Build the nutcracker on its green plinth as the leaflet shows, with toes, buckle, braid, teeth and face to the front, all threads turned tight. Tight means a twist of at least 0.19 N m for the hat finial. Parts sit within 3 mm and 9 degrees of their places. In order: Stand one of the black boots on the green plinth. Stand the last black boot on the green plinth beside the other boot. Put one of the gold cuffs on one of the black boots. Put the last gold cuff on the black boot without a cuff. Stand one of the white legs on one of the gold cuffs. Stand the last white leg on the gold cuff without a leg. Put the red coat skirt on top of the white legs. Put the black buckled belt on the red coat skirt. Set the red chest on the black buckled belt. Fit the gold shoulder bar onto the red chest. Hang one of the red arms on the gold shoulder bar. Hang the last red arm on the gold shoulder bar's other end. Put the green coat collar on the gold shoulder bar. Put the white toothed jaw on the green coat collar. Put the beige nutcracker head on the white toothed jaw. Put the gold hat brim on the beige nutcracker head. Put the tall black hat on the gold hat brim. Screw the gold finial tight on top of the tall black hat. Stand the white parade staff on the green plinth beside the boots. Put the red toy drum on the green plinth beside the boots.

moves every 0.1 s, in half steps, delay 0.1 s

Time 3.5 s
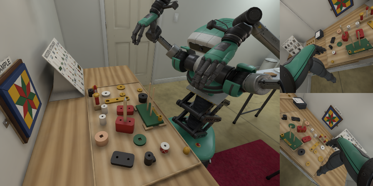C532 R515535439500600501417501443096t515488623i521606624m504606625r487607622l472604602e534536523 L567549362500600500582500557096t515512623i521394624m504394625r487393622l472396602e656545353

hold
R501492501 L501492501e493504496
R504474504499500501500e494492492 L504474504499500501500e481504494
R509454505e494480489 L507454504e477494495
R507442504499500501500e498468487 L507442504499500501500e476482500
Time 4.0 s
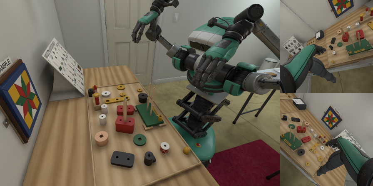C532 R515532440500600500418500443096t515488623i521606624m504606625r487607622l472604602e534535522 L567545362499600500582501558096t515512623i521394624m504394625r487393622l472396602e654545353

R504436504e505456488 L503436503e472474504
R501446501e508456491 L501446501e478474507
R499458499e507460495 L499458499e483476506
R496464496e507462498 L497464497e488476508
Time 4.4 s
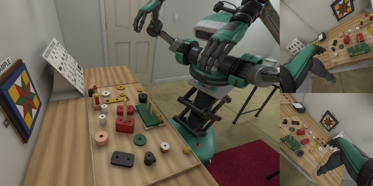C532 R516521440499600500418499443096t515488623i521606624m504606625r487607622l472604602e534527520 L568534363499600499582502557096t515512623i521394624m504394625r487393622l472396602e649541353

R497462497e507460498 L497462497e486476509
R497466497e506464497 L497466497501500499500e483480509
R497476497501500499500e503470500 L497478497e485488508
R493494496e499486499 L494494497e482506505
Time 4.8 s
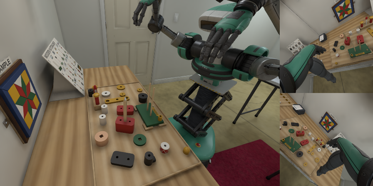C532 R516512440499600500418499443096t515488623i521606624m504606625r487607622l472604602e536519519 L567526362499600500582500557096t515512623i521394624m504394625r487393622l472396602e646536355

Le487512502
R496506499 L497506497
L499498499
L501496501500500500500
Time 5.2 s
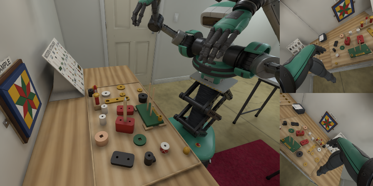C532 R514513439500600501418501443096t515488623i521606624m504606625r487607622l472604602e535518519 L566527362500600500582500558096t515512623i521394624m504394625r487393622l472396602e644537356

hold
B501501499
L500498500 B505505496
B512511491
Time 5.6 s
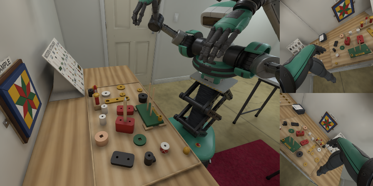C532 R515513439500600501418500443096t515488623i521606624m504606625r487607622l472604602e535518519 L567526362500600500582500557096t515512623i521394624m504394625r487393622l472396602e644537356

B519517485
B525523480
B529527476
B534531473
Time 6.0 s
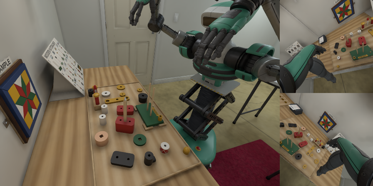C532 R511513435500600501415500447096t515488623i521606624m504606625r487607622l472604602e535518514 L559526355500600500584500554096t515512623i521394624m504394625r487393622l472396602e637537347

B537533471
B539536470
B539537469
B540537469
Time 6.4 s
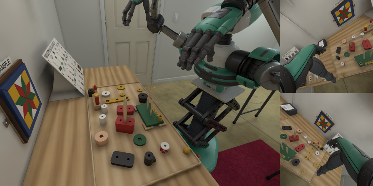C532 R503513426500600501411500454096t515488623i521606624m504606625r487607622l472604602e533518504 L544526343500600500588500547096t515512623i521394624m504394625r487393622l472396602e622537330

B538535470
B536532472
B532529475
B529528475
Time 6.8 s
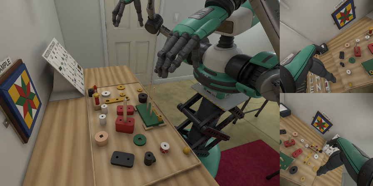C532 R494513418500600501408501460096t515488623i521606624m504606625r487607622l472604602e531518494 L530527332500600501591500541096t515512623i521394624m504394625r487393622l472396602e606537313

B521522482
B514515488
B507508494
hold
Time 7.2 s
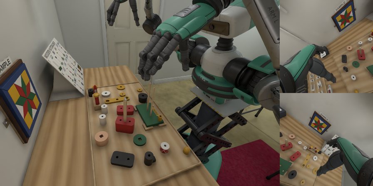C532 R490512414500600501406500466096t515488623i521606624m504606625r487607622l472604602e530517489 L521526326500600500594500535096t515512623i521394624m504394625r487393622l472396602e595536301

hold
hold
hold
hold
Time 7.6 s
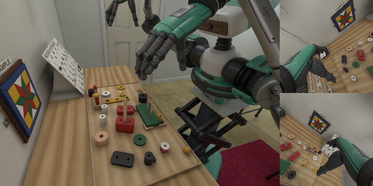C532 R488513415500600501406501466096t515488623i521606624m504606625r487607622l472604602e530517489 L519526327500600500594500535096t515512623i521394624m504394625r487393622l472396602e594537301

hold
hold
hold
hold
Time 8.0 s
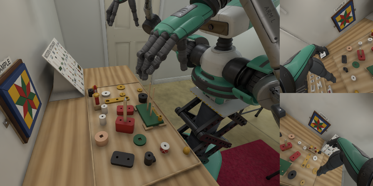C532 R488512415500600501406500466096t515488623i521606624m504606625r487607622l472604602e530517489 L519526327500600500594500535096t515512623i521394624m504394625r487393622l472396602e594537301

hold
R504502501 L504502501
R503504500
R504506496494498497500
R509506487488498495500
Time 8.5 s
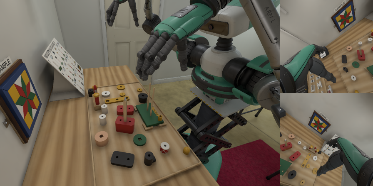C532 R489513415500600501406500466096t515488623i521606624m504606625r487607622l472604602e530517489 L519526327500600500594500535096t515512623i521394624m504394625r487393622l472396602e594537301

R513508477483496489500e492510490
R518510468477494487500e491512492
R522510461471494481500e491514495
R528508455463494475500e488520495
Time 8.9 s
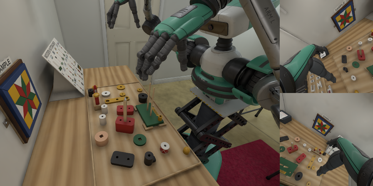C532 R490514410506599490407502463096t515488623i521606624m504606625r487607622l472604602e529519490 L519526327500600500594500535096t515512623i521394624m504394625r487393622l472396602e594537301

R535504450456494468500e489522498
R541498446450494463500e487528499
R548486444447496454500e489530501
R551474447442498445500e487532499
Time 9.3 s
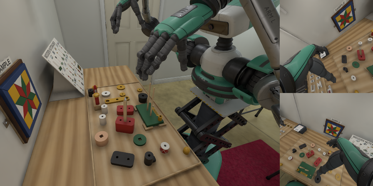C532 R497514398527589464410510458096t515488623i521606624m504606625r487607622l472604602e529522492 L519526327500600500594500535096t515512623i521394624m504394625r487393622l472396602e594537301

R553458454438500435500e489532503
R551442462436502425500e490538508
R543426474434502415500e490538508
R528412487435504405500e493538510
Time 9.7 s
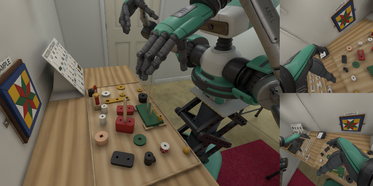C532 R507507388554557437416525451096t515488623i521606624m504606625r487607622l472604602e528528496 L519526327500600500594500535096t515512623i521394624m504394625r487393622l472396602e594537301

R507402504437504394500e493538507
R483398522438504384500e493542507
R455402540438504375500e495542509
R423414557440502367500e498544511
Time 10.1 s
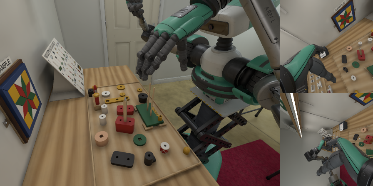C532 R510483386562472427446553434096t515488623i521606624m504606625r487607622l472604602e529534501 L519526327500600500594500535096t515512623i521394624m504394625r487393622l472396602e594537301

R396434570443500361500e499540510
R379462573445496358500e499536507
R376494565448492358500e499532504
R387522543451484361500e493528493
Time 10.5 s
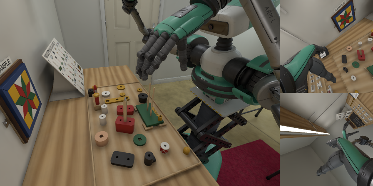C532 R489467399502413451497549413096t515488623i521606624m504606625r487607622l472604602e531541507 L519526327500600500594500535096t515512623i521394624m504394625r487393622l472396602e594537301

R410542513454476366500
R438556479460470372500
R467568451467466375500
R493582431473462378500e474502454
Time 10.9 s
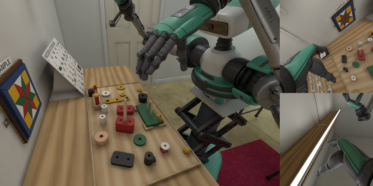C532 R466475404430435471537502407096t515488623i521606624m504606625r487607622l472604602e531545507 L519526327500600500594500535096t515512623i521394624m504394625r487393622l472396602e594537301

R516594423479462381500e474504452
R532608424486466382500e477504454
R537614442495474384500e483500465
R530626476503484384500
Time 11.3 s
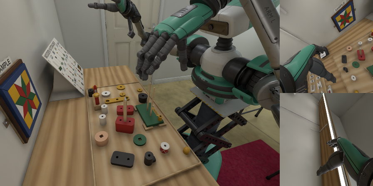C532 R466495389410501456539453420096t515488623i521606624m504606625r487607622l472604602e527545501 L519526327500600500594500535096t515512623i521394624m504394625r487393622l472396602e594537301

R511630524510498388500
R495626571515510397500
R489616604519518409500
R494602619520520418500e515518528
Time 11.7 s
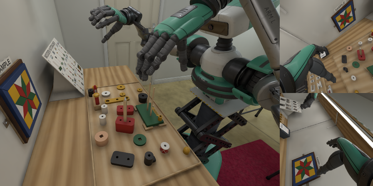C532 R469523391438565456497442419096t515488623i521606624m504606625r487607622l472604602e528545503 L519526326500600500594500535096t515512623i521394624m504394625r487393622l472396602e594537301

R507588620521520427500e512518519
R519576612520518434500
R527562604517514440500
R532550592515512446500
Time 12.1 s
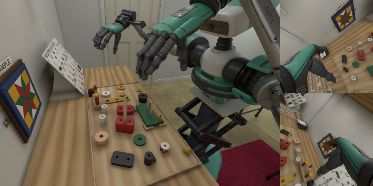C532 R470541412471591470463461416096t515488623i521606624m504606625r487607622l472604602e535548512 L519526327500600500594500535096t515512623i521394624m504394625r487393622l472396602e594536301

R533538582512510454500
R534528569511506461500
R532520559510504468500
R529514548507504474500
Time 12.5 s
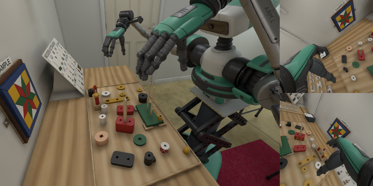C532 R479552432506598481446487417096t515488623i521606624m504606625r487607622l472604602e540548519 L519526327500600500594500535096t515512623i521394624m504394625r487393622l472396602e594537301

R521510536506502481500
R515506525504502487500
R510504512
hold
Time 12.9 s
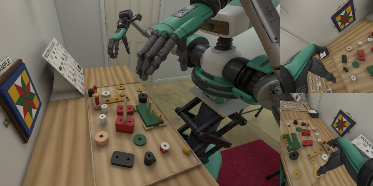C532 R484554440520597485443499418096t515488623i521606624m504606625r487607622l472604602e543548521 L519526327500600500594500535096t515512623i521394624m504394625r487393622l472396602e594537301

R503502503501500499500
hold
R501500501500500500500
hold
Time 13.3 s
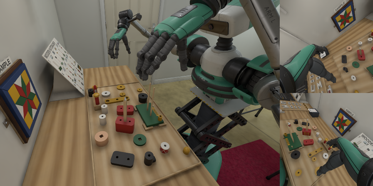C532 R484554440522597486443501418096t515488623i521606624m504606625r487607622l472604602e543548521 L519526327500600500594500535096t515512623i521394624m504394625r487393622l472396602e594537301

hold
R504500501
R506500503
hold
R504502501
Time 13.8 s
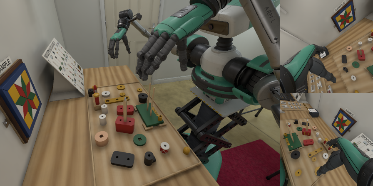C532 R484554440521597485443500418096t515488623i521606624m504606625r487607622l472604602e543548521 L519526327500600500594500535096t515512623i521394624m504394625r487393622l472396602e594537301

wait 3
Li499500500m500504500
Li498500500m500524497r500516501l500505502
Li496500500m501550480r500543492l502529507
Li495500500m502554456r502562465l506558491
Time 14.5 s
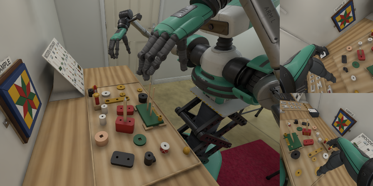C532 R485554440521597485443500418096t515488623i521606624m504606625r487607622l472604602e543548521 L519526327500600500594500535095t515512623i520394624m504410624r487404623l472400604e594537301

Lm502533457r503547448l507558463
Lm501512474l505532455
Ll501507468
Lm500501495l500500490
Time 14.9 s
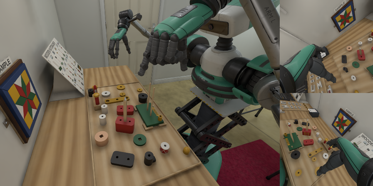C532 R485554440521597485443500418096t515488623i521606624m504606625r487607622l472604602e543548521 L519526327500600500594500535071t515512623i515396624m506456578r490460572l479462568e594537301

L504502501t500499501i500502501r500499496l500499495
L503520497503506503500t500493501i500507501r500499496e505514494
L501542493507512504500t500489501i500512501e525528482
L501574484513522504500t500486501i500512500e541550473
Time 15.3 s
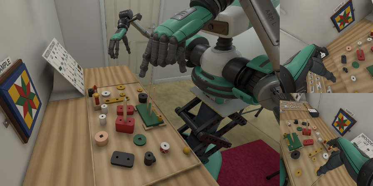C532 R484554441521597485443500418096t515488623i521606624m504606625r487607622l472604602e543548521 L519529326499600501594501533065t515509624i515402626m506456574r490460567l478461560e595537300

L502596480519530503500i500511500e550564472
L500612476523534505500i500511500e551578476
L500620476524536503500t500497498i500511500e550580484
L498624476526538502500t500492500i500504500
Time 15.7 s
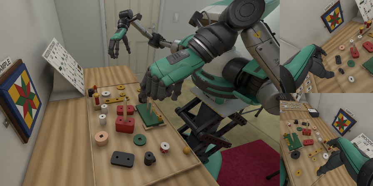C532 R485554440521597485443500418096t515488623i521606624m504606625r487607622l472604602e543548521 L519548323498599514599500513045t515496625i515417626m506456574r490460566l478461560e607548293

L496624475526538502500t500489500i500504500
L496624475524538500500t500497500i500504499
L496624478523536499500t500487499i501518497m500500498r500500498l501500498
L498618482521532498500t500499500i499500500m500501500r499500500l501500500
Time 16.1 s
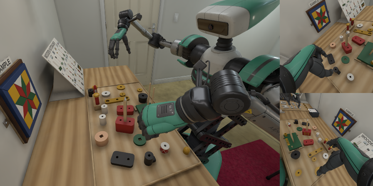C532 R485554440521597485443500418096t515488623i521606624m504606625r487607622l472604602e543548521 L518573319505595530599499486033t515488625i515424625m506456574r490460566l478461559e618560292

L497608486518528498500i500497501m500500501
L500588492513522498500t500501500i499491501m500500501r500500501l500500501
L501564499508514500500
L504536501504506498500
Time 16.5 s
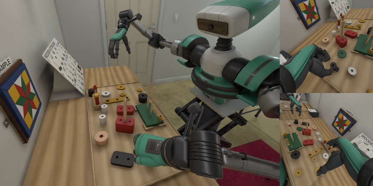C532 R484554440521597485443500418096t515488623i521606624m504606625r487607622l472604602e543548521 L517593316513591539595500468030t515485624i515424625m506456574r490460566l479461559e617569294

hold
hold
hold
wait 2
L506500500
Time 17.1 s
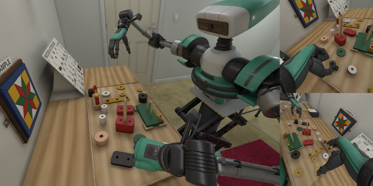C532 R484554440521597485443500418096t515488623i521606624m504606625r487607622l472604602e543548521 L517596317515591540594499467029t515484624i515422625m506456574r490460566l479461559e617571294

hold
hold
L504502501
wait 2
L506516505
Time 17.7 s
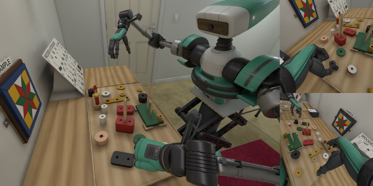C532 R484554440521597485443500418096t515488623i521606624m504606625r487607622l472604602e543548521 L518596316515591540594499467029t515484624i515422625m506456574r490460566l479461559e617570294

L508532510e486510506
L509548514
L506552514499498501500
L508550512
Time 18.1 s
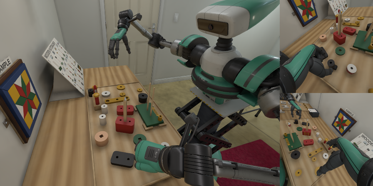C532 R485554440521597485443500418096t515488623i521606624m504606625r487607622l472604602e543548521 L518601318515591540594499467029t515484624i515422625m506456574r490460566l479461559e619571294

L508536510
L506520505
hold
hold
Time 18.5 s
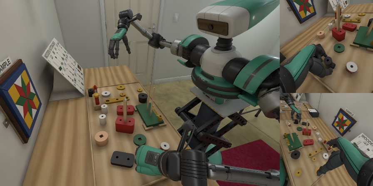C532 R484554440521597485443500418096t515488623i521606624m504606625r487607622l472604602e543548521 L519608320514591539594500467029t515484624i515422625m506456574r490460566l479461559e621573294

hold
Lt499494500i500505500
hold
Lt500494500i500505500
Lt500496500i500505500
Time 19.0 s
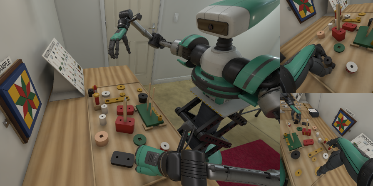C532 R485554440521597485443500418096t515488623i521606624m504606625r487607622l472604602e543548521 L519609320514591539594500467022t515479624i515426625m506457574r490460566l479461559e621573294

Lt500496500i500505500
Lt500496500i500505500
Lt500496500i500505500
Lt501500500i500501500
Lt501494498i501507498m500500499r500500499l500500499
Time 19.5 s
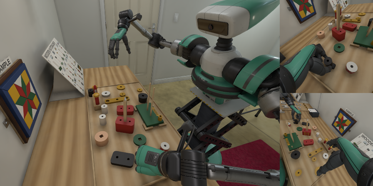C532 R484554440521597485443500418096t515488623i521606624m504606625r487607622l472604602e543548521 L519609320514591539594500467016t515475624i515431626m506457574r490460566l479461559e621573294

Lt501487496i502513496m500500497r500500497l500500497
Lt501483495i502517495
Li502515496m500500497r500500497l501499497
L504490504i502515496m500500497r500500497l501499498
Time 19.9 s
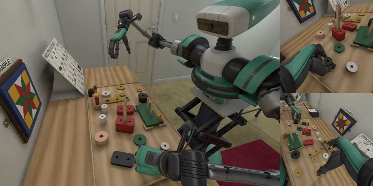C532 R484554440521597485443500418096t515488623i521606624m504606625r487607622l472604602e543548521 L519609320514591539594500467014t515474624i515433625m506456572r490460564l479461557e621573294

L505474510m500500497l501499498
L507450525m500500497r500500497l500500498
L508432545
L510420563m500500497r500499497l500500498
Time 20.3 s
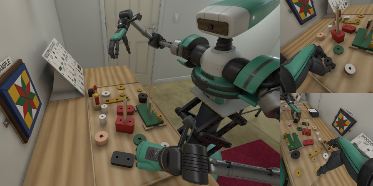C532 R484554440521597485443500418096t515488623i521606624m504606625r487607622l472604602e543548521 L519604322514591539595500467014t515473624i515433625m506456568r490460561l479460554e621572294

L511414577
L512412584i502516496m500500497r500499498l500499498
L514412589
L514414589m500499498r499499498e440484510
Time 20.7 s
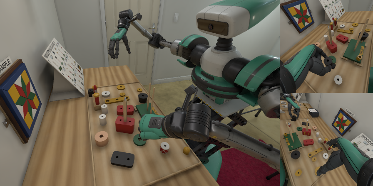C532 R485554440521597485443500418096t515488623i521606624m504606625r487607622l472604602e543548521 L520587337514591539595500467014t515473624i515433625m506456565r490459558l479459552e618569294

L514414589
L512414587500502500500
L513416590
L511422589
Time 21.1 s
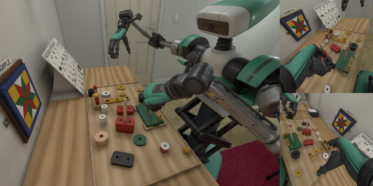C532 R485554440521597485443500418096t515488623i521606624m504606625r487607622l472604602e543548521 L522569354514591539594500467014t515473624i515433625m506455563r490458556l478459551e609565295

L511434586
L510456575
L511484562
L508510545
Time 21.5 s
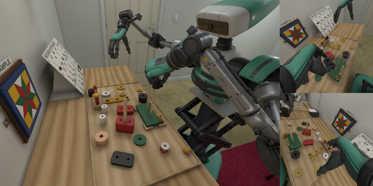C532 R484554440521597485443500418096t515488623i521606624m504606625r487607622l472604602e543548521 L524556371514591539594500467014t515473624i515433625m506455563r490458556l478459551e596560299

L505528527
L503530514
L503520506501500501500
hold
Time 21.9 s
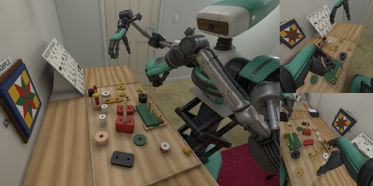C532 R484554440521597485443500418096t515488623i521606624m504606625r487607622l472604602e543548521 L525559377514591539594500467014t515473624i515433625m506455563r490458556l478459551e594561300

hold
hold
L500502500500504500500
L496504499500506500500
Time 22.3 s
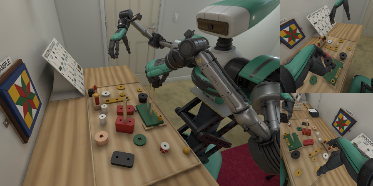C532 R485554440521597485443500418096t515488623i521606624m504606625r487607622l472604602e543548521 L525560378513591540594501466014t515473624i515433625m506455563r490458556l478459551e595562300

L496504502
hold
hold
hold
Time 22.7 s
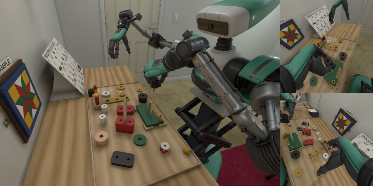C532 R484554440521597485443500418096t515488623i521606624m504606625r487607622l472604602e543548521 L524561378515591539593500464014t515473624i515433625m506455563r490458556l478459551e594562301

hold
L503502500
hold
L504504501
L504504501
L504506501
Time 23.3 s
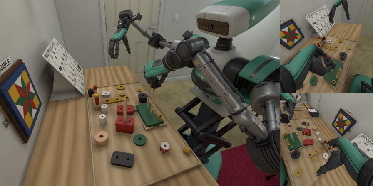C532 R484554440521597485443500418096t515488623i521606624m504606625r487607622l472604602e543548521 L524561378515591539593500464014t515473624i515433625m506455563r490458556l478459551e594562301

L503506500
L503508500
L503508500
L503508503
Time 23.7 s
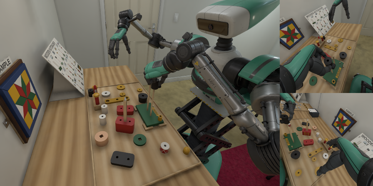C532 R484554440521597485443500418096t515488623i521606624m504606625r487607622l472604602e543548521 L524562377515591539593500464014t515473624i515433625m506455563r490458556l478459551e595563301

L503510503
L504508501
L503506500
hold
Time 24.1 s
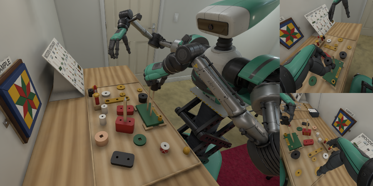C532 R484554440521597485443500418096t515488623i521606624m504606625r487607622l472604602e543548521 L524564378515591539593500464014t515473624i515433625m506455563r490458556l478459551e595564300

hold
hold
L504518501e499506501
L503538500
L503558500
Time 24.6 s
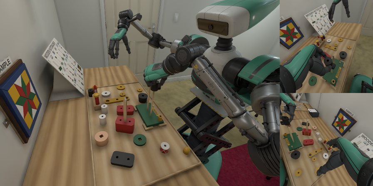C532 R484554440521597485443500418096t515488623i521606624m504606625r487607622l472604602e543548521 L524564378515591539593501464014t515473624i515433625m506455563r490458556l478459551e596564300

L501570501
L501578501
L504582501
L504582501
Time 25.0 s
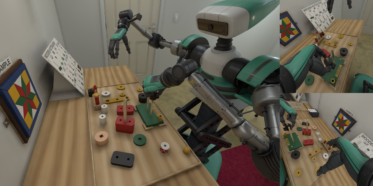C532 R484554440521597485443500418096t515488623i521606624m504606625r487607622l472604602e543548521 L524578378515591539593500464014t515473624i515433625m506455563r490458556l478459551e600569299

L503580500500498500500
L501576501
L501570501
L503558500
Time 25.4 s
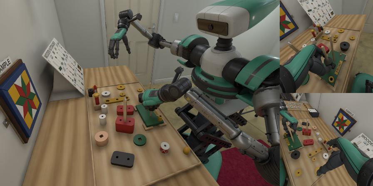C532 R484554440521597485443500418096t515488623i521606624m504606625r487607622l472604602e543548521 L524594378515591539593500464014t515473624i515433625m506455563r490458556l478459551e605575299

L503540500
L501522501e492504506
hold
hold
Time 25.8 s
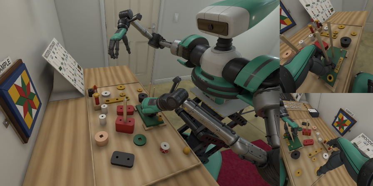C532 R485554440521597485443500418096t515488623i521606624m504606625r487607622l472604602e543548521 L524603378515591539593500464014t515473624i515433625m506455563r490458556l478459551e608578299

hold
hold
Rm500499500
Ri498500500m500485500r500492501l500498501
Ri496500500m500453485r500462496l502480507
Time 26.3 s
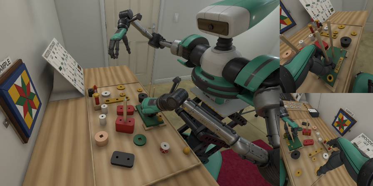C532 R485554440521597485443500418096t515488623i521606624m504606625r487607622l472604602e543548521 L524603378515591539593500465014t515473624i515433625m506455563r490458556l478459551e608577299

Ri495500500m501445465r502437471l505449498
Rm502459453r502447450l507438471
Ri498500500m502483465r502475452l505459452
Rr501496474l502486463
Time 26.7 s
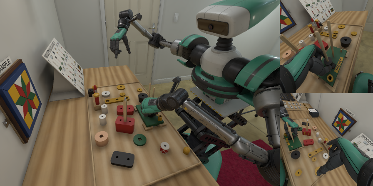C532 R485554440521597485443500418074t515488623i516605624m505548591r489544594l477552599e543548521 L524603378514591539593500465014t515473624i515433625m506455563r490458556l478459551e608577299

Rl500501486
Rr500500498l501500498
R494508497501498501500t500505501i500495501m500500499r500500498l500501497 Lt500492499i501508498
R480520492502494504500t500511502i500489502 Lt499500500i500501500
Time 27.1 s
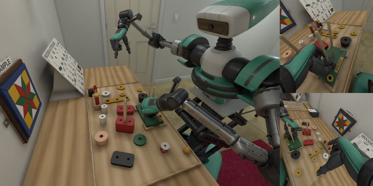C532 R485554440521597485443500418072t515488623i515606624m506544575r490540568l479538563e543548521 L524603378514591539594500465014t515473624i515433625m506455563r490458556l478459551e608577299

R457536485503490506500t500512501i500488501 Lt500501500i500499500
R438550479505486507500t500513500i500487500 Lt500501500i500498500
R426560471506484511500t500510500i500489500 L503494497t500502500i500498500
R421566468506482514500t500511500i500488500 L500476492t500502500i500497500
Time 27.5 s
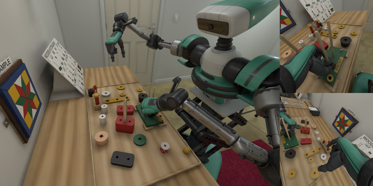C532 R476560438519597489448501415051t515501625i515591625m506544574r490540566l478539560e538550516 L524603378515591539594500465017t515475624i515431625m506455563r490458556l478459551e608577299

R418568468506482514500t500513500i500488500 L499454475t500507500i500493500m500501504r500500503l500501502
R417570470506482514500i500495500 L499436456497500500500m500502507r500501504l501502505
R417572470506482514500t500502500i500496500 L504426433496498502500m500502507r500502507
R418572468505482515500t500502500 L510422415494496503500m500500506l500501503
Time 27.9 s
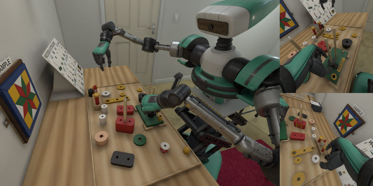C532 R461571432513599494458501409032t515514625i515578625m506544574r490540566l478539560e528554503 L523597374515591539594500465024t515480624i515426625m506456565r490458558l478459552e608574298

R426572471503482514500t500501500i500497500l501500499 L517424404493496502500m500499504r500500504l500500502
R437568475503484514500t501512498i501487498m500500498r500500498l501500498 L521426400493496502500m500499503r500500502l500500502
R454562482503488511500t500502500i500498500m499500500r500501500l501500500 L522430398492494503500r500500502
R474552487503492508500i499503500m500500501r500500501 L522432396490494502500m500500501l501500502
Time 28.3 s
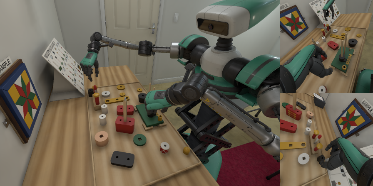C532 R442587426505600499471501404024t515519624i516572625m506544574r490540565l479539559e522555486 L525580354512593535595500467028t515483624i515423625m506457573r490460564l478461557e615566293

R491536495l500500501 L522432396490494502500r500500501
L524430397490496502500e501472496
L522434401493496502500e497474497
L521438406493494502500
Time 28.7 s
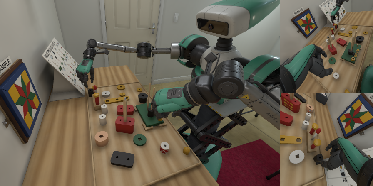C532 R437595424502600501475502403025t515519625i515575625m506544575r490540566l479539560e520556479 L528568336509595530596500471028t515483624i515423625m506457574r490460566l479461559e623559291

R511500502499500501500 L518450421493494502500
L514462440
L510478463497498500500
L506490484497500500500
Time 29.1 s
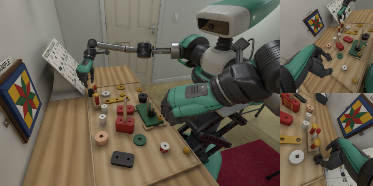C532 R437595424501600501475501403026t515519625i515575625m506544575r490540566l479539560e520556479 L532556318507596526597500475028t515483624i515423625m506457574r490460566l479461559e625554290

hold
R511500502
hold
hold
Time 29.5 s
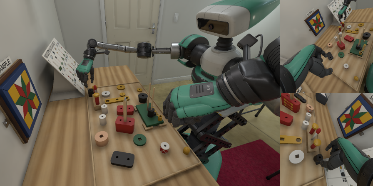C532 R437595424501600501475501403026t515519625i515575625m506544575r490540566l479539560e520556479 L532554314507597524597499475028t515483624i515423625m506457574r490460566l479461559e624554290

hold
hold
L503504503
hold
L504502501
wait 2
R511516502
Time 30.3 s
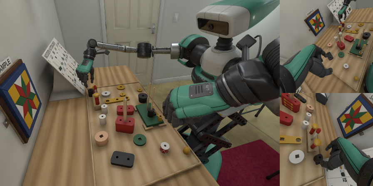C532 R437595424501600501475501403026t515519625i515575625m506544575r490540566l479539560e520556479 L532554315507597524597499475028t515483624i515423625m506457574r490460566l479461559e624554290

R510532504500502503500
R510550507
R509554505
R510548504
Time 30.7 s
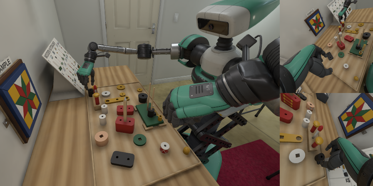C532 R437600424500600501474501403026t515519625i515575625m506544575r490540566l479539560e521559480 L532554315507597524597499475028t515483624i515423625m506457574r490460566l479461559e624554290

R510536501
R511518502
hold
hold
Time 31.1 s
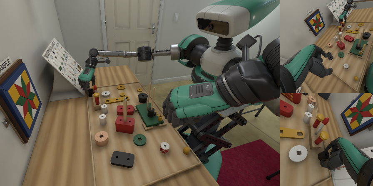C532 R437608425501600501475501403026t515519625i515575625m506544575r490540566l479539560e521562480 L532554315507597524597499475028t515483624i515423625m506457574r490460566l479461559e624554290

hold
Rt500505500i500498500
Rt500507500i500495500
hold
Rt500505500i500495500
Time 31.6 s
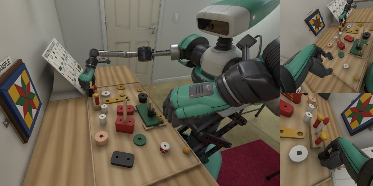C532 R437608425500600501475501403021t515522625i515573625m506544575r490540566l479539560e521562480 L532554315507597524597499475028t515483624i515423625m506457574r490460566l479461559e624554290

Rt500505500i500495500
Rt500505500
Rt500504499m500500499
Rt500510497i501490498m500500497r500501498l500500498
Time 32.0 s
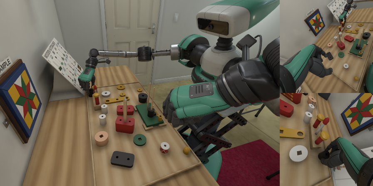C532 R437608425500600501475501403015t515527625i515570626m506544575r490540566l479539560e521562480 L532554315507597524597499475028t515483624i515423625m506457574r490460566l479461559e624554290

Rt501516495i502484496r500500497l501500497
Rt501516495i502483495m500500497r500500497
R510496501t502517495i503481495m500500497r500500497l501501497
R510480501m500500497r500500497
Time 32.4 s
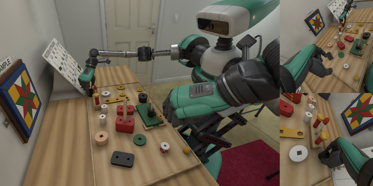C532 R437608425500600501475501403013t515528624i515569625m506544571r490540563l479539557e521562480 L532554315507597524597499475028t515483624i515423625m506457574r490460566l479461559e624554290

R510456501i503482495m500500497r500500497l500500498
R510428504t501518495m500500497r500500497l500500498
R513412504e489450465
R523414502m500500497r500501497l500501498e492456479
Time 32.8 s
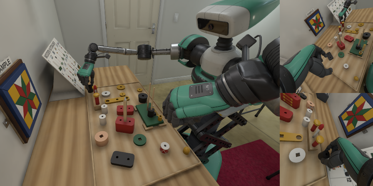C532 R437598425500600501474501403013t515528624i516568626m507544567r490540560l479540554e521559480 L532554315507597524597499475028t515483624i515423625m506457574r490460566l479461559e624554290

R536428503500502500500e499472499
R560448506500504500500t502518495m500500497l500501498
R582462508499506501500
R607478511500506500500m500501498r500501499l500501499
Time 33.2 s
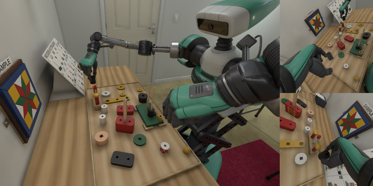C532 R445584425500600501473501404013t515528624i516568626m507544564r490541557l478541552e522554488 L532554314507597525597499475028t515483624i515423625m506457574r490460566l479461559e624554290

R621490510499506499500
R629498510499508499500
R632502510499508499500t503518495r499501499e544502567
R632504510500508497500e545494560
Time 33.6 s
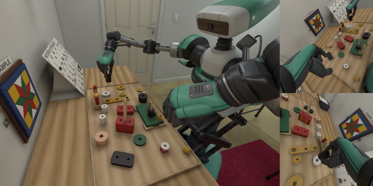C532 R469582427499600501468500405013t515528624i516568626m507545562r490542557l478542551e531557508 L532554315507597525597499475028t515483624i515423625m506457574r490460566l479461559e624554290

R631508511500506497500e543490550
R624516510499506499500
R614526509499506499500
R588542507
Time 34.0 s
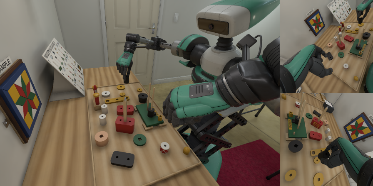C532 R494584428499600501463500407014t516528624i516568626m507545562r490542556l478542551e544554522 L532554315507597525597499475028t515483624i515423625m506457574r490460566l479461559e624554290

R557554506500504497500
R529572504
R511586502
R504584501
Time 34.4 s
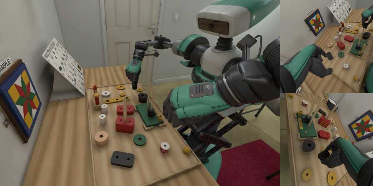C532 R504596429500600501461501408014t516528624i516568626m507545562r490542556l478542551e552553528 L532554315507597525597499475028t515483624i515423625m506457574r490460566l479461559e624554290

R501566501
R501538501
hold
R501502501
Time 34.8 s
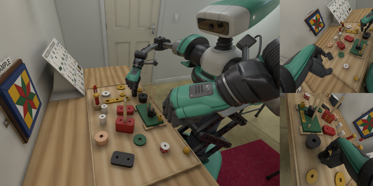C532 R504607429500600501461501408014t516528624i516568626m507545562r490542556l478542551e553555528 L532554315507597524597499475028t515483624i515423625m506457574r490460566l479461559e624554290

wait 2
R503502503
R503504503500498500500
R503506503
R501508501
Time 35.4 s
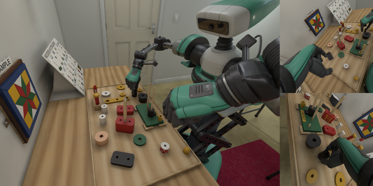C532 R504608429500600501462501408014t516528624i516568626m507545562r490542556l478542551e553555529 L532554315507597524597499475028t515483624i515423625m506457574r490460566l479461559e624554290

R501508501
hold
R504500501 L503504503
hold
R501502501
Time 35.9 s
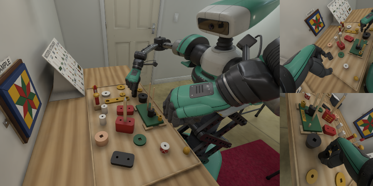C532 R504608429500600501462501407014t516528624i515568625m507545562r490542556l478542551e553555528 L532554315507597524597499475028t515483624i515423625m506457574r490460566l479461559e625554290

hold
hold
hold
Rt500510498i501490498
Rt500501500i500499500
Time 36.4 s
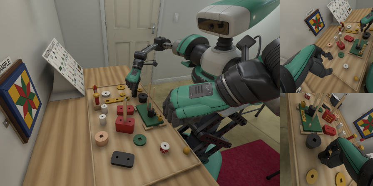C532 R504608429500600501462501407014t516528624i515568625m507545562r490542556l478542551e553555528 L532554315507597524597499475028t515483624i515423625m506457574r490460566l479461559e625554290

Rt500499500i500501500
Rt500499500i500502500
Rt500498500i500502500
Rt500498500i500502500
Rt500491500i500507500m500499504r500498502l500499502
Rm500498507r500498506l500499503
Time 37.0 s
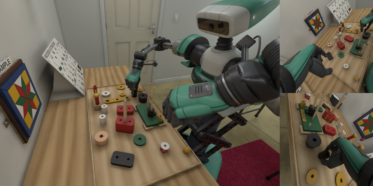C532 R504608429500600501462501407018t516525625i515571626m507545562r490542556l478542551e552555528 L532554315507597524597499475028t515483624i515423625m506457574r490460566l479461559e625554290

Rt499493500i500504500m500498507
Rm500500506l501499505
Rm500501505r500500502
Rr500500502l501499504
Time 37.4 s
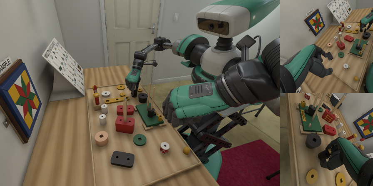C532 R504608429500600501462501407028t516517625i515577626m507543570r490540561l478540554e552555528 L532554315507597524597499475028t515483624i515423625m506457574r490460566l479461559e625554290

Rr500500502
Rr500500502
R503494503r500500502l500500501
R503478503m500500501
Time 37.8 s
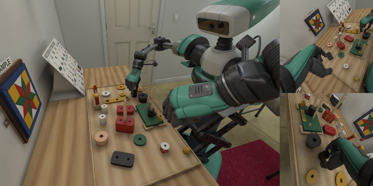C532 R504608429500600501462501407030t515516625i515577626m507544574r490540565l479539559e552555528 L532554315507597524597499475028t515483624i515423625m506457574r490460566l479461559e625554290

R501458501499500499500
R497440503495502490500
R493438507491506481500
R486450512486510468500
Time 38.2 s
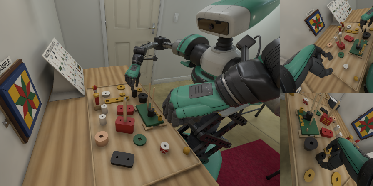C532 R503599429505600499461501408030t515516625i515577626m507544574r490540566l478539560e552554528 L532554315507597524597499475028t515483624i515423625m506457574r490460566l479461559e625554290

R482468514483512463500
R481484512480514460500
R486500509483512465500
R495516506486508474500
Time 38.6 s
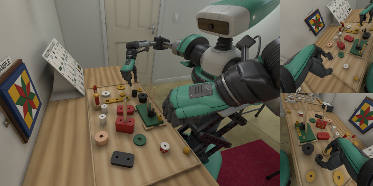C532 R500593431529595485453501412030t515516625i515577626m507544575r490540566l478539560e551554528 L532554315507597524597499475028t515483624i515423625m506457574r490460566l479461559e625554290

R500520503492506485500
hold
R503504503
R503502503499500501500
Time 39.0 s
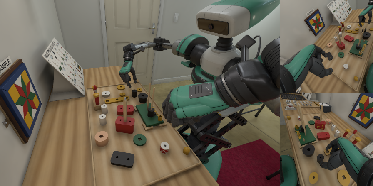C532 R500595431537591480450501413030t515516625i515577626m507544575r490540566l478539560e551555527 L532554315507597524597499475028t515483624i515423625m506457574r490460566l479461559e625554290

hold
hold
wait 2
R507516498
R511532497
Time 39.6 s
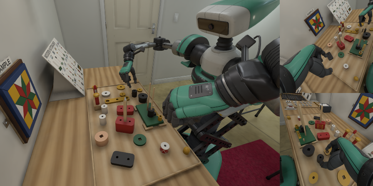C532 R500595431537591479450500413030t515516625i515577626m507544575r490540566l478539560e551555528 L532554315507597524597499475028t515483624i515423625m506457574r490460566l479461559e625554290

R514548494501498499500
R514552494
R513550495500500500500
R511538497
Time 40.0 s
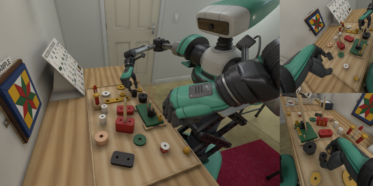C532 R502605429538591480451502413030t515516625i515577626m507544575r490540566l478539560e551557527 L532554315507597524597499475028t515483624i515423625m506457574r490460566l479461559e625554290

R508520500
hold
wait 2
Rt500506500i500494500
hold
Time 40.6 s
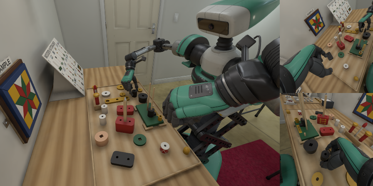C532 R503608429538591480451501413030t515516625i515577626m507544575r490540566l478539560e552558527 L532554315507597524597499475028t515483624i515423625m506457574r490460566l479461559e625554290

Rt500506500i500494500
Rt500506500i500494500
Rt500505500i500494500
Rt500506500i500494500
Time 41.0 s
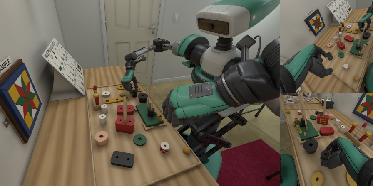C532 R503608429538591480451501413019t515523625i515570626m507544575r490540566l478539560e552558527 L532554315507597524597499475028t515483624i515423625m506457574r490460566l479461559e625554290

Rt500502499i500497499
Rt501509498i501491498m500500498r500500499l501500499
R501502501t501515496i502485496m500500497r500500497l501500497
Rt501519495i502482495m500500497
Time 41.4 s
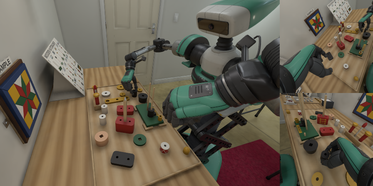C532 R503608429537591480451501413016t515525625i515567626m507544574r490540565l479539559e552558527 L532554315507597524597499475028t515483624i515423625m506457574r490460566l479461559e625554290

R503490503500502500500m500500497r500500497l501500497
R504468501500508500500t501519495i502482495m500500497r500500497l501500498
R506436500499522501500m500500497l500500498
R508408497499540501500i503482494m500500497r500500497l500500498
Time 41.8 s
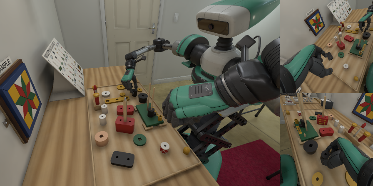C532 R503606429537590479449501414014t515526625i515566626m507544570r490540562l479539556e552557528 L532554315507597524597499475028t515483624i515423625m506457574r490460566l479461559e625554290

R511388497499554501500
R512380492500564500500m500500497r500501497l500501498 L506500500
R518384484499568499500
R523396469499572499500m500500497l500501498
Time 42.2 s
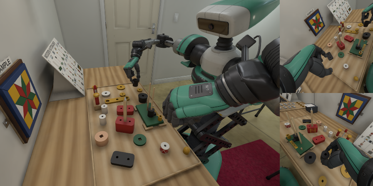C532 R504585427527591468423501436014t515526625i515566625m507544567r490540559l479540554e558550532 L532554315507597524597499475028t515483624i515423625m506457574r490460566l479461559e625554290

R530410452499572499500e412518442
R537424433499572499500m500501498r500501499l500501499
R544438416499570499500
R552450401499570499500e349488313
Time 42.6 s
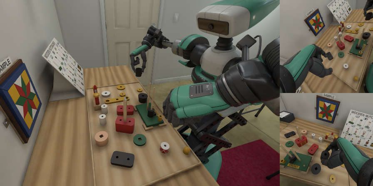C532 R508566418509591459402501480014t515526625i515566625m507544564r490541557l478541552e546550524 L532554315507597524597499475028t515483624i515423625m506457574r490460566l479461559e625554290

R556464394501566499500r500501499l500501499e379442297
R556476394503562500500e423406305
R550494410503552500500e464408340
R537510436500536500500e491436391
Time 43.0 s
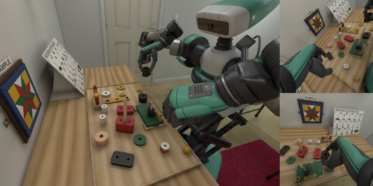C532 R515558401491590458402500521015t515526625i515566625m507545563r490542556l478542551e523540489 L532554315507597524597499475028t515483624i515423625m506457574r490460566l479461559e625554290

R521520465500522500500e499468442
hold
hold
hold
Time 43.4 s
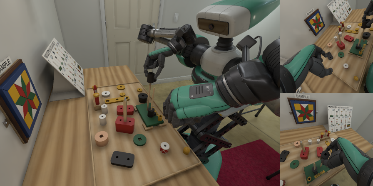C532 R521560389481591463410499544015t515526625i515566625m507545563r490542556l478542551e522530473 L532554315507597524597499475028t515483624i515423625m506457574r490460566l479461559e625554290

L504500501
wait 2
R506502500
R506502500
hold
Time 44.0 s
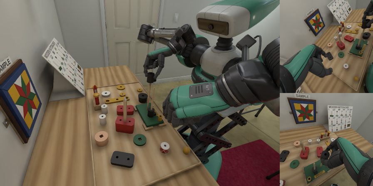C532 R521560389481591462410499544015t515526625i515566625m507545563r490542556l478542551e522530473 L532554315507597524597499475028t515483624i515423625m506457574r490460566l479461559e625554290

R503502500
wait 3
R507502501499504499500
R510504498499506499500e503492494
R510506498500506500500e503488497
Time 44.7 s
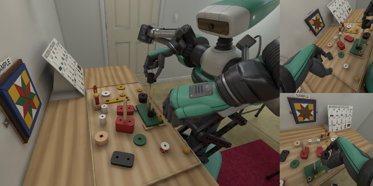C532 R521560389481591462410500544015t515526625i515566625m507545563r490542556l478542551e522530473 L532554315507597524597499475028t515483624i515423625m506457574r490460566l479461559e624554290

R506504500e504486501
R504506501e503492506
R504508501e502496507
R503506500e502496507
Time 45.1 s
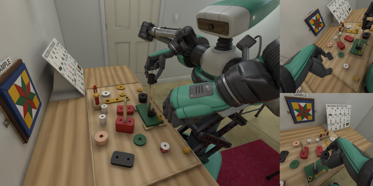C532 R521561389480591463412499547015t515526625i515566625m507545563r490542556l478542551e523526473 L532554315507597524597499475028t515483624i515423625m506457574r490460566l479461559e624554290

R504508501e502496507
R504508501e503496503
R504510501e502498504
R504508498e500496506
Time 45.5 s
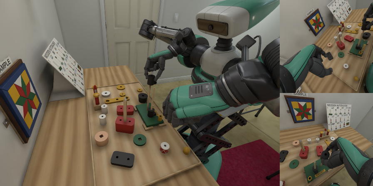C532 R521563389480591463412499547015t515526625i515566625m507545563r490542556l478542551e524523474 L532554315507597524597499475028t515483624i515423625m506457574r490460566l479461559e624555290

R506508500e500496506
Re500498503
hold
hold
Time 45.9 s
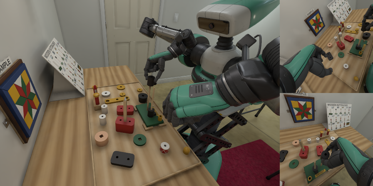C532 R521564389480591463412499547015t514526625i515566625m507545563r490542556l478542551e525521474 L532554315507597524597499475028t515483624i515423625m506457574r490460566l479461559e625554290

hold
hold
hold
R504518501e499502504
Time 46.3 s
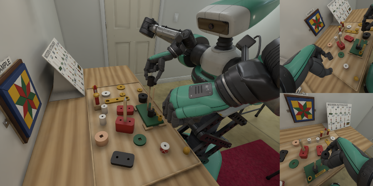C532 R521564389480591463412499547015t514526625i515566625m507545563r490542556l478542551e525521474 L532554315507597524597499475028t515483624i515423625m506457574r490460566l479461559e625554290

R504536498e501498499
R506558500e496510496
R506568500e488528489
R504578501e484536491
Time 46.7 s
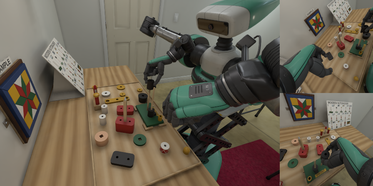C532 R521570389480591463412499547014t515526625i515567625m507545563r490542556l478542551e525520474 L532554315507597524597499475028t515483624i515423625m506457574r490460566l479461559e624554290

R504580501
R506582500
R506582500
R504580501
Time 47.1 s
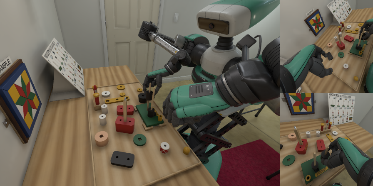C532 R521586389480591463412500547014t515526625i515567625m507545563r490542556l478542551e523526471 L532554315507597524597499475028t515483624i515423625m506457574r490460566l479461559e625554290

R504572501
R504556501
R504540501
R504522501
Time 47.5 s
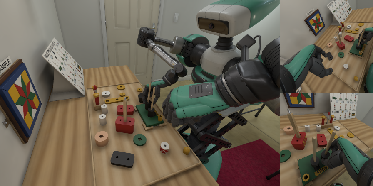C532 R522600389480591463412500547014t515527624i515567625m507545563r490542556l478542551e521534468 L532554315507597524597499475028t515483624i515423625m506457574r490460566l479461559e625554290

hold
hold
hold
Rt501509498i502490498
Rt499500500i500499500
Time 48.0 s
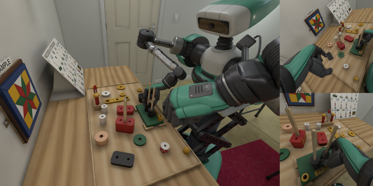C532 R522603389480591463412500547014t515526625i515567625m507545563r490542556l478542551e520535468 L532554315507597524597499475028t515483624i515423625m506457574r490460566l479461559e625554290

Rt500499500i500501500
Rt500498500i500501500
Rt500498500i500501500
Rt500497500i500502500
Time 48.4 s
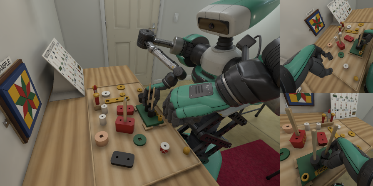C532 R522603389480591463412500547018t515524625i515569626m507545563r490542556l478542551e520535468 L532554315507597524597499475028t515483624i515423625m506457574r490460566l479461559e625554290

Rt500493500i500508500m500499504r500500503l501498503
Rt500490500i500511500m500498507r500499503l500499503
Ri500508500m500498507r500498507l500499503
Rm499500506l501497504
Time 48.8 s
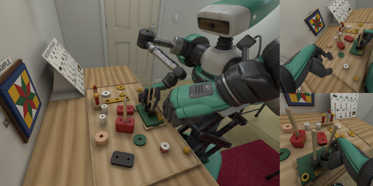C532 R522602389480591463412500547027t515518625i515577626m507544567r490542558l478541553e520535468 L532554315507597524597499475028t515483624i515423625m506457574r490460566l479461559e625554290

Rm499501504l501498504
Rr500500502
Rm500500502r500500502l500500502
Rr500500502
R506494503r500500502l500500502
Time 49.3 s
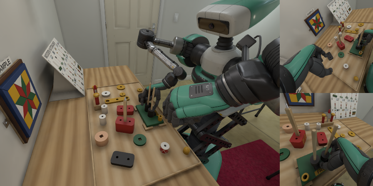C532 R522602389480591463412500547033t514513625i515580626m506543574r490540565l479539558e520535468 L532554315507597524597499475028t515483624i515423625m506457574r490460566l479461559e625554290

R509478511
R509454519500498500500
R508430529500494500500
R502416534500490500500
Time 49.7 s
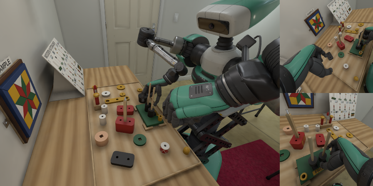C532 R523596392480591463411500546033t514513625i515580626m506543574r490540566l478539559e521533471 L532554315507597525597499475028t515483624i515423625m506457574r490460566l479461559e625554290

R490412534500486500500e519470583
R476424535500480500500e527482595
R464446540500474500500
R448474550500464500500
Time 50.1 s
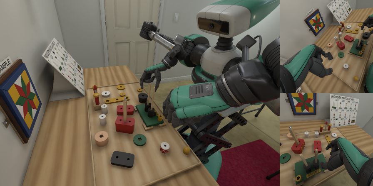C532 R520580399485591461406500535033t515513625i515580626m506543574r490540566l478539560e525527487 L532554315507597525597499475028t515483624i515423625m506457574r490460566l479461559e625554290

R432502565500454500500
R420526576501446499500
R415542582500444500500
R415552582500444500500
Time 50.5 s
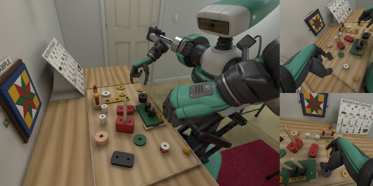C532 R508580409498591459400501508033t515513625i515580626m506543574r490540566l478539560e538536514 L532554315507597525597499475028t515483624i515423625m506457574r490460566l479461559e625554290

R417556582500444500500
R420558576499446501500
R425560570499450501500
R440558554499460501500
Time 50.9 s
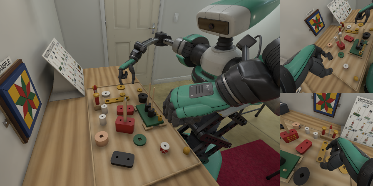C532 R490592426516591461406502465033t515513625i515580626m506543574r490540566l478539560e553546529 L532554315507597525597499475028t515483624i515423625m506457574r490460566l479461559e625554290

R462550533499472501500
R484536515500484500500
R497518506
R503506503
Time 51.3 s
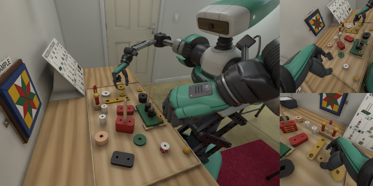C532 R483600433523590464414502449033t515513625i515580626m506543574r490540566l478539560e552548529 L532554315507597524597499475028t515483624i515423625m506457574r490460566l479461559e625554290

hold
hold
R506518497
R507534495500500503500
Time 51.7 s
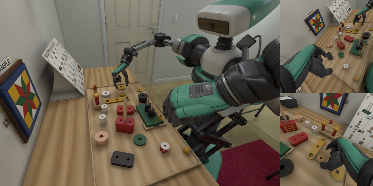C532 R483601433523591464414502449033t515513625i515580626m506543574r490540566l478539560e552548528 L532554315507597524597499475028t515483624i515423625m506457574r490460566l479461559e625554290

R508550491e468498479
R509554490
R508546491
R510534492
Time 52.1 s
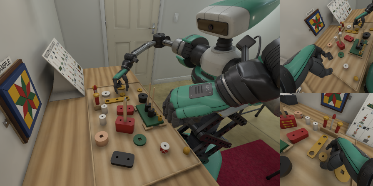C532 R484610431522591464414501449033t515513625i515580626m506543574r490540566l478539560e550549527 L532554315507597524597499475028t515483624i515423625m506457574r490460566l479461559e624554290

R506518497
R506508500500502500500
Rt500501500
hold
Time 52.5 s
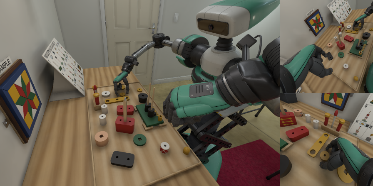C532 R485613430522591464413501450033t515514625i515580626m506543574r490540566l478539560e549549527 L532554315507597524597499475028t515483624i515423625m506457574r490460566l479461559e624554290

hold
R504502501
Ri500500499
R504500501
hold
Rt500500499
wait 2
Rt500505500i500495500
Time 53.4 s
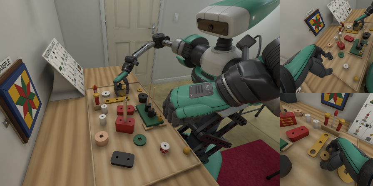C532 R485613430522591464413501450033t515514624i515580625m506543574r490540566l478539560e550549527 L532554315507597524597499475028t515483624i515423625m506457574r490460566l479461559e624554290

hold
hold
Rt500503500i500496500
Rt500503500i500496500
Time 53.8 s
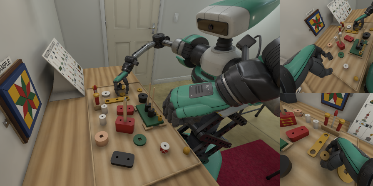C532 R485613430522591464413501450026t515519624i515575625m506543574r490540566l478539560e550549527 L532554315507597524597499475028t515483624i515423625m506457574r490460566l479461559e624554290

Rt500503500i500496500
Rt500503500i500496500
Rt500503500i500496500
Rt500503500i500496500
Rt500501500i500499500
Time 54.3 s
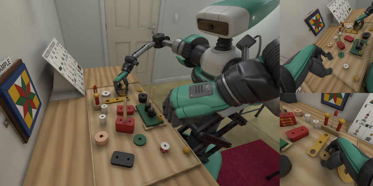C532 R485613430522591464413501450020t515522624i515571625m506543574r490540566l478539560e550549527 L532554315507597524597499475028t515483624i515423625m506457574r490460566l479461559e624554290

Rt500505499i501495499m500500498r500500498l501501499
Rt500507499i501492499m500500497r500500497l501500497
R506492497500498500500m500500497l501500497
R510474492500496500500t501508499i501492499m500500497r500500497l501500497
R519452482500492500500t501509498i501491498m500500497r500500497l501500497
R533434470500488500500t501510498m500500497
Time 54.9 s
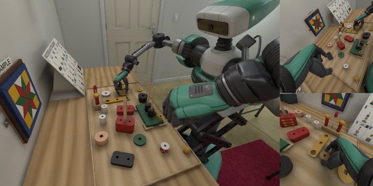C532 R485611429522591464414501449019t515523624i516569626m506543571r490540563l479539556e550549527 L532554315507597524597499475028t515483624i515423625m506457574r490460566l479461559e624554290

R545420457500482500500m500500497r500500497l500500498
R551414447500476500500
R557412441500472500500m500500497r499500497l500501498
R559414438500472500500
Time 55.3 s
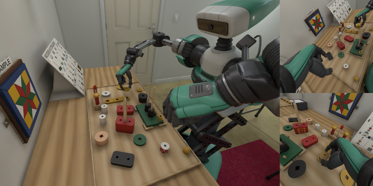C532 R493596421526591467420501440018t515523624i516569625m506543567r491540559l479539554e548546526 L532554315507597524597499475028t515483624i515423625m506457574r490460566l479461559e624554290

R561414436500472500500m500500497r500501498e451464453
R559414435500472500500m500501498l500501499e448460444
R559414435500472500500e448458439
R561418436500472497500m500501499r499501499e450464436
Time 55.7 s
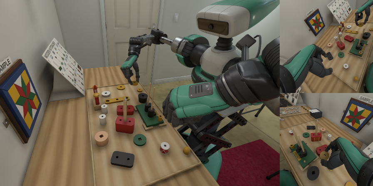C532 R504578409531591473433500425018t515523624i516569625m506544564r490541557l479540552e542540520 L532554315507597524597499475028t515483624i515423625m506457574r490460566l479461559e625554290

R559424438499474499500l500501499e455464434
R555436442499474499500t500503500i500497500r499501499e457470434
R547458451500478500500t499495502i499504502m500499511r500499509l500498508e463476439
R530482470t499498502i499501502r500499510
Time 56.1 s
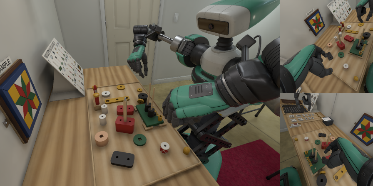C532 R515563396536591479448501414005t516532622i516560624m506545563r490541556l478542551e535532510 L532554315507597524597499475028t515483624i515423625m506457574r490460566l479461559e625554290

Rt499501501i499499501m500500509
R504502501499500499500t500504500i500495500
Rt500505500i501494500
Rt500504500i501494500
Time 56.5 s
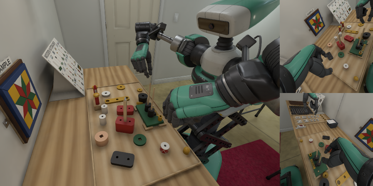C532 R519560392537591481453501412005t515532624i515560626m506544574r490540566l478539559e533530507 L532554315507597524597499475028t515483624i515423625m506457574r490460566l479461559e625554290

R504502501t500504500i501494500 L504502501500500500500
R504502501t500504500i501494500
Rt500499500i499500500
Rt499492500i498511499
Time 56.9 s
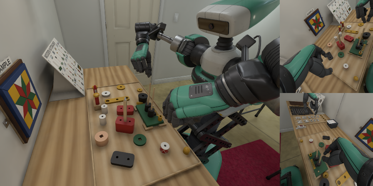C532 R519560392537591481453501412000t515536624i517554626m506544574r490540566l478539559e533531507 L532554315507597524597499475028t515483624i515423625m506457574r490460566l479461559e625554290

Rt499486500i498518499
Rt500483500i499521500
Rt500486500i499516500 L504502501
Ri500509500
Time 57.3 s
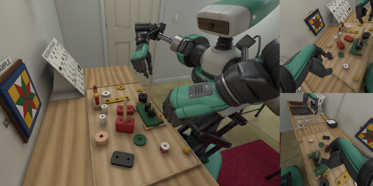C532 R518560392537591481453501412017t515524624i515569625m506544574r490540566l478539559e533531507 L532554315507597524597499475028t515483624i515423625m506457574r490460566l479461559e625554290

Ri500503500
hold
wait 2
R504498501
R504484501
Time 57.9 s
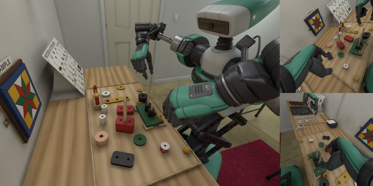C532 R519560392537591481453501412030t515516624i515578625m506544574r490540566l478539559e533531507 L532554315507597524597499475028t515483624i515423625m506457574r490460566l479461559e625554290

R503466503
R495454514501500501500
R483454530503502503500
R466464558503504506500
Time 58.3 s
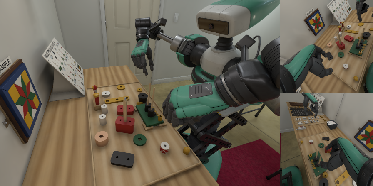C532 R518555393537591482453501412030t515516624i515578625m506544574r490540566l478539559e534529506 L532554315507597524597499475028t515483624i515423625m506457574r490460566l479461559e625554290

R449480583503506508500e515512528
R438496600503506508500e520520534
R434504608506508508500e521520533
R431512611506508508500e517524526
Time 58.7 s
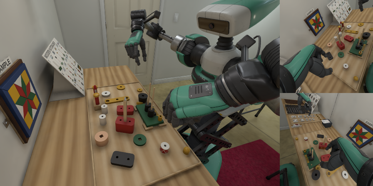C532 R508550408532593482450500413030t515516624i515578625m506544574r490540566l478539559e539531514 L532554315507597524597499475028t515483624i515423625m506457574r490460566l479461559e625553290

R430510609508508510500e515516519
R434512605506506508500
R441510598506506508500
R454508577506506505500
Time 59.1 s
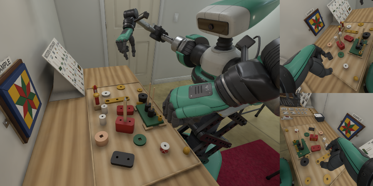C532 R495552427527595484446501416030t515516624i515578625m506544574r490540566l478539559e545536522 L532555315507597524597499475028t515483624i515423625m506457574r490460566l479461559e624554290

R467506557506504505500
R484504529
R495502512
hold
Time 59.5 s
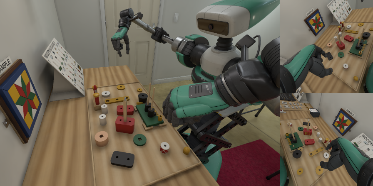C532 R486553442522597486443501418030t515516624i515578625m506544574r490540566l478539559e548538524 L532554315507597524597499475028t515483624i515423625m506457574r490460566l479461559e624554290

hold
hold
R512520487500488497500
R521540471501474493500
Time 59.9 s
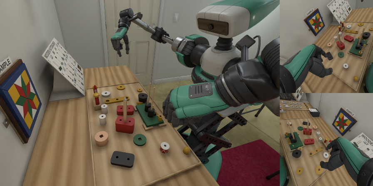C532 R486553442522597487443502418030t515516624i515578625m506544574r490540566l478539559e548538524 L532554315507597524597499475028t515483624i515423625m506457574r490460566l479461559e624554290

R533566452505458488500
R540582442506448487500
R546594431509440487500e430496425
R549598428509438487500
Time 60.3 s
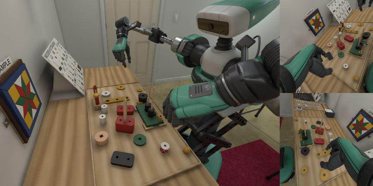C532 R492567432532595498471508405030t515516624i515578625m506544574r490540566l478539559e542539519 L532554315507597524597499475028t515483624i515423625m506457574r490460566l479461559e624554290

R552598428512438487500
R552602431514440488500
R548598436512444492500
R544592446511452494500e449524396
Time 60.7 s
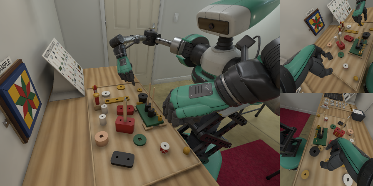C532 R502586419537590522515517403030t515516624i515578625m506544574r490540566l478539559e530540505 L532555315507597524597499475028t515483624i515423625m506457574r490460566l479461559e625554290

R535574464508466497500
R523554481506480500500
R514530494
R507512501500498500500
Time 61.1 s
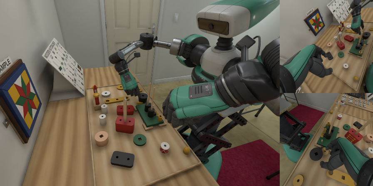C532 R508600412533588535536522409030t515516624i515578625m506544574r490540566l478539559e524544492 L532554315507597524597499475028t515483624i515423625m506457574r490460566l479461559e625554290

hold
R501500501
hold
R503508503
R503522506
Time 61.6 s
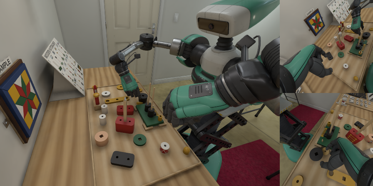C532 R508601412533588534537522410030t515516624i515578625m506544574r490540566l478539559e523544492 L532554315507597524597499475028t515483624i515423625m506457574r490460566l479461559e625554290

R505532507
R505532507
R505522507
R504512504
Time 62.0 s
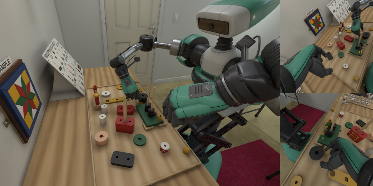C532 R508606413533588534537522409030t515516624i515578625m506544574r490540566l478539559e523547492 L532554315507597524597499475028t515483624i515423625m506457574r490460566l479461559e625554290

hold
hold
hold
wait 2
R502500504
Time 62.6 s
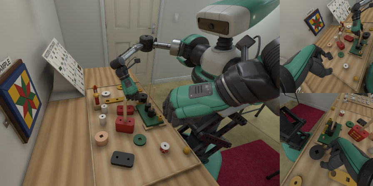C532 R508607414533588534536522409030t515516624i515578625m506544574r490540566l478539559e523547492 L532554315507597524597499475028t515483624i515423625m506457574r490460566l479461559e625554290

hold
hold
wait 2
R503504500
R504506501
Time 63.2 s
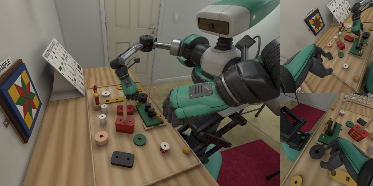C532 R508607414533588534536522409030t515516624i515578625m506544574r490540566l478539559e524547493 L532554315507597524597499475028t515483624i515423625m506457574r490460566l479461559e625554290

R504508501
R503506503
R504500501 L503502503
Ri500502500
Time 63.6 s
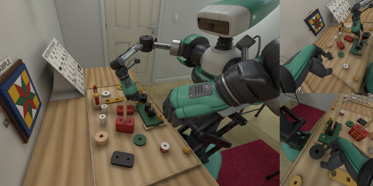C532 R508608414533588534536522409029t515516624i515576625m506544574r490540566l478539559e523548492 L532554315507597524597499475028t515483624i515423625m506457574r490460566l479461559e625554290

hold
Ri500502500
hold
hold
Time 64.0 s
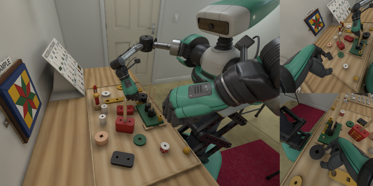C532 R508608414533588534536522409030t515516624i515577625m506544574r490540566l478539559e523548493 L532555315507597524597499475028t515483624i515423625m506457574r490460566l479461559e625554290

Ri499502500
R503502503
R500502503
R499504504i500502500
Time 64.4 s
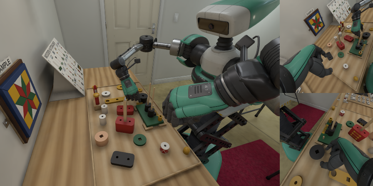C532 R508608414533588534536522409030t515516624i515578625m506544574r490540566l478539559e524548493 L532555315507597524597499475028t515483624i515423625m506457574r490460566l479461559e625554290

R496506504
R493506505
R489506506
R488508508
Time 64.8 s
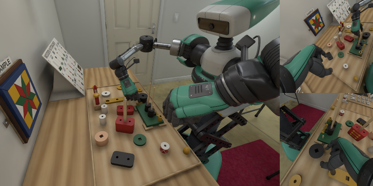C532 R507608414533588534537521409031t515516624i515579625m506544574r490540566l478539559e523548492 L532554315507597524597499475028t515483624i515423625m506457574r490460566l479461559e625554290

R489510506i499500500
R487510505 L504502501
R486510506
R486508506501500501500i498500500
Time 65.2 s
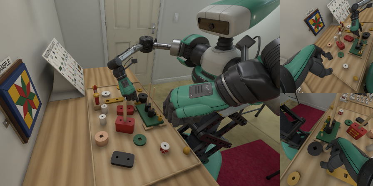C532 R504608415533588534537521409031t515516624i516579625m506544574r490540566l478539559e523548491 L533555315507597524597499475028t515483624i515423625m506457574r490460566l479461559e625554290

R486508506
R489506506i499499500
R489504506
R489504506
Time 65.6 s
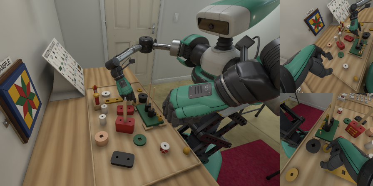C532 R501609415533588534537521409031t515516624i515579625m506544574r490540566l478539559e523549490 L532555315507597524597499475028t515483624i515423625m506457574r490460566l479461559e625554290

R489506506
R492506506
R492506506
R493506505
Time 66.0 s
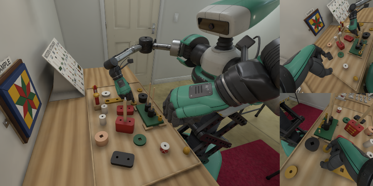C532 R499609416533588534537521409030t515516624i515578625m506544574r490540566l478539559e522549490 L532555315507597524597499475028t515483624i515423625m506457574r490460566l479461559e625554290

R496506504i500500501
hold
hold
Ri499501500
hold
R504502501500500500500
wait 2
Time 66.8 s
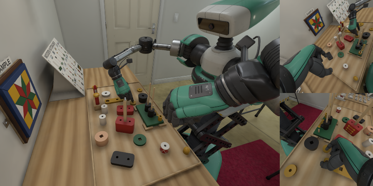C532 R498609416533588534537521409030t515516624i515577626m506544574r490540566l478539559e522549489 L532555315507597524597499475028t515483624i515423625m506457574r490460566l479461559e625554290

Ri499502499
R504500501500500500500
hold
Ri500501500
Ri501500500
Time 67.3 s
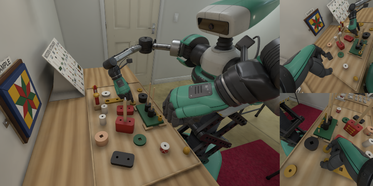C532 R498609416533588533537520409031t515516624i514579625m506544574r490540566l478539559e522549489 L532555315507597524597499475028t515483624i515423625m506457574r490460566l479461559e625554290

Rt501498500i501501500
Rt500498500
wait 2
R503500503
R503488503501500501500
R502472504501502501500
R501454501499510501500
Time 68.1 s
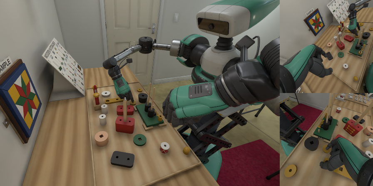C532 R498608416533588534537521409033t515514624i515580625m506544574r490540566l478539559e522549489 L532555315507597524597499475028t515483624i515423625m506457574r490460566l479461559e625554290

R501448499496520499500
R500456497491534498500
R500470494487544496500
R500486494484554499500e513504533
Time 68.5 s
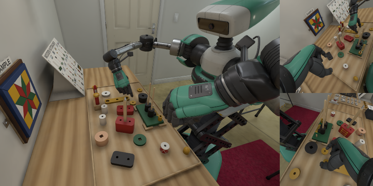C532 R498599415537589527525518405033t515514624i515580625m506544574r490540566l478539559e524546493 L532555315507597524597499475028t515483624i515423625m506457574r490460566l479461559e625554290

R498494493483560501500e519504542
R501502493483558501500
R504510493485552502500
R508518494487538502500
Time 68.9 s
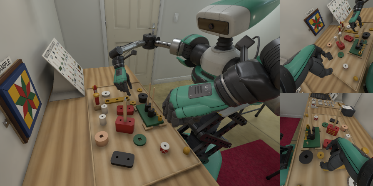C532 R497597412543590501487508401033t515514624i515580625m506544574r490540566l478539559e530547506 L532555315507597524597499475028t515483624i515423625m506457574r490460566l479461559e625554290

R510524495493526502500
R507518498496514502500
hold
hold
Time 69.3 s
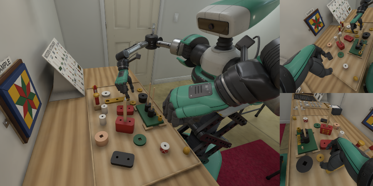C532 R498600411540591487467502406033t515514624i515580625m506544574r490540566l478539559e534548512 L532555315507597524597499475028t515483624i515423625m506457574r490460566l479461559e625554290

R504502501
hold
R506510500
R510524498
R515540495501500499500
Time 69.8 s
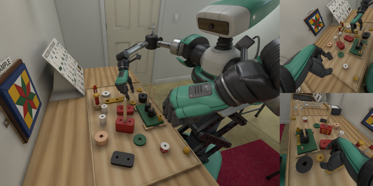C532 R498601411540591487466501406033t515514624i515580625m506544574r490540566l478539559e534549512 L532555315507597524597499475028t515483624i515423625m506457574r490460566l479461559e625554290

R518550495
R518550495499500499500e483514477
R514542497
R508526500
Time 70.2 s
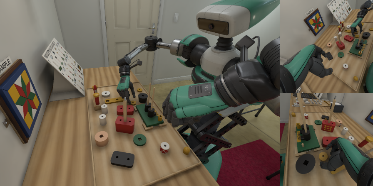C532 R501610409541590487466502406033t515514624i515580625m506544574r490540566l478539559e534551511 L532555315507597524597499475028t515483624i515423625m506457574r490460566l479461559e625554290

hold
hold
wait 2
R503500500
hold
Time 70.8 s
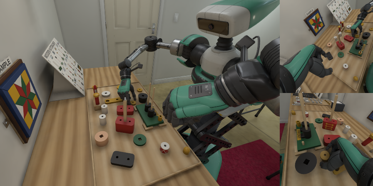C532 R502613409541590487466501406033t515514624i515580625m506544574r490540566l478539559e534552511 L532555315507597524597499475028t515483624i515423625m506457574r490460566l479461559e625554290

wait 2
Rt500505500i500496500
hold
Rt500505500i500496500
Rt500504500i500496500
Rt500504500i500496500
Rt500504500
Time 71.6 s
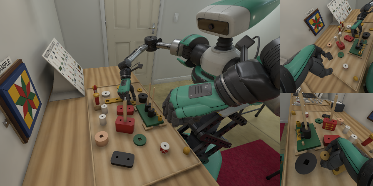C532 R502613409541590487466501406025t515519624i515575625m506544574r490540566l478539559e534552511 L532555315507597524597499475028t515483624i515423625m506457574r490460566l479461559e625554290

Rt500504500i500497500
Rt500504500i500497500
Rt500504500
Rt500502499i500499500
Rt500506498i500494499m500500498r500500498l501500498
Rt500507498i501492498m500500497r500500497
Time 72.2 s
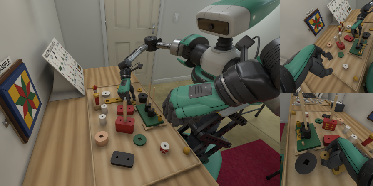C532 R502613409541590487466501406019t515524625i515572625m506544574r490540566l478539559e534552511 L532555315507597524597499475028t515483624i515423625m506457574r490460566l479461559e625554290

Rt500508499i501492499m500500497l501501497
Rm500500497r500500497
Rm500500497r500500497l501500498
Rm500500497l500500498
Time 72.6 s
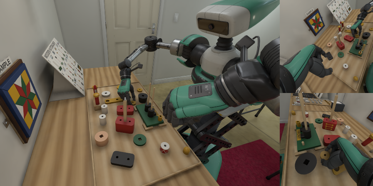C532 R502613409541590487466501406018t515524624i515571625m506544570r490540563l479540556e534552511 L532555315507597524597499475028t515483624i515423625m506457574r490460566l479461559e625554290

Rm500500497r500500497l500500498
hold
Rm500500497r500501497l500501498
R503498503
R503484503m500500497r500501498l500501498
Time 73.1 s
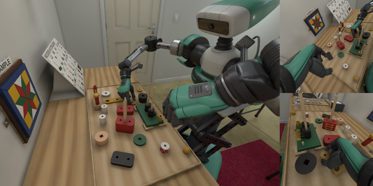C532 R502613409541590487466501406018t515524624i515571625m507544566r490541559l479540553e534552511 L532555315507597524597499475028t515483624i515423625m506457574r490460566l479461559e625554290

R503462503
R502434504
R503414508501502501500m500501499r500501499l500501499
R502396510500504500500
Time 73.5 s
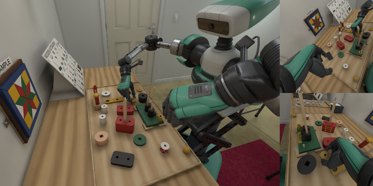C532 R502606409541590487466501406018t515525624i515571625m507544563r490541557l478541552e534550512 L532555315507597524597499475028t515483624i515423625m506457574r490460566l479461559e625554290

R502388510500504500500e492466488
R507386504501504499500
R517388494501504499500
R533404476500504500500
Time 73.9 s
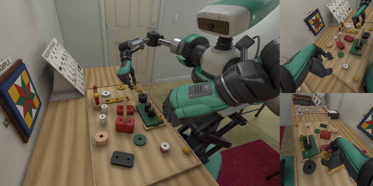C532 R501587411540591486464501407018t515525624i515571625m506545563r490542556l478542551e536543514 L532555315507597524597499475028t515483624i515423625m506457574r490460566l479461559e625554290

R545418460500504500500
R558438442500504500500e473468456
R566452430500504500500e469466448
R566470430500504500500e469472445
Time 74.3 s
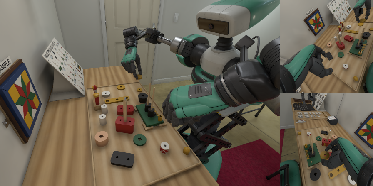C532 R509567403540591485461502408018t515525624i515571625m506545563r490542556l478542551e535537511 L532555315507597524597499475028t515483624i515423625m506457574r490460566l479461559e625554290

R558486439e471480449
R542504457499502499500
R526516475t502507498r500501499
R515516489
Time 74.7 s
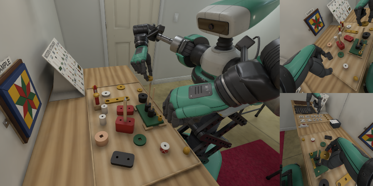C532 R520563391539591484459502409018t515525624i515571625m506545563r490542556l478542551e531532504 L532555315507597524597499475028t515483624i515423625m506457574r490460566l479461559e625554290

R507508498
hold
hold
R501502501
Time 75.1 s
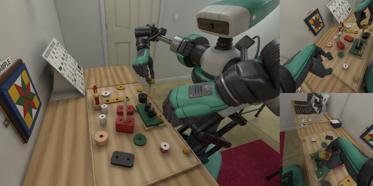C532 R521565389540590484458502409018t516525624i515571625m506545563r490543556l478542551e531532504 L532555315507597524597499475028t515483624i515423625m506457574r490460566l479461559e625554290

R501504501t500506499
R501506501
R501506501
R503506500
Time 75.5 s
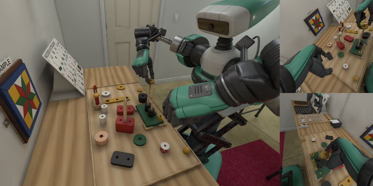C532 R521566389540590484458502409019t516524624i515571625m506545563r490543556l478542551e531533504 L532555315507597524597499475028t515483624i515423625m506457574r490460566l479461559e625554290

R503506500
R504508501
R503508503
R503508503
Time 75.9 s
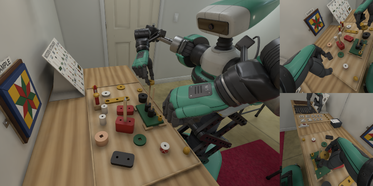C532 R521567389540590484458502409019t516524624i515571625m506545563r490543556l478542551e531533504 L532555315507597524597499475028t515483624i515423625m506457574r490460566l479461559e625554290

R504510501
R504510501
R504508501
hold
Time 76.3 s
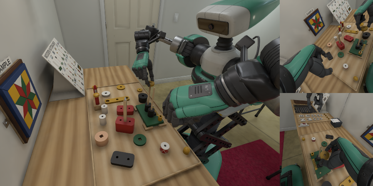C532 R521569389539590484458502409019t516524624i515571625m506545563r490543556l478542551e531534504 L532555315507597524597499475028t515483624i515423625m506457574r490460566l479461559e625554290

hold
R501502501t499507499i501492498
hold
hold
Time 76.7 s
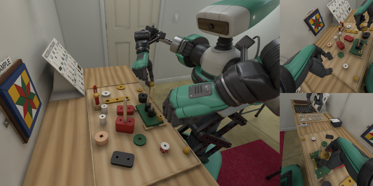C532 R521569389540590484458502409019t515524624i516570625m506545563r490543556l478542551e531534504 L532555315507597524597499475028t515483624i515423625m506457574r490460566l479461559e625554290

R504516501
R504534501
R501556501
R501566501e488522486
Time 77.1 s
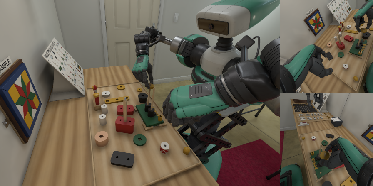C532 R521573389540590484459502409019t515524624i516570625m506545563r490543556l478542551e531535504 L532555315507597524597499475028t515483624i515423625m506457574r490460566l479461559e625554290

R504574501e488524486
R504576501e488524486
R503574503
R501566501
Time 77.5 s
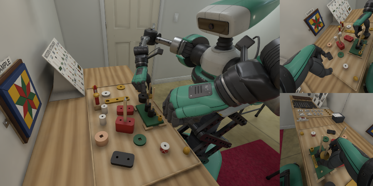C532 R521586389540590484459502409019t515524624i516570625m506545563r490543556l478542551e530539505 L532555315507597524597499475028t515483624i515423625m506457574r490460566l479461559e625554290

R501552501
R504538501
R504520501
Rt501508499i500494499
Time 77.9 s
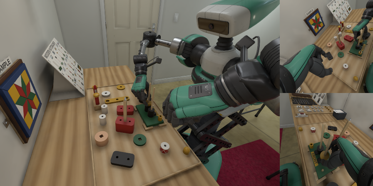C532 R521597389540590484459502409019t515524624i516570625m506545563r490543556l478542551e529543504 L532555315507597524597499475028t515483624i515423625m506457574r490460566l479461559e625554290

hold
hold
Rt501504499i501496499
Rt500499500i501500500
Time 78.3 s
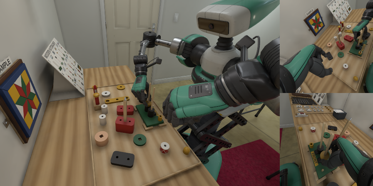C532 R521598389540590484459502409020t515523624i516571625m506545563r490543556l478542551e529543504 L532555315507597524597499475028t515483624i515423625m506457574r490460566l479461559e625554290

Ri500501500
Rt500498500i500501500
Rt500498500i500502500
Rt500497500i500503500
Rt500492500i500507500m500499504r500499504l500498503
Rm500499506l500499503
Rm500500506r500498507l500499503
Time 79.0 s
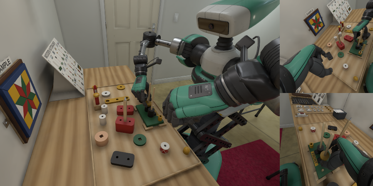C532 R521598389540590484459502409029t515517625i515577625m507544565r490542558l478541552e529543504 L532555315507597524597499475028t515483624i515423625m506457574r490460566l479461559e625554290

Rm500500506l501498504
Rm500500505r499501503
Rm500499504r500500502l501499503
Rr500500502
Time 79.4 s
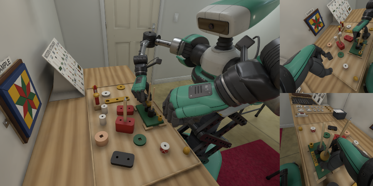C532 R521598389540590484459502409033t515514624i515579625m506544572r490541563l479539557e529543504 L532555315507597524597499475028t515483624i515423625m506457574r490460566l479461559e625554290

Rm500500501l500500502
R500492503r500499501
R492478506r500499501l500500502
R485464516500496500500
R480460531500488500500
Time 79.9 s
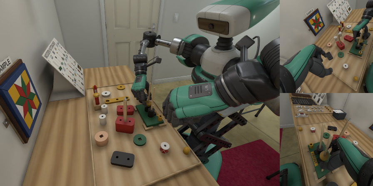C532 R520596390540590484459502409033t515514624i515579625m506544574r490540566l478539559e530543505 L532555315507597524597499475028t515483624i515423625m506457574r490460566l479461559e625554290

R477468555500476500500
R475482583500460500500e508518515
R475498604500446500500e506516511
R478510616500438500500
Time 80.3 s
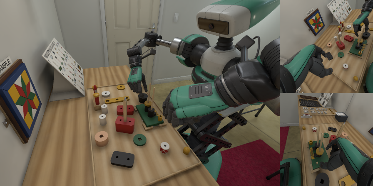C532 R515589400542590490473502404033t515514624i515579625m506544574r490540566l478539560e533544509 L532555315507597524597499475028t515483624i515423625m506457574r490460566l479461559e625554290

R481518618500436500500
R484526618501434499500
R485528614501436499500
R489532607503442500500
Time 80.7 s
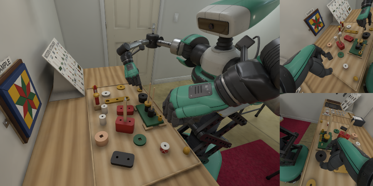C532 R512591420542591505510501400033t515513624i515579625m506544574r490540566l478539560e536547514 L532555315507597524597499475028t515483624i515423625m506457574r490460566l479461559e625554290

R494532589503452500500e484508480
R499534564503466500500e485506481
R502528537503482500500e484506480
R504516517503492500500
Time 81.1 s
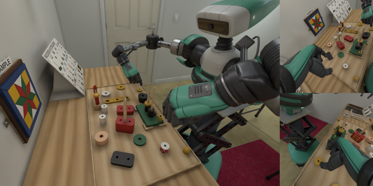C532 R509598442538590520547500412033t515513624i515579625m506544574r490540566l478539560e536549514 L532555315507597524597499475028t515483624i515423625m506457574r490460566l479461559e625554290

hold
hold
hold
R506518503500500500500
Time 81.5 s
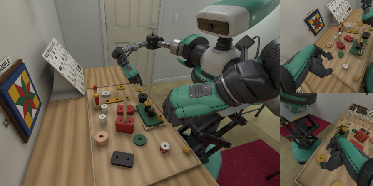C532 R509599444537590523550501413033t515513624i515579625m506544574r490540566l478539560e536549514 L532555315507597524597499475028t515483624i515423625m506457574r490460566l479461559e625554290

R509536505
R513554506
R513556506
R513548506
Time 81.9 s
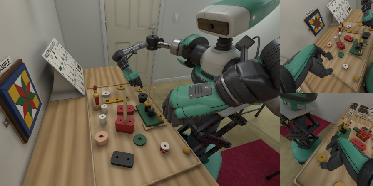C532 R510605444537590523550501413033t515513624i515579625m506544574r490540566l478539560e536551515 L532555315507597524597499475028t515483624i515423625m506457574r490460566l479461559e625554290

R512536505
R509520502
hold
R503502503
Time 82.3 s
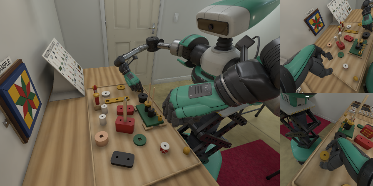C532 R512613445537590523550501413033t515513624i515579625m506544574r490540566l478539560e537553515 L532555315507597524597499475028t515483624i515423625m506457574r490460566l479461559e625554290

hold
hold
Rt499500500
R503500503
hold
Rt499500500
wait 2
Rt500505500i499496500
hold
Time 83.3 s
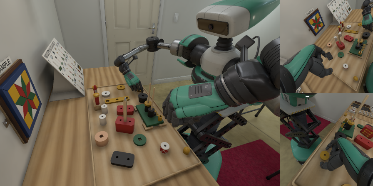C532 R512613445537590523550501413032t515514624i515579625m506544574r490540566l478539560e537553515 L532555315507597524597499475028t515483624i515423625m506457574r490460566l479461559e625554290

Ri500495500
Rt500504500i500496500
Rt500504500i500496500
Rt500504500i500496500
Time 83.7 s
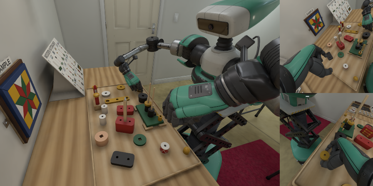C532 R512613445537590523550501413024t515519625i515573625m507544574r490540566l478539560e537553515 L532555315507597524597499475028t515483624i515423625m506457574r490460566l479461559e625554290

Rt500505500i500496500
Rt500505500i500496500
Rt500502500i501498500
Rt500506499i501494499m500500498r500500498l501500498
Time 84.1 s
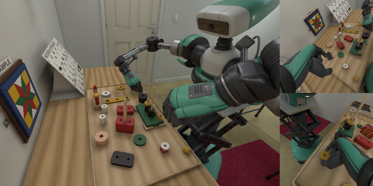C532 R512613445537590523550501413020t515522625i515571625m507544574r490540566l478539560e537553515 L532555315507597524597499475028t515483624i515423625m506457574r490460566l479461559e625554290

Rt500508498i501492498m500500497r500500497
Rm500500497r500500497l501500497
R506490497500498500500t500509498i501491498m500500497r500500497l501500497
R507472490500496500500m500500497r500500497
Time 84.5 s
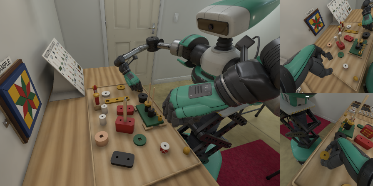C532 R512613445537590523550501413019t515523624i515570625m507544571r490540563l479539557e537553515 L532555315507597524597499475028t515483624i515423625m506457574r490460566l479461559e625554290

R507448474500492500500m500500497r500500497l500500498e471486463
R512430454500488500500m500500497r500500497l500500498e461480448
R517418434500484500500
R521414421500480500500m500500497r500501497l500501498
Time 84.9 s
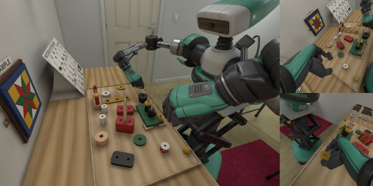C532 R513601439536590525556501417019t515523624i515570625m507544567r490540559l479539554e535550512 L532554315507597524597499475028t515483624i515423625m506457574r490460566l479461559e625554290

R522410414499478499500
R523410413500476500500e447470395
R524412411500476500500m500501498r499501499l500501499e455464392
R524412411500476500500
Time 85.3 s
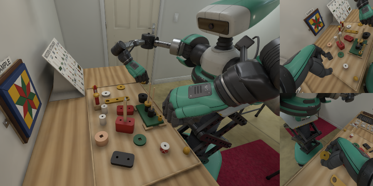C532 R516583421531590530568501427019t515523624i515570625m507544564r490541557l479540552e526545499 L532555315507597524597499475028t515483624i515423625m506457574r490460566l479461559e625554290

R523412413499478499500
R524412414500478500500t501509498r500502499l500501499
R526416412500476500500
R526422410500476500500e502460356
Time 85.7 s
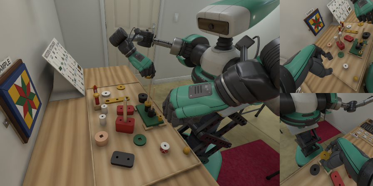C532 R520565404526590535579501438019t515523624i515570625m507545563r490542556l478541551e521537479 L532555315507597524597499475028t515483624i515423625m506457574r490460566l479461559e625554290

R526440412500476500500
R522464423500480500500
R521496435500482500500
R516530447500484500500
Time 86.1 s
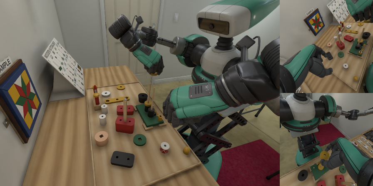C532 R523555388521590538587501450019t516523624i515570625m507545563r490543556l478542551e522530456 L532555315507597524597499475028t515483624i515423625m506457574r490460566l479461559e625554290

R514550461499488501500
R510556477499494501500
R507542490499498501500e507520471
hold
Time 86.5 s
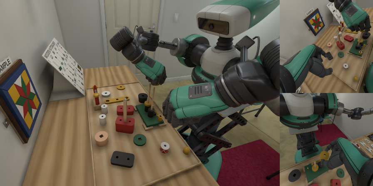C532 R525563379518590540591501458019t516523624i515570625m507545563r490543556l478542551e524533445 L532555315507597524597499475028t515483624i515423625m506457574r490460566l479461559e625554290

hold
R504502504
hold
hold
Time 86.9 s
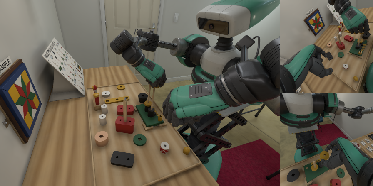C532 R525564378517590540591501458019t516523624i515570625m507545563r490543556l478542551e524534445 L532555315507597524597499475028t515483624i515423625m506457574r490460566l479461559e625554290

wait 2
R503504503
R501508501
R501510501
R504508501
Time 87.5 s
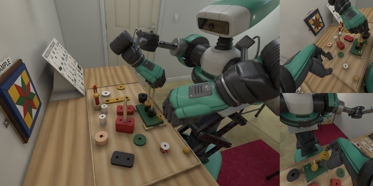C532 R524565378517590540591501458019t516523624i515570625m507545563r490543556l478542551e524534445 L532555315507597524597499475028t515483624i515423625m506457574r490460566l479461559e625554290

R506508503
R504508504
R504508504
R504510504
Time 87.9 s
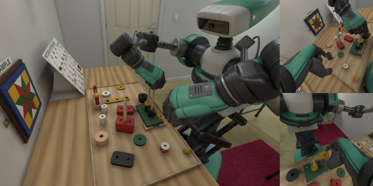C532 R524566378517590540591501458019t516523624i515570625m507545563r490543556l478542551e524535445 L532555315507597524597499475028t515483624i515423625m506457574r490460566l479461559e625554290

R506512503
R503512503
R503508503
R504506504
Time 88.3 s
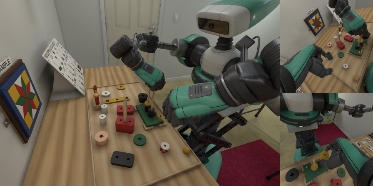C532 R524568378517590540591501458019t516523624i515570625m507545563r490543556l478542551e524536445 L532555315507597524597499475028t515483624i515423625m506457574r490460566l479461559e625554290

hold
hold
hold
R503516503
R503534503
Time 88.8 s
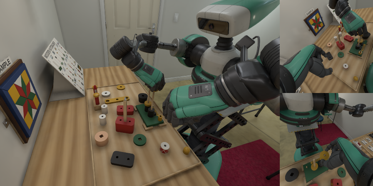C532 R524569378517590540591501458019t516523624i515570625m507545563r490543556l478542551e523536445 L532555315507597524597499475028t515483624i515423625m506457574r490460566l479461559e625554290

R504556504
R503568503e501534482
R504574501e502534480
R504576501e503538479
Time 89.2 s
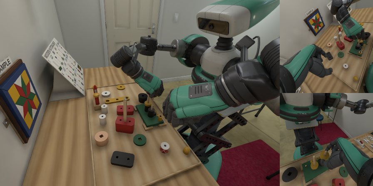C532 R524578378518590540591501458019t516523624i515570625m507545563r490543556l478542551e523540446 L532555315507597524597499475028t515483624i515423625m506457574r490460566l479461559e625554290

R504574504e503540481
R504568504
R504552504
R503536503
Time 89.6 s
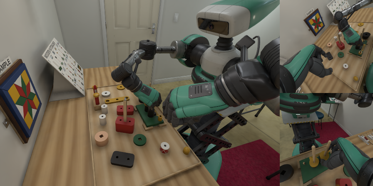C532 R524591378518590540591501458019t516523624i515570625m507545563r490543556l478542551e522546446 L532555315507597524597499475028t515483624i515423625m506457574r490460566l479461559e625554290

R503518503
hold
R504502504
hold
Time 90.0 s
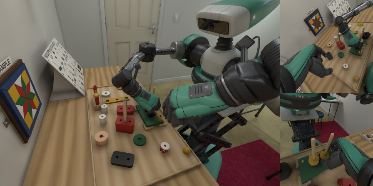C532 R524597378518590540591501458019t516523624i515570625m507545563r490543556l478542551e522549446 L532555315507597524597499475028t515483624i515423625m506457574r490460566l479461559e625554290

hold
Rt500504499i500495499
Rt499500500i500499500
Rt500499500i500501500
Rt500499500i500502500
Rt500498500i500502500
Rt500497500i500503500
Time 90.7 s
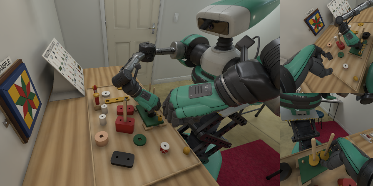C532 R525597379517590540591501458022t516521624i515572625m507545563r490543556l478542551e522549446 L532555315507597524597499475028t515483624i515423625m506457574r490460566l479461559e625554290

Rt500493500i500506500m500499504r500499504l501498502
Rm500498507l501497503
Ri500504500m500498507r500498507l500498505
Rm500500506
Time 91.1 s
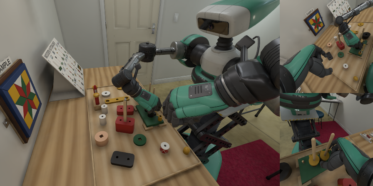C532 R525598379517590540591501458030t516515624i515578625m507543568r490542560l479539553e522549446 L532555315507597524597499475028t515483624i515423625m506457574r490460566l479461559e625554290

Rt499500500m500501504r500501503l500500503
Rm500501503r500500502
R501492499r500500502l501500502
R500476492
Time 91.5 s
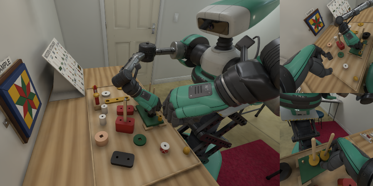C532 R525597379517590540591501458032t515515624i515579625m507544573r490541564l478539557e522549446 L532555315507597524597499475028t515483624i515423625m506457574r490460566l479461559e625554290

R505456477500502500500r500499501l500500502
R515438463500504500500r500499501
R531426445500510500500l500500501e531472431
R549424431499516501500e534468431
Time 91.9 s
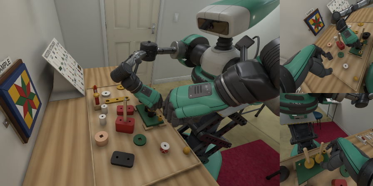C532 R525587372518590539590501456032t515515624i515579625m507544574r490540566l478539559e524546442 L532555315507597524597499475028t515483624i515423625m506457574r490460566l479461559e625554290

R563428425499520501500e538470435
R572432425499522501500
R578434433496524502500
R584438449496528502500
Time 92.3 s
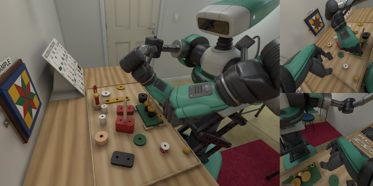C532 R537573356523591536583502444032t515515624i515579625m507544574r490540566l478539559e529538432 L532555315507597524597499475028t515483624i515423625m506457574r490460566l479461559e625554290

R582444475496530502500 L495502509500498500500
R577454505497530503500e486472542 L479504526500494500500
R571466541497532503500 L457510547503488500500
R568472573496534502500 L438514568503482500500
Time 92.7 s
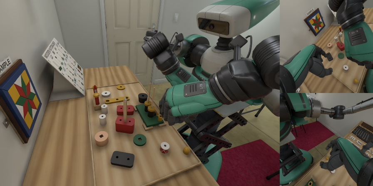C532 R553562352527592529570502429032t515515624i515579625m507544574r490540566l478539559e529532435 L529555318507597525597499477028t515483624i515423625m506457574r490460566l479461559e623554290

R563476601496536502500 L426516581503478500500
R553476617496538502500e478478643 L419516589504476501500
R540476626497538503500e494480655 L418518590504476501500
R524476631499538501500e510488655 L416518589504476501500
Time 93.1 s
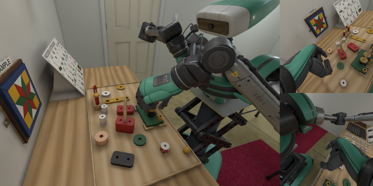C532 R564557371531593519550501413032t515515624i515579625m507544574r490540566l478539559e523525460 L514558334504596529600499492028t515483624i515423625m506457574r490460566l479461559e609557294

R506476630500538503500e523502659 L415518590504476501500
R487476629500538503500e538514654 L415520590506474503500
R469478626500538503500e550528646 L415520590506474503500
R455478621500538503500 L416524589506474503500
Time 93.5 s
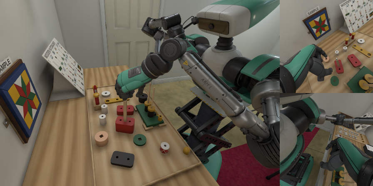C532 R565552395533594509525501403032t515515624i515579625m507544574r490540566l478539559e529522493 L496562352498595532600499508028t515483624i515423625m506457574r490460566l479461559e592557302

R439476612502536504500 L418530587503476503500
R424476604502536504500 L422544586503476503500
R411478589502538504500 L427560577503478503500
R400480577502538504500 L436578567503480503500
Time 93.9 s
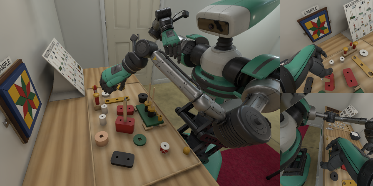C532 R551547416533595500499500400032t515515624i515579625m507544574r490540566l478539559e543531518 L479568369492594534597499524028t515483624i515423625m506457574r490460566l479461559e576557314

R392486553503538506500e515512516 L447592555503484503500e463530558
R389494526503538506500e496498496 L460598544503486503500e473532551
R392506499503536506500 L472588531
R397520479503536503500 L483570522500494503500
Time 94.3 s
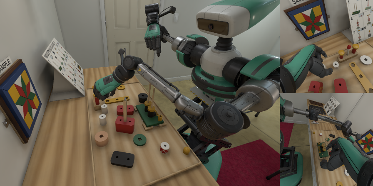C532 R529544424529595493473501404032t515515624i515579625m507544574r490540566l478539559e549535525 L468586380488593534594500534028t515483624i515423625m506457574r490460566l479461559e569562325

R400528479503532503500 L494546513
R401530493502530504500 L500522506
R401526523502524504500
R402524554502520504500e491508495
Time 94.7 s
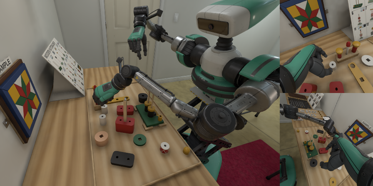C532 R509548421526596488453502412032t515515624i515579625m507544574r490540566l478539559e545534521 L466594383487593534594501535028t515483624i515423625m506457574r490460566l479461559e568566328

R407522575502514504500e496510499
R417518582500512503500e497504497
R434516572501508501500e491508495
R450508555501506501500e487500488
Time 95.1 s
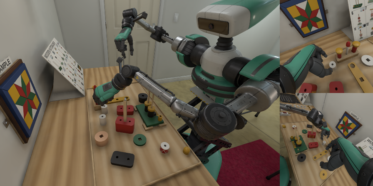C532 R490552435524596486445501417032t515515624i515579625m507544574r490540566l478539559e546536523 L467594383487593534594501535028t515483624i515423625m506457574r490460566l479461559e568566328

R472506534e484496485
R491502516e482496484
hold
hold
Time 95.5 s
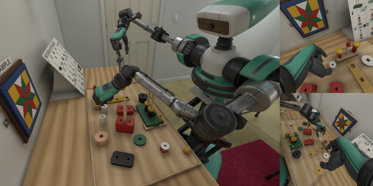C532 R485553441523596486444502417032t515515624i515579625m507544574r490540566l478539559e547537524 L466594383486593534594501535028t515483624i515423625m506457574r490460566l479461559e568566328

R503500500
hold
hold
L503518506501500499500
L502534510
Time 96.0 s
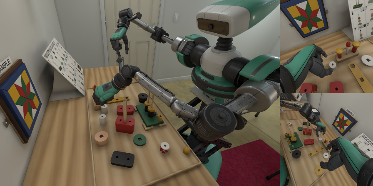C532 R485553441523596487443502418032t515515624i515579625m507544574r490540566l478539559e547537523 L466594383486593534594501535028t515483624i515423625m506457574r490460566l479461559e568566328

L501550514
L501554514501500501500
L501550511
L500538508
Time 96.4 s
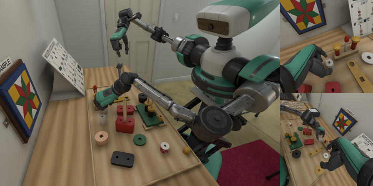C532 R485553441523596487443502418032t515515624i515579625m507544574r490540566l478539559e547537523 L466603385487593535594500535028t515483624i515423625m506457574r490460566l479461559e568570330

L503520506
L504508504
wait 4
L504498501
hold
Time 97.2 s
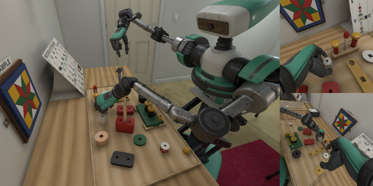C532 R485553441523596487443502418032t515515624i515579625m507544574r490540566l478539559e547537523 L466607386487593535594500535028t515483624i515423625m506457574r490460566l479461559e569572331

hold
hold
L503500500t500497500i500503500
Lt500495500i500505500
Li500505500
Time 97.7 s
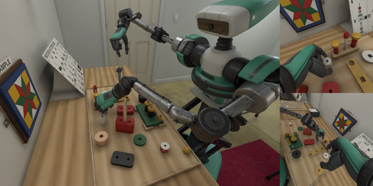C532 R485553441523596487443502418032t515515624i515579625m507544574r490540566l478539559e547537523 L466607386487593535594500535027t515482624i515424625m506457574r490460566l479461559e569572331

Lt500496500i500505500
Lt500497500i500505500
Lt500497500i500505500
Lt500496500i500505500
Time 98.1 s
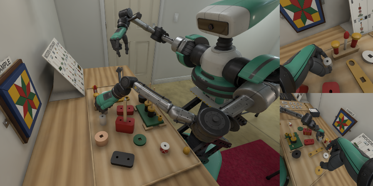C532 R485553441523596487443502418032t515515624i515579625m507544574r490540566l478539559e547537523 L465607386487593535594500535019t515477624i515430626m506457574r490460566l479461559e569572331

Lt500496500i500506500
Li500504499
Lt501491498i502510497m500500498r500499498l500500498
Lt501484496i502516495m500500497r500500497
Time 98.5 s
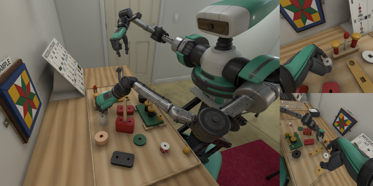C532 R485553441523596487443502418032t515515624i515579625m507544574r490540566l478539559e547537523 L465607386487593535594500535016t515476625i515433626m506457574r490460566l479461559e569572331

Lt501483495i502516495m500500497r500500497l501500497
L504496501t501482495i502517495m500500497r500500497
L508478500500504500500m500500497r500500497l501499498e492484509
L513454498500508500500t502483496i503518495m500500497r500500497l500500498e493476499
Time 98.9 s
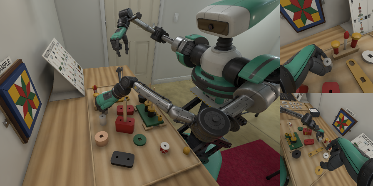C532 R485553441523596487443502418032t515515624i515579625m507544574r490540566l478539559e547538523 L466607386487593535594500535014t514474624i515434625m506456571r490460562l479461556e569572331

L524426492500520500500m500500497r500500497l500500498e498468487
L538408486500532500500
L553392483500542500500m500500497r500499497l500499498
L567392483500546500500
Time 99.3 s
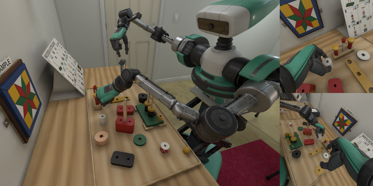C532 R485553441523596486443502418032t515515624i515579625m507544574r490540566l478539559e547537524 L469594385491593536597500524014t514474624i516435626m507456567r490460559l479461554e570567326

L583400486500544500500t503482495m500500497l500499498
L596412487501542499500
L607424489501538499500m500499498r500499499l500499499e529484462
L614432491501534499500e534486460
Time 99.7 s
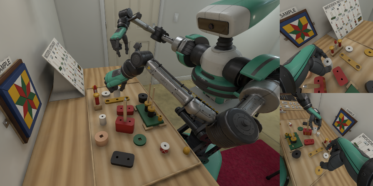C532 R485553441523596486443502418032t515515624i515579625m507544574r490540566l478539559e547537524 L485574382502593537600500495014t514474624i516435626m507456564r490459557l478459552e575562317

L621438492499532499500
L620446493500530497500r499498499
L612456494500528497500
L600468494501526499500
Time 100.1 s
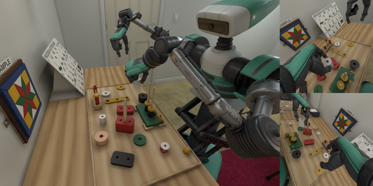C532 R485553441523596486443502418032t515515624i515579625m507544574r490540566l478539559e547537523 L508561380510593536596500473014t515474624i516434626m507455563r490458556l478459551e584559307

L576488497501520499500
L551506498500512497500
L527512500500506497500
hold
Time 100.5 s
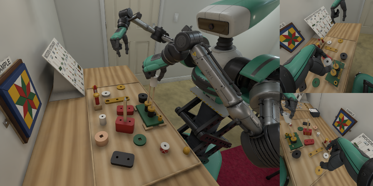C532 R485553441523596487443502418032t515515624i515579625m507544574r490540566l478539559e547537523 L523558378515593535592500461014t515474624i516434626m507455563r489457556l478458551e590560303

hold
hold
L503502500
L501504499
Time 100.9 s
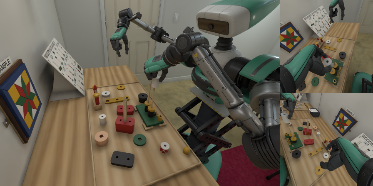C532 R485553441523596487443502418032t515515624i515579625m507544574r490540566l478539559e547537523 L524558378516593535592500460014t515474624i516434626m507455563r489457556l478458551e591560302

L500506497
L501506499
L503506500
L504506501
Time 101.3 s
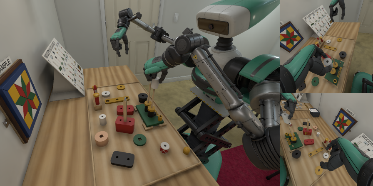C532 R485553441523596487443502418032t515515624i515579625m507544574r490540566l478539559e547537523 L524559378516593535592499460014t515474624i516434626m507455563r489457556l478458551e591561302

L504508501t504482495i502517494
L501508501
L501508501
L504510501
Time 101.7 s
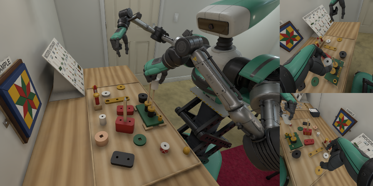C532 R485553441523596487443502418032t515515624i515579625m507544574r490540566l478539559e547537523 L524560378516593535592500460014t516474624i515434625m507455563r489457556l478458551e592562302

L504510501
L503508500
hold
hold
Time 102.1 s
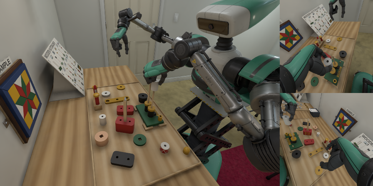C532 R485553441523596487443502418032t515515624i515579625m507544574r490540566l478539559e547537523 L524562378516593535592499460014t516474624i515434625m507455563r489457556l478458551e592562302

Lt501483495
hold
hold
L504516501
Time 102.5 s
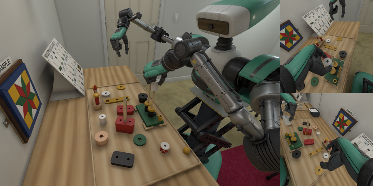C532 R485553441523596487443502418032t515515624i515579625m507544574r490540566l478539559e547537523 L524562378516593535592499460014t516474624i515434625m507455563r489457556l478458551e593563302

L504532501
L504550501
L504560501e514524499
L503568500
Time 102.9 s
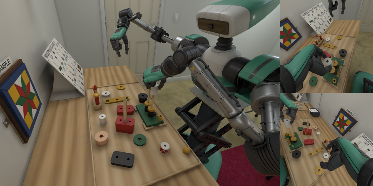C532 R485553441523596487443502418032t515515624i515579625m507544574r490540566l478539559e547537523 L524569378516593535591500460014t516474624i515434625m507455563r489457556l478458551e595565301

L504570501
L504568501
L504562501
L503548500
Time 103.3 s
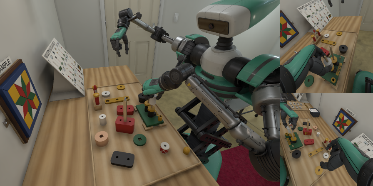C532 R485553441523596487443502418032t515515624i515579625m507544574r490540566l478539559e547537524 L524583378516593535591499460014t516474624i515434625m507455563r489457556l478458551e600570300

L503534500
L504516501
L503506503
hold
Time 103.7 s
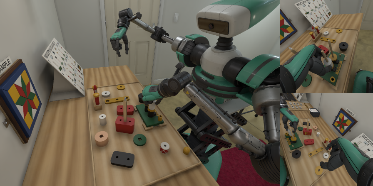C532 R485553441523596487443502418032t515515624i515579625m507544574r490540566l478539559e547537524 L524589378516593534591499460014t516474624i515434625m507455563r489457556l478458551e602573300

hold
hold
R496512480t500502500i500499500 Lt500491498i501509498
R489524455499498499500t501506500i501494500m500500499r500500498l501500499 Lt500499500i500501500
R483538427497498497500t500501500i500499500m500500501r500501500l501500500 L503502500t500501500i500499500
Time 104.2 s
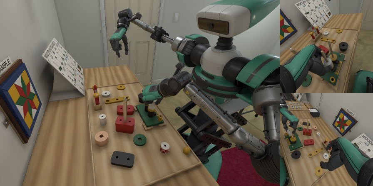C532 R484554440523596486443502418031t515515624i515579625m507544574r490540566l478539559e546537523 L524589378516593534591499460015t515474624i515434625m507455563r489457556l478458551e602573300

R476546410497498497500t500505500i500495500m500500499r500500499l500500499 L501500499t500502500i500499500
R471552398497496497500t500499500i500501500m500500501r500500501l500500501 L500488494i500498500
R471554392497496497500i500501500 L498470487t500502500i500498500
R471556389496498496500 L499452469t500507500i500492500m500501504r500502504l500501503
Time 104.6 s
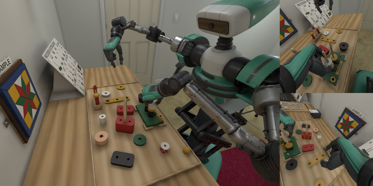C532 R478563420526596486446502416026t515519624i515575625m507544574r490540566l479539559e537536514 L524587377516593534591499460018t515477624i515431626m507455563r489457556l478458551e602573300

R472556391496498496500e439508395 L502440450499498501500t500506500m500502507r500501503
R472556391494498497500e441508384 L507436428496496502500m500501509r500502507l501502506
R471556389496498499500 L513440409496494502500r500500504
R472556391496498499500 L518446397494492503500m500499504r500500504l500500503
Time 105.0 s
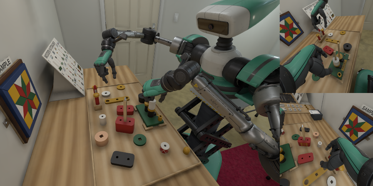C532 R472575398530594484448502415028t515517624i515577625m507544574r490540566l479539560e527536497 L524575366514593533592499461027t515482624i515424626m507457571r490459561l478460556e603568298

R475560394497498497500 L521452394494492503500r500500502l500500502
R477558401497498497500 L522454393493492502500m500500502r500500502
R483558412497498497500 L522456393493492502500e528474487
R492552438 L522458393493492502500r500501501l501500501
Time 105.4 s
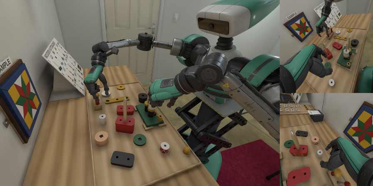C532 R466586377533593483450502414028t515517624i515577625m507544574r490540566l479539560e520541475 L527565344511595530594500467028t515483624i515424626m507457574r490459564l478461559e613562293

R500542462497500500500 L522458396494492503500
R504522484 L521458403494492503500r500501501
R506510497499500501500 L520464413494492500500
L517474431494494500500
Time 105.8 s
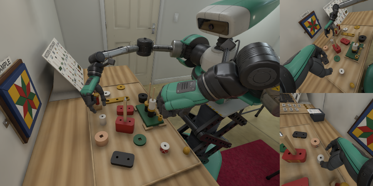C532 R465593370534593483450502413028t515517624i515577625m507544574r490540566l479539560e519546464 L530557323507596527596500472028t515483624i515424626m507457574r490460566l479461559e622557291

L512482451
L507492474
hold
hold
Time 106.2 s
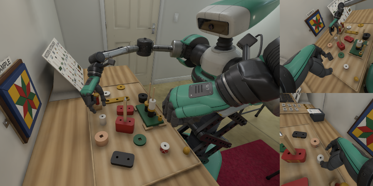C532 R465593370533593483451501413028t515517624i515577625m507544574r490540566l479539560e519546464 L532554314507597525597500474028t515483624i515424626m507457574r490460566l479461559e623555290

R507498504
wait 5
L504502501
hold
hold
hold
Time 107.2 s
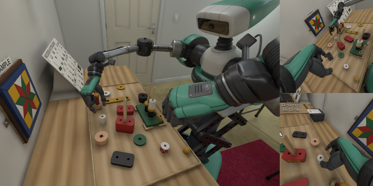C532 R465593370533593482450501413028t515517624i515577625m507544574r490540566l479539560e519546464 L532554315507597525597500474028t515483624i515424626m507457574r490460566l479461559e623555290

R507516501
R511534499e503520464
R515550498
R515554498
R515550498
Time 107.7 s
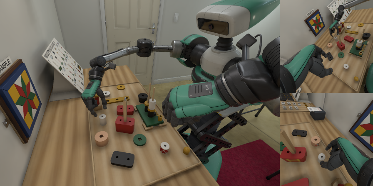C532 R466599369533593482450501413028t515517624i515577625m507544574r490540566l479539560e519548464 L532554315507597525597500474028t515483624i515424626m507457574r490460566l479461559e623555290

R513538498
R511518499
hold
hold
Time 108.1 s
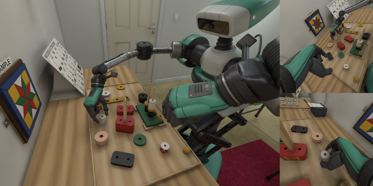C532 R467607368533593483451501413028t515517624i515577625m507544574r490540566l479539560e519552464 L532554315507597525597500474028t515483624i515424626m507457574r490460566l479461559e623555290

R504500504
hold
hold
Rt500505500i500496500
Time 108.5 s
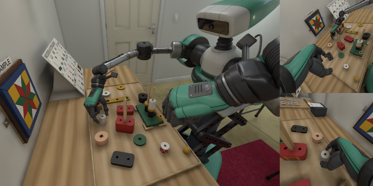C532 R467607368533593482451501413028t515517624i515577625m507544574r490540566l479539560e519552464 L532554314507597525597500474028t515483624i515424626m507457574r490460566l479461559e623555290

hold
Ri500496500
Rt500504500i500496500
Rt500504500i500496500
Rt500504500i500496500
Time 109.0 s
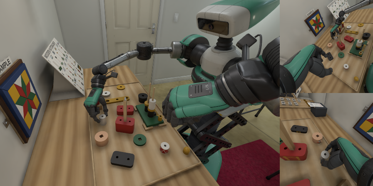C532 R467607368533593482451501413019t515523624i515571625m507544574r490540566l479539560e519552464 L532554315507597525597500474028t515483624i515424626m507457574r490460566l479461559e623555290

Rt500504500i500496500
Rt500504500i500496500
Rt500501500i500499500
Rt500507498i500494498m500500499r500500499l500500499
Rt501513496i502487496m500500497r500500497l500500497
Rt501517495i502484495l501500497
R507488504m500500497r500500497
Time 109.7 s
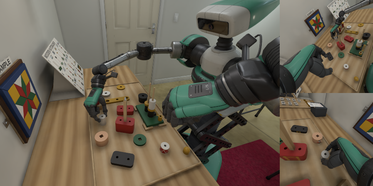C532 R467607368533593482451501413014t515527624i515567625m507544573r490540565l479539559e519552464 L532554315507597525597500474028t515483624i515424626m507457574r490460566l479461559e623555290

R510468507m500500497r500500497l501501497
R517438511m500500497r500500497
R528414520499498501500m500500497r500500497l500500498e500466506
R541398526499496501500m500500497r500500497l500500498e502456521
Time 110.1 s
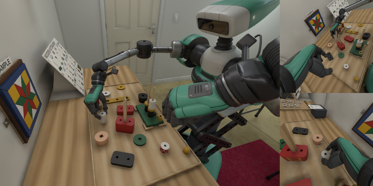C532 R468601369533593482450501413013t515528624i515567625m507544569r490540561l479540555e519549466 L532554314507597525597500474028t515483624i515424626m507457574r490460566l479461559e623555290

R552390532500496500500
R567398534501494499500m500500497r500501498l500501498
R581406536
R595420538500496500500e515464546
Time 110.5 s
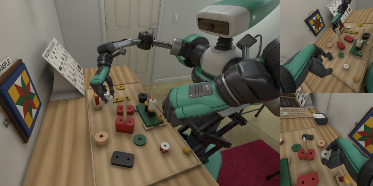C532 R477580374533593483453500412013t515528624i515567625m507544566r491540558l479540553e520538477 L532554315507597525597500474028t515483624i515424626m507457574r490460566l479461559e623555290

R606428538500496500500m500501498r499501499l500501499
R612436537
R615444537501496499500
R611452536501496499500r500501499e518484533
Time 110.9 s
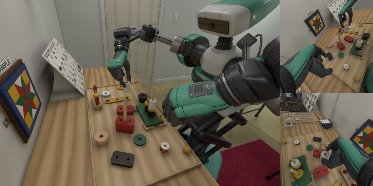C532 R497565381533593483454500411013t515528624i515567625m507545563r490541557l478541551e526531492 L532554315507597525597500474028t515483624i515424626m507457574r490460566l479461559e623555290

R602462531501496499500e517484526
R585480526501496499500e511494518
R562500518e502504504
R536512511e497508500
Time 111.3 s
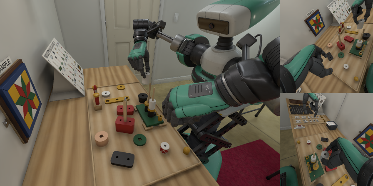C532 R517557387533593484456500410013t515528624i515567625m507545563r490542556l478541551e531527501 L532554315507597525597500474028t515483624i515424626m507457574r490460566l479461559e623554291

hold
R506504503
hold
hold
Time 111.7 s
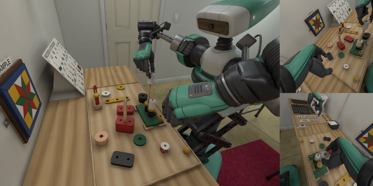C532 R521559389534593484457501410013t515528624i515567625m507545563r490542556l478541551e532527503 L532554314507597525597499474028t515483624i515424626m507457574r490460566l479461559e623555290

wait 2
R503502503
hold
R506502503
R504504501
R504506501
R501508501
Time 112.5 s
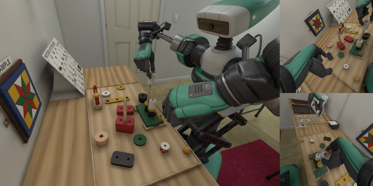C532 R521559389534593485457501410013t515528624i515567625m507545563r490542556l478541551e532527503 L532554315507597525597500474028t515483624i515424626m507457574r490460566l479461559e623555290

R504508501
R504510501
R504510501
R501508501
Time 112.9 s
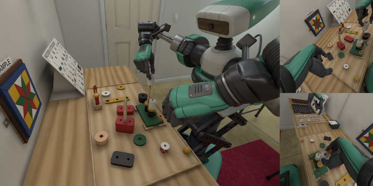C532 R521561389534593485457501410013t515528624i515567625m507545563r490542556l478541551e532528503 L532554315507597525597500474028t515483624i515424626m507457574r490460566l479461559e623555290

R501506501
hold
hold
R504500501
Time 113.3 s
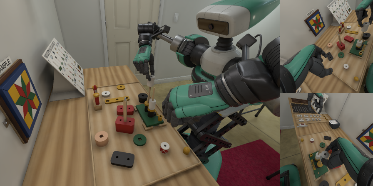C532 R521562389534593485457501410013t515528624i515567625m507545563r490542556l478541551e532529504 L532554315507597525597500474028t515483624i515424626m507457574r490460566l479461559e623555290

hold
hold
R504514501
R504530501
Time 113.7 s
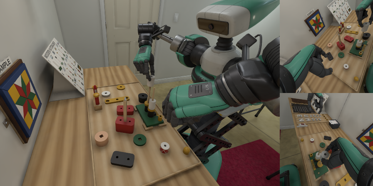C532 R521562389534593485457501410013t515528624i515567625m507545563r490542556l478541551e532529504 L532554315507597525597500474028t515483624i515424626m507457574r490460566l479461559e623555290

R503550503
R501562501
R504570501e487524488
R504572501e487522485
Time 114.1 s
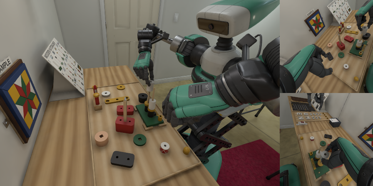C532 R521570389534593485457501410013t515528624i515567625m507545563r490542556l478541551e531532504 L532554315507597525597500474028t515483624i515424626m507457574r490460566l479461559e623555290

R504568501e487522485
R504562501
R504546501
R504534501
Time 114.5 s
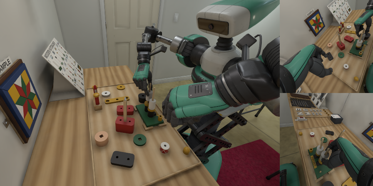C532 R521582389534593485457501410013t515528624i515567625m507545563r490542556l478541551e531535505 L532554315507597525597500474028t515483624i515424626m507457574r490460566l479461559e623555290

R504518501
hold
hold
R504502501t501508498i502492498
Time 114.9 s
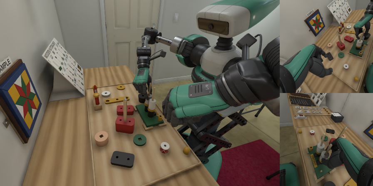C532 R521588389534593484457501410013t515528624i515567625m507545563r490542556l478541551e530537505 L532554315507597525597500474028t515483624i515424626m507457574r490460566l479461559e623555290

Rt500499500i500499500
Ri500501500
Rt500498500i500501500
Rt500498500i500502500
Rt500497500i500502500
Rt501491500i500509500m500499504r500500503l500499501
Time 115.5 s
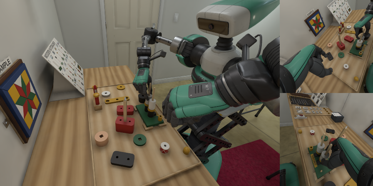C532 R522588389534593485457501410018t514525624i515570625m507545563r490542556l478541551e530537505 L532554314507597525597500474028t515483624i515424626m507457574r490460566l479461559e623555290

Rt501486500i500514500m500498507r500499504l500498505
Rt500484500i500515500m500498507r500497505
Rm499500506r500499505l500499503
Rm499501504r500500504l501500502
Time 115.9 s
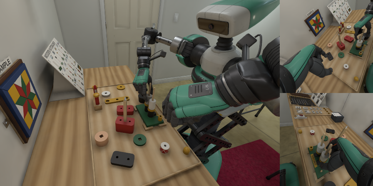C532 R522588389534593485457501410039t515510624i515585625m507543570r490540561l478539556e530537505 L532554315507597525597500474028t515483624i515424626m507457574r490460566l479461559e623555290

Rm500501503r500501503
Rr500500502l501500502
Rm500500501r500500502l500500502
hold
Rl500500501
R500494503
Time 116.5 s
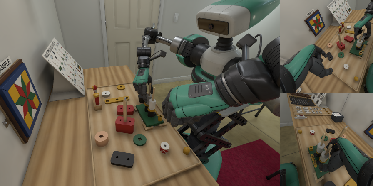C532 R521588389534593484457501410045t515506624i515587625m506544574r490540566l478539559e530537505 L532554315507597525597500474028t515483624i515424626m507457574r490460566l479461559e623555290

R496480504
R486466506501496501500
R475462507502492504500
R459474506503484511500
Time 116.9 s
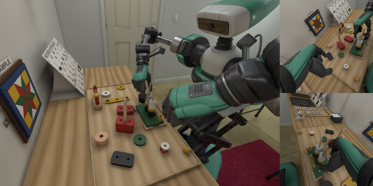C532 R519583390534593485458501409045t515506624i515587625m506544574r490541566l479539559e531536505 L532554315507597525597500474028t515483624i515424626m507457574r490460566l479461559e623555290

R443494503506474517500e475504456 L503502500
R429518498510462525500e469506442
R419536494509454532500
R421552495506452535500
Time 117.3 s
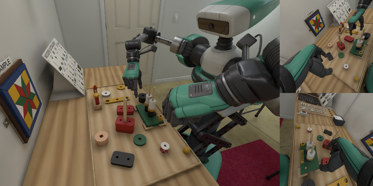C532 R508582391526596494474501404045t515506624i515587625m506544574r490541566l479539559e528536500 L532554315507597525597500474028t515483624i515424626m507457574r490460566l479461559e623555290

R428558496503456532500
R443556497500466527500
R463548499499476518500
R483534501499488510500
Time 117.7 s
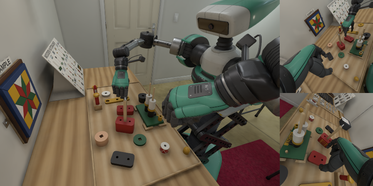C532 R491594390504600501506501400045t515506624i515587625m506544574r490541566l479539559e524541491 L532554314507597525597499474028t515483624i515424626m507457574r490460566l479461559e623555290

R496516502
hold
hold
hold
hold
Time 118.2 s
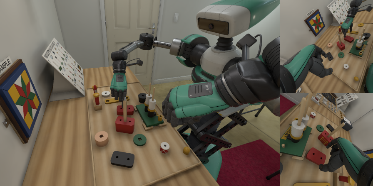C532 R490597390501600501509501400045t515506624i515587625m506544574r490541566l479539559e523544490 L532554314507597525597500474028t515483624i515424626m507457574r490460566l479461559e623555290

Rt500498501i501503501m500500505
Rt500493501i504509501m499505523
Rt501487500i506514500m499528544
Rt501485499i506514499m500552543
Ri505509498m501555525
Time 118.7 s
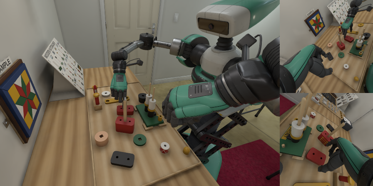C532 R490597390501600501509501400068t515496625i520600626m505558611r490541566l479539559e523544490 L532554314507597525597500474028t515483624i515424626m507457574r490460566l479461559e623555290

Rm501534506
Rm501516500
Rt500499500
hold
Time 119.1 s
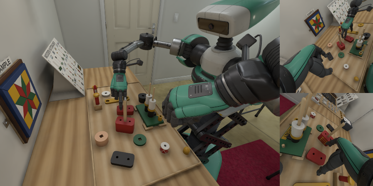C532 R490597390501600501509501400096t515488623i523602626m506605625r490541566l479539559e523544490 L532554314507597525597500474028t515483624i515424626m507457574r490460566l479461559e623555290

hold
R503504503t500504501i500499500m500496500
R503506503t500510502i500493500m500490500
R503508503t500514501i501492499m500488500
R503506503500500503500t500512501i501494499m500488500
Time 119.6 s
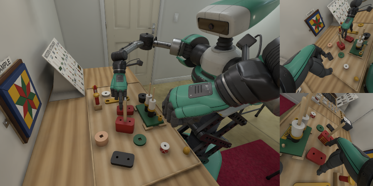C532 R490598390501600501509501400094t515491624i523598627m506602625r490541566l479539559e523544490 L532554314507597525597500474028t515483624i515424626m507457574r490460566l479461559e623555290

R503506503i500493499m500495500
R504506501i500495500m500495500
R504506501t499502498m500496500
R504510501t499497500i500498500
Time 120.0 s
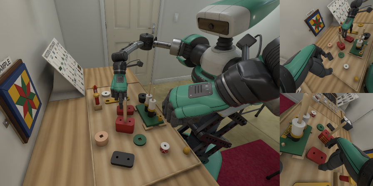C532 R489599390500600501509501400071t516504625i524588625m506591625r490541566l479539559e523544491 L532554314507597525597500474028t515483624i515424626m507457574r490460566l479461559e623555290

R501528501t500505500i500495500m500494499r500500498l500500499e492512476
R501548501t500502500i500499500m500499500r500499500l500500501
R501556501t500505500i500499500m500498500l501500500
R503550503t500498499i500503500m500502500r500500501l501500501
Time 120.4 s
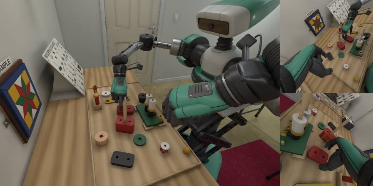C532 R489604390500600501509501400063t515507625i524585625m506585625r490540565l478539559e523545490 L532554314507597525597500474028t515483624i515424626m507457574r490460566l479461559e623555290

R503530503t500499499i500502500
R504512501m500502500
R504502501
hold
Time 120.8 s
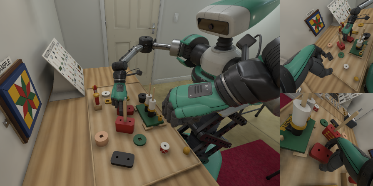C532 R489611390500600501509501400066t515506624i524587625m506587625r490540566l479539560e523548490 L532554314507597525597500474028t515483624i515424626m507457574r490460566l479461559e623555290

hold
Rt500506500i500495500m500495500
hold
Rt500506500i500495500m500495500
Rt500505500i500495500m500495500
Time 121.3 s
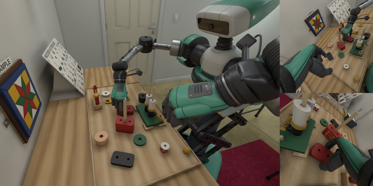C532 R490611390500600501509501400059t515510624i524583625m506584625r490540566l479539560e523548490 L532554314507597525597500474028t515483624i515424626m507457574r490460566l479461559e623555290

Rt500505500i500495500m500495500
Ri500495500m500495500
Rt500499500i500499500m500495500
Rt500507500i500497500m500498500r500500499l500500499
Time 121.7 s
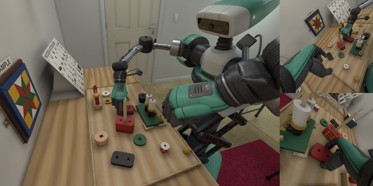C532 R490611390500600501509501400050t515514624i524578626m506578625r490540566l479539560e523548490 L532554314507597525597500474028t515483624i515424626m507457574r490460566l479461559e623555290

Rt501515498i499494499m500495499r500500497l500500497
Rt501522497i499491499m500493498
R501490501500502500500m500492498r500500497l501500497
R503472503500504500500t501521496i499488498m500489497r500500497l501501498
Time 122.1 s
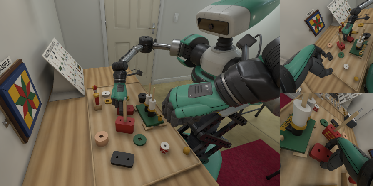C532 R490611390500600501509501400047t515516624i524578625m506578625r490540563l479539557e523548490 L532554314507597525597500474028t515483624i515424626m507457574r490460566l479461559e623555290

R503444503500512500500r500500497l501501498
R504418504500522500500r500500497l500500498e500464494
R503398506500532500500e504448498
R502386507501538501500t502521496r500501497l500500498
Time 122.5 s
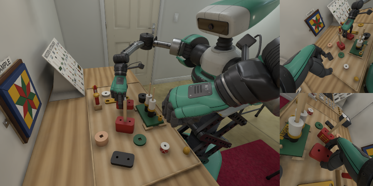C532 R489599390501600501498501400047t515516624i524577625m507578625r490540560l479540554e523544492 L532554314507597525597499474028t515483624i515424626m507457574r490460566l479461559e623555290

R502380507500544500500
R506380508500548500500
R514386505500552500500r499501498l500501499e512442490
R527398503500554500500e513436482
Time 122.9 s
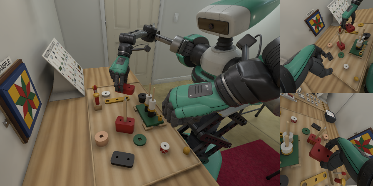C532 R489575392500600501467501406047t515516624i524577625m507578625r491541558l479540553e527532495 L532554314507597525597500474028t515483624i515424626m507457574r490460566l479461559e623555290

R545416498500556500500
R559434494500556500500r500502499l500501499
R577460489500558500500
R591480486501560499500
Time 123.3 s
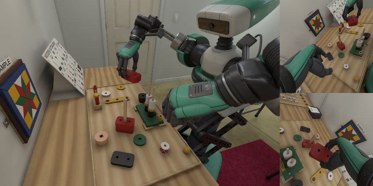C532 R498559391500600501434500425047t515516624i524577625m507578625r490542556l478542551e532519495 L532554314507597525597500474028t515483624i515424626m507457574r490460566l479461559e623555290

R601498484501558499500e510446442
R600512483501554499500e510450433
R583522486500544500500
R556530492501530499500
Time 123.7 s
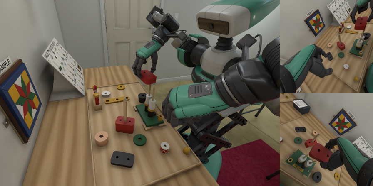C532 R516559388500600501410500456047t515516624i524577625m507578625r490543556l478542551e535507488 L532554314507597525597499474028t515483624i515424626m507457574r490460566l479461559e623555290

R530526497501516499500
hold
R504506501
hold
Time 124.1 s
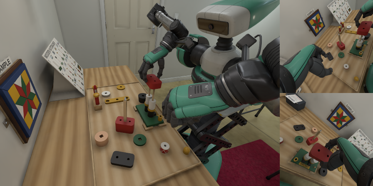C532 R521563387500600502406500466047t515516624i524577625m507578625r490543556l478542551e536504481 L532554314507597525597499474028t515483624i515424626m507457574r490460566l479461559e623555290

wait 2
R506502500
R508504497
R508506497
R506506500
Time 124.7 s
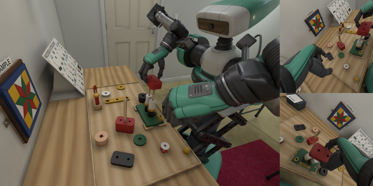C532 R522563387500600502406501466047t515516624i524577625m507578625r490543556l478542551e536504481 L532554314507597525597500474028t515483624i515424626m507457574r490460566l479461559e623555290

R503506503
R501506501
R503506500
R503506500
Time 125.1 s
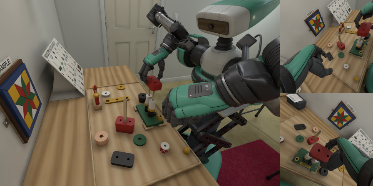C532 R522565387500600502406501466047t515516624i524577625m507578625r490543556l478542551e536505481 L532554314507597525597500474028t515483624i515424626m507457574r490460566l479461559e623555290

R504508501
R504510501
R504510501
hold
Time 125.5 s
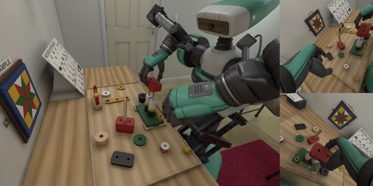C532 R522566387500600502406501466047t515516624i524577625m507578625r490543556l478542551e535505480 L532554314507597525597500474028t515483624i515424626m507457574r490460566l479461559e623555290

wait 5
R506502500
hold
hold
hold
R504518501
R504538501e485516487
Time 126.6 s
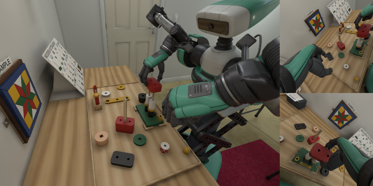C532 R522567387500600502406501466047t515516624i524578625m507578625r490543556l478542551e535505480 L532554314507597525597500474028t515483624i515424626m507457574r490460566l479461559e623555290

R504558501e482520481
R504564498
R506556500
R506542500
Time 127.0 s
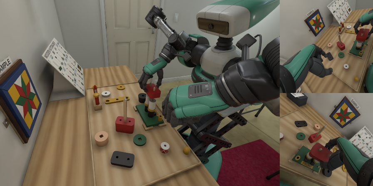C532 R522576387500600502406501466047t515516624i523578625m507578625r490543556l478542551e533507478 L532554314507597525597500474028t515483624i515424626m507457574r490460566l479461559e623555290

R504524501
hold
hold
Rt502516497i500492499m499492498 L487518502501498501500t500502500i500498500
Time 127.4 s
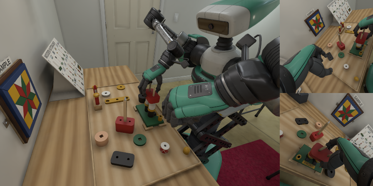C532 R522582387500600502406501466047t515516624i523578625m507578625r490543556l478542551e531509477 L532554314507597525597500474028t515483624i515424626m507457574r490460566l479461559e623555290

Rt501505500i500497500m500497500 L469540504503496500500t500508500i500492500
Rt500499500i500501500m500501500 L448566504504494498500t500513500i500487500
R503498500t500498500 L432580506506494500500t500517500i500483500
R504484498t500498500i500501500m500501500 L424590506504494501500t500518500i500483499
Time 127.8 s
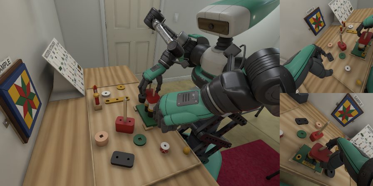C532 R522582387500600502406501466049t515515624i524579626m506579625r490543556l478542551e531509477 L526561315507596527597499476039t515490624i515416626m507457574r490460566l479461559e620557291

R501466501t500498500i500502500m500502500 L420594508504494501500t500514500i500487499
R495450514497498500500t500495500i500506500m500506500r500499501l500499501 L418596509504492501500e426534527
R486446530497494500500t500493500i500507500m500507500r500499502l500500503 L420596511506492500500
R467448557494488497500i500505500m500505500r500498506l501498505e511522583 L427594509504492501500
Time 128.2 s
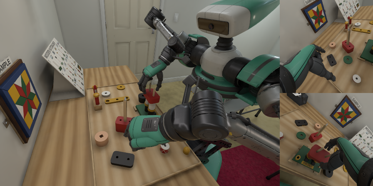C532 R522576387500600501406501465055t515512624i524582626m506582625r490543556l478542551e533508480 L509579316507595531598499480067t515509624i515397625m507457574r490460566l479461559e610564294

R451456580493484496500t500497500r500499504l500499503e515542608 L437590510504494501500
R438466598493480496500r500499507l501498505e520564621 L455574511
R435472603493478496500r500499505e526574613 L475552510501496501500
R435478606491478495500r500499503e533578600 L492530506
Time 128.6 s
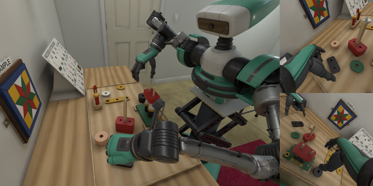C532 R513567401502600497410501456065t515507624i524587626m507587625r490541562l478540556e538514502 L496596318506594534599499484067t515509624i515397625m507457574r490460566l479461559e602570299

R435476606491476495500r500500502l500500501e535574581
R434474605490470493500r500500501l500500501e531564558
R432470604490466491500e521548536 L504502501499500501500
R436466596488462489500e509528517
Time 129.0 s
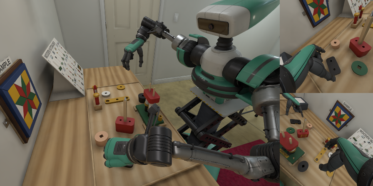C532 R501562419507599492418501443065t515506624i524587626m507587625r490540566l479539559e547530522 L494600319506594534599500485067t515509624i515397625m507457574r490460566l479461559e601572300

R444464585488460489500
R458468564490464491500
R472476545494472492500
R487488523497484494500
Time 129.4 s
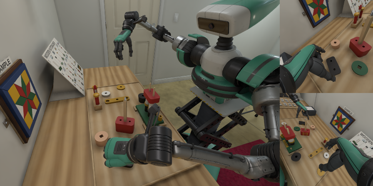C532 R488555438519597486437501422065t515506624i524587626m506587625r490540566l479539560e550536526 L494600319505594533599500485067t515509624i515397625m507457574r490460566l479461559e601571300

hold
hold
hold
hold
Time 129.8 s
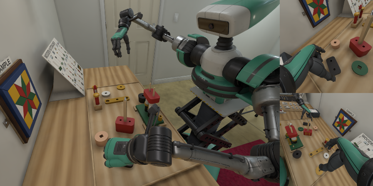C532 R486553441522596486443501418065t515506624i524587626m506587625r490540566l479539560e549535525 L494600319505594534599500485067t515509624i515397625m507457574r490460566l479461559e601571300

L504516504
L506534508
L505552513
L505556513
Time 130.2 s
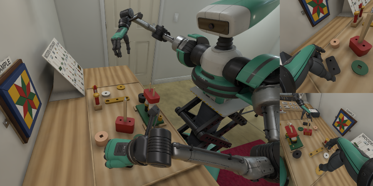C532 R486553441522596486443501418065t515506624i524587626m506587625r490540566l479539560e549535525 L495603319505594533599500485067t515509624i515397625m507457574r490460566l479461559e602573300

L505548513
L506534508
L506518505500500500500
L504508501
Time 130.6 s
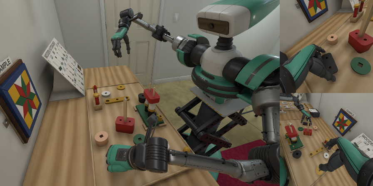C532 R486553441522596486443501418065t515506624i524587626m506587625r490540566l479539560e549535525 L495613322505594534599500485067t515509624i515397625m507457574r490460566l479461559e603576301

hold
hold
hold
L504502501
hold
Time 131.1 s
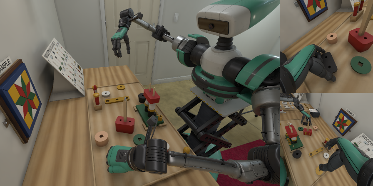C532 R486553441522596486443501418065t515506624i524587626m506587625r490540566l479539560e549535525 L495614322506594534599500484067t515509624i515397625m507457574r490460566l479461559e603577301

hold
L503502500
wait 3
Lt500493501i500505501
hold
Li500506500
Lt499494500i500505500
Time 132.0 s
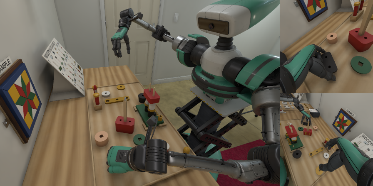C532 R486553441522596486443501418065t515506624i524587626m506587625r490540566l479539560e549535525 L495614322506594534599500484063t516507624i515401625m507457574r490460566l479461559e603577301

Li500505500
Lt499494500i500506500
Lt499493500i500506500
Lt499493500i500506500
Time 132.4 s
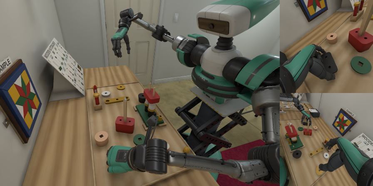C532 R486553441522596486443501418065t515506624i524587626m506587625r490540566l479539560e549535525 L495614322506594534599500484058t516504624i515405625m507457574r490460566l479461559e603577301

Lt499494501i500504501
Lt499489501i500510501m500500498r500500498l500500498
Lt500484501i501515501m500500497r500500497
Lm500500497l501500497
L504494504t500483501i501515501m500500497r500500497
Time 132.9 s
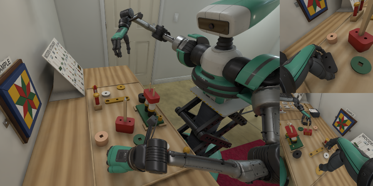C532 R486553441522596486443501418065t515506624i524587626m506587625r490540566l479539560e549535525 L495613322506594534599500484054t516501624i515408625m507457573r490460564l478461558e603577301

L506476505500504500500m500500497r500500497l501499498
L506446511500510500500t500484501m500500497l501500498
L509418519500518500500m500500497r500500497l500500498
L513400528500526500500
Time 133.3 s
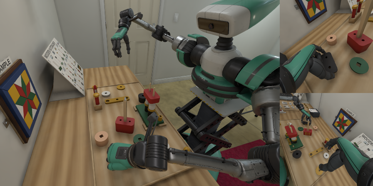C532 R486553441522596486443501418065t515506624i524587626m506587625r490540566l479539560e549535525 L495609322507594533598499482053t515500624i515408626m507457569r490460561l479460555e602575301

L516388533501530501500m500500497r500499497l500500498e445458512
L517384537501534501500
L519384539500538500500m500500497r500499498l500499498
L522388547500540500500
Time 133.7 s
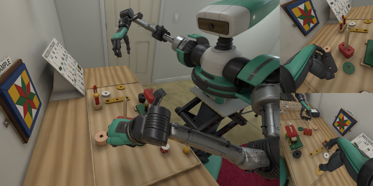C532 R486553441522596486443501418065t515506624i524587626m506587625r490540566l479539560e549535525 L498588328513594532593500463053t515500624i515408626m507457565r490459558l479460553e596568301

L527398560500540500500
L535416575500540500500t501485501m500499499r500499499l500499499
L539434587500542500500
L544454600500542500500
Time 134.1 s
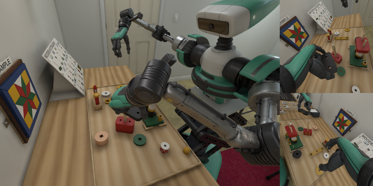C532 R486553441522596486443501418065t515506624i524587626m506587625r490540566l479539560e549535525 L503567339521594527579500439053t515500624i515408626m507456563r490459557l478459552e587560305

L549474610501542499500i500515500m500499500r499498499e456490536
L550490614501540499500
L552500615500536500500
L550508611500534500500
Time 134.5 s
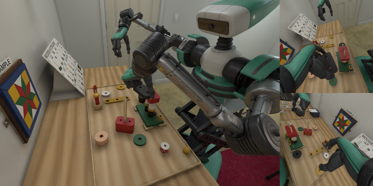C532 R486553441522596486443501418065t515506624i524587626m506587625r490540566l479539560e549535525 L510560357527594520561500421054t515500624i515408625m507455563r490457556l478459551e581558310

L546514601501532499500
L535522581501526499500
L524528554501516499500
L515526528500508500500
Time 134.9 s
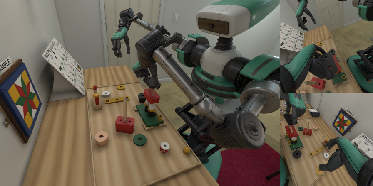C532 R486553441522596486443501418065t515506624i524587626m506587625r490540566l479539560e549535525 L520562380532594513539499408054t515500624i514408625m507455563r489457555l478458551e576561316

L509514511
hold
L504500501503500500500
hold
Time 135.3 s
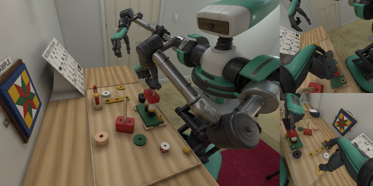C532 R486553441522596486443501418065t515506624i524587626m506587625r490540566l479539560e549535525 L522566384532594511535499407054t515500624i514408625m507455563r489457555l478458551e575563317

L503502500
hold
hold
L501500501
L501502501
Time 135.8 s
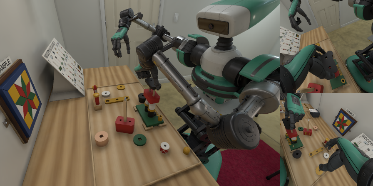C532 R486553441522596486443501418065t515506624i524587626m506587625r490540566l479539560e549535525 L522566384532594512535500406054t515500624i514408625m507455563r489457555l478458551e575564317

L503506500
L503508500
L503506500
L503506500
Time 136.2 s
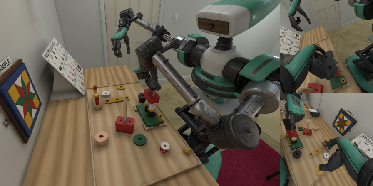C532 R486553441522596486443501418065t515506624i524587626m506587625r490540566l479539560e549535525 L522567383532594512535500406054t515500624i514408625m507455563r489457555l478458551e575564317

L504508501
L504510501
L503510503
L501508501
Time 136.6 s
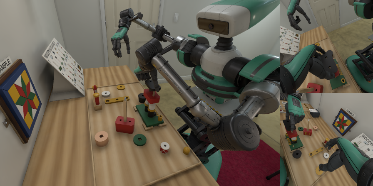C532 R486553441522596486443501418065t515506624i524587626m506587625r490540566l479539560e549535525 L522568383532594512535500406054t515500624i514408625m507455563r489457555l478458551e576565317

L503506500
L503504500
hold
hold
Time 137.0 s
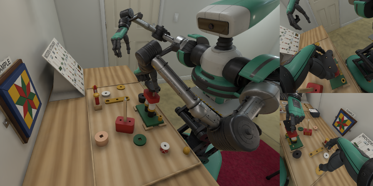C532 R486553441522596486443501418065t515506624i524587626m506587625r490540566l479539560e549535525 L522569383532594512535500406054t516501624i514408625m507455563r489457555l478458551e576566317

L504512501
L504524501t499485501i501515501
L503534500
L503534500
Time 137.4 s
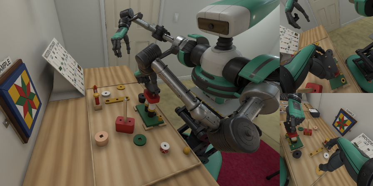C532 R486553441522596486443501418065t515506624i524587626m506587625r490540566l479539560e549535525 L522572383532594512535500406054t515500624i514408625m507455563r489457555l478458551e577567317

L504532501
L503524503
Le495498506
L501504501
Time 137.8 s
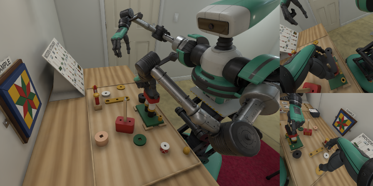C532 R486553441522596486443501418065t515506624i524587626m506587625r490540566l479539560e549535525 L522578384532594512535500406054t515500624i515408625m507455563r489457555l478458551e578570316

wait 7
Lt500492501i500508501
Lt499500500i500501500
Lt500501500i500499500
Lt500501500i500498500
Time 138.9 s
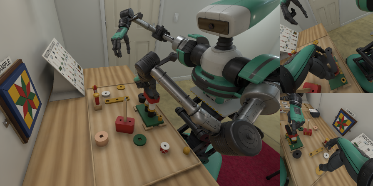C532 R486553441522596486443501418065t515506624i524587626m506587625r490540566l479539560e549535525 L522578383532594512535500406056t515502624i515407625m507455563r489457555l478458551e578569316

L504502501t500502500i500498500
Lt500502500i500498500
Lt500506500i500493500m500501504r500502504l501501503
Lm500501506l500501503
Lm500500506r500502507l501502506
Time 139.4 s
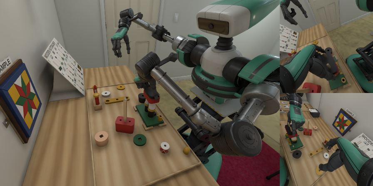C532 R486553441522596486443501418065t515506624i524587626m506587625r490540566l479539560e549535525 L522578384532594512535500406065t515507624i515400625m507456565r490458558l478459552e579569316

Lm500500506r500500504
Lm500501505r500500504l500500503
Ll500500502
L500492500m500500502r500500502
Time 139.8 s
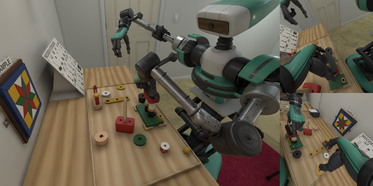C532 R486553441522596486443501418065t515506624i524587626m506587625r490540566l479539560e549535525 L522578384532594512535500406067t515509624i515398625m507456573r490459563l478460557e579569316

L494478497r500500502
L485462489500496500500l501500501
L474452479500490500500r500501501
L457454458500480500500
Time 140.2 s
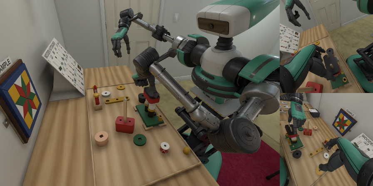C532 R486553441522596486443501418065t515506624i524587626m506587625r490540566l479539560e549535525 L520574383532594513536500407067t515509624i515398625m507456574r490459565l478461559e577567316

L439464436501468499500
L427482420503456497500
L424496411503448497500
L430512414501444499500
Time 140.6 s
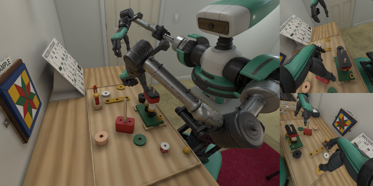C532 R486553441522596486443501418065t515506624i524587626m506587625r490540566l479539560e549535525 L506566369530593522558500419067t515509624i515398625m507456574r490460566l479461559e576561316

L440528423501442499500e509496490
L458548440503440497500
L477566457504438498500
L492582473504440498500
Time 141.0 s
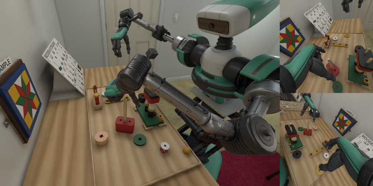C532 R486553441522596486443501418065t515506624i524587626m506587625r490540566l479539560e549535525 L495571356522592532582500443067t515509624i515398625m507456574r490460566l479461559e580561311

L502590486503442500500
L507582495503454500500
L507566504501470501500
L505542507500484500500
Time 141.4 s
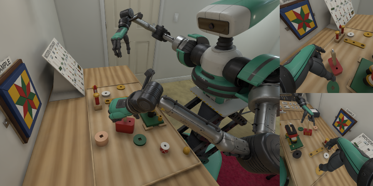C532 R486553441522596486443501418065t515506624i524587626m506587625r490540566l479539560e549535525 L493589353508591541598500481067t515509624i515398625m507456574r490460566l479461559e592570305

L505522507500494500500
hold
hold
hold
L503514508
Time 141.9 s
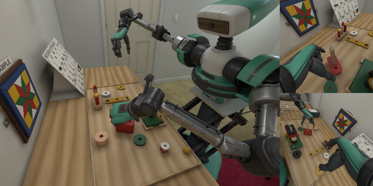C532 R486553441522596486443501418065t515506624i524587626m506587625r490540566l479539560e549535525 L493593353506591541599500485067t515509624i515398625m507456574r490460566l479461559e594573304

L504530517
L505546524e487516515
L505548527e487518515
L507544522e487518515
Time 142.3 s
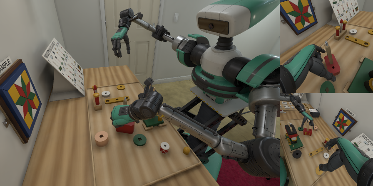C532 R486553441522596486443501418065t515506624i524587626m506587625r490540566l479539560e549535525 L494599357506591541599500485067t515509624i515398625m507456574r490460566l479461559e595575305

L505534518
L503518508
hold
L504500501
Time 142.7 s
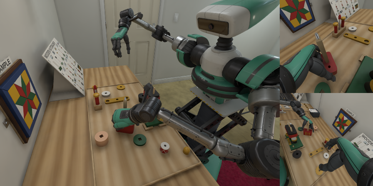C532 R486553441522596486443501418065t515506624i524587626m506587625r490540566l479539560e549535525 L494605360506591541599500485067t515509624i515398625m507456574r490460566l479461559e595577305

hold
hold
Lt500494500i500507500
hold
Lt500495500i500506500
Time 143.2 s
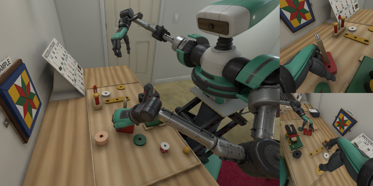C532 R486553441522596486443501418065t515506624i524587626m506587625r490540566l479539560e549535525 L494605360506591541599500485064t515507624i515400625m507456574r490460566l479461559e595577305

Lt500495500i500506500
Lt500494500i500507500
Lt500494500i500501500
Lt500491501i501509501m500500499
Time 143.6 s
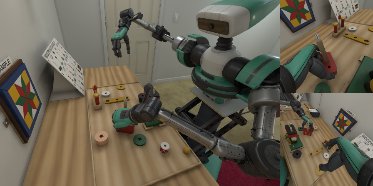C532 R486553441522596486443501418065t515506624i524587626m506587625r490540566l479539560e549535525 L494605360506591541599500485055t515501624i515408625m507456574r490460566l479461559e595577305

Lt500482501i501518501m500500497r500500497l500500498
Lt501476500i502527499
Lt501475500m500500497r500500497l501500497
L503490500500502500500t502474500i502527499m500500497r500500497
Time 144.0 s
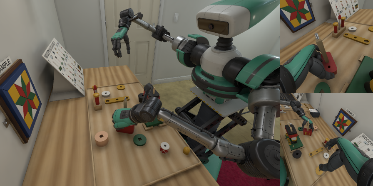C532 R486553441522596486443501418065t515506624i524587626m506587625r490540566l479539560e549535525 L494605360506591541599500485052t515500624i515408625m507456572r490460564l478461558e595577305

L503472500500504500500i502526499m500500497l501499498
L503446503500510500500m500500497r500500497l500500498
L503420503500518500500
L503400503500526500500t501474499i501526499m500500497r500499497l500500498
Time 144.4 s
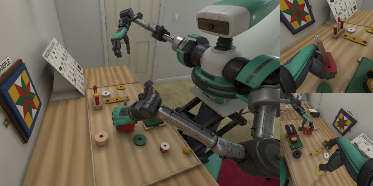C532 R486553441522596486443501418065t515506624i524587626m506587625r490540566l479539560e549535525 L494600359508591541598500482052t515500625i515409625m507456568r490460561l479460555e594576305

L503386503501532501500
L506382505501536501500m500500497r500499498l500499498
L507380507500538500500
L513386512500542500500e433430544
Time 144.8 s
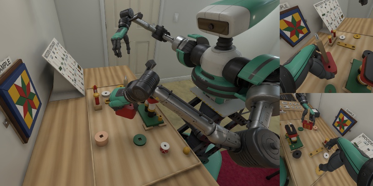C532 R486553441522596486443501418065t515506624i524587626m506587625r490540566l479539560e549535525 L494578360516591539593500462052t515499624i515409625m507456565r490459558l478460553e585567308

L524394522500546500500m500499499r500499499l500499499
L537412534500548500500
L553434546500548500500
L568458556500548500500r500499499
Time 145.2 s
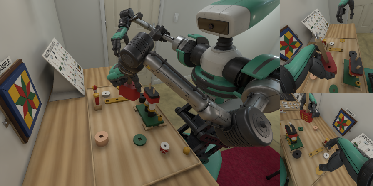C532 R486553441522596486443501418065t515506624i524587626m506587625r490540566l479539560e549535525 L498557363527591532577500436053t515499624i515409625m507455563r490458557l478459552e576555315

L578480566500550500500
L582498570500548500500
L579512567500542500500e485516522
L565522554500534500500e491518516
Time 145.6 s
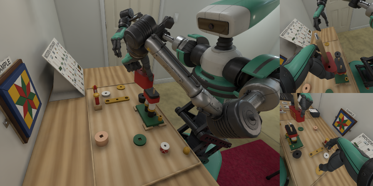C532 R486553441522596486443501418065t515506624i524587626m506587625r490540566l479539560e549535525 L513551375536591521551500414053t515499624i515409625m507455563r490457556l478459551e572555319

L543530536501522499500
L523528519501510499500
L510516507
L504504501500500500500
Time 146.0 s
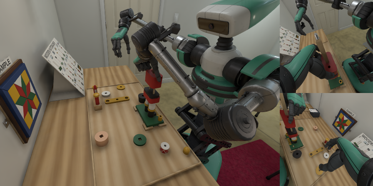C532 R486553441522596486443501418065t515506624i524587626m506587625r490540566l479539560e549535525 L522556383539591515535500406053t515499624i515409625m507455563r490457556l478459551e572559319

hold
hold
L503502503
L502504504
L503506506499498501500
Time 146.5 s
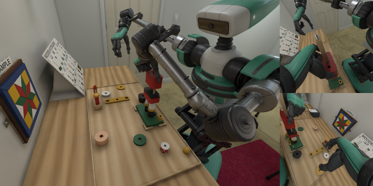C532 R486553441522596486443501418065t515506624i524587626m506587625r490540566l479539560e549535525 L522557383540591515535500406053t515499624i515409625m507455563r490457556l478459551e572559319

L503506503
L504506501
L503506500
L504508501
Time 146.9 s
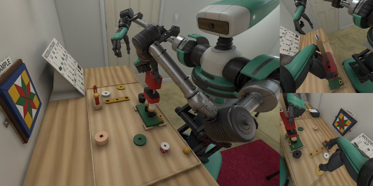C532 R486553441522596486443501418065t515506624i524587626m506587625r490540566l479539560e549535525 L522558384539591515536500407053t515499624i515409625m507455563r490457556l478459551e573560319

L504508501
L504508501
L503508500
L504510501
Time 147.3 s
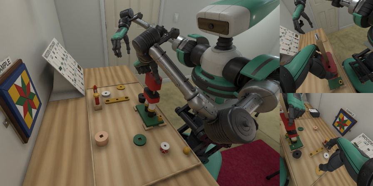C532 R486553441522596486443501418065t515506624i524587626m506587625r490540566l479539560e549535525 L522559384539591515536500407053t515499624i515409625m507455563r490457556l478459551e573561319

L504508501
hold
hold
hold
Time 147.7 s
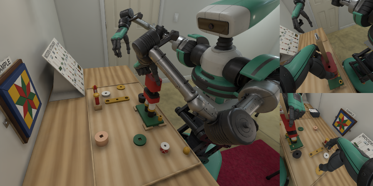C532 R486553441522596486443501418065t515506624i524587626m506587625r490540566l479539560e549535525 L522561383539591515536500407053t515499624i515409625m507455563r490457556l478459551e573561319

L504514501
L504526501
L503530500
L501524501500500500500
hold
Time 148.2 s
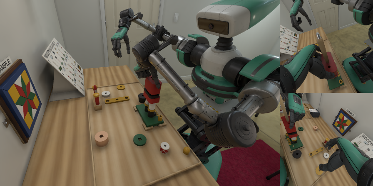C532 R486553441522596486443501418065t515506624i524587626m506587625r490540566l479539560e549535525 L522564383539591515536500407053t515499624i515409625m507455563r490457556l478459551e574564318

L504506501
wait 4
Ri500501500
Rt500496501i498505501m499490498
Rt500490500i495512500m498469483
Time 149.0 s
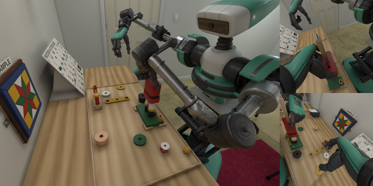C532 R486553441522596486443501418066t515506624i524587626m506587625r490540566l479539560e549535525 L522566384539591515536500407053t515499624i515409625m507455563r490457556l478459551e575565318

Rt500485499i493515499m499461464
Rt501486498i494512497m501471455
Rt500491498
Rt500496499
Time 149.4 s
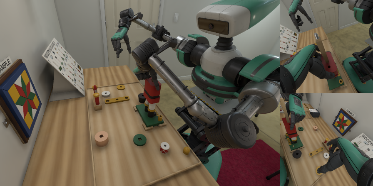C532 R486553441522596486443501418068t515492624i517603625m505546590r490540566l479539560e549535525 L522566384539591515536500407053t515499624i515409625m507455563r490457556l478459551e575565318

Rm500499495
hold
hold
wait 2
L504502501
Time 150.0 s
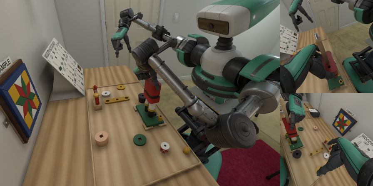C532 R486553441522596486443501418072t515488623i516605623m506543574r490540566l479539560e549535525 L522566384539591515536500407053t515499624i515409625m507455563r490457556l478459551e575565318

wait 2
R501518490502488504500t500509501i499489502 Lt502485500i501516500
R498538476503476506500t500515501i499483502 Lt500497500i500503500
R491564459505460510500t500515501i500483502 Lt500501500i500499500
R489578450505450513500t500513500i500487500 L501500499t500501500i500498500
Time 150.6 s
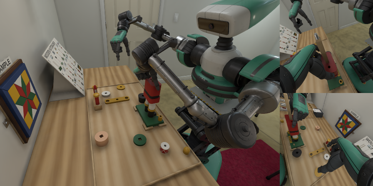C532 R485558438521597490452501412054t515499624i515592625m506543574r490540566l479539560e547535523 L522566384539591515536500407054t515501624i515408625m507455563r490457556l478459551e575565318

R489590441505442515500t500513500i500490500 L496486499t500501500i500498500
R490594440504440517500t500506500i500496500e431500424 L490470493t500502500i500498500
R489598438502438518500t500501500i500499500 L489458479499494501500t500507500i500493500m500501503r500501502l500500501
R489598441499438518500t500499500i500499500 L494456459499486501500i500493500m500500506r500501504l501503503
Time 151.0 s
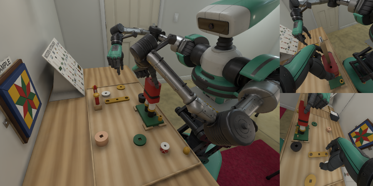C532 R482576427513599500491501400036t515511624i515581626m506543574r490540566l479539560e538535514 L520562382539591515536500407059t515503624i515404625m507455563r490457556l478459551e573563319

R492596447498444517500t501507499i501491499m500500499r500500499l500500499 L505462429499474504500m500500506r500503505l501502505
R494588454498452514500t500501500i500498500m501500500r499500500l501500500 L514470405497462506500m500500506r500501506l500501503
R497572468496466510500t500503500i500498500r499500500e460526431 L523482386496454507500t500499500m500501505l500500502
R501552482497478506500i500504500m500500501r500500501l500500501 L530490378493452507500m500501504r500499503l500500502
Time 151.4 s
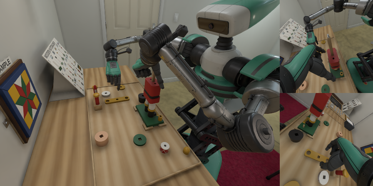C532 R479594417503600502528501404032t515514624i515577625m506543574r490540566l479539559e529540502 L520555367533592521554500416067t515509624i515398625m507456571r490460562l478461556e579559312

R501528496t500501500i500502500 L534496377493450507500r500500502
L534496380493450507500r500500502l501500502e585496448
L534498380493450505500e586492456
L534498380493450505500l500500502
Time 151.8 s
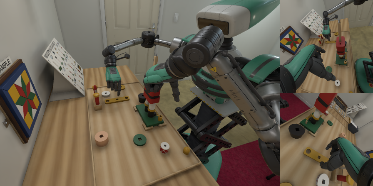C532 R479600415502600501534501406032t515514624i515579625m506543574r490540567l478539560e526542498 L525554346521594525577500436065t515508624i515398625m507457574r490460565l478461558e598560298

L530498387492454503500
L526500397493458502500l500500501
L522500420496466502500
L517500443496476502500
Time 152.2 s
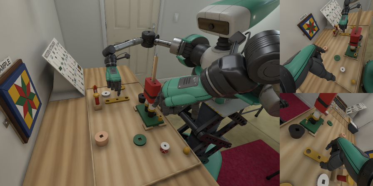C532 R479600415501600501534501406032t515514624i515579625m506543574r490540567l478539560e526542499 L531554320510596526595499467065t515508624i515398625m507457574r490459566l478461560e616557292

L510500471496488502500
hold
L504502501
L504502501500500500500
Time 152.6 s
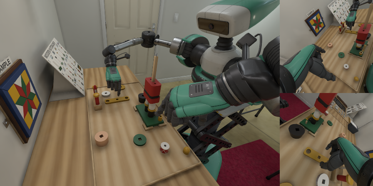C532 R479600415501600501534501406032t515514624i515579625m506543574r490540567l478539560e526542499 L532553315507597525597499475065t515508624i515398625m507457574r490459566l479461560e622556291

hold
hold
R504518501499500501500
R503536500
R503552500
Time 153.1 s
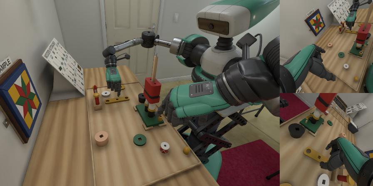C532 R479602415501600501534500406032t515514624i515579625m506543574r490540567l478539560e526542499 L532554314507597525597499475065t515508624i515398625m507457574r490459566l479461560e622556291

R503556500
R504550501500500503500
R504538501
R503520503
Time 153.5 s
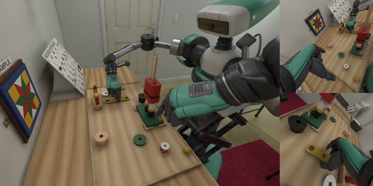C532 R479612415500600501534501406032t515514624i515579625m506543574r490540567l478539560e526546498 L532554315507597525597499475065t515508624i515398625m507457574r490459566l479461560e622556291

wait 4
R503502503
hold
hold
hold
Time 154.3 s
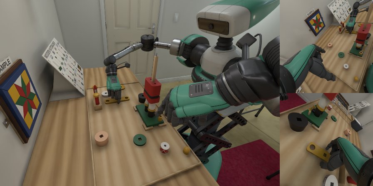C532 R479613415500600501534501406032t515514624i515579625m506543574r490540567l478539560e526547498 L532554315507597525597499475065t515508624i515398625m507457574r490459566l479461560e622556291

Ri499499500
R503500503
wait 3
Rt500505500i501495500
hold
Rt500505500i501495500
Rt500504500i500495500
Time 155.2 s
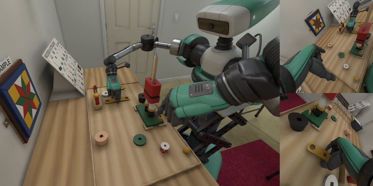C532 R478613415500600501534501406026t515518624i515575625m506543574r490540567l478539560e526547498 L532554315507597525597499475065t515508624i515398625m507457574r490459566l479461560e622556291

Rt500503500i500495500
Rt500503500i500495500
Rt500504500i500495500
Ri500498500
Rt500502499i500497499m500500499r500500499l500500499
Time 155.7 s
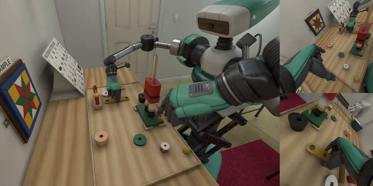C532 R479613415500600501534501406020t515522624i515571626m506543574r490540567l478539560e526547498 L532554315507597525597499475065t515508624i515398625m507457574r490459566l479461560e622556291

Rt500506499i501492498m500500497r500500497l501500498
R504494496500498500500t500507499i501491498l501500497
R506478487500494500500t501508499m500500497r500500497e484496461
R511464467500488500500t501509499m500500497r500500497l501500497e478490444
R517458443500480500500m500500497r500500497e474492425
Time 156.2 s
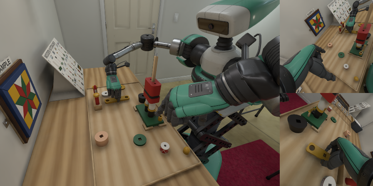C532 R479610413500600501537501407019t515522624i516569625m506543571r490540563l479539557e525547497 L532554315507597525597499475065t515508624i515398625m507457574r490459566l479461560e622556291

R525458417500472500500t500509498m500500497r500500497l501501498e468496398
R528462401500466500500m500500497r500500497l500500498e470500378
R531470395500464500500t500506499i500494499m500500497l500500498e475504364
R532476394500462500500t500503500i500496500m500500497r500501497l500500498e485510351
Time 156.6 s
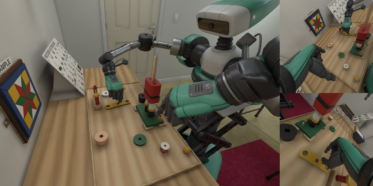C532 R483602396500600501555500416007t515531623i516562624m506543567r490540560l479539554e521543484 L532554315507597524597499475065t515508624i515398625m507457574r490459566l479461560e622556291

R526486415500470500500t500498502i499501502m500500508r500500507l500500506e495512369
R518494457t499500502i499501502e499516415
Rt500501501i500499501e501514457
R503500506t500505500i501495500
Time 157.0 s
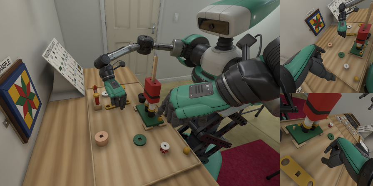C532 R486600382501600501568500426007t515531625i515562626m506543573r490540565l479539559e519543465 L532554314507597525597499475065t515508624i515398625m507457574r490459566l479461560e622556291

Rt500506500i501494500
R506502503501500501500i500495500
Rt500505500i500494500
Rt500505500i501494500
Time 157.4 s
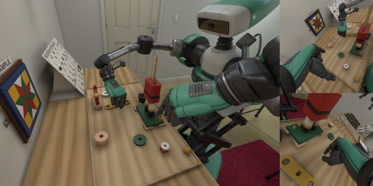C532 R486600382500600501568501426000t515537625i516556626m506543574r490540566l479539560e519543465 L532554315507597525597499475065t515508624i515398625m507457574r490459566l479461560e622556291

Rt500505500
Rt500497500i500504500 L504502504
R506500503t500491500i498514501
Rt500486499i498518500 L504502501500500500500
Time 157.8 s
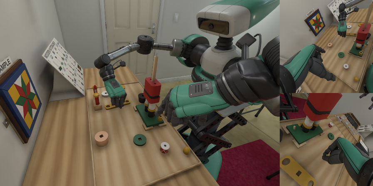C532 R486600382500600501568501426000t515538625i517553626m506543574r490540566l479539560e519543465 L532554315507597525597499475065t515508624i515398625m507457574r490459566l479461560e622556291

Rt499483500i498522500
Rt500483500i500517499
Rt500488500i500510499
hold
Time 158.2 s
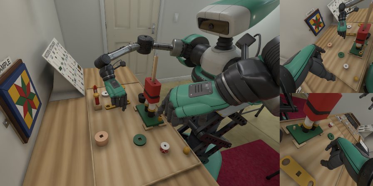C532 R486600382500600501568501426027t515519625i515577626m506543574r490540566l479539560e519543465 L532554315507597524597499475065t515508624i515398625m507457574r490459566l479461560e622556291

hold
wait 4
R504496504
R504480504
R505464507
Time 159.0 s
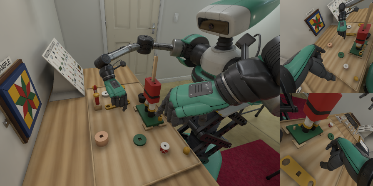C532 R486599382500600501568501426032t515515625i515579625m506543574r490540566l479539560e519543465 L532554315507597524597499475065t515508624i515398625m507457574r490459566l479461560e622556291

R503454514501504499500
R501460531504510496500
R495478555508518491500
R489502577509524487500e500506524
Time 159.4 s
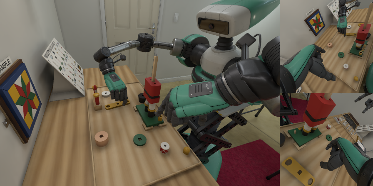C532 R486591385501600502565501424032t515515625i515579625m506543574r490540566l479539560e520540468 L532554315507597524597499475065t515508624i515398625m507457574r490459566l479461560e622556291

R486524590512528484500e501516531
R487536586511528483500e501522525
R493542564508520488500
R500538538504512493500
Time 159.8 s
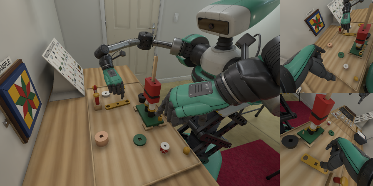C532 R483594401512599508551501414032t515515625i515579625m506543574r490540566l479539560e521540480 L532554315507597524597499475065t515508624i515398625m507457574r490459566l479461560e622556291

R504524517
hold
hold
R506518503
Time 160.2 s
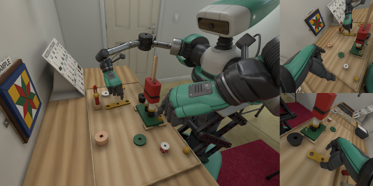C532 R483599406516598509546500411032t515515625i515579625m506543574r490540566l479539560e521543483 L532554315507597524597499475065t515508624i515398625m507457574r490459566l479461560e622556291

R507536504501500501500
R509554505
R507556504
R509550505
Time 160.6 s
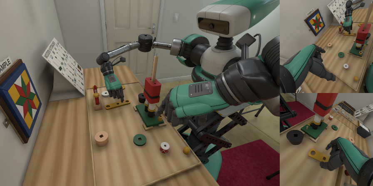C532 R484605406516598510546501411032t515515625i515579625m506543574r490540566l479539560e521545483 L532554315507597524597499475065t515508624i515398625m507457574r490459566l479461560e622556291

R507536504e493520466
R506520503
hold
hold
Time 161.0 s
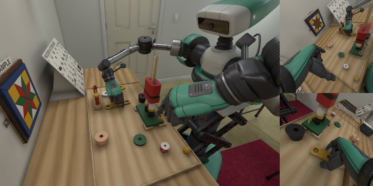C532 R484613406516598510546501411032t515514625i515579625m506543574r490540566l479539560e521548483 L532554315507597524597499475065t515508624i515398625m507457574r490459566l479461560e622556291

hold
hold
R504500504
hold
hold
R504500501
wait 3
Rt500505500i500497500
Rt500507500i500495500
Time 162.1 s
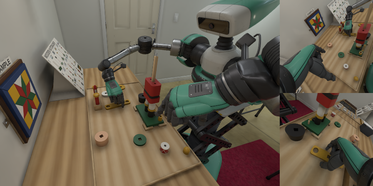C532 R484613406516598509546501411032t515514625i515579625m506543574r490540566l479539560e521548483 L532554315507597524597499475065t515508624i515398625m507457574r490459566l479461560e622556291

Ri500495500
Rt500505500i500495500
Rt500504500i500495500
Rt500504500i500495500
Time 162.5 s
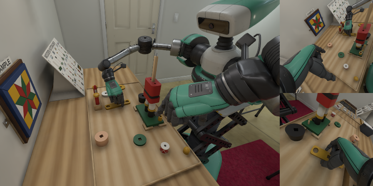C532 R484613406516598509546501411023t515521625i515574625m506543574r490540566l479539560e521548483 L532554315507597524597499475065t515508624i515398625m507457574r490459566l479461560e622556291

Rt500505500i500495500
Rt500503499i500497499
Rt500507498i500493498m500500498r500501498l500500498
Rt500509498i501491498m500500497r500500497
R506500503500502500500m500500497l501500497
R513498504500518500500m500500497r500500497
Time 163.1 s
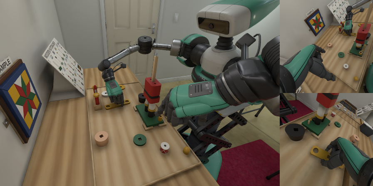C532 R484613406516598509546501411018t515524624i515570625m506543572r490540564l479539558e521548483 L532554315507597524597499475065t515508624i515398625m507457574r490459566l479461560e622556291

R522496506500538500500m500500497r500500497l501501498
R524498509500548500500t501508498m500500497r500500497l500500498
R524502509500548500500
R517504505500530500500m500500497r500500497l500500498e503496511
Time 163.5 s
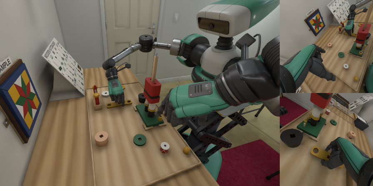C532 R487613407517598506527501404018t515524624i515570625m506544569r491540561l479540555e523547492 L532554315507597524597499475065t515508624i515398625m507457574r490459566l479461560e622556291

R510502501500512500500
Rm500500497r500501497l500501498
hold
Rm500501498l500501498
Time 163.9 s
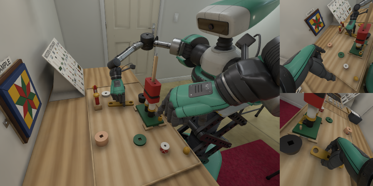C532 R489613407518598504513502401018t515524624i515570625m506544565r491540558l479540553e525545496 L532554315507597524597499475065t515508624i515398625m507457574r490459566l479461560e622556291

R504500504t500504499i500496499m500500499l500500499
Rt501500500i500499500m500500501r500499501l500499501
Rt500499500i500501500
Rt500499500i500502500r500500501
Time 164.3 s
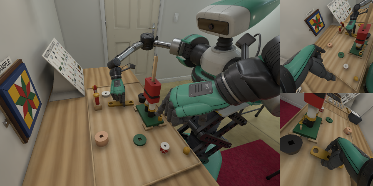C532 R489613407518598504514501401019t515523624i515571625m507544564r491540557l478540552e525545496 L532554315507597524597499475065t515508624i515398625m507457574r490459566l479461560e622556291

Rt500498500i500502500
Rt500497500i500503500
Rt500493500i500506500m500499504r500500502l501500502
Ri500506500m500500506r500500504l500500503
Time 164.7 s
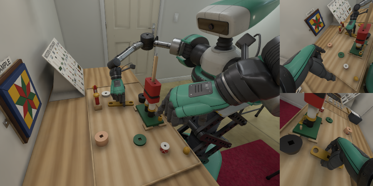C532 R489613407518598504514501401023t515521624i515573625m506544565r491540558l478540553e525545496 L532554315507597524597499475065t515508624i515398625m507457574r490459566l479461560e622556291

Rm500500506r500499504
Rm500500505
Rr499500502l500500502
Rm500500502r499501504l501499504
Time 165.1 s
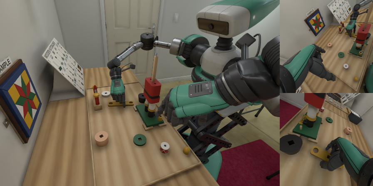C532 R489613407518598504514501401031t515515624i515579625m506543572r491539562l478540556e525545496 L532554315507597524597499475065t515508624i515398625m507457574r490459566l479461560e622556291

Rr500500502l500500502
Rr500500502l500500502
R501492501l500500501
R499474501r500501501
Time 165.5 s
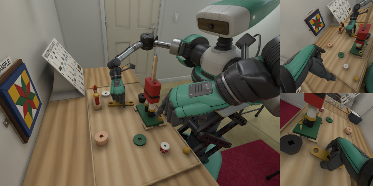C532 R489613407518598504514501401031t515515624i515579625m506543574r490540565l478539559e525545496 L532554315507597524597499475065t515508624i515398625m507457574r490459566l479461560e622556291

R490450499500500497500
R480430498502500489500
R470432497503500479500
R466452496504500469500
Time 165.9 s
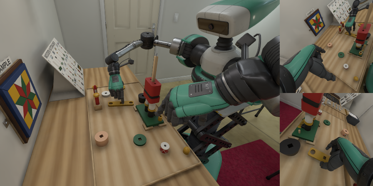C532 R487604407521598504514501401032t515515624i515579625m506543574r490540566l478539560e525543495 L532554315507597524597499475065t515508624i515398625m507457574r490459566l479461560e622556291

R473482497504498469500
R487508499503498476500
R500518503502498486500
R504512504501500493500
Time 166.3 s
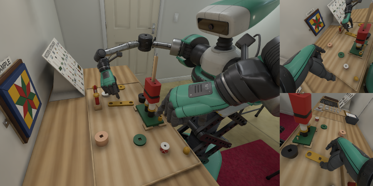C532 R481598406540591507515501401032t515515624i515579625m506543574r490540566l478539560e521545483 L532554315507597524597499475065t515508624i515398625m507457574r490459566l479461560e622556291

R506504503
hold
R506502503501500501500
R506504503
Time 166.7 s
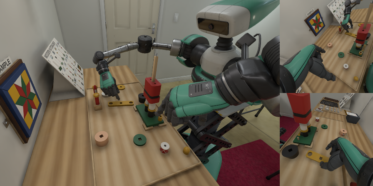C532 R481600406543590507515501401032t515515624i515579625m506543574r490540566l478539560e520546481 L532554315507597524597499475065t515508624i515398625m507457574r490459566l479461560e622556291

R509518502
R511534502501502501500
R514550502
R516556504
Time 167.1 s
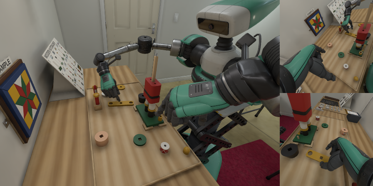C532 R482603406542590508514502401032t515515624i515579625m506543574r490540566l478539560e520547482 L532554315507597524597499475065t515508624i515398625m507457574r490459566l479461560e622556291

R516550504499502501500
R513536504
R510518504e496512472
R507508504
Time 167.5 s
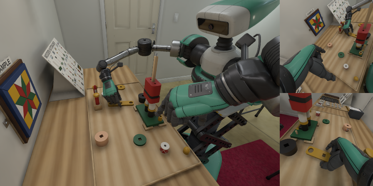C532 R484612406542590507513501401032t515515624i515579625m506543574r490540566l478539560e521551483 L532554315507597524597499475065t515508624i515398625m507457574r490459566l479461560e622556291

hold
hold
hold
R504502501t499499500
R506500503
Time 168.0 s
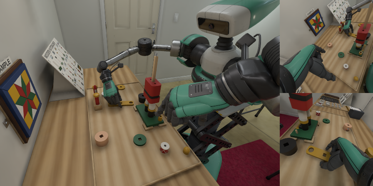C532 R484613406542591507513501401032t515515624i515579625m506543574r490540566l478539560e521551483 L532554315507597524597499475065t515508624i515398625m507457574r490459566l479461560e622556291

hold
Rt499499501
R503500503
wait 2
Rt500505500i500495500
hold
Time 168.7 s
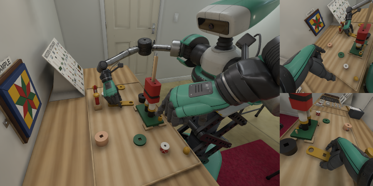C532 R484613406542590507513502401032t515514625i515579625m506543574r490540566l478539560e521551483 L532554315507597524597499475065t515508624i515398625m507457574r490459566l479461560e622556291

Rt500505499i500495500
Rt500505499i500495500
Rt500505500i500495500
Rt500504500i500495500
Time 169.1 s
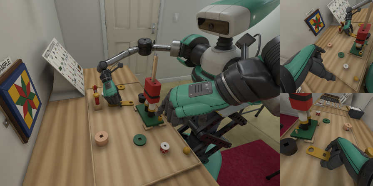C532 R484613406542590507513502401023t515520624i515572625m506543574r490540566l478539560e521551483 L532554315507597524597499475065t515508624i515398625m507457574r490459566l479461560e622556291

Rt500504500i500495500
Rt500501500i500499500
Rt500505499i501495499m500500499r500500499l500500499
Rt500509498i501491498m500500497r500500497l501500497
R506490503
R507472504500502500500t500509498i501491498m500500497r500500497l501501497
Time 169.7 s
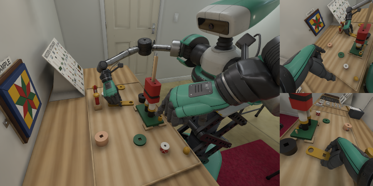C532 R484613406542590507513501401019t515522624i515570625m507543573r490540565l479539559e521551483 L532554315507597524597499475065t515508624i515398625m507457574r490459566l479461560e622556291

R507442507500508500500m500500497r500500497l501500497
R510416509500514500500m500500497l500500498
R515396513500520500500m500500497r500500497l500500498e507460520
R518384516500524500500e511450524
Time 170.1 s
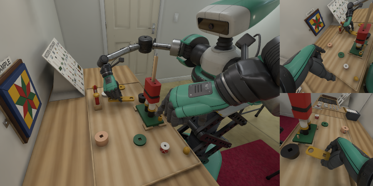C532 R485603407542590505508502400019t515523624i515569625m507543569r491540561l479539555e522547488 L532554315507597524597499475065t515508624i515398625m507457574r490459566l479461560e622556291

R519378518500526500500t501509499i501491498m500500497r500500497l500501498
R519376518500528500500
R521380519500528500500m500500497r499501498l500501498
R521378519500528500500e515460513
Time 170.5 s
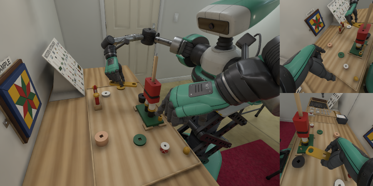C532 R488579410542591497490502400019t515523624i515569625m507543565r491540558l479540553e527536499 L532554315507597525597499475065t515508624i515398625m507457574r490459566l479461560e622556291

R522378517500528500500e516456506
R522376517500528500500t501509498m500501499r500501499l500501499e514458502
R523382516501528499500e510466495
R525376512500530500500e512456492
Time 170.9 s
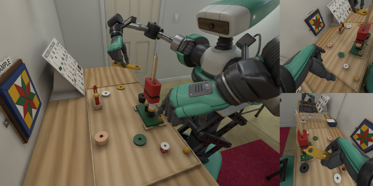C532 R491557412540591490473501404019t515523625i515569625m507543564r490541557l478541552e534528506 L532554315507597524597499475065t515508624i515398625m507457574r490459566l479461560e622557291

R533390503500534500500m500501500r500502499
R543402488500540500500
R555422469499546499500
R566442449500550500500
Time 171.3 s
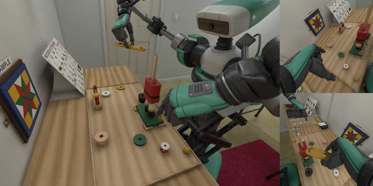C532 R496532412536591480448502414019t515523624i515569625m507545563r490543556l478542551e539520509 L532554315507597524597499475065t515508624i515398625m507457574r490459566l479461560e622556291

R576466431500554500500
R584486417500556500500e498456460
R584504414499556499500e485464445
R577514419499552499500e477468433
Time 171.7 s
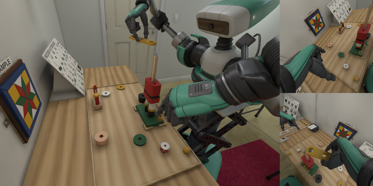C532 R507524402527591470424501435019t515523624i515569625m507545563r490543556l478542551e543512507 L532554315507597524597499475065t515508624i515398625m507457574r490459566l479461560e622556291

R562524435499542499500e474478433
R542528457499528499500e476490446
R523524478499514499500
R511514494
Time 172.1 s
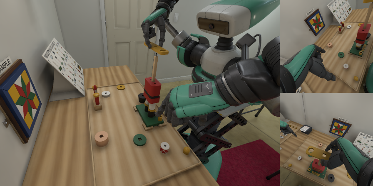C532 R521527385515591462407501464019t515523624i515569625m507545563r490543556l478542551e541506497 L532554315507597524597499475065t515508624i515398625m507457574r490459566l479461560e622556291

hold
hold
hold
hold
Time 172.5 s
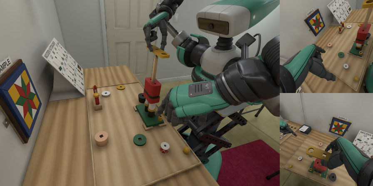C532 R522529384515591462406501466019t515523624i515569625m507545563r490543556l478542551e541506497 L532554315507597524597499475065t515508624i515398625m507457574r490459566l479461560e622556291

R504500501500502500500
R506500503
R506504503500502500500
hold
R504506501
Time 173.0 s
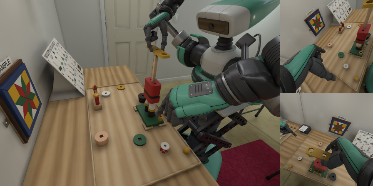C532 R522529384514591462405501468019t515523624i515569625m507545563r490543556l478542551e541506497 L532554315507597524597499475065t515508624i515398625m507457574r490459566l479461560e622556291

R504506501
R503510500
R501510501
R503512503
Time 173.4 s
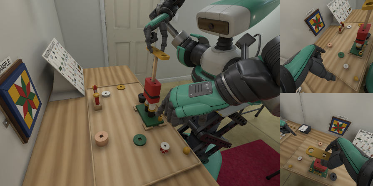C532 R522531384514591461405501468019t515523624i515569625m507545563r490543556l478542551e541506497 L532554315507597524597499475065t515508624i515398625m507457574r490459566l479461560e622556291

R504512501
R504510501
R503508500
R503506500
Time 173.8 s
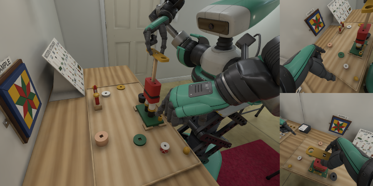C532 R522533385514591461405501468019t515523624i515569625m507545563r490543556l478542551e540507497 L532554315507597524597499475065t515508624i515398625m507457574r490459566l479461560e622556291

R504508501
R504510501
R504510501
R503510500
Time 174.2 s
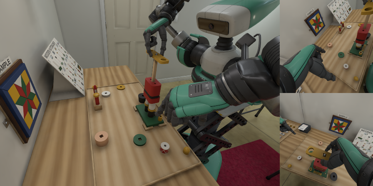C532 R522534384514591462405501468019t515523624i515569625m507545563r490543556l478542551e540507497 L532554315507597524597499475065t515508624i515398625m507457574r490459566l479461560e622556291

hold
R503504503
hold
hold
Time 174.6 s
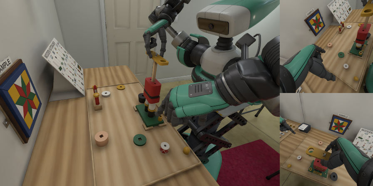C532 R522536385514591462405501468019t515523624i515569625m507545563r490543556l478542551e540508497 L532554315507597524597499475065t515508624i515398625m507457574r490459566l479461560e622556291

R503500500
hold
R503508500
R504522501
R504538501
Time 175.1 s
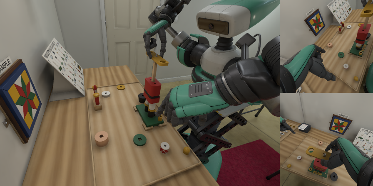C532 R522536384514591462405501468019t515523624i515569625m507545563r490543556l478542551e539508497 L532554315507597524597499475065t515508624i515398625m507457574r490459566l479461560e622556291

R504552501e486516495
R504562501e484518494
R503568503e483520495
R504566501
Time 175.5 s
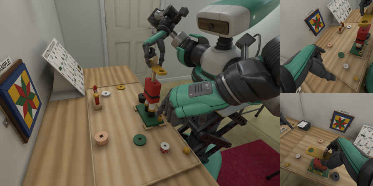C532 R523547384514591461405501468019t515523624i515569625m507545563r490543556l478542551e538510498 L532554315507597524597499475065t515508624i515398625m507457574r490459566l479461560e622556291

R504562501
R504552501t502509498
R503538500
R503522500
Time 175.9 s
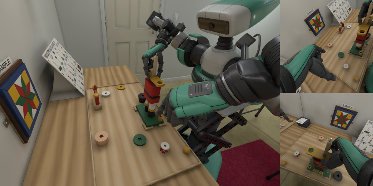C532 R523559385514591461405501467019t516523624i515569625m507545563r490543556l478542551e536514499 L532554315507597524597499475065t515508624i515398625m507457574r490459566l479461560e622556291

R504510501
R504504501
hold
hold
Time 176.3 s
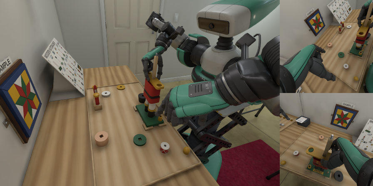C532 R523561385514591461405501467019t516523624i515569625m507545563r490543556l478542551e536515499 L532554315507597524597499475065t515508624i515398625m507457574r490459566l479461560e622556291

hold
hold
hold
R503498500
hold
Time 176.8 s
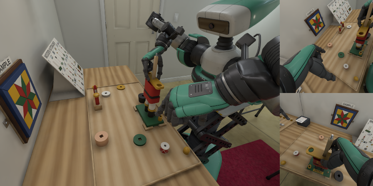C532 R523561385514591461405501467019t516523624i515569625m507545563r490543556l478542551e536515499 L532554315507597524597499475065t515508624i515398625m507457574r490459566l479461560e622556291

hold
hold
Rt500504499i500495499
Rt501500500i500499500
Rt500499500i500501500
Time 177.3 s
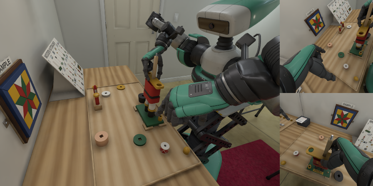C532 R523560385514591461405501467020t516522624i515569625m507545563r490543556l478542551e536515499 L532554315507597524597499475065t515508624i515398625m507457574r490459566l479461560e622556291

Rt500499500i500502500
Rt500498500i500502500
Rt500497500i500503500
Rt500494500i501507500m500499504r500498504l500499503
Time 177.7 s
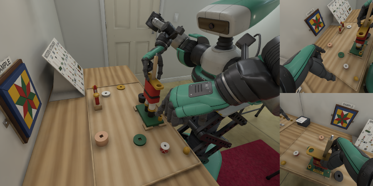C532 R523560385514591461405501467023t516520624i515572625m507545563r490543556l478542551e536515499 L532554315507597524597499475065t515508624i515398625m507457574r490459566l479461560e622556291

Rt499495500i500506500m500500506r500499503
Rm500500506r500498507l501498506
Rm500500506r500500504l500499503
Ri500501500m500499505r500500504l500500503
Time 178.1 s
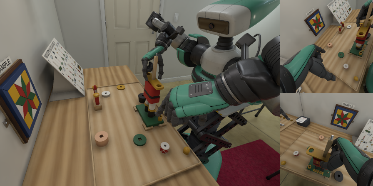C532 R523560385514591461405501467031t515515624i515578625m507545569r490541561l478540556e536515499 L532554315507597524597499475065t515508624i515398625m507457574r490459566l479461560e622556291

Rr500500502l500500502
Rr500500502
Rm500500501
R502492504r500499501l501500501
R501476511r500499501
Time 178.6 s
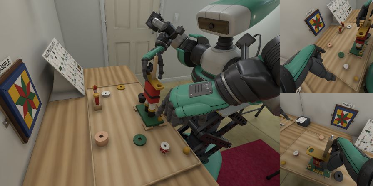C532 R523560385514591461405501467031t515515624i515579625m507544574r490541565l478540558e536515499 L532554315507597524597499475065t515508624i515398625m507457574r490459566l479461560e622556291

R490464520500498500500
R473464530501494501500r500500501l500499501
R445476536504490501500e500524521
R418496542504484501500e495534520
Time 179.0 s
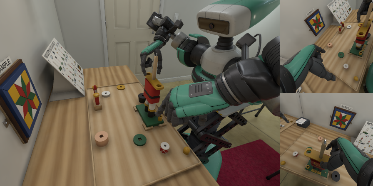C532 R521556387515591462406501467032t515515624i515579625m507544574r490540565l479540559e537516503 L532554315507597524597499475065t515508624i515398625m507457574r490459566l479461560e622556291

R397516544506480503500e488542516
R386530545506478503500e480544504
R384538543506476505500e476540491
R384542543506476505500e471536479
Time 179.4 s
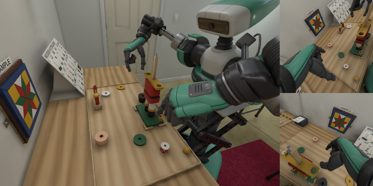C532 R501556396518593468411502454032t515515624i515579625m507544574r490541566l479539560e537523508 L532554315507597524597499475065t515508624i515398625m507457574r490459566l479461560e622556291

R386542542506476505500e469532472
R386542542506476505500e461530456
R387542540505476507500e458530448
R387540540505476507500
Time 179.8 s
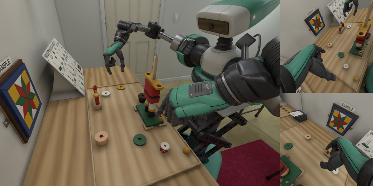C532 R477565405521594475420502440032t515515624i515579625m507544574r490541566l479539560e534529506 L532554315507597524597499475065t515508624i515398625m507457574r490459566l479461560e622556291

R391544539505476507500
R400546536505478507500
R422548529505482507500
R451546521503488506500
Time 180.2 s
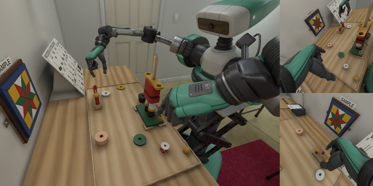C532 R457572412522596481430502429032t515515624i515579625m507544574r490541566l479539560e527535497 L532554315507597524597499475065t515508624i515398625m507457574r490459566l479461560e622556291

R478534512
R495516506500498503500
hold
hold
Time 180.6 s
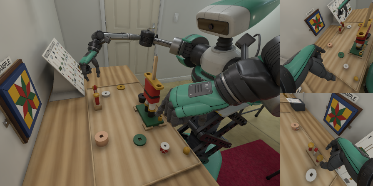C532 R446580416521596484436502423032t515515624i515579625m507544574r490541566l479539560e524539492 L532554315507597524597499475065t515508624i515398625m507457574r490459566l479461560e622556291

hold
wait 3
R504500501
hold
hold
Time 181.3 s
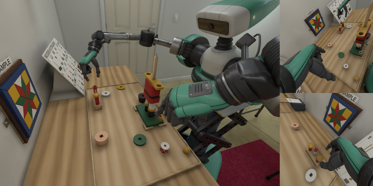C532 R446580416521597484436501423032t515515624i515579625m507544574r490541566l479539560e524539492 L532554315507597524597499475065t515508624i515398625m507457574r490459566l479461560e622556291

hold
R507516501t500502500i500498500
R508534500t500507499i500493499m500500498r500500498l500501498
R510552498t500502500i500498500m499500500r500499500l500501500e487522469
R510556498t500506500i501495500m500500499r500500499l500500499
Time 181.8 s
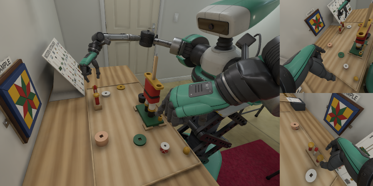C532 R447583416521597484436501423028t515517624i515576625m507544574r490541566l479539559e524540492 L532554315507597524597499475065t515508624i515398625m507457574r490459566l479461560e622556291

R510548498t500498500i500502500m500500501r500500501l500500501
R510538498t500498500
R508520500
R507508501
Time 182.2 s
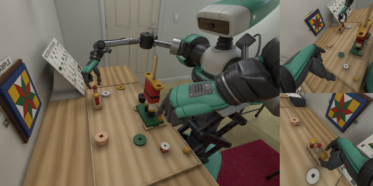C532 R447593415521597484436501423026t515518624i515575625m506544574r490540566l478539559e524543493 L532554315507597524597499475065t515508624i515398625m507457574r490459566l479461560e622556291

hold
hold
Rt500505500i500496500
hold
Ri500496500
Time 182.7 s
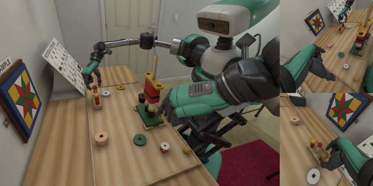C532 R448594415521597484436501423026t515518624i515575625m506544574r490540566l478539560e524543493 L532554315507597524597499475065t515508624i515398625m507457574r490459566l479461560e622556291

Rt500504500i500496500
hold
Rt500503500i500496500
Rt500503500i500496500
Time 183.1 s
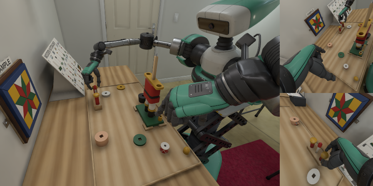C532 R448594415521597484436501423019t515523624i515571625m506544574r490540566l478539560e524543493 L532554315507597524597499475065t515508624i515398625m507457574r490459566l479461560e622556291

Rt500503500i500496500
Rt500504500i500496500
Rt500503499i500497499
Rt500508498i501492498m500500497r500500497l501500498
Rt501512497i502488497
R504496501m500500497r500500497l501500497
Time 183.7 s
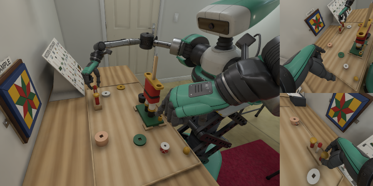C532 R448594415521597484436501423014t515526624i515567625m506544573r490540565l478539559e524543493 L532554315507597524597499475065t515508624i515398625m507457574r490459566l479461560e622556291

R506484503t501512497i501488497m500500497r500500497
R506472503m500500497r500500497l501500498
R506464503m500500497r500500497l500500498
R504460501m500500497r500500497l500500498
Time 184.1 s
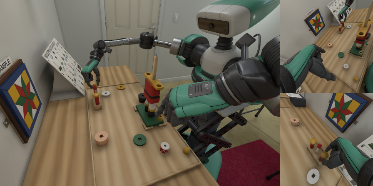C532 R448591415521597484436501423014t515527624i515566625m507544569r490540561l479539556e524542493 L532554315507597524597499475065t515508624i515398625m507457574r490459566l479461560e622556291

R504458501
R510454504m500500497r500501497l500501498
R522448509e496478480
R540436518
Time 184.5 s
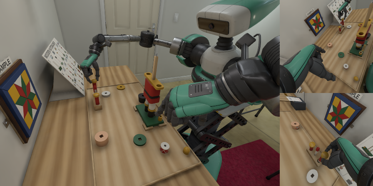C532 R448583415521597484436501423013t515527624i515566625m507544566r491540558l479540554e524540493 L532554315507597524597499475065t515508624i515398625m507457574r490459566l479461560e622556291

R564426528m500501498r499501499l500501498
R582422535
R592422535
R600426527r500502499
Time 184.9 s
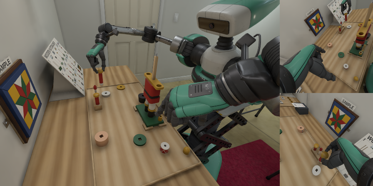C532 R458568419520597484436501424014t515527624i515566625m507545563r490542557l478541551e530534503 L532554315507597525597499475065t515508624i515398625m507457574r490459566l479461560e622556291

R604428511e525484529
R607432489e515478511
R606438470e506476497
R604442454e496472483
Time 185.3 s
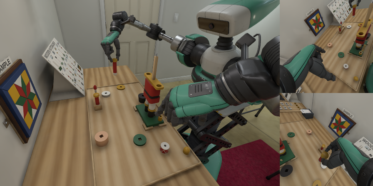C532 R478554422520597484435500424014t515527624i515566625m507545563r490543556l478541551e538531513 L532554315507597524597499475065t515508624i515398625m507457574r490459566l479461560e622556291

R602446444e490466472
R602450436
R602452433
R596460436
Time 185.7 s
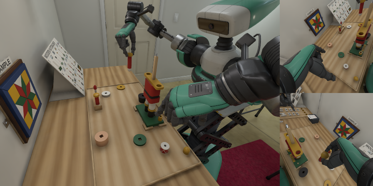C532 R495544413520597484435501424014t515527624i515566625m507545563r490543556l478541551e540525512 L532554315507597524597499475065t515508624i515398625m507457574r490459566l479461560e622556291

R587470444
R570486456e488472462
R550502469
R529512483
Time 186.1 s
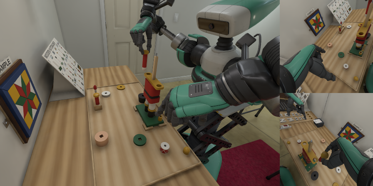C532 R514536399520597485435501424014t515527624i515566625m507545563r490543556l478541551e539518507 L532554315507597524597499475065t515508624i515398625m507457574r490459566l479461560e622556291

hold
hold
hold
hold
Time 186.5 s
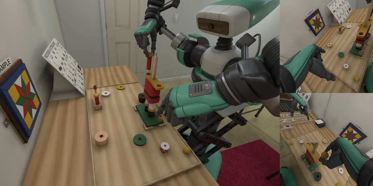C532 R518538397520597484435501424014t515527624i515566625m507545563r490543556l478541551e539517506 L532554315507597524597499475065t515508624i515398625m507457574r490459566l479461560e622556291

hold
R504502501
hold
R504504501
R504504501
R504506501499500499500
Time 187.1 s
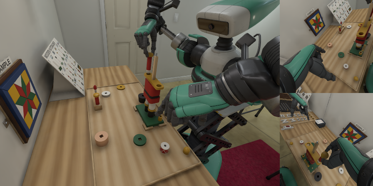C532 R518538397520597484435501424014t515527624i515566625m507545563r490543556l478541551e539517506 L532554315507597524597499475065t515508624i515398625m507457574r490459566l479461560e622556291

R504506501
R503508503
R503508503
hold
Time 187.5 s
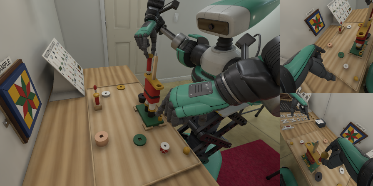C532 R518540397521596484435501424014t515527624i515566625m507545563r490543556l478541551e539518506 L532554315507597524597499475065t515508624i515398625m507457574r490459566l479461560e622556291

R503506500
R503510500
R503514500
R503512503
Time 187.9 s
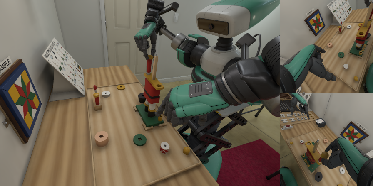C532 R518541397521596484435501424014t515527624i515566625m507545563r490543556l478541551e538519507 L532554315507597524597499475065t515508624i515398625m507457574r490459566l479461560e622556291

R503512503
R504512501
R504514501
R504514501
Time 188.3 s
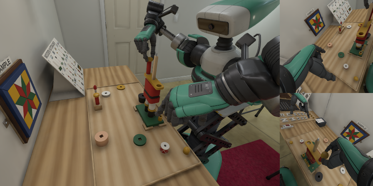C532 R518544397521596484435501424014t515527624i515566625m507545563r490543556l478541551e538520507 L532554315507597524597499475065t515508624i515398625m507457574r490459566l479461560e622556291

R503512500
R503508500
hold
hold
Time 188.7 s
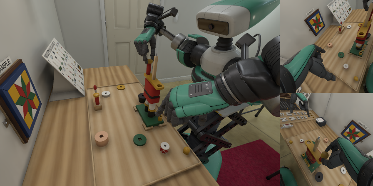C532 R518546397521596484435501424014t515527624i515566625m507545563r490543556l478541551e538521507 L532554315507597524597499475065t515508624i515398625m507457574r490459566l479461560e622556291

hold
hold
hold
R504502501t499512497i502488497
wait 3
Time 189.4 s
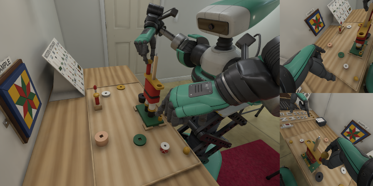C532 R518546397521596484435501424014t514527624i515566625m507545563r490543556l478541551e538521508 L532554315507597524597499475065t515508624i515398625m507457574r490459566l479461560e622556291

R504516501t502512498
R504532501
R503550503e490514496
R503556503
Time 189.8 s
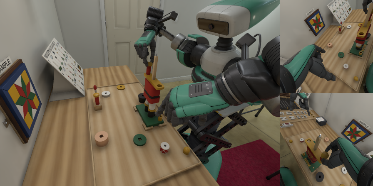C532 R518549397521596484435501424014t514527624i515566625m507545563r490543556l478541551e538522508 L532554315507597524597499475065t515508624i515398625m507457574r490459566l479461560e622556291

R504548501499500501500
R504536501
R503520503
hold
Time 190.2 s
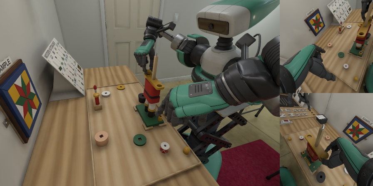C532 R518559397521596483436501424014t514527624i515566625m507545563r490543556l478541551e538525510 L532554315507597524597499475065t515508624i515398625m507457574r490459566l479461560e622556291

hold
hold
R503500500t501506499i501494499
Rt500499500i500499500
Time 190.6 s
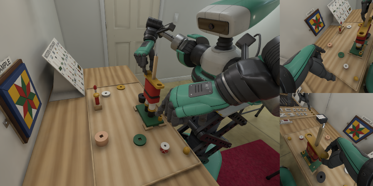C532 R518559397521596483435501424014t514527624i515567625m507545563r490543556l478541551e538525510 L532554315507597524597499475065t515508624i515398625m507457574r490459566l479461560e622556291

Ri500501500
Rt500498500i500501500
Rt500498500i500502500
Rt500498500i500503500
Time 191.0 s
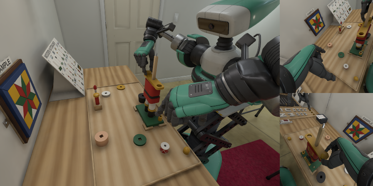C532 R518559397521596483435501424017t514525625i515568625m507545563r490543556l478541551e538525510 L532554315507597524597499475065t515508624i515398625m507457574r490459566l479461560e622556291

Rt500492500i500508500m500499504r500498504l500500502
Rt501493500i500506500m500499506r500499503l500499503
Rt501495500i500504500m500500506r500498507l501498506
Rm500500506r500500504l500499504
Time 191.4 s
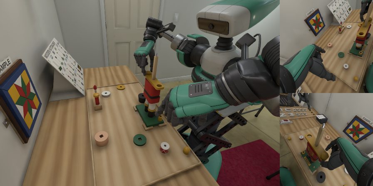C532 R518559397521596483435501424027t514518625i515575625m507544567r490542559l478541553e538525510 L532554315507597524597499475065t515508624i515398625m507457574r490459566l479461560e622556291

Rm500500505r500500504l500500503
Rm500499504r500500502l500500502
Rr500500502
hold
R503492503r500499501l501500501
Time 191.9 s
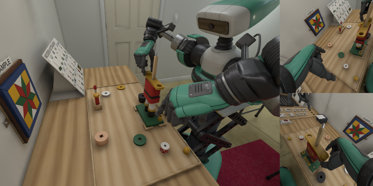C532 R518559397521596483435501424028t515517625i515576625m507543574r490541564l478540558e538525510 L532554315507597524597499475065t515508624i515398625m507457574r490459566l479461560e622556291

R497474506r500499501
R486462509r500499501l500500501
R471462508500498500500
R445478507500496500500
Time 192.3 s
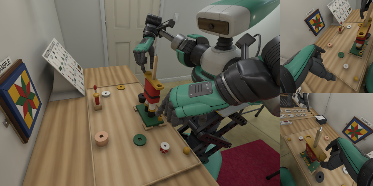C532 R517556398521596483435500424028t515517625i515576625m507543574r490540565l479540559e538524510 L532554315507597524597499475065t515508624i515398625m507457574r490459566l479461560e622556291

R418502504500494500500e473508467
R398526502500492500500e467512459
R387542499501492501500
R384550500501492501500
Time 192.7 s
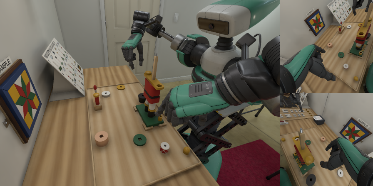C532 R501554399522596484439501421028t515517625i515576625m507543574r490540566l478540559e535525507 L532554315507597524597499475065t515508624i515398625m507457574r490459566l479461560e622556291

R382556498501492501500
R384556497499490501500e453530421
R385556495499490501500
R389556497499492501500
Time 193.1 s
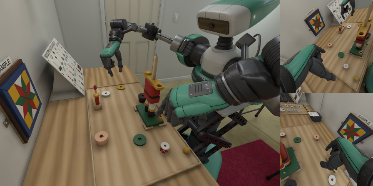C532 R477564398523596487444502417028t515517625i515576625m507543574r490540566l478540559e528530497 L532554315507597524597499475065t515508624i515398625m507457574r490459566l479461560e622556291

R399558497501494501500
R422558499500494503500
R452552499500496503500
R479538500
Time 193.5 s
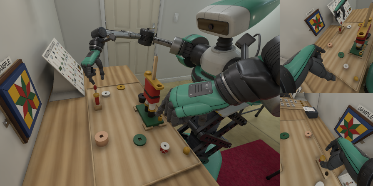C532 R456575398524596488449502414028t515517625i515576625m507543574r490540566l478540559e522536483 L532554315507597524597499475065t515508624i515398625m507457574r490459566l479461560e622556291

R496518502
hold
hold
R507500501500500500500
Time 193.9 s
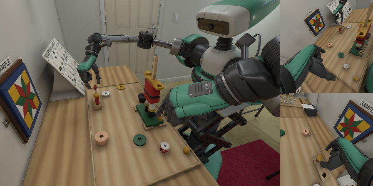C532 R453580398523597489450502414028t515517625i515576625m507543574r490540566l478540559e521539479 L532554315507597524597499475065t515508624i515398625m507457574r490459566l479461560e622556291

hold
hold
R506500503
hold
R507508501
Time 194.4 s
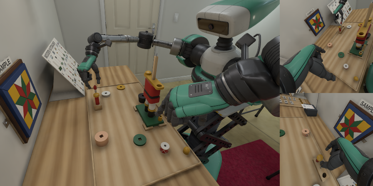C532 R453580397524597489450502414028t515517625i515576625m507543574r490540566l478540559e521539479 L532554315507597524597499475065t515508624i515398625m507457574r490459566l479461560e622556291

R508524500499500501500
R510542498e494522471
R510556498e494526471
R510554498
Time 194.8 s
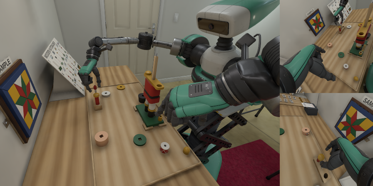C532 R453586397523597488450501413028t515517625i515576625m507543574r490540566l478540559e521541480 L532554315507597524597499475065t515508624i515398625m507457574r490459566l479461560e622556291

R511546499
R508528500
R507512501
hold
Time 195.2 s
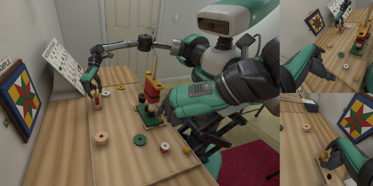C532 R454593396523597488450501413028t515517625i515576625m507543574r490540566l478540559e520544481 L532554315507597524597499475065t515508624i515398625m507457574r490459566l479461560e622556291

hold
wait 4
R504500501
hold
hold
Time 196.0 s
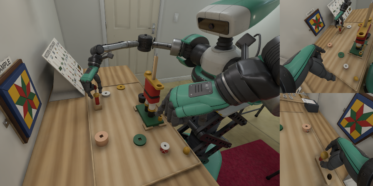C532 R454593396523597488450501413028t515517625i515576625m507543574r490540566l478540559e520544481 L532554315507597524597499475065t515508624i515398625m507457574r490459566l479461560e622556291

hold
Rt500506500i500495500
hold
Rt500506500i500495500
Rt500505500i500494500
Rt500505500
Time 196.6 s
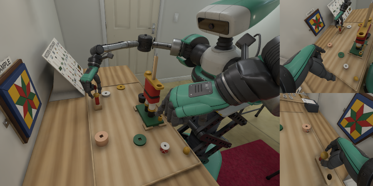C532 R454594396523597488450501413020t515522625i515571626m507543574r490540566l478540559e520544480 L532554315507597524597499475065t515508624i515398625m507457574r490459566l479461560e622556291

Rt500505500i500494500
Rt500501499i500498499
Rt500506498i501493498
Rt501511497i502489497m500500497r500500497l501500498
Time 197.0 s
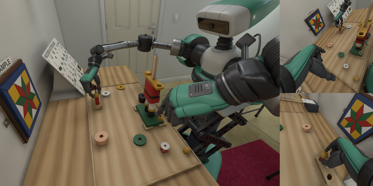C532 R454593396523597488450501413015t515525625i515567626m507543574r490540566l478540559e520544480 L532554315507597524597499475065t515508624i515398625m507457574r490459566l479461560e622556291

Rt501514497i502487497
R506494503m500500497r500500497l501500497
R506484503m500500497r500500497
R506472503m500500497l500500498
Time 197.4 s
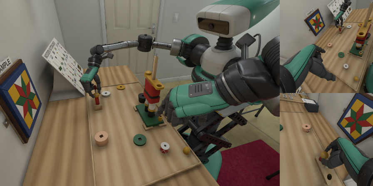C532 R454593396523597488450501413013t515526624i516566625m507543571r490540563l479540557e520544480 L532554315507597524597499475065t515508624i515398625m507457574r490459566l479461560e622556291

R506464503m500500497r500500497l500500498
R506460503m500500497r500500497l500501498
R506458503
R513456501500496500500m500500497r500501498l500501498
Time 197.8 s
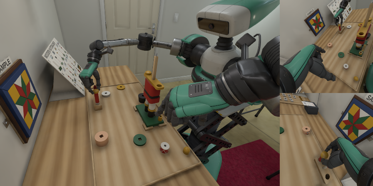C532 R454587396523597488450501413013t515527624i515566625m507543567r490540559l479540554e521542480 L532554315507597524597499475065t515508624i515398625m507457574r490459566l479461560e622556291

R525446496500492500500
R543434488500482500500e500480465
R564424480500474500500m500501498r499501499l500501498e501474466
R584418474500466500500e500472462
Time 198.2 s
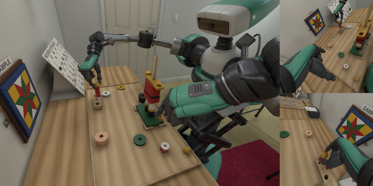C532 R458576395524597489455501411013t515527624i515566625m507543564r490541558l478541552e521537480 L532554315507597524597499475065t515508624i515398625m507457574r490459566l479461560e622556291

R593418469500460500500e501476457
R598418467500458500500m500501500r500501499
R600422467500458500500
R600422467500458500500 L503502500
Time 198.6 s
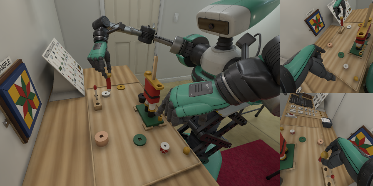C532 R474560389525597495479501402014t515527624i515566625m507545563r490542557l478542551e522531479 L532554315507597524597499475065t515508624i515398625m507457574r490459566l479461560e622556291

R600422467501458499500
R600422467501458499500e507470425
R600422467500458500500e509466425
R600426467500458500500
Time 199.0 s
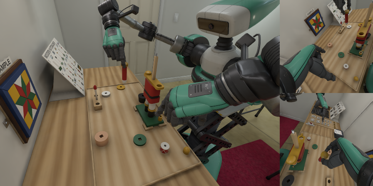C532 R493544382526597503508501400014t515527624i515566625m507545563r490542556l478542551e523524472 L532554315507597524597499475065t515508624i515398625m507457574r490459566l479461560e622556291

R603430467501456499500
R599448469501458499500
R592468470501462499500
R580500475499468499500e506502446
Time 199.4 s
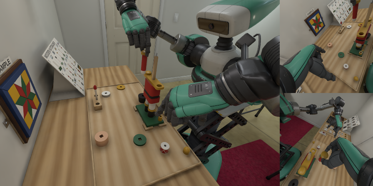C532 R511531376524597510534502406014t515527624i515566625m507545563r490542556l478542551e526518461 L532554315507597524597499475065t515508624i515398625m507457574r490459566l479461560e622556291

R567530480499472499500
R550550486500478500500
R532554491501486499500
R517542496
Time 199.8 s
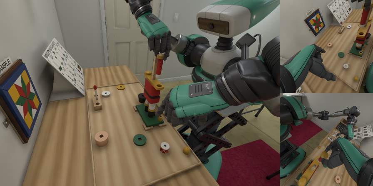C532 R526533371521597516555502417014t515527624i515566625m507545563r490542556l478542551e526519456 L532554315507597524597499475065t515508624i515398625m507457574r490459566l479461560e622556291

hold
R506506503
hold
R504502501
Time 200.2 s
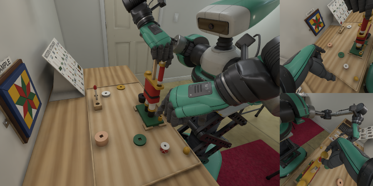C532 R528538370521596517557502418014t515527624i515566625m507545563r490542556l478542551e525522457 L532554315507597524597499475065t515508624i515398625m507457574r490459566l479461560e622556291

hold
hold
hold
hold
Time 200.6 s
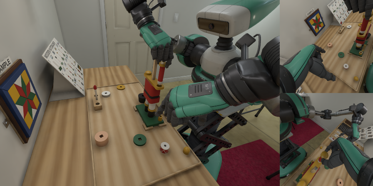C532 R528538370521596516557501418014t515527624i515566625m507545563r490542556l478542551e525522457 L532554315507597524597499475065t515508624i515398625m507457574r490459566l479461560e622556291

hold
R503502503
R503502503497500500500
R501504501t502513497r500501499
R503506503499500499500
R503506503
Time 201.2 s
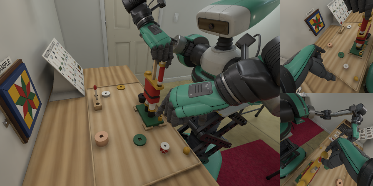C532 R528539370521597515557500418014t515527624i515566625m507545563r490543556l478542551e525522457 L532554315507597524597499475065t515508624i515398625m507457574r490459566l479461560e622556291

R503506503
R503506503
R503508503
R503510503
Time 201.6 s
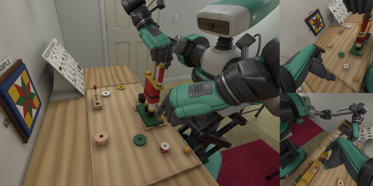C532 R528540370522596515557500418014t516527624i515566625m507545563r490543556l478542551e524523457 L532554315507597524597499475065t515508624i515398625m507457574r490459566l479461560e622556291

R504512501
R504514501
R504514501
R503514503
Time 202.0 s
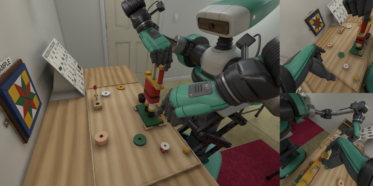C532 R528542370522596516557500418014t516527624i515566625m507545563r490543556l478542551e524524458 L532554315507597524597499475065t515508624i515398625m507457574r490459566l479461560e622556291

R503514503
R503514503e499506486
R504512501
R503512503
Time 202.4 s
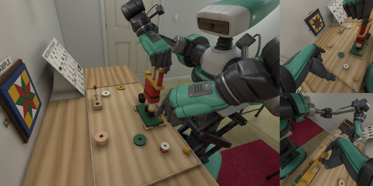C532 R528544370522596515557500418014t516527624i515566625m507545563r490543556l478542551e523525459 L532554315507597524597499475065t515508624i515398625m507457574r490459566l479461560e622556291

R503502503 L503502503500500500500
R503500503
hold
hold
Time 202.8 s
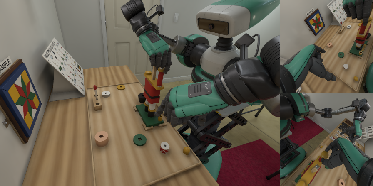C532 R527544370522596515557500418014t516527624i515566625m507545563r490543556l478542551e524524459 L532554315508597524597499475065t515508624i515398625m507457574r490459566l479461560e622556291

hold
hold
R501520501
R501538501
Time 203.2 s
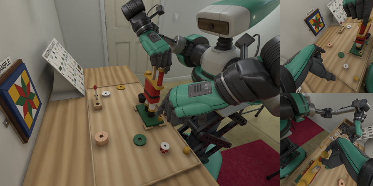C532 R528544370522596515557500418014t516527624i515566625m507545563r490543556l478542551e524524459 L532554315508597524597499475065t515508624i515398625m507457574r490459566l479461560e622556291

R501558501t500512497
R503564503t500510497i501490497
R503556503
R503542503
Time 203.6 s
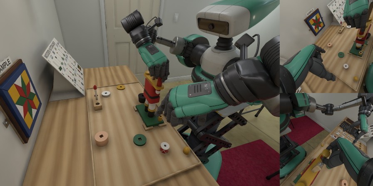C532 R527555370522596516557500418007t516532623i516562624m507545563r490543556l478542551e522529460 L532554315508597524597499475065t515508624i515398625m507457574r490459566l479461560e622556291

R504522501
hold
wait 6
Rt500504499i501495499 Lt500493500i500505500
Rt501500500i500499500 Lt500488500i500511500
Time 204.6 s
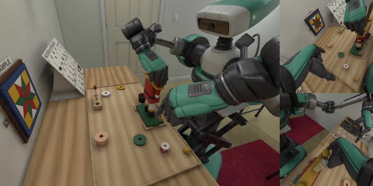C532 R528559370522596515557500418007t516532623i515562624m507545563r490543556l478542551e521532461 L532554315508597524597499475065t515508624i515398625m507457574r490459566l479461560e622556291

Rt500499500i500501500 Lt500494500i500509500
Rt500498500i500501500 Lt500493501i500506501l500500499
Rt500498500i500502500 Lt500498500i500502500l501500500
Rt500497500i500503500 Lt500492500i500507500
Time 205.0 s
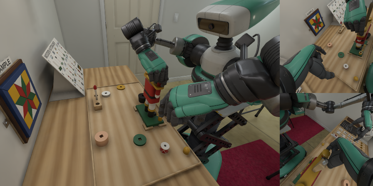C532 R528559370522596515557500418009t516530624i515564625m507545563r490543556l478542551e521532461 L532554315508597524597499475050t515498624i515409626m507457574r490459566l479461559e622556291

Rt500490500i500509500m500498503r500498504l500499503 Lt500485500i501515500m500500497r500500497l500500498
Rt499487500i500510500m500499506 Lt500501500i501500500m500500501r500501500l500500501
Rt499487500r500498507l501498506 Li500494500r500500501l500500501
Rt499491501m499500506l500499503
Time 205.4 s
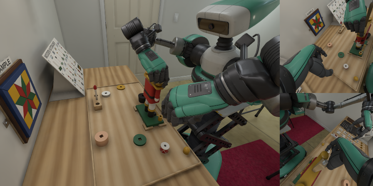C532 R528559370522596515557500418021t516521624i515572625m507544566r490541559l478541553e521532461 L532554315508597524597499475034t515487625i515420626m507457572r490460564l479461558e622556291

Rm499500506r500499504
Rr500500502l500500502
R503502503t499499500r500500502
Rt499500500r500500502
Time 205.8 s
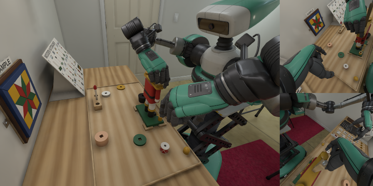C532 R528559370522596515557500418031t515514624i515575625m506544574r490540564l478540557e521532461 L532554315508597524597499475047t515496625i515411626m507457575r490460566l479461560e622556291

R501494501t499501500l501500502 L499512507
R499478499t500502500i500501500e506488476 L491530516503498500500
R491460492500502500500t500503500e510482466 L477552528506496500500
R479446481500506500500l500499501 L466570540508496500500
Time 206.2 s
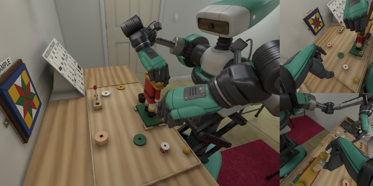C532 R527556370522596516557500418030t515515624i515576625m506544574r490540566l479540559e521531461 L530557317508596525597499476047t515496625i515411626m507457575r490460566l479461560e622557291

R466454466500512500500t500502500 L458588549511494499500
R450472448500522500500 L451596553513494498500
R440492448500530500500 L451600553513494498500
R434502459500534500500 L452598556511494499500
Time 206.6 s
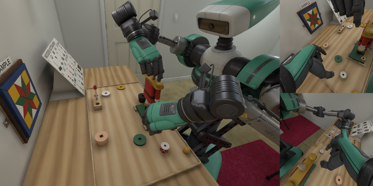C532 R518548361524596513548500412028t515517624i515576625m506544574r490540566l479539560e524526452 L521575327508594533598499479047t515496625i515411626m507457575r490460566l479461560e619564292

R432508489500536503500e510504466 L457596553510494501500
R429510522500538503500e499504499 L461592551510494501500
R427508556499542501500e488504543 L471578541507494501500
R429508584499548501500 L481560529504496501500
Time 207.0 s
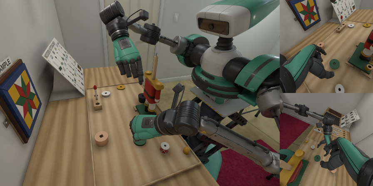C532 R503549360526596508524501403028t515517624i515576625m506544574r490540566l479539560e525525449 L512594337508591540598499482047t515496625i515411626m507457575r490460566l479461560e615573296

R440508605499552501500 L492540517
R457508618500552500500 L500518508
R483508620500550500500e506512624
R508508613501548501500e521506617
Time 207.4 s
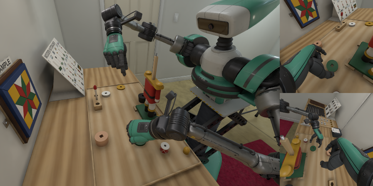C532 R492551380527596498489501401028t515517624i515576625m506544574r490540566l479539560e523526474 L510600341507591541599500483047t515496625i515411626m507457575r490460566l479461560e613576297

R533506595501544501500e530502603
R554510574501540499500e534504585 L503502500
R555504561500534500500
R541508562501526499500
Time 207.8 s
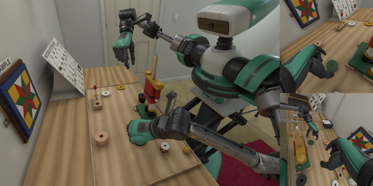C532 R499552398524596490460501408028t515517624i515576625m506544574r490540566l479539560e531526500 L510600341507591541599500483047t515496625i515411626m507457575r490460566l479461560e614576297

R513504574500520500500
R487504594501516499500
R467502608501512499500
R454502612501508499500e524520533
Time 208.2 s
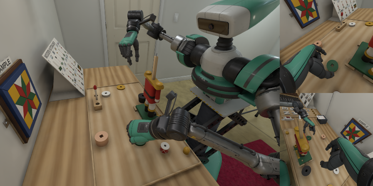C532 R500553414523596487447501415028t515517624i515576625m506544574r490540566l479539560e539530514 L510600340507591541599500483047t515496625i515411626m507457575r490460566l479461560e613577297

R448502610501506501500
R449500603501504501500
R457502585
R469502564501502499500
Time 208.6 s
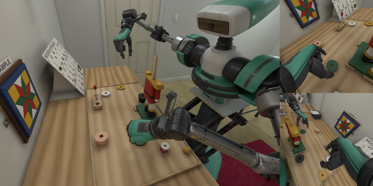C532 R489553435522597486443501418028t515517624i515576625m506544574r490540566l479539560e546536523 L510600341507591541599500483047t515496625i515411626m507457575r490460566l479461560e613576297

R482502540
hold
R502500504
hold
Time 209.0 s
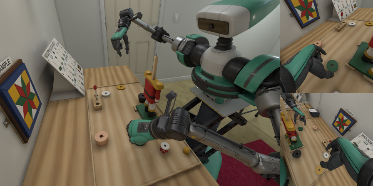C532 R486553442522596486443501418028t515517624i515576625m506544574r490540566l479539560e548537524 L510600341507591541599500483047t515496625i515411626m507457575r490460566l479461560e613576297

hold
L503516506
L505534510
L506550514
L506554514501498499500
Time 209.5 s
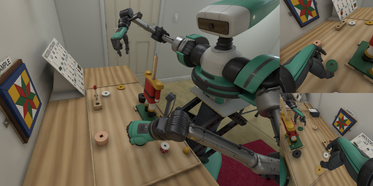C532 R486553442522596486443502418028t515517624i515576625m506544574r490540566l479539560e548537524 L510603341507591541599500483047t515496625i515411626m507457575r490460566l479461560e614577298

L505548513
L505536510e485512511
L503518506
hold
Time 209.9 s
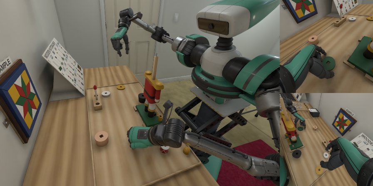C532 R486553442522596486443502418028t515517624i515576625m506544574r490540566l479539560e548537524 L511613344508591542599499484047t515496625i515411626m507457575r490460566l479461560e615580299

hold
Lt500497500i500502500m500500499
Lt500491500i500508500m500500497r500500498l500500498
Lt501486500i501513500r500500497
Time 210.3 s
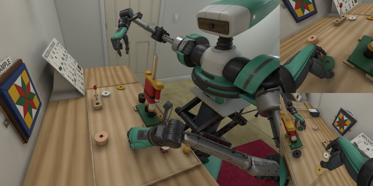C532 R486553442522596486443502418028t515517624i515576625m506544574r490540566l479539560e548537524 L511613344508591542599499484046t515495625i515411626m507457574r490460566l479461560e615580299

Lt500490500i501510500m500500497l501500497
L503500500t499498500i500502500m500500497r500500497
Lt499495499i500505499m500500497r500500497l501499497
Lt499496499i499503499m500500497
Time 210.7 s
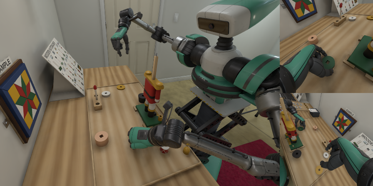C532 R486553442522596486443502418028t515517624i515576625m506544574r490540566l479539560e548537524 L511613344508591542599499484034t516487625i516419626m507456570r490460562l479461557e615580299

Lr499499498l500499498
Lt501500500i500499500m499500500r499499500l499500500
Lt501498500i501502500m500500503r500500502l500501502
Lt501494500i501507500m500500502r500500501l500500501
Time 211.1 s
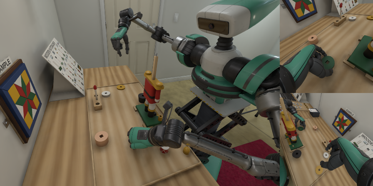C532 R486553442522596486443502418028t515517624i515576625m506544574r490540566l479539560e548537524 L511613344508591542599499484034t515486624i515418625m506457568r490459561l478460555e615580299

L503498500m500500499r500499499l500500499
L504480501t500493500i500508500m500500497r500499497l500499498
L504456501t500492499m500500497l501499498
L504422504m500500497r500499498l501499498
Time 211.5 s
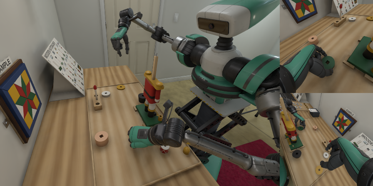C532 R486553442522596486443502418028t515517624i515576625m506544574r490540566l479539560e548537524 L511611344508591542599499484033t516486625i515420626m506456568r490458560l478460554e615579298

L506398505m500499498
L506380508
L508374510
L506372511500502500500
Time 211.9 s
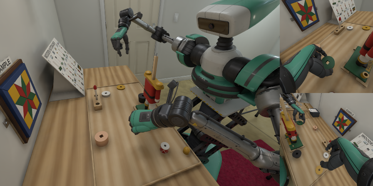C532 R486553442522596486443502418028t515517624i515576625m506544574r490540566l479539560e548537524 L511590345507591542599499484033t516485624i515420626m506456565r490458558l479459553e612574297

L505370510
L506372511e437452510
L508370510
L508372510
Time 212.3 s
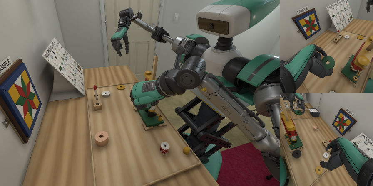C532 R486553442522596486443502418028t515517624i515576625m506544574r490540566l479539560e548537524 L512564347507591541599499483033t516485624i515420626m506456565r490458558l479459553e603566297

L508370512
L509374519
L513380531
L518400549500502500500
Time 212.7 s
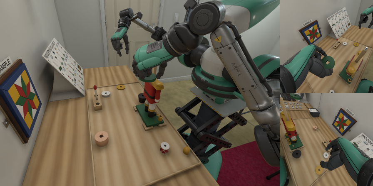C532 R486553442522596486443502418028t515517624i515576625m506544574r490540566l479539560e548537524 L513538350508591542599499484033t516485624i515420626m506456565r490458558l479459553e593554300

L524422568
L530452589501502501500
L533476603501502501500e466480528
L535498607
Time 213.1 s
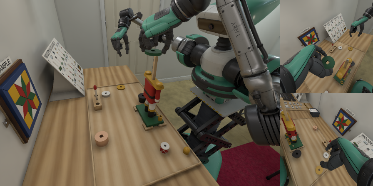C532 R486553442522596486443502418028t515517624i515576625m506544574r490540566l479539560e548537524 L517524364508591542598500482033t516485624i515420626m506456565r490458558l479459553e585544306

L533512600500502500500
L525526574
L516530545
L508524518
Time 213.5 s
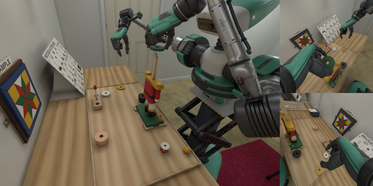C532 R486553442522596486443501418028t515517624i515576625m506544574r490540566l479539560e548537524 L522526382508591541598500482033t516485624i515420626m506456565r490458558l479459553e581542310

hold
hold
L504500501500502500500
hold
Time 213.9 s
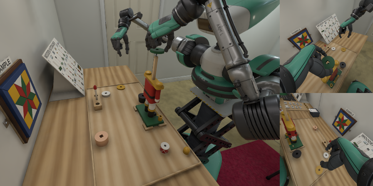C532 R486553442522596486443502418028t515517624i515576625m506544574r490540566l479539560e548537524 L523528383508591542598500481033t516485624i515420626m506456565r490458558l479459553e580544310

hold
L501502501
L501502501500498500500
L501504501500496500500
L501506501
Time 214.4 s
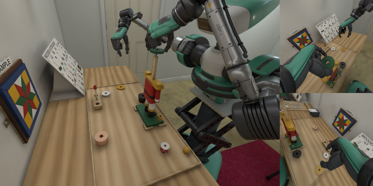C532 R486553442522596486443502418028t515517624i515576625m506544574r490540566l479539560e548537524 L522529383508591542598500481033t516485624i515420626m506456565r490458558l479459553e580544310

L501506501
L503506500
L504508501
L504510501
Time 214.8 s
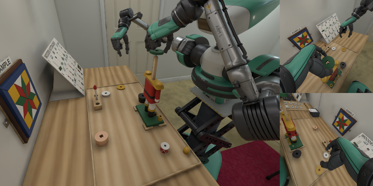C532 R486553442522596486443502418028t515517624i515576625m506544574r490540566l479539560e548537524 L522530383508591542598500482033t516485624i515420626m506456565r490458558l479459553e581544309

L503510503
L504512501
L504512501
L503510500
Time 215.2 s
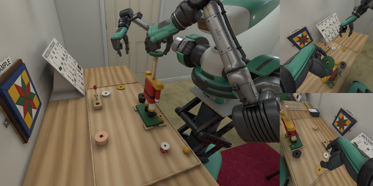C532 R486553442522596486443502418028t515517624i515576625m506544574r490540566l479539560e548537524 L522532383508591542598500482033t516485624i515420626m506456565r490458558l479459553e581546309

L501506501
L503506503t499493499r500500499
L504508501
L504510501
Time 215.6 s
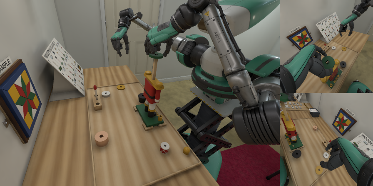C532 R486553442522596486443502418028t515517624i515576625m506544574r490540566l479539560e548537524 L522533383508591542598500482033t515485624i515420626m506456565r490458558l479459553e581547309

L503510500
L503508503
hold
hold
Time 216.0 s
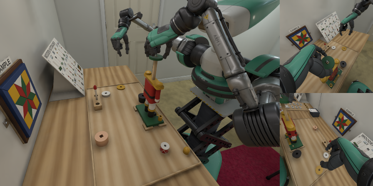C532 R486553442522596486443502418028t515517624i515576625m506544574r490540566l479539560e548537524 L522535383508591542598500482033t514486624i515420626m506456565r490458558l479459553e582548308

hold
L503520500
L503540500
L503562500
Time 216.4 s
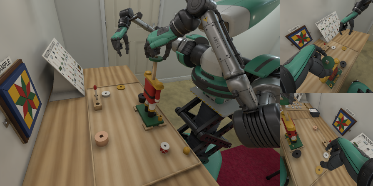C532 R486553442522596486443501418028t515517624i515576625m506544574r490540566l479539560e548537524 L522538383508591542598500482033t514486624i515420626m506456565r490458558l479459553e582549308

L504572501t501493500
L503578503
L503574503e524542489
L503558503
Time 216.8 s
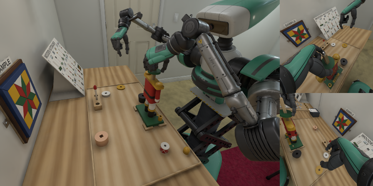C532 R486553442522596486443502418028t515517624i515576625m506544574r490540566l479539560e548538524 L522552383508591542598500482033t515486624i515420626m506456565r490458558l479459553e586557305

L503540500
L503522500
hold
hold
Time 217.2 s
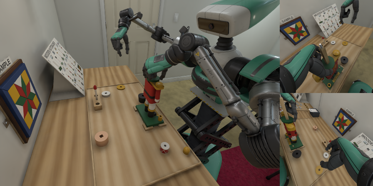C532 R486553442522596486443502418028t515517624i515576625m506544574r490540566l479539560e548537524 L522559383508591542598500482033t515486625i515420626m506456565r490458558l479459553e590561303

R491518498499514499500t500497500i499504500 Lt501494499i501505499
R478540494497530497500t500491500i499509500 Lt500498500i500502500
R464564492494548495500t501489500i500510500 Lt500501500i500499500
R457578491491560495500t500492500 L501500501t500502500i500499500
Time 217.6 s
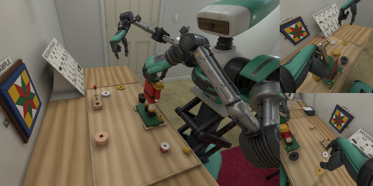C532 R483558441522596482433502426036t515512624i515582625m506544574r490540566l479539560e548538525 L522559383508591542598500482034t515486624i515419626m506456565r490458558l479459553e590561303

R453586487491568495500t500496500 L501486496t500502500i500498500
R451590485490570496500 L502472486t500502500i500498500
R450592484489572498500e471502479 L504460469t500505500i500495500m500500501r500501501l500500501
R451596482489572498500e462500468 L505458450499500501500t500507500i500494500m500501505r500500503l500501504
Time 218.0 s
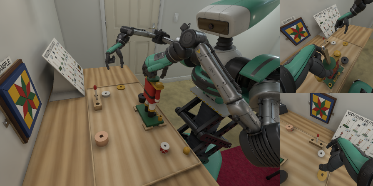C532 R472575437514594468407501464044t515506624i515587625m506544574r490540566l479539560e549542526 L522555381508591542598500482037t515489624i515417626m506456565r490458558l479459553e590560303

R454596479490568499500e450496457 L509466425496502502500m500500506r500500504
R458594481492562500500 L515480403493504502500m500500506r500500504l500500503
R470580483494548503500 L520494389492504500500m500500504l500500502
R481560485496532504500 L522502384492504500500r500500502l500500502
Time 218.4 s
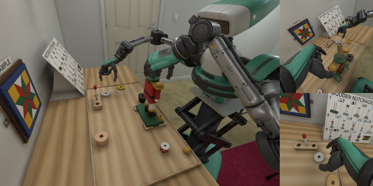C532 R462593433498591459400502508044t515506624i515587625m506544574r490540566l479539560e544542522 L524550365508592538598500481046t515495624i515412626m506456572r490458562l478460557e596557299

R493534493497516503500 L522506384490504502500m500500502r500500502
L523510386490504502500m500500501
L523510386490504502500l500501501
L523510386490504502500r500501501
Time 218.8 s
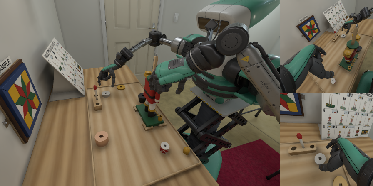C532 R460599432493591458402500518044t515506624i515587625m506544574r490540566l479539560e541544519 L527551341507594532598500478047t515495624i515412626m506456574r490458564l478460558e609558294

L522510393492504503500
L520510404493504502500
L516508426493502502500r500501501
L512506449
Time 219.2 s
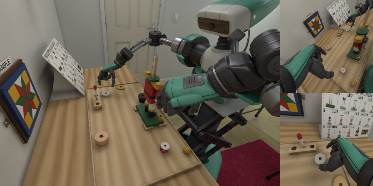C532 R460599432493591458402500518044t515506624i515587625m506544574r490540566l479539560e541544519 L531553320507596527597500476047t515495624i515412626m506456574r490459565l478461559e619557291

L507504474497500500500
hold
hold
hold
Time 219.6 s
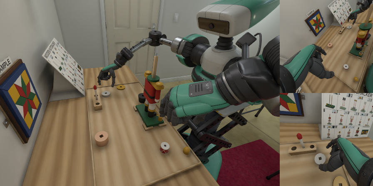C532 R460599432493591458402500518044t515506624i515587625m506544574r490540566l479539560e541544519 L532553315507597525597499475047t515495624i515412626m506456574r490460566l478461559e621557291

R503516497
R502534491501500499500
R504552487
R504556484e467510465
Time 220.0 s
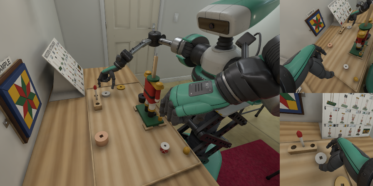C532 R460603431493591459402501518044t515506624i515587625m506544574r490540566l479539560e540544518 L532553315507597525597499475047t515495624i515412626m506456574r490460566l478461559e621557291

R502550489e469506463 Le479500502
R501538493
R503520497 L506498500
hold
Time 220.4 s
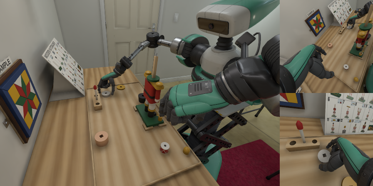C532 R459612428493591459402501518044t515506624i515587625m506544574r490540566l479539560e537546515 L531553315507597525597499475047t515495624i515412626m506456574r490460566l478461559e622556291

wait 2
Rt500505500i500494500
hold
Ri500494500
Rt500504500i500495500
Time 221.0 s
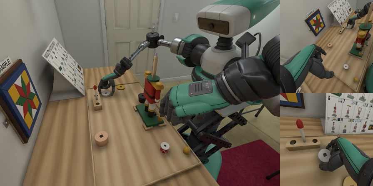C532 R460613428493591459402501518039t515509624i515582625m506544574r490540566l479539560e537546515 L532553315507597525597499475047t515495624i515412626m506456574r490460566l478461559e622556291

Ri500495500
Rt500503500i500495500
Rt500504500i500495500
Rt500501500i500499500
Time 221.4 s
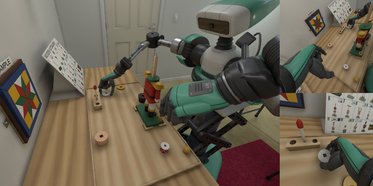C532 R460613428493591459402501518032t515513625i515576625m506544574r490540566l479539560e537546515 L532553315507597525597499475047t515495624i515412626m506456574r490460566l478461559e622556291

Rt500505500i500496500m500500499r500500499l500501499
Rt501510499i501491499m500500497r500500497l501500497
R506492500t501512499i501489499l501500497
R511472497t501513498i501488498m500500497r500500497l501500497
R521446489m500500497r500500497l501500497
R536426479500502500500i501488498m500500497r500500497
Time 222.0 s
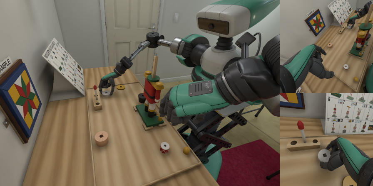C532 R460610428493591459402501518030t515514624i515576625m506544571r490540563l479539557e537545515 L532553315507597525597499475047t515495624i515412626m506456574r490460566l478461559e622556291

R550412469m500500497r500500497l500500498
R559404462500502500500e486466479
R565400459500504500500m500500497r500501497l500500498
R568400459
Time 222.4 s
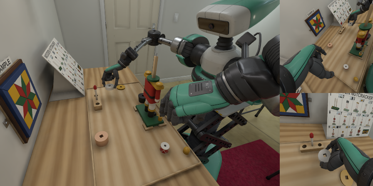C532 R468594422492591459402500519030t515515624i515576625m506544567r490540559l479539554e538541516 L532553315507597525597499475047t515495624i515412626m506456574r490460566l478461559e622556291

R569402457501502499500m500500497l500501498
R567402456501502499500
R569400454501504499500m500501498r499501499l500501499e478446453
R569400454
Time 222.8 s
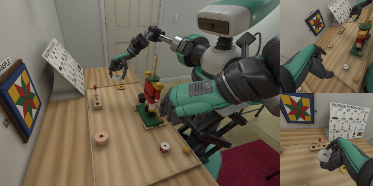C532 R479576415491591459402500521030t515515624i515576625m506544564r491541557l479540552e537534512 L532553315507597525597499475047t515495624i515412626m506456574r490460566l478461559e622556291

R569400454499504499500
R570400456r500502499l500501499
R569398457500504500500e489442438
R569400457e494438432
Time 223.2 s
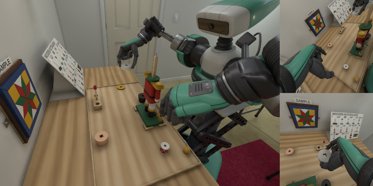C532 R494554405490591459403500525031t515515624i515576625m506545563r490542556l478541551e535523505 L532553315507597525597499475047t515495624i515412626m506456574r490460566l478461559e622556291

R569402454501502499500e498438431
R572404454500504497500
R572412454
R572428454500502500500
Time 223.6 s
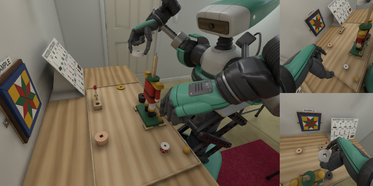C532 R506534396489591460404500527031t515515624i515576625m506545563r490543556l478541551e536509493 L532553315507597525597499475047t515495624i515412626m506456574r490460566l478461559e622556291

R566454457500502500500
R559484462500504500500
R547512472e500490462
R530528482
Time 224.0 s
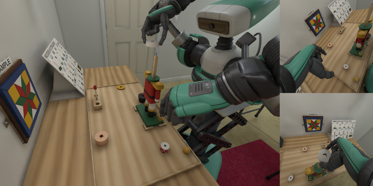C532 R519523387488591461405500530031t515515624i515576625m506545563r490543556l478541551e539501481 L532553315507597525597499475047t515495624i515412626m506456574r490460566l478461559e622556291

R515530492
R507518498499500499500
hold
hold
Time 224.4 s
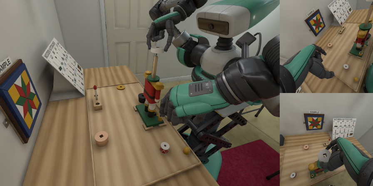C532 R523528384488591461405500530031t515515624i515576625m506545563r490543556l478541551e539500479 L532553315507597525597499475047t515495624i515412626m506456574r490460566l478461559e622556291

hold
R501502501
R499504501
R499506501
R501506501
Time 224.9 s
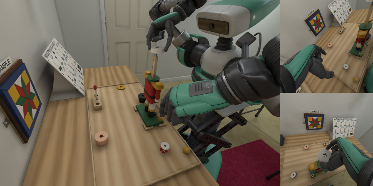C532 R523528384488591460405501530031t515515624i515576625m506545563r490543556l478541551e539500479 L532553315507597525597499475047t515495624i515412626m506456574r490460566l478461559e622556291

R504506501
R504506501
R503508500
R503510500
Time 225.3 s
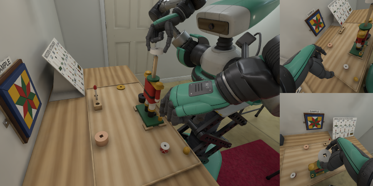C532 R522529385488591460405501530031t515515624i515576625m506545563r490543556l478541551e538501479 L532553315507597525597499475047t515495624i515412626m506456574r490460566l478461559e622556291

R504512501
R504512501
R504512501
R503510500
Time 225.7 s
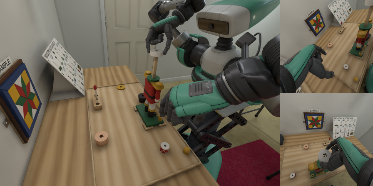C532 R522531385488591460405500530031t515515624i515576625m506545563r490543556l478541551e538501479 L532553315507597525597499475047t515495624i515412626m506456574r490460566l478461559e622556291

R503508500
R504506501
R504508501t500512499
R504510501
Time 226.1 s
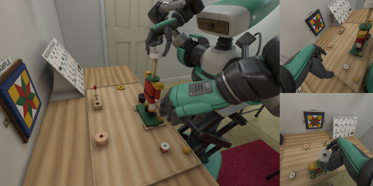C532 R522533384488591460405500530031t515515624i515576625m506545563r490543556l478541551e537502479 L532553315507597525597499475047t515495624i515412626m506456574r490460566l478461559e622556291

R503510500
R503508500
hold
hold
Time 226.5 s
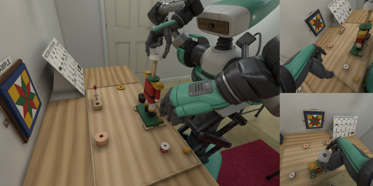C532 R522535384488591460405501530031t514514624i515575625m506545563r490543556l478541551e537503479 L532553315507597525597499475047t515495624i515412626m506456574r490460566l478461559e622556291

hold
R503518503
R503536503
R504556501e481522497
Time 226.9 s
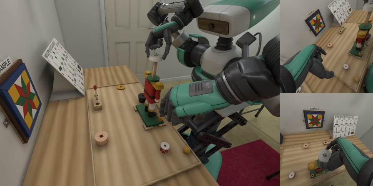C532 R522537384488591460405500530031t514514624i515575625m506545563r490543556l478541551e536503480 L532553315507597525597499475047t515495624i515412626m506456574r490460566l478461559e622556291

R503566500e480524498
R503570500e480526492
R504568501
R504554501
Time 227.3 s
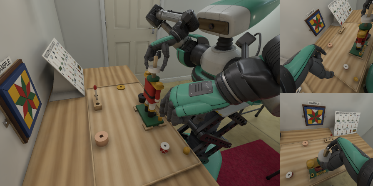C532 R522548384488591460405500530031t514514624i515575625m506545563r490543556l478541551e534506480 L532553315507597525597499475047t515495624i515412626m506456574r490460566l478461559e622556291

R504536501
R504520501
hold
hold
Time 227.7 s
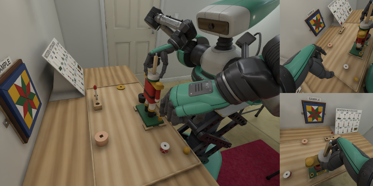C532 R522556385488591460405500530031t514514624i515575625m506545563r490543556l478541551e532508479 L532553315507597525597499475047t515495624i515412626m506456574r490460566l478461559e622556291

hold
R501502501500500500500
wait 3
Rt500511499i501490499 L488512508501488501500t500499500i500501500
Rt500504500i500496500 L470524516501474501500t500497500i500503500l501500500
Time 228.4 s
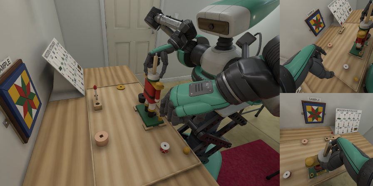C532 R522556385488591460405500530031t515514624i515575625m506545563r490543556l478541551e532508479 L532553315507597525597499475047t515495624i515412626m506456574r490460566l478461559e622556291

Rt500499500i500501500 L447540525503458500500t500493500i500506500m500500497r500500497l501500498
R503500503t500499500 L433548531503448500500t500499500i500501500m500501500r499500500l501500500
R505488507t500498500i500502500 L424556539504440501500i500498500m500500501r500500501l500500501
R505470515500498500500t500498500i500502500 L420558540503434503500
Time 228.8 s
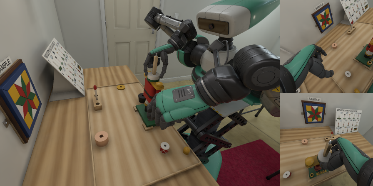C532 R522556385488591460405500530033t515513625i515577625m506545563r490543556l478541551e532508479 L522560319501596527600499501040t515491624i515416626m506456573r490460565l479461558e619558291

R501460531500490500500t500496500i500505500m500500501 L418560542503432503500
R489460547503480500500t500494500i500509500m500499505r500499502l501498503 L418558542503432503500
R468472571504464498500t500496500m500498507r500498506l501498505 L417560543503434503500
R447484587507450498500m500498508r500498504l500499504e514578627 L416560545502434504500
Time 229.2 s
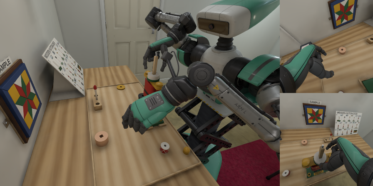C532 R522549390490591460403500524040t515509625i515582626m506545564r490543556l478541551e534510487 L505572327487595527590499544044t515493624i515413626m506456574r490460566l479461560e607563295

R434498596508440500500m500500506r500497504l500500505e527592630 L414562546502432504500
R429506598509436502500r500498503l500500504e538590610 L417562546502432504500
R428512597509434502500m500501502r500499503e536584585 L423564543500438503500
R429514595509434502500e531568558 L431562537500446503500
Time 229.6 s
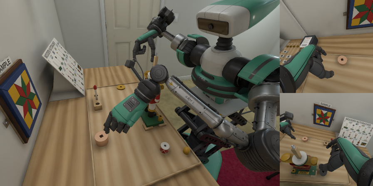C532 R510548408506593464401501485044t515507625i515587625m506543573r490539562l478539558e540525513 L487584335474594520561499579044t515493624i515413626m506456574r490460566l479461560e588568306

R429514592509434505500m500500501r500500502l501500501e520550534 L450552528500460503500
R432516592507434507500e509530514 L470546518500474503500
R436514585507436507500r500501501 L488526508499486501500
R444512576506442505500r500501501 L497512503
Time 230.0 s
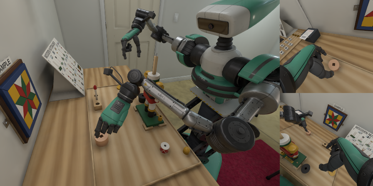C532 R496551427519595475418502443044t515507625i515587625m506544574r490539565l479539559e548537524 L475594341468594512536500593044t515493624i515413626m506456574r490460566l479461560e576570319

R457510561503454506500
R471508544503468506500
R487504523503482503500
hold
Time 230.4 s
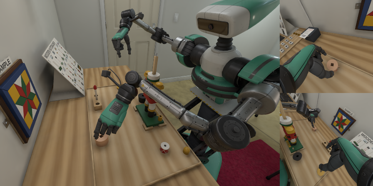C532 R486553440523596485440501420044t515507625i515587625m506544574r490540566l479539559e548539524 L475596341468594511534500594044t515493624i515413626m506456574r490460566l479461560e575571320

hold
hold
hold
L500516503
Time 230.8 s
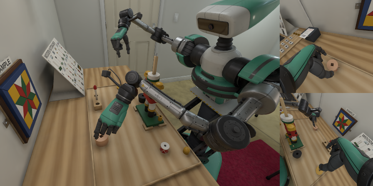C532 R486553441523596486443502418044t515507625i515587625m506544574r490540566l479539559e547539524 L475596341468594511534500594044t515493624i515413626m506456574r490460566l479461560e575571320

L496532502
L493550505
L493554505
L493550505
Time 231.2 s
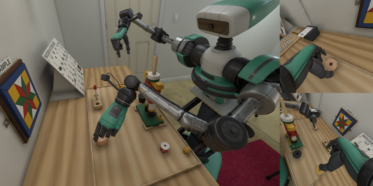C532 R486553441523596486443502418044t515507625i515587625m506544574r490540566l479539559e547539524 L473601341468594511534500594044t515493624i515413626m506456574r490460566l479461560e575573321

L496536502
L500522503
hold
hold
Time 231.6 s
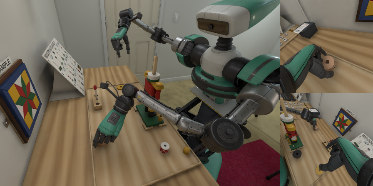C532 R486553441523596486443502418044t515507625i515587625m506544574r490540566l479539559e547539524 L472609342468594511534500594044t515493624i515413626m506456574r490460566l479461560e575576323

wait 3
L503498500
hold
hold
L504500501
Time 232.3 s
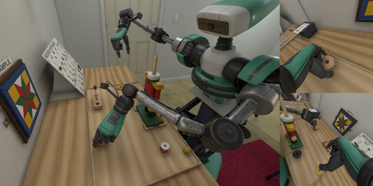C532 R486553441523596486443502418044t515507625i515587625m506544574r490540566l479539559e547539524 L472609342468594511534500594044t515493624i515413626m506456574r490460566l479461560e575576323

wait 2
Lt500496500i500504500
hold
Lt500496500i500504500
Lt500496500i500504500
Li500505500
Lt500497500i500505500
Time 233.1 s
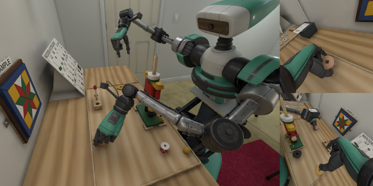C532 R486553441523596486443502418044t515507625i515587625m506544574r490540566l479539559e547539524 L472609342468594511534500594036t515488624i515418626m506456574r490460566l479461560e575576323

Lt500497500i500505500
Lt500496500i500505500
Lt500501500i500501500
Lt500495499i500506499m500500499r500500499l500500499
Lt500489499i501511498m500500497r500500497l500500497
Lt501485498i502514497l501500497
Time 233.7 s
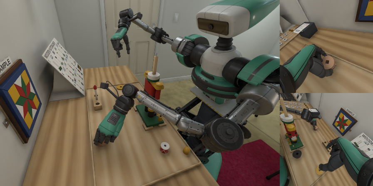C532 R486553441523596486443502418044t515507625i515587625m506544574r490540566l479539559e547539524 L472609342468594511534500594032t515487624i515423626m506456574r490460566l479461560e575576323

L506488503500504500500m500500497r500500497e490488508
L510468507500508500500t501484498i501515498m500500497r500500497l501499498e492482500
L520440513500518500500i501514498m500500497l500500498e498476490
L534420523500530500500m500500497r500500497l500500498e508476480
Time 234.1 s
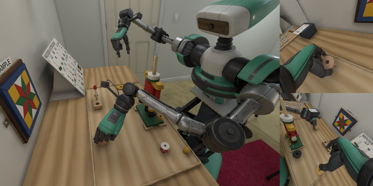C532 R486553441523596486443502418044t515507625i515587625m506544574r490540566l479539559e547539524 L472607342468594512535501594030t515485624i516424625m506456571r491460563l479461557e575574322

L544398532500544500500m500500497r500500497l500500498e514472470
L551392539500554500500e517470467
L556390543500560500500m500500497r500499497l500499498e516468471
L557388544501562499500e513466477
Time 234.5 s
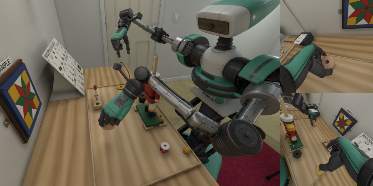C532 R486553441523596486443502418044t515507625i515587625m506544574r490540566l479539559e547539524 L480588348472594520560501580030t515485624i515424625m506456567r491460559l479460554e579569314

L557388547501562499500e506466484
L557388547501562499500m500499498r499499499l500499499e497466492
L556388546501562501500e493466499
L556388546503562500500e486462506
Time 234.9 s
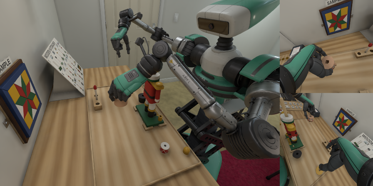C532 R486553441523596486443502418044t515507625i515587625m506544574r490540566l479539559e547539524 L491565357483594529587501549030t515485624i515424625m506456564r490459557l479459552e582561309

L556388548501562499500r500498499
L557388550501564499500
R503502503 L557390550500564500500
L557390550500564500500
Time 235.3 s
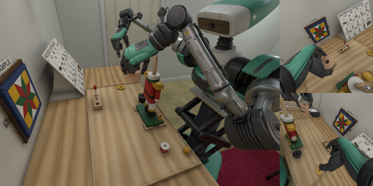C532 R486553441523596486443502418044t515507625i515587625m506544574r490540566l479539559e547538524 L502543366497594534600500509030t515485624i515424625m506455563r490457556l478459551e580553310

L559400551501564499500
L559412554501564499500
L555442550501560499500
L549474542500552500500e485480522
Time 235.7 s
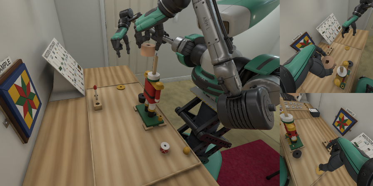C532 R486553441523596486443502418044t515507625i515587625m506544574r490540566l479539559e547538524 L514523376512594532594500465030t515485624i515424625m506455563r490457556l478459551e573542317

L537508531501538499500e497498503
L525528517503524500500e501520496
L515532511503514500500e499528499
L507520504
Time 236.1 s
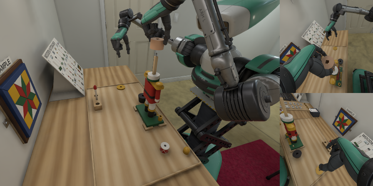C532 R486553441523596486443502418044t515507625i515587625m506544574r490540566l479539559e547539524 L521522383521594527580500440030t515485624i515424625m506455563r490457556l478459551e572541319

hold
hold
hold
hold
L503502503497500500500
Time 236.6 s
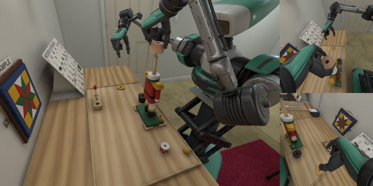C532 R486553441523596486443502418044t515507625i515587625m506544574r490540566l479539559e547538524 L522524383522594527578500438030t515485624i515424625m506455563r490457556l478459551e573542318

L502506504496500499500
L502506504
L503506503
L504506501
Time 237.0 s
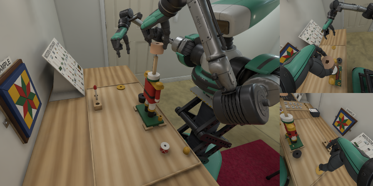C532 R486553441523596486443502418044t515507625i515587625m506544574r490540566l479539559e547538524 L522525383522594526578498438030t515485624i515424625m506455563r490457556l478459551e572542319

L504508501
L504510501
L503510503
L503510503
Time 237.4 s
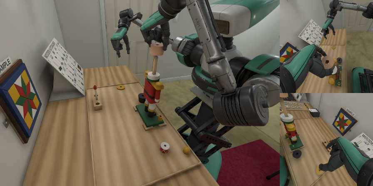C532 R486553441523596486443502418044t515507625i515587625m506544574r490540566l479539559e547538524 L522526383522594526578498438030t515485624i515424625m506455563r490457556l478459551e573543319

L504510501
L504510501
L504508501
L503508500
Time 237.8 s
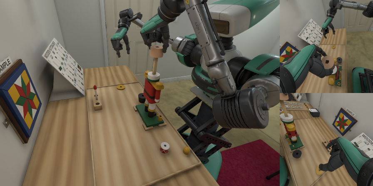C532 R486553441523596486443502418044t515507625i515587625m506544574r490540566l479539559e547538524 L522528384522594526578498438030t515485624i515424625m506455563r490457556l478459551e573545318

L503508500
L504510501
L503510503
L503510503
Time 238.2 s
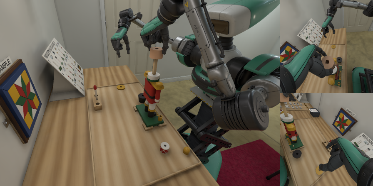C532 R486553441523596486443502418044t515507625i515587625m506544574r490540566l479539559e547538524 L522530383522594526578498438030t515485624i515424625m506455563r490457556l478459551e573546318

hold
L504504501
hold
hold
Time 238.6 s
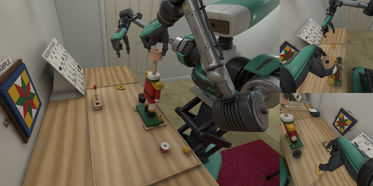C532 R486553441523596486443502418044t515507625i515587625m506544574r490540566l479539559e547538524 L522531384522594526578498438030t515485624i515424625m506455563r490457556l478459551e573547317

L503500500t502485498
hold
L503508500
L504520501
L504536501
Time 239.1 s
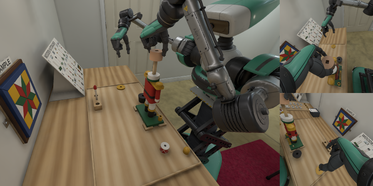C532 R486553441523596486443502418044t515507625i515587625m506544574r490540566l479539559e547538524 L522532383522594526578498438030t516485624i515424625m506455563r490457556l478459551e573547317

L504550501
L503558503
L503558503
L504548501
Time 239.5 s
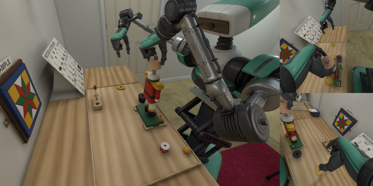C532 R486553441523596486443502418044t515507625i515587625m506544574r490540566l479539559e547538524 L522541384522594526578498438030t516485624i515424625m506455563r490457556l478459551e575553315

L504536501
L503522500
hold
hold
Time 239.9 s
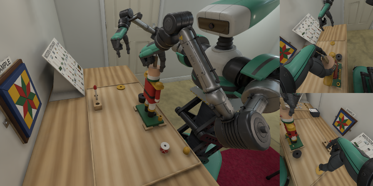C532 R486553441523596486443502418044t515507625i515587625m506544574r490540566l479539559e547538524 L522548384522594526578499438030t516485624i515424625m506455563r490457556l478459551e577559314

hold
R498526509499504499500t500497500i500503500 Lt500488498i501511498
R491552519497510497500 Lt500496500i500504500
R483584530496516496500i500503500 L503504503t500501500i500499500
R478602536494518495500 L501500501t500502500i500499500
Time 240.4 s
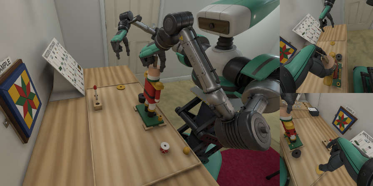C532 R485558443523596485441502420047t515505625i515589626m506544574r490540566l479539559e549540526 L522548383522594526578499438031t516485624i515424625m506455563r490457556l478459551e578559313

R476618541493520493500 L500486497t500502500i500498500
R476622541493522493500 L497470489t500502500i500498500
R481620539494522495500 L498460476499496501500t500505500i500494500m500500502r500501501l500501501
R484610532494518495500 L501462457499494501500t499506500i500492500m500501505r500501502l500501504
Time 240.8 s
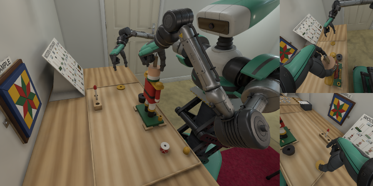C532 R480580450525594477430501428048t515504625i515590626m506544574r490540566l479539559e555546530 L521546382522594526578498438035t516488624i515421625m506455563r490457556l478459551e577557314

R491588522496514496500 L508476429499488501500m500502507r500502506l500501503
R496564510 L514494405497484503500t499502500m500501507r500501504l501502504
R503534503499504501500 L522512387497480503500m500500506l501502503e557512449
L527520381497478503500r500500502l501501503
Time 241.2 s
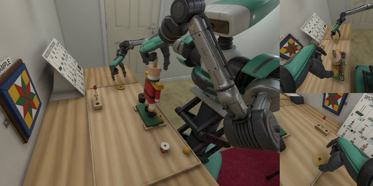C532 R477598454526592472424502435048t515504625i515590626m506544574r490540566l479539559e557549531 L521541370519595526583499444043t515493624i515414625m506457570r490459561l478460555e582555309

L529526380496478502500
L530528381496478502500m500500501r500500502l500500502
L529530383496478502500r500500502
L529530383496478502500r500500502
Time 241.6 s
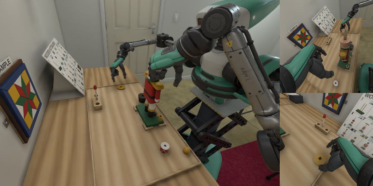C532 R478600454525593471423501436048t515504625i515590626m506544574r490540566l479539559e558549532 L526546345513596526591499457043t515493624i515414625m506456574r490459563l479461558e598558298

L526528388496480502500r500500502
L524526397496482502500
L519522420496486502500r500501501
L516516444496490502500
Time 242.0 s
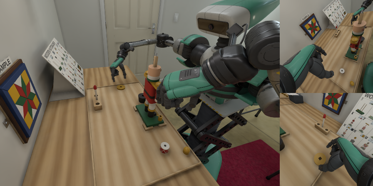C532 R478600454525593471423501436048t515504625i515590626m506544574r490540566l479539559e558549532 L530551325509596526595499469043t515493624i515414625m506457574r490459565l479462559e614560293

L510508471
L505504491500498500500
hold
hold
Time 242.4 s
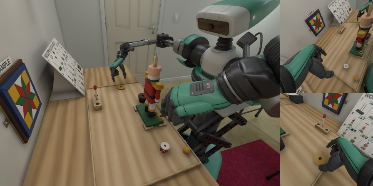C532 R478600454525593471423501436048t515504625i515590626m506544574r490540566l479539559e558549532 L532553315507597524597499475043t515493624i515414625m506457574r490460566l479462559e619560292

hold
hold
Le483498504
hold
hold
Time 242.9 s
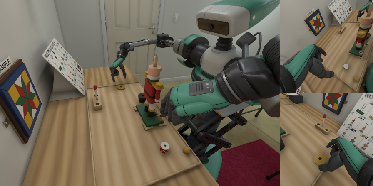C532 R478600454525593471423501436048t515504625i515590626m506544574r490540566l479539559e558549532 L532553315507597524597499475043t515493624i515414625m506457574r490460566l479462559e619560292

L504504501
hold
hold
hold
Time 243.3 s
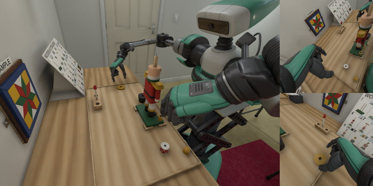C532 R478600454525593471423501436048t515504625i515590626m506544574r490540566l479539559e558549532 L532553315507597524597499475043t515493624i515414625m506457574r490460566l479462559e619559291

R504518498
R507536495
R512554492
R512556492
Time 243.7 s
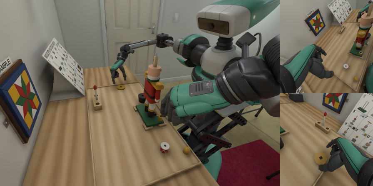C532 R478604454525593471423501436048t515504625i515590626m506544574r490540566l479539559e557549531 L532553315507597524597499475043t515493624i515414625m506457574r490460566l479462559e619559291

R511550494501500499500
R508536494
R506520497
R506508500
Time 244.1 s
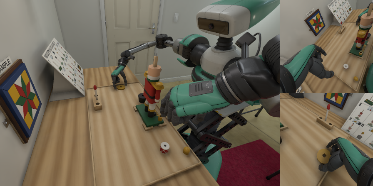C532 R480613452526592472423502436048t515504625i515590626m506544574r490540566l479539559e556551531 L532553315507597524597499475043t515493624i515414625m506457574r490460566l479462559e619559291

hold
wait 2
Rt500499500
hold
R504500501
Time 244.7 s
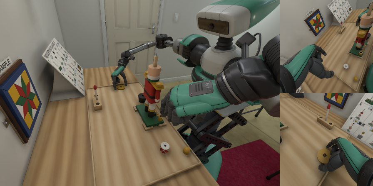C532 R480613452526592472424502436049t515503625i515591625m506544574r490540566l479539559e556551531 L532553315507597524597499475043t515493624i515414625m506457574r490460566l479462559e619559292

hold
hold
R501500501
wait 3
Rt500504500i500495500
hold
Rt500504500
Rt500504500i500495500
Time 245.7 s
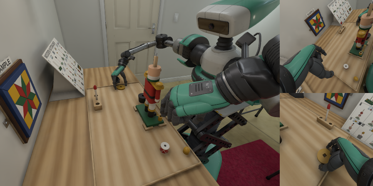C532 R480613452526592472423502436046t515505625i515588626m506544574r490540566l479539559e556551531 L532553315507597524597499475043t515493624i515414625m506457574r490460566l479462559e619559292

hold
Rt500503500i500495500
Rt500503500i500495500
Rt500503500i500495500
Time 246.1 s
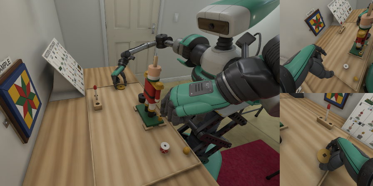C532 R480613452526592472423502436039t515509625i515582626m506544574r490540566l479539559e556551531 L532553315507597524597499475043t515493624i515414625m506457574r490460566l479462559e619559292

Rt500504500i500499500
Rt500503500i500497500
Rt500506499i500493499m500500497r500500497l500500498
hold
R506490497t501507499i501492499m500500497r500500497l500500497
R508472494t501508500m500500497r500500497
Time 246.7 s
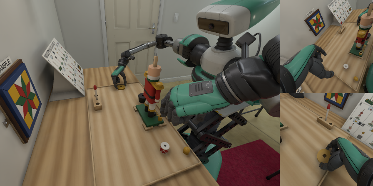C532 R480613452526592472423502436036t515511624i515579625m506544572r490540564l479539558e556551531 L532553315507597524597499475043t515493624i515414625m506457574r490460566l479462559e619559292

R516446482499498501500m500500497r500500497l501501498
R525424466499496501500t500508500m500500497r500500497l501501498
R536410452500494500500m500500497r500501498l500501498
R543402441500494500500e465484482
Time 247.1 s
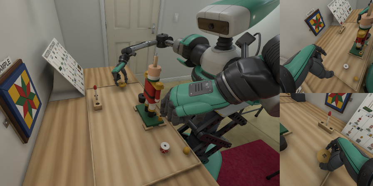C532 R482604448525593472424501435035t515511624i515578625m506544568r490540560l479540555e557550532 L532553315507597524597499475043t515493624i515414625m506457574r490460566l479462559e619559292

R545400436500494500500m500501498r499501499l500501498e459480476
R547400434500494500500e453476471
R547404434501494499500
R547402434499492499500m500500499r500501499
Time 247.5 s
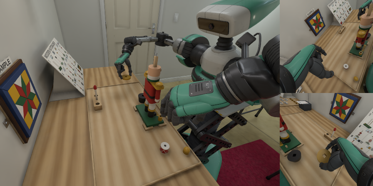C532 R490584436526593473427501432036t515511624i515578625m506545566r490541559l479541553e555547530 L532553315507597524597499475043t515493624i515414625m506457574r490460566l479462559e619559291

R548402433499492499500
R548402433499492499500
R548402433500494500500
R548402433500494500500e445450439
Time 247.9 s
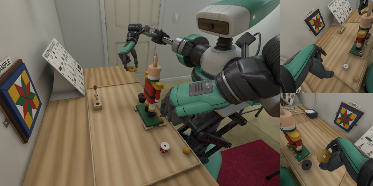C532 R499564422528593475430501429036t515511624i515578625m506545565r490542558l478541553e548541525 L532553315507597524597499475043t515493624i515414625m506457574r490460566l479462559e619559291

R548402433500494500500e447444433
R547402434499492499500e453442430
R548404433499492499500
R549406431499494499500
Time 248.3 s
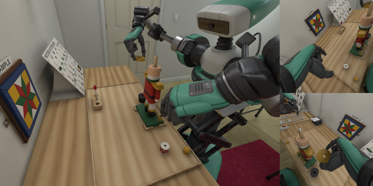C532 R507544409529593476433502426036t515511624i515578625m506545565r490542558l478541553e540531515 L532553315507597524597499475043t515493624i515414625m506457574r490460566l479462559e619559292

R551414430500494500500
R549426431499494501500
R547452434499492501500e478460426
R543482441e483474441
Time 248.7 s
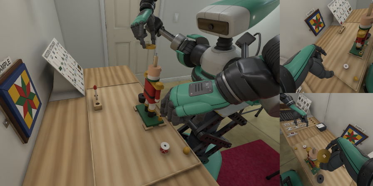C532 R515528396530593478436502423036t515511624i515578625m506545565r490542558l478541553e535519501 L532553315507597524597499475043t515493624i515414625m506457574r490460566l479462559e619559291

R533512455499496499500e484492458
R521530474
R511532488
R506518497
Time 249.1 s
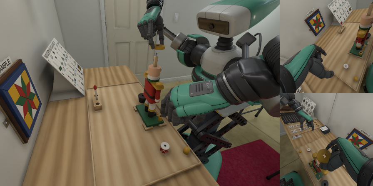C532 R523527385531593478439502421036t515511624i515578625m506545565r490542558l478541553e533515495 L532553315507597524597499475043t515493624i515414625m506457574r490460566l479462559e619559291

hold
hold
R501502499
R497504497500498500500
hold
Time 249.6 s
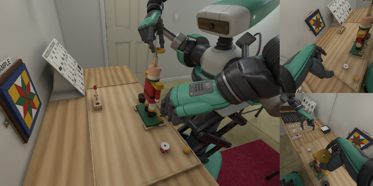C532 R523529384531593478439501421036t515511624i515578625m506545565r490542558l478541553e533516495 L532553315507597524597499475043t515493624i515414625m506457574r490460566l479462559e619559291

hold
hold
hold
hold
R503500500
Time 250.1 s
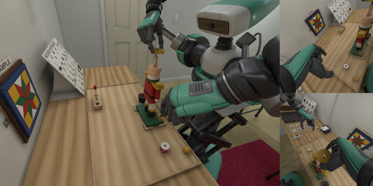C532 R522529384531593478440501420036t515511624i515578625m506545565r490542558l478541553e532516494 L532553315507597524597499475043t515493624i515414625m506457574r490460566l479462559e619559291

R503502500
R503504500
R501506501
R503506503
R503508503
R504510501
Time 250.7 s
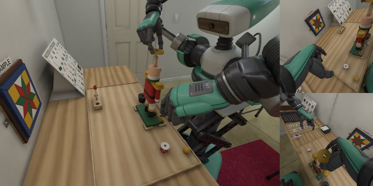C532 R522530384531593478440501420036t515511624i515578625m506545565r490542558l478541553e532517494 L532553315507597524597499475043t515493624i515414625m506457574r490460566l479462559e619559291

R503512500
R503512500
R504510501
R504508501
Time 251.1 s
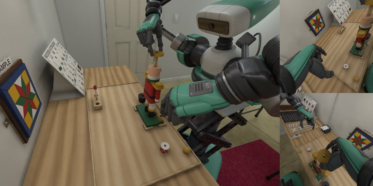C532 R522532383531593478440501420036t515511624i515578625m506545565r490542558l478541553e532518495 L532553315507597524597499475043t515493624i515414625m506457574r490460566l479462559e619559291

R503506503
R501508501
R503508503
R504510501
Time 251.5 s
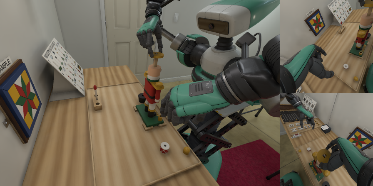C532 R522533384531593478440501420036t515511624i515578625m506545565r490542558l478541553e532518495 L532553315507597524597499475043t515493624i515414625m506457574r490460566l479462559e619559291

R504510501
R503510500
hold
Rt502508500
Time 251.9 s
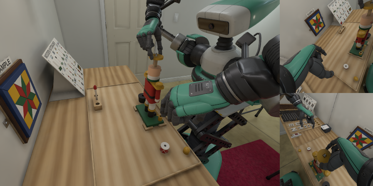C532 R522535384531593478440501420036t515511624i515578625m506545565r490542558l478541553e532519496 L532553315507597524597499475043t515493624i515414625m506457574r490460566l479462559e619559291

hold
hold
R504512501
R504524501
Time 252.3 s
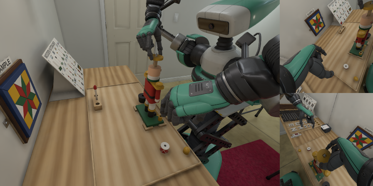C532 R522535383531593478440501420036t516511625i515578625m506545565r490542558l478541553e532519496 L532553315507597524597499475043t515493624i515414625m506457574r490460566l479462559e619559292

R504534501
R503536500t500508499e491514495
R503534500
R503526503
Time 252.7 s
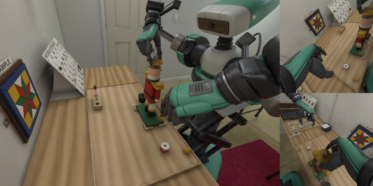C532 R522541383531593478440501420036t516511625i515578625m506545565r490542558l478541553e531521497 L532553315507597524597499475043t515493624i515414625m506457574r490460566l479462559e619559291

hold
R504506501
hold
hold
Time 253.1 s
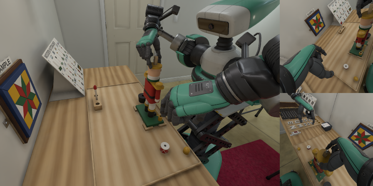C532 R522544384531593478440501420036t516511624i515579625m506545565r490542558l478541553e531522498 L532553315507597524597499475043t515493624i515414625m506457574r490460566l479462559e619559291

hold
Rt500504500i500496500
Rt500499500i500499500
Ri500501500
Rt500498500i500502500
Rt500498500i500502500
Rt500497500i500503500
Rt500493500i500509500m500499504r500500502l500499502
Rt500496500m500500506l500498504
Rm500500506r500499506l500500503
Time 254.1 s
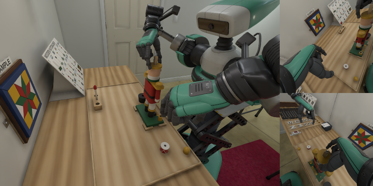C532 R522545384531593478440501420046t516504624i515586625m506544567r490541559l478541554e531522498 L532553315507597524597499475043t515493624i515414625m506457574r490460566l479462559e619559291

Rm500500505l500500503
Rm500499504r500499505
Rt499500500r500500502l500500502
R500492503m500500501r500500502l500500501
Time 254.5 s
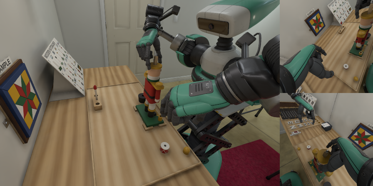C532 R522545384531593478440501420048t516504624i515589625m506543574r490540565l478540557e531522498 L532553315507597524597499475043t515493624i515414625m506457574r490460566l479462559e619559291

R496476507
R489466515
R483468522501498501500l501499501
R472484534503494503500
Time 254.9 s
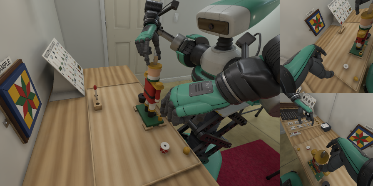C532 R520540385531593478440501420048t515504624i515590625m506544574r490540566l478540558e532521498 L532553315507597524597499475043t515493624i515414625m506457574r490460566l479462559e619559291

R461508546502490504500
R453538557502486504500e497536521
R449562567503482506500
R454578569506480508500
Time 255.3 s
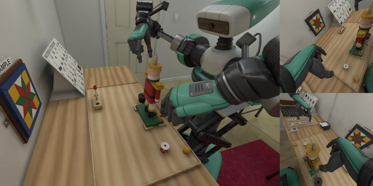C532 R512543395530594482446501416048t515504624i515590625m506544574r490540566l479539559e532525502 L532553315507597524597499475043t515493624i515414625m506457574r490460566l479462559e619559291

R463592567505478510500
R481598559505476510500
R501606550505476510500e507544522
R520608540505474513500e508536518
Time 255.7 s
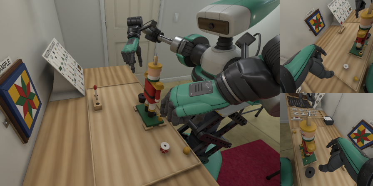C532 R505561408526596490460501408048t515504624i515590625m506544574r490540566l479539559e535536512 L532553315507597524597499475043t515493624i515414625m506457574r490460566l479462559e619559292

R534610534505474513500e509532517
R542604531503476511500
R541598529503478508500
R532584524502484507500
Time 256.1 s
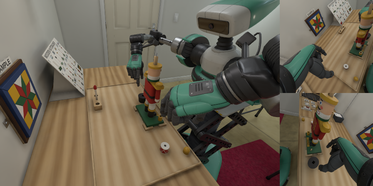C532 R512583415520598496477501403048t515504624i515590625m506544574r490540566l479539559e541542519 L532553315507597524597499475043t515493624i515414625m506457574r490460566l479462559e619559292

R519566515502490504500
R510540507
R506520503
hold
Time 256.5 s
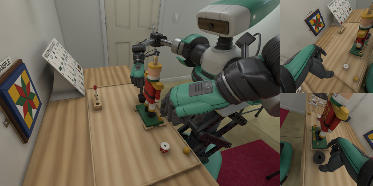C532 R515594417518598498483501401048t515504624i515590625m506544574r490540566l479539559e543546522 L532553315507597524597499475043t515493624i515414625m506457574r490460566l479462559e619559292

hold
hold
R504516501t500501500i500499500
R506532500
R508550500
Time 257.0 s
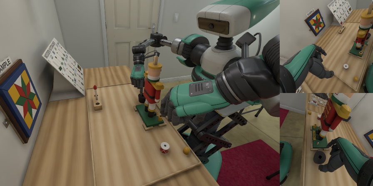C532 R515596417518598498483501402048t515504624i515589625m506544574r490540566l479539559e544547522 L532553315507597524597499475043t515493624i515414625m506457574r490460566l479462559e619559292

R508554500
R510550501
R507538501
R506520500
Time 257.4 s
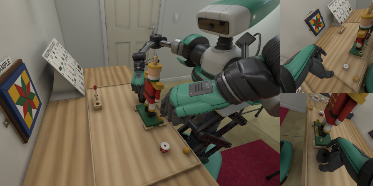C532 R516606417518598498483501401047t515504624i515589625m506544574r490540566l479539559e543549522 L532553315507597524597499475043t515493624i515414625m506457574r490460566l479462559e619559292

hold
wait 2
Rt500506500i500495500
hold
Rt500505500i500495500
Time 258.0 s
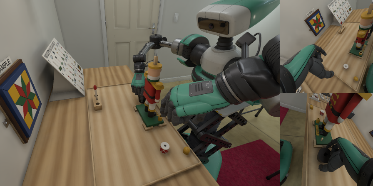C532 R516608417518598498483501401045t515505624i515588625m506544574r490540566l479539559e543550522 L532553315507597524597499475043t515493624i515414625m506457574r490460566l479462559e619559292

Rt500505500i500495500
Rt500504500i500495500
Rt500504500i500495500
Rt500504500i500499500
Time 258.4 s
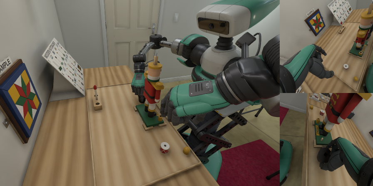C532 R516608417518598498483501401035t515512624i515581625m506544574r490540566l479539559e543550522 L532553315507597524597499475043t515493624i515414625m506457574r490460566l479462559e619559292

Ri500496500r500500499
Rt501509499i501490499m500500497r500500497l500500498
Rt501513499i501485498
R503490503m500500497r500500497l501500497
R503468503500498500500t501515498i501485498m500500497r500500497
R500436503500496500500m500500497r500500497l501501498e484482485
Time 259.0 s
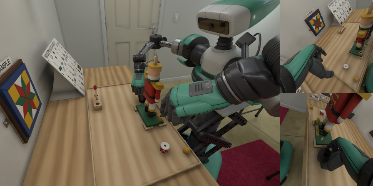C532 R516607417518598498483501401032t515514624i515579625m506544571r490540563l479540557e543550522 L532553315507597524597499475043t515493624i515414625m506457574r490460566l479462559e619559292

R499408504500492500500m500500497r500500497l500500498e482474484
R497386506500488500500i502485498m500500497r500500497l500500498e481472482
R496374507500486500500e475472474
R496368507500484500500m500500497r500501497l500501498e469470466
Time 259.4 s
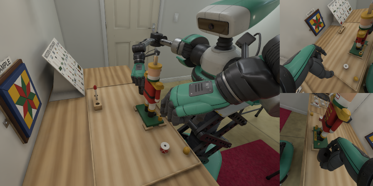C532 R516590418518598499488501401032t515514624i515579625m506544567r490540560l479540554e543545522 L532553315507597524597499475043t515493624i515414625m506457574r490460566l479462559e619559291

R498368509499482499500e466468460
R498366509499482499500e466462458
R498366509501484499500m500501498r499501499l500501499e462460452
R496368507501484499500e464456445
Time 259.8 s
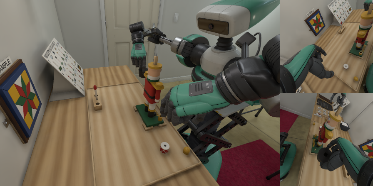C532 R514564419518598500499500400032t515514624i516579625m506544564r490541557l479541552e541539518 L532553315507597524597499475043t515493624i515414625m506457574r490460566l479462559e619559291

R496370507500482500500e460456437
R497372500500480500500r500502499e463452431
R504378487500478500500e462444417
R511394467501476499500
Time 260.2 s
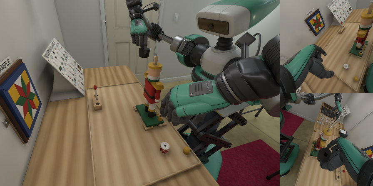C532 R512537420518598502511501401033t515514624i516579625m506545563r490542556l478542551e536530510 L532553315507597524597499475043t515493624i515414625m506457574r490460566l479462559e619559291

R519418444501474499500
R526446418500470500500
R532472397500468500500e473466375
R539494386500466500500
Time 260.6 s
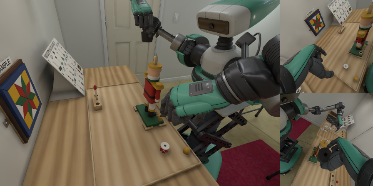C532 R514520412518598506526501403033t515514624i516579625m506545563r490543556l478542551e530519492 L532553315507597524597499475043t515493624i515414625m506457574r490460566l479462559e619559292

R537510388499468501500
R533522408499474501500
R523532440499484501500
R514528470500492500500
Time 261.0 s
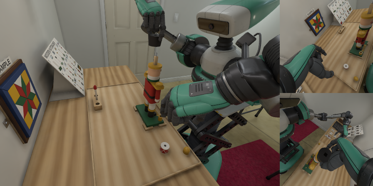C532 R521520388515598510549501413033t515514624i516579625m506545563r490543556l478542551e527516471 L532553315507597524597499475043t515493624i515414625m506457574r490460566l479462559e619559291

R507516490
hold
R503500503497500500500
hold
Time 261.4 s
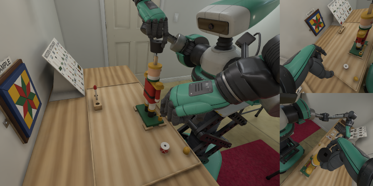C532 R522523384515598511552501415033t515514624i516579625m506545563r490543556l478542551e526517467 L532553315507597524597499475043t515493624i515414625m506457574r490460566l479462559e619559292

hold
R504504501e501500484
R506504500
R506504500
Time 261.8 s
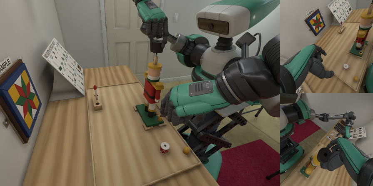C532 R522524384515598510552501415033t515514624i516579625m506545563r490543556l478542551e526517468 L532553315507597524597499475043t515493624i515414625m506457574r490460566l479462559e619559291

R506506500
R504508501
R503510503
R503510503
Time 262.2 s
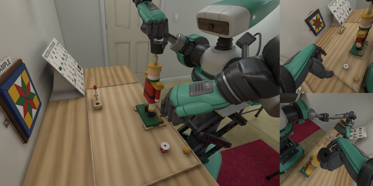C532 R523524384515598510552501415033t515514624i516579625m506545563r490543556l478542551e526517469 L532553315507597524597499475043t515493624i515414625m506457574r490460566l479462559e619559291

R504512501
R504512501
R504512501
R504510501
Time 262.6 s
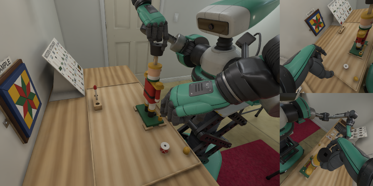C532 R523526384515598510552501415033t515514624i516579625m506545563r490543556l478542551e526518469 L532553315507597524597499475043t515493624i515414625m506457574r490460566l479462559e619559291

R504508501
R503508503
R503508503
R503510503
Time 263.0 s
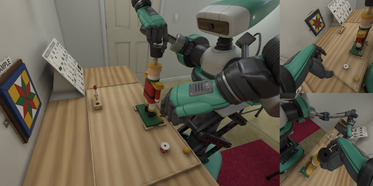C532 R523528384515598510552501415033t515514624i516579625m506545563r490543556l478542551e526519470 L532553315507597524597499475043t515493624i515414625m506457574r490460566l479462559e619559291

R504510501
R504510501
R504508501
hold
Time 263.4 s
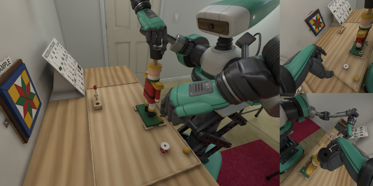C532 R523530384515598510552501415033t515514624i516579625m506545563r490543556l478542551e525520470 L532553315507597524597499475043t515493624i515414625m506457574r490460566l479462559e619559291

hold
hold
R504516501
R504530501
R503536503
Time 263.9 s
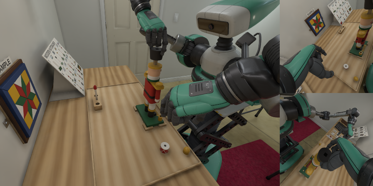C532 R523531384515598510552501415033t515514624i516579625m506545563r490543556l478542551e525520471 L532553315507597524597499475043t515493624i515414625m506457574r490460566l479462559e619559291

R503530503
R503518503
hold
hold
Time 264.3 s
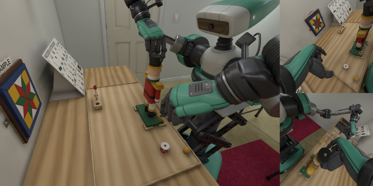C532 R523537384515598510553501415032t515514624i516579625m506545563r490543556l478542551e524523473 L532553315507597524597499475043t515493624i515414625m506457574r490460566l479462559e619559291

Rt501511499i500488499
Rt500504500i500496500
Rt500499500i500501500
Rt500499500
Rt500498500i500501500
Rt500498500i500502500
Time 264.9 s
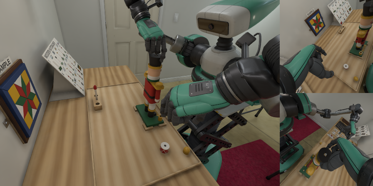C532 R523537384515598510553501415035t515513624i515581625m506545563r490543556l478542551e524523473 L532553315507597524597499475043t515493624i515414625m506457574r490460566l479462559e619559291

Rt500494500i500506500m500500502r500499501l500499501
R504502501t500493500i500507500m500499506r500500503l500498504
Rr500499504l500499503
Rm500500506r500497505l501498503
Rm500500506r500498506l501499504
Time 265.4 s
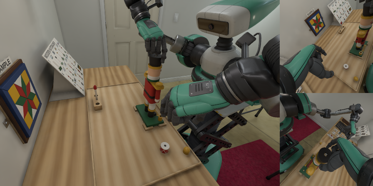C532 R523537384515598510553501415045t515506624i515588626m506544568r490542559l478540554e524523473 L532553315507597524597499475043t515493624i515414625m506457574r490460566l479462559e619559291

Rl501499504
R501498501r500501503l500501503
R500484500m500500501r500500502l500500502
R497470500e504484469
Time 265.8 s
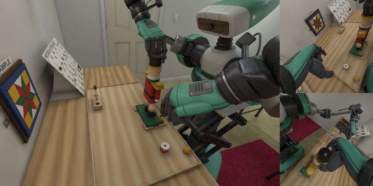C532 R523537384515598510552501415046t515505624i515588626m506544574r490541565l479539559e524523473 L532553315507597524597499475043t515493624i515414625m506457574r490460566l479462559e619559291

R492460509501506501500
R483460522501514501500
R468472547501528499500
R455486570500538497500
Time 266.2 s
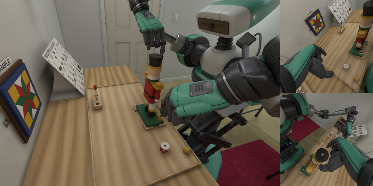C532 R520530385515598510549501413046t515505624i515588626m506544574r490540566l478539560e525519472 L532553315507597524597499475043t515493624i515414625m506457574r490460566l479462559e619559292

R443502592501550496500e506516576
R439512602501556496500e514522589
R440520605501558496500e518528587
R442524605501558496500e522530580
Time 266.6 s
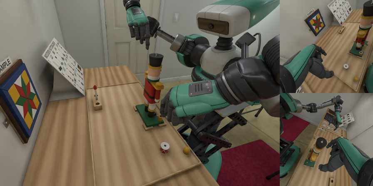C532 R509529401520598505519501402046t515505624i515588626m506544574r490540566l478539560e528521489 L532553315507597524597499475043t515493624i515414625m506457574r490460566l479462559e619559292

R441530603501558496500e526530572
R441534603500556497500e528534567
R445548599500554497500e528536558
R448558593500550497500e529534551
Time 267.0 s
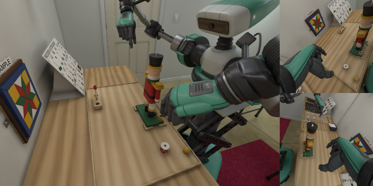C532 R499534419523597497483501401046t515505624i515588626m506544574r490540566l478539560e536528509 L532553315507597524597499475043t515493624i515414625m506457574r490460566l479462559e619559291

R455566578500544497500e525538541
R463568567499536499500e521532530
R477560546499526499500
R484546532500516500500
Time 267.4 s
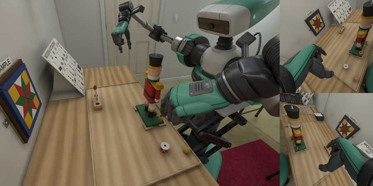C532 R488545436523597489452501413046t515505624i515588626m506544574r490540566l478539560e544536521 L532553315507597524597499475043t515493624i515414625m506457574r490460566l479462559e619559292

R495524514500508500500
R500510506
hold
hold
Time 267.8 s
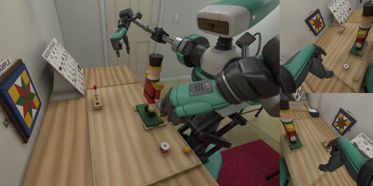C532 R485553441522596486442501418046t515505624i515588626m506544574r490540566l478539560e547539524 L532553315507597524597499475043t515493624i515414625m506457574r490460566l479462559e619559291

R503502500
hold
Re482486484 L504504501e483498506
Le488494508
R504500501e487474485 Le490488508
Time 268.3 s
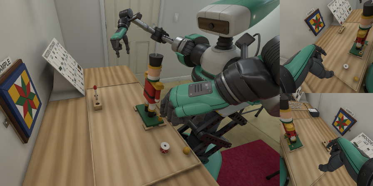C532 R485553441522596486443501418046t515505624i515588626m506544574r490540566l478539560e547538524 L532554315507597524597499475043t515493624i515414625m506457574r490460566l479462559e620559292

Re487474485 Le490488508
Re488470486 Le492484509
Re489464485 Le493480510
Re489462485 L503504500e495478512
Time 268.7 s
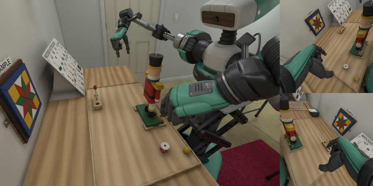C532 R485553441522596486443501418046t515505624i515588626m506544574r490540566l478539560e549534525 L532553315507597524597499475043t515493624i515414625m506457574r490460566l479462559e623555292

R504504501e489460485 Le495476512
Re488456484 Le495472512
R501504501e488456484 Le495472512
Re486456482 Le494472513
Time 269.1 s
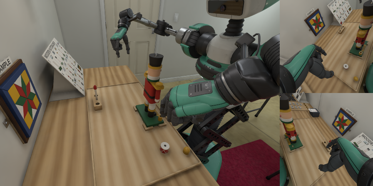C532 R485553441522596486443501418046t515505624i515588626m506544574r490540566l478539560e551527526 L532554315507597524597499475043t515493624i515414625m506457574r490460566l479462559e627549293

Re485454481 Le494472513
Re485452481 Le491472513
Re484454480 L504502498e488474513
Re482456478 Le485474513
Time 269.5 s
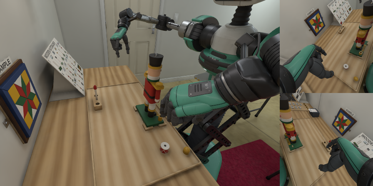C532 R485553441523596486443501418046t515505624i515588626m506544574r490540566l478539560e553518526 L532554315507597524597499475043t515493624i515414625m506457574r490460566l479462559e631541295

Re481456477 Le485474513
Re481458477 L504502501e485476513
R504500501e479460475 L504500501e482478514
Re478460474 Le479478514
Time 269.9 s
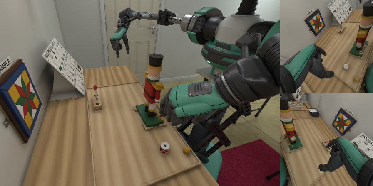C532 R485553441522596486443501418046t515505624i515588626m506544574r490540566l478539560e554510526 L532554315507597524597499475043t515493624i515414625m506457574r490460566l479462559e635534296

Re478460474 Le479478514
Re476462473 Le479478514
Re476464473 Le478480515
R503500503e476468473 L503500500e477484514
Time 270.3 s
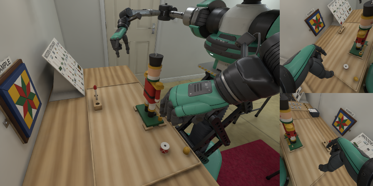C532 R485553441523596486443501418046t515505624i515588626m506544574r490540566l478539560e555502526 L532553315508597524597499475043t515493624i515414625m506457574r490460566l479462559e637527298

Re476474473 Le474490511
Re475482471 L504502501501498501500e474496511
R503498500 Le474498511
hold
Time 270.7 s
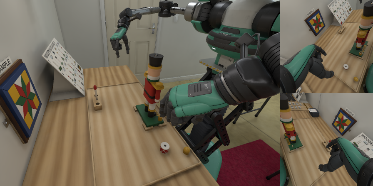C532 R485553442523596486443501418046t515505624i515588626m506544574r490540566l478539560e555496525 L532554315507597525597499475043t515493624i515414625m506457574r490460566l479462559e638522299

Re475494474 L506500500e468506509
hold
hold
hold
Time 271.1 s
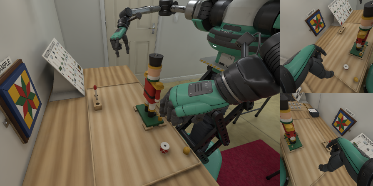C532 R485553441522596486443501418046t515505624i515588626m506544574r490540566l478539560e555494525 L532553315507597525597499475043t515493624i515414625m506457574r490460566l479462559e638520299

L510492504497486500500t500497500i500503500
L519484509496472502500t500492500i500509500
L529486513493456502500t500489500i500512500
L533496517493446502500t501500500i500501500
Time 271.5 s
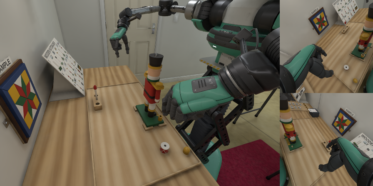C532 R485553441522596486443501418046t515505624i515588626m506544574r490540566l478539560e555495525 L533552316504597524599499487036t515489625i515419626m506457574r490460566l479462559e641519298

L535510518492438500500t500496500i500504500m500500499r500500499l500499500
L536524520493434499500t500501500m500500501r500499500l500499501
L535540521491432498500t500496500
L535550521493432496500t500496500m500500501r500500501
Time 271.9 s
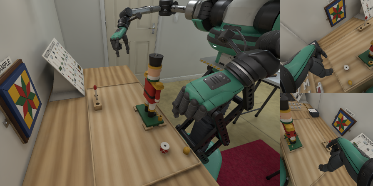C532 R485553441522596486443501418046t515505624i515588626m506544574r490540566l478539560e555495525 L540554320495598518596499529030t515485625i515425626m506457574r490460566l478461559e651512297

L532556521493432496500t500494499i500506499m500500499r499500500l501500499
L532562521493432496500t500498500i500501500m500500499l501500500
L534566523493432496500t500499500i500499500
L534568523493432493500
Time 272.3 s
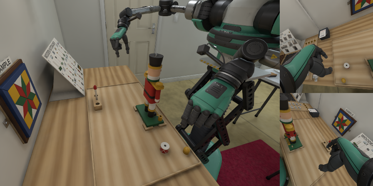C532 R485553441522596486443501418046t515505624i515588626m506544574r490540566l478539560e555495525 L545566324491599509572500569024t515481624i515428625m506457574r490460566l479461560e649518298

L532572524495432490500m500500501
L529574524495432490500r501500500
L531576523497432489500
L532576524497432489500
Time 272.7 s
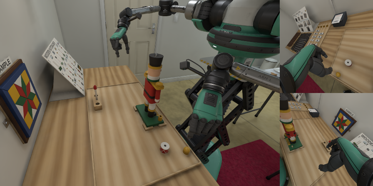C532 R485553441522596486443501418046t515505624i515588626m506544574r490540566l478539560e555495525 L550577327492600503539500592025t515481624i515426625m506457574r490460566l479461560e640534305

L531574523498438490500e442560558
L525570523501446490500e435516530
L519562515500458492500e435488506
L515550508500468494500e448492507
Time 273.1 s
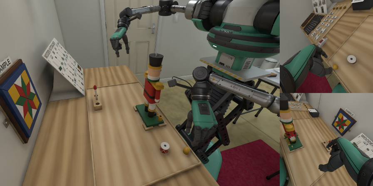C532 R485553441522596486443501418046t515505624i515588626m506544574r490540566l478539560e555494525 L556593332498600500493500600025t515481624i515425625m506457575r491459566l479461560e632544314

L510534504500482497500e469506513
L506514503
L504504501
hold
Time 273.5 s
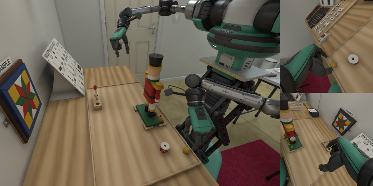C532 R485553441522596486443501418046t515505624i515588626m506544574r490540566l478539560e555494525 L557599332500600499482501598025t515481624i515425625m506457575r491459566l479461560e628543314

hold
L501516501
L501534501501500499500
L503550503
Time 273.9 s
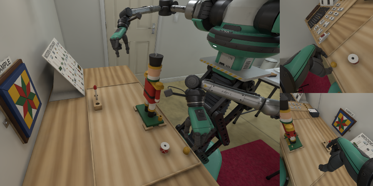C532 R485553441522596486443501418046t515505624i515588626m506544574r490540566l478539560e555494525 L558601333500600499483501598025t515481624i515425625m506457575r491459566l479461560e628543314

L503556500
L503550500
L503538500
L503520503
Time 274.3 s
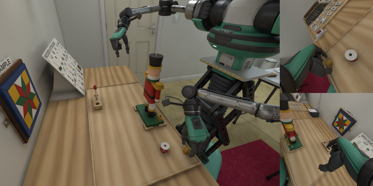C532 R485553441522596486443501418046t515505624i515588626m506544574r490540566l478539560e555494525 L557611333501600500483500598025t515481624i515425625m506457575r491459566l479461560e628546317

L504508501
hold
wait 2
Lt500495500i500506500
Li500510500
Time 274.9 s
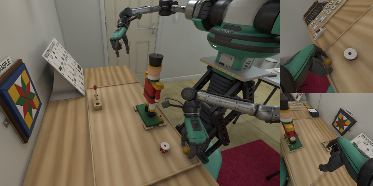C532 R485553441522596486443501418046t515505624i515588626m506544574r490540566l478539560e555494525 L558612333501600500483500598025t515481624i515426625m506457575r491459566l479461560e628547317

Lt500495500i500505500
Lt500496500i500505500
Lt500496500
Lt500496500
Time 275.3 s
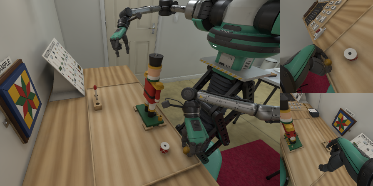C532 R485553441522596486443501418046t515505624i515588626m506544574r490540566l478539560e555494525 L558612333501600500483500598015t515475624i515433626m506457575r491459566l479461560e628547317

Lt500495499i501506499m500500499l500500499
Lt500490497i501511497m500500497r499500497l500500497
L503490500t501487496i502514495
L503472500t500490497i501511496m500500497r500500497l501500497
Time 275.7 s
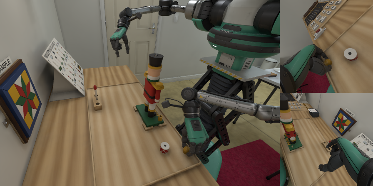C532 R485553441522596486443501418046t515505624i515588626m506544574r490540566l478539560e555494525 L558612333501600500483500598011t515472624i515436625m507457573r490460564l479460558e628547317

L503444500i502510497m500500497r500500497l501500498e480484492
L503420500t501486497i502513497m500500497l501500498e474472481
L500402503t501484496i502514496m500500497r500500497l500500498e453432460
L501398501i502515496m500500497l500500498e440398448
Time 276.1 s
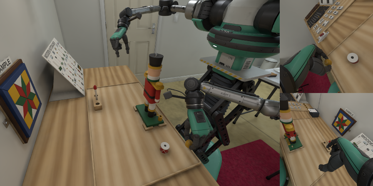C532 R485553441522596486443501418046t515505624i515588626m506544574r490540566l478539560e555494525 L558600333500600500483500598010t515472624i515437625m507457569r490460561l479460555e628543314

L501392499500500500500t501488497i502513496m500500497r500499497l500500498e435376449
L504388498t501492498i502509497m500500497l500499498e444372460
L503382500t500494499i501507498m500500497r500499498e452372472
L503376503t500496499i500505499m500499498r500499499l500499499e460374485
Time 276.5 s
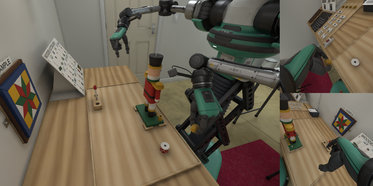C532 R485553441522596486443501418046t515505624i515588626m506544574r490540566l478539560e555494525 L557581333499600500483500599010t515472624i515436625m507456566r490459558l479460553e619521303

L499376507m500499500r500499500l500499500e462378497
L491380519m500500502r499499501l500500501e458384510
Re476498476 L479388535t500496499i501505499r500500502e446394527
Re473498473 L466400555500502497500t500497499i501504499m500500503r500500502l501501502e431406543
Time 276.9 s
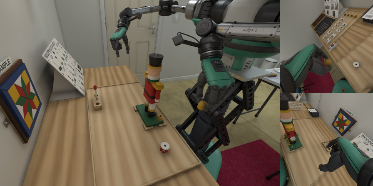C532 R485553441522596486443501418046t515505624i515588626m506544574r490540566l478539560e555494525 L556554335499600500483500598012t515472624i515436626m507456565r490458558l478459553e614497301

L455416570500504497500i501503499m500500503r500501502l501501502e420420557
L446432583501504499500t500497500i500503499r500501502e416422575
L439444593501504501500t500494499i500506498r500500501e418418590
L438456598500504500500t501490498i501510497m500500499r500499499l500499499e423420605
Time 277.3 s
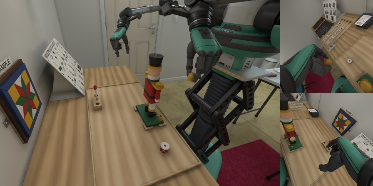C532 R485553441522596486443501418046t515505624i515588626m506544574r490540566l478539560e555494525 L546538349500600500485500599012t515473624i515436625m507456568r490459561l479460555e602479310

L438456598500506500500t501489497i502511497m500500497r500499497l500499498e433426615
L438460598i502509498e442442617
L439462596501504501500t500490498i501509498m500500497r500499497l500499498e444470612
L444472587501504501500t500491498m500499498l500499498e446498600
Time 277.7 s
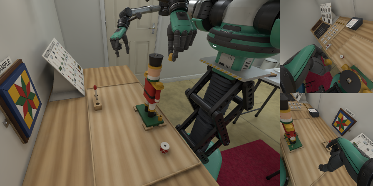C532 R485553441522596486443501418046t515505624i515588626m506544574r490540566l478539560e555494525 L534530366501600500488500599011t516472624i516436625m507456566r490458558l479459553e590462332

L454486574501506501500t501492498e454510588
L468504552t500494499i501507498e469510569
L480514533t500496499i501506499r499500500l500500501e475514551
L494514516t500497499i501504499m499500502r500501502l500501502
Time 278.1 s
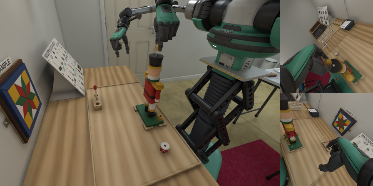C532 R485553441522596486443501418046t515505624i515588626m506544574r490540566l478539560e555494525 L523526382500600500490500600012t515472624i515436625m507455564r490457557l478458551e583459349

Lt500497499i500503499m499501503r500501503l501501503
L504502498t500498499i500502499m500501504r500501503l501501503
Lt500496499i500503499m500501504r500501503
Lt500492498i501508498m500500502r500500501
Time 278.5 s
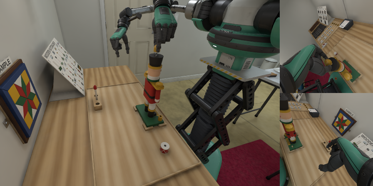C532 R485553441522596486443501418046t515505624i515588626m506544574r490540566l478539560e555494525 L522528383500600500490500600012t515473624i515435625m507456567r490459560l479459555e582460352

L506504503t501488497i502513496m500499499r500500499l500500499
L506508503t501485496i502516495m500500497r500499497l500500498
L506512503m500500497
L504510501t501485496m500500497r500499497l500499498
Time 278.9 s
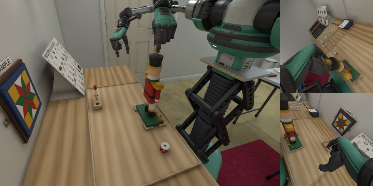C532 R485553441522596486443501418046t515505624i515588626m506544574r490540566l478539560e555494525 L522528383500600500490500600010t515472624i515437625m507456566r490458559l478460554e582460351

L504508501i502514496l500499498
L504508501t501486496i502513496m500499498
L506508500
L506506500t501488498i502512497r499499499
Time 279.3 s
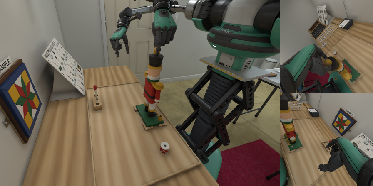C532 R485553441522596486443501418046t515505624i515588626m506544574r490540566l478539560e555494525 L522530383500600500490500600011t515472624i515437625m507456563r490458557l478459551e582461351

L504506501t501490498i502511497
L504506501i502510497
L504506501t501493498i501507498
L504506501t500495499i500505499
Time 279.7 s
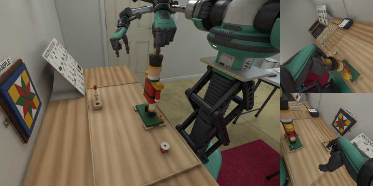C532 R485553441522596486443501418046t515505624i515588626m506544574r490540566l478539560e555494525 L522531383500600500490500600011t516472624i516437625m507455563r490457556l478458551e582461351

L504508501t500496499i500504499m500500502r500501502l501500501
R506500500 L506500500m500500503l501501502
L506500500m500501503r500501503
Lm500500503l500501502
Lm500500502
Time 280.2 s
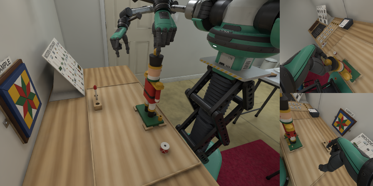C532 R485553441522596486443501418046t515505624i515588626m506544574r490540566l478539560e555494525 L523531383500600500490500600012t515473624i515436625m507456566r490458558l479459553e582461351

hold
hold
L503502503500528500500t500493498i501507498
L503502503500558500500t500490498i501509498m500500498r500500499l501499499
L503500503501590501500t500490498i501510498m500500497r500499498l501499498e522492452
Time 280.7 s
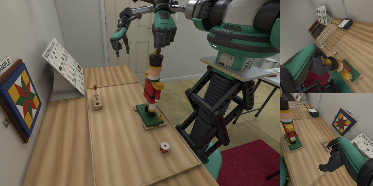C532 R485553441522596486443501418046t515505624i515588626m506544574r490540566l478539560e555494525 L522531383500600500496500600011t516472624i515436625m507456567r490458560l478460554e582461350

L504500501501608501500t500488497i502512496r500499497
L504500501500618500500t500490498i502511497m500499498l500499498e540498420
L504500501500620500500t500493498i502508497r500499498
L503500503501622501500t500494498i501507498e550524407
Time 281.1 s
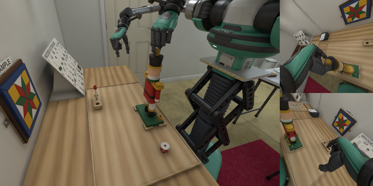C532 R485553441522596486443501418046t515505624i515588626m506544574r490540566l478539560e555494525 L522531383500600500553499585010t516472624i515437625m507456564r490458557l479459552e590457338

L503502503501620501500t499494499i500506499r500500501
L504500501501616501500t500492498i501508498m500501501l501501501
L504500501501612501500t500488497i502512496e534558431
L503502500501606501500t500491498i502511497m499500500r500500499
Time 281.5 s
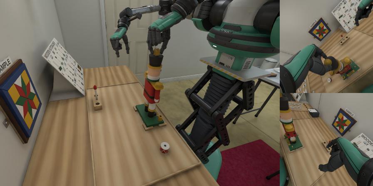C532 R485553441522596486443501418046t515505624i515588626m506544574r490540566l478539560e555494525 L523531384501600499600499508011t516472624i515436626m507455564r490457557l478458552e601462320

R503502503 L501500501503598500500t499492498i501509498m500499499l500499499
L501500501503594500500
L503500500503594500500m500500499
L503500500503596500500t499494499i501508498
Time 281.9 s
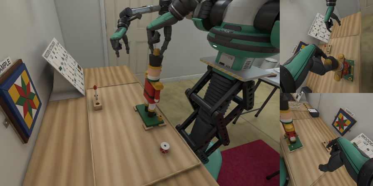C532 R485553441522596486443501418046t515505624i515588626m506544574r490540566l478539560e555494525 L523531384500600499581499442011t516472624i515436625m507455563r490457556l478458551e605472311

L504500501503604500500t498495499i501506498m500500501
L504502501503612497500t498496499i501505499m500500502r500500501l501501501
L504502501503618497500t499497499i501504499m500501503r500501502l501501502e413548569
L504502504503622497500t499496499m500501503r500501503l501501503
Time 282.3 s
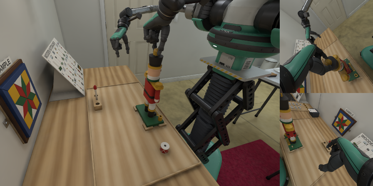C532 R485553441522596486443501418046t515505624i515588626m506544574r490540566l478539560e555494525 L522531383499600499524499403012t516472624i515436625m507455564r490457557l478458551e598485312

L506500505501622499500i501505499m500501503
L507502504500622497500t499495499i501507498e411512624
L509502502500608497500t499494499m500499500
L509500502499590499500i501508498r500500499l500500499
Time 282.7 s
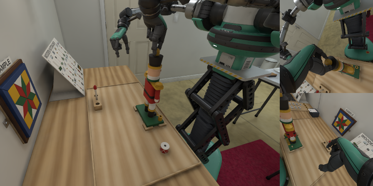C532 R485553441522596486443501418046t515505624i515588626m506544574r490540566l478539560e554493524 L522531383499600500444500417011t516472624i516436626m507457567r490458560l479459554e583489328

L510500501499558499500t499493498i501509498m500499498
L510500501t499492498m500500498r500499498l500500498
L508502500499506499500t499493498i501508498
Lt499494499i501507498
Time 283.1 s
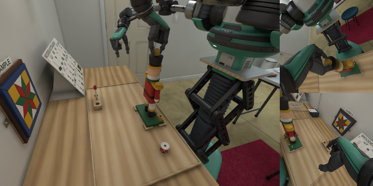C532 R485553441522596486443501418046t515505624i515588626m506544574r490540566l478539560e554494524 L523531383500600500414500449011t515472624i515436626m507456565r490458558l479459553e577489339

Lt500496499i501506499
Lt500497499i501504499m500500501l500500501
Lt500499500i500501500m500500501l500500501
Lt500501500i500499500m500499500l501500500
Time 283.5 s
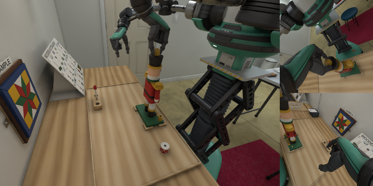C532 R485553441522596486443501418046t515505624i515588626m506544574r490540566l478539560e555494524 L523531383500600500414500449012t515473624i515436626m507456565r490458558l478459552e577489339

Li500499500m500500499l500500499
Lt500502500i500498500
Lt500502500i500497500
Lt500506500i500493500m500500502r500500502l500500502
Lt500504500m500501506r500502504l501501504
Lm499501507r500500504l501501503
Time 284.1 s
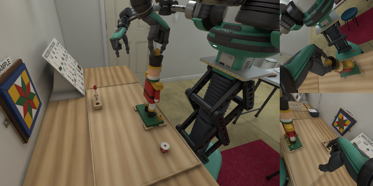C532 R485553441522596486443501418046t515505624i515588626m506544574r490540566l478539560e554494524 L523531383500600500414500449018t515476624i515431626m507456565r490458558l478459552e577489339

Lm499500506r499499503l501502503
Lm500500504r500500503l501501503
hold
Ll500500502
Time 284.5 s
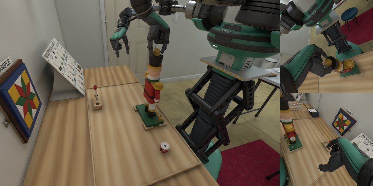C532 R485553441522596486443501418046t515505624i515588626m506544574r490540566l478539560e554494524 L523531383500600500414500449022t515479624i515427626m506457573r490458563l479461557e577489339

Lr500501501
Lr500501501l500500501
Lr500501501
Lr500500501
Lr500500501
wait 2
L507502501500480500500
L507502501500454500500e502506489
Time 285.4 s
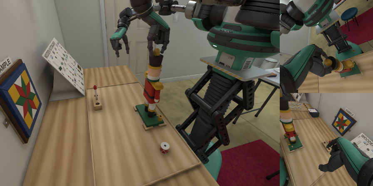C532 R485553441522596486443501418046t515505624i515588626m506544574r490540566l478539560e555494524 L523531383500600500414500448022t515479624i515427626m507457574r490460566l479461559e577489339

L504502498500422500500
L503502497500398500500e535504438
L504500498500384500500
L506500500500380500500
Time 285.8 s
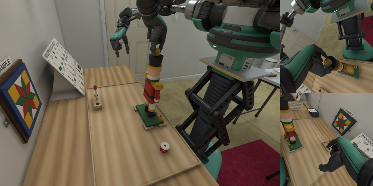C532 R485553441522596486443501418046t515505624i515588626m506544574r490540566l478539560e555494525 L523532383501600499456499410022t515479624i515427626m507457574r490460566l479461559e583489328

L504500501501380501500e561486436
L501500501500380503500
L501498501500386503500
L506502503501396501500e535446489
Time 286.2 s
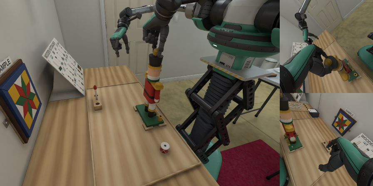C532 R485553441522596486443501418046t515505624i515588626m506544574r490540566l478539560e554493524 L522532383501600499536498407022t515479624i515427626m507457574r490460566l479461559e597484312

L504500501501402501500
L504500501500406503500
L503498503500408503500
L504500504499406501500
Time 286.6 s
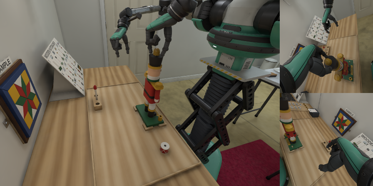C532 R485553441522596486443501418046t515505624i515588626m506544574r490540566l478539560e555494525 L523531383500600500586500449022t515479624i515427626m507457574r490460566l479461559e606471311

L504500501499400499500
L503502503499394499500
L503502503499388501500
L504502504499384501500e429478592
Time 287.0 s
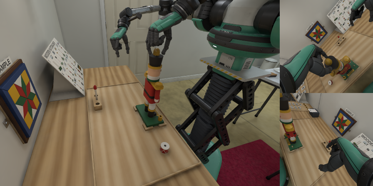C532 R485553441522596486443501418046t515505624i515588626m506544574r490540566l478539560e554494524 L523531383501600501599499516022t515479624i515427626m507457574r490460566l479461559e602461319

L504500504497380500500
L504500504499380499500e428502602
L507502504499380499500
L506502503500380497500
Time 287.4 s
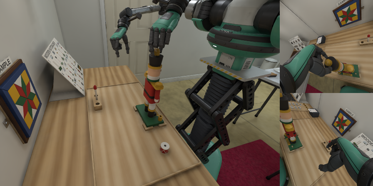C532 R485553441522596486443501418046t515505624i515588626m506544574r490540566l478539560e554494524 L522531383499600501556500583022t515479624i515427626m507457574r490460566l479461559e591456337

L507502504500380497500e441544582
L507504504500388497500e446556568
L507502504500406497500e448576542
L507502501501430499500e457576520
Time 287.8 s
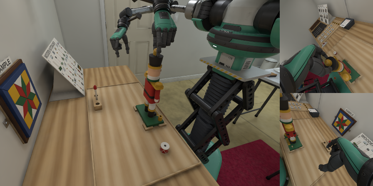C532 R485553441522596486443501418046t515505624i515588626m506544574r490540566l478539560e554494524 L522531383499600500479500598022t515479624i515427626m507457574r490460566l479461559e582461352

L507504498501464499500
L506504500500488500500
hold
hold
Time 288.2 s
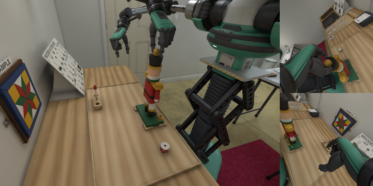C532 R485553441522596486443501418046t515505624i515588626m506544574r490540566l478539560e554494524 L523531383500600500457500590022t515479624i515427626m507457574r490460566l479461559e578468352

L504500504
hold
L503500503
hold
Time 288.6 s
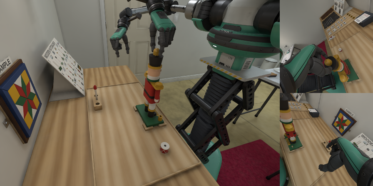C532 R485553441522596486443501418046t515505624i515588626m506544574r490540566l478539560e555494525 L523531383500600500457500590022t515479624i515427626m507457574r490460566l479461559e578469353

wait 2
Lt500495500i500507500
hold
Lt500495500i500507499
Lt500496500
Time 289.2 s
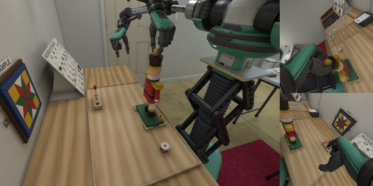C532 R485553441522596486443501418046t515505624i515588626m506544574r490540566l478539560e554494524 L522531383500600500457500590015t515475624i516433626m507457574r490460566l479461559e578469353

Lt500498499i500505499
Lt501492498i501510498m500500499r500500498l500499499
Lt501485496i502517495m500500497r500500497l501500498
Lt502482494i503519493l501500497
L504500501500514500500t501482495i503518494m500500497r500500497l501500497
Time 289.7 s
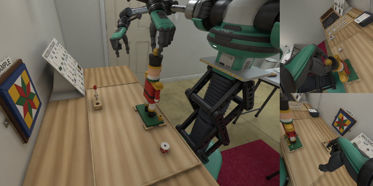C532 R485553441522596486443501418046t515505624i515588626m506544574r490540566l478539560e554494524 L522531383500600500457500590011t515472624i515436625m507457572r490460564l479461558e578469353

L504500501500542500500t501483495m500500497r500500497e503494500
L503500500500572500500i503517495m500500497r500500497l500500498e515472489
L503502500500598500500t500485496i502516495m500500497r500500497l500500498
L504502501500612500500t501487497i502514496m500500497l500499498
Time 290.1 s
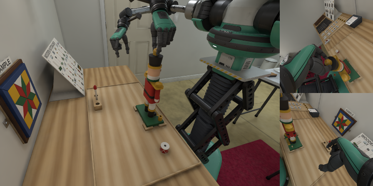C532 R485553441522596486443501418046t515505624i515588626m506544574r490540566l478539560e554494524 L522531383500600500482500598010t515472624i516437625m507457569r490460561l479461555e580465351

L504502501501618501500t501489497i502512496m500500497r500499497l500499498
L503502500501618499500t501491498i502510497m500500497
L503502500501618499500t500493498i501509497l500499499
L504502501500618500500i501508498m500499498r499499499l500499499e550524410
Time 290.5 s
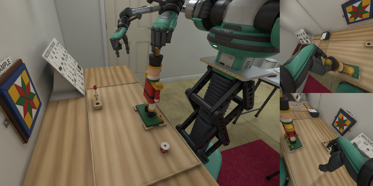C532 R485553441522596486443501418046t515505624i515588626m506544574r490540566l478539560e554494524 L522531383500600500558500581011t516472624i516437625m507456565r491459557l479460552e588460337

L504502501501618501500
L504502501501616501500t500489497i501510497r499499499l500499499e549544420
L504502501503612500500t500487497i501513496r500499499
R504500501 L504502501503608500500i502513496
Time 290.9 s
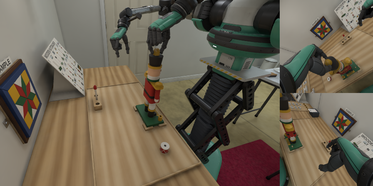C532 R485553441522596486443501418046t515505624i515588626m506544574r490540566l478539560e555494525 L522531383500600500599500513011t515472624i515437625m507456563r490458556l478459551e599465319

L503502500503602500500
L503502500503596500500t500489497r500499500e493558480
L503502500503592500500t500490498i502511497e479550497
L504502501501592499500t500491498
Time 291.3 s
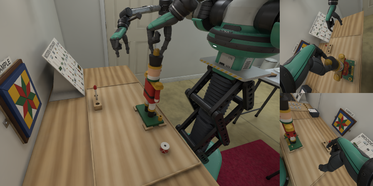C532 R485553441522596486443501418046t515505624i515588626m506544574r490540566l478539560e555494525 L522531383500600499583499445011t515472624i515437625m507456563r490457556l478458551e605474310

L504502501501594499500t500492498i502510497
L504502501503604497500i501509498
L504502501503614497500t500493498e415554560
L506502503503620497500t499493498i501508498
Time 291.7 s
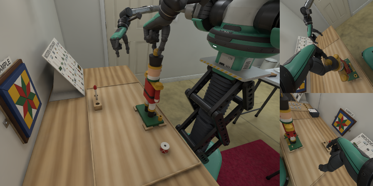C532 R485553441522596486443501418046t515505624i515588626m506544574r490540566l478539560e555494525 L522531383499600498532499405011t516472624i516437625m507456563r490457556l478458551e599484311

L504502504501620499500t499494499
L507504504500620497500i501508498e408518616
L509504502498614496500m500500501l500500501e415504626
L509502502498598496500i501507498r500500501e433502618
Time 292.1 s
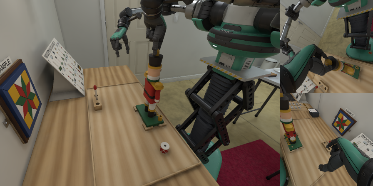C532 R485553441522596486443501418046t515505624i515588626m506544574r490540566l478539560e555494525 L522531383498600500462499408012t516473624i515437625m507456563r490457556l478458551e584489325

L509502502500574497500t499495499e449504597
L510502501500542497500i501506499m499500501r500501501e468506568
Lm499500502r500501501l501501501e481504545
hold
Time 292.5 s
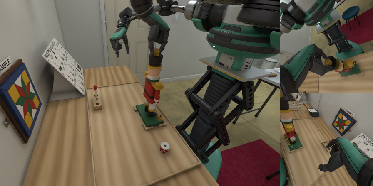C532 R485553441522596486443501418046t515505624i515588626m506544574r490540566l478539560e555494525 L523531383500600500414500448012t515473624i515436625m507456564r490457557l478458552e577488338

L507504501t499496499i501506498r500500501
Lt499497499i500505498m500500501r500500501l500500501
Lt500499500i500502500
Lt500499500i500499501m500500499r500500499l500500499
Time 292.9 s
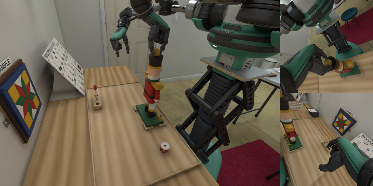C532 R485553441522596486443501418046t515505624i515588626m506544574r490540566l478539560e555494525 L523531383500600500414500449012t515473624i515436625m506456565r490458558l479459553e577488339

Lt500501500i500499500m500500499r500500499l500500499
Lt500502500i500499500
Lt500503500i500498500
Lt500504500i500496500
Lt500505500i500493500m500501504r500500502l501501503
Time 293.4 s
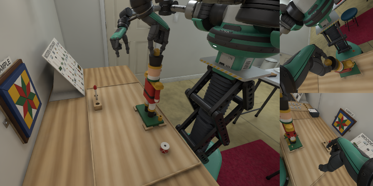C532 R485553441522596486443501418046t515505624i515588626m506544574r490540566l478539560e555494525 L523531383500600500414500449016t515476624i515433626m506456565r490458558l478459552e577488339

Lt500503500i500495499m500501505l501501504
Lt500501500m500500506r500502506l500501503
Lm500500506
L506502500500480500500r500501505l500500502
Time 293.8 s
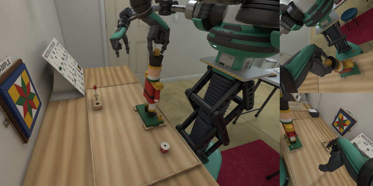C532 R485553441522596486443501418046t515505624i515588626m506544574r490540566l478539560e555494525 L523531383500600500414500449022t515479624i515428625m506457570r490459562l478460556e577488339

L504502501500452500500r500500502
L504502498499422501500r500500502
L504502498499398501500l500500502e538506435
L504500498501384501500
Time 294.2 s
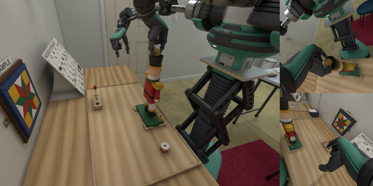C532 R485553441522596486443501418046t515505624i515588626m506544574r490540566l478539560e555494525 L522532383500600499439499421022t515479624i515427625m506457574r490460566l478460558e580489332

L504498501501380501500e558496428
L504498501501380501500l501500501
L504498501501380501500e559472451
L504500501501386501500e551454468
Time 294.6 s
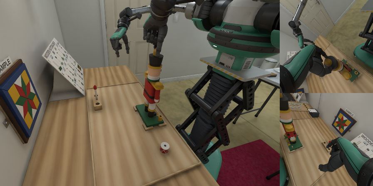C532 R485553441522596486443501418046t515505624i515588626m506544574r490540566l478539560e555494525 L522532383501600499516499401022t515479624i515427625m506457574r490460566l479461559e594487315

L503500503500396503500e536436490
L503500503500404503500
L501500501500406503500
L503500500500408500500e493436534
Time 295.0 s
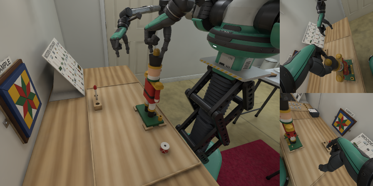C532 R485553441522596486443501418046t515505624i515588626m506544574r490540566l478539560e555494525 L522531383500600500577500436022t515479624i515427625m506457574r490460566l479460560e605474310

L504500501500406500500e476450544
L504500501499400501500
L503504503499394501500
L503502503497388500500
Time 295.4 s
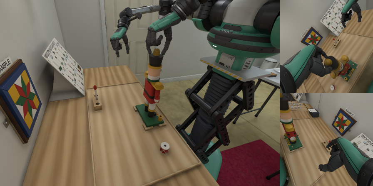C532 R485553441522596486443501418046t515505624i515588626m506544574r490540566l478539560e554494524 L522531383500600501600500497022t515479624i515427625m506457574r490460566l479460560e604462317

L503500503499384499500e429478595
L503500503499380499500
L503500503499380499500
L506502503499380499500e431520599
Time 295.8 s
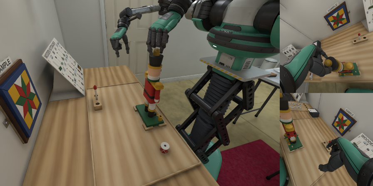C532 R485553441522596486443501418046t515505624i515588626m506544574r490540566l478539560e554494524 L522531383500600501571499570022t515479624i515427625m506457574r490460566l479460560e594455333

L506502503499380499500
L506502503499380499500
L507502504500388497500e442566561
L507502504500406497500e446584535
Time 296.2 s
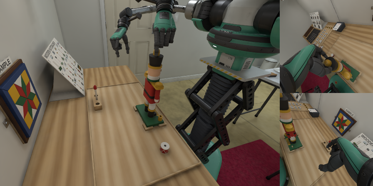C532 R485553441522596486443501418046t515505624i515588626m506544574r490540566l478539560e554494524 L522531383499600500497500600022t515479624i515427625m506457574r490460566l479460560e584458350

L507502501500432497500e457582518
L507506498500464497500
hold
L507502501500498500500
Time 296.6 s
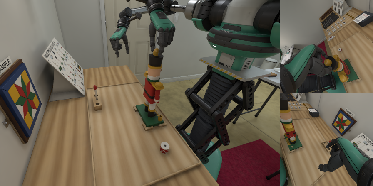C532 R485553441522596486443501418046t515505624i515588626m506544574r490540566l478539560e555494525 L522531383500600500457500590022t515479624i515427625m506457574r490460566l479460560e577469353

hold
hold
Lt501498500
Lt501495500i500504500
Lt500495500
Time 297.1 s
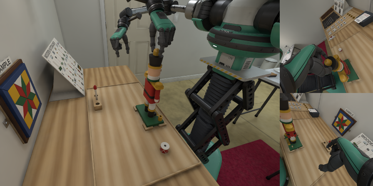C532 R485553441522596486443501418046t515505624i515588626m506544574r490540566l478539560e555494525 L522531383500600500457500590022t515479624i515427625m506457574r490460566l479460560e577470353

Lt500495500i500504500
Lt500496500i500504500
Lt500497500i500504500
Lt500501500i500504500
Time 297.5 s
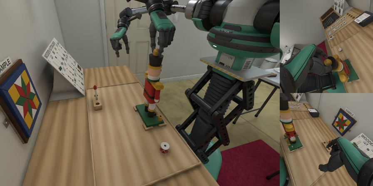C532 R485553441522596486443501418046t515505624i515588626m506544574r490540566l478539560e554494524 L522531383500600500457500590014t515473625i515432625m506457574r490460566l479460560e577470353

Lt500496499
Lt501490497i501507498m500500498r500500497l500500498
Lm500500497
L504502501500502500500t501490498i501508498m500500497r500500497l501500497
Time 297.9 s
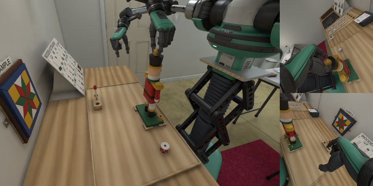C532 R485553441522596486443501418046t515505624i515588626m506544574r490540566l478539560e555494525 L522531383500600500457500590011t515472624i516434625m506457573r490460566l479460559e577470353

L504502501501522501500t500491498m500500497r500500497e499498507
L504500501501550501500i501509498m500500497r500500497l501500498e510476501
L504500498500580500500t500491498m500500497r500500497l500500498
L503500500500602500500t500490498m500500497r500500497l500500498
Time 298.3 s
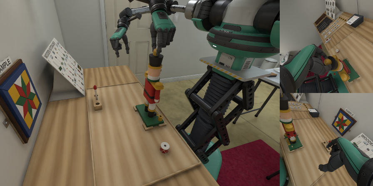C532 R485553441522596486443501418046t515505624i515588626m506544574r490540566l478539560e554494524 L522531383500600500478500598010t516470624i516435625m506457569r491460561l479460556e579466352

L503502500500616500500t500489497i501510497m500500497l500500498
L503502500500618500500t500488497i501511497m500500497r499499497l500500498
L504500501501618501500i501512497l500499498
L504500501501618501500t500487496m500499498l500499498e548514409
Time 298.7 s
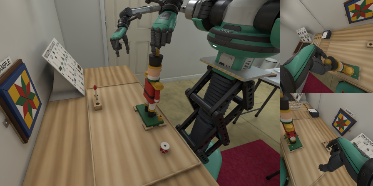C532 R485553441522596486443501418046t515505624i515588626m506544574r490540566l478539560e555494525 L522531383500600500554500584009t516470624i515435625m506457565r490460558l479460553e586461340

L503500500501620501500t500486496i502513496r500499499
L503500500501618501500t500488497i502511497m500499499l500499499e553538413
L503502500501616501500t500490497i502510497m500499499r500498499
L503502500501612501500i502509497e537550439
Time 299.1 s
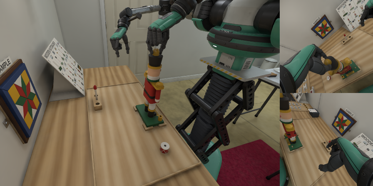C532 R485553441522596486443501418046t515505624i515588626m506544574r490540566l478539560e555494525 L522531383500600500599500517010t516470624i515435625m506456563r490459557l478459551e597464322

L503500500501606501500t499491498i501508498
L503500500501598501500t499490497i501509497
L503502500503594500500t500486496i502513496e488562484
L501502501503594500500i502514496
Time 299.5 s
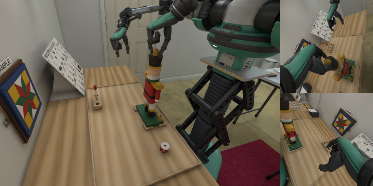C532 R485553441522596486443501418046t515505624i515588626m506544574r490540566l478539560e555494525 L522531383500600499585500448010t516470624i515435625m506455563r490458556l478458551e605472311

L501500501503592500500t500485496i502515496e458562510
L503502503501598499500t500484495i502516495
L504502501501608499500i502515495
L506502503503616497500t500486496i503514496e411552568
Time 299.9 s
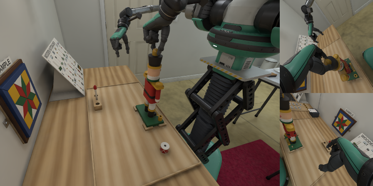C532 R485553441522596486443501418046t515505624i515588626m506544574r490540566l478539560e555493524 L522531383499600498535499406010t516470624i515435625m506455563r490458556l478458551e601482310

L504502504503618497500t499487496i502513496
L504500504500620497500i502512497e403520609
L507502504500620497500
L510502504500610497500
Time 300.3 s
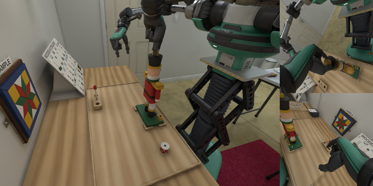C532 R485553441522596486443501418046t515505624i515588626m506544574r490540566l478539560e554494524 L522532383498600499456499410010t516470624i515435625m506455563r490458556l478458551e587489322

L510502504500592497500t500488497e441504609
L509502502500564497500t500489497i502512497e456498590
L509502502499532499500i502511497
hold
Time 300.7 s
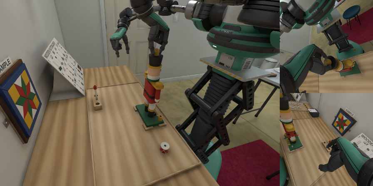C532 R485553441522596486443501418046t515505624i515588626m506544574r490540566l478539560e554494524 L522532383499600501415500448010t515470624i516435625m506455563r490458556l478458551e577488338

Lt500490497
L507502501499500499500
hold
hold
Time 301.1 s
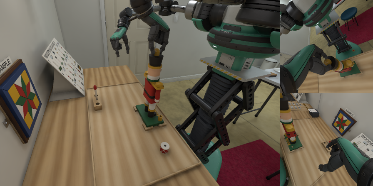C532 R485553441522596486443501418046t515505624i515588626m506544574r490540566l478539560e555494525 L523532383500600500414500449010t515470624i516435625m506455563r490458556l478458551e577488339

Lt500491498i501508498
Lt500497499i500503499
Lt500501500i500499500
Lt500501500i500499500
Lt500502500i500498500
Lt500502500i500498500
Lt500506500i500495500m500501502r500501501l500501501
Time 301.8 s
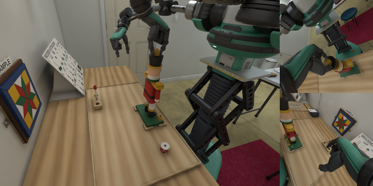C532 R485553441522596486443501418046t515505624i515588626m506544574r490540566l478539560e555494525 L523532383500600500414500449013t516472624i516433625m506455563r490458556l478458551e577488339

Lt500506500m500501506r500503503l500501504
Lm500502507r500502506l500501503
Li499499500m500501507l501501505
L506502500500494500500m500500505r500500503l501501504
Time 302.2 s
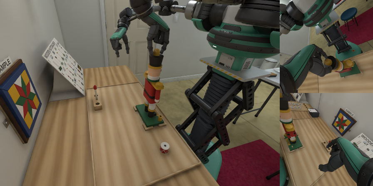C532 R485553441522596486443501418046t515505624i515588626m506544574r490540566l478539560e555494525 L523532383500600500414500449021t515478624i516428625m506457568r490460559l478460554e577488339

L506502500500472500500m500499504r500500502l501501504
L504502501500444500500r500500502
L504502498500414500500r500500502e527510449
L504500498501394501500r500500502l500500501
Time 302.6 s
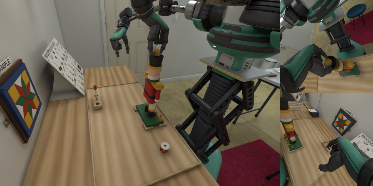C532 R485553441522596486443501418046t515505624i515588626m506544574r490540566l478539560e555494525 L522532383500600499425500434022t515479624i515428625m507456573r490460563l479461559e579489335

L504500498501382501500r500500502e553498424
L503500500501380501500
L503500500501380501500
L504500501501382501500e557468455
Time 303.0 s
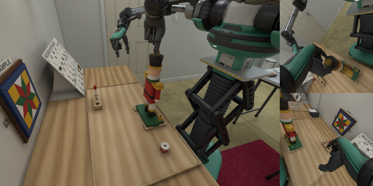C532 R485553441522596486443501418046t515505624i515588626m506544574r490540566l478539560e555494525 L522532383500600499491499400022t516479624i515428625m507456574r490460566l479461560e591487318

L503500503501388501500
L503498503501398501500e531434496
L503498503500404503500
L504500501499406501500
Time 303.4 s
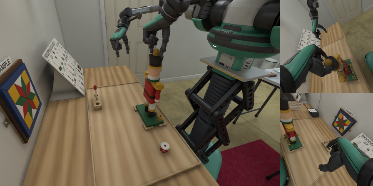C532 R485553441522596486443501418046t515505624i515588626m506544574r490540566l478539560e555494525 L522532383501600500563500422022t516479624i515428625m507456574r490460566l479461560e603477310

L504502501500408500500
L504502501500404500500e471464541
L503500503499400501500
L503502503499392501500
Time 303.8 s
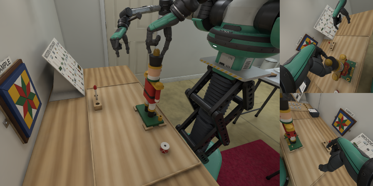C532 R485553441522596486443501418046t515505624i515588626m506544574r490540566l478539560e554494524 L522531383500600501595500468022t516479624i515428625m507456574r490460566l479461560e605464315

L503502503499386501500e435470586
L503502503499382499500
L503500503499380499500e428492602
L506502503499380499500
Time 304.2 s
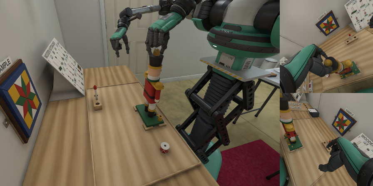C532 R485553441522596486443501418046t515505624i515588626m506544574r490540566l478539560e554494524 L522531383499600501587500550022t516479624i515428625m507456574r490460566l479461560e596457329

L506502503499380499500e434522596
L506502503500380497500
L506500503500380497500
L507502504500392497500e444574552
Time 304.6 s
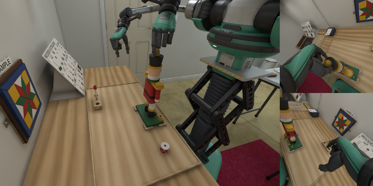C532 R485553441522596486443501418046t515505624i515588626m506544574r490540566l478539560e555494524 L522531383498600501532500595022t516479624i515428625m507456574r490460566l479461560e585457347

L507502504501412499500e449586529
L507504501501442499500e463572517
L507504498501472499500
hold
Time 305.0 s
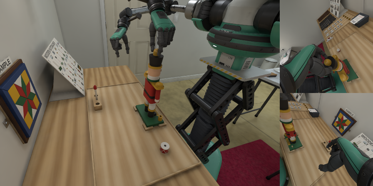C532 R485553441522596486443501418046t515505624i515588626m506544574r490540566l478539560e555494525 L522531383499600500460499592022t516479624i515428625m507456574r490460566l479461560e578469352

hold
hold
Lt499497500i500503500
Lt499495500i500505500
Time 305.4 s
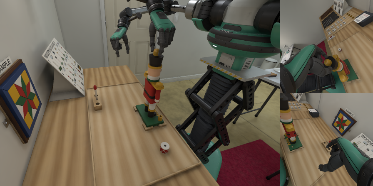C532 R485553441522596486443501418046t515505624i515588626m506544574r490540566l478539560e555494525 L522531383499600500457499590022t516479624i515428625m507456574r490460566l479461560e577469352

hold
Lt500496500i500505500
Lt500496500i500504500
Lt500499500i500502500
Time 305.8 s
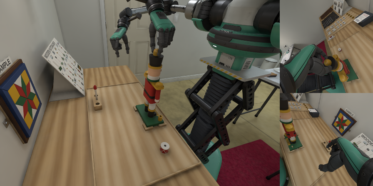C532 R485553441522596486443501418046t515505624i515588626m506544574r490540566l478539560e555494525 L522531383499600500457499590015t515474624i515433625m507456574r490460566l479461560e577469352

Lt501493498i501507498m500500499r500500499l500500499
Lt501486496i502514496m500500497r500500497l501500497
L504502501500506500500t501490497i502510497
L504502501500530500500i501510497m500500497r500500497e499494510
L504500501500558500500t500491498i501510497m500500497r500500497l501500497e511476497
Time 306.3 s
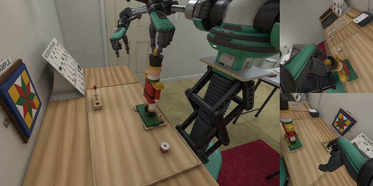C532 R485553441522596486443501418046t515505624i515588626m506544574r490540566l478539560e555494525 L522531383499600500460499592010t515471624i516436625m507456571r490460563l479461557e577469352

L506500500500588500500t500490498i501511497m500500497
L504500501500608500500m500500497r500500497e526478454
L504502501500618500500t501487497i502513497m500500497r500500497l500500498
L506502500500618500500t501485496i503514496m500500497l500500498
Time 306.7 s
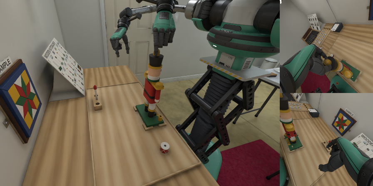C532 R485553441522596486443501418046t515505624i515588626m506544574r490540566l478539560e555494524 L522531383500600501512499599010t515471624i515436625m507456568r490460560l480461555e583462346

L506500500500618500500t501484495i503515495m500500497r500499498
L504502501500618500500t500485496i502514496m500500497l500499499
L504502501500618500500t500487496i501512496m500499498l500499499e548536409
L504502501501618501500t500488497i501511497r499499499
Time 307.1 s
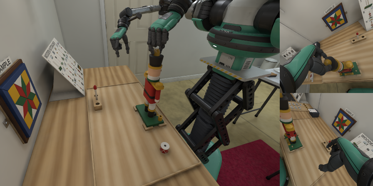C532 R485553441522596486443501418046t515505624i515588626m506544574r490540566l478539560e555494525 L522531383501600500587499550010t516471624i516437625m507456563r491460558l479460552e592462329

L504502501501614501500t499489497i501510497l500499499e546548426
L504502498503610500500t499490497i501509497r499499499
L503502500503604500500t499491498r500499499l500499499
L501502499503598500500i502509498r500498499
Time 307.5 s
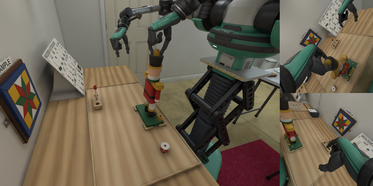C532 R485553441522596486443501418046t515505624i515588626m506544574r490540566l478539560e555494525 L523531384501600499596499473011t516471624i515436625m507455563r490459557l478459551e603468314

L501502499503594500500t500489497i502511497e485554489
L501502499503592500500t500487496i502512496
L501502501503592500500t500488497
L503502503503600497500i501511497e435566533
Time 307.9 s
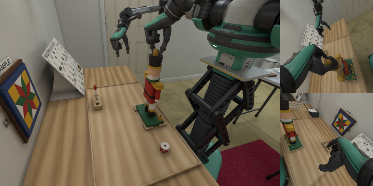C532 R485553441522596486443501418046t515505624i515588626m506544574r490540566l478539560e555494525 L523531383499600498561499420010t516471624i516436625m507455563r490457556l478458551e604478309

L503502503501610496500t500487496i502513496
L503502503503618497500t499486496i502514496e410542575
L504504504503620497500
L507502504501620496500t499487496
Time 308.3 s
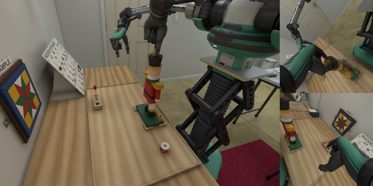C532 R485553441522596486443501418046t515505624i515588626m506544574r490540566l478539560e555494524 L522532383499600498500498400010t516471624i515436625m507455563r490457556l478458551e593487316

L509502505500618497500e413516621
L510504504500606497500e426504619
L509502502500586497500t500488497i502512497e443500607
L509502502498554496500e463502582
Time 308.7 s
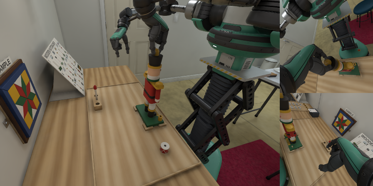C532 R485553441522596486443501418046t515505624i515588626m506544574r490540566l478539560e555494525 L523532383499600500423499436010t515471624i515436625m507455563r490457556l478458551e580489333

hold
Lt499489497
Lt499491498i502511497
L507502501500500500500t499492498i501509497
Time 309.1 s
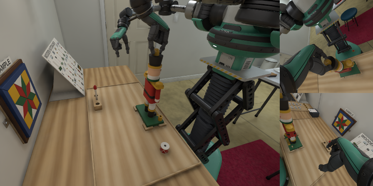C532 R485553441522596486443501418046t515505624i515588626m506544574r490540566l478539560e555494525 L523532383500600499414500449010t515471624i515436625m507455563r490457556l478458551e577488339

hold
Lt500495499i501505499
Lt500499500i501501500
Lt500501500i500499500
Lt500501500i500499500
L507504501t500502500i500498500
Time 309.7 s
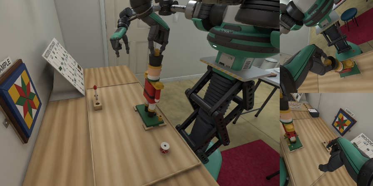C532 R485553441522596486443501418046t515505624i515588626m506544574r490540566l478539560e555494525 L523532383500600499414500449013t515473624i516434625m507455563r490457556l478458551e577488339

Lt500502500i500498500
Lt500506500i500494500m500501503r500501502l500501501
Lt500505500m500501507r500501504l500501503
Lm500502507r500503505l501503504
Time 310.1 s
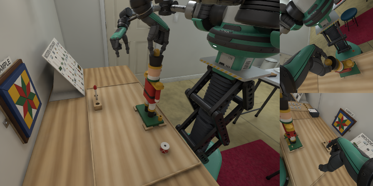C532 R485553441522596486443501418046t515505624i515588626m506544574r490540566l478539560e555494525 L523532383500600499414500449019t515477624i516430625m507456565r490458557l478459551e577488339

Lm499500506r500501506l501501505
L507502501500490500500m499500505r500500504
L506502500500464500500r500500504l500500503
L504502501499434501500m500500502r500500502
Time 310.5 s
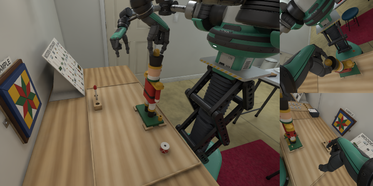C532 R485553441522596486443501418046t515505624i515588626m506544574r490540566l478539560e555494525 L523532383501600499416500445022t515479624i516427625m506457573r490459563l479461557e577488339

L503500500499406501500r500500502l500500502e529510445
L504500498500390503500r500500501
L503500497501382501500e559496424
L503500500501380501500
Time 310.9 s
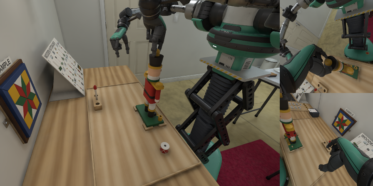C532 R485553441522596486443501418046t515505624i515588626m506544574r490540566l478539560e555494525 L523532383500600498467499406022t515479624i516427625m506457574r490460566l478461559e585489325

Re473496473 L501498501501380501500i499500500e560474446
L504500501500384503500
L504498501500392503500e544446478
L503498503500400503500i500501500
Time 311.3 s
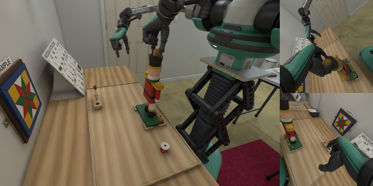C532 R485553441522596486443501418046t515505624i515588626m506544574r490540566l478539560e554493524 L522532383501600499537498407022t515479624i515427625m506457574r490460566l478461559e599483311

L503500503500404503500
L504502501500406503500e498438528
L504500501499408501500
L504500501499404501500e468460547
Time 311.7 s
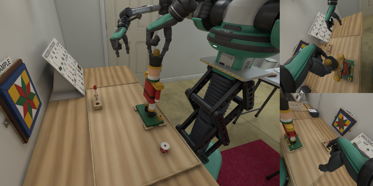C532 R485553441522596486443501418046t515505624i515588626m506544574r490540566l478539560e554493524 L522532383500600500591500458022t515479624i515427625m506457574r490460566l478461559e606469312

L503500503499398501500
L503502503499390501500
L503500503497384500500e430474591
L503502503499382499500
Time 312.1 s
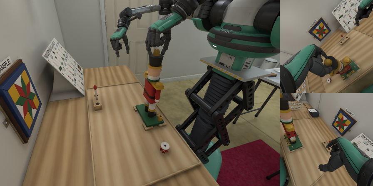C532 R485553441522596486443501418046t515505624i515588626m506544574r490540566l478539560e554493524 L522532383500600501596500527022t515479624i515428625m506457574r490460566l478461559e600460321

L503500503499380499500e428496602
L504502504499380499500
L506500503497380500500
L506502503499380499500e439540588
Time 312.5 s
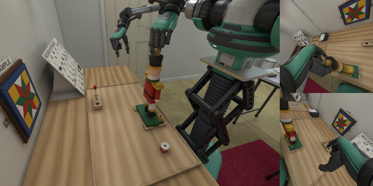C532 R485553441522596486443501418046t515505624i515588626m506544574r490540566l478539560e554493524 L522531383499600501545500589022t515479624i515428625m506457574r490460566l478461559e589456340

L506502503500382497500e444556573
L507500504500398497500e445580545
L509504502500418497500e456582525
L507504501500452497500e471560517
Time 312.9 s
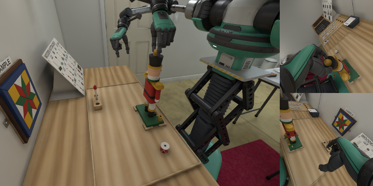C532 R485553441522596486443501418046t515505624i515588626m506544574r490540566l478539560e554493524 L522531383499600500471500596022t515479624i515428625m506457574r490460566l478461559e580464352

L507504501500480500500
hold
L507500501500500500500
L504500501
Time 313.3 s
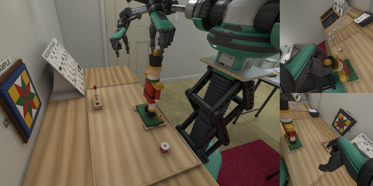C532 R485553441522596486443501418046t515505624i515588626m506544574r490540566l478539560e554493524 L522532383500600500457500590022t515479624i515428625m506457574r490460566l478461559e577470353

hold
hold
hold
Lt500498500i500502500
Lt500495500i500505500
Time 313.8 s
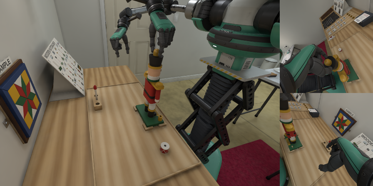C532 R485553441522596486443501418046t515505624i515588626m506544574r490540566l478539560e554493524 L522531383500600500457500590022t515479624i515428625m506457574r490460566l478461559e577470353

Li500505500
Lt500496500i500505500
Lt500496500i500505500
Lt500499500i500503500
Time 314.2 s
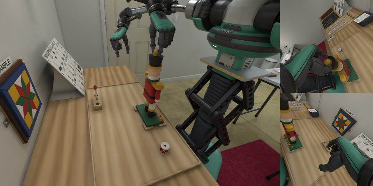C532 R485553441522596486443501418046t515505624i515588626m506544574r490540566l478539560e554493524 L522531383500600500457500591014t515474624i515433626m506457574r490460566l478461559e577470353

Lt500492498i501508498m500500499r500500499l501500499
Lt501485496i502515495m500500497r500500497l501500497
L504502501500502500500t501483495i502518494
L504502501500524500500m500500497r500500497
L504500501501554501500t502483495m500500497r500500497l500500498e511476497
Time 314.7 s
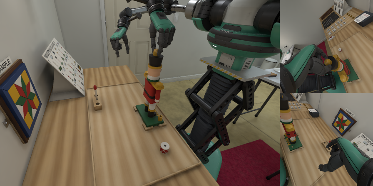C532 R485553441522596486443501418046t515505624i515588626m506544574r490540566l478539560e554493524 L522531383500600500458500591010t515471624i515436625m506457571r490460563l479461557e577470353

L504500501501584501500t501484495m500500497l500500498e523460483
L506500500499604501500i503515495m500500497r500500497l500499498
L506502500500616500500t500486496m500500497l501499498
L503502500500618500500i502514496m500500497r500499497l500499498
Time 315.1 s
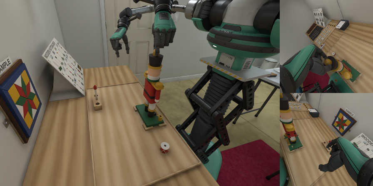C532 R485553441522596486443501418046t515505624i515588626m506544574r490540566l478539560e554493524 L522531383500600500508500600009t516471624i515436625m506457568r490460560l479460554e582462348

L503502500500618500500m500500497l500499498
L503500500500618500500
L504502501500618500500t500487496i502513496m500499498r499499498l500499499e551526409
L503502500500618500500t500488497i502512496l500499499
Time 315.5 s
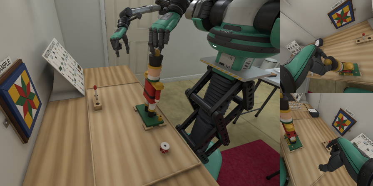C532 R485553441522596486443501418046t515505624i515588626m506544574r490540566l478539560e554493524 L522531383500600500572500569010t516471624i515436625m506456565r490459558l479459552e592461330

L504502501501614501500t500489497i502511497m500499499r500499499
L503502500503610500500r500498499e537554436
L503502500503604500500t500489497
L503502500503600500500
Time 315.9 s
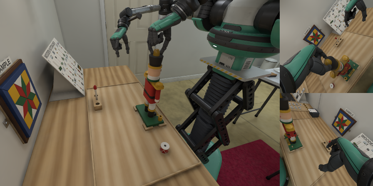C532 R485553441522596486443501418046t515505624i515588626m506544574r490540566l478539560e554493524 L523532384500600499599500486010t516471624i515436625m506455563r490458556l478458551e603468315

L503502500503596500500e488562484
L503502500501592499500t499490497
L501502501501590499500e457560512
L503502503501598499500
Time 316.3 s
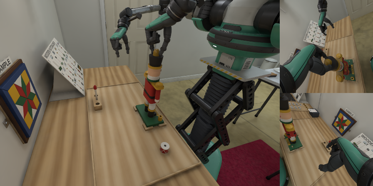C532 R485553441522596486443501418046t515505624i515588626m506544574r490540566l478539560e554493524 L523532383499600499569499428010t516471624i515436625m506455563r490457556l478458551e604477309

L504502501503608497500
L504502501503616497500t500488497i502512497e411552568
L506502503501620496500
L507502504500620497500i502513496e406520606
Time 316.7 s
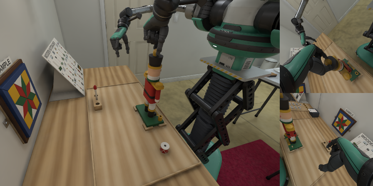C532 R485553441522596486443501418046t515505624i515588626m506544574r490540566l478539560e554493524 L522532383499600499504499400010t516471624i516436625m506455563r490457556l478458551e594487315

L507504504500620497500t499489497i501512496e408514622
L509502502500608497500t499490498i501511497e423508620
Re476506476 L509502502498590496500e439506612
L509502502498560496500t499490497
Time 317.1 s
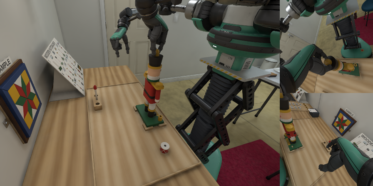C532 R485553441522596486443501418046t515505624i515588626m506544574r490540566l478539560e554493524 L522532383498600500431499428010t516471624i515436625m506455563r490457556l478458551e581489332

L509504502500530497500
Lt499493498i502509498
L507502501499500499500i502508498
L507502501t499492498i502509497
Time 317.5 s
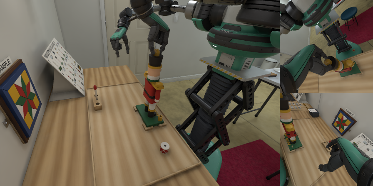C532 R485553441522596486443501418046t515505624i515588626m506544574r490540566l478539560e555494525 L523532383499600500414500449011t516471624i515436625m506455563r490457556l478458551e577488339

Li501509497
Lt499494498i500507498
Lt500498500i500502500
Lt500501500i500499500
L507502501t500501500i500498500
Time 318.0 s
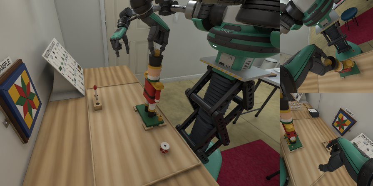C532 R485553441522596486443501418046t515505624i515588626m506544574r490540566l478539560e555494525 L523532383500600500414500449012t516472624i515435625m506455563r490457556l478458551e577488339

Lt500502500i500498500
Lt500502500i500497500
Lt500505500i500495500m500501502r500501502l500501501
Li500495500m500501506r500502504l500502503
Lm500502507r500504505l501502506
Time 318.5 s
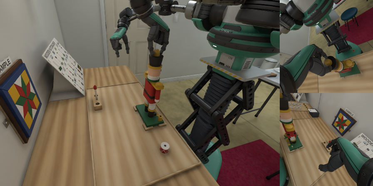C532 R485553441522596486443501418046t515505624i515588626m506544574r490540566l478539560e555494525 L523532383500600500414500449018t515476624i515430625m506456564r490457557l478459552e577488339

Lm500501507r500501506l500501504
L507502501500494500500m500500505r500500504l500500502
L507502501500470500500m500499504r500499503l500500502
L506502500500442500500r500500502
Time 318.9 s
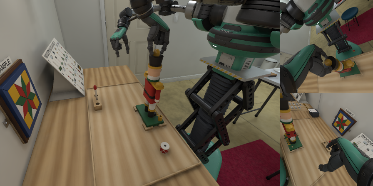C532 R485553441522596486443501418046t515505624i515588626m506544574r490540566l478539560e555494525 L523532383500600499415500448021t515478624i515428625m506457572r490459563l478460556e577488339

L504502498501412501500r500500502e527510446
L503500497500392503500l501500501
L503498497501382501500r500500501e555494425
L503500500501380501500l500500501
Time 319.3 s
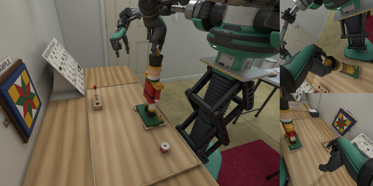C532 R485553441522596486443501418046t515505624i515588626m506544574r490540566l478539560e555494525 L523532383500600499463499407021t515478624i515427625m506457574r490459565l479460558e584489325

L504500501501378501500l500501501
L503500503501382501500e555470458
L503500503501390501500e544446478
L501500501500398503500
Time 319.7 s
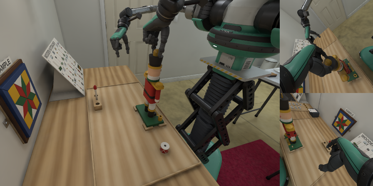C532 R485553441522596486443501418046t515505624i515588626m506544574r490540566l478539560e555494524 L522532383500600500542499409021t515478624i515428625m506457574r490459566l478461559e599484311

L503500500500404503500e515432513
L504500501500408503500
L504500501500408500500
L504502501500404500500
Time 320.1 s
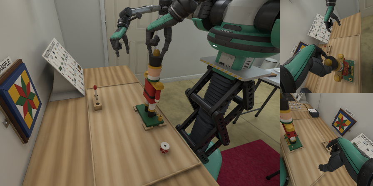C532 R485553441522596486443501418046t515505624i515588626m506544574r490540566l478539560e555493525 L522532383500600500589500454021t515478624i515428625m506457574r490459566l478461559e606468312

L503500503499398501500
L503500503499392501500
L501500501499386499500
L503502503499382499500e428486597
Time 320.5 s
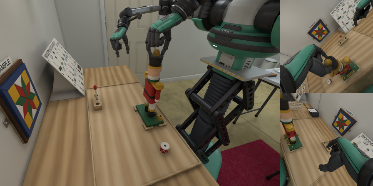C532 R485553441522596486443501418046t515505624i515588626m506544574r490540566l478539560e554494524 L522532383500600501597500524021t515478624i515428625m506457574r490459566l478461559e601459321

L504502504499380499500
L506502503499380499500
L506500503499380499500e435524595
L506502503499380499500
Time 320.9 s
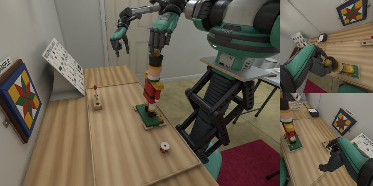C532 R485553441522596486443501418046t515505624i515588626m506544574r490540566l478539560e554494524 L522532383499600501549499587021t515478624i515428625m506457574r490459566l478461559e590456339

L506500503499380499500
L507500504500394497500e443576548
L506502503500414497500e450588525
L507504498501444499500e462574512
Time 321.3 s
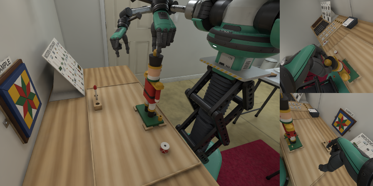C532 R485553441522596486443501418046t515505624i515588626m506544574r490540566l478539560e555494525 L522531383499600500474500596021t515478624i515428625m506457574r490459566l478461559e581462352

L507506498501474499500
hold
hold
L506500503
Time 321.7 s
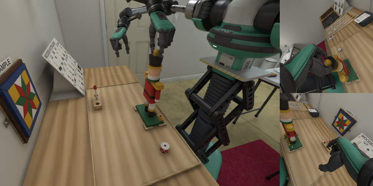C532 R485553441522596486443501418046t515505624i515588626m506544574r490540566l478539560e555494525 L522532383499600500457500590021t515478624i515428625m506457574r490459566l478461559e577470352

hold
hold
Lt500496500i500504500
hold
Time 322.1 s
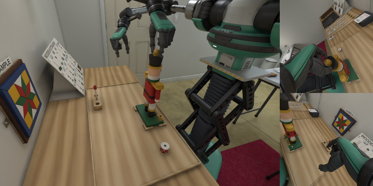C532 R485553441522596486443501418046t515505624i515588626m506544574r490540566l478539560e555494525 L522532383500600500457500590021t515478624i515428625m506457574r490459566l478461559e577470352

Lt500496500i500504500
Lt499496500i499504500
Li499504500
Lt499500500i500501500
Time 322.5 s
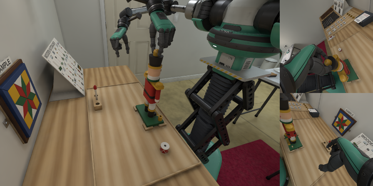C532 R485553441522596486443501418046t515505624i515588626m506544574r490540566l478539560e555494525 L522532383500600500457500590013t515473624i515433625m506457574r490459566l478461559e577470352

Lt500495499i501506499m500500499r500500499
Lt501487496i502513496m500500497r500500497l501499498
Lt502481494i503519494
Li503517494m500500497r500500497l501499497
L504502501500520500500t502482495i503518494m500500497r500500497
L504500501500548500500t501482495m500500497l500500498e507482501
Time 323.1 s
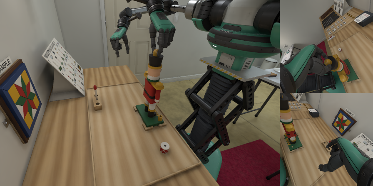C532 R485553441522596486443501418046t515505624i515588626m506544574r490540566l478539560e555494525 L522532383500600500458500591009t515471624i516436625m507456570r490459562l479460557e577470352

L504500501500578500500m500500497r500500497l500500498
L506500500500600500500t501483495m500500497l500500498e527468465
L506502500500614500500t501484495i502516495m500500497r500499497l500499498
L503500500500618500500t501485495i501515495m500500497l500499498
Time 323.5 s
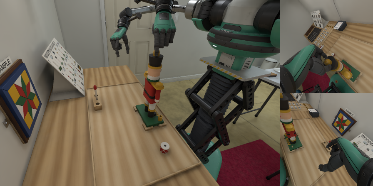C532 R485553441522596486443501418046t515505624i515588626m506544574r490540566l478539560e555494524 L522532383500600500514500599009t515471624i516436625m507456566r490459559l479460554e582463348

L503500500500620500500t501485496i501514496m500500497r500499498l500499498
L504500501500618500500t501486496i502514496m500499498r500499498l500499498
L504500501501618501500i502513496
L504502501501618501500t500488496i502513496r499499499e551540411
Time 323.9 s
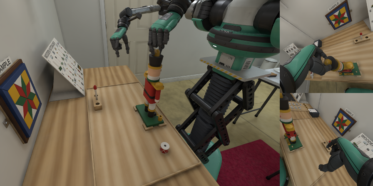C532 R485553441522596486443501418046t515505624i515588626m506544574r490540566l478539560e555494525 L522531383501600500582500557010t516471624i515436625m507456563r490458557l478458551e591461331

L503502500501616501500t500488497i502512497
L503500500500612500500
L503500500503606500500i502513496e525554452
L503502500503600500500i502512496
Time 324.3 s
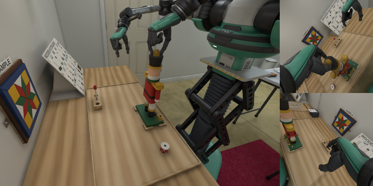C532 R485553441522596486443501418046t515505624i515588626m506544574r490540566l478539560e555494525 L523532383500600499599500490010t516471624i515435625m507455563r490458556l478458551e602468315

L503502500503596500500t500490497i502511497
L501502501503594500500i502510497e473562497
L501502501504592498500
L501502501503596497500t498488497i502512497
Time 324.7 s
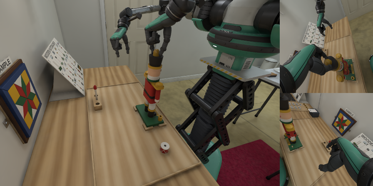C532 R485553441522596486443501418046t515505624i515588626m506544574r490540566l478539560e555494525 L522532383499600499565499424011t517471624i515436625m507455563r490458556l478458551e604477309

L503502500501606499500t497486496i502514496e424560544
L504502501501616499500
L503502503503620497500
L504502504501620496500t496489497i502513496e403528606
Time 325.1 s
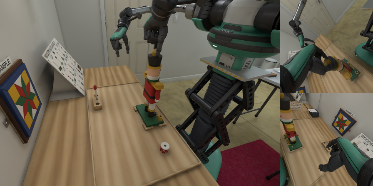C532 R485553441522596486443501418046t515505624i515588626m506544574r490540566l478539560e555494525 L522532383498600499497499400009t518470624i515436625m507455563r490458556l478458551e595486314

L507502504501620496500t496490497i502512496
L509502505500612497500t497490497i502510497e419502624
L509504505500594497500t498494498i500504499e439498612
L506502505500566497500t500498500i500501500e457502591
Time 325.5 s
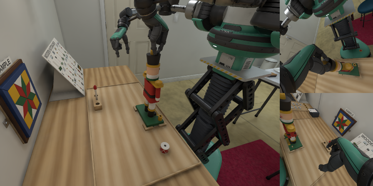C532 R485553441522596486443501418046t515505624i515588626m506544574r490540566l478539560e554494524 L523532383499600500433499426000t516464622i517444623m507455563r490458556l478458551e581489331

L507502504498534496500t500501501i499498501
Lt499502501i499496501m500500501r500500501
L507504504499502499500t498504501i499495502m500500502r500500502l501501502
Lt498503501m500501503r500501503l501501503
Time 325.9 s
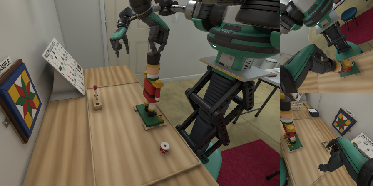C532 R485553441522596486443501418046t515505624i515588626m506544574r490540566l478539560e554494524 L522532383500600500414500449000t517463623i516444623m507455563r490458556l478458551e577488339

Lm500501504r500501503l501501503
Lt498502501i499497501m500501504r500501503l500501503
L506502503500500500500m500500504r500501503
Ll500501502
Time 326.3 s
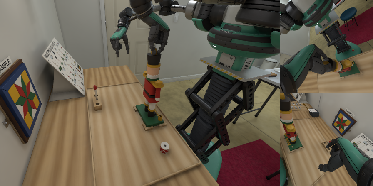C532 R485553441522596486443501418046t515505624i515588626m506544574r490540566l478539560e555494525 L522532383500600499414499450003t517467624i516442624m507457568r490459561l478460555e577488339

Lm499500502r500500502
Ll501500501
L506502503500500500500
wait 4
Lt499500500
Lt500499500
Lt500501500i500499500
Lt500502500i500498500
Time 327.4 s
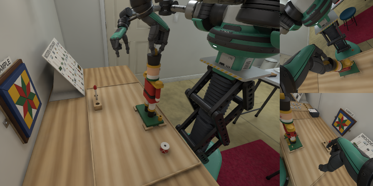C532 R485553441522596486443501418046t515505624i515588626m506544574r490540566l478539560e555494525 L522532382499600499413498450005t517468625i516439625m506457571r490459563l479460557e577488339

Lt500503500i500497500
Lt499504500i500496500
Lt498510499i499490500m500500501r500500501l500500501
Lt498508500i499489500m500500502r500500502l500500502
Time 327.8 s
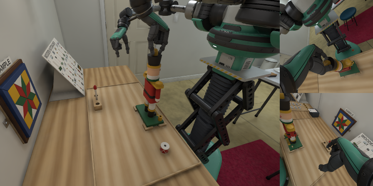C532 R485553441522596486443501418046t515505624i515588626m506544574r490540566l478539560e555494525 L522532383499600499413499450012t517473625i516435625m506457571r490459563l479460557e577488339

Li499491500m500500502
Lt499501500i500498500m500500502r500500502
L507502501500484500500i500502500m500500502r500501501l500501501
L507504504501458499500r500501501
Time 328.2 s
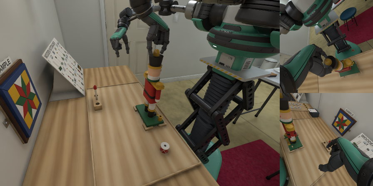C532 R485553441522596486443501418046t515505624i515588626m506544574r490540566l478539560e555494525 L522532383499600499414499450023t515479624i515426625m506457573r490459565l479460559e577488339

L507504504501426499500
L504504501500402500500e533510440
L504500498499386501500
L504500498501380501500e557496425
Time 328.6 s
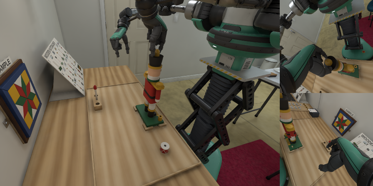C532 R485553441522596486443501418046t515505624i515588626m506544574r490540566l478539560e555494525 L522532383500600499452499412022t515479624i515427625m506457574r490460566l478461560e582490329

L503498500501380501500
L503498500501380501500e557474449
L504500501501384501500
L503498503502394504500e539442484
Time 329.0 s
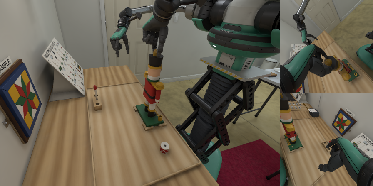C532 R485553441522596486443501418046t515505624i515588626m506544574r490540566l478539560e555494524 L522532383501600499532499405022t515479624i515427625m506457574r490460566l478461560e596486313

L503500503500402503500
L503498500500406503500
L504500501500406503500e497438530
L504500501499406501500
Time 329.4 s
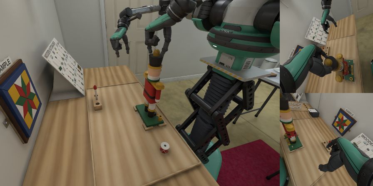C532 R485553441522596486443501418046t515505624i515588626m506544574r490540566l478539560e554494524 L522532383500600500584500446022t515479624i515427625m506457574r490460566l478461560e605472311

L504500501500402500500e464462548
L503500503500396500500
L503502503497388500500
L503502503497384500500e429474595
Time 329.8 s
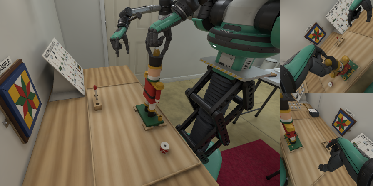C532 R485553441522596486443501418046t515505624i515588626m506544574r490540566l478539560e555494525 L522532383500600501599500512022t515479624i515427625m506457574r490460566l478461560e602462318

L504502504497382500500
L506500503497380500500
L506500503499380499500e432516598
L506500503499380499500
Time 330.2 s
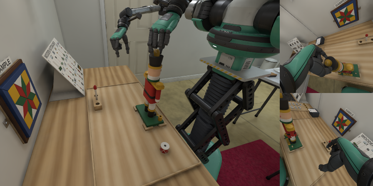C532 R485553441522596486443501418046t515505624i515588626m506544574r490540566l478539560e554494524 L522532383499600500559500581022t515479624i515427625m506457574r490460566l478461560e591457336

L506502503500380497500
L506502503500384497500
L506502503501402499500e451568545
L506502503500426500500e457574526
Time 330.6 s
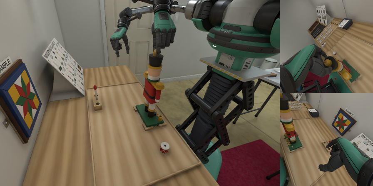C532 R485553441522596486443501418046t515505624i515588626m506544574r490540566l478539560e555494525 L522531383499600500482500598022t515479624i515427625m506457574r490460566l478461560e582461351

L507502501500458500500
hold
L507502501500498500500
L507502501
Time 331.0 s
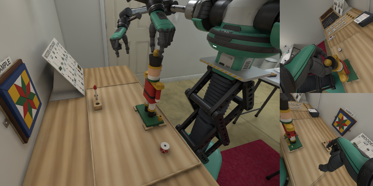C532 R485553441522596486443501418046t515505624i515588626m506544574r490540566l478539560e555494525 L522531383499600500457500590022t515479624i515427625m506457574r490460566l478461560e578469353

Li500499500
Lt500496500i500505500
Li500509500
Lt500496500i500504500
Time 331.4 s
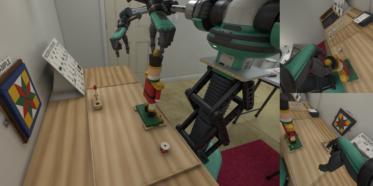C532 R485553441522596486443501418046t515505624i515588626m506544574r490540566l478539560e555494525 L522532383499600500458500591021t515478624i515428625m506457574r490460566l478461560e578469353

Lt500496500i500504500
Li500503500
Lt500497500
Lt500497499i500503499
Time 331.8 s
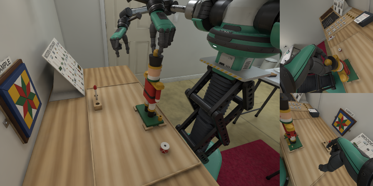C532 R485553441522596486443501418046t515505624i515588626m506544574r490540566l478539560e555494525 L522531383499600500458500591013t515473624i515434625m506457574r490460566l478461560e578469353

Lt500490497i501510497m500500498r500499498l501499498
Lt501483495i502516495m500500497r500500497
Lt502482494i503517494m500500497r500500497l501499497
L504502501500516500500t502482495i503518494m500500497r500500497
L504502501500542500500m500500497r500500497l500500498e504490501
L506502500500574500500m500500497r500500497l500500498e515474487
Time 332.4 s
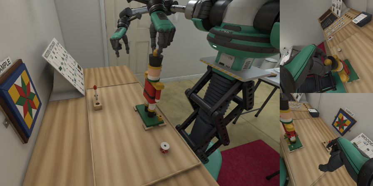C532 R485553441522596486443501418046t515505624i515588626m506544574r490540566l478539560e555494525 L522532383500600500461500592009t516471624i516436625m506457571r490460563l479460556e578469352

L506502500500598500500m500500497r500500497l500500498
L506502500501612499500t497483494m500500497l500499498
L504502501501618499500t495483495m500500497r500499497l500499498
L503502500500618500500
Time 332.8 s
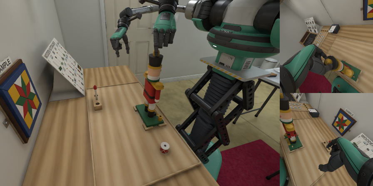C532 R485553441522596486443501418046t515505624i515588626m506544574r490540566l478539560e555494525 L523532383500600500531500595009t521470624i515436625m506457566r490460559l478460554e584462345

L503502503500618500500t493485495i503517494m500499498l500499498
L506502500500598500500i503515495m500499498r500499499e539520425
L507504498500570500500t497490497i501508498
L506502497501548501500t501497500i500500501m500499499r500499499
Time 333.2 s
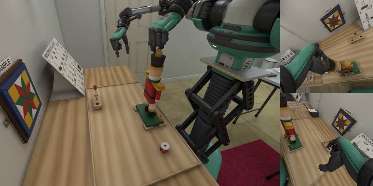C532 R485553441522596486443501418046t515505624i515588626m506544574r490540566l478539560e555494525 L523532383501600499587500549000t515461621i518449621m506456563r490458557l478458551e593462328

L504504498503538500500t500500501i499497502r499499499
L501504499501536499500t500503501i499495502
L503504497501538499500t499504501i499494502m500500501r500500501e510520477
L503504497501556499500t498505502i499494502m500501503r500500502l501501502
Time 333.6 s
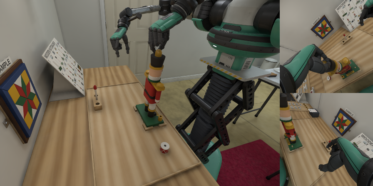C532 R485553441522596486443501418046t515505624i515588626m506544574r490540566l478539560e555494525 L523531384500600500597500522000t518461622i517446623m506455563r490458556l478458551e597464321

L504504496501582499500i499497502m500501504r500501503l501501503
L504504496501594499500t497506501i499494501m500501504r500501504l501501503
L503506494503586500500t495509501i499492501m500500506r500501505l500501504e507552471
L501506496503560500500t494508501i499492501
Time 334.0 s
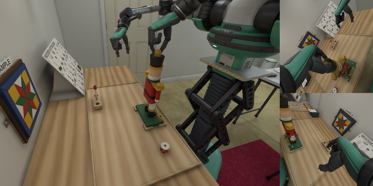C532 R485553441522596486443501418046t515505624i515588626m506544574r490540566l478539560e555494525 L523531384501600499597499475001t520465623i516441625m506456567r490459559l479459554e604470313

Lt493507501i499493501
Li499498501m500500502r500500502l500500502
Lt500499500m500500502r500500502
R507500501 L506502503500500500500i500502500r500500502
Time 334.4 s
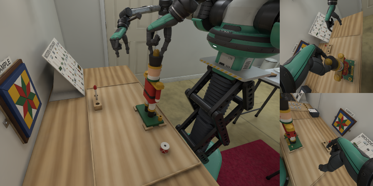C532 R485553441522596486443501418046t515505624i515588626m506544574r490540566l478539560e554494524 L522532383500600500587500451014t513473624i515433626m507456572r490459563l478460557e605474310

R506500500 Lt502498500i501503499m500500502l501500501
Lt501502500i500499499r500501501
Lt501508500i500493499
Li500492500l500501501
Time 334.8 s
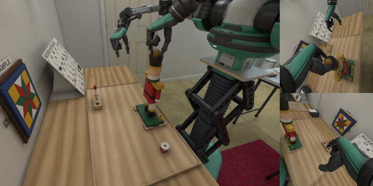C532 R485553441522596486443501418046t515505624i515588626m506544574r490540566l478539560e554494524 L523532383500600500587500450014t515473624i515433625m507456574r490460566l479460559e605474310

L504500501t500504500i500495500
Li500499500
Li500501500
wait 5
L504502501500496500500
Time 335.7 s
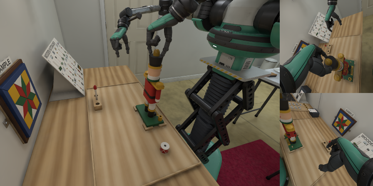C532 R485553441522596486443501418046t515505624i515588626m506544574r490540566l478539560e554494524 L523532383500600500587500451022t515479625i515427625m507456574r490460566l478461560e605474310

L503502503500472500500
L504502504500444500500
L505502507500416500500e460492532
L503502506500396500500
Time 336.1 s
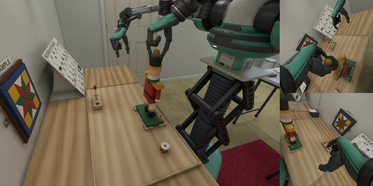C532 R485553441522596486443501418046t515505624i515588626m506544574r490540566l478539560e554494524 L523532383500600500597500474022t515479625i515427625m507456574r490460566l478461560e605471312

L503502506499384501500
L503502503499382501500e426478587
L503502503500382500500
L506500503499382499500e432488601
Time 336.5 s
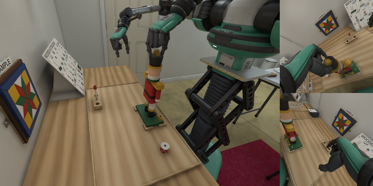C532 R485553441522596486443501418046t515505624i515588626m506544574r490540566l478539560e554494524 L523532383500600501591500541022t515479625i515427625m507456574r490460566l478461560e594467323

L506500503499380499500e437498602
L506502503499380499500
L507504501500382497500e449528586
L507504501500386497500e461516587
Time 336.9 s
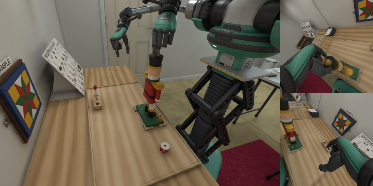C532 R485553441522596486443501418046t515505624i515588626m506544574r490540566l478539560e554494524 L523532383499600500522500597022t515479625i515427625m507456574r490460566l478461560e584464341

L504500501500400500500
L506500503500422500500e466552540
L507502501501456499500
L507504498501482499500
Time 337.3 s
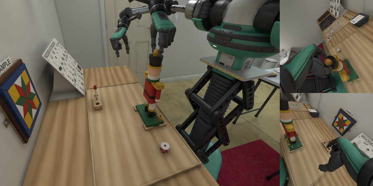C532 R485553441522596486443501418046t515505624i515588626m506544574r490540566l478539560e554494524 L523532383499600499464500593022t515479625i515427625m507456574r490460566l478461560e578468352

hold
hold
hold
L503500503
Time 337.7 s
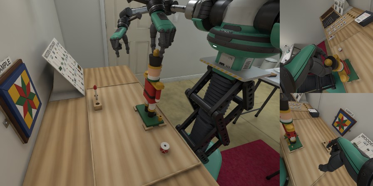C532 R485553441522596486443501418046t515505624i515588626m506544574r490540566l478539560e554494524 L523532383500600500457500590022t515479625i515427625m507456574r490460566l478461560e577470352

L501500501
L503500500
hold
hold
hold
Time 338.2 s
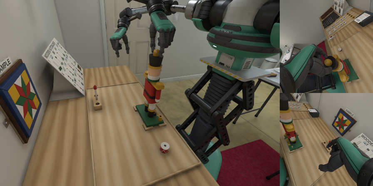C532 R485553441522596486443501418046t515505624i515588626m506544574r490540566l478539560e554494524 L523532383500600500457500590022t515479625i515427625m507456574r490460566l478461560e577470352

Lt500495500i500505500
hold
Lt500495500i500505500
Lt500495500i500505500
Lt500497499i500503499
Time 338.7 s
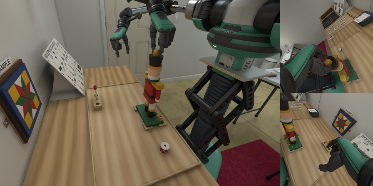C532 R485553441522596486443501418046t515505624i515588626m506544574r490540566l478539560e554494524 L523532383500600500457500590015t515474625i515432625m507456574r490460566l478461560e577470352

Lt501491498i501509498m500500498r500499498l500499498
Lt501484495i502515495m500500497r500500497l501500497
Lt502481494i503518494m500500497r500500497l501499497
L504500501500506500500m500500497r500500497l501499497
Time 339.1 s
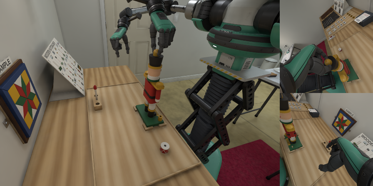C532 R485553441522596486443501418046t515505624i515588626m506544574r490540566l478539560e554494524 L523532383500600500457500590010t515471624i515436625m507456572r490460564l479461558e577470352

L504500501500516500500t502482494m500500497r500500497
L504500501500528500500m500500497r500500497l500500498e505486510
L504500501501540501500i502518494m500500497r500500497l500500498e510468512
L504500501500546500500e512468511
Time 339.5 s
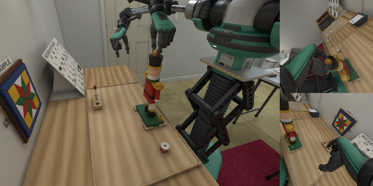C532 R485553441522596486443501418046t515505624i515588626m506544574r490540566l478539560e554494524 L522532383500600500470500595009t517470624i516436625m507456568r490460560l479460555e578468352

L503500500500548500500t498482494m500500497r500499497l500499498
L503500500500546500500
L503500500501546501500t495483495m500500497l500499498
L504500501500540500500t496486496i503515495r500499499e505500486
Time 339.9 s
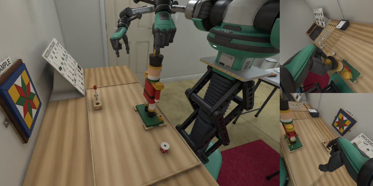C532 R485553441522596486443501418046t515505624i515588626m506544574r490540566l478539560e554494524 L522532383500600500502500600009t519470624i515436625m507456565r490459557l478459552e582461350

L504500501500530500500t495485496i503516495m500499498l500499499
L506500503500520500500r500499499
L507500501500516500500t498490497i501507498r499499499
L506502500500516500500t501497499i499499501r499499499e494520486
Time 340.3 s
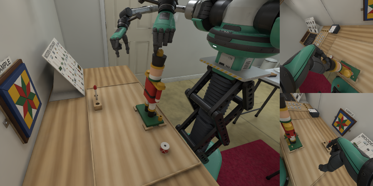C532 R485553441522596486443501418046t515505624i515588626m506544574r490540566l478539560e554494524 L522531384500600500522500598000t515461622i518449621m507455563r490458556l478458551e584459347

L506502497501516501500t501500500i499497502
L507502498500520500500t500503501i499495502r500499500
L507500498500532500500t499504501i499494502m500500501r500500501l501501501
L506502500500542500500t499502501i499496502m500501503r500501502l501501502
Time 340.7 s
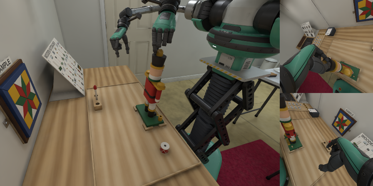C532 R485553441522596486443501418046t515505624i515588626m506544574r490540566l478539560e554494525 L522531383500600500535500594000t517463623i517445623m507455563r490457556l478458551e585459344

L506502500500546500500t498501501i499497501m500501504r500501503l501501503
L506502500500546500500t498501501m499501504r500501504l501501503
L506502500500546500500i500499500m499500504r500501504l500501503e513506468
L506502500500546500500t497506501i499495501m500500503
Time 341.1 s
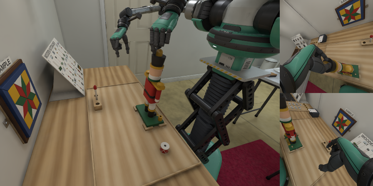C532 R485553441522596486443501418046t515505624i515588626m506544574r490540566l478539560e554494524 L522531384500600500563500578001t518465624i516441625m506456567r490459560l479460554e589459338

L506502500500548500500t496508501m500500502r500500502l500500502
L507504498500538500500t495508501m500500502r500500502l500500502
L506504497501520501500t495506500i500498500m500500502r500500502
Lm500500502r500500502l500500502
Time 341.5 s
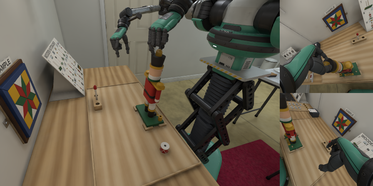C532 R485553441522596486443501418046t515505624i515588626m506544574r490540566l478539560e554494524 L522531384499600499582501557011t516473625i515436625m506456570r490459563l478460557e593459331

L503502500501500499500t497500499m500500502r500500502
Lt499498500m500500502r500500502
Lt501497500m500500502
R506500500 L506502500t502499500i500498500m500500502r500501501l501501501
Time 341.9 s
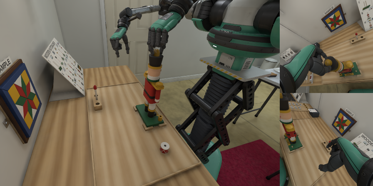C532 R485553441522596486443501418046t515505624i515588626m506544574r490540566l478539560e554494524 L522531383500600500583500556013t513474625i515435625m507456573r490459565l478460559e594459330

Lt502505500i499492500
Lt502507500i500492500
L501500501t501505500i500495500
Li500499500
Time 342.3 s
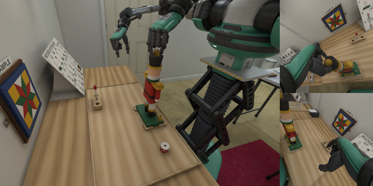C532 R485553441522596486443501418046t515505624i515588626m506544574r490540566l478539560e554494524 L522531383500600500583500556022t515478625i515427625m507456574r490460566l479461560e594459330

hold
hold
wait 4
L504502501500496500500
L504502501500478500500
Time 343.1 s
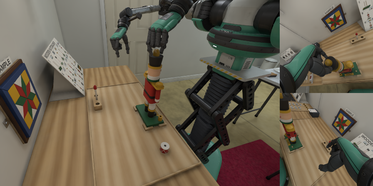C532 R485553441522596486443501418046t515505624i515588626m506544574r490540566l478539560e554494524 L522531383500600500583500556022t515479625i515427625m507456574r490460566l479461560e594459330

L504502504500454500500
L505502507500430500500
L503502506500414500500e450514573
L504502504500406500500
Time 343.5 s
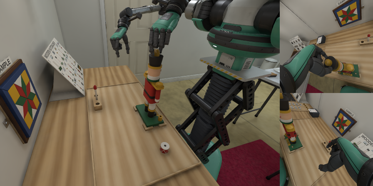C532 R485553440522596486443501418046t515505624i515588626m506544574r490540566l478539560e554494524 L522531383500600500558500582022t515479625i515427625m507456574r490460566l479461560e589459336

L503502503500404500500
L506502503500404500500
L506502500500406500500
L506502500500418500500
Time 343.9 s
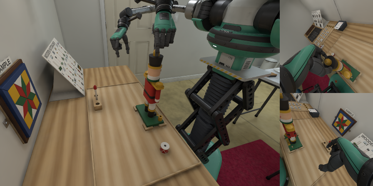C532 R485553441522596486443501418046t515505624i515588626m506544574r490540566l478539560e554494524 L522531384499600500494500600022t515479625i515427625m507456574r490460566l479461560e582462348

L504502501500436500500e467560527
L504502501500464500500
hold
hold
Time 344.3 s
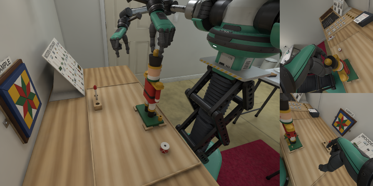C532 R485553441522596486443501418046t515505624i515588626m506544574r490540566l478539560e554494524 L522532383499600500457500590022t515479625i515427625m507456574r490460566l479461560e577470352

hold
Lt500494500i500505500
hold
Lt500494500i500506500
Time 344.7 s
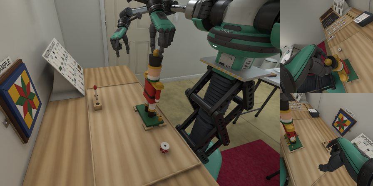C532 R485553441522596486443501418046t515505624i515588626m506544574r490540566l478539560e554494524 L522532383499600500458500591018t516476625i515430626m507456574r490460566l479461560e577470353

Lt500499500i500502500
Lt500494499i501507499m500500499r500500499l500500499
Lt501487496i502513496m500500497r500500497l500500498
Lt501481494i503520494l501500497
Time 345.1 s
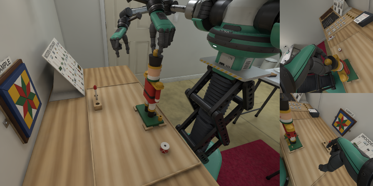C532 R485553441522596486443501418046t515505624i515588626m506544574r490540566l478539560e554494524 L522532383499600500458500591011t516471624i516434625m507456574r490460566l479461559e577470352

Lt501482494m500500497r500500497
L506500500500506500500i502518494m500500497r500500497l501499497
L504500501500516500500m500500497r500500497
L504500501501528501500i502517494m500500497r500500497l500500498e503486508
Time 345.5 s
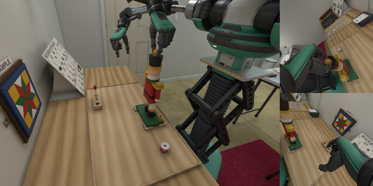C532 R485553441522596486443501418046t515505624i515588626m506544574r490540566l478539560e554494524 L522532383500600500460500592009t516470624i515436625m507456570r490460562l479460555e577470352

L504500501501540501500t501485496i503516495m500500497r500499497l500500498e512464514
L504500501500546500500t500486496i503515495m500500497l500500498
L504500501500550500500t498487496i503514496m500500497r500499498l500499498e510482498
L503500500500542500500t495488496i502513496m500500497r500499498
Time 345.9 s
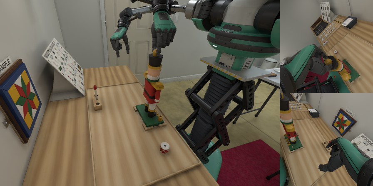C532 R485553441522596486443501418046t515505624i515588626m506544574r490540566l478539560e554494524 L522532383499600500487500599009t520470624i515435625m507456566r490459558l479460553e581463352

L503500500500530500500t494489497m500499498l500499499
L504500501500520500500t495494498i501508498m500499498r500499499l500499499
L504500501500518500500t496493498i502509498
R506500503 L507500501500516500500t496491497i502510497r499499499
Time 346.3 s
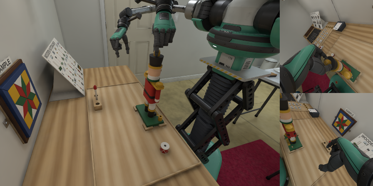C532 R485553441522596486443501418046t515505624i515588626m506544574r490540566l478539560e554494524 L522531383500600500507500600010t517470624i515436625m507455563r490458557l478459551e583460350

L506502500500516500500t499492498i501507498r499499499
L504502501500522500500t500497499i500501499m500500501
L504502501500536500500i500501500m500500502r500500501l500500501e499516475
L506502500501538501500t499496499i500503499
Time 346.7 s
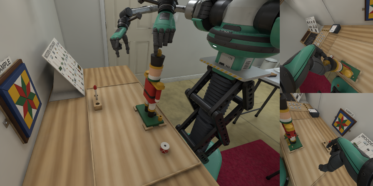C532 R485553441522596486443501418046t515505624i515588626m506544574r490540566l478539560e554494524 L522531383500600500521500598008t515469624i516437624m507455563r490458556l478458551e584459348

L506502500500530500500t499495499i500504499
L506500500500520500500t499494499i500506499
L506500500500516500500t499493498i501506498m500500499r500499499l501500499
L506502500500516500500t499492498i501507498
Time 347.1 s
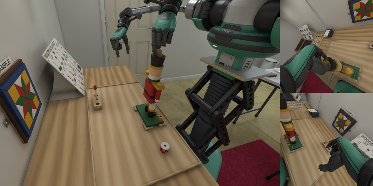C532 R485553441522596486443501418046t515505624i515588626m506544574r490540566l478539560e554494524 L522531383500600500540500591006t516468623i516439625m507455564r490458557l478458552e586459343

L506502500500516500500i501507498
L506502500500522500500i501505499
L504502498500534500500t499495499
L504502498500544500500t498497500i500502500e511508470
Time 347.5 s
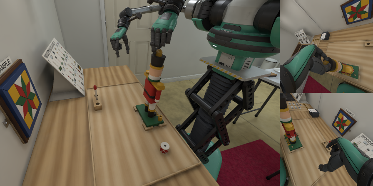C532 R485553441522596486443501418046t515505624i515588626m506544574r490540566l478539560e554494524 L522531384500600500553500585003t516466623i516441624m507455563r490457556l478458551e587459340

L506502497500548500500t499500500i499499500m500500501r500500501l500500501
L506502497500548500500t499501500i499497501m500500502r500501502l500501502
L506502497500548500500t499502500m499501504r500501503l500501503
L504502498500548500500i499497501m499501504r500501503l501501503
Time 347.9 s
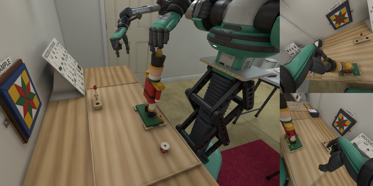C532 R485553441522596486443501418046t515505624i515588626m506544574r490540566l478539560e554494524 L522531384500600500578500563004t517467624i516440624m507456565r490458558l478459553e592458333

L504502498500548500500t497504501i499496501m500501506r500501505l500501504e518520460
L504502498503548500500t496504501i499496501l500501503
L506502497501532499500t495504501i499496501m500500503
Lt494503500m500500502r500500502l500500502
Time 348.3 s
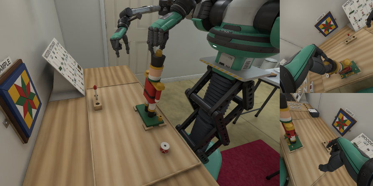C532 R485553441522596486443501418046t515505624i515588626m506544574r490540566l478539560e554494524 L522531384500600500593500538008t518470624i515437625m507457570r490459563l478460557e597460325

Lt496500500i500499500m500500502r500500502
L501502501501500501500m500500502r500500502l501500502
Li500502499m500500502
Lt500497499m499499502r500501501
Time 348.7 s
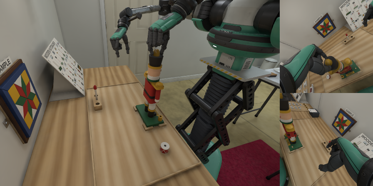C532 R485553441522596486443501418046t515505624i515588626m506544574r490540566l478539560e554494524 L522531383500600500595500532013t513473625i515434626m507457573r490459565l478461559e598461323

R506500500t500501500i500499500 L504502498t501497499
R511498485494500492500t500504500i500497500 Lt501497499
R518498468488498481500t500501500i500500499 Lt501496499i500502500
R526498445477496466500i500501500 Lt501496499
R533498425470496453500i500501500 Lt502496500
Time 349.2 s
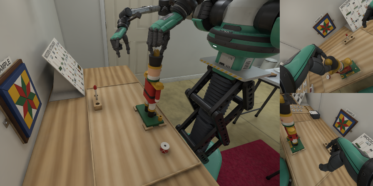C532 R487552438528594482443501418043t515507624i515586625m506544574r490540566l478539560e553494523 L523531383500600500595500532012t513472624i515434625m506456574r490460566l479461559e598461323

R541496410464496445500 Li500503500
R545498403462494441500
R547498402462494441500e451572409 Lt502495499i501504499
R548500400462496441500e460592404
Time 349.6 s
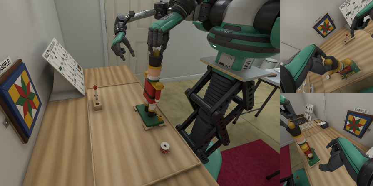C532 R495551420559572464446502416045t515506624i515588625m506544574r490540566l479539560e545500513 L522531383500600500595500532012t514472625i515435626m506456574r490460566l479461559e598461323

R552502404465496441500e473602405
R555506407468496443500e486604403
R553508421474498454500e496590415 Lt501495499i500504499
R547506443482500470500e501566433 L503500503
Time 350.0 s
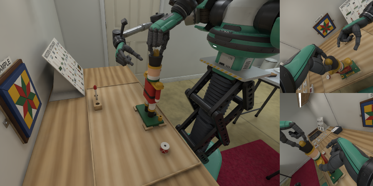C532 R505549399582533454450502413045t515506624i515587625m506544574r490540566l479539560e541518501 L522532383500600500595500532011t515472625i516435626m506456575r490460566l479461559e598461323

R530504470492500485500e501540452 Lt501494499
R517502491e495520461
Re491508468 Lt501494498i500505498
hold
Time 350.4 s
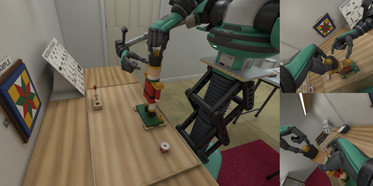C532 R511549391586517452451502413045t515506624i515587625m506544574r490540566l479539560e543527496 L522532383500600500595500532011t515471625i515435626m506456575r490460566l479461559e598461323

Lt501494498
R507500498 Li500505499
R522506491
R537510483e504526471
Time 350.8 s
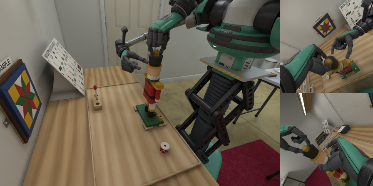C532 R511549391586517452451502413045t515506624i515587625m506544574r490540566l479539560e543526496 L522532383500600500595500532011t515471624i515435625m506456575r490460566l479461559e598461323

R544514478e510536471 Lt501493499i500506499
R546512477e511538470
R540512480499502501500e507532471
R530508484e506526470
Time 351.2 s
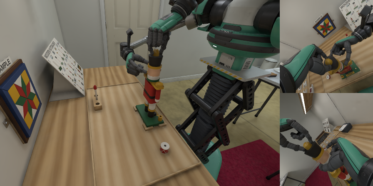C532 R519551386586517452451502413045t515506624i515587625m506544574r490540566l479539560e546532496 L522531383500600500595500532011t515471624i515435626m506456575r490460566l479461559e598461323

R518506492e499518469
Lt501492498i501507498
hold
R503498503500500500500
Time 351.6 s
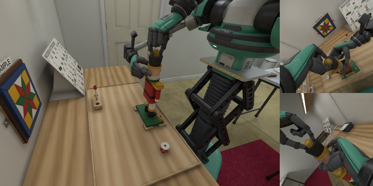C532 R522552384586517451450501413045t515506624i515587625m506544574r490540566l479539560e548535496 L522532383500600501595500532011t515471625i515435626m506456575r490460566l479461559e598461323

hold
R502498504
R502498504501500499500
R502498504 Li500508498
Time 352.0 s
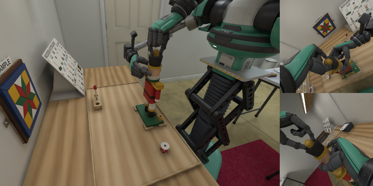C532 R522552384586517451451501413045t515506624i515587625m506544574r490540566l479539560e548535496 L522531383500600500595500532010t515471624i515435625m506456575r490460566l479461559e598461323

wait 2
Rt500501500i500498500 Li501508498
Rt500505500i500495500 Lt501491498
Ri500495500
Rt500504500i500495500
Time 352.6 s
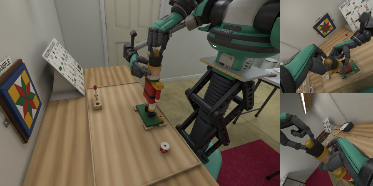C532 R522552384586517452451502413042t515507624i515585625m506544574r490540566l479539560e548535496 L522531383500600500595500532010t515471624i515435625m506456575r490460566l479461559e598461323

Rt500504500i500495500 Li501509498
Rt500504500i500495500
Ri500495500
Rt500503500i499500500
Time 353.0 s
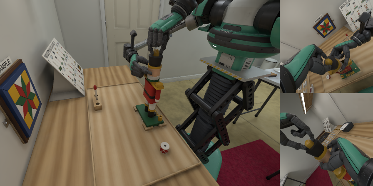C532 R522552384586517452451502413033t515513624i515579625m506544574r490540566l479539560e548535496 L522531383500600501595500532010t515471625i515435626m506456575r490460566l479461559e598461323

Rt500504500i500501500
Rt501500500i500499500
Rt501507499i501491499m500500499r500500499l500500499 Lt502490498
Rt501515498i502483498m500500497r500500497l501500497 Li501509498
Rt501520496i502479496
Rm500500497r500500497l501501497
Rt501521496i502479496m500500497r500500497l501501497
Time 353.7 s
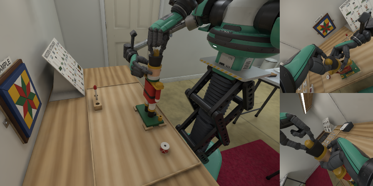C532 R522552384586517452451502413029t515516624i515577625m506544571r490540563l479539557e548535496 L522531383500600501595500532010t515471625i515435626m506456575r490460566l479461559e598461323

Rm500500497 Lt501490497
Rm500500497r500500497l500500498 Li502510497
Rm500500497l500500498
Rm500500497r500501497l500500498 Lt501493498i501507498
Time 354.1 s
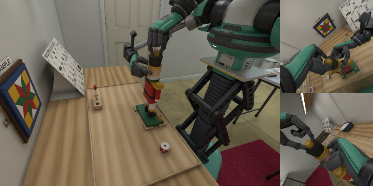C532 R522552384586517452451502413029t515516624i515577625m506544567r490540560l479540554e548535496 L522531383500600500595500532010t515471624i515436626m506456575r490460566l479461559e598461323

Lt501499498i500500498
Rm500500497l500501499 Lt501500498i500499498
Rm500501498r499501498l500501499 Lt501501499i500498499
Lt501502500i500497500
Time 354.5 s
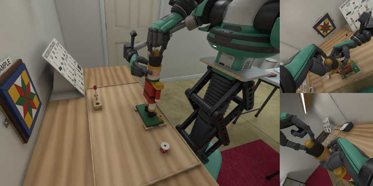C532 R522552384586517452451502413029t515516624i515577625m506544564r490541557l479540552e548535496 L522532383500600500595500532013t516473623i516434624m506456575r490460566l479461559e598461323

Lt500503500i499496500
Rr500502499l500501499 L504500501504504501500t499504501i499495501
L504502501513514504500t499504501
L504504498526524507500t499503501
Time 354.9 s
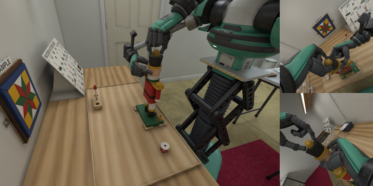C532 R522552384586517452451502413029t515516624i515577625m506545563r490543556l478541551e548535496 L522531383499600502595500530019t516476624i515429625m506456575r490460566l479461559e598461323

L504506493541532508500
L505506491553534508500
L504506490558532507500e550578437
L504506493561528504500
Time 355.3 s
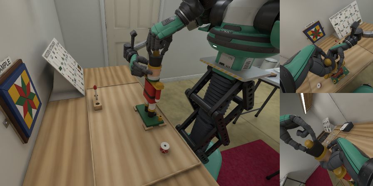C532 R522552384586517452451502413029t515516624i515577625m506545563r490543556l478542551e548535496 L523532383498595531600499509021t515478624i515428625m506456575r490460566l479461559e607471310

L502508491561526501500
R503500503 L501510493561524499500
L498510493559522497500i500499500
L497510494556520495500
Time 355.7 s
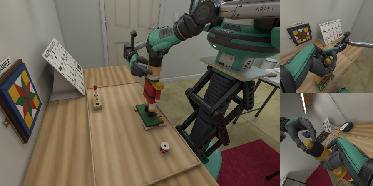C532 R522552384586517452451502413029t515516624i515577625m506545563r490543556l478542551e548534496 L523533383507575566600499491021t515478624i515428625m506456575r490460566l479461559e617486301

L498508496549518494500
L501506499539514495500
hold
L503502503508502500500
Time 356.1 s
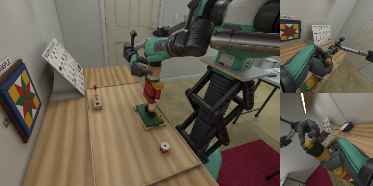C532 R522552384586517452451502413029t515516624i515577625m506545563r490543556l478542551e548534496 L522533382516554583598500481022t515479624i515428625m506456575r490460566l479461559e617503300

hold
hold
L504484501
L504466501
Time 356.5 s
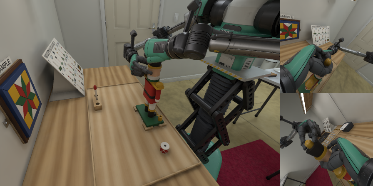C532 R522552384586517452451502413029t515516624i515577625m506545563r490543556l478542551e548534496 L522533382517550585598500480022t515479624i515428625m506456575r490460566l479461559e617505300

L504456501
L503460503
L503474503
hold
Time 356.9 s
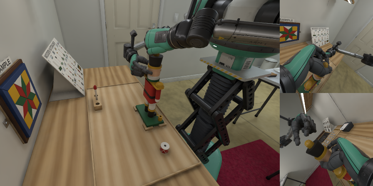C532 R522552384586517452451502413029t515516624i515577625m506545563r490543556l478542551e548534496 L522525382517550585598500480022t515479624i515428625m506456575r490460566l479461559e618502300

hold
L504502501
hold
Lt500501500i500499500
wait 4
L504500501
hold
hold
L503512503e474508511
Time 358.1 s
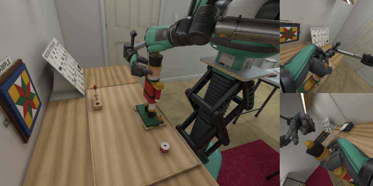C532 R522552384586517452451502413029t515516624i515577625m506545563r490543556l478542551e548534496 L522524382517550585598500480023t515479624i515427625m506456575r490460566l479461559e618501300

L503526503e474510511
L502532504
L502532504
L502528504
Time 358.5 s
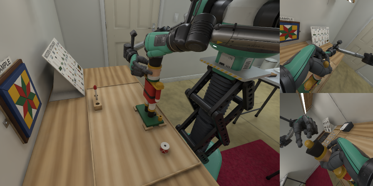C532 R522552384586517452451502413029t515516624i515577625m506545563r490543556l478542551e548535496 L522529383517550585598500480023t515479624i515427625m506456575r490460566l479461559e617502300

L503524503
L503514503
hold
hold
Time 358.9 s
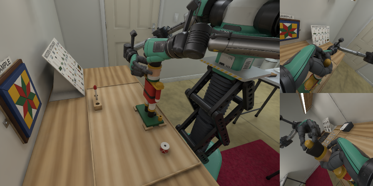C532 R522552384586517452451502413029t515516624i515577625m506545563r490543556l478542551e548535496 L522533383517550585598500480023t515479624i515427625m506456575r490460566l479461559e617504300

hold
Lt500495500i500504500
hold
Lt500495500i500504500
Lt500496500i499504500
Lt500496500i499504500
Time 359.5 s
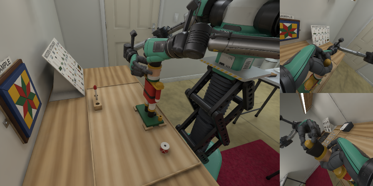C532 R522552384586517452451502413029t515516624i515577625m506545563r490543556l478542551e548535496 L522533383517550585598500480017t515475624i515430625m506456575r490460566l479461559e617504300

Lt500496500i500504500
Lt500501500i500505500
Li500505500
Li500505500
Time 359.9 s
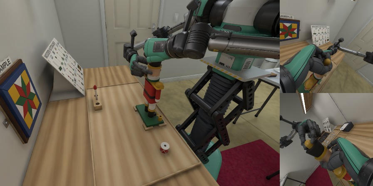C532 R522552384586517452451502413029t515516624i515577625m506545563r490543556l478542551e548535496 L522533383517550585598500480012t515473625i515434625m506456574r490460566l479461559e617504300

Lt501484496i502513496m500500498r500500499l500500499
Lt503471490i505524490m500500497r500500497l500500497
Lt503474492i504520492m500500497
L503500500t502475492i502522491m500500497r500500497l501500497
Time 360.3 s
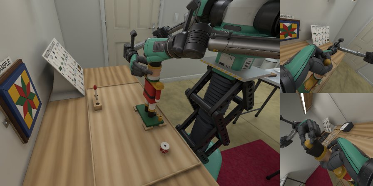C532 R522552384586517452451502413029t515516624i515577625m506545563r490543556l478542551e548535496 L522533383517550585598500480009t515471624i517438625m506456573r490460565l479461558e617504300

Lt501472490i500526488m501500497r500500497l501499498
Lt503468487i503529486m501500497l501499498
Lt504467486i504530485m500500497r500500497l500500498
Lt504464483i504533482m500500497l500500498
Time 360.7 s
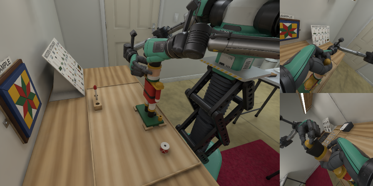C532 R522552384586517452451502413029t515517624i515577625m506545563r490543556l478542551e548535496 L522533383518550585598500480008t515470624i517438625m507456569r490460561l479460555e617504300

L503500500500502500500t506460480i507537479m500500497r500499497l500500498
L500502500499512499500t506461481m500500497l500499498
L497502500499522499500m500500497r500499498
L496502502499530499500m500499498r500499498l500499499
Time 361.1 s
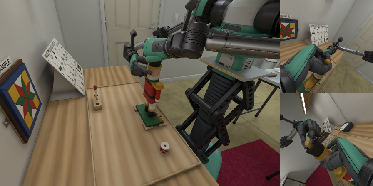C532 R522552384586517451450502413029t515517624i515578625m506545563r490543556l478542551e548535496 L522533383522551583597499475008t515470624i516438625m507456565r490459558l479459552e616505301

L497502503500532500500
L500500503500532500500t505460480i508535480m500499499r499499499l500499499
L501500501500530500500
L503500503500520500500
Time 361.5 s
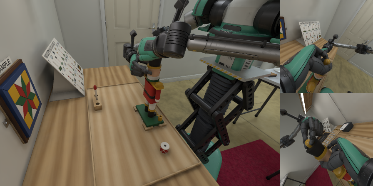C532 R522552384586517451450502413029t515517624i515578625m506545563r490543556l478542551e548535496 L521533383539551577589499455008t516470624i516439624m507455563r490458556l478458551e608507305

L504500501r500498500
hold
hold
L504500498500490497500
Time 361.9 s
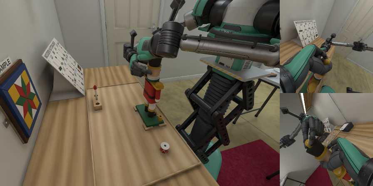C532 R522552384586517451450502413029t515517624i515578625m506545563r490543556l478542551e548535496 L522533383544550575586499450008t517470624i516439624m507455563r490457556l478458551e604508307

L504500498500480497500e501494499
L506500497499474499500
L506500497499474499500
L507500498499482499500
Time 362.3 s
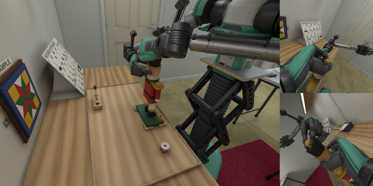C532 R522552384586517451450502413029t515517624i515578626m506545563r490543556l478542551e548534496 L521533383536550579591498460008t516470624i516439624m507455563r490456556l478458551e608506305

Rt501518497
L501500499
hold
hold
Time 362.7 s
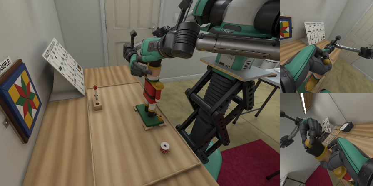C532 R522552384586517452451502413029t516518624i515578626m506545563r490543556l478542551e548534496 L522533383530550581594498467008t515470624i516439624m507455563r490456556l478458551e611506303

hold
Lt502479493i503519493
Lt501500500i500501500
Lt500501500i500499500
Lt500501500i500499500
Lt500501499i500499499
Rt500519496i503477495 Lt500501499i500498499
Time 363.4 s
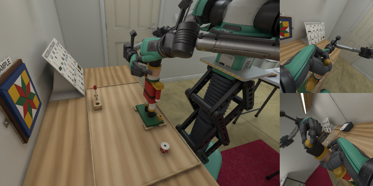C532 R522552384586517452451502413029t515517624i515578626m506545563r490543556l478542551e548534496 L521533383530550581594498467013t515473625i515436625m507455563r490456556l478458551e611506303

Lt500507499i500491500m500501504r500502503l500502503
Lt500507500i500490501r500501503l500501503
Li500494501m500500506r500502506l501502506
Lt500501500i500499500m500500506l500501504
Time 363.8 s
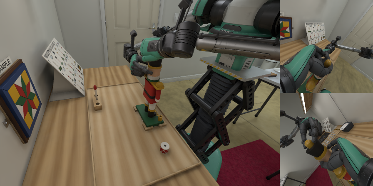C532 R522552384586517452451502413029t515517624i515577625m506545563r490543556l478542551e548534496 L521533383530550581594498467022t515479624i515429625m507456566r490458558l478459553e611506303

Lt500499500m500500506r500500504l500500503
Lt500498500m500501505r500500502l500500502
Lr500500502
hold
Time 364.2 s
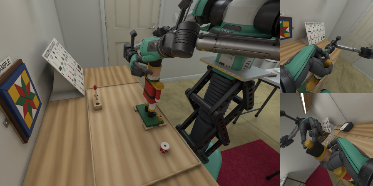C532 R522552384586517452451502413029t515517624i515577625m506545563r490543556l478542551e548534496 L521533383530550581594498467022t515479624i515428625m507457574r490459564l478460558e611506303

Lr500501501l501500501
Lr500501501
Lr500501501
L504502501500498500500l500501501
L504502501500492500500
L506502500500486500500
L506500500500482500500
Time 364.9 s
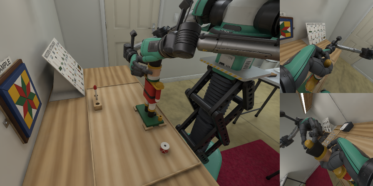C532 R522552384586517452451502413029t515517624i515577625m506545563r490543556l478542551e548534496 L521533383527550582595498470022t515479624i515428625m507457574r490460566l479461560e612506303

L507500498499482501500
L506500500499488501500
hold
hold
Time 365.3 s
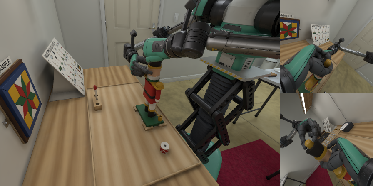C532 R522552384586517452451502413029t515517624i515577625m506545563r490543556l478542551e548534496 L522533383519550584598498479022t515479624i515428625m507457574r490460566l479461560e616504301

hold
L506502503
hold
hold
L504500501
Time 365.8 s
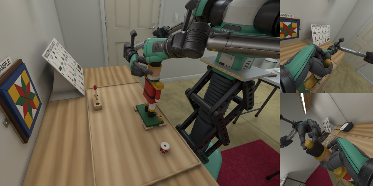C532 R522552384586517452451502413029t515517624i515577625m506545563r490543556l478542551e548534496 L522533383519550584598498480022t515479624i515428625m507457574r490460566l479461560e616504301

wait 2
Lt500496500i500503500
Rt502520496i502479495
Lt500496500i500503500
Lt500497500i500503500
Lt500497500i500503500
Lt500497500i500503500
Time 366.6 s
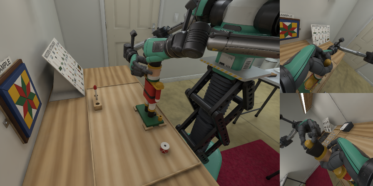C532 R522552384586517452451502413029t515516624i515577625m506545563r490543556l478542551e548534496 L522533383519550584598498480016t515475624i515431625m507457574r490460566l479461560e616504301

Lt500502500i500503500
Li500503500
Li500503500
Li500504500
hold
Li500502500
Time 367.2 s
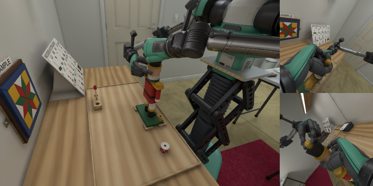C532 R522552384586517452451502413029t515516624i515577625m506545563r490543556l478542551e548534496 L522533383518550584598498480014t515476624i516437625m507457574r490460566l479461560e616504301

Lt501485497i502513496m500500499r500500499l500499499
Lt503470490i505527488m500500497r500500497l501500497
Lt504460482i507536479l501500497
Lt505462483m500500497r500500497l501499497
Lt505461482i508537479m500500497r500500497l501499497
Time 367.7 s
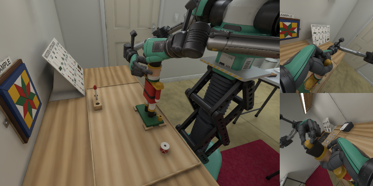C532 R522552384586517452451502413029t515516624i515577625m506545563r490543556l478542551e548534496 L522533383519550584598498480010t515473624i515439625m507457572r490460564l479461558e616504301

Lm500500497
Lm500500497r500500497l500500498
hold
Lm500500497r500499497l500500498
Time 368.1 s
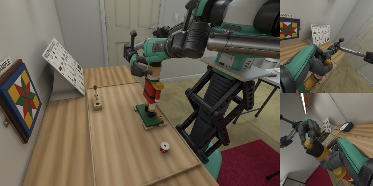C532 R522552384586517451450502413029t515516624i515577625m506545563r490543556l478542551e548534496 L522533383518550584598498480010t515472624i516439625m507456568r490460560l479460554e616504301

L504500501500502500500
L503500503500512500500m500500497l500499498
L501500501500524500500
L500500503500530500500m500499498r499499499
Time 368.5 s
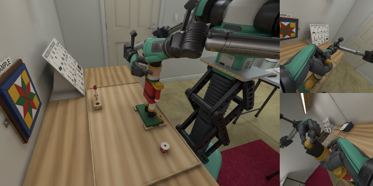C532 R522552384586517451450502413029t515516624i515577625m506545563r490543556l478542551e548534496 L522533383523550583597498475010t515472624i516439625m507456565r490459557l479459552e616505301

L500500503501532501500
L500500503501532501500
L500500503500530500500r500498499l500499499e431508543
L501500501500518500500
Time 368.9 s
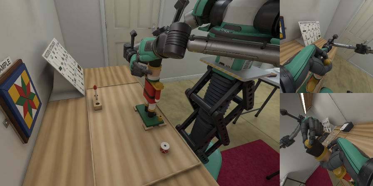C532 R522552384586517451450502413029t516517624i515577625m506545563r490543556l478542551e548534496 L522533383540550577589499454009t516471623i516439625m507455563r490459557l478459551e608508305

L503500500500508500500
hold
hold
hold
L504500498497486500500
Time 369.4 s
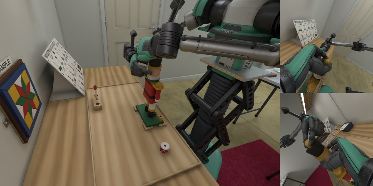C532 R522552384586517451450502413029t516517624i515577625m506545563r490543556l478542551e548535496 L522533383545549575586499449008t516471623i516439625m507455563r490457556l478458551e604508307

L504500496497474500500
L505500494497466500500
L507500495497466500500t504464483
Rt500518497 L506500497497476500500
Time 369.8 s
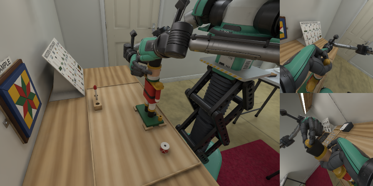C532 R522552384586517451450502413029t516518624i515578625m506545563r490543556l478542551e548535496 L522533383534550579592499461008t515470623i516439625m507455563r490457556l478458551e609507304

hold
L501502499500496500500
hold
hold
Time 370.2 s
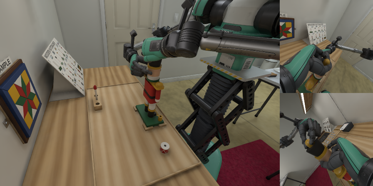C532 R522552384586517452451502413029t516518624i515578625m506545563r490543556l478542551e548534496 L522533383526551582596498471008t515470623i516439625m507455563r490457556l478458551e613506302

hold
L506500503500500500500
hold
hold
hold
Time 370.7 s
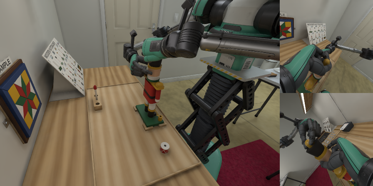C532 R522552384586517452451502413029t515518624i515578625m506545563r490543556l478542551e548534496 L522533383527550582595498470008t514470623i516439625m507455563r490457556l478458551e613506302

Lt505468487i507534482
Lt502485495i503516494
Lt500501500i500499500
hold
L503500500t500501500i499499500
Lt500501500i500499500
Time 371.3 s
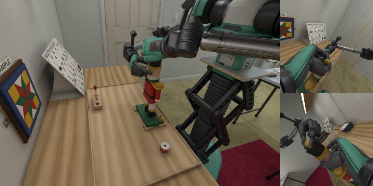C532 R522552384586517452451502413029t515517624i515578625m506545563r490543556l478542551e548534496 L522533383526551582596498471012t514472623i516436625m507455563r490457556l478458551e613506302

Lt500503500i500498500
Lt501507500i500492499m500500502r500502504l500502504
Lt501506501i500491500m499500506r500501503l500501503
Li500494500m499500507r500502507l501502506
Lt500501501i499499501m500500506r500500504l501501503
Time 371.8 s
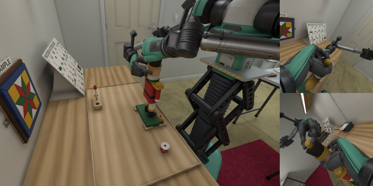C532 R522552384586517452451502413029t515517624i515577625m506545563r490543556l478542551e548535496 L522533383526551582596498471021t515478624i516429625m507456566r490458559l478460553e613506302

Lm500501505r500500504l500500503
Lm500500502r500500502l500500502
Lm500500502r500500502l501501502
Lm500500502l501501502
Lr500501501
Lr500501501
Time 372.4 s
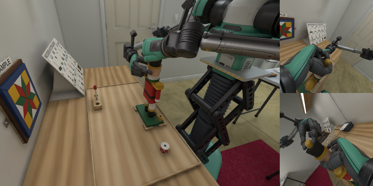C532 R522552384586517452451502413029t515517624i515577625m506545563r490543556l478542551e548535496 L522533383526550582596498471022t515479625i515428626m506456574r490459565l479461559e613506302

hold
L503500500500498500500r500500501
L503502497500494500500
L503502497499488501500
L504502498499486501500
L506500500500488500500
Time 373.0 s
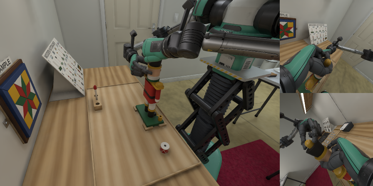C532 R522552384586517452451502413029t515517624i515577625m506545563r490543556l478542551e548535496 L522533382523551583597498475022t515479625i515428626m506456574r490460566l479461559e615505301

L506500500500492500500
hold
hold
hold
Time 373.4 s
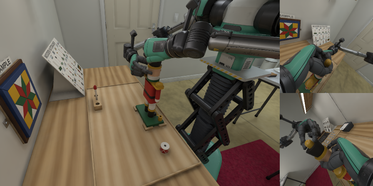C532 R522552384586517452451502413029t515517624i515577625m506545563r490543556l478542551e548535496 L522533382518551584598499480022t515479625i515428626m506456574r490460566l479461559e617504300

L503502506
hold
hold
L504502501
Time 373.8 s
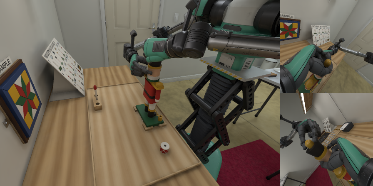C532 R522552384586517452451502413029t515517624i515577625m506545563r490543556l478542551e548535496 L522533383518551584598499480022t515479625i515428626m506456574r490460566l479461559e617505300

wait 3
Lt500494500i500507500
hold
Lt500494500i500507500
Lt500495500i501507500
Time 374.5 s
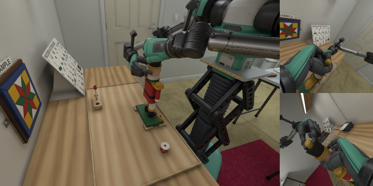C532 R522552384586517452451502413029t515517624i515577625m506545563r490543556l478542551e548535496 L522533382518551584598499480014t515474625i515433626m506456574r490460566l479461559e617505300

Lt500500499i501507500
Lt500498499i500504499
Lt502482495i503517494m500500498r500500498l500500499
Lt504466488i506530486m500500497r500500497l500500497
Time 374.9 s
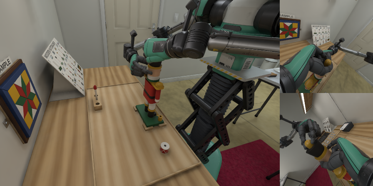C532 R522552384586517452451502413029t515517624i515577625m506545563r490543556l478542551e548535496 L522533382517551584598499480012t515474624i515437626m506456574r490460566l479461559e617505300

Lt505458480i508538478m500500497l501500497
Lm500500497r500500497
Lt505458480i508539478m500500497r500500497l501499497
Lt505459480m500500497
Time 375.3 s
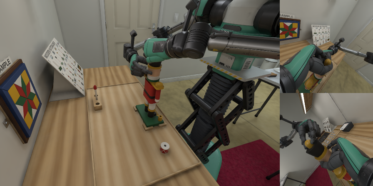C532 R522552384586517452451502413029t515517624i515577625m506545563r490543556l478542551e548535496 L522533383517551584598499480009t515471624i515438626m507456571r490460562l479461556e617505300

Lm500500497r500500497l500500498
Lm500500497l500500498
Lm500500497r500499497
L503500503500502500500
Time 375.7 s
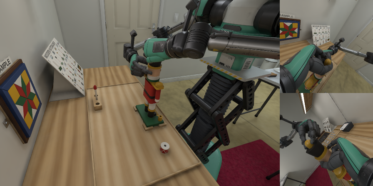C532 R522552384586517452451502413029t515517624i515577625m506545563r490543556l478542551e548535496 L522533382517551584598499480009t515471624i516438626m507456567r490460559l479461553e617505300

L501500501500510500500m500500497l500499499
L500500503500520500500r499499498l500499499
L499500501500526500500
L497500503500526500500
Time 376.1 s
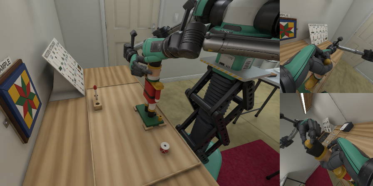C532 R522552384586517451450502413029t515517624i515577625m506545563r490543556l478542551e548535496 L522533383523551583597499474009t515471624i516438626m507456564r490459557l479460552e615506301

L499500501500524500500m500499499r500498499l500499499
L499500501500524500500
L501500501500516500500
hold
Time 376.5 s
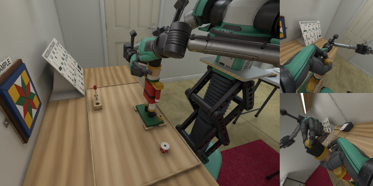C532 R522552384586517451450502413029t515517624i515577625m506545563r490543556l478542551e548534496 L522533383539550577590498456008t516470624i516439625m507455563r490457556l478458551e608508305

hold
L504500496500488500500
L505500491500476500500e512494492
L505500491499468501500
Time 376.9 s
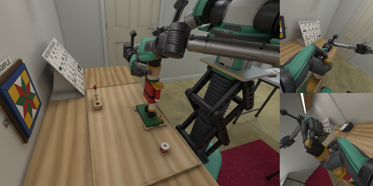C532 R522552384586517451450502413029t515517624i515577625m506545563r490543556l478542551e548534496 L521533383536550579591498459008t516470624i516439626m507455563r490457556l478458551e607508305

L507500493499468501500
L504500496500478500500
Lt506462481i508539477
hold
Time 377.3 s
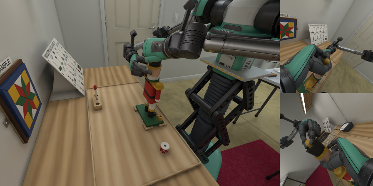C532 R522552384586517452451502413029t515518624i515578625m506545563r490543556l478542551e548534496 L522533383522550584597499475007t514469623i516438626m507455563r490457556l478458551e615506301

L500502497
hold
Rt499518497i503477496
L506500503500500500500
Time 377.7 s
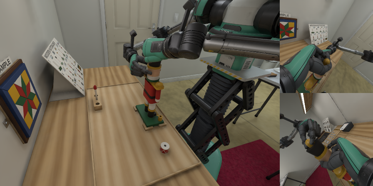C532 R522552384586517452451502413029t516518624i515578625m506545563r490543556l478542551e548534496 L522533383522550584597499475007t515469623i516439625m507455563r490457556l478458551e615506301

hold
hold
L501500499
L506500503500500500500
L506500503
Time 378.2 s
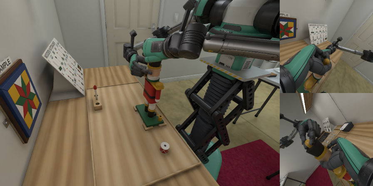C532 R522552384586517452451502413029t515518624i515578625m506545563r490543556l478542551e548534496 L522533383523549584597498474007t514469623i516439625m507455563r490457556l478458551e615506301

hold
Lt508462482
hold
Lt504480493i504522491
Lt499500500i500500501
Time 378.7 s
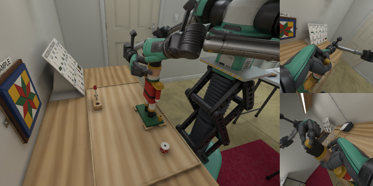C532 R522552384586517452451502413029t515517625i515578625m506545563r490543556l478542551e548534496 L522533383523549584597498474007t515469624i516439625m507455563r490457556l478458551e615506301

Lt500501500i500499500
Lt500501500i500499500
Lt500501499i499499499
Lt500501499i499498499
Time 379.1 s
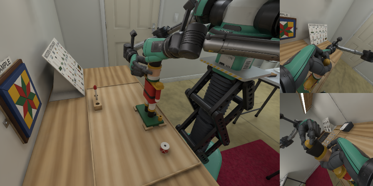C532 R522552384586517452451502413029t515517625i515577625m506545563r490543556l478542551e548534496 L522533383523549584597498474012t514472624i516436626m507455563r490457556l478458551e615506301

Lt501507500i500492499m500501504r500502504l500501503
Lt501508501i500491500r500501503
Lt501506501i500494500m500501508r500502507l501502506
Lt501501500m500501507r500501504l500501504
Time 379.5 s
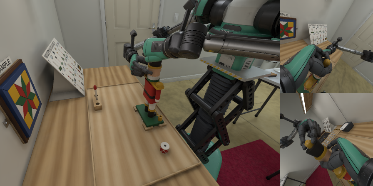C532 R522552384586517452451502413029t514517625i515577625m506545563r490543556l478542551e548534496 L522533383523549584597498474022t515479624i515428625m507456566r490458559l478460553e615506301

Lt500499500m499500506r500500504l500500503
Rt501520496 Lr500500502l500500502
Lm500500502r500500502
Li500501500
Lm500500501r500500502l501500501
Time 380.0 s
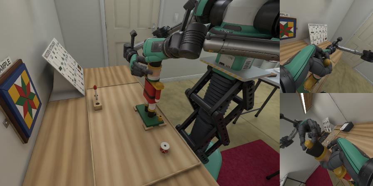C532 R522552384586517452451502413029t515517625i515577625m506545563r490543556l478542551e548534496 L522533383523549584597498474022t515479624i515427625m506457574r490459564l478461558e615506301

Lr500501501
Lr500501501l501500501
hold
L501502496499494501500
L500502492499488501500
L500500492499490501500
hold
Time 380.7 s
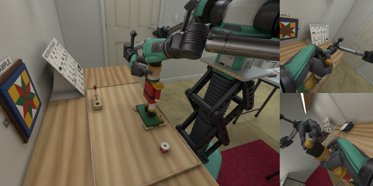C532 R522552384586517452451502413029t515517625i515577625m506545563r490543556l478542551e548534496 L522533382520550584598499478022t515479624i515428625m506457574r490460566l479461559e616506301

hold
hold
L506502503
L509504505
hold
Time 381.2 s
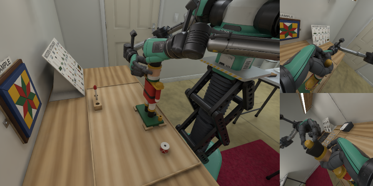C532 R522552384586517452451502413029t515517625i515577625m506545563r490543556l478542551e548534496 L522533382518550585598499480022t515479624i515428625m506457574r490460566l479461559e617505300

hold
hold
Lt500496500i500505500
hold
Lt500496500i500505500
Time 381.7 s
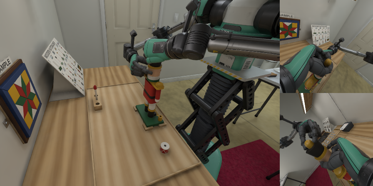C532 R522552384586517452451502413029t515517625i515577625m506545563r490543556l478542551e548534496 L522533382518550585598499480019t515477624i515430625m506457574r490460566l479461559e617505300

Rt502520496 Lt500496500i500505500
Li500505500
Lt500496500i500505500
Lt500501500i500501500
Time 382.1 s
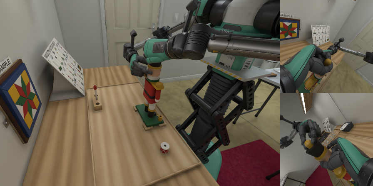C532 R522552384586517452451502413029t515516625i515577625m506545563r490543556l478542551e548534496 L522533382518550585598499480012t515473624i515435626m506457574r490460566l479461559e617505300

Lt501485496i502515495m500500499r500500499l500500499
Lt503470489i505529487m500500497r500500497l500500497
Lt505460481i508537479
Li507536480m500500497r500500497l501500497
Lt505461481i507537480m500500497r500500497l501499498
Lm500500497l501499498
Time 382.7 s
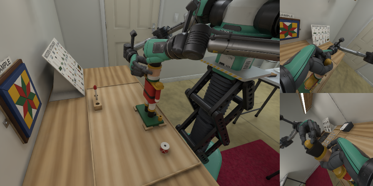C532 R522552384586517452451502413029t515516625i515577625m506545563r490543556l478542551e548534496 L522533382518550585598499480009t515471624i515438625m506456571r490460563l479461556e617505300

Lm500500497r500500497l500500498
hold
Lm500500497r500499497l500500498
L503498503499510499500
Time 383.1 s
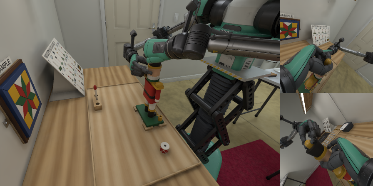C532 R522552384586517452450502413029t515516625i515577625m506545563r490543556l478542551e548534496 L522533382518550585598499480009t515470624i516437625m506456568r490460560l479460554e617505300

L501498501499520499500m500500497r500499498l500499498
L500498503500526500500
L500498503500526500500m500499498r499499499l500499499
L502498504500526500500
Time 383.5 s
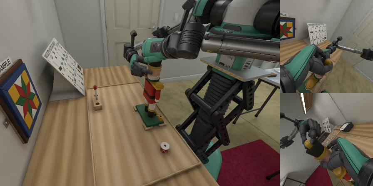C532 R522552384586517451450502413029t515516625i515577625m506545563r490543556l478542551e548534496 L522533382527550582595498470009t516471624i515437625m506456564r490459557l479459552e613507302

L502498504499524501500
L503498503500516500500r500499499
hold
L504500501500502500500
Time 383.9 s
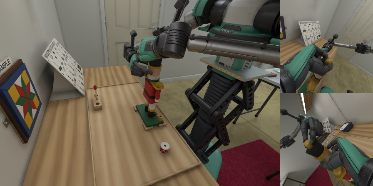C532 R522552384586517451450502413030t515516625i515577625m506545563r490543556l478542551e548534497 L522533383539550577590499456009t516471624i515437625m506455563r490458556l478459551e607509306

hold
hold
L501498501500510500500
L500498500500518500500
L501498501500516500500
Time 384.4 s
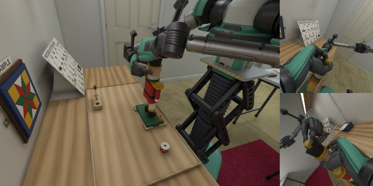C532 R522552384586517451450502413030t515516625i515577625m506545563r490543556l478542551e548534497 L522533383541550576589499454009t516471624i515437625m506455563r490458556l478459551e606509306

hold
L504498501
hold
hold
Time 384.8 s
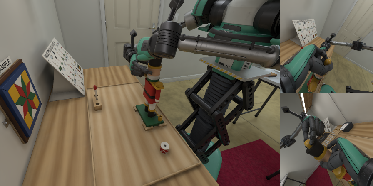C532 R522552384586517451450502413030t516516625i516577625m506545563r490543556l478542551e548534497 L522533382546550573585499448009t516471624i515437625m506455563r490458556l478459551e604509308

L501498501500510500500
L502498504500520500500
L502498504500528500500
L502498504499526499500
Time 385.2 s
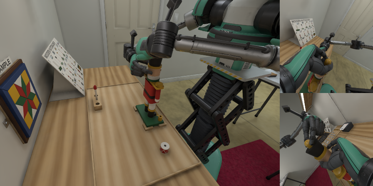C532 R522552384586517451450502413030t516516625i516577625m506545563r490543556l478542551e548534496 L522533383550550571582499443009t516471624i515437625m506455563r490458556l478459551e601510310

L503498503499518499500
hold
hold
hold
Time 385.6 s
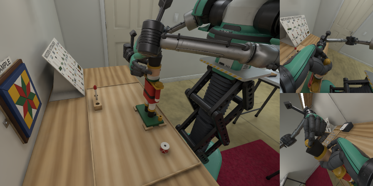C532 R522552384586517451450502413029t516517624i515577626m506545563r490543556l478542551e548534496 L521533383559550564574498433008t515470624i516437625m506455563r490458556l478459551e595510315

hold
L504500498500488503500
L506500497500478503500
L507500495500472500500
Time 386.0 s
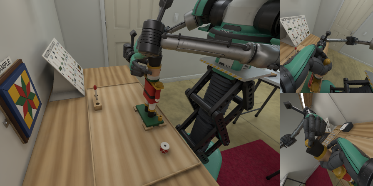C532 R522552384586517451450502413029t516517624i515577626m506545563r490543556l478542551e548534496 L521533383557550565576498435008t515469623i516437625m506455563r490458556l478459551e596510314

L508500497500472500500
L506500497
L504500498500492500500
hold
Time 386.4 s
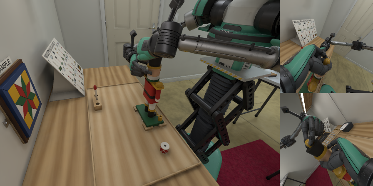C532 R522552384586517451450502413029t516517624i515578626m506545563r490543556l478542551e548534496 L522533382546550573585499448008t514469623i516437625m506455563r490458556l478459551e604510308

hold
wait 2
Lt503481493i503521492
Lt501500500i500501500
Lt500501500i500499500
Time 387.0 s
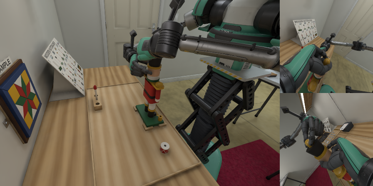C532 R522552384586517452451502413029t516518624i515578626m506545563r490543556l478542551e548534496 L522533382545550574586498448008t514469623i516437625m506455563r490458556l478459551e604510308

L503500500t500501500i500499500
Lt500501500i500499500
Lt500501500i500498500
Lt501507500i500493500m500501504r500500503l500500502
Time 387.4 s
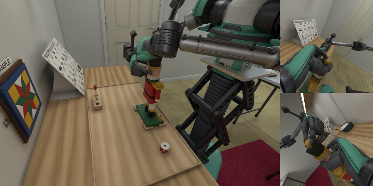C532 R522552384586517452451502413029t516517624i515578626m506545563r490543556l478542551e548534496 L522533382545550574586499449013t513472624i516434626m506455563r490458556l478459551e604510308

Lt502508500i500493499m500500506r500501504l500501503
Li500496500m500500506r500503504l501502506
Lt501502501m500500506r500501505
Lt500499500m500501505l500500503
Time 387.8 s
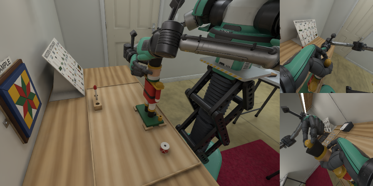C532 R522552385586517452451502413029t515517624i515578626m506545563r490543556l478542551e548534496 L522533382545550574586499449024t515480624i515427625m506456569r490460561l479460556e604510308

Lt500498501r500499503l500500502
Lt500499500m500500502r500500502l500500502
Lr500500502
hold
Lr500500501
hold
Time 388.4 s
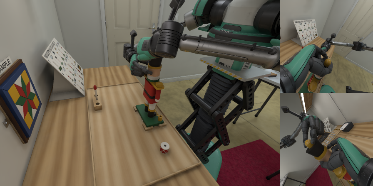C532 R522552384586517452451502413029t515517624i515578626m506545563r490543556l478542551e548534496 L522533382545550574586499449022t515479624i516427626m506456574r490459565l478461559e604510308

L504500501499496501500
L507500498499480501500
L510502495500464500500
L513502495500454500500
L513502498500456500500
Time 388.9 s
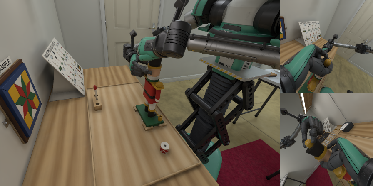C532 R522552384586517452451502413029t515517624i515578626m506545563r490543556l478542551e548534496 L522533382535550579592499460022t515479624i516427626m506456574r490459566l478461559e609510305

L508500500501470501500
hold
hold
hold
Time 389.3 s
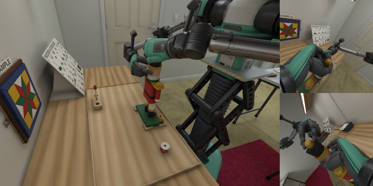C532 R522552384586517452451502413029t515517624i515578626m506545563r490543556l478542551e548534496 L522533382517550585598499480022t515479624i516427626m506456574r490459566l478461559e618508301

L504500501
hold
Lt500496500i500506500
hold
Lt500496500i500506500
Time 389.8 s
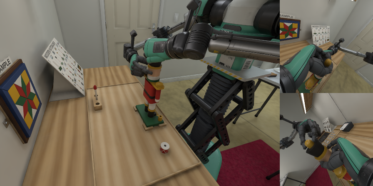C532 R522552384586517452451502413029t515517624i515578626m506545563r490543556l478542551e548534496 L522533382518550585598499480021t515478624i516428626m506456574r490459566l478461559e618508301

Lt500496500i500506500
Li500506500
Lt500496500
Lt500493498i501509497
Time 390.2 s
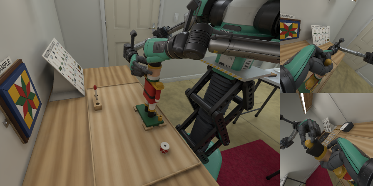C532 R522552384586517452451502413029t515517624i515577626m506545563r490543556l478542551e548534496 L522533382518550585598499480013t515474624i516435626m506456574r490459566l478461559e618508301

Lt502478493i504524491m500500497r500500498l500500498
Lt504464484i507536481r500500497
Lt505461481i507539478m500500497l501500497
Lt505461482i507539478m500500497r500500497
Lm500500497r500500497l501499498
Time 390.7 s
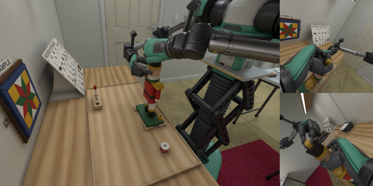C532 R522552384586517452451502413029t515517624i515577626m506545563r490543556l478542551e548534496 L522533382518550585598499480009t515471624i516437625m507456571r490460563l479460557e618508301

Lm500500497l501499498
Lm500500497r500500497l500500498
Lm500500497l500500498
hold
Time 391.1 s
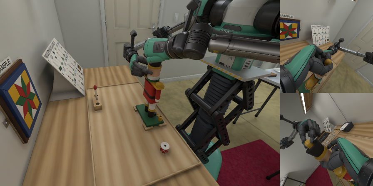C532 R522552384586517452451502413029t515517624i515577626m506545563r490543556l478542551e548534496 L522533382518550585598499480009t515471624i516437625m507456567r490459560l479460554e618508301

L501500501499508501500m500500497r500499498l500499498
L501498501497518500500
L500500503499524499500
L500500503500524500500m500499499r499499499l500499499
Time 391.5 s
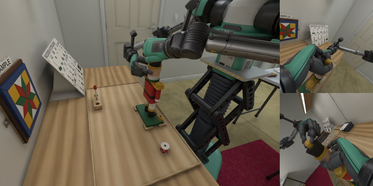C532 R522552384586517452451502413029t515517624i515577626m506545563r490543556l478542551e548534496 L522533382523551583597499474009t515471624i515438625m507456564r490459557l479459552e615509302

L500500503500524500500
L502500504500522500500
L503498503500514500500t505461481i508538479r500499499
hold
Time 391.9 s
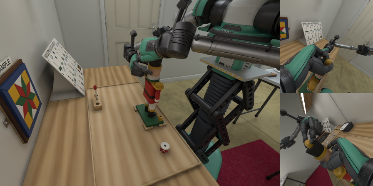C532 R522552384586517451450502413029t515517624i515577626m506545563r490543556l478542551e548534496 L522533382536550579591499459010t516472624i515438625m507455563r490458557l478458551e609511305

L504498501500502500500
hold
L504500501
hold
L504500501499506499500
L503500500499516499500
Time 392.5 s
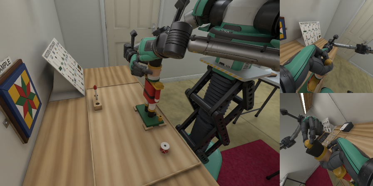C532 R522552384586517451450502413029t516517624i515577626m506545563r490543556l478542551e548534497 L522533382538550578590499457010t516472624i515438625m507455563r490457556l478458551e608511306

L501500501500524500500
L500500503500528500500
L502500504500528500500
L502500504499528499500e432494554
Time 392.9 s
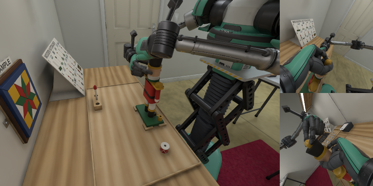C532 R522552384586517451450502413029t516517624i515577626m506545563r490543556l478542551e548535497 L521533382550550571582499443010t516472624i515439625m507455563r490457556l478458551e602512309

L504500504499522499500
hold
L506500503500504500500
hold
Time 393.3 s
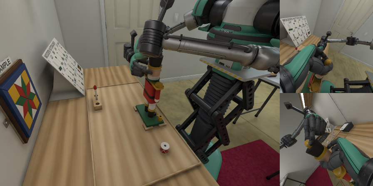C532 R522552384586517451450502413029t516517624i515577626m506545563r490543556l478542551e548535497 L521533382558550565575499434010t516472624i515439625m507455563r490457556l478458551e596511314

hold
L504500501500510500500
L503500503500518500500
L503500506500522500500
L503500506499522499500
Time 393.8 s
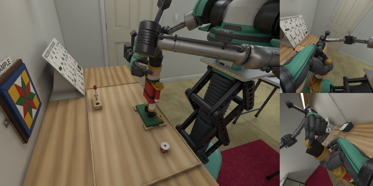C532 R522552384586517451450502413029t516517624i515577626m506545563r490543556l478542551e548535497 L521533382561550562571499430010t516472624i515439625m507455563r490457556l478458551e594511316

hold
hold
L508500500500502500500
hold
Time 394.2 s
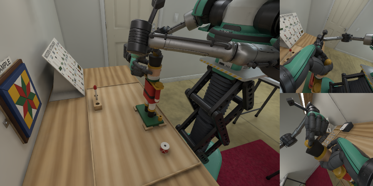C532 R522552384586517451450502413029t516517624i515577626m506545563r490543556l478542551e548535497 L521533383567550556565499424010t516472624i515439625m507455563r490457556l478458551e590510320

L506500500
Lt504460480i508537480
hold
hold
L504502504499514501500
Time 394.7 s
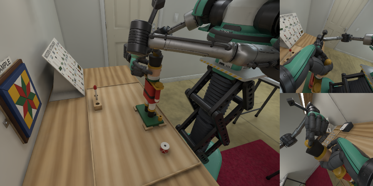C532 R522552384586517451450502413029t516517624i515577626m506545563r490543556l478542551e548535497 L521533382567549556565499424010t516472624i515438625m507455563r490457556l478458551e590511321

L506502505499526501500
L505502507497524500500
hold
L512500505
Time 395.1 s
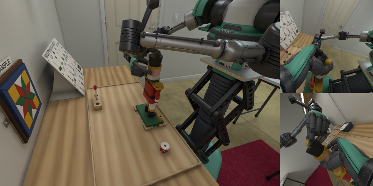C532 R522552384586517451450502413029t516517624i515578626m506545563r490543556l478542551e548534496 L521533382572550548556499417010t517471624i515438625m507455563r490457556l478458551e585510327

L517500505
hold
Lt502460480
hold
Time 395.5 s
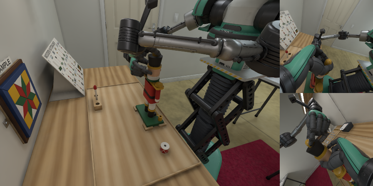C532 R522552384586517451450502413029t516518624i515578626m506545563r490543556l478542551e548534496 L520533382572550548556499417010t517471624i515438625m507455563r490457556l478458551e584509327

L513502506500496500500
L516502506500482500500
L519502503500468500500e530506465
L514502499500460500500
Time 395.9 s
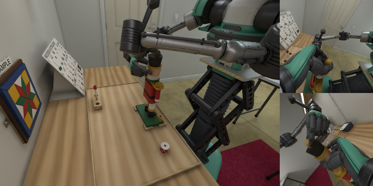C532 R522552384586517451450502413029t516517624i515577626m506545563r490543556l478542551e548534496 L521533383570550552560499420010t516471624i515438625m507455563r490457556l478458551e587510324

L510502498500468500500
L507504501500482500500
Lt504462481i508539478
L503504503
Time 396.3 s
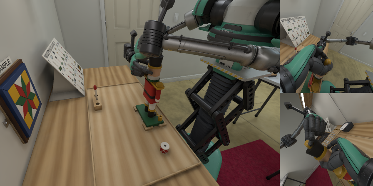C532 R522552384586517452451502413029t515516624i515577626m506545563r490543556l478542551e548534496 L522533383558550565575499434009t514470623i515437626m507455563r490457556l478458551e596511314

hold
L506502503500502500500
L504502504499510501500
L502500504499518501500
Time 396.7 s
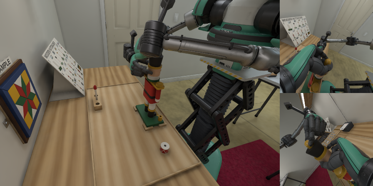C532 R522552384586517452451502413029t515516624i515577626m506545563r490543556l478542551e548534496 L522533383558550565575499434009t514470623i516437626m507455563r490457556l478458551e596511314

L502500504500514500500
L503500503500506500500
hold
hold
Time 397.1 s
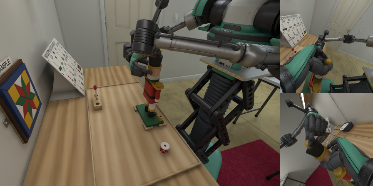C532 R522552384586517452451502413029t515516624i515577626m506545563r490543556l478542551e548534496 L521533383563550559569498428009t514470623i515437625m507455563r490457556l478458551e592510318

Lt502479493i503522492
Lt501500500i500501500
L506502503t500501500i500499500
Lt500501500i500498500
Lt499501500i500498500
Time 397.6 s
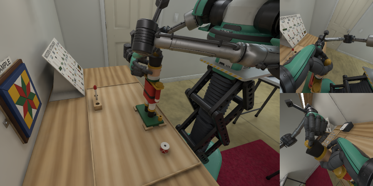C532 R522552384586517451450502413029t515516624i515577626m506545563r490543556l478542551e548534496 L522533383563550559569499428012t515473624i515436626m507455563r490457556l478458551e592510318

Lt499502500i500498500
Lt500507500i500493500m500502503r500500503l501502502
Lt501506500m500503505r500501504l500501502
Lt501504500m500502507r500502507l501502506
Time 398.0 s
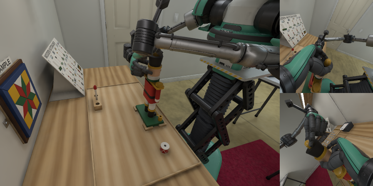C532 R522552384586517452451502413029t515516624i515577626m506545563r490543556l478542551e548534496 L522533383563550559569499428019t514477624i515430626m507456565r490458558l478459552e592511318

Lm499500506l500501504
Lm499499505r500500503
Lm500499504r500500502l500500502
Lt500499500r500500502
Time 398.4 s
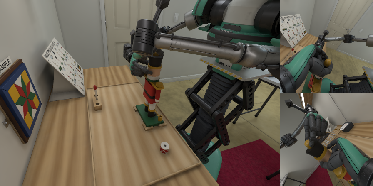C532 R522552384586517452451502413029t515516624i515577626m506545563r490543556l478542551e548534496 L522533383563550559569499428022t515479624i515427626m506457572r490459563l478461557e592511318

hold
Lr500500502l500500501
Rt502516498i501484497 Lt500502500i500499499
Rt500505499i500495499 Ll501500501
Rt500499500i500501500 Li500499500
Rt500499500
Rt500498500i500501500
Rt500498500i500502500
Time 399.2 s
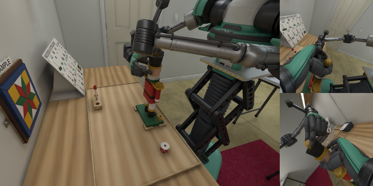C532 R522552384586517452451502413033t514514624i515579625m506545563r490543556l478542551e548534496 L522533383563550559569499428024t515481624i515426626m507457574r490459566l479461559e592511318

Rt500495500i500505500m500500502r500499501l500499501
Rt500492500i500508500m500499505r500499502
Rm500500506r500498506l500499504
Rt500497500m500500506r500499504
Rm500500506r500499506l501499506
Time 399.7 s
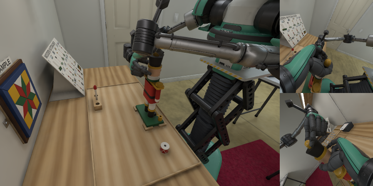C532 R522552384586517452451502413044t514506624i515587626m506544569r490541560l478540553e548534496 L522533383563550559569499428024t515481624i515426626m507457574r490459566l479461559e592511318

Rr500499505
R500500503l501499504 L504498498
R488498510m500500501 L498486493
R468494520500500503500r500500501 L491474483
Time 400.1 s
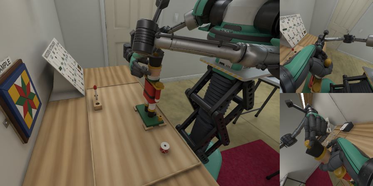C532 R522552385586517452451502413044t514506624i515587625m506544573r490540565l479539558e548534496 L522533383563550559569499428024t515481624i515426626m507457574r490459566l479461559e592510318

R441494532506498517500 L486474471499498501500
R421494539516494533500 L487488458496494504500
R411498538526492548500 L492520438492488509500
R418504531531490558500 L499550421491482510500
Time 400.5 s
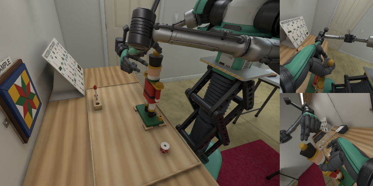C532 R508551391584532455453501412044t514506624i515587625m506544574r490540566l479539559e545530494 L518529376560552560571499430024t515481624i515426626m507457574r490459566l479461559e591508318

R423508525531490564500 L507576409488478510500e518514486
R432510521530490565500 L512586410486476512500e523516483
R439514520530490565500 L512594410484476512500e524520489
R443516518528490567500 L512596413484476512500e518526495
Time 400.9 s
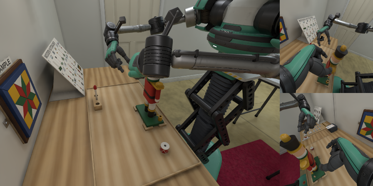C532 R493554396567568470458501409044t514506624i515587625m506544574r490540566l479539559e538519489 L517542360549560563580499439024t515481624i515426626m507457574r490459566l479461559e599510311

R450520516527490568500 L512596413482476511500e514524499
R457526515524490568500 L513598414482476511500
R466532510524492568500e492482488 L513596414482476508500
R472538507524492568500t501500500e495488490 L513596414482474508500
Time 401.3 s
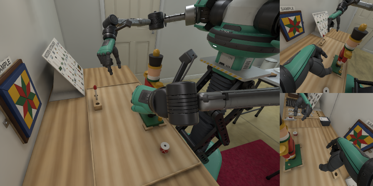C532 R479560400525596491465501406044t514506624i515587625m506544574r490540566l479539559e536513489 L518564340532572562589499455024t515481624i515426626m507457574r490459566l479461559e609514306

R478542507523492570500e497496494 L512590419482476508500
R485546505521490568500e500506494 L512584424483478506500
R493554505519490569500e503514497 L510566444487484505500
R497558503519490569500 L508546461490488505500
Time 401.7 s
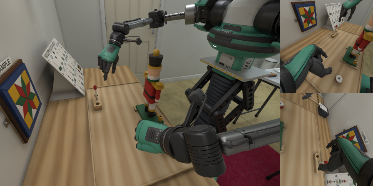C532 R472569402478597507471501404044t515506624i515587625m506544574r490540566l479539559e537510493 L519582323519580557595499470024t515481624i515426626m507457574r490459566l479461559e614519305

R501562501517492567500 L506524481
R500564500517492567500 L505510494496496502500
R497568500514492564500
R494568503511492562500
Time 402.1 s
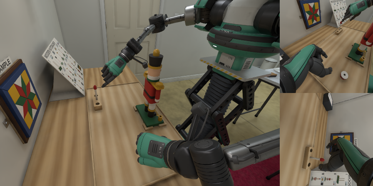C532 R469578402441580514477500403044t515506624i515587625m506544574r490540566l479539559e539517495 L519587319516582555596499473024t515481624i515426626m507457574r490459566l479461559e615521305

R490560505509492549500
R485548508507496536500
R487528505504498520500
L506498503
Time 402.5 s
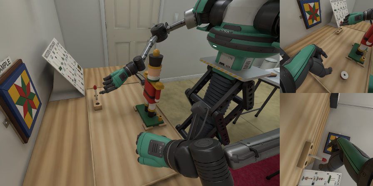C532 R466588402417554515482500402044t515506624i515587625m506544574r490540566l479539559e544530493 L519587319516582555597499474024t515481624i515426626m507457574r490459566l479461559e615521305

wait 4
R503502503
L504500504
hold
L504500504500500500500
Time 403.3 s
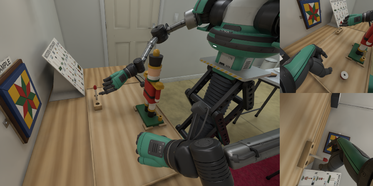C532 R465590402415551515482499402044t515506624i515587625m506544574r490540566l479539559e545532493 L519587319516582555597499474024t515481624i515426626m507457574r490459566l479461559e615521305

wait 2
L506498503
Rt500504500i500495500
R503502503t500510500i500490500
R500504503t500511500i500489500
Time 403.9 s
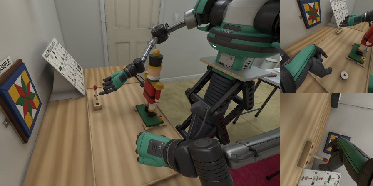C532 R465590402415551515482499402043t515507624i515586625m506544574r490540566l479539559e545532493 L519587319516582555596499474024t515481624i515426626m507457574r490459566l479461559e615521305

R499504504t500510500i500488500
R499504501t500509500i500488500
R500504503t500509500i500494500
R500504503t500505500i500497500
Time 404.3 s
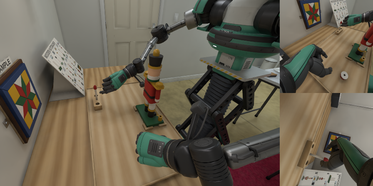C532 R464591403415551515482500402023t515520625i515571626m506544574r490540566l479539559e545532492 L519587319516582555596499474024t515481624i515426626m507457574r490459566l479461559e615521305

R500504503t500503499i501493499
R500504503t500501500i500497500
Rt500503499i500496499
R492506506t501511498i501491498m500500498r500500498l500500498
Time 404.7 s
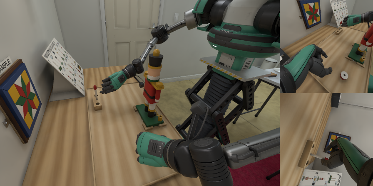C532 R463591403415551515482499402014t515525624i516565625m506544574r490540566l479539559e545532492 L519587319516582555596499474024t515481624i515426626m507457574r490459566l479461559e615521305

R473518508t500499500i500501500m500500501r500500501l500500501
R461526510t499498501i499504501m500500501r500500501l500500501
R459528509t499496501r500500501
R468522509
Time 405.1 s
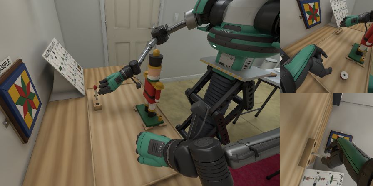C532 R458594404415551515482500402011t515528624i516564625m506544574r490540566l479539560e545533489 L519587319516582555596499474024t515481624i515426626m507457574r490459566l479461559e615521305

R486512506
hold
hold
R504500501
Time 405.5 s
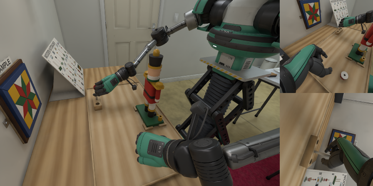C532 R453597405415551515482500402013t515527624i515566626m506544574r490540566l479539560e545534487 L519587319516582555596499474024t515481624i515426626m507457574r490459566l479461559e615521305

Rt500502500i500497500
Rt500505500i501494500
hold
Rt500504500i501494500
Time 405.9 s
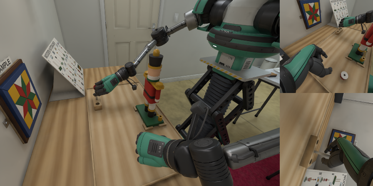C532 R453597405415551515482500402009t515529624i515563626m506544574r490540566l479539560e545534487 L519587319516582555596499474024t515481624i515426626m507457574r490459566l479461559e615521305

Rt500504500i500494500
Ri500494500
Rt500504500i501494500
Rt500501500i501497499
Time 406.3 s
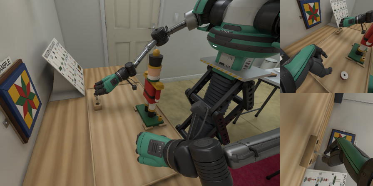C532 R453597405415551515482500402002t515534624i516557626m506544574r490540566l479539560e545534487 L519587319516582555596499474024t515481624i515426626m507457574r490459566l479461559e615521305

Rt500506498i501493497m500500498r500500498l500500499
Rt501510496i502489495m500500497r500500497l501500497
Rt501511496m500500497r500500497
R504490501t501511497m500500497r500500497l501501497
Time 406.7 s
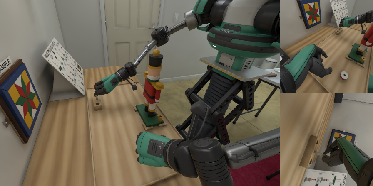C532 R453597405415551515482499402000t515534624i517555625m506544572r490540564l479539558e545534487 L519587319516582555596499474024t515481624i515426626m507457574r490459566l479461559e615521305

R504480501m500500497r500500497l501500497
R503468503m500500497r500500497l500500498
R503462503m500500497r500500497l500500498
R503460503
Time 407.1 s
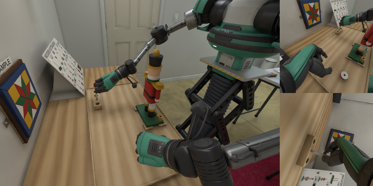C532 R453593405415551515482499402000t515535624i517555625m506544568r490540560l479539555e544533488 L519587319516582555596499474024t515481624i515426626m507457574r490459566l479461559e615521305

R507458501m500500497r500501497l500501498
R520462508
R535462515t502511497m500500497l500501498e492478512
R564472528e501482531
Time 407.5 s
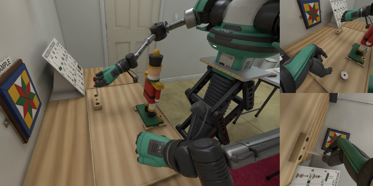C532 R455584405415551515482500402000t515535624i517555625m506544565r490541557l479540553e542528492 L519587319516582555596499474024t515481624i515426626m507457574r490459566l479461559e615521305

R587480539m500501498r499501499l500501499e513490548
R608494547501500501500e524498554 L506498503
R614500550
R620504547t503511497r500502499
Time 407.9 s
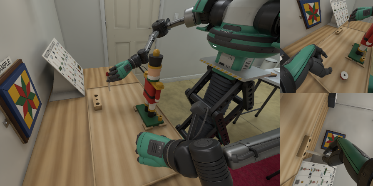C532 R473580413415551515482499402000t515535624i517555625m506545563r490542557l478541551e546525505 L519587319516582555596499474024t515481624i515426626m507457574r490459566l479461559e615521305

R622506541
R625506530
R628508517e519510515
R629508501e508518497
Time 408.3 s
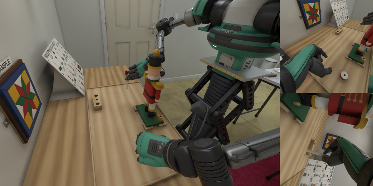C532 R497580420415551515482499402000t515535624i517555625m506545563r490543556l478542551e555524517 L519587319516582555596499474024t515481624i515426626m507457574r490459566l479461559e615521305

R628506487
R628508473
R626508466
R624508462
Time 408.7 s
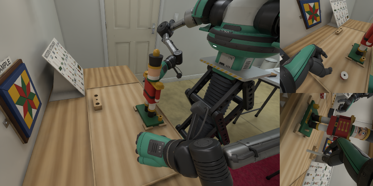C532 R518581418415551515482499402000t515535624i517555625m506545563r490543556l478542551e558529517 L519587319516582555596499474024t515481624i515426626m507457574r490459566l479461559e615521305

R621506456e500564432
R614506444
R601506427
R580506413
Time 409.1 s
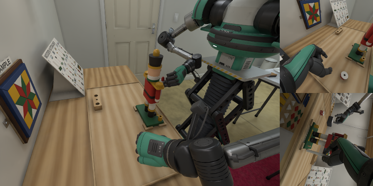C532 R544581407415551515482499402000t515535624i517555625m506545563r490543556l478542551e559543505 L519587319516582555596499474024t515481624i515426626m507457574r490459566l479461559e615521305

R556504403e506550384
R522504398t504511496i501490497e499528391
R494504400e494512403
R473502405e491500418
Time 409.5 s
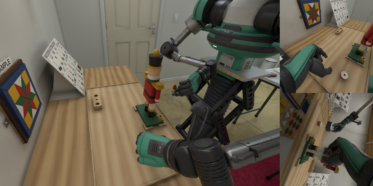C532 R553582387415550516482500402000t516535624i517555626m506545563r490543556l478542551e562555482 L519587319516582555596499474024t515481624i515426626m507457574r490459566l479461559e615521305

R464502415e490492431
R458502440t500510497e487486455
R454504464e482484478
R453508487
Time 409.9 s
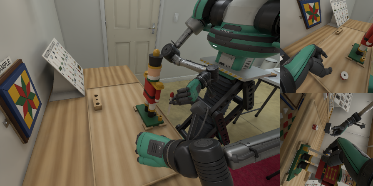C532 R545582372415550516482500402000t517536624i517556626m506545563r490543556l478542551e562555468 L519587319516582555596499474024t515481624i515426626m507457574r490459566l479461559e615521305

R455510499t501508497i501490496
R471506506t500504499i500493498
R487504505t500503499i500494498m500499502r500499502l501500501
Rt500504499i501495498m500499503l501499502
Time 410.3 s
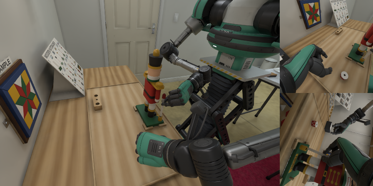C532 R538583371415550515482500402000t517535624i516556626m506545563r490543556l478542551e559553469 L519587319516582555596499474024t515481624i515426626m507457574r490459566l479461559e615521305

R504502501500500500500r500499503
Rm500500502l500499502
R504502501504500501500
R507504498510500504500
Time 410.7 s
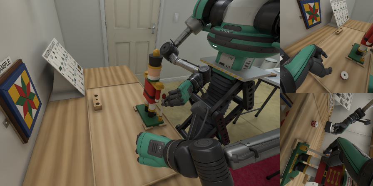C532 R538584371415551515482500402000t517534624i516555626m506544566r490542559l478540554e559553469 L519587319516582555596499474024t515481624i515426626m507457574r490459566l479461559e615521305

R508504497512500505500
R507502498507500504500
Rt500506499
Ri501494498
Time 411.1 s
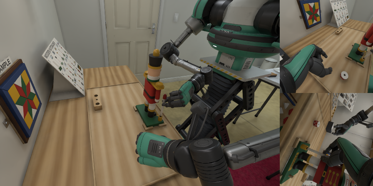C532 R538584371414547518482505402000t516534624i516555626m506544567r490542559l478540554e560553467 L519587319516582555596499474024t515481624i515426626m507457574r490459566l479461559e615521305

Rt500506498
Rl501500499
R501502499t501507498m500500499r500500499
R499502499499500499500i501493498l500501499
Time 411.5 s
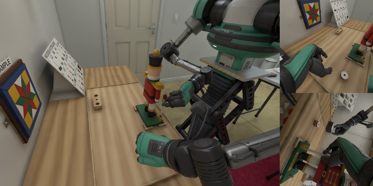C532 R538584371414547518482505402000t516535624i517555626m506544567r490542559l479540554e560553467 L519587319516582555596499474024t515481624i515426626m507457574r490459566l479461559e615521305

hold
Rm500500499r500500499
Rl500500499
Rt501508498i501492498m500500499
Rr500501499
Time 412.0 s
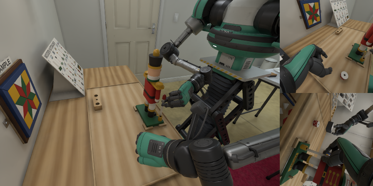C532 R538584370414548518482505402000t516535624i517555626m506544565r490542558l478541553e559553467 L519587319516582555596499474024t515481624i515426626m507457574r490459566l479461559e615521305

R503502500497500503500i501492497m500500499
R504502501490500505500i501491497
R504502504487500505500m500501499r500500499
Rt501508497i501492497l500501499
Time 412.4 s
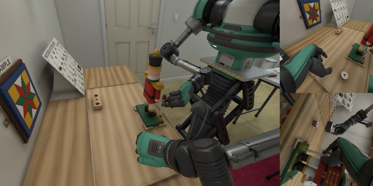C532 R538584370414547517482502402000t516535624i517555626m506544564r490543557l478541552e560553467 L519587319516582555596499474024t515481624i515426626m507457574r490459566l479461559e615521305

hold
hold
hold
hold
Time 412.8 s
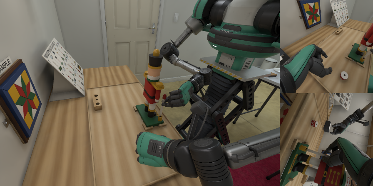C532 R538584371413547515482498402000t516535624i516555626m506545564r490543556l478542551e560554468 L519587319516582555596499474024t515481624i515426626m507457574r490459566l479461559e615521305

hold
R504500501497500500500
R504502501
R504506501
hold
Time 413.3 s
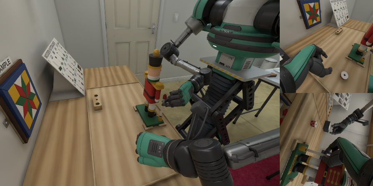C532 R538584370413547515482497402000t516535624i516555626m506545564r490543556l478542551e560554469 L519587319516582555596499474024t515481624i515426626m507457574r490459566l479461559e615521305

R501506501
hold
R503506503
R504506501
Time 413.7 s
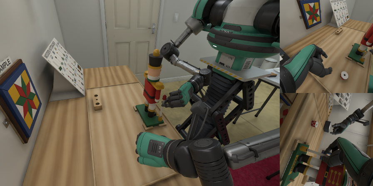C532 R538585370413547515482497402000t516535624i516555626m506545564r490543556l478542551e560554469 L519587319516582555596499474024t515481624i515426626m507457574r490459566l479461559e615521305

hold
R503504500
R501506501
R501508501
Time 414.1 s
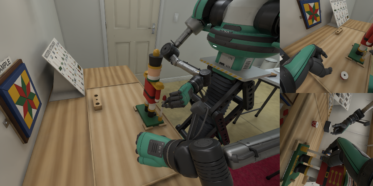C532 R538585370413547515482497402000t516535624i516555626m506545564r490543556l478542551e561554469 L519587319516582555596499474024t515481624i515426626m507457574r490459566l479461559e615521305

R503510503
R504512501
R503512500
R503512500
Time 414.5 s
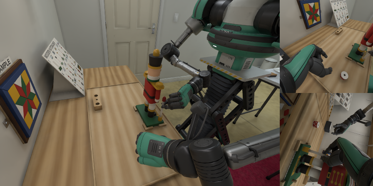C532 R538587371413547515482497402000t516535624i516555626m506545564r490543556l478542551e561555469 L519587319516582555596499474024t515481624i515426626m507457574r490459566l479461559e615521305

R501514501
R503514503
R503512503
R501510501
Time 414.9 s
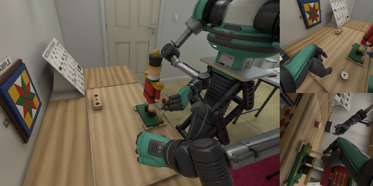C532 R538590371413547515482497402000t516535624i516555626m506545564r490543556l478542551e562555469 L519587319516582555596499474024t515481624i515426626m507457574r490459566l479461559e615521305

R501510501
hold
hold
hold
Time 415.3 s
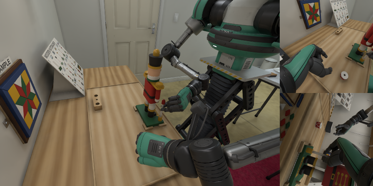C532 R538591371413547515482497402000t516535624i516555626m506545564r490543556l478542551e562555469 L519587319516582555596499474024t515481624i515426626m507457574r490459566l479461559e615521305

hold
Rt500504499i500495499
Rt500501500i500499500
Rt500499500i500501500
Rt500498500
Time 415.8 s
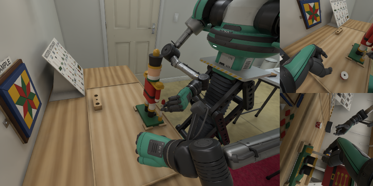C532 R538591371413547515482497402001t515534624i516556626m506545564r490543556l478542551e562555469 L519587319516582555596499474024t515481624i515426626m507457574r490459566l479461559e615521305

Rt500498500i500502500
Rt501497500i500503500
Rt500492500i499510499m500500502r500498502l500499501
Rt500487500i499515499m500497504r500499504l501498505
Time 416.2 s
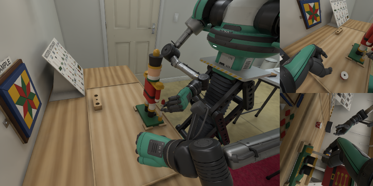C532 R538591371413547515482497402006t516531624i516558626m506545564r490543556l478542551e562555469 L519587319516582555596499474024t515481624i515426626m507457574r490459566l479461559e615521305

Rt499484500i499518500m500499504l501499503
Rt500489500m500498505r500499506l501499505
Rt500495500m500500506l501499504
Ri500502500m500500506r500499505l500499504
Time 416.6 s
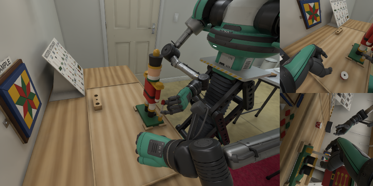C532 R538591371413547515482497402030t515515624i515577626m506543569r490541562l479540556e562555469 L519587319516582555596499474024t515481624i515426626m507457574r490459566l479461559e615521305

Rr500500502
Rr500500501l500500501
Rr500500501
hold
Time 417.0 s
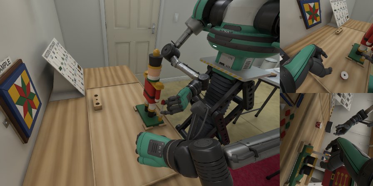C532 R538591371413547515482497402031t515515624i515578626m506543574r490540565l478539559e562555469 L519587319516582555596499474024t515481624i515426626m507457574r490459566l479461559e615521305

R510498498
R525490496e494494486
R545480487498504493500
R559468468496512483500
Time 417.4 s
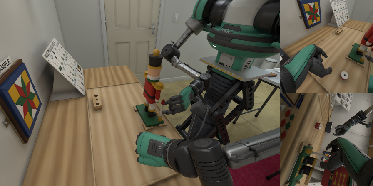C532 R541590370413548515482497402031t515515624i515578626m506543574r490540566l479539559e562555468 L519587319516582555596499474024t515481624i515426626m507457574r490459566l479461559e615521305

R566464446493522472500
R559466429490532461500
R550472421484540453500e536484387
R540474420479542451500e512460389
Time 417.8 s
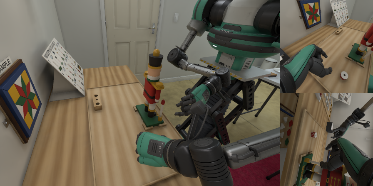C532 R553583359429566525464497407031t515515624i515578626m506543574r490540566l479539559e570558454 L519587319516582555596499474024t515481624i515426626m507457574r490459566l479461559e615521305

R529476426475542453500e494446403
R520480434472542453500e491446424
R509484440467542456500e485448443
R499488448464542459500e477454463
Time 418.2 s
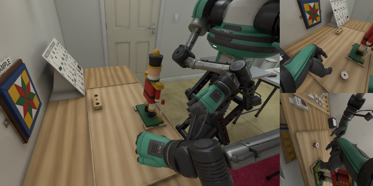C532 R559580344463589528437498422031t515515624i515578626m506543574r490540566l479539559e572550434 L519587319516582555596499474024t515481624i515426626m507457574r490459566l479461559e615521305

R490494458461542462500e469460480
R480498466459542465500e464466495
R470500473456542468500e459472509
R462504482455542472500e456478519
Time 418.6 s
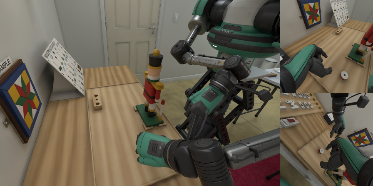C532 R557579335493599508417499444031t515515624i515578626m506543574r490540566l479539559e567542429 L519587319516582555596499474024t515481624i515426626m507457574r490459566l479461559e615521305

R458510489452542475500e453482530
R455516496451544480500e455486537
R454522506450542484500e457490544
R456530519453540487500e464500551
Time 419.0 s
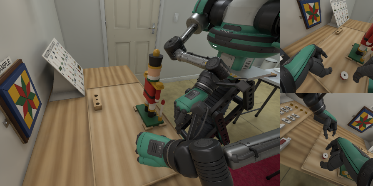C532 R550581331507598479405500468031t515515624i515578626m506543574r490540566l479539559e559539435 L519587319516582555596499474024t515481624i515426626m507457574r490459566l479461559e615521305

R455540535457534491500e480518560
R455554549463530493500e496534567
R464562551470524497500e506536559
R476560535482516499500
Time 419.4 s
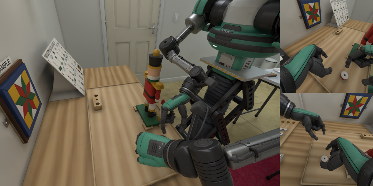C532 R539589337504585447400501494031t515515624i515578626m506543574r490540566l479539559e554543448 L519587319516582555596499474024t515481624i515426626m507457574r490459566l479461559e615521305

R488544516490508499500
hold
R501506501499502501500
hold
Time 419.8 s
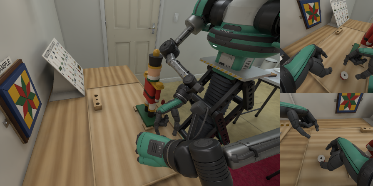C532 R536596340502581442400502500031t515515624i515578626m506543574r490540566l479539559e556547454 L519587319516582555596499474024t515481624i515426626m507457574r490459566l479461559e615521305

hold
R503518497
R505534491
R505550486
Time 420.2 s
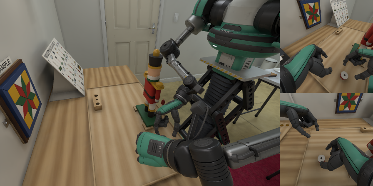C532 R536597340501581441400501500031t515515624i515578626m506543574r490540566l479539559e556548454 L519587319516582555596499474024t515481624i515426626m507457574r490459566l479461559e615521305

R505552483
R505548486
R504536490e511496467
R503520497
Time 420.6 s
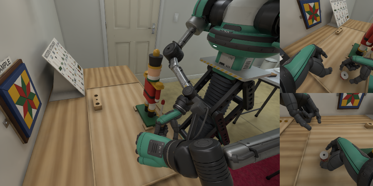C532 R537608336501581442400501500031t515515624i515578626m506543574r490540566l479539559e561550449 L519587319516582555596499474024t515481624i515426626m507457574r490459566l479461559e615521305

hold
hold
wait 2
Rt500505500i500494500
hold
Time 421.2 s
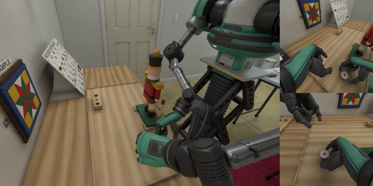C532 R537610335501581442400501500030t515515624i515578626m506543574r490540566l479539559e561550448 L519587319516582555596499474024t515481624i515426626m507457574r490459566l479461559e615521305

Rt500505500i500494500
Rt500504500i500494500
Rt500504500i500494500
Rt500504500i500494500
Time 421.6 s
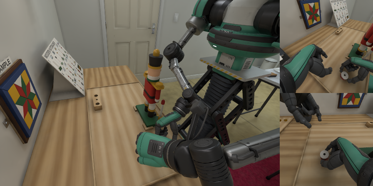C532 R537610335501581442400501500020t515521624i515570626m506543574r490540566l479539559e561550448 L519587319516582555596499474024t515481624i515426626m507457574r490459566l479461559e615521305

Rt500504500i500493500
Ri500495499r500500499
Rt500508498i501491497m500500498r500500498l500500498
Rt501513497i502487496m500500497r500500497l501500497
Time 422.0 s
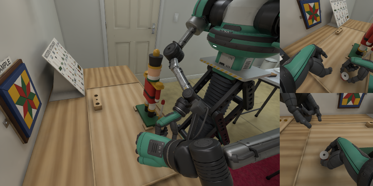C532 R537609335501581442400501500018t515522625i515567626m506543574r490540566l479539559e561550448 L519587319516582555596499474024t515481624i515426626m507457574r490459566l479461559e615521305

R509492502t501514497m500500497r500500497
R517474505501502501500t501515497i502487497m500500497r500500497l501501497
R539458508501504501500m500500497r500500497
R567452513500506500500t501514497i502486496m500500497r500500497l500500498
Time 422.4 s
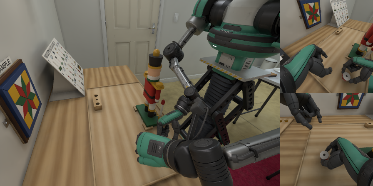C532 R539606336500581442400500501017t515523624i515566626m507544570r491540562l479540555e561550448 L519587319516582555596499474024t515481624i515426626m507457574r490459566l479461559e615521305

R594454521500506500500m500500497r500500497l500500498e508506500
R612458529501508499500e514510499
R614462542501510499500m500500497r500501497l500501498e519516503
R612470559500510500500e522522515
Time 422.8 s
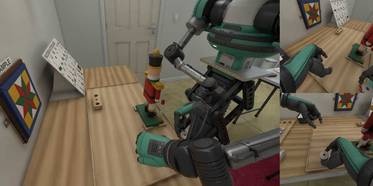C532 R554597339498581442400501505017t515523624i515566626m507544567r491540559l479540553e563552450 L519587319516582555596499474024t515481624i515426626m507457574r490459566l479461559e615521305

R598480579501510501500m500500497r499501498l500501498e517522532
R586488595501510501500e512522546
R570494607501510501500e506518559
R556498616500510500500m500501499r500502499l500501500e499514572
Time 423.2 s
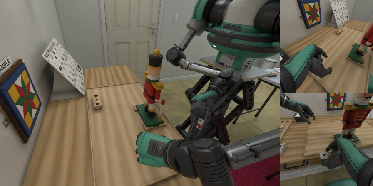C532 R573592354494581442401501512017t515523624i515566626m507544564r490541557l479541551e568557456 L519587319516582555596499474024t515481624i515426626m507457574r490459566l479461559e615521305

R542498623500510500500e494506581
R528502609501508501500e489500577
R513502566501506501500
R507504525
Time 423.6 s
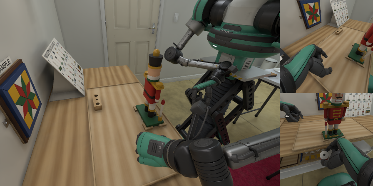C532 R582590378490581443402501519017t515523624i515566625m507545563r490543556l478542551e568559471 L519587319516582555596499474024t515481624i515426626m507457574r490459566l479461559e615521305

hold
hold
hold
hold
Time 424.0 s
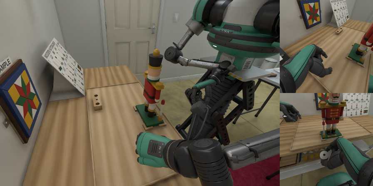C532 R582591379489581443402501520017t515523624i515566625m507545563r490543556l478542551e568560473 L519587319516582555596499474024t515481624i515426626m507457574r490459566l479461559e615521305

hold
hold
R503504500
hold
hold
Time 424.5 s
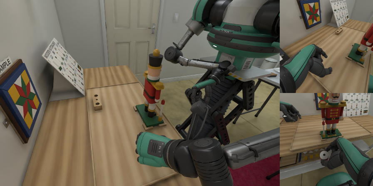C532 R582591380489581443402501520017t515523624i515566625m507545563r490543556l478542551e568560473 L519587319516582555596499474024t515481624i515426626m507457574r490459566l479461559e615521305

hold
R485504508
R468506514
R453508519
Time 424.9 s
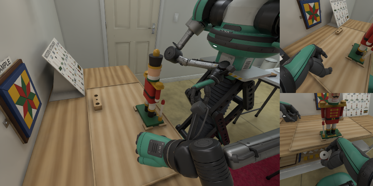C532 R580591380489582443402501520017t515523624i515566625m507545563r490543556l478542551e568559473 L519587319516582555596499474024t515481624i515426626m507457574r490459566l479461559e615521305

R449508521
R446508521e464470540
R446508521e463468537
R447508519e468468538
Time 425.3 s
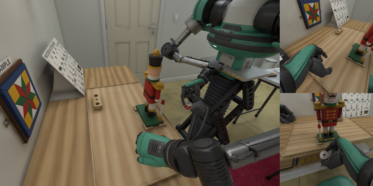C532 R569592384489581443402501520017t515523624i515566625m507545563r490543556l478542551e563556481 L519587319516582555596499474024t515481624i515426626m507457574r490459566l479461559e615521305

R449510521e473470538
R449508521
R447508522
R447508522
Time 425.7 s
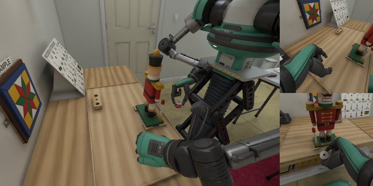C532 R558594388489582443402501520017t515523624i515566625m507545563r490543556l478542551e559551489 L519587319516582555596499474024t515481624i515426626m507457574r490459566l479461559e615521305

R447510522
R447510519
R447508519e480468522
R447508519e478468521
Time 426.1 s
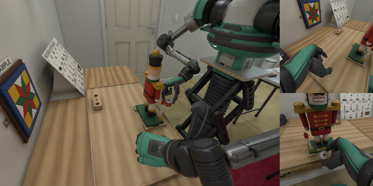C532 R547596392489582443402501520017t515523624i515566625m507545563r490543556l478542551e557546496 L519587319516582555596499474024t515481624i515426626m507457574r490459566l479461559e615521305

R447508522e482470519
R447510522e487474518
R447508522
R447508522
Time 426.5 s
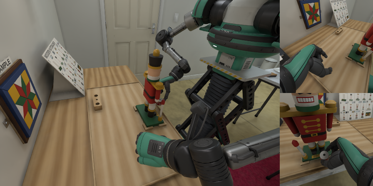C532 R536597396489582443402501520017t515523624i515566625m507545563r490543556l478542551e555541501 L519587319516582555596499474024t515481624i515426626m507457574r490459566l479461559e615521305

R449508521
R454508518
R463506517
R479504511
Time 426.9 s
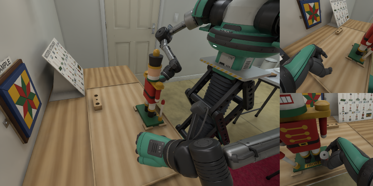C532 R525599400489582443402501520017t515523624i515566625m507545563r490543556l478542551e554537505 L519587319516582555596499474024t515481624i515426626m507457574r490459566l479461559e615521305

hold
hold
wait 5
R504504501
R506504503497500500500
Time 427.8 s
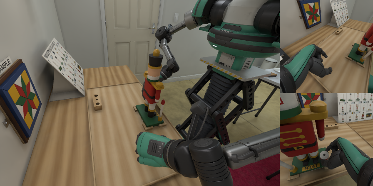C532 R523599401489582443402501520017t515523624i515566625m507545563r490543556l478542551e554536506 L519587319516582555596499474024t515481624i515426626m507457574r490459566l479461559e615521305

R504506504
R503506503
R503508503
R504508501
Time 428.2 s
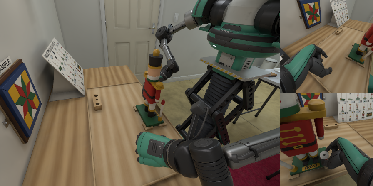C532 R524599401489581442402501520017t515523624i515566625m507545563r490543556l478542551e555536506 L519587319516582555596499474024t515481624i515426626m507457574r490459566l479461559e615521305

R503510503
hold
R504510501t503514497i502487497
R503512500
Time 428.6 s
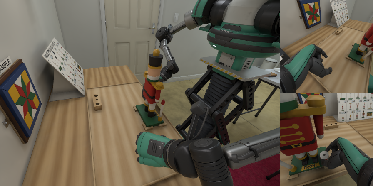C532 R524601401489581442402501520017t515523624i515566625m507545563r490543556l478542551e555536506 L519587319516582555596499474024t515481624i515426626m507457574r490459566l479461559e615521305

R501514501e489500485
R501514501
R503514503
R504514501t500514497i502487496
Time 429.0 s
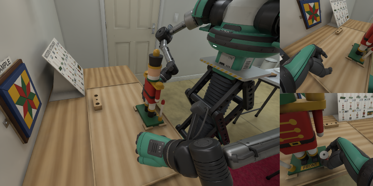C532 R524603401489581442402501520017t517523624i515566626m507545563r490543556l478542551e555537506 L519587319516582555596499474024t515481624i515426626m507457574r490459566l479461559e615521305

R504512501
R503508500
hold
R501500501
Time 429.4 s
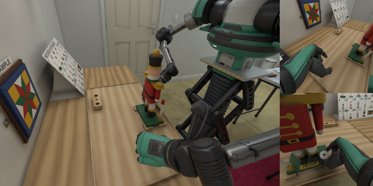C532 R524605401489581442402501520017t516523624i515566625m507545563r490543556l478542551e555538505 L519587319516582555596499474024t515481624i515426626m507457574r490459566l479461559e615521305

hold
hold
hold
hold
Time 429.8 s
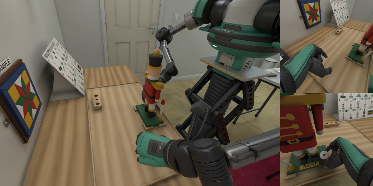C532 R524604401489581442402501520017t516523624i515566625m507545563r490543556l478542551e555537505 L519587319516582555596499474024t515481624i515426626m507457574r490459566l479461559e615521305

hold
Rt500511498i501490498
Rt500504499i500496499
Rt500499500i500501500
hold
Rt500498500i500502500
Rt500498500i500502500
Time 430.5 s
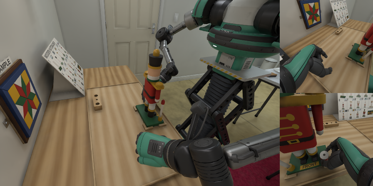C532 R524604401489581442402501520020t515521625i515567626m507545563r490543556l478542551e555537505 L519587319516582555596499474024t515481624i515426626m507457574r490459566l479461559e615521305

Rt500495500i500506500m500500501r500500501l500500501
Rt500493500i500509500m500499505r500500503l501498503
Rt500496500m500498507r500499503l501497504
Rm500499507r500498506l500499504
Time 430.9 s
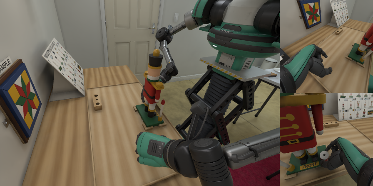C532 R524604401489581442402501520027t515517625i515573626m507544565r490543557l478541552e555537505 L519587319516582555596499474024t515481624i515426626m507457574r490459566l479461559e615521305

Rm499500506r500499504l500500503
Rr500500504l500500503
Rr500500502
Rm500500501r500500502l500500502
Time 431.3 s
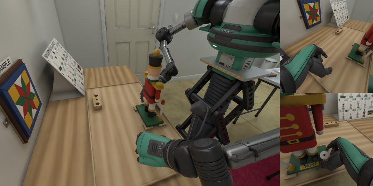C532 R524604401489581442402501520030t515515625i515578626m506543573r490541563l478540557e555537505 L519587319516582555596499474024t515481624i515426626m507457574r490459566l479461559e615521305

R503500503r500500502
R505490510
R505476521499498501500r500499501l501499501
R497456536501492501500r500499501
R487438547506482500500
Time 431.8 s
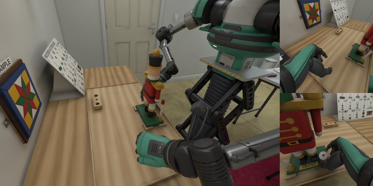C532 R524602403489581442402501520030t515515625i515578626m506543574r490541566l478540559e555536508 L519587319516582555596499474024t515481624i515426626m507457574r490459566l479461559e615521305

R469426558511468499500
R450422563514456499500
R439422564516446501500
R436422561517442502500
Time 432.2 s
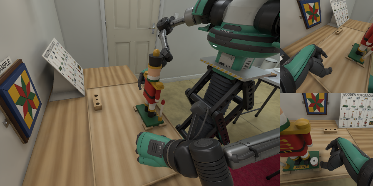C532 R518589413500585447400501500030t515515625i515578626m506543574r490540566l479539560e557521521 L519587319516582555596499474024t515481624i515426626m507457574r490459566l479461559e615521305

R439426555516446504500e495422517
R441432549514450505500
R441436547513452506500
R444440546513452506500
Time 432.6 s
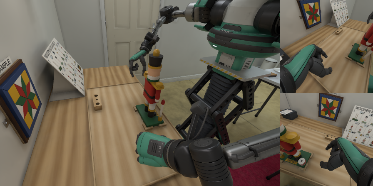C532 R506574425516590460407501464030t515515625i515578626m506543574r490540566l479539560e560504529 L519587319516582555596499474024t515481624i515426626m507457574r490459566l479461559e615521305

R447438546512450508500
R450438546512450508500
R450438546512448511500
R458446540509456511500
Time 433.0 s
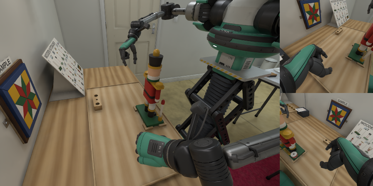C532 R494562435523594474424501436030t515515625i515578626m506543574r490540566l479539560e559500529 L519587319516582555596499474024t515481624i515426626m507457574r490459566l479461559e615521305

R470460530506466508500
R485478516504480504500
R495490509501490501500
hold
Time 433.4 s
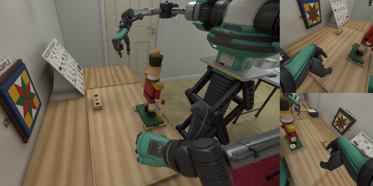C532 R487553441522596484441501419030t515515625i515578626m506543574r490540566l479539560e556499526 L519587319516582555596499474024t515481624i515426626m507457574r490459566l479461559e615521305

hold
hold
hold
R504502501
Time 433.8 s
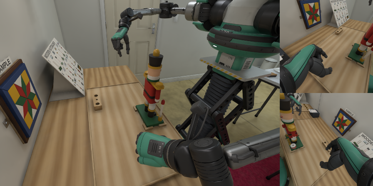C532 R487553442523596485443501418030t515515625i515578626m506543574r490540566l479539560e556499526 L519587319516582555596499474024t515481624i515426626m507457574r490459566l479461559e615521305

hold
hold
hold
hold
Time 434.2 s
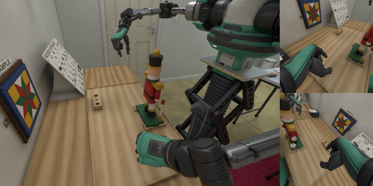C532 R487553442523596485443501418030t515515625i515578626m506543574r490540566l479539560e556499526 L519587319516582555596499474024t515481624i515426626m507457574r490459566l479461559e615521305

hold
hold
hold
hold
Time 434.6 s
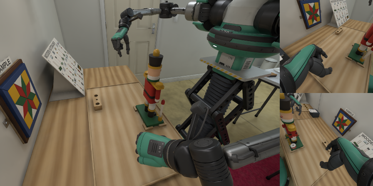C532 R487553442523596485443501418030t515515625i515578626m506543574r490540566l479539560e556499526 L519587319516582555596499474024t515481624i515426626m507457574r490459566l479461559e615521305

done
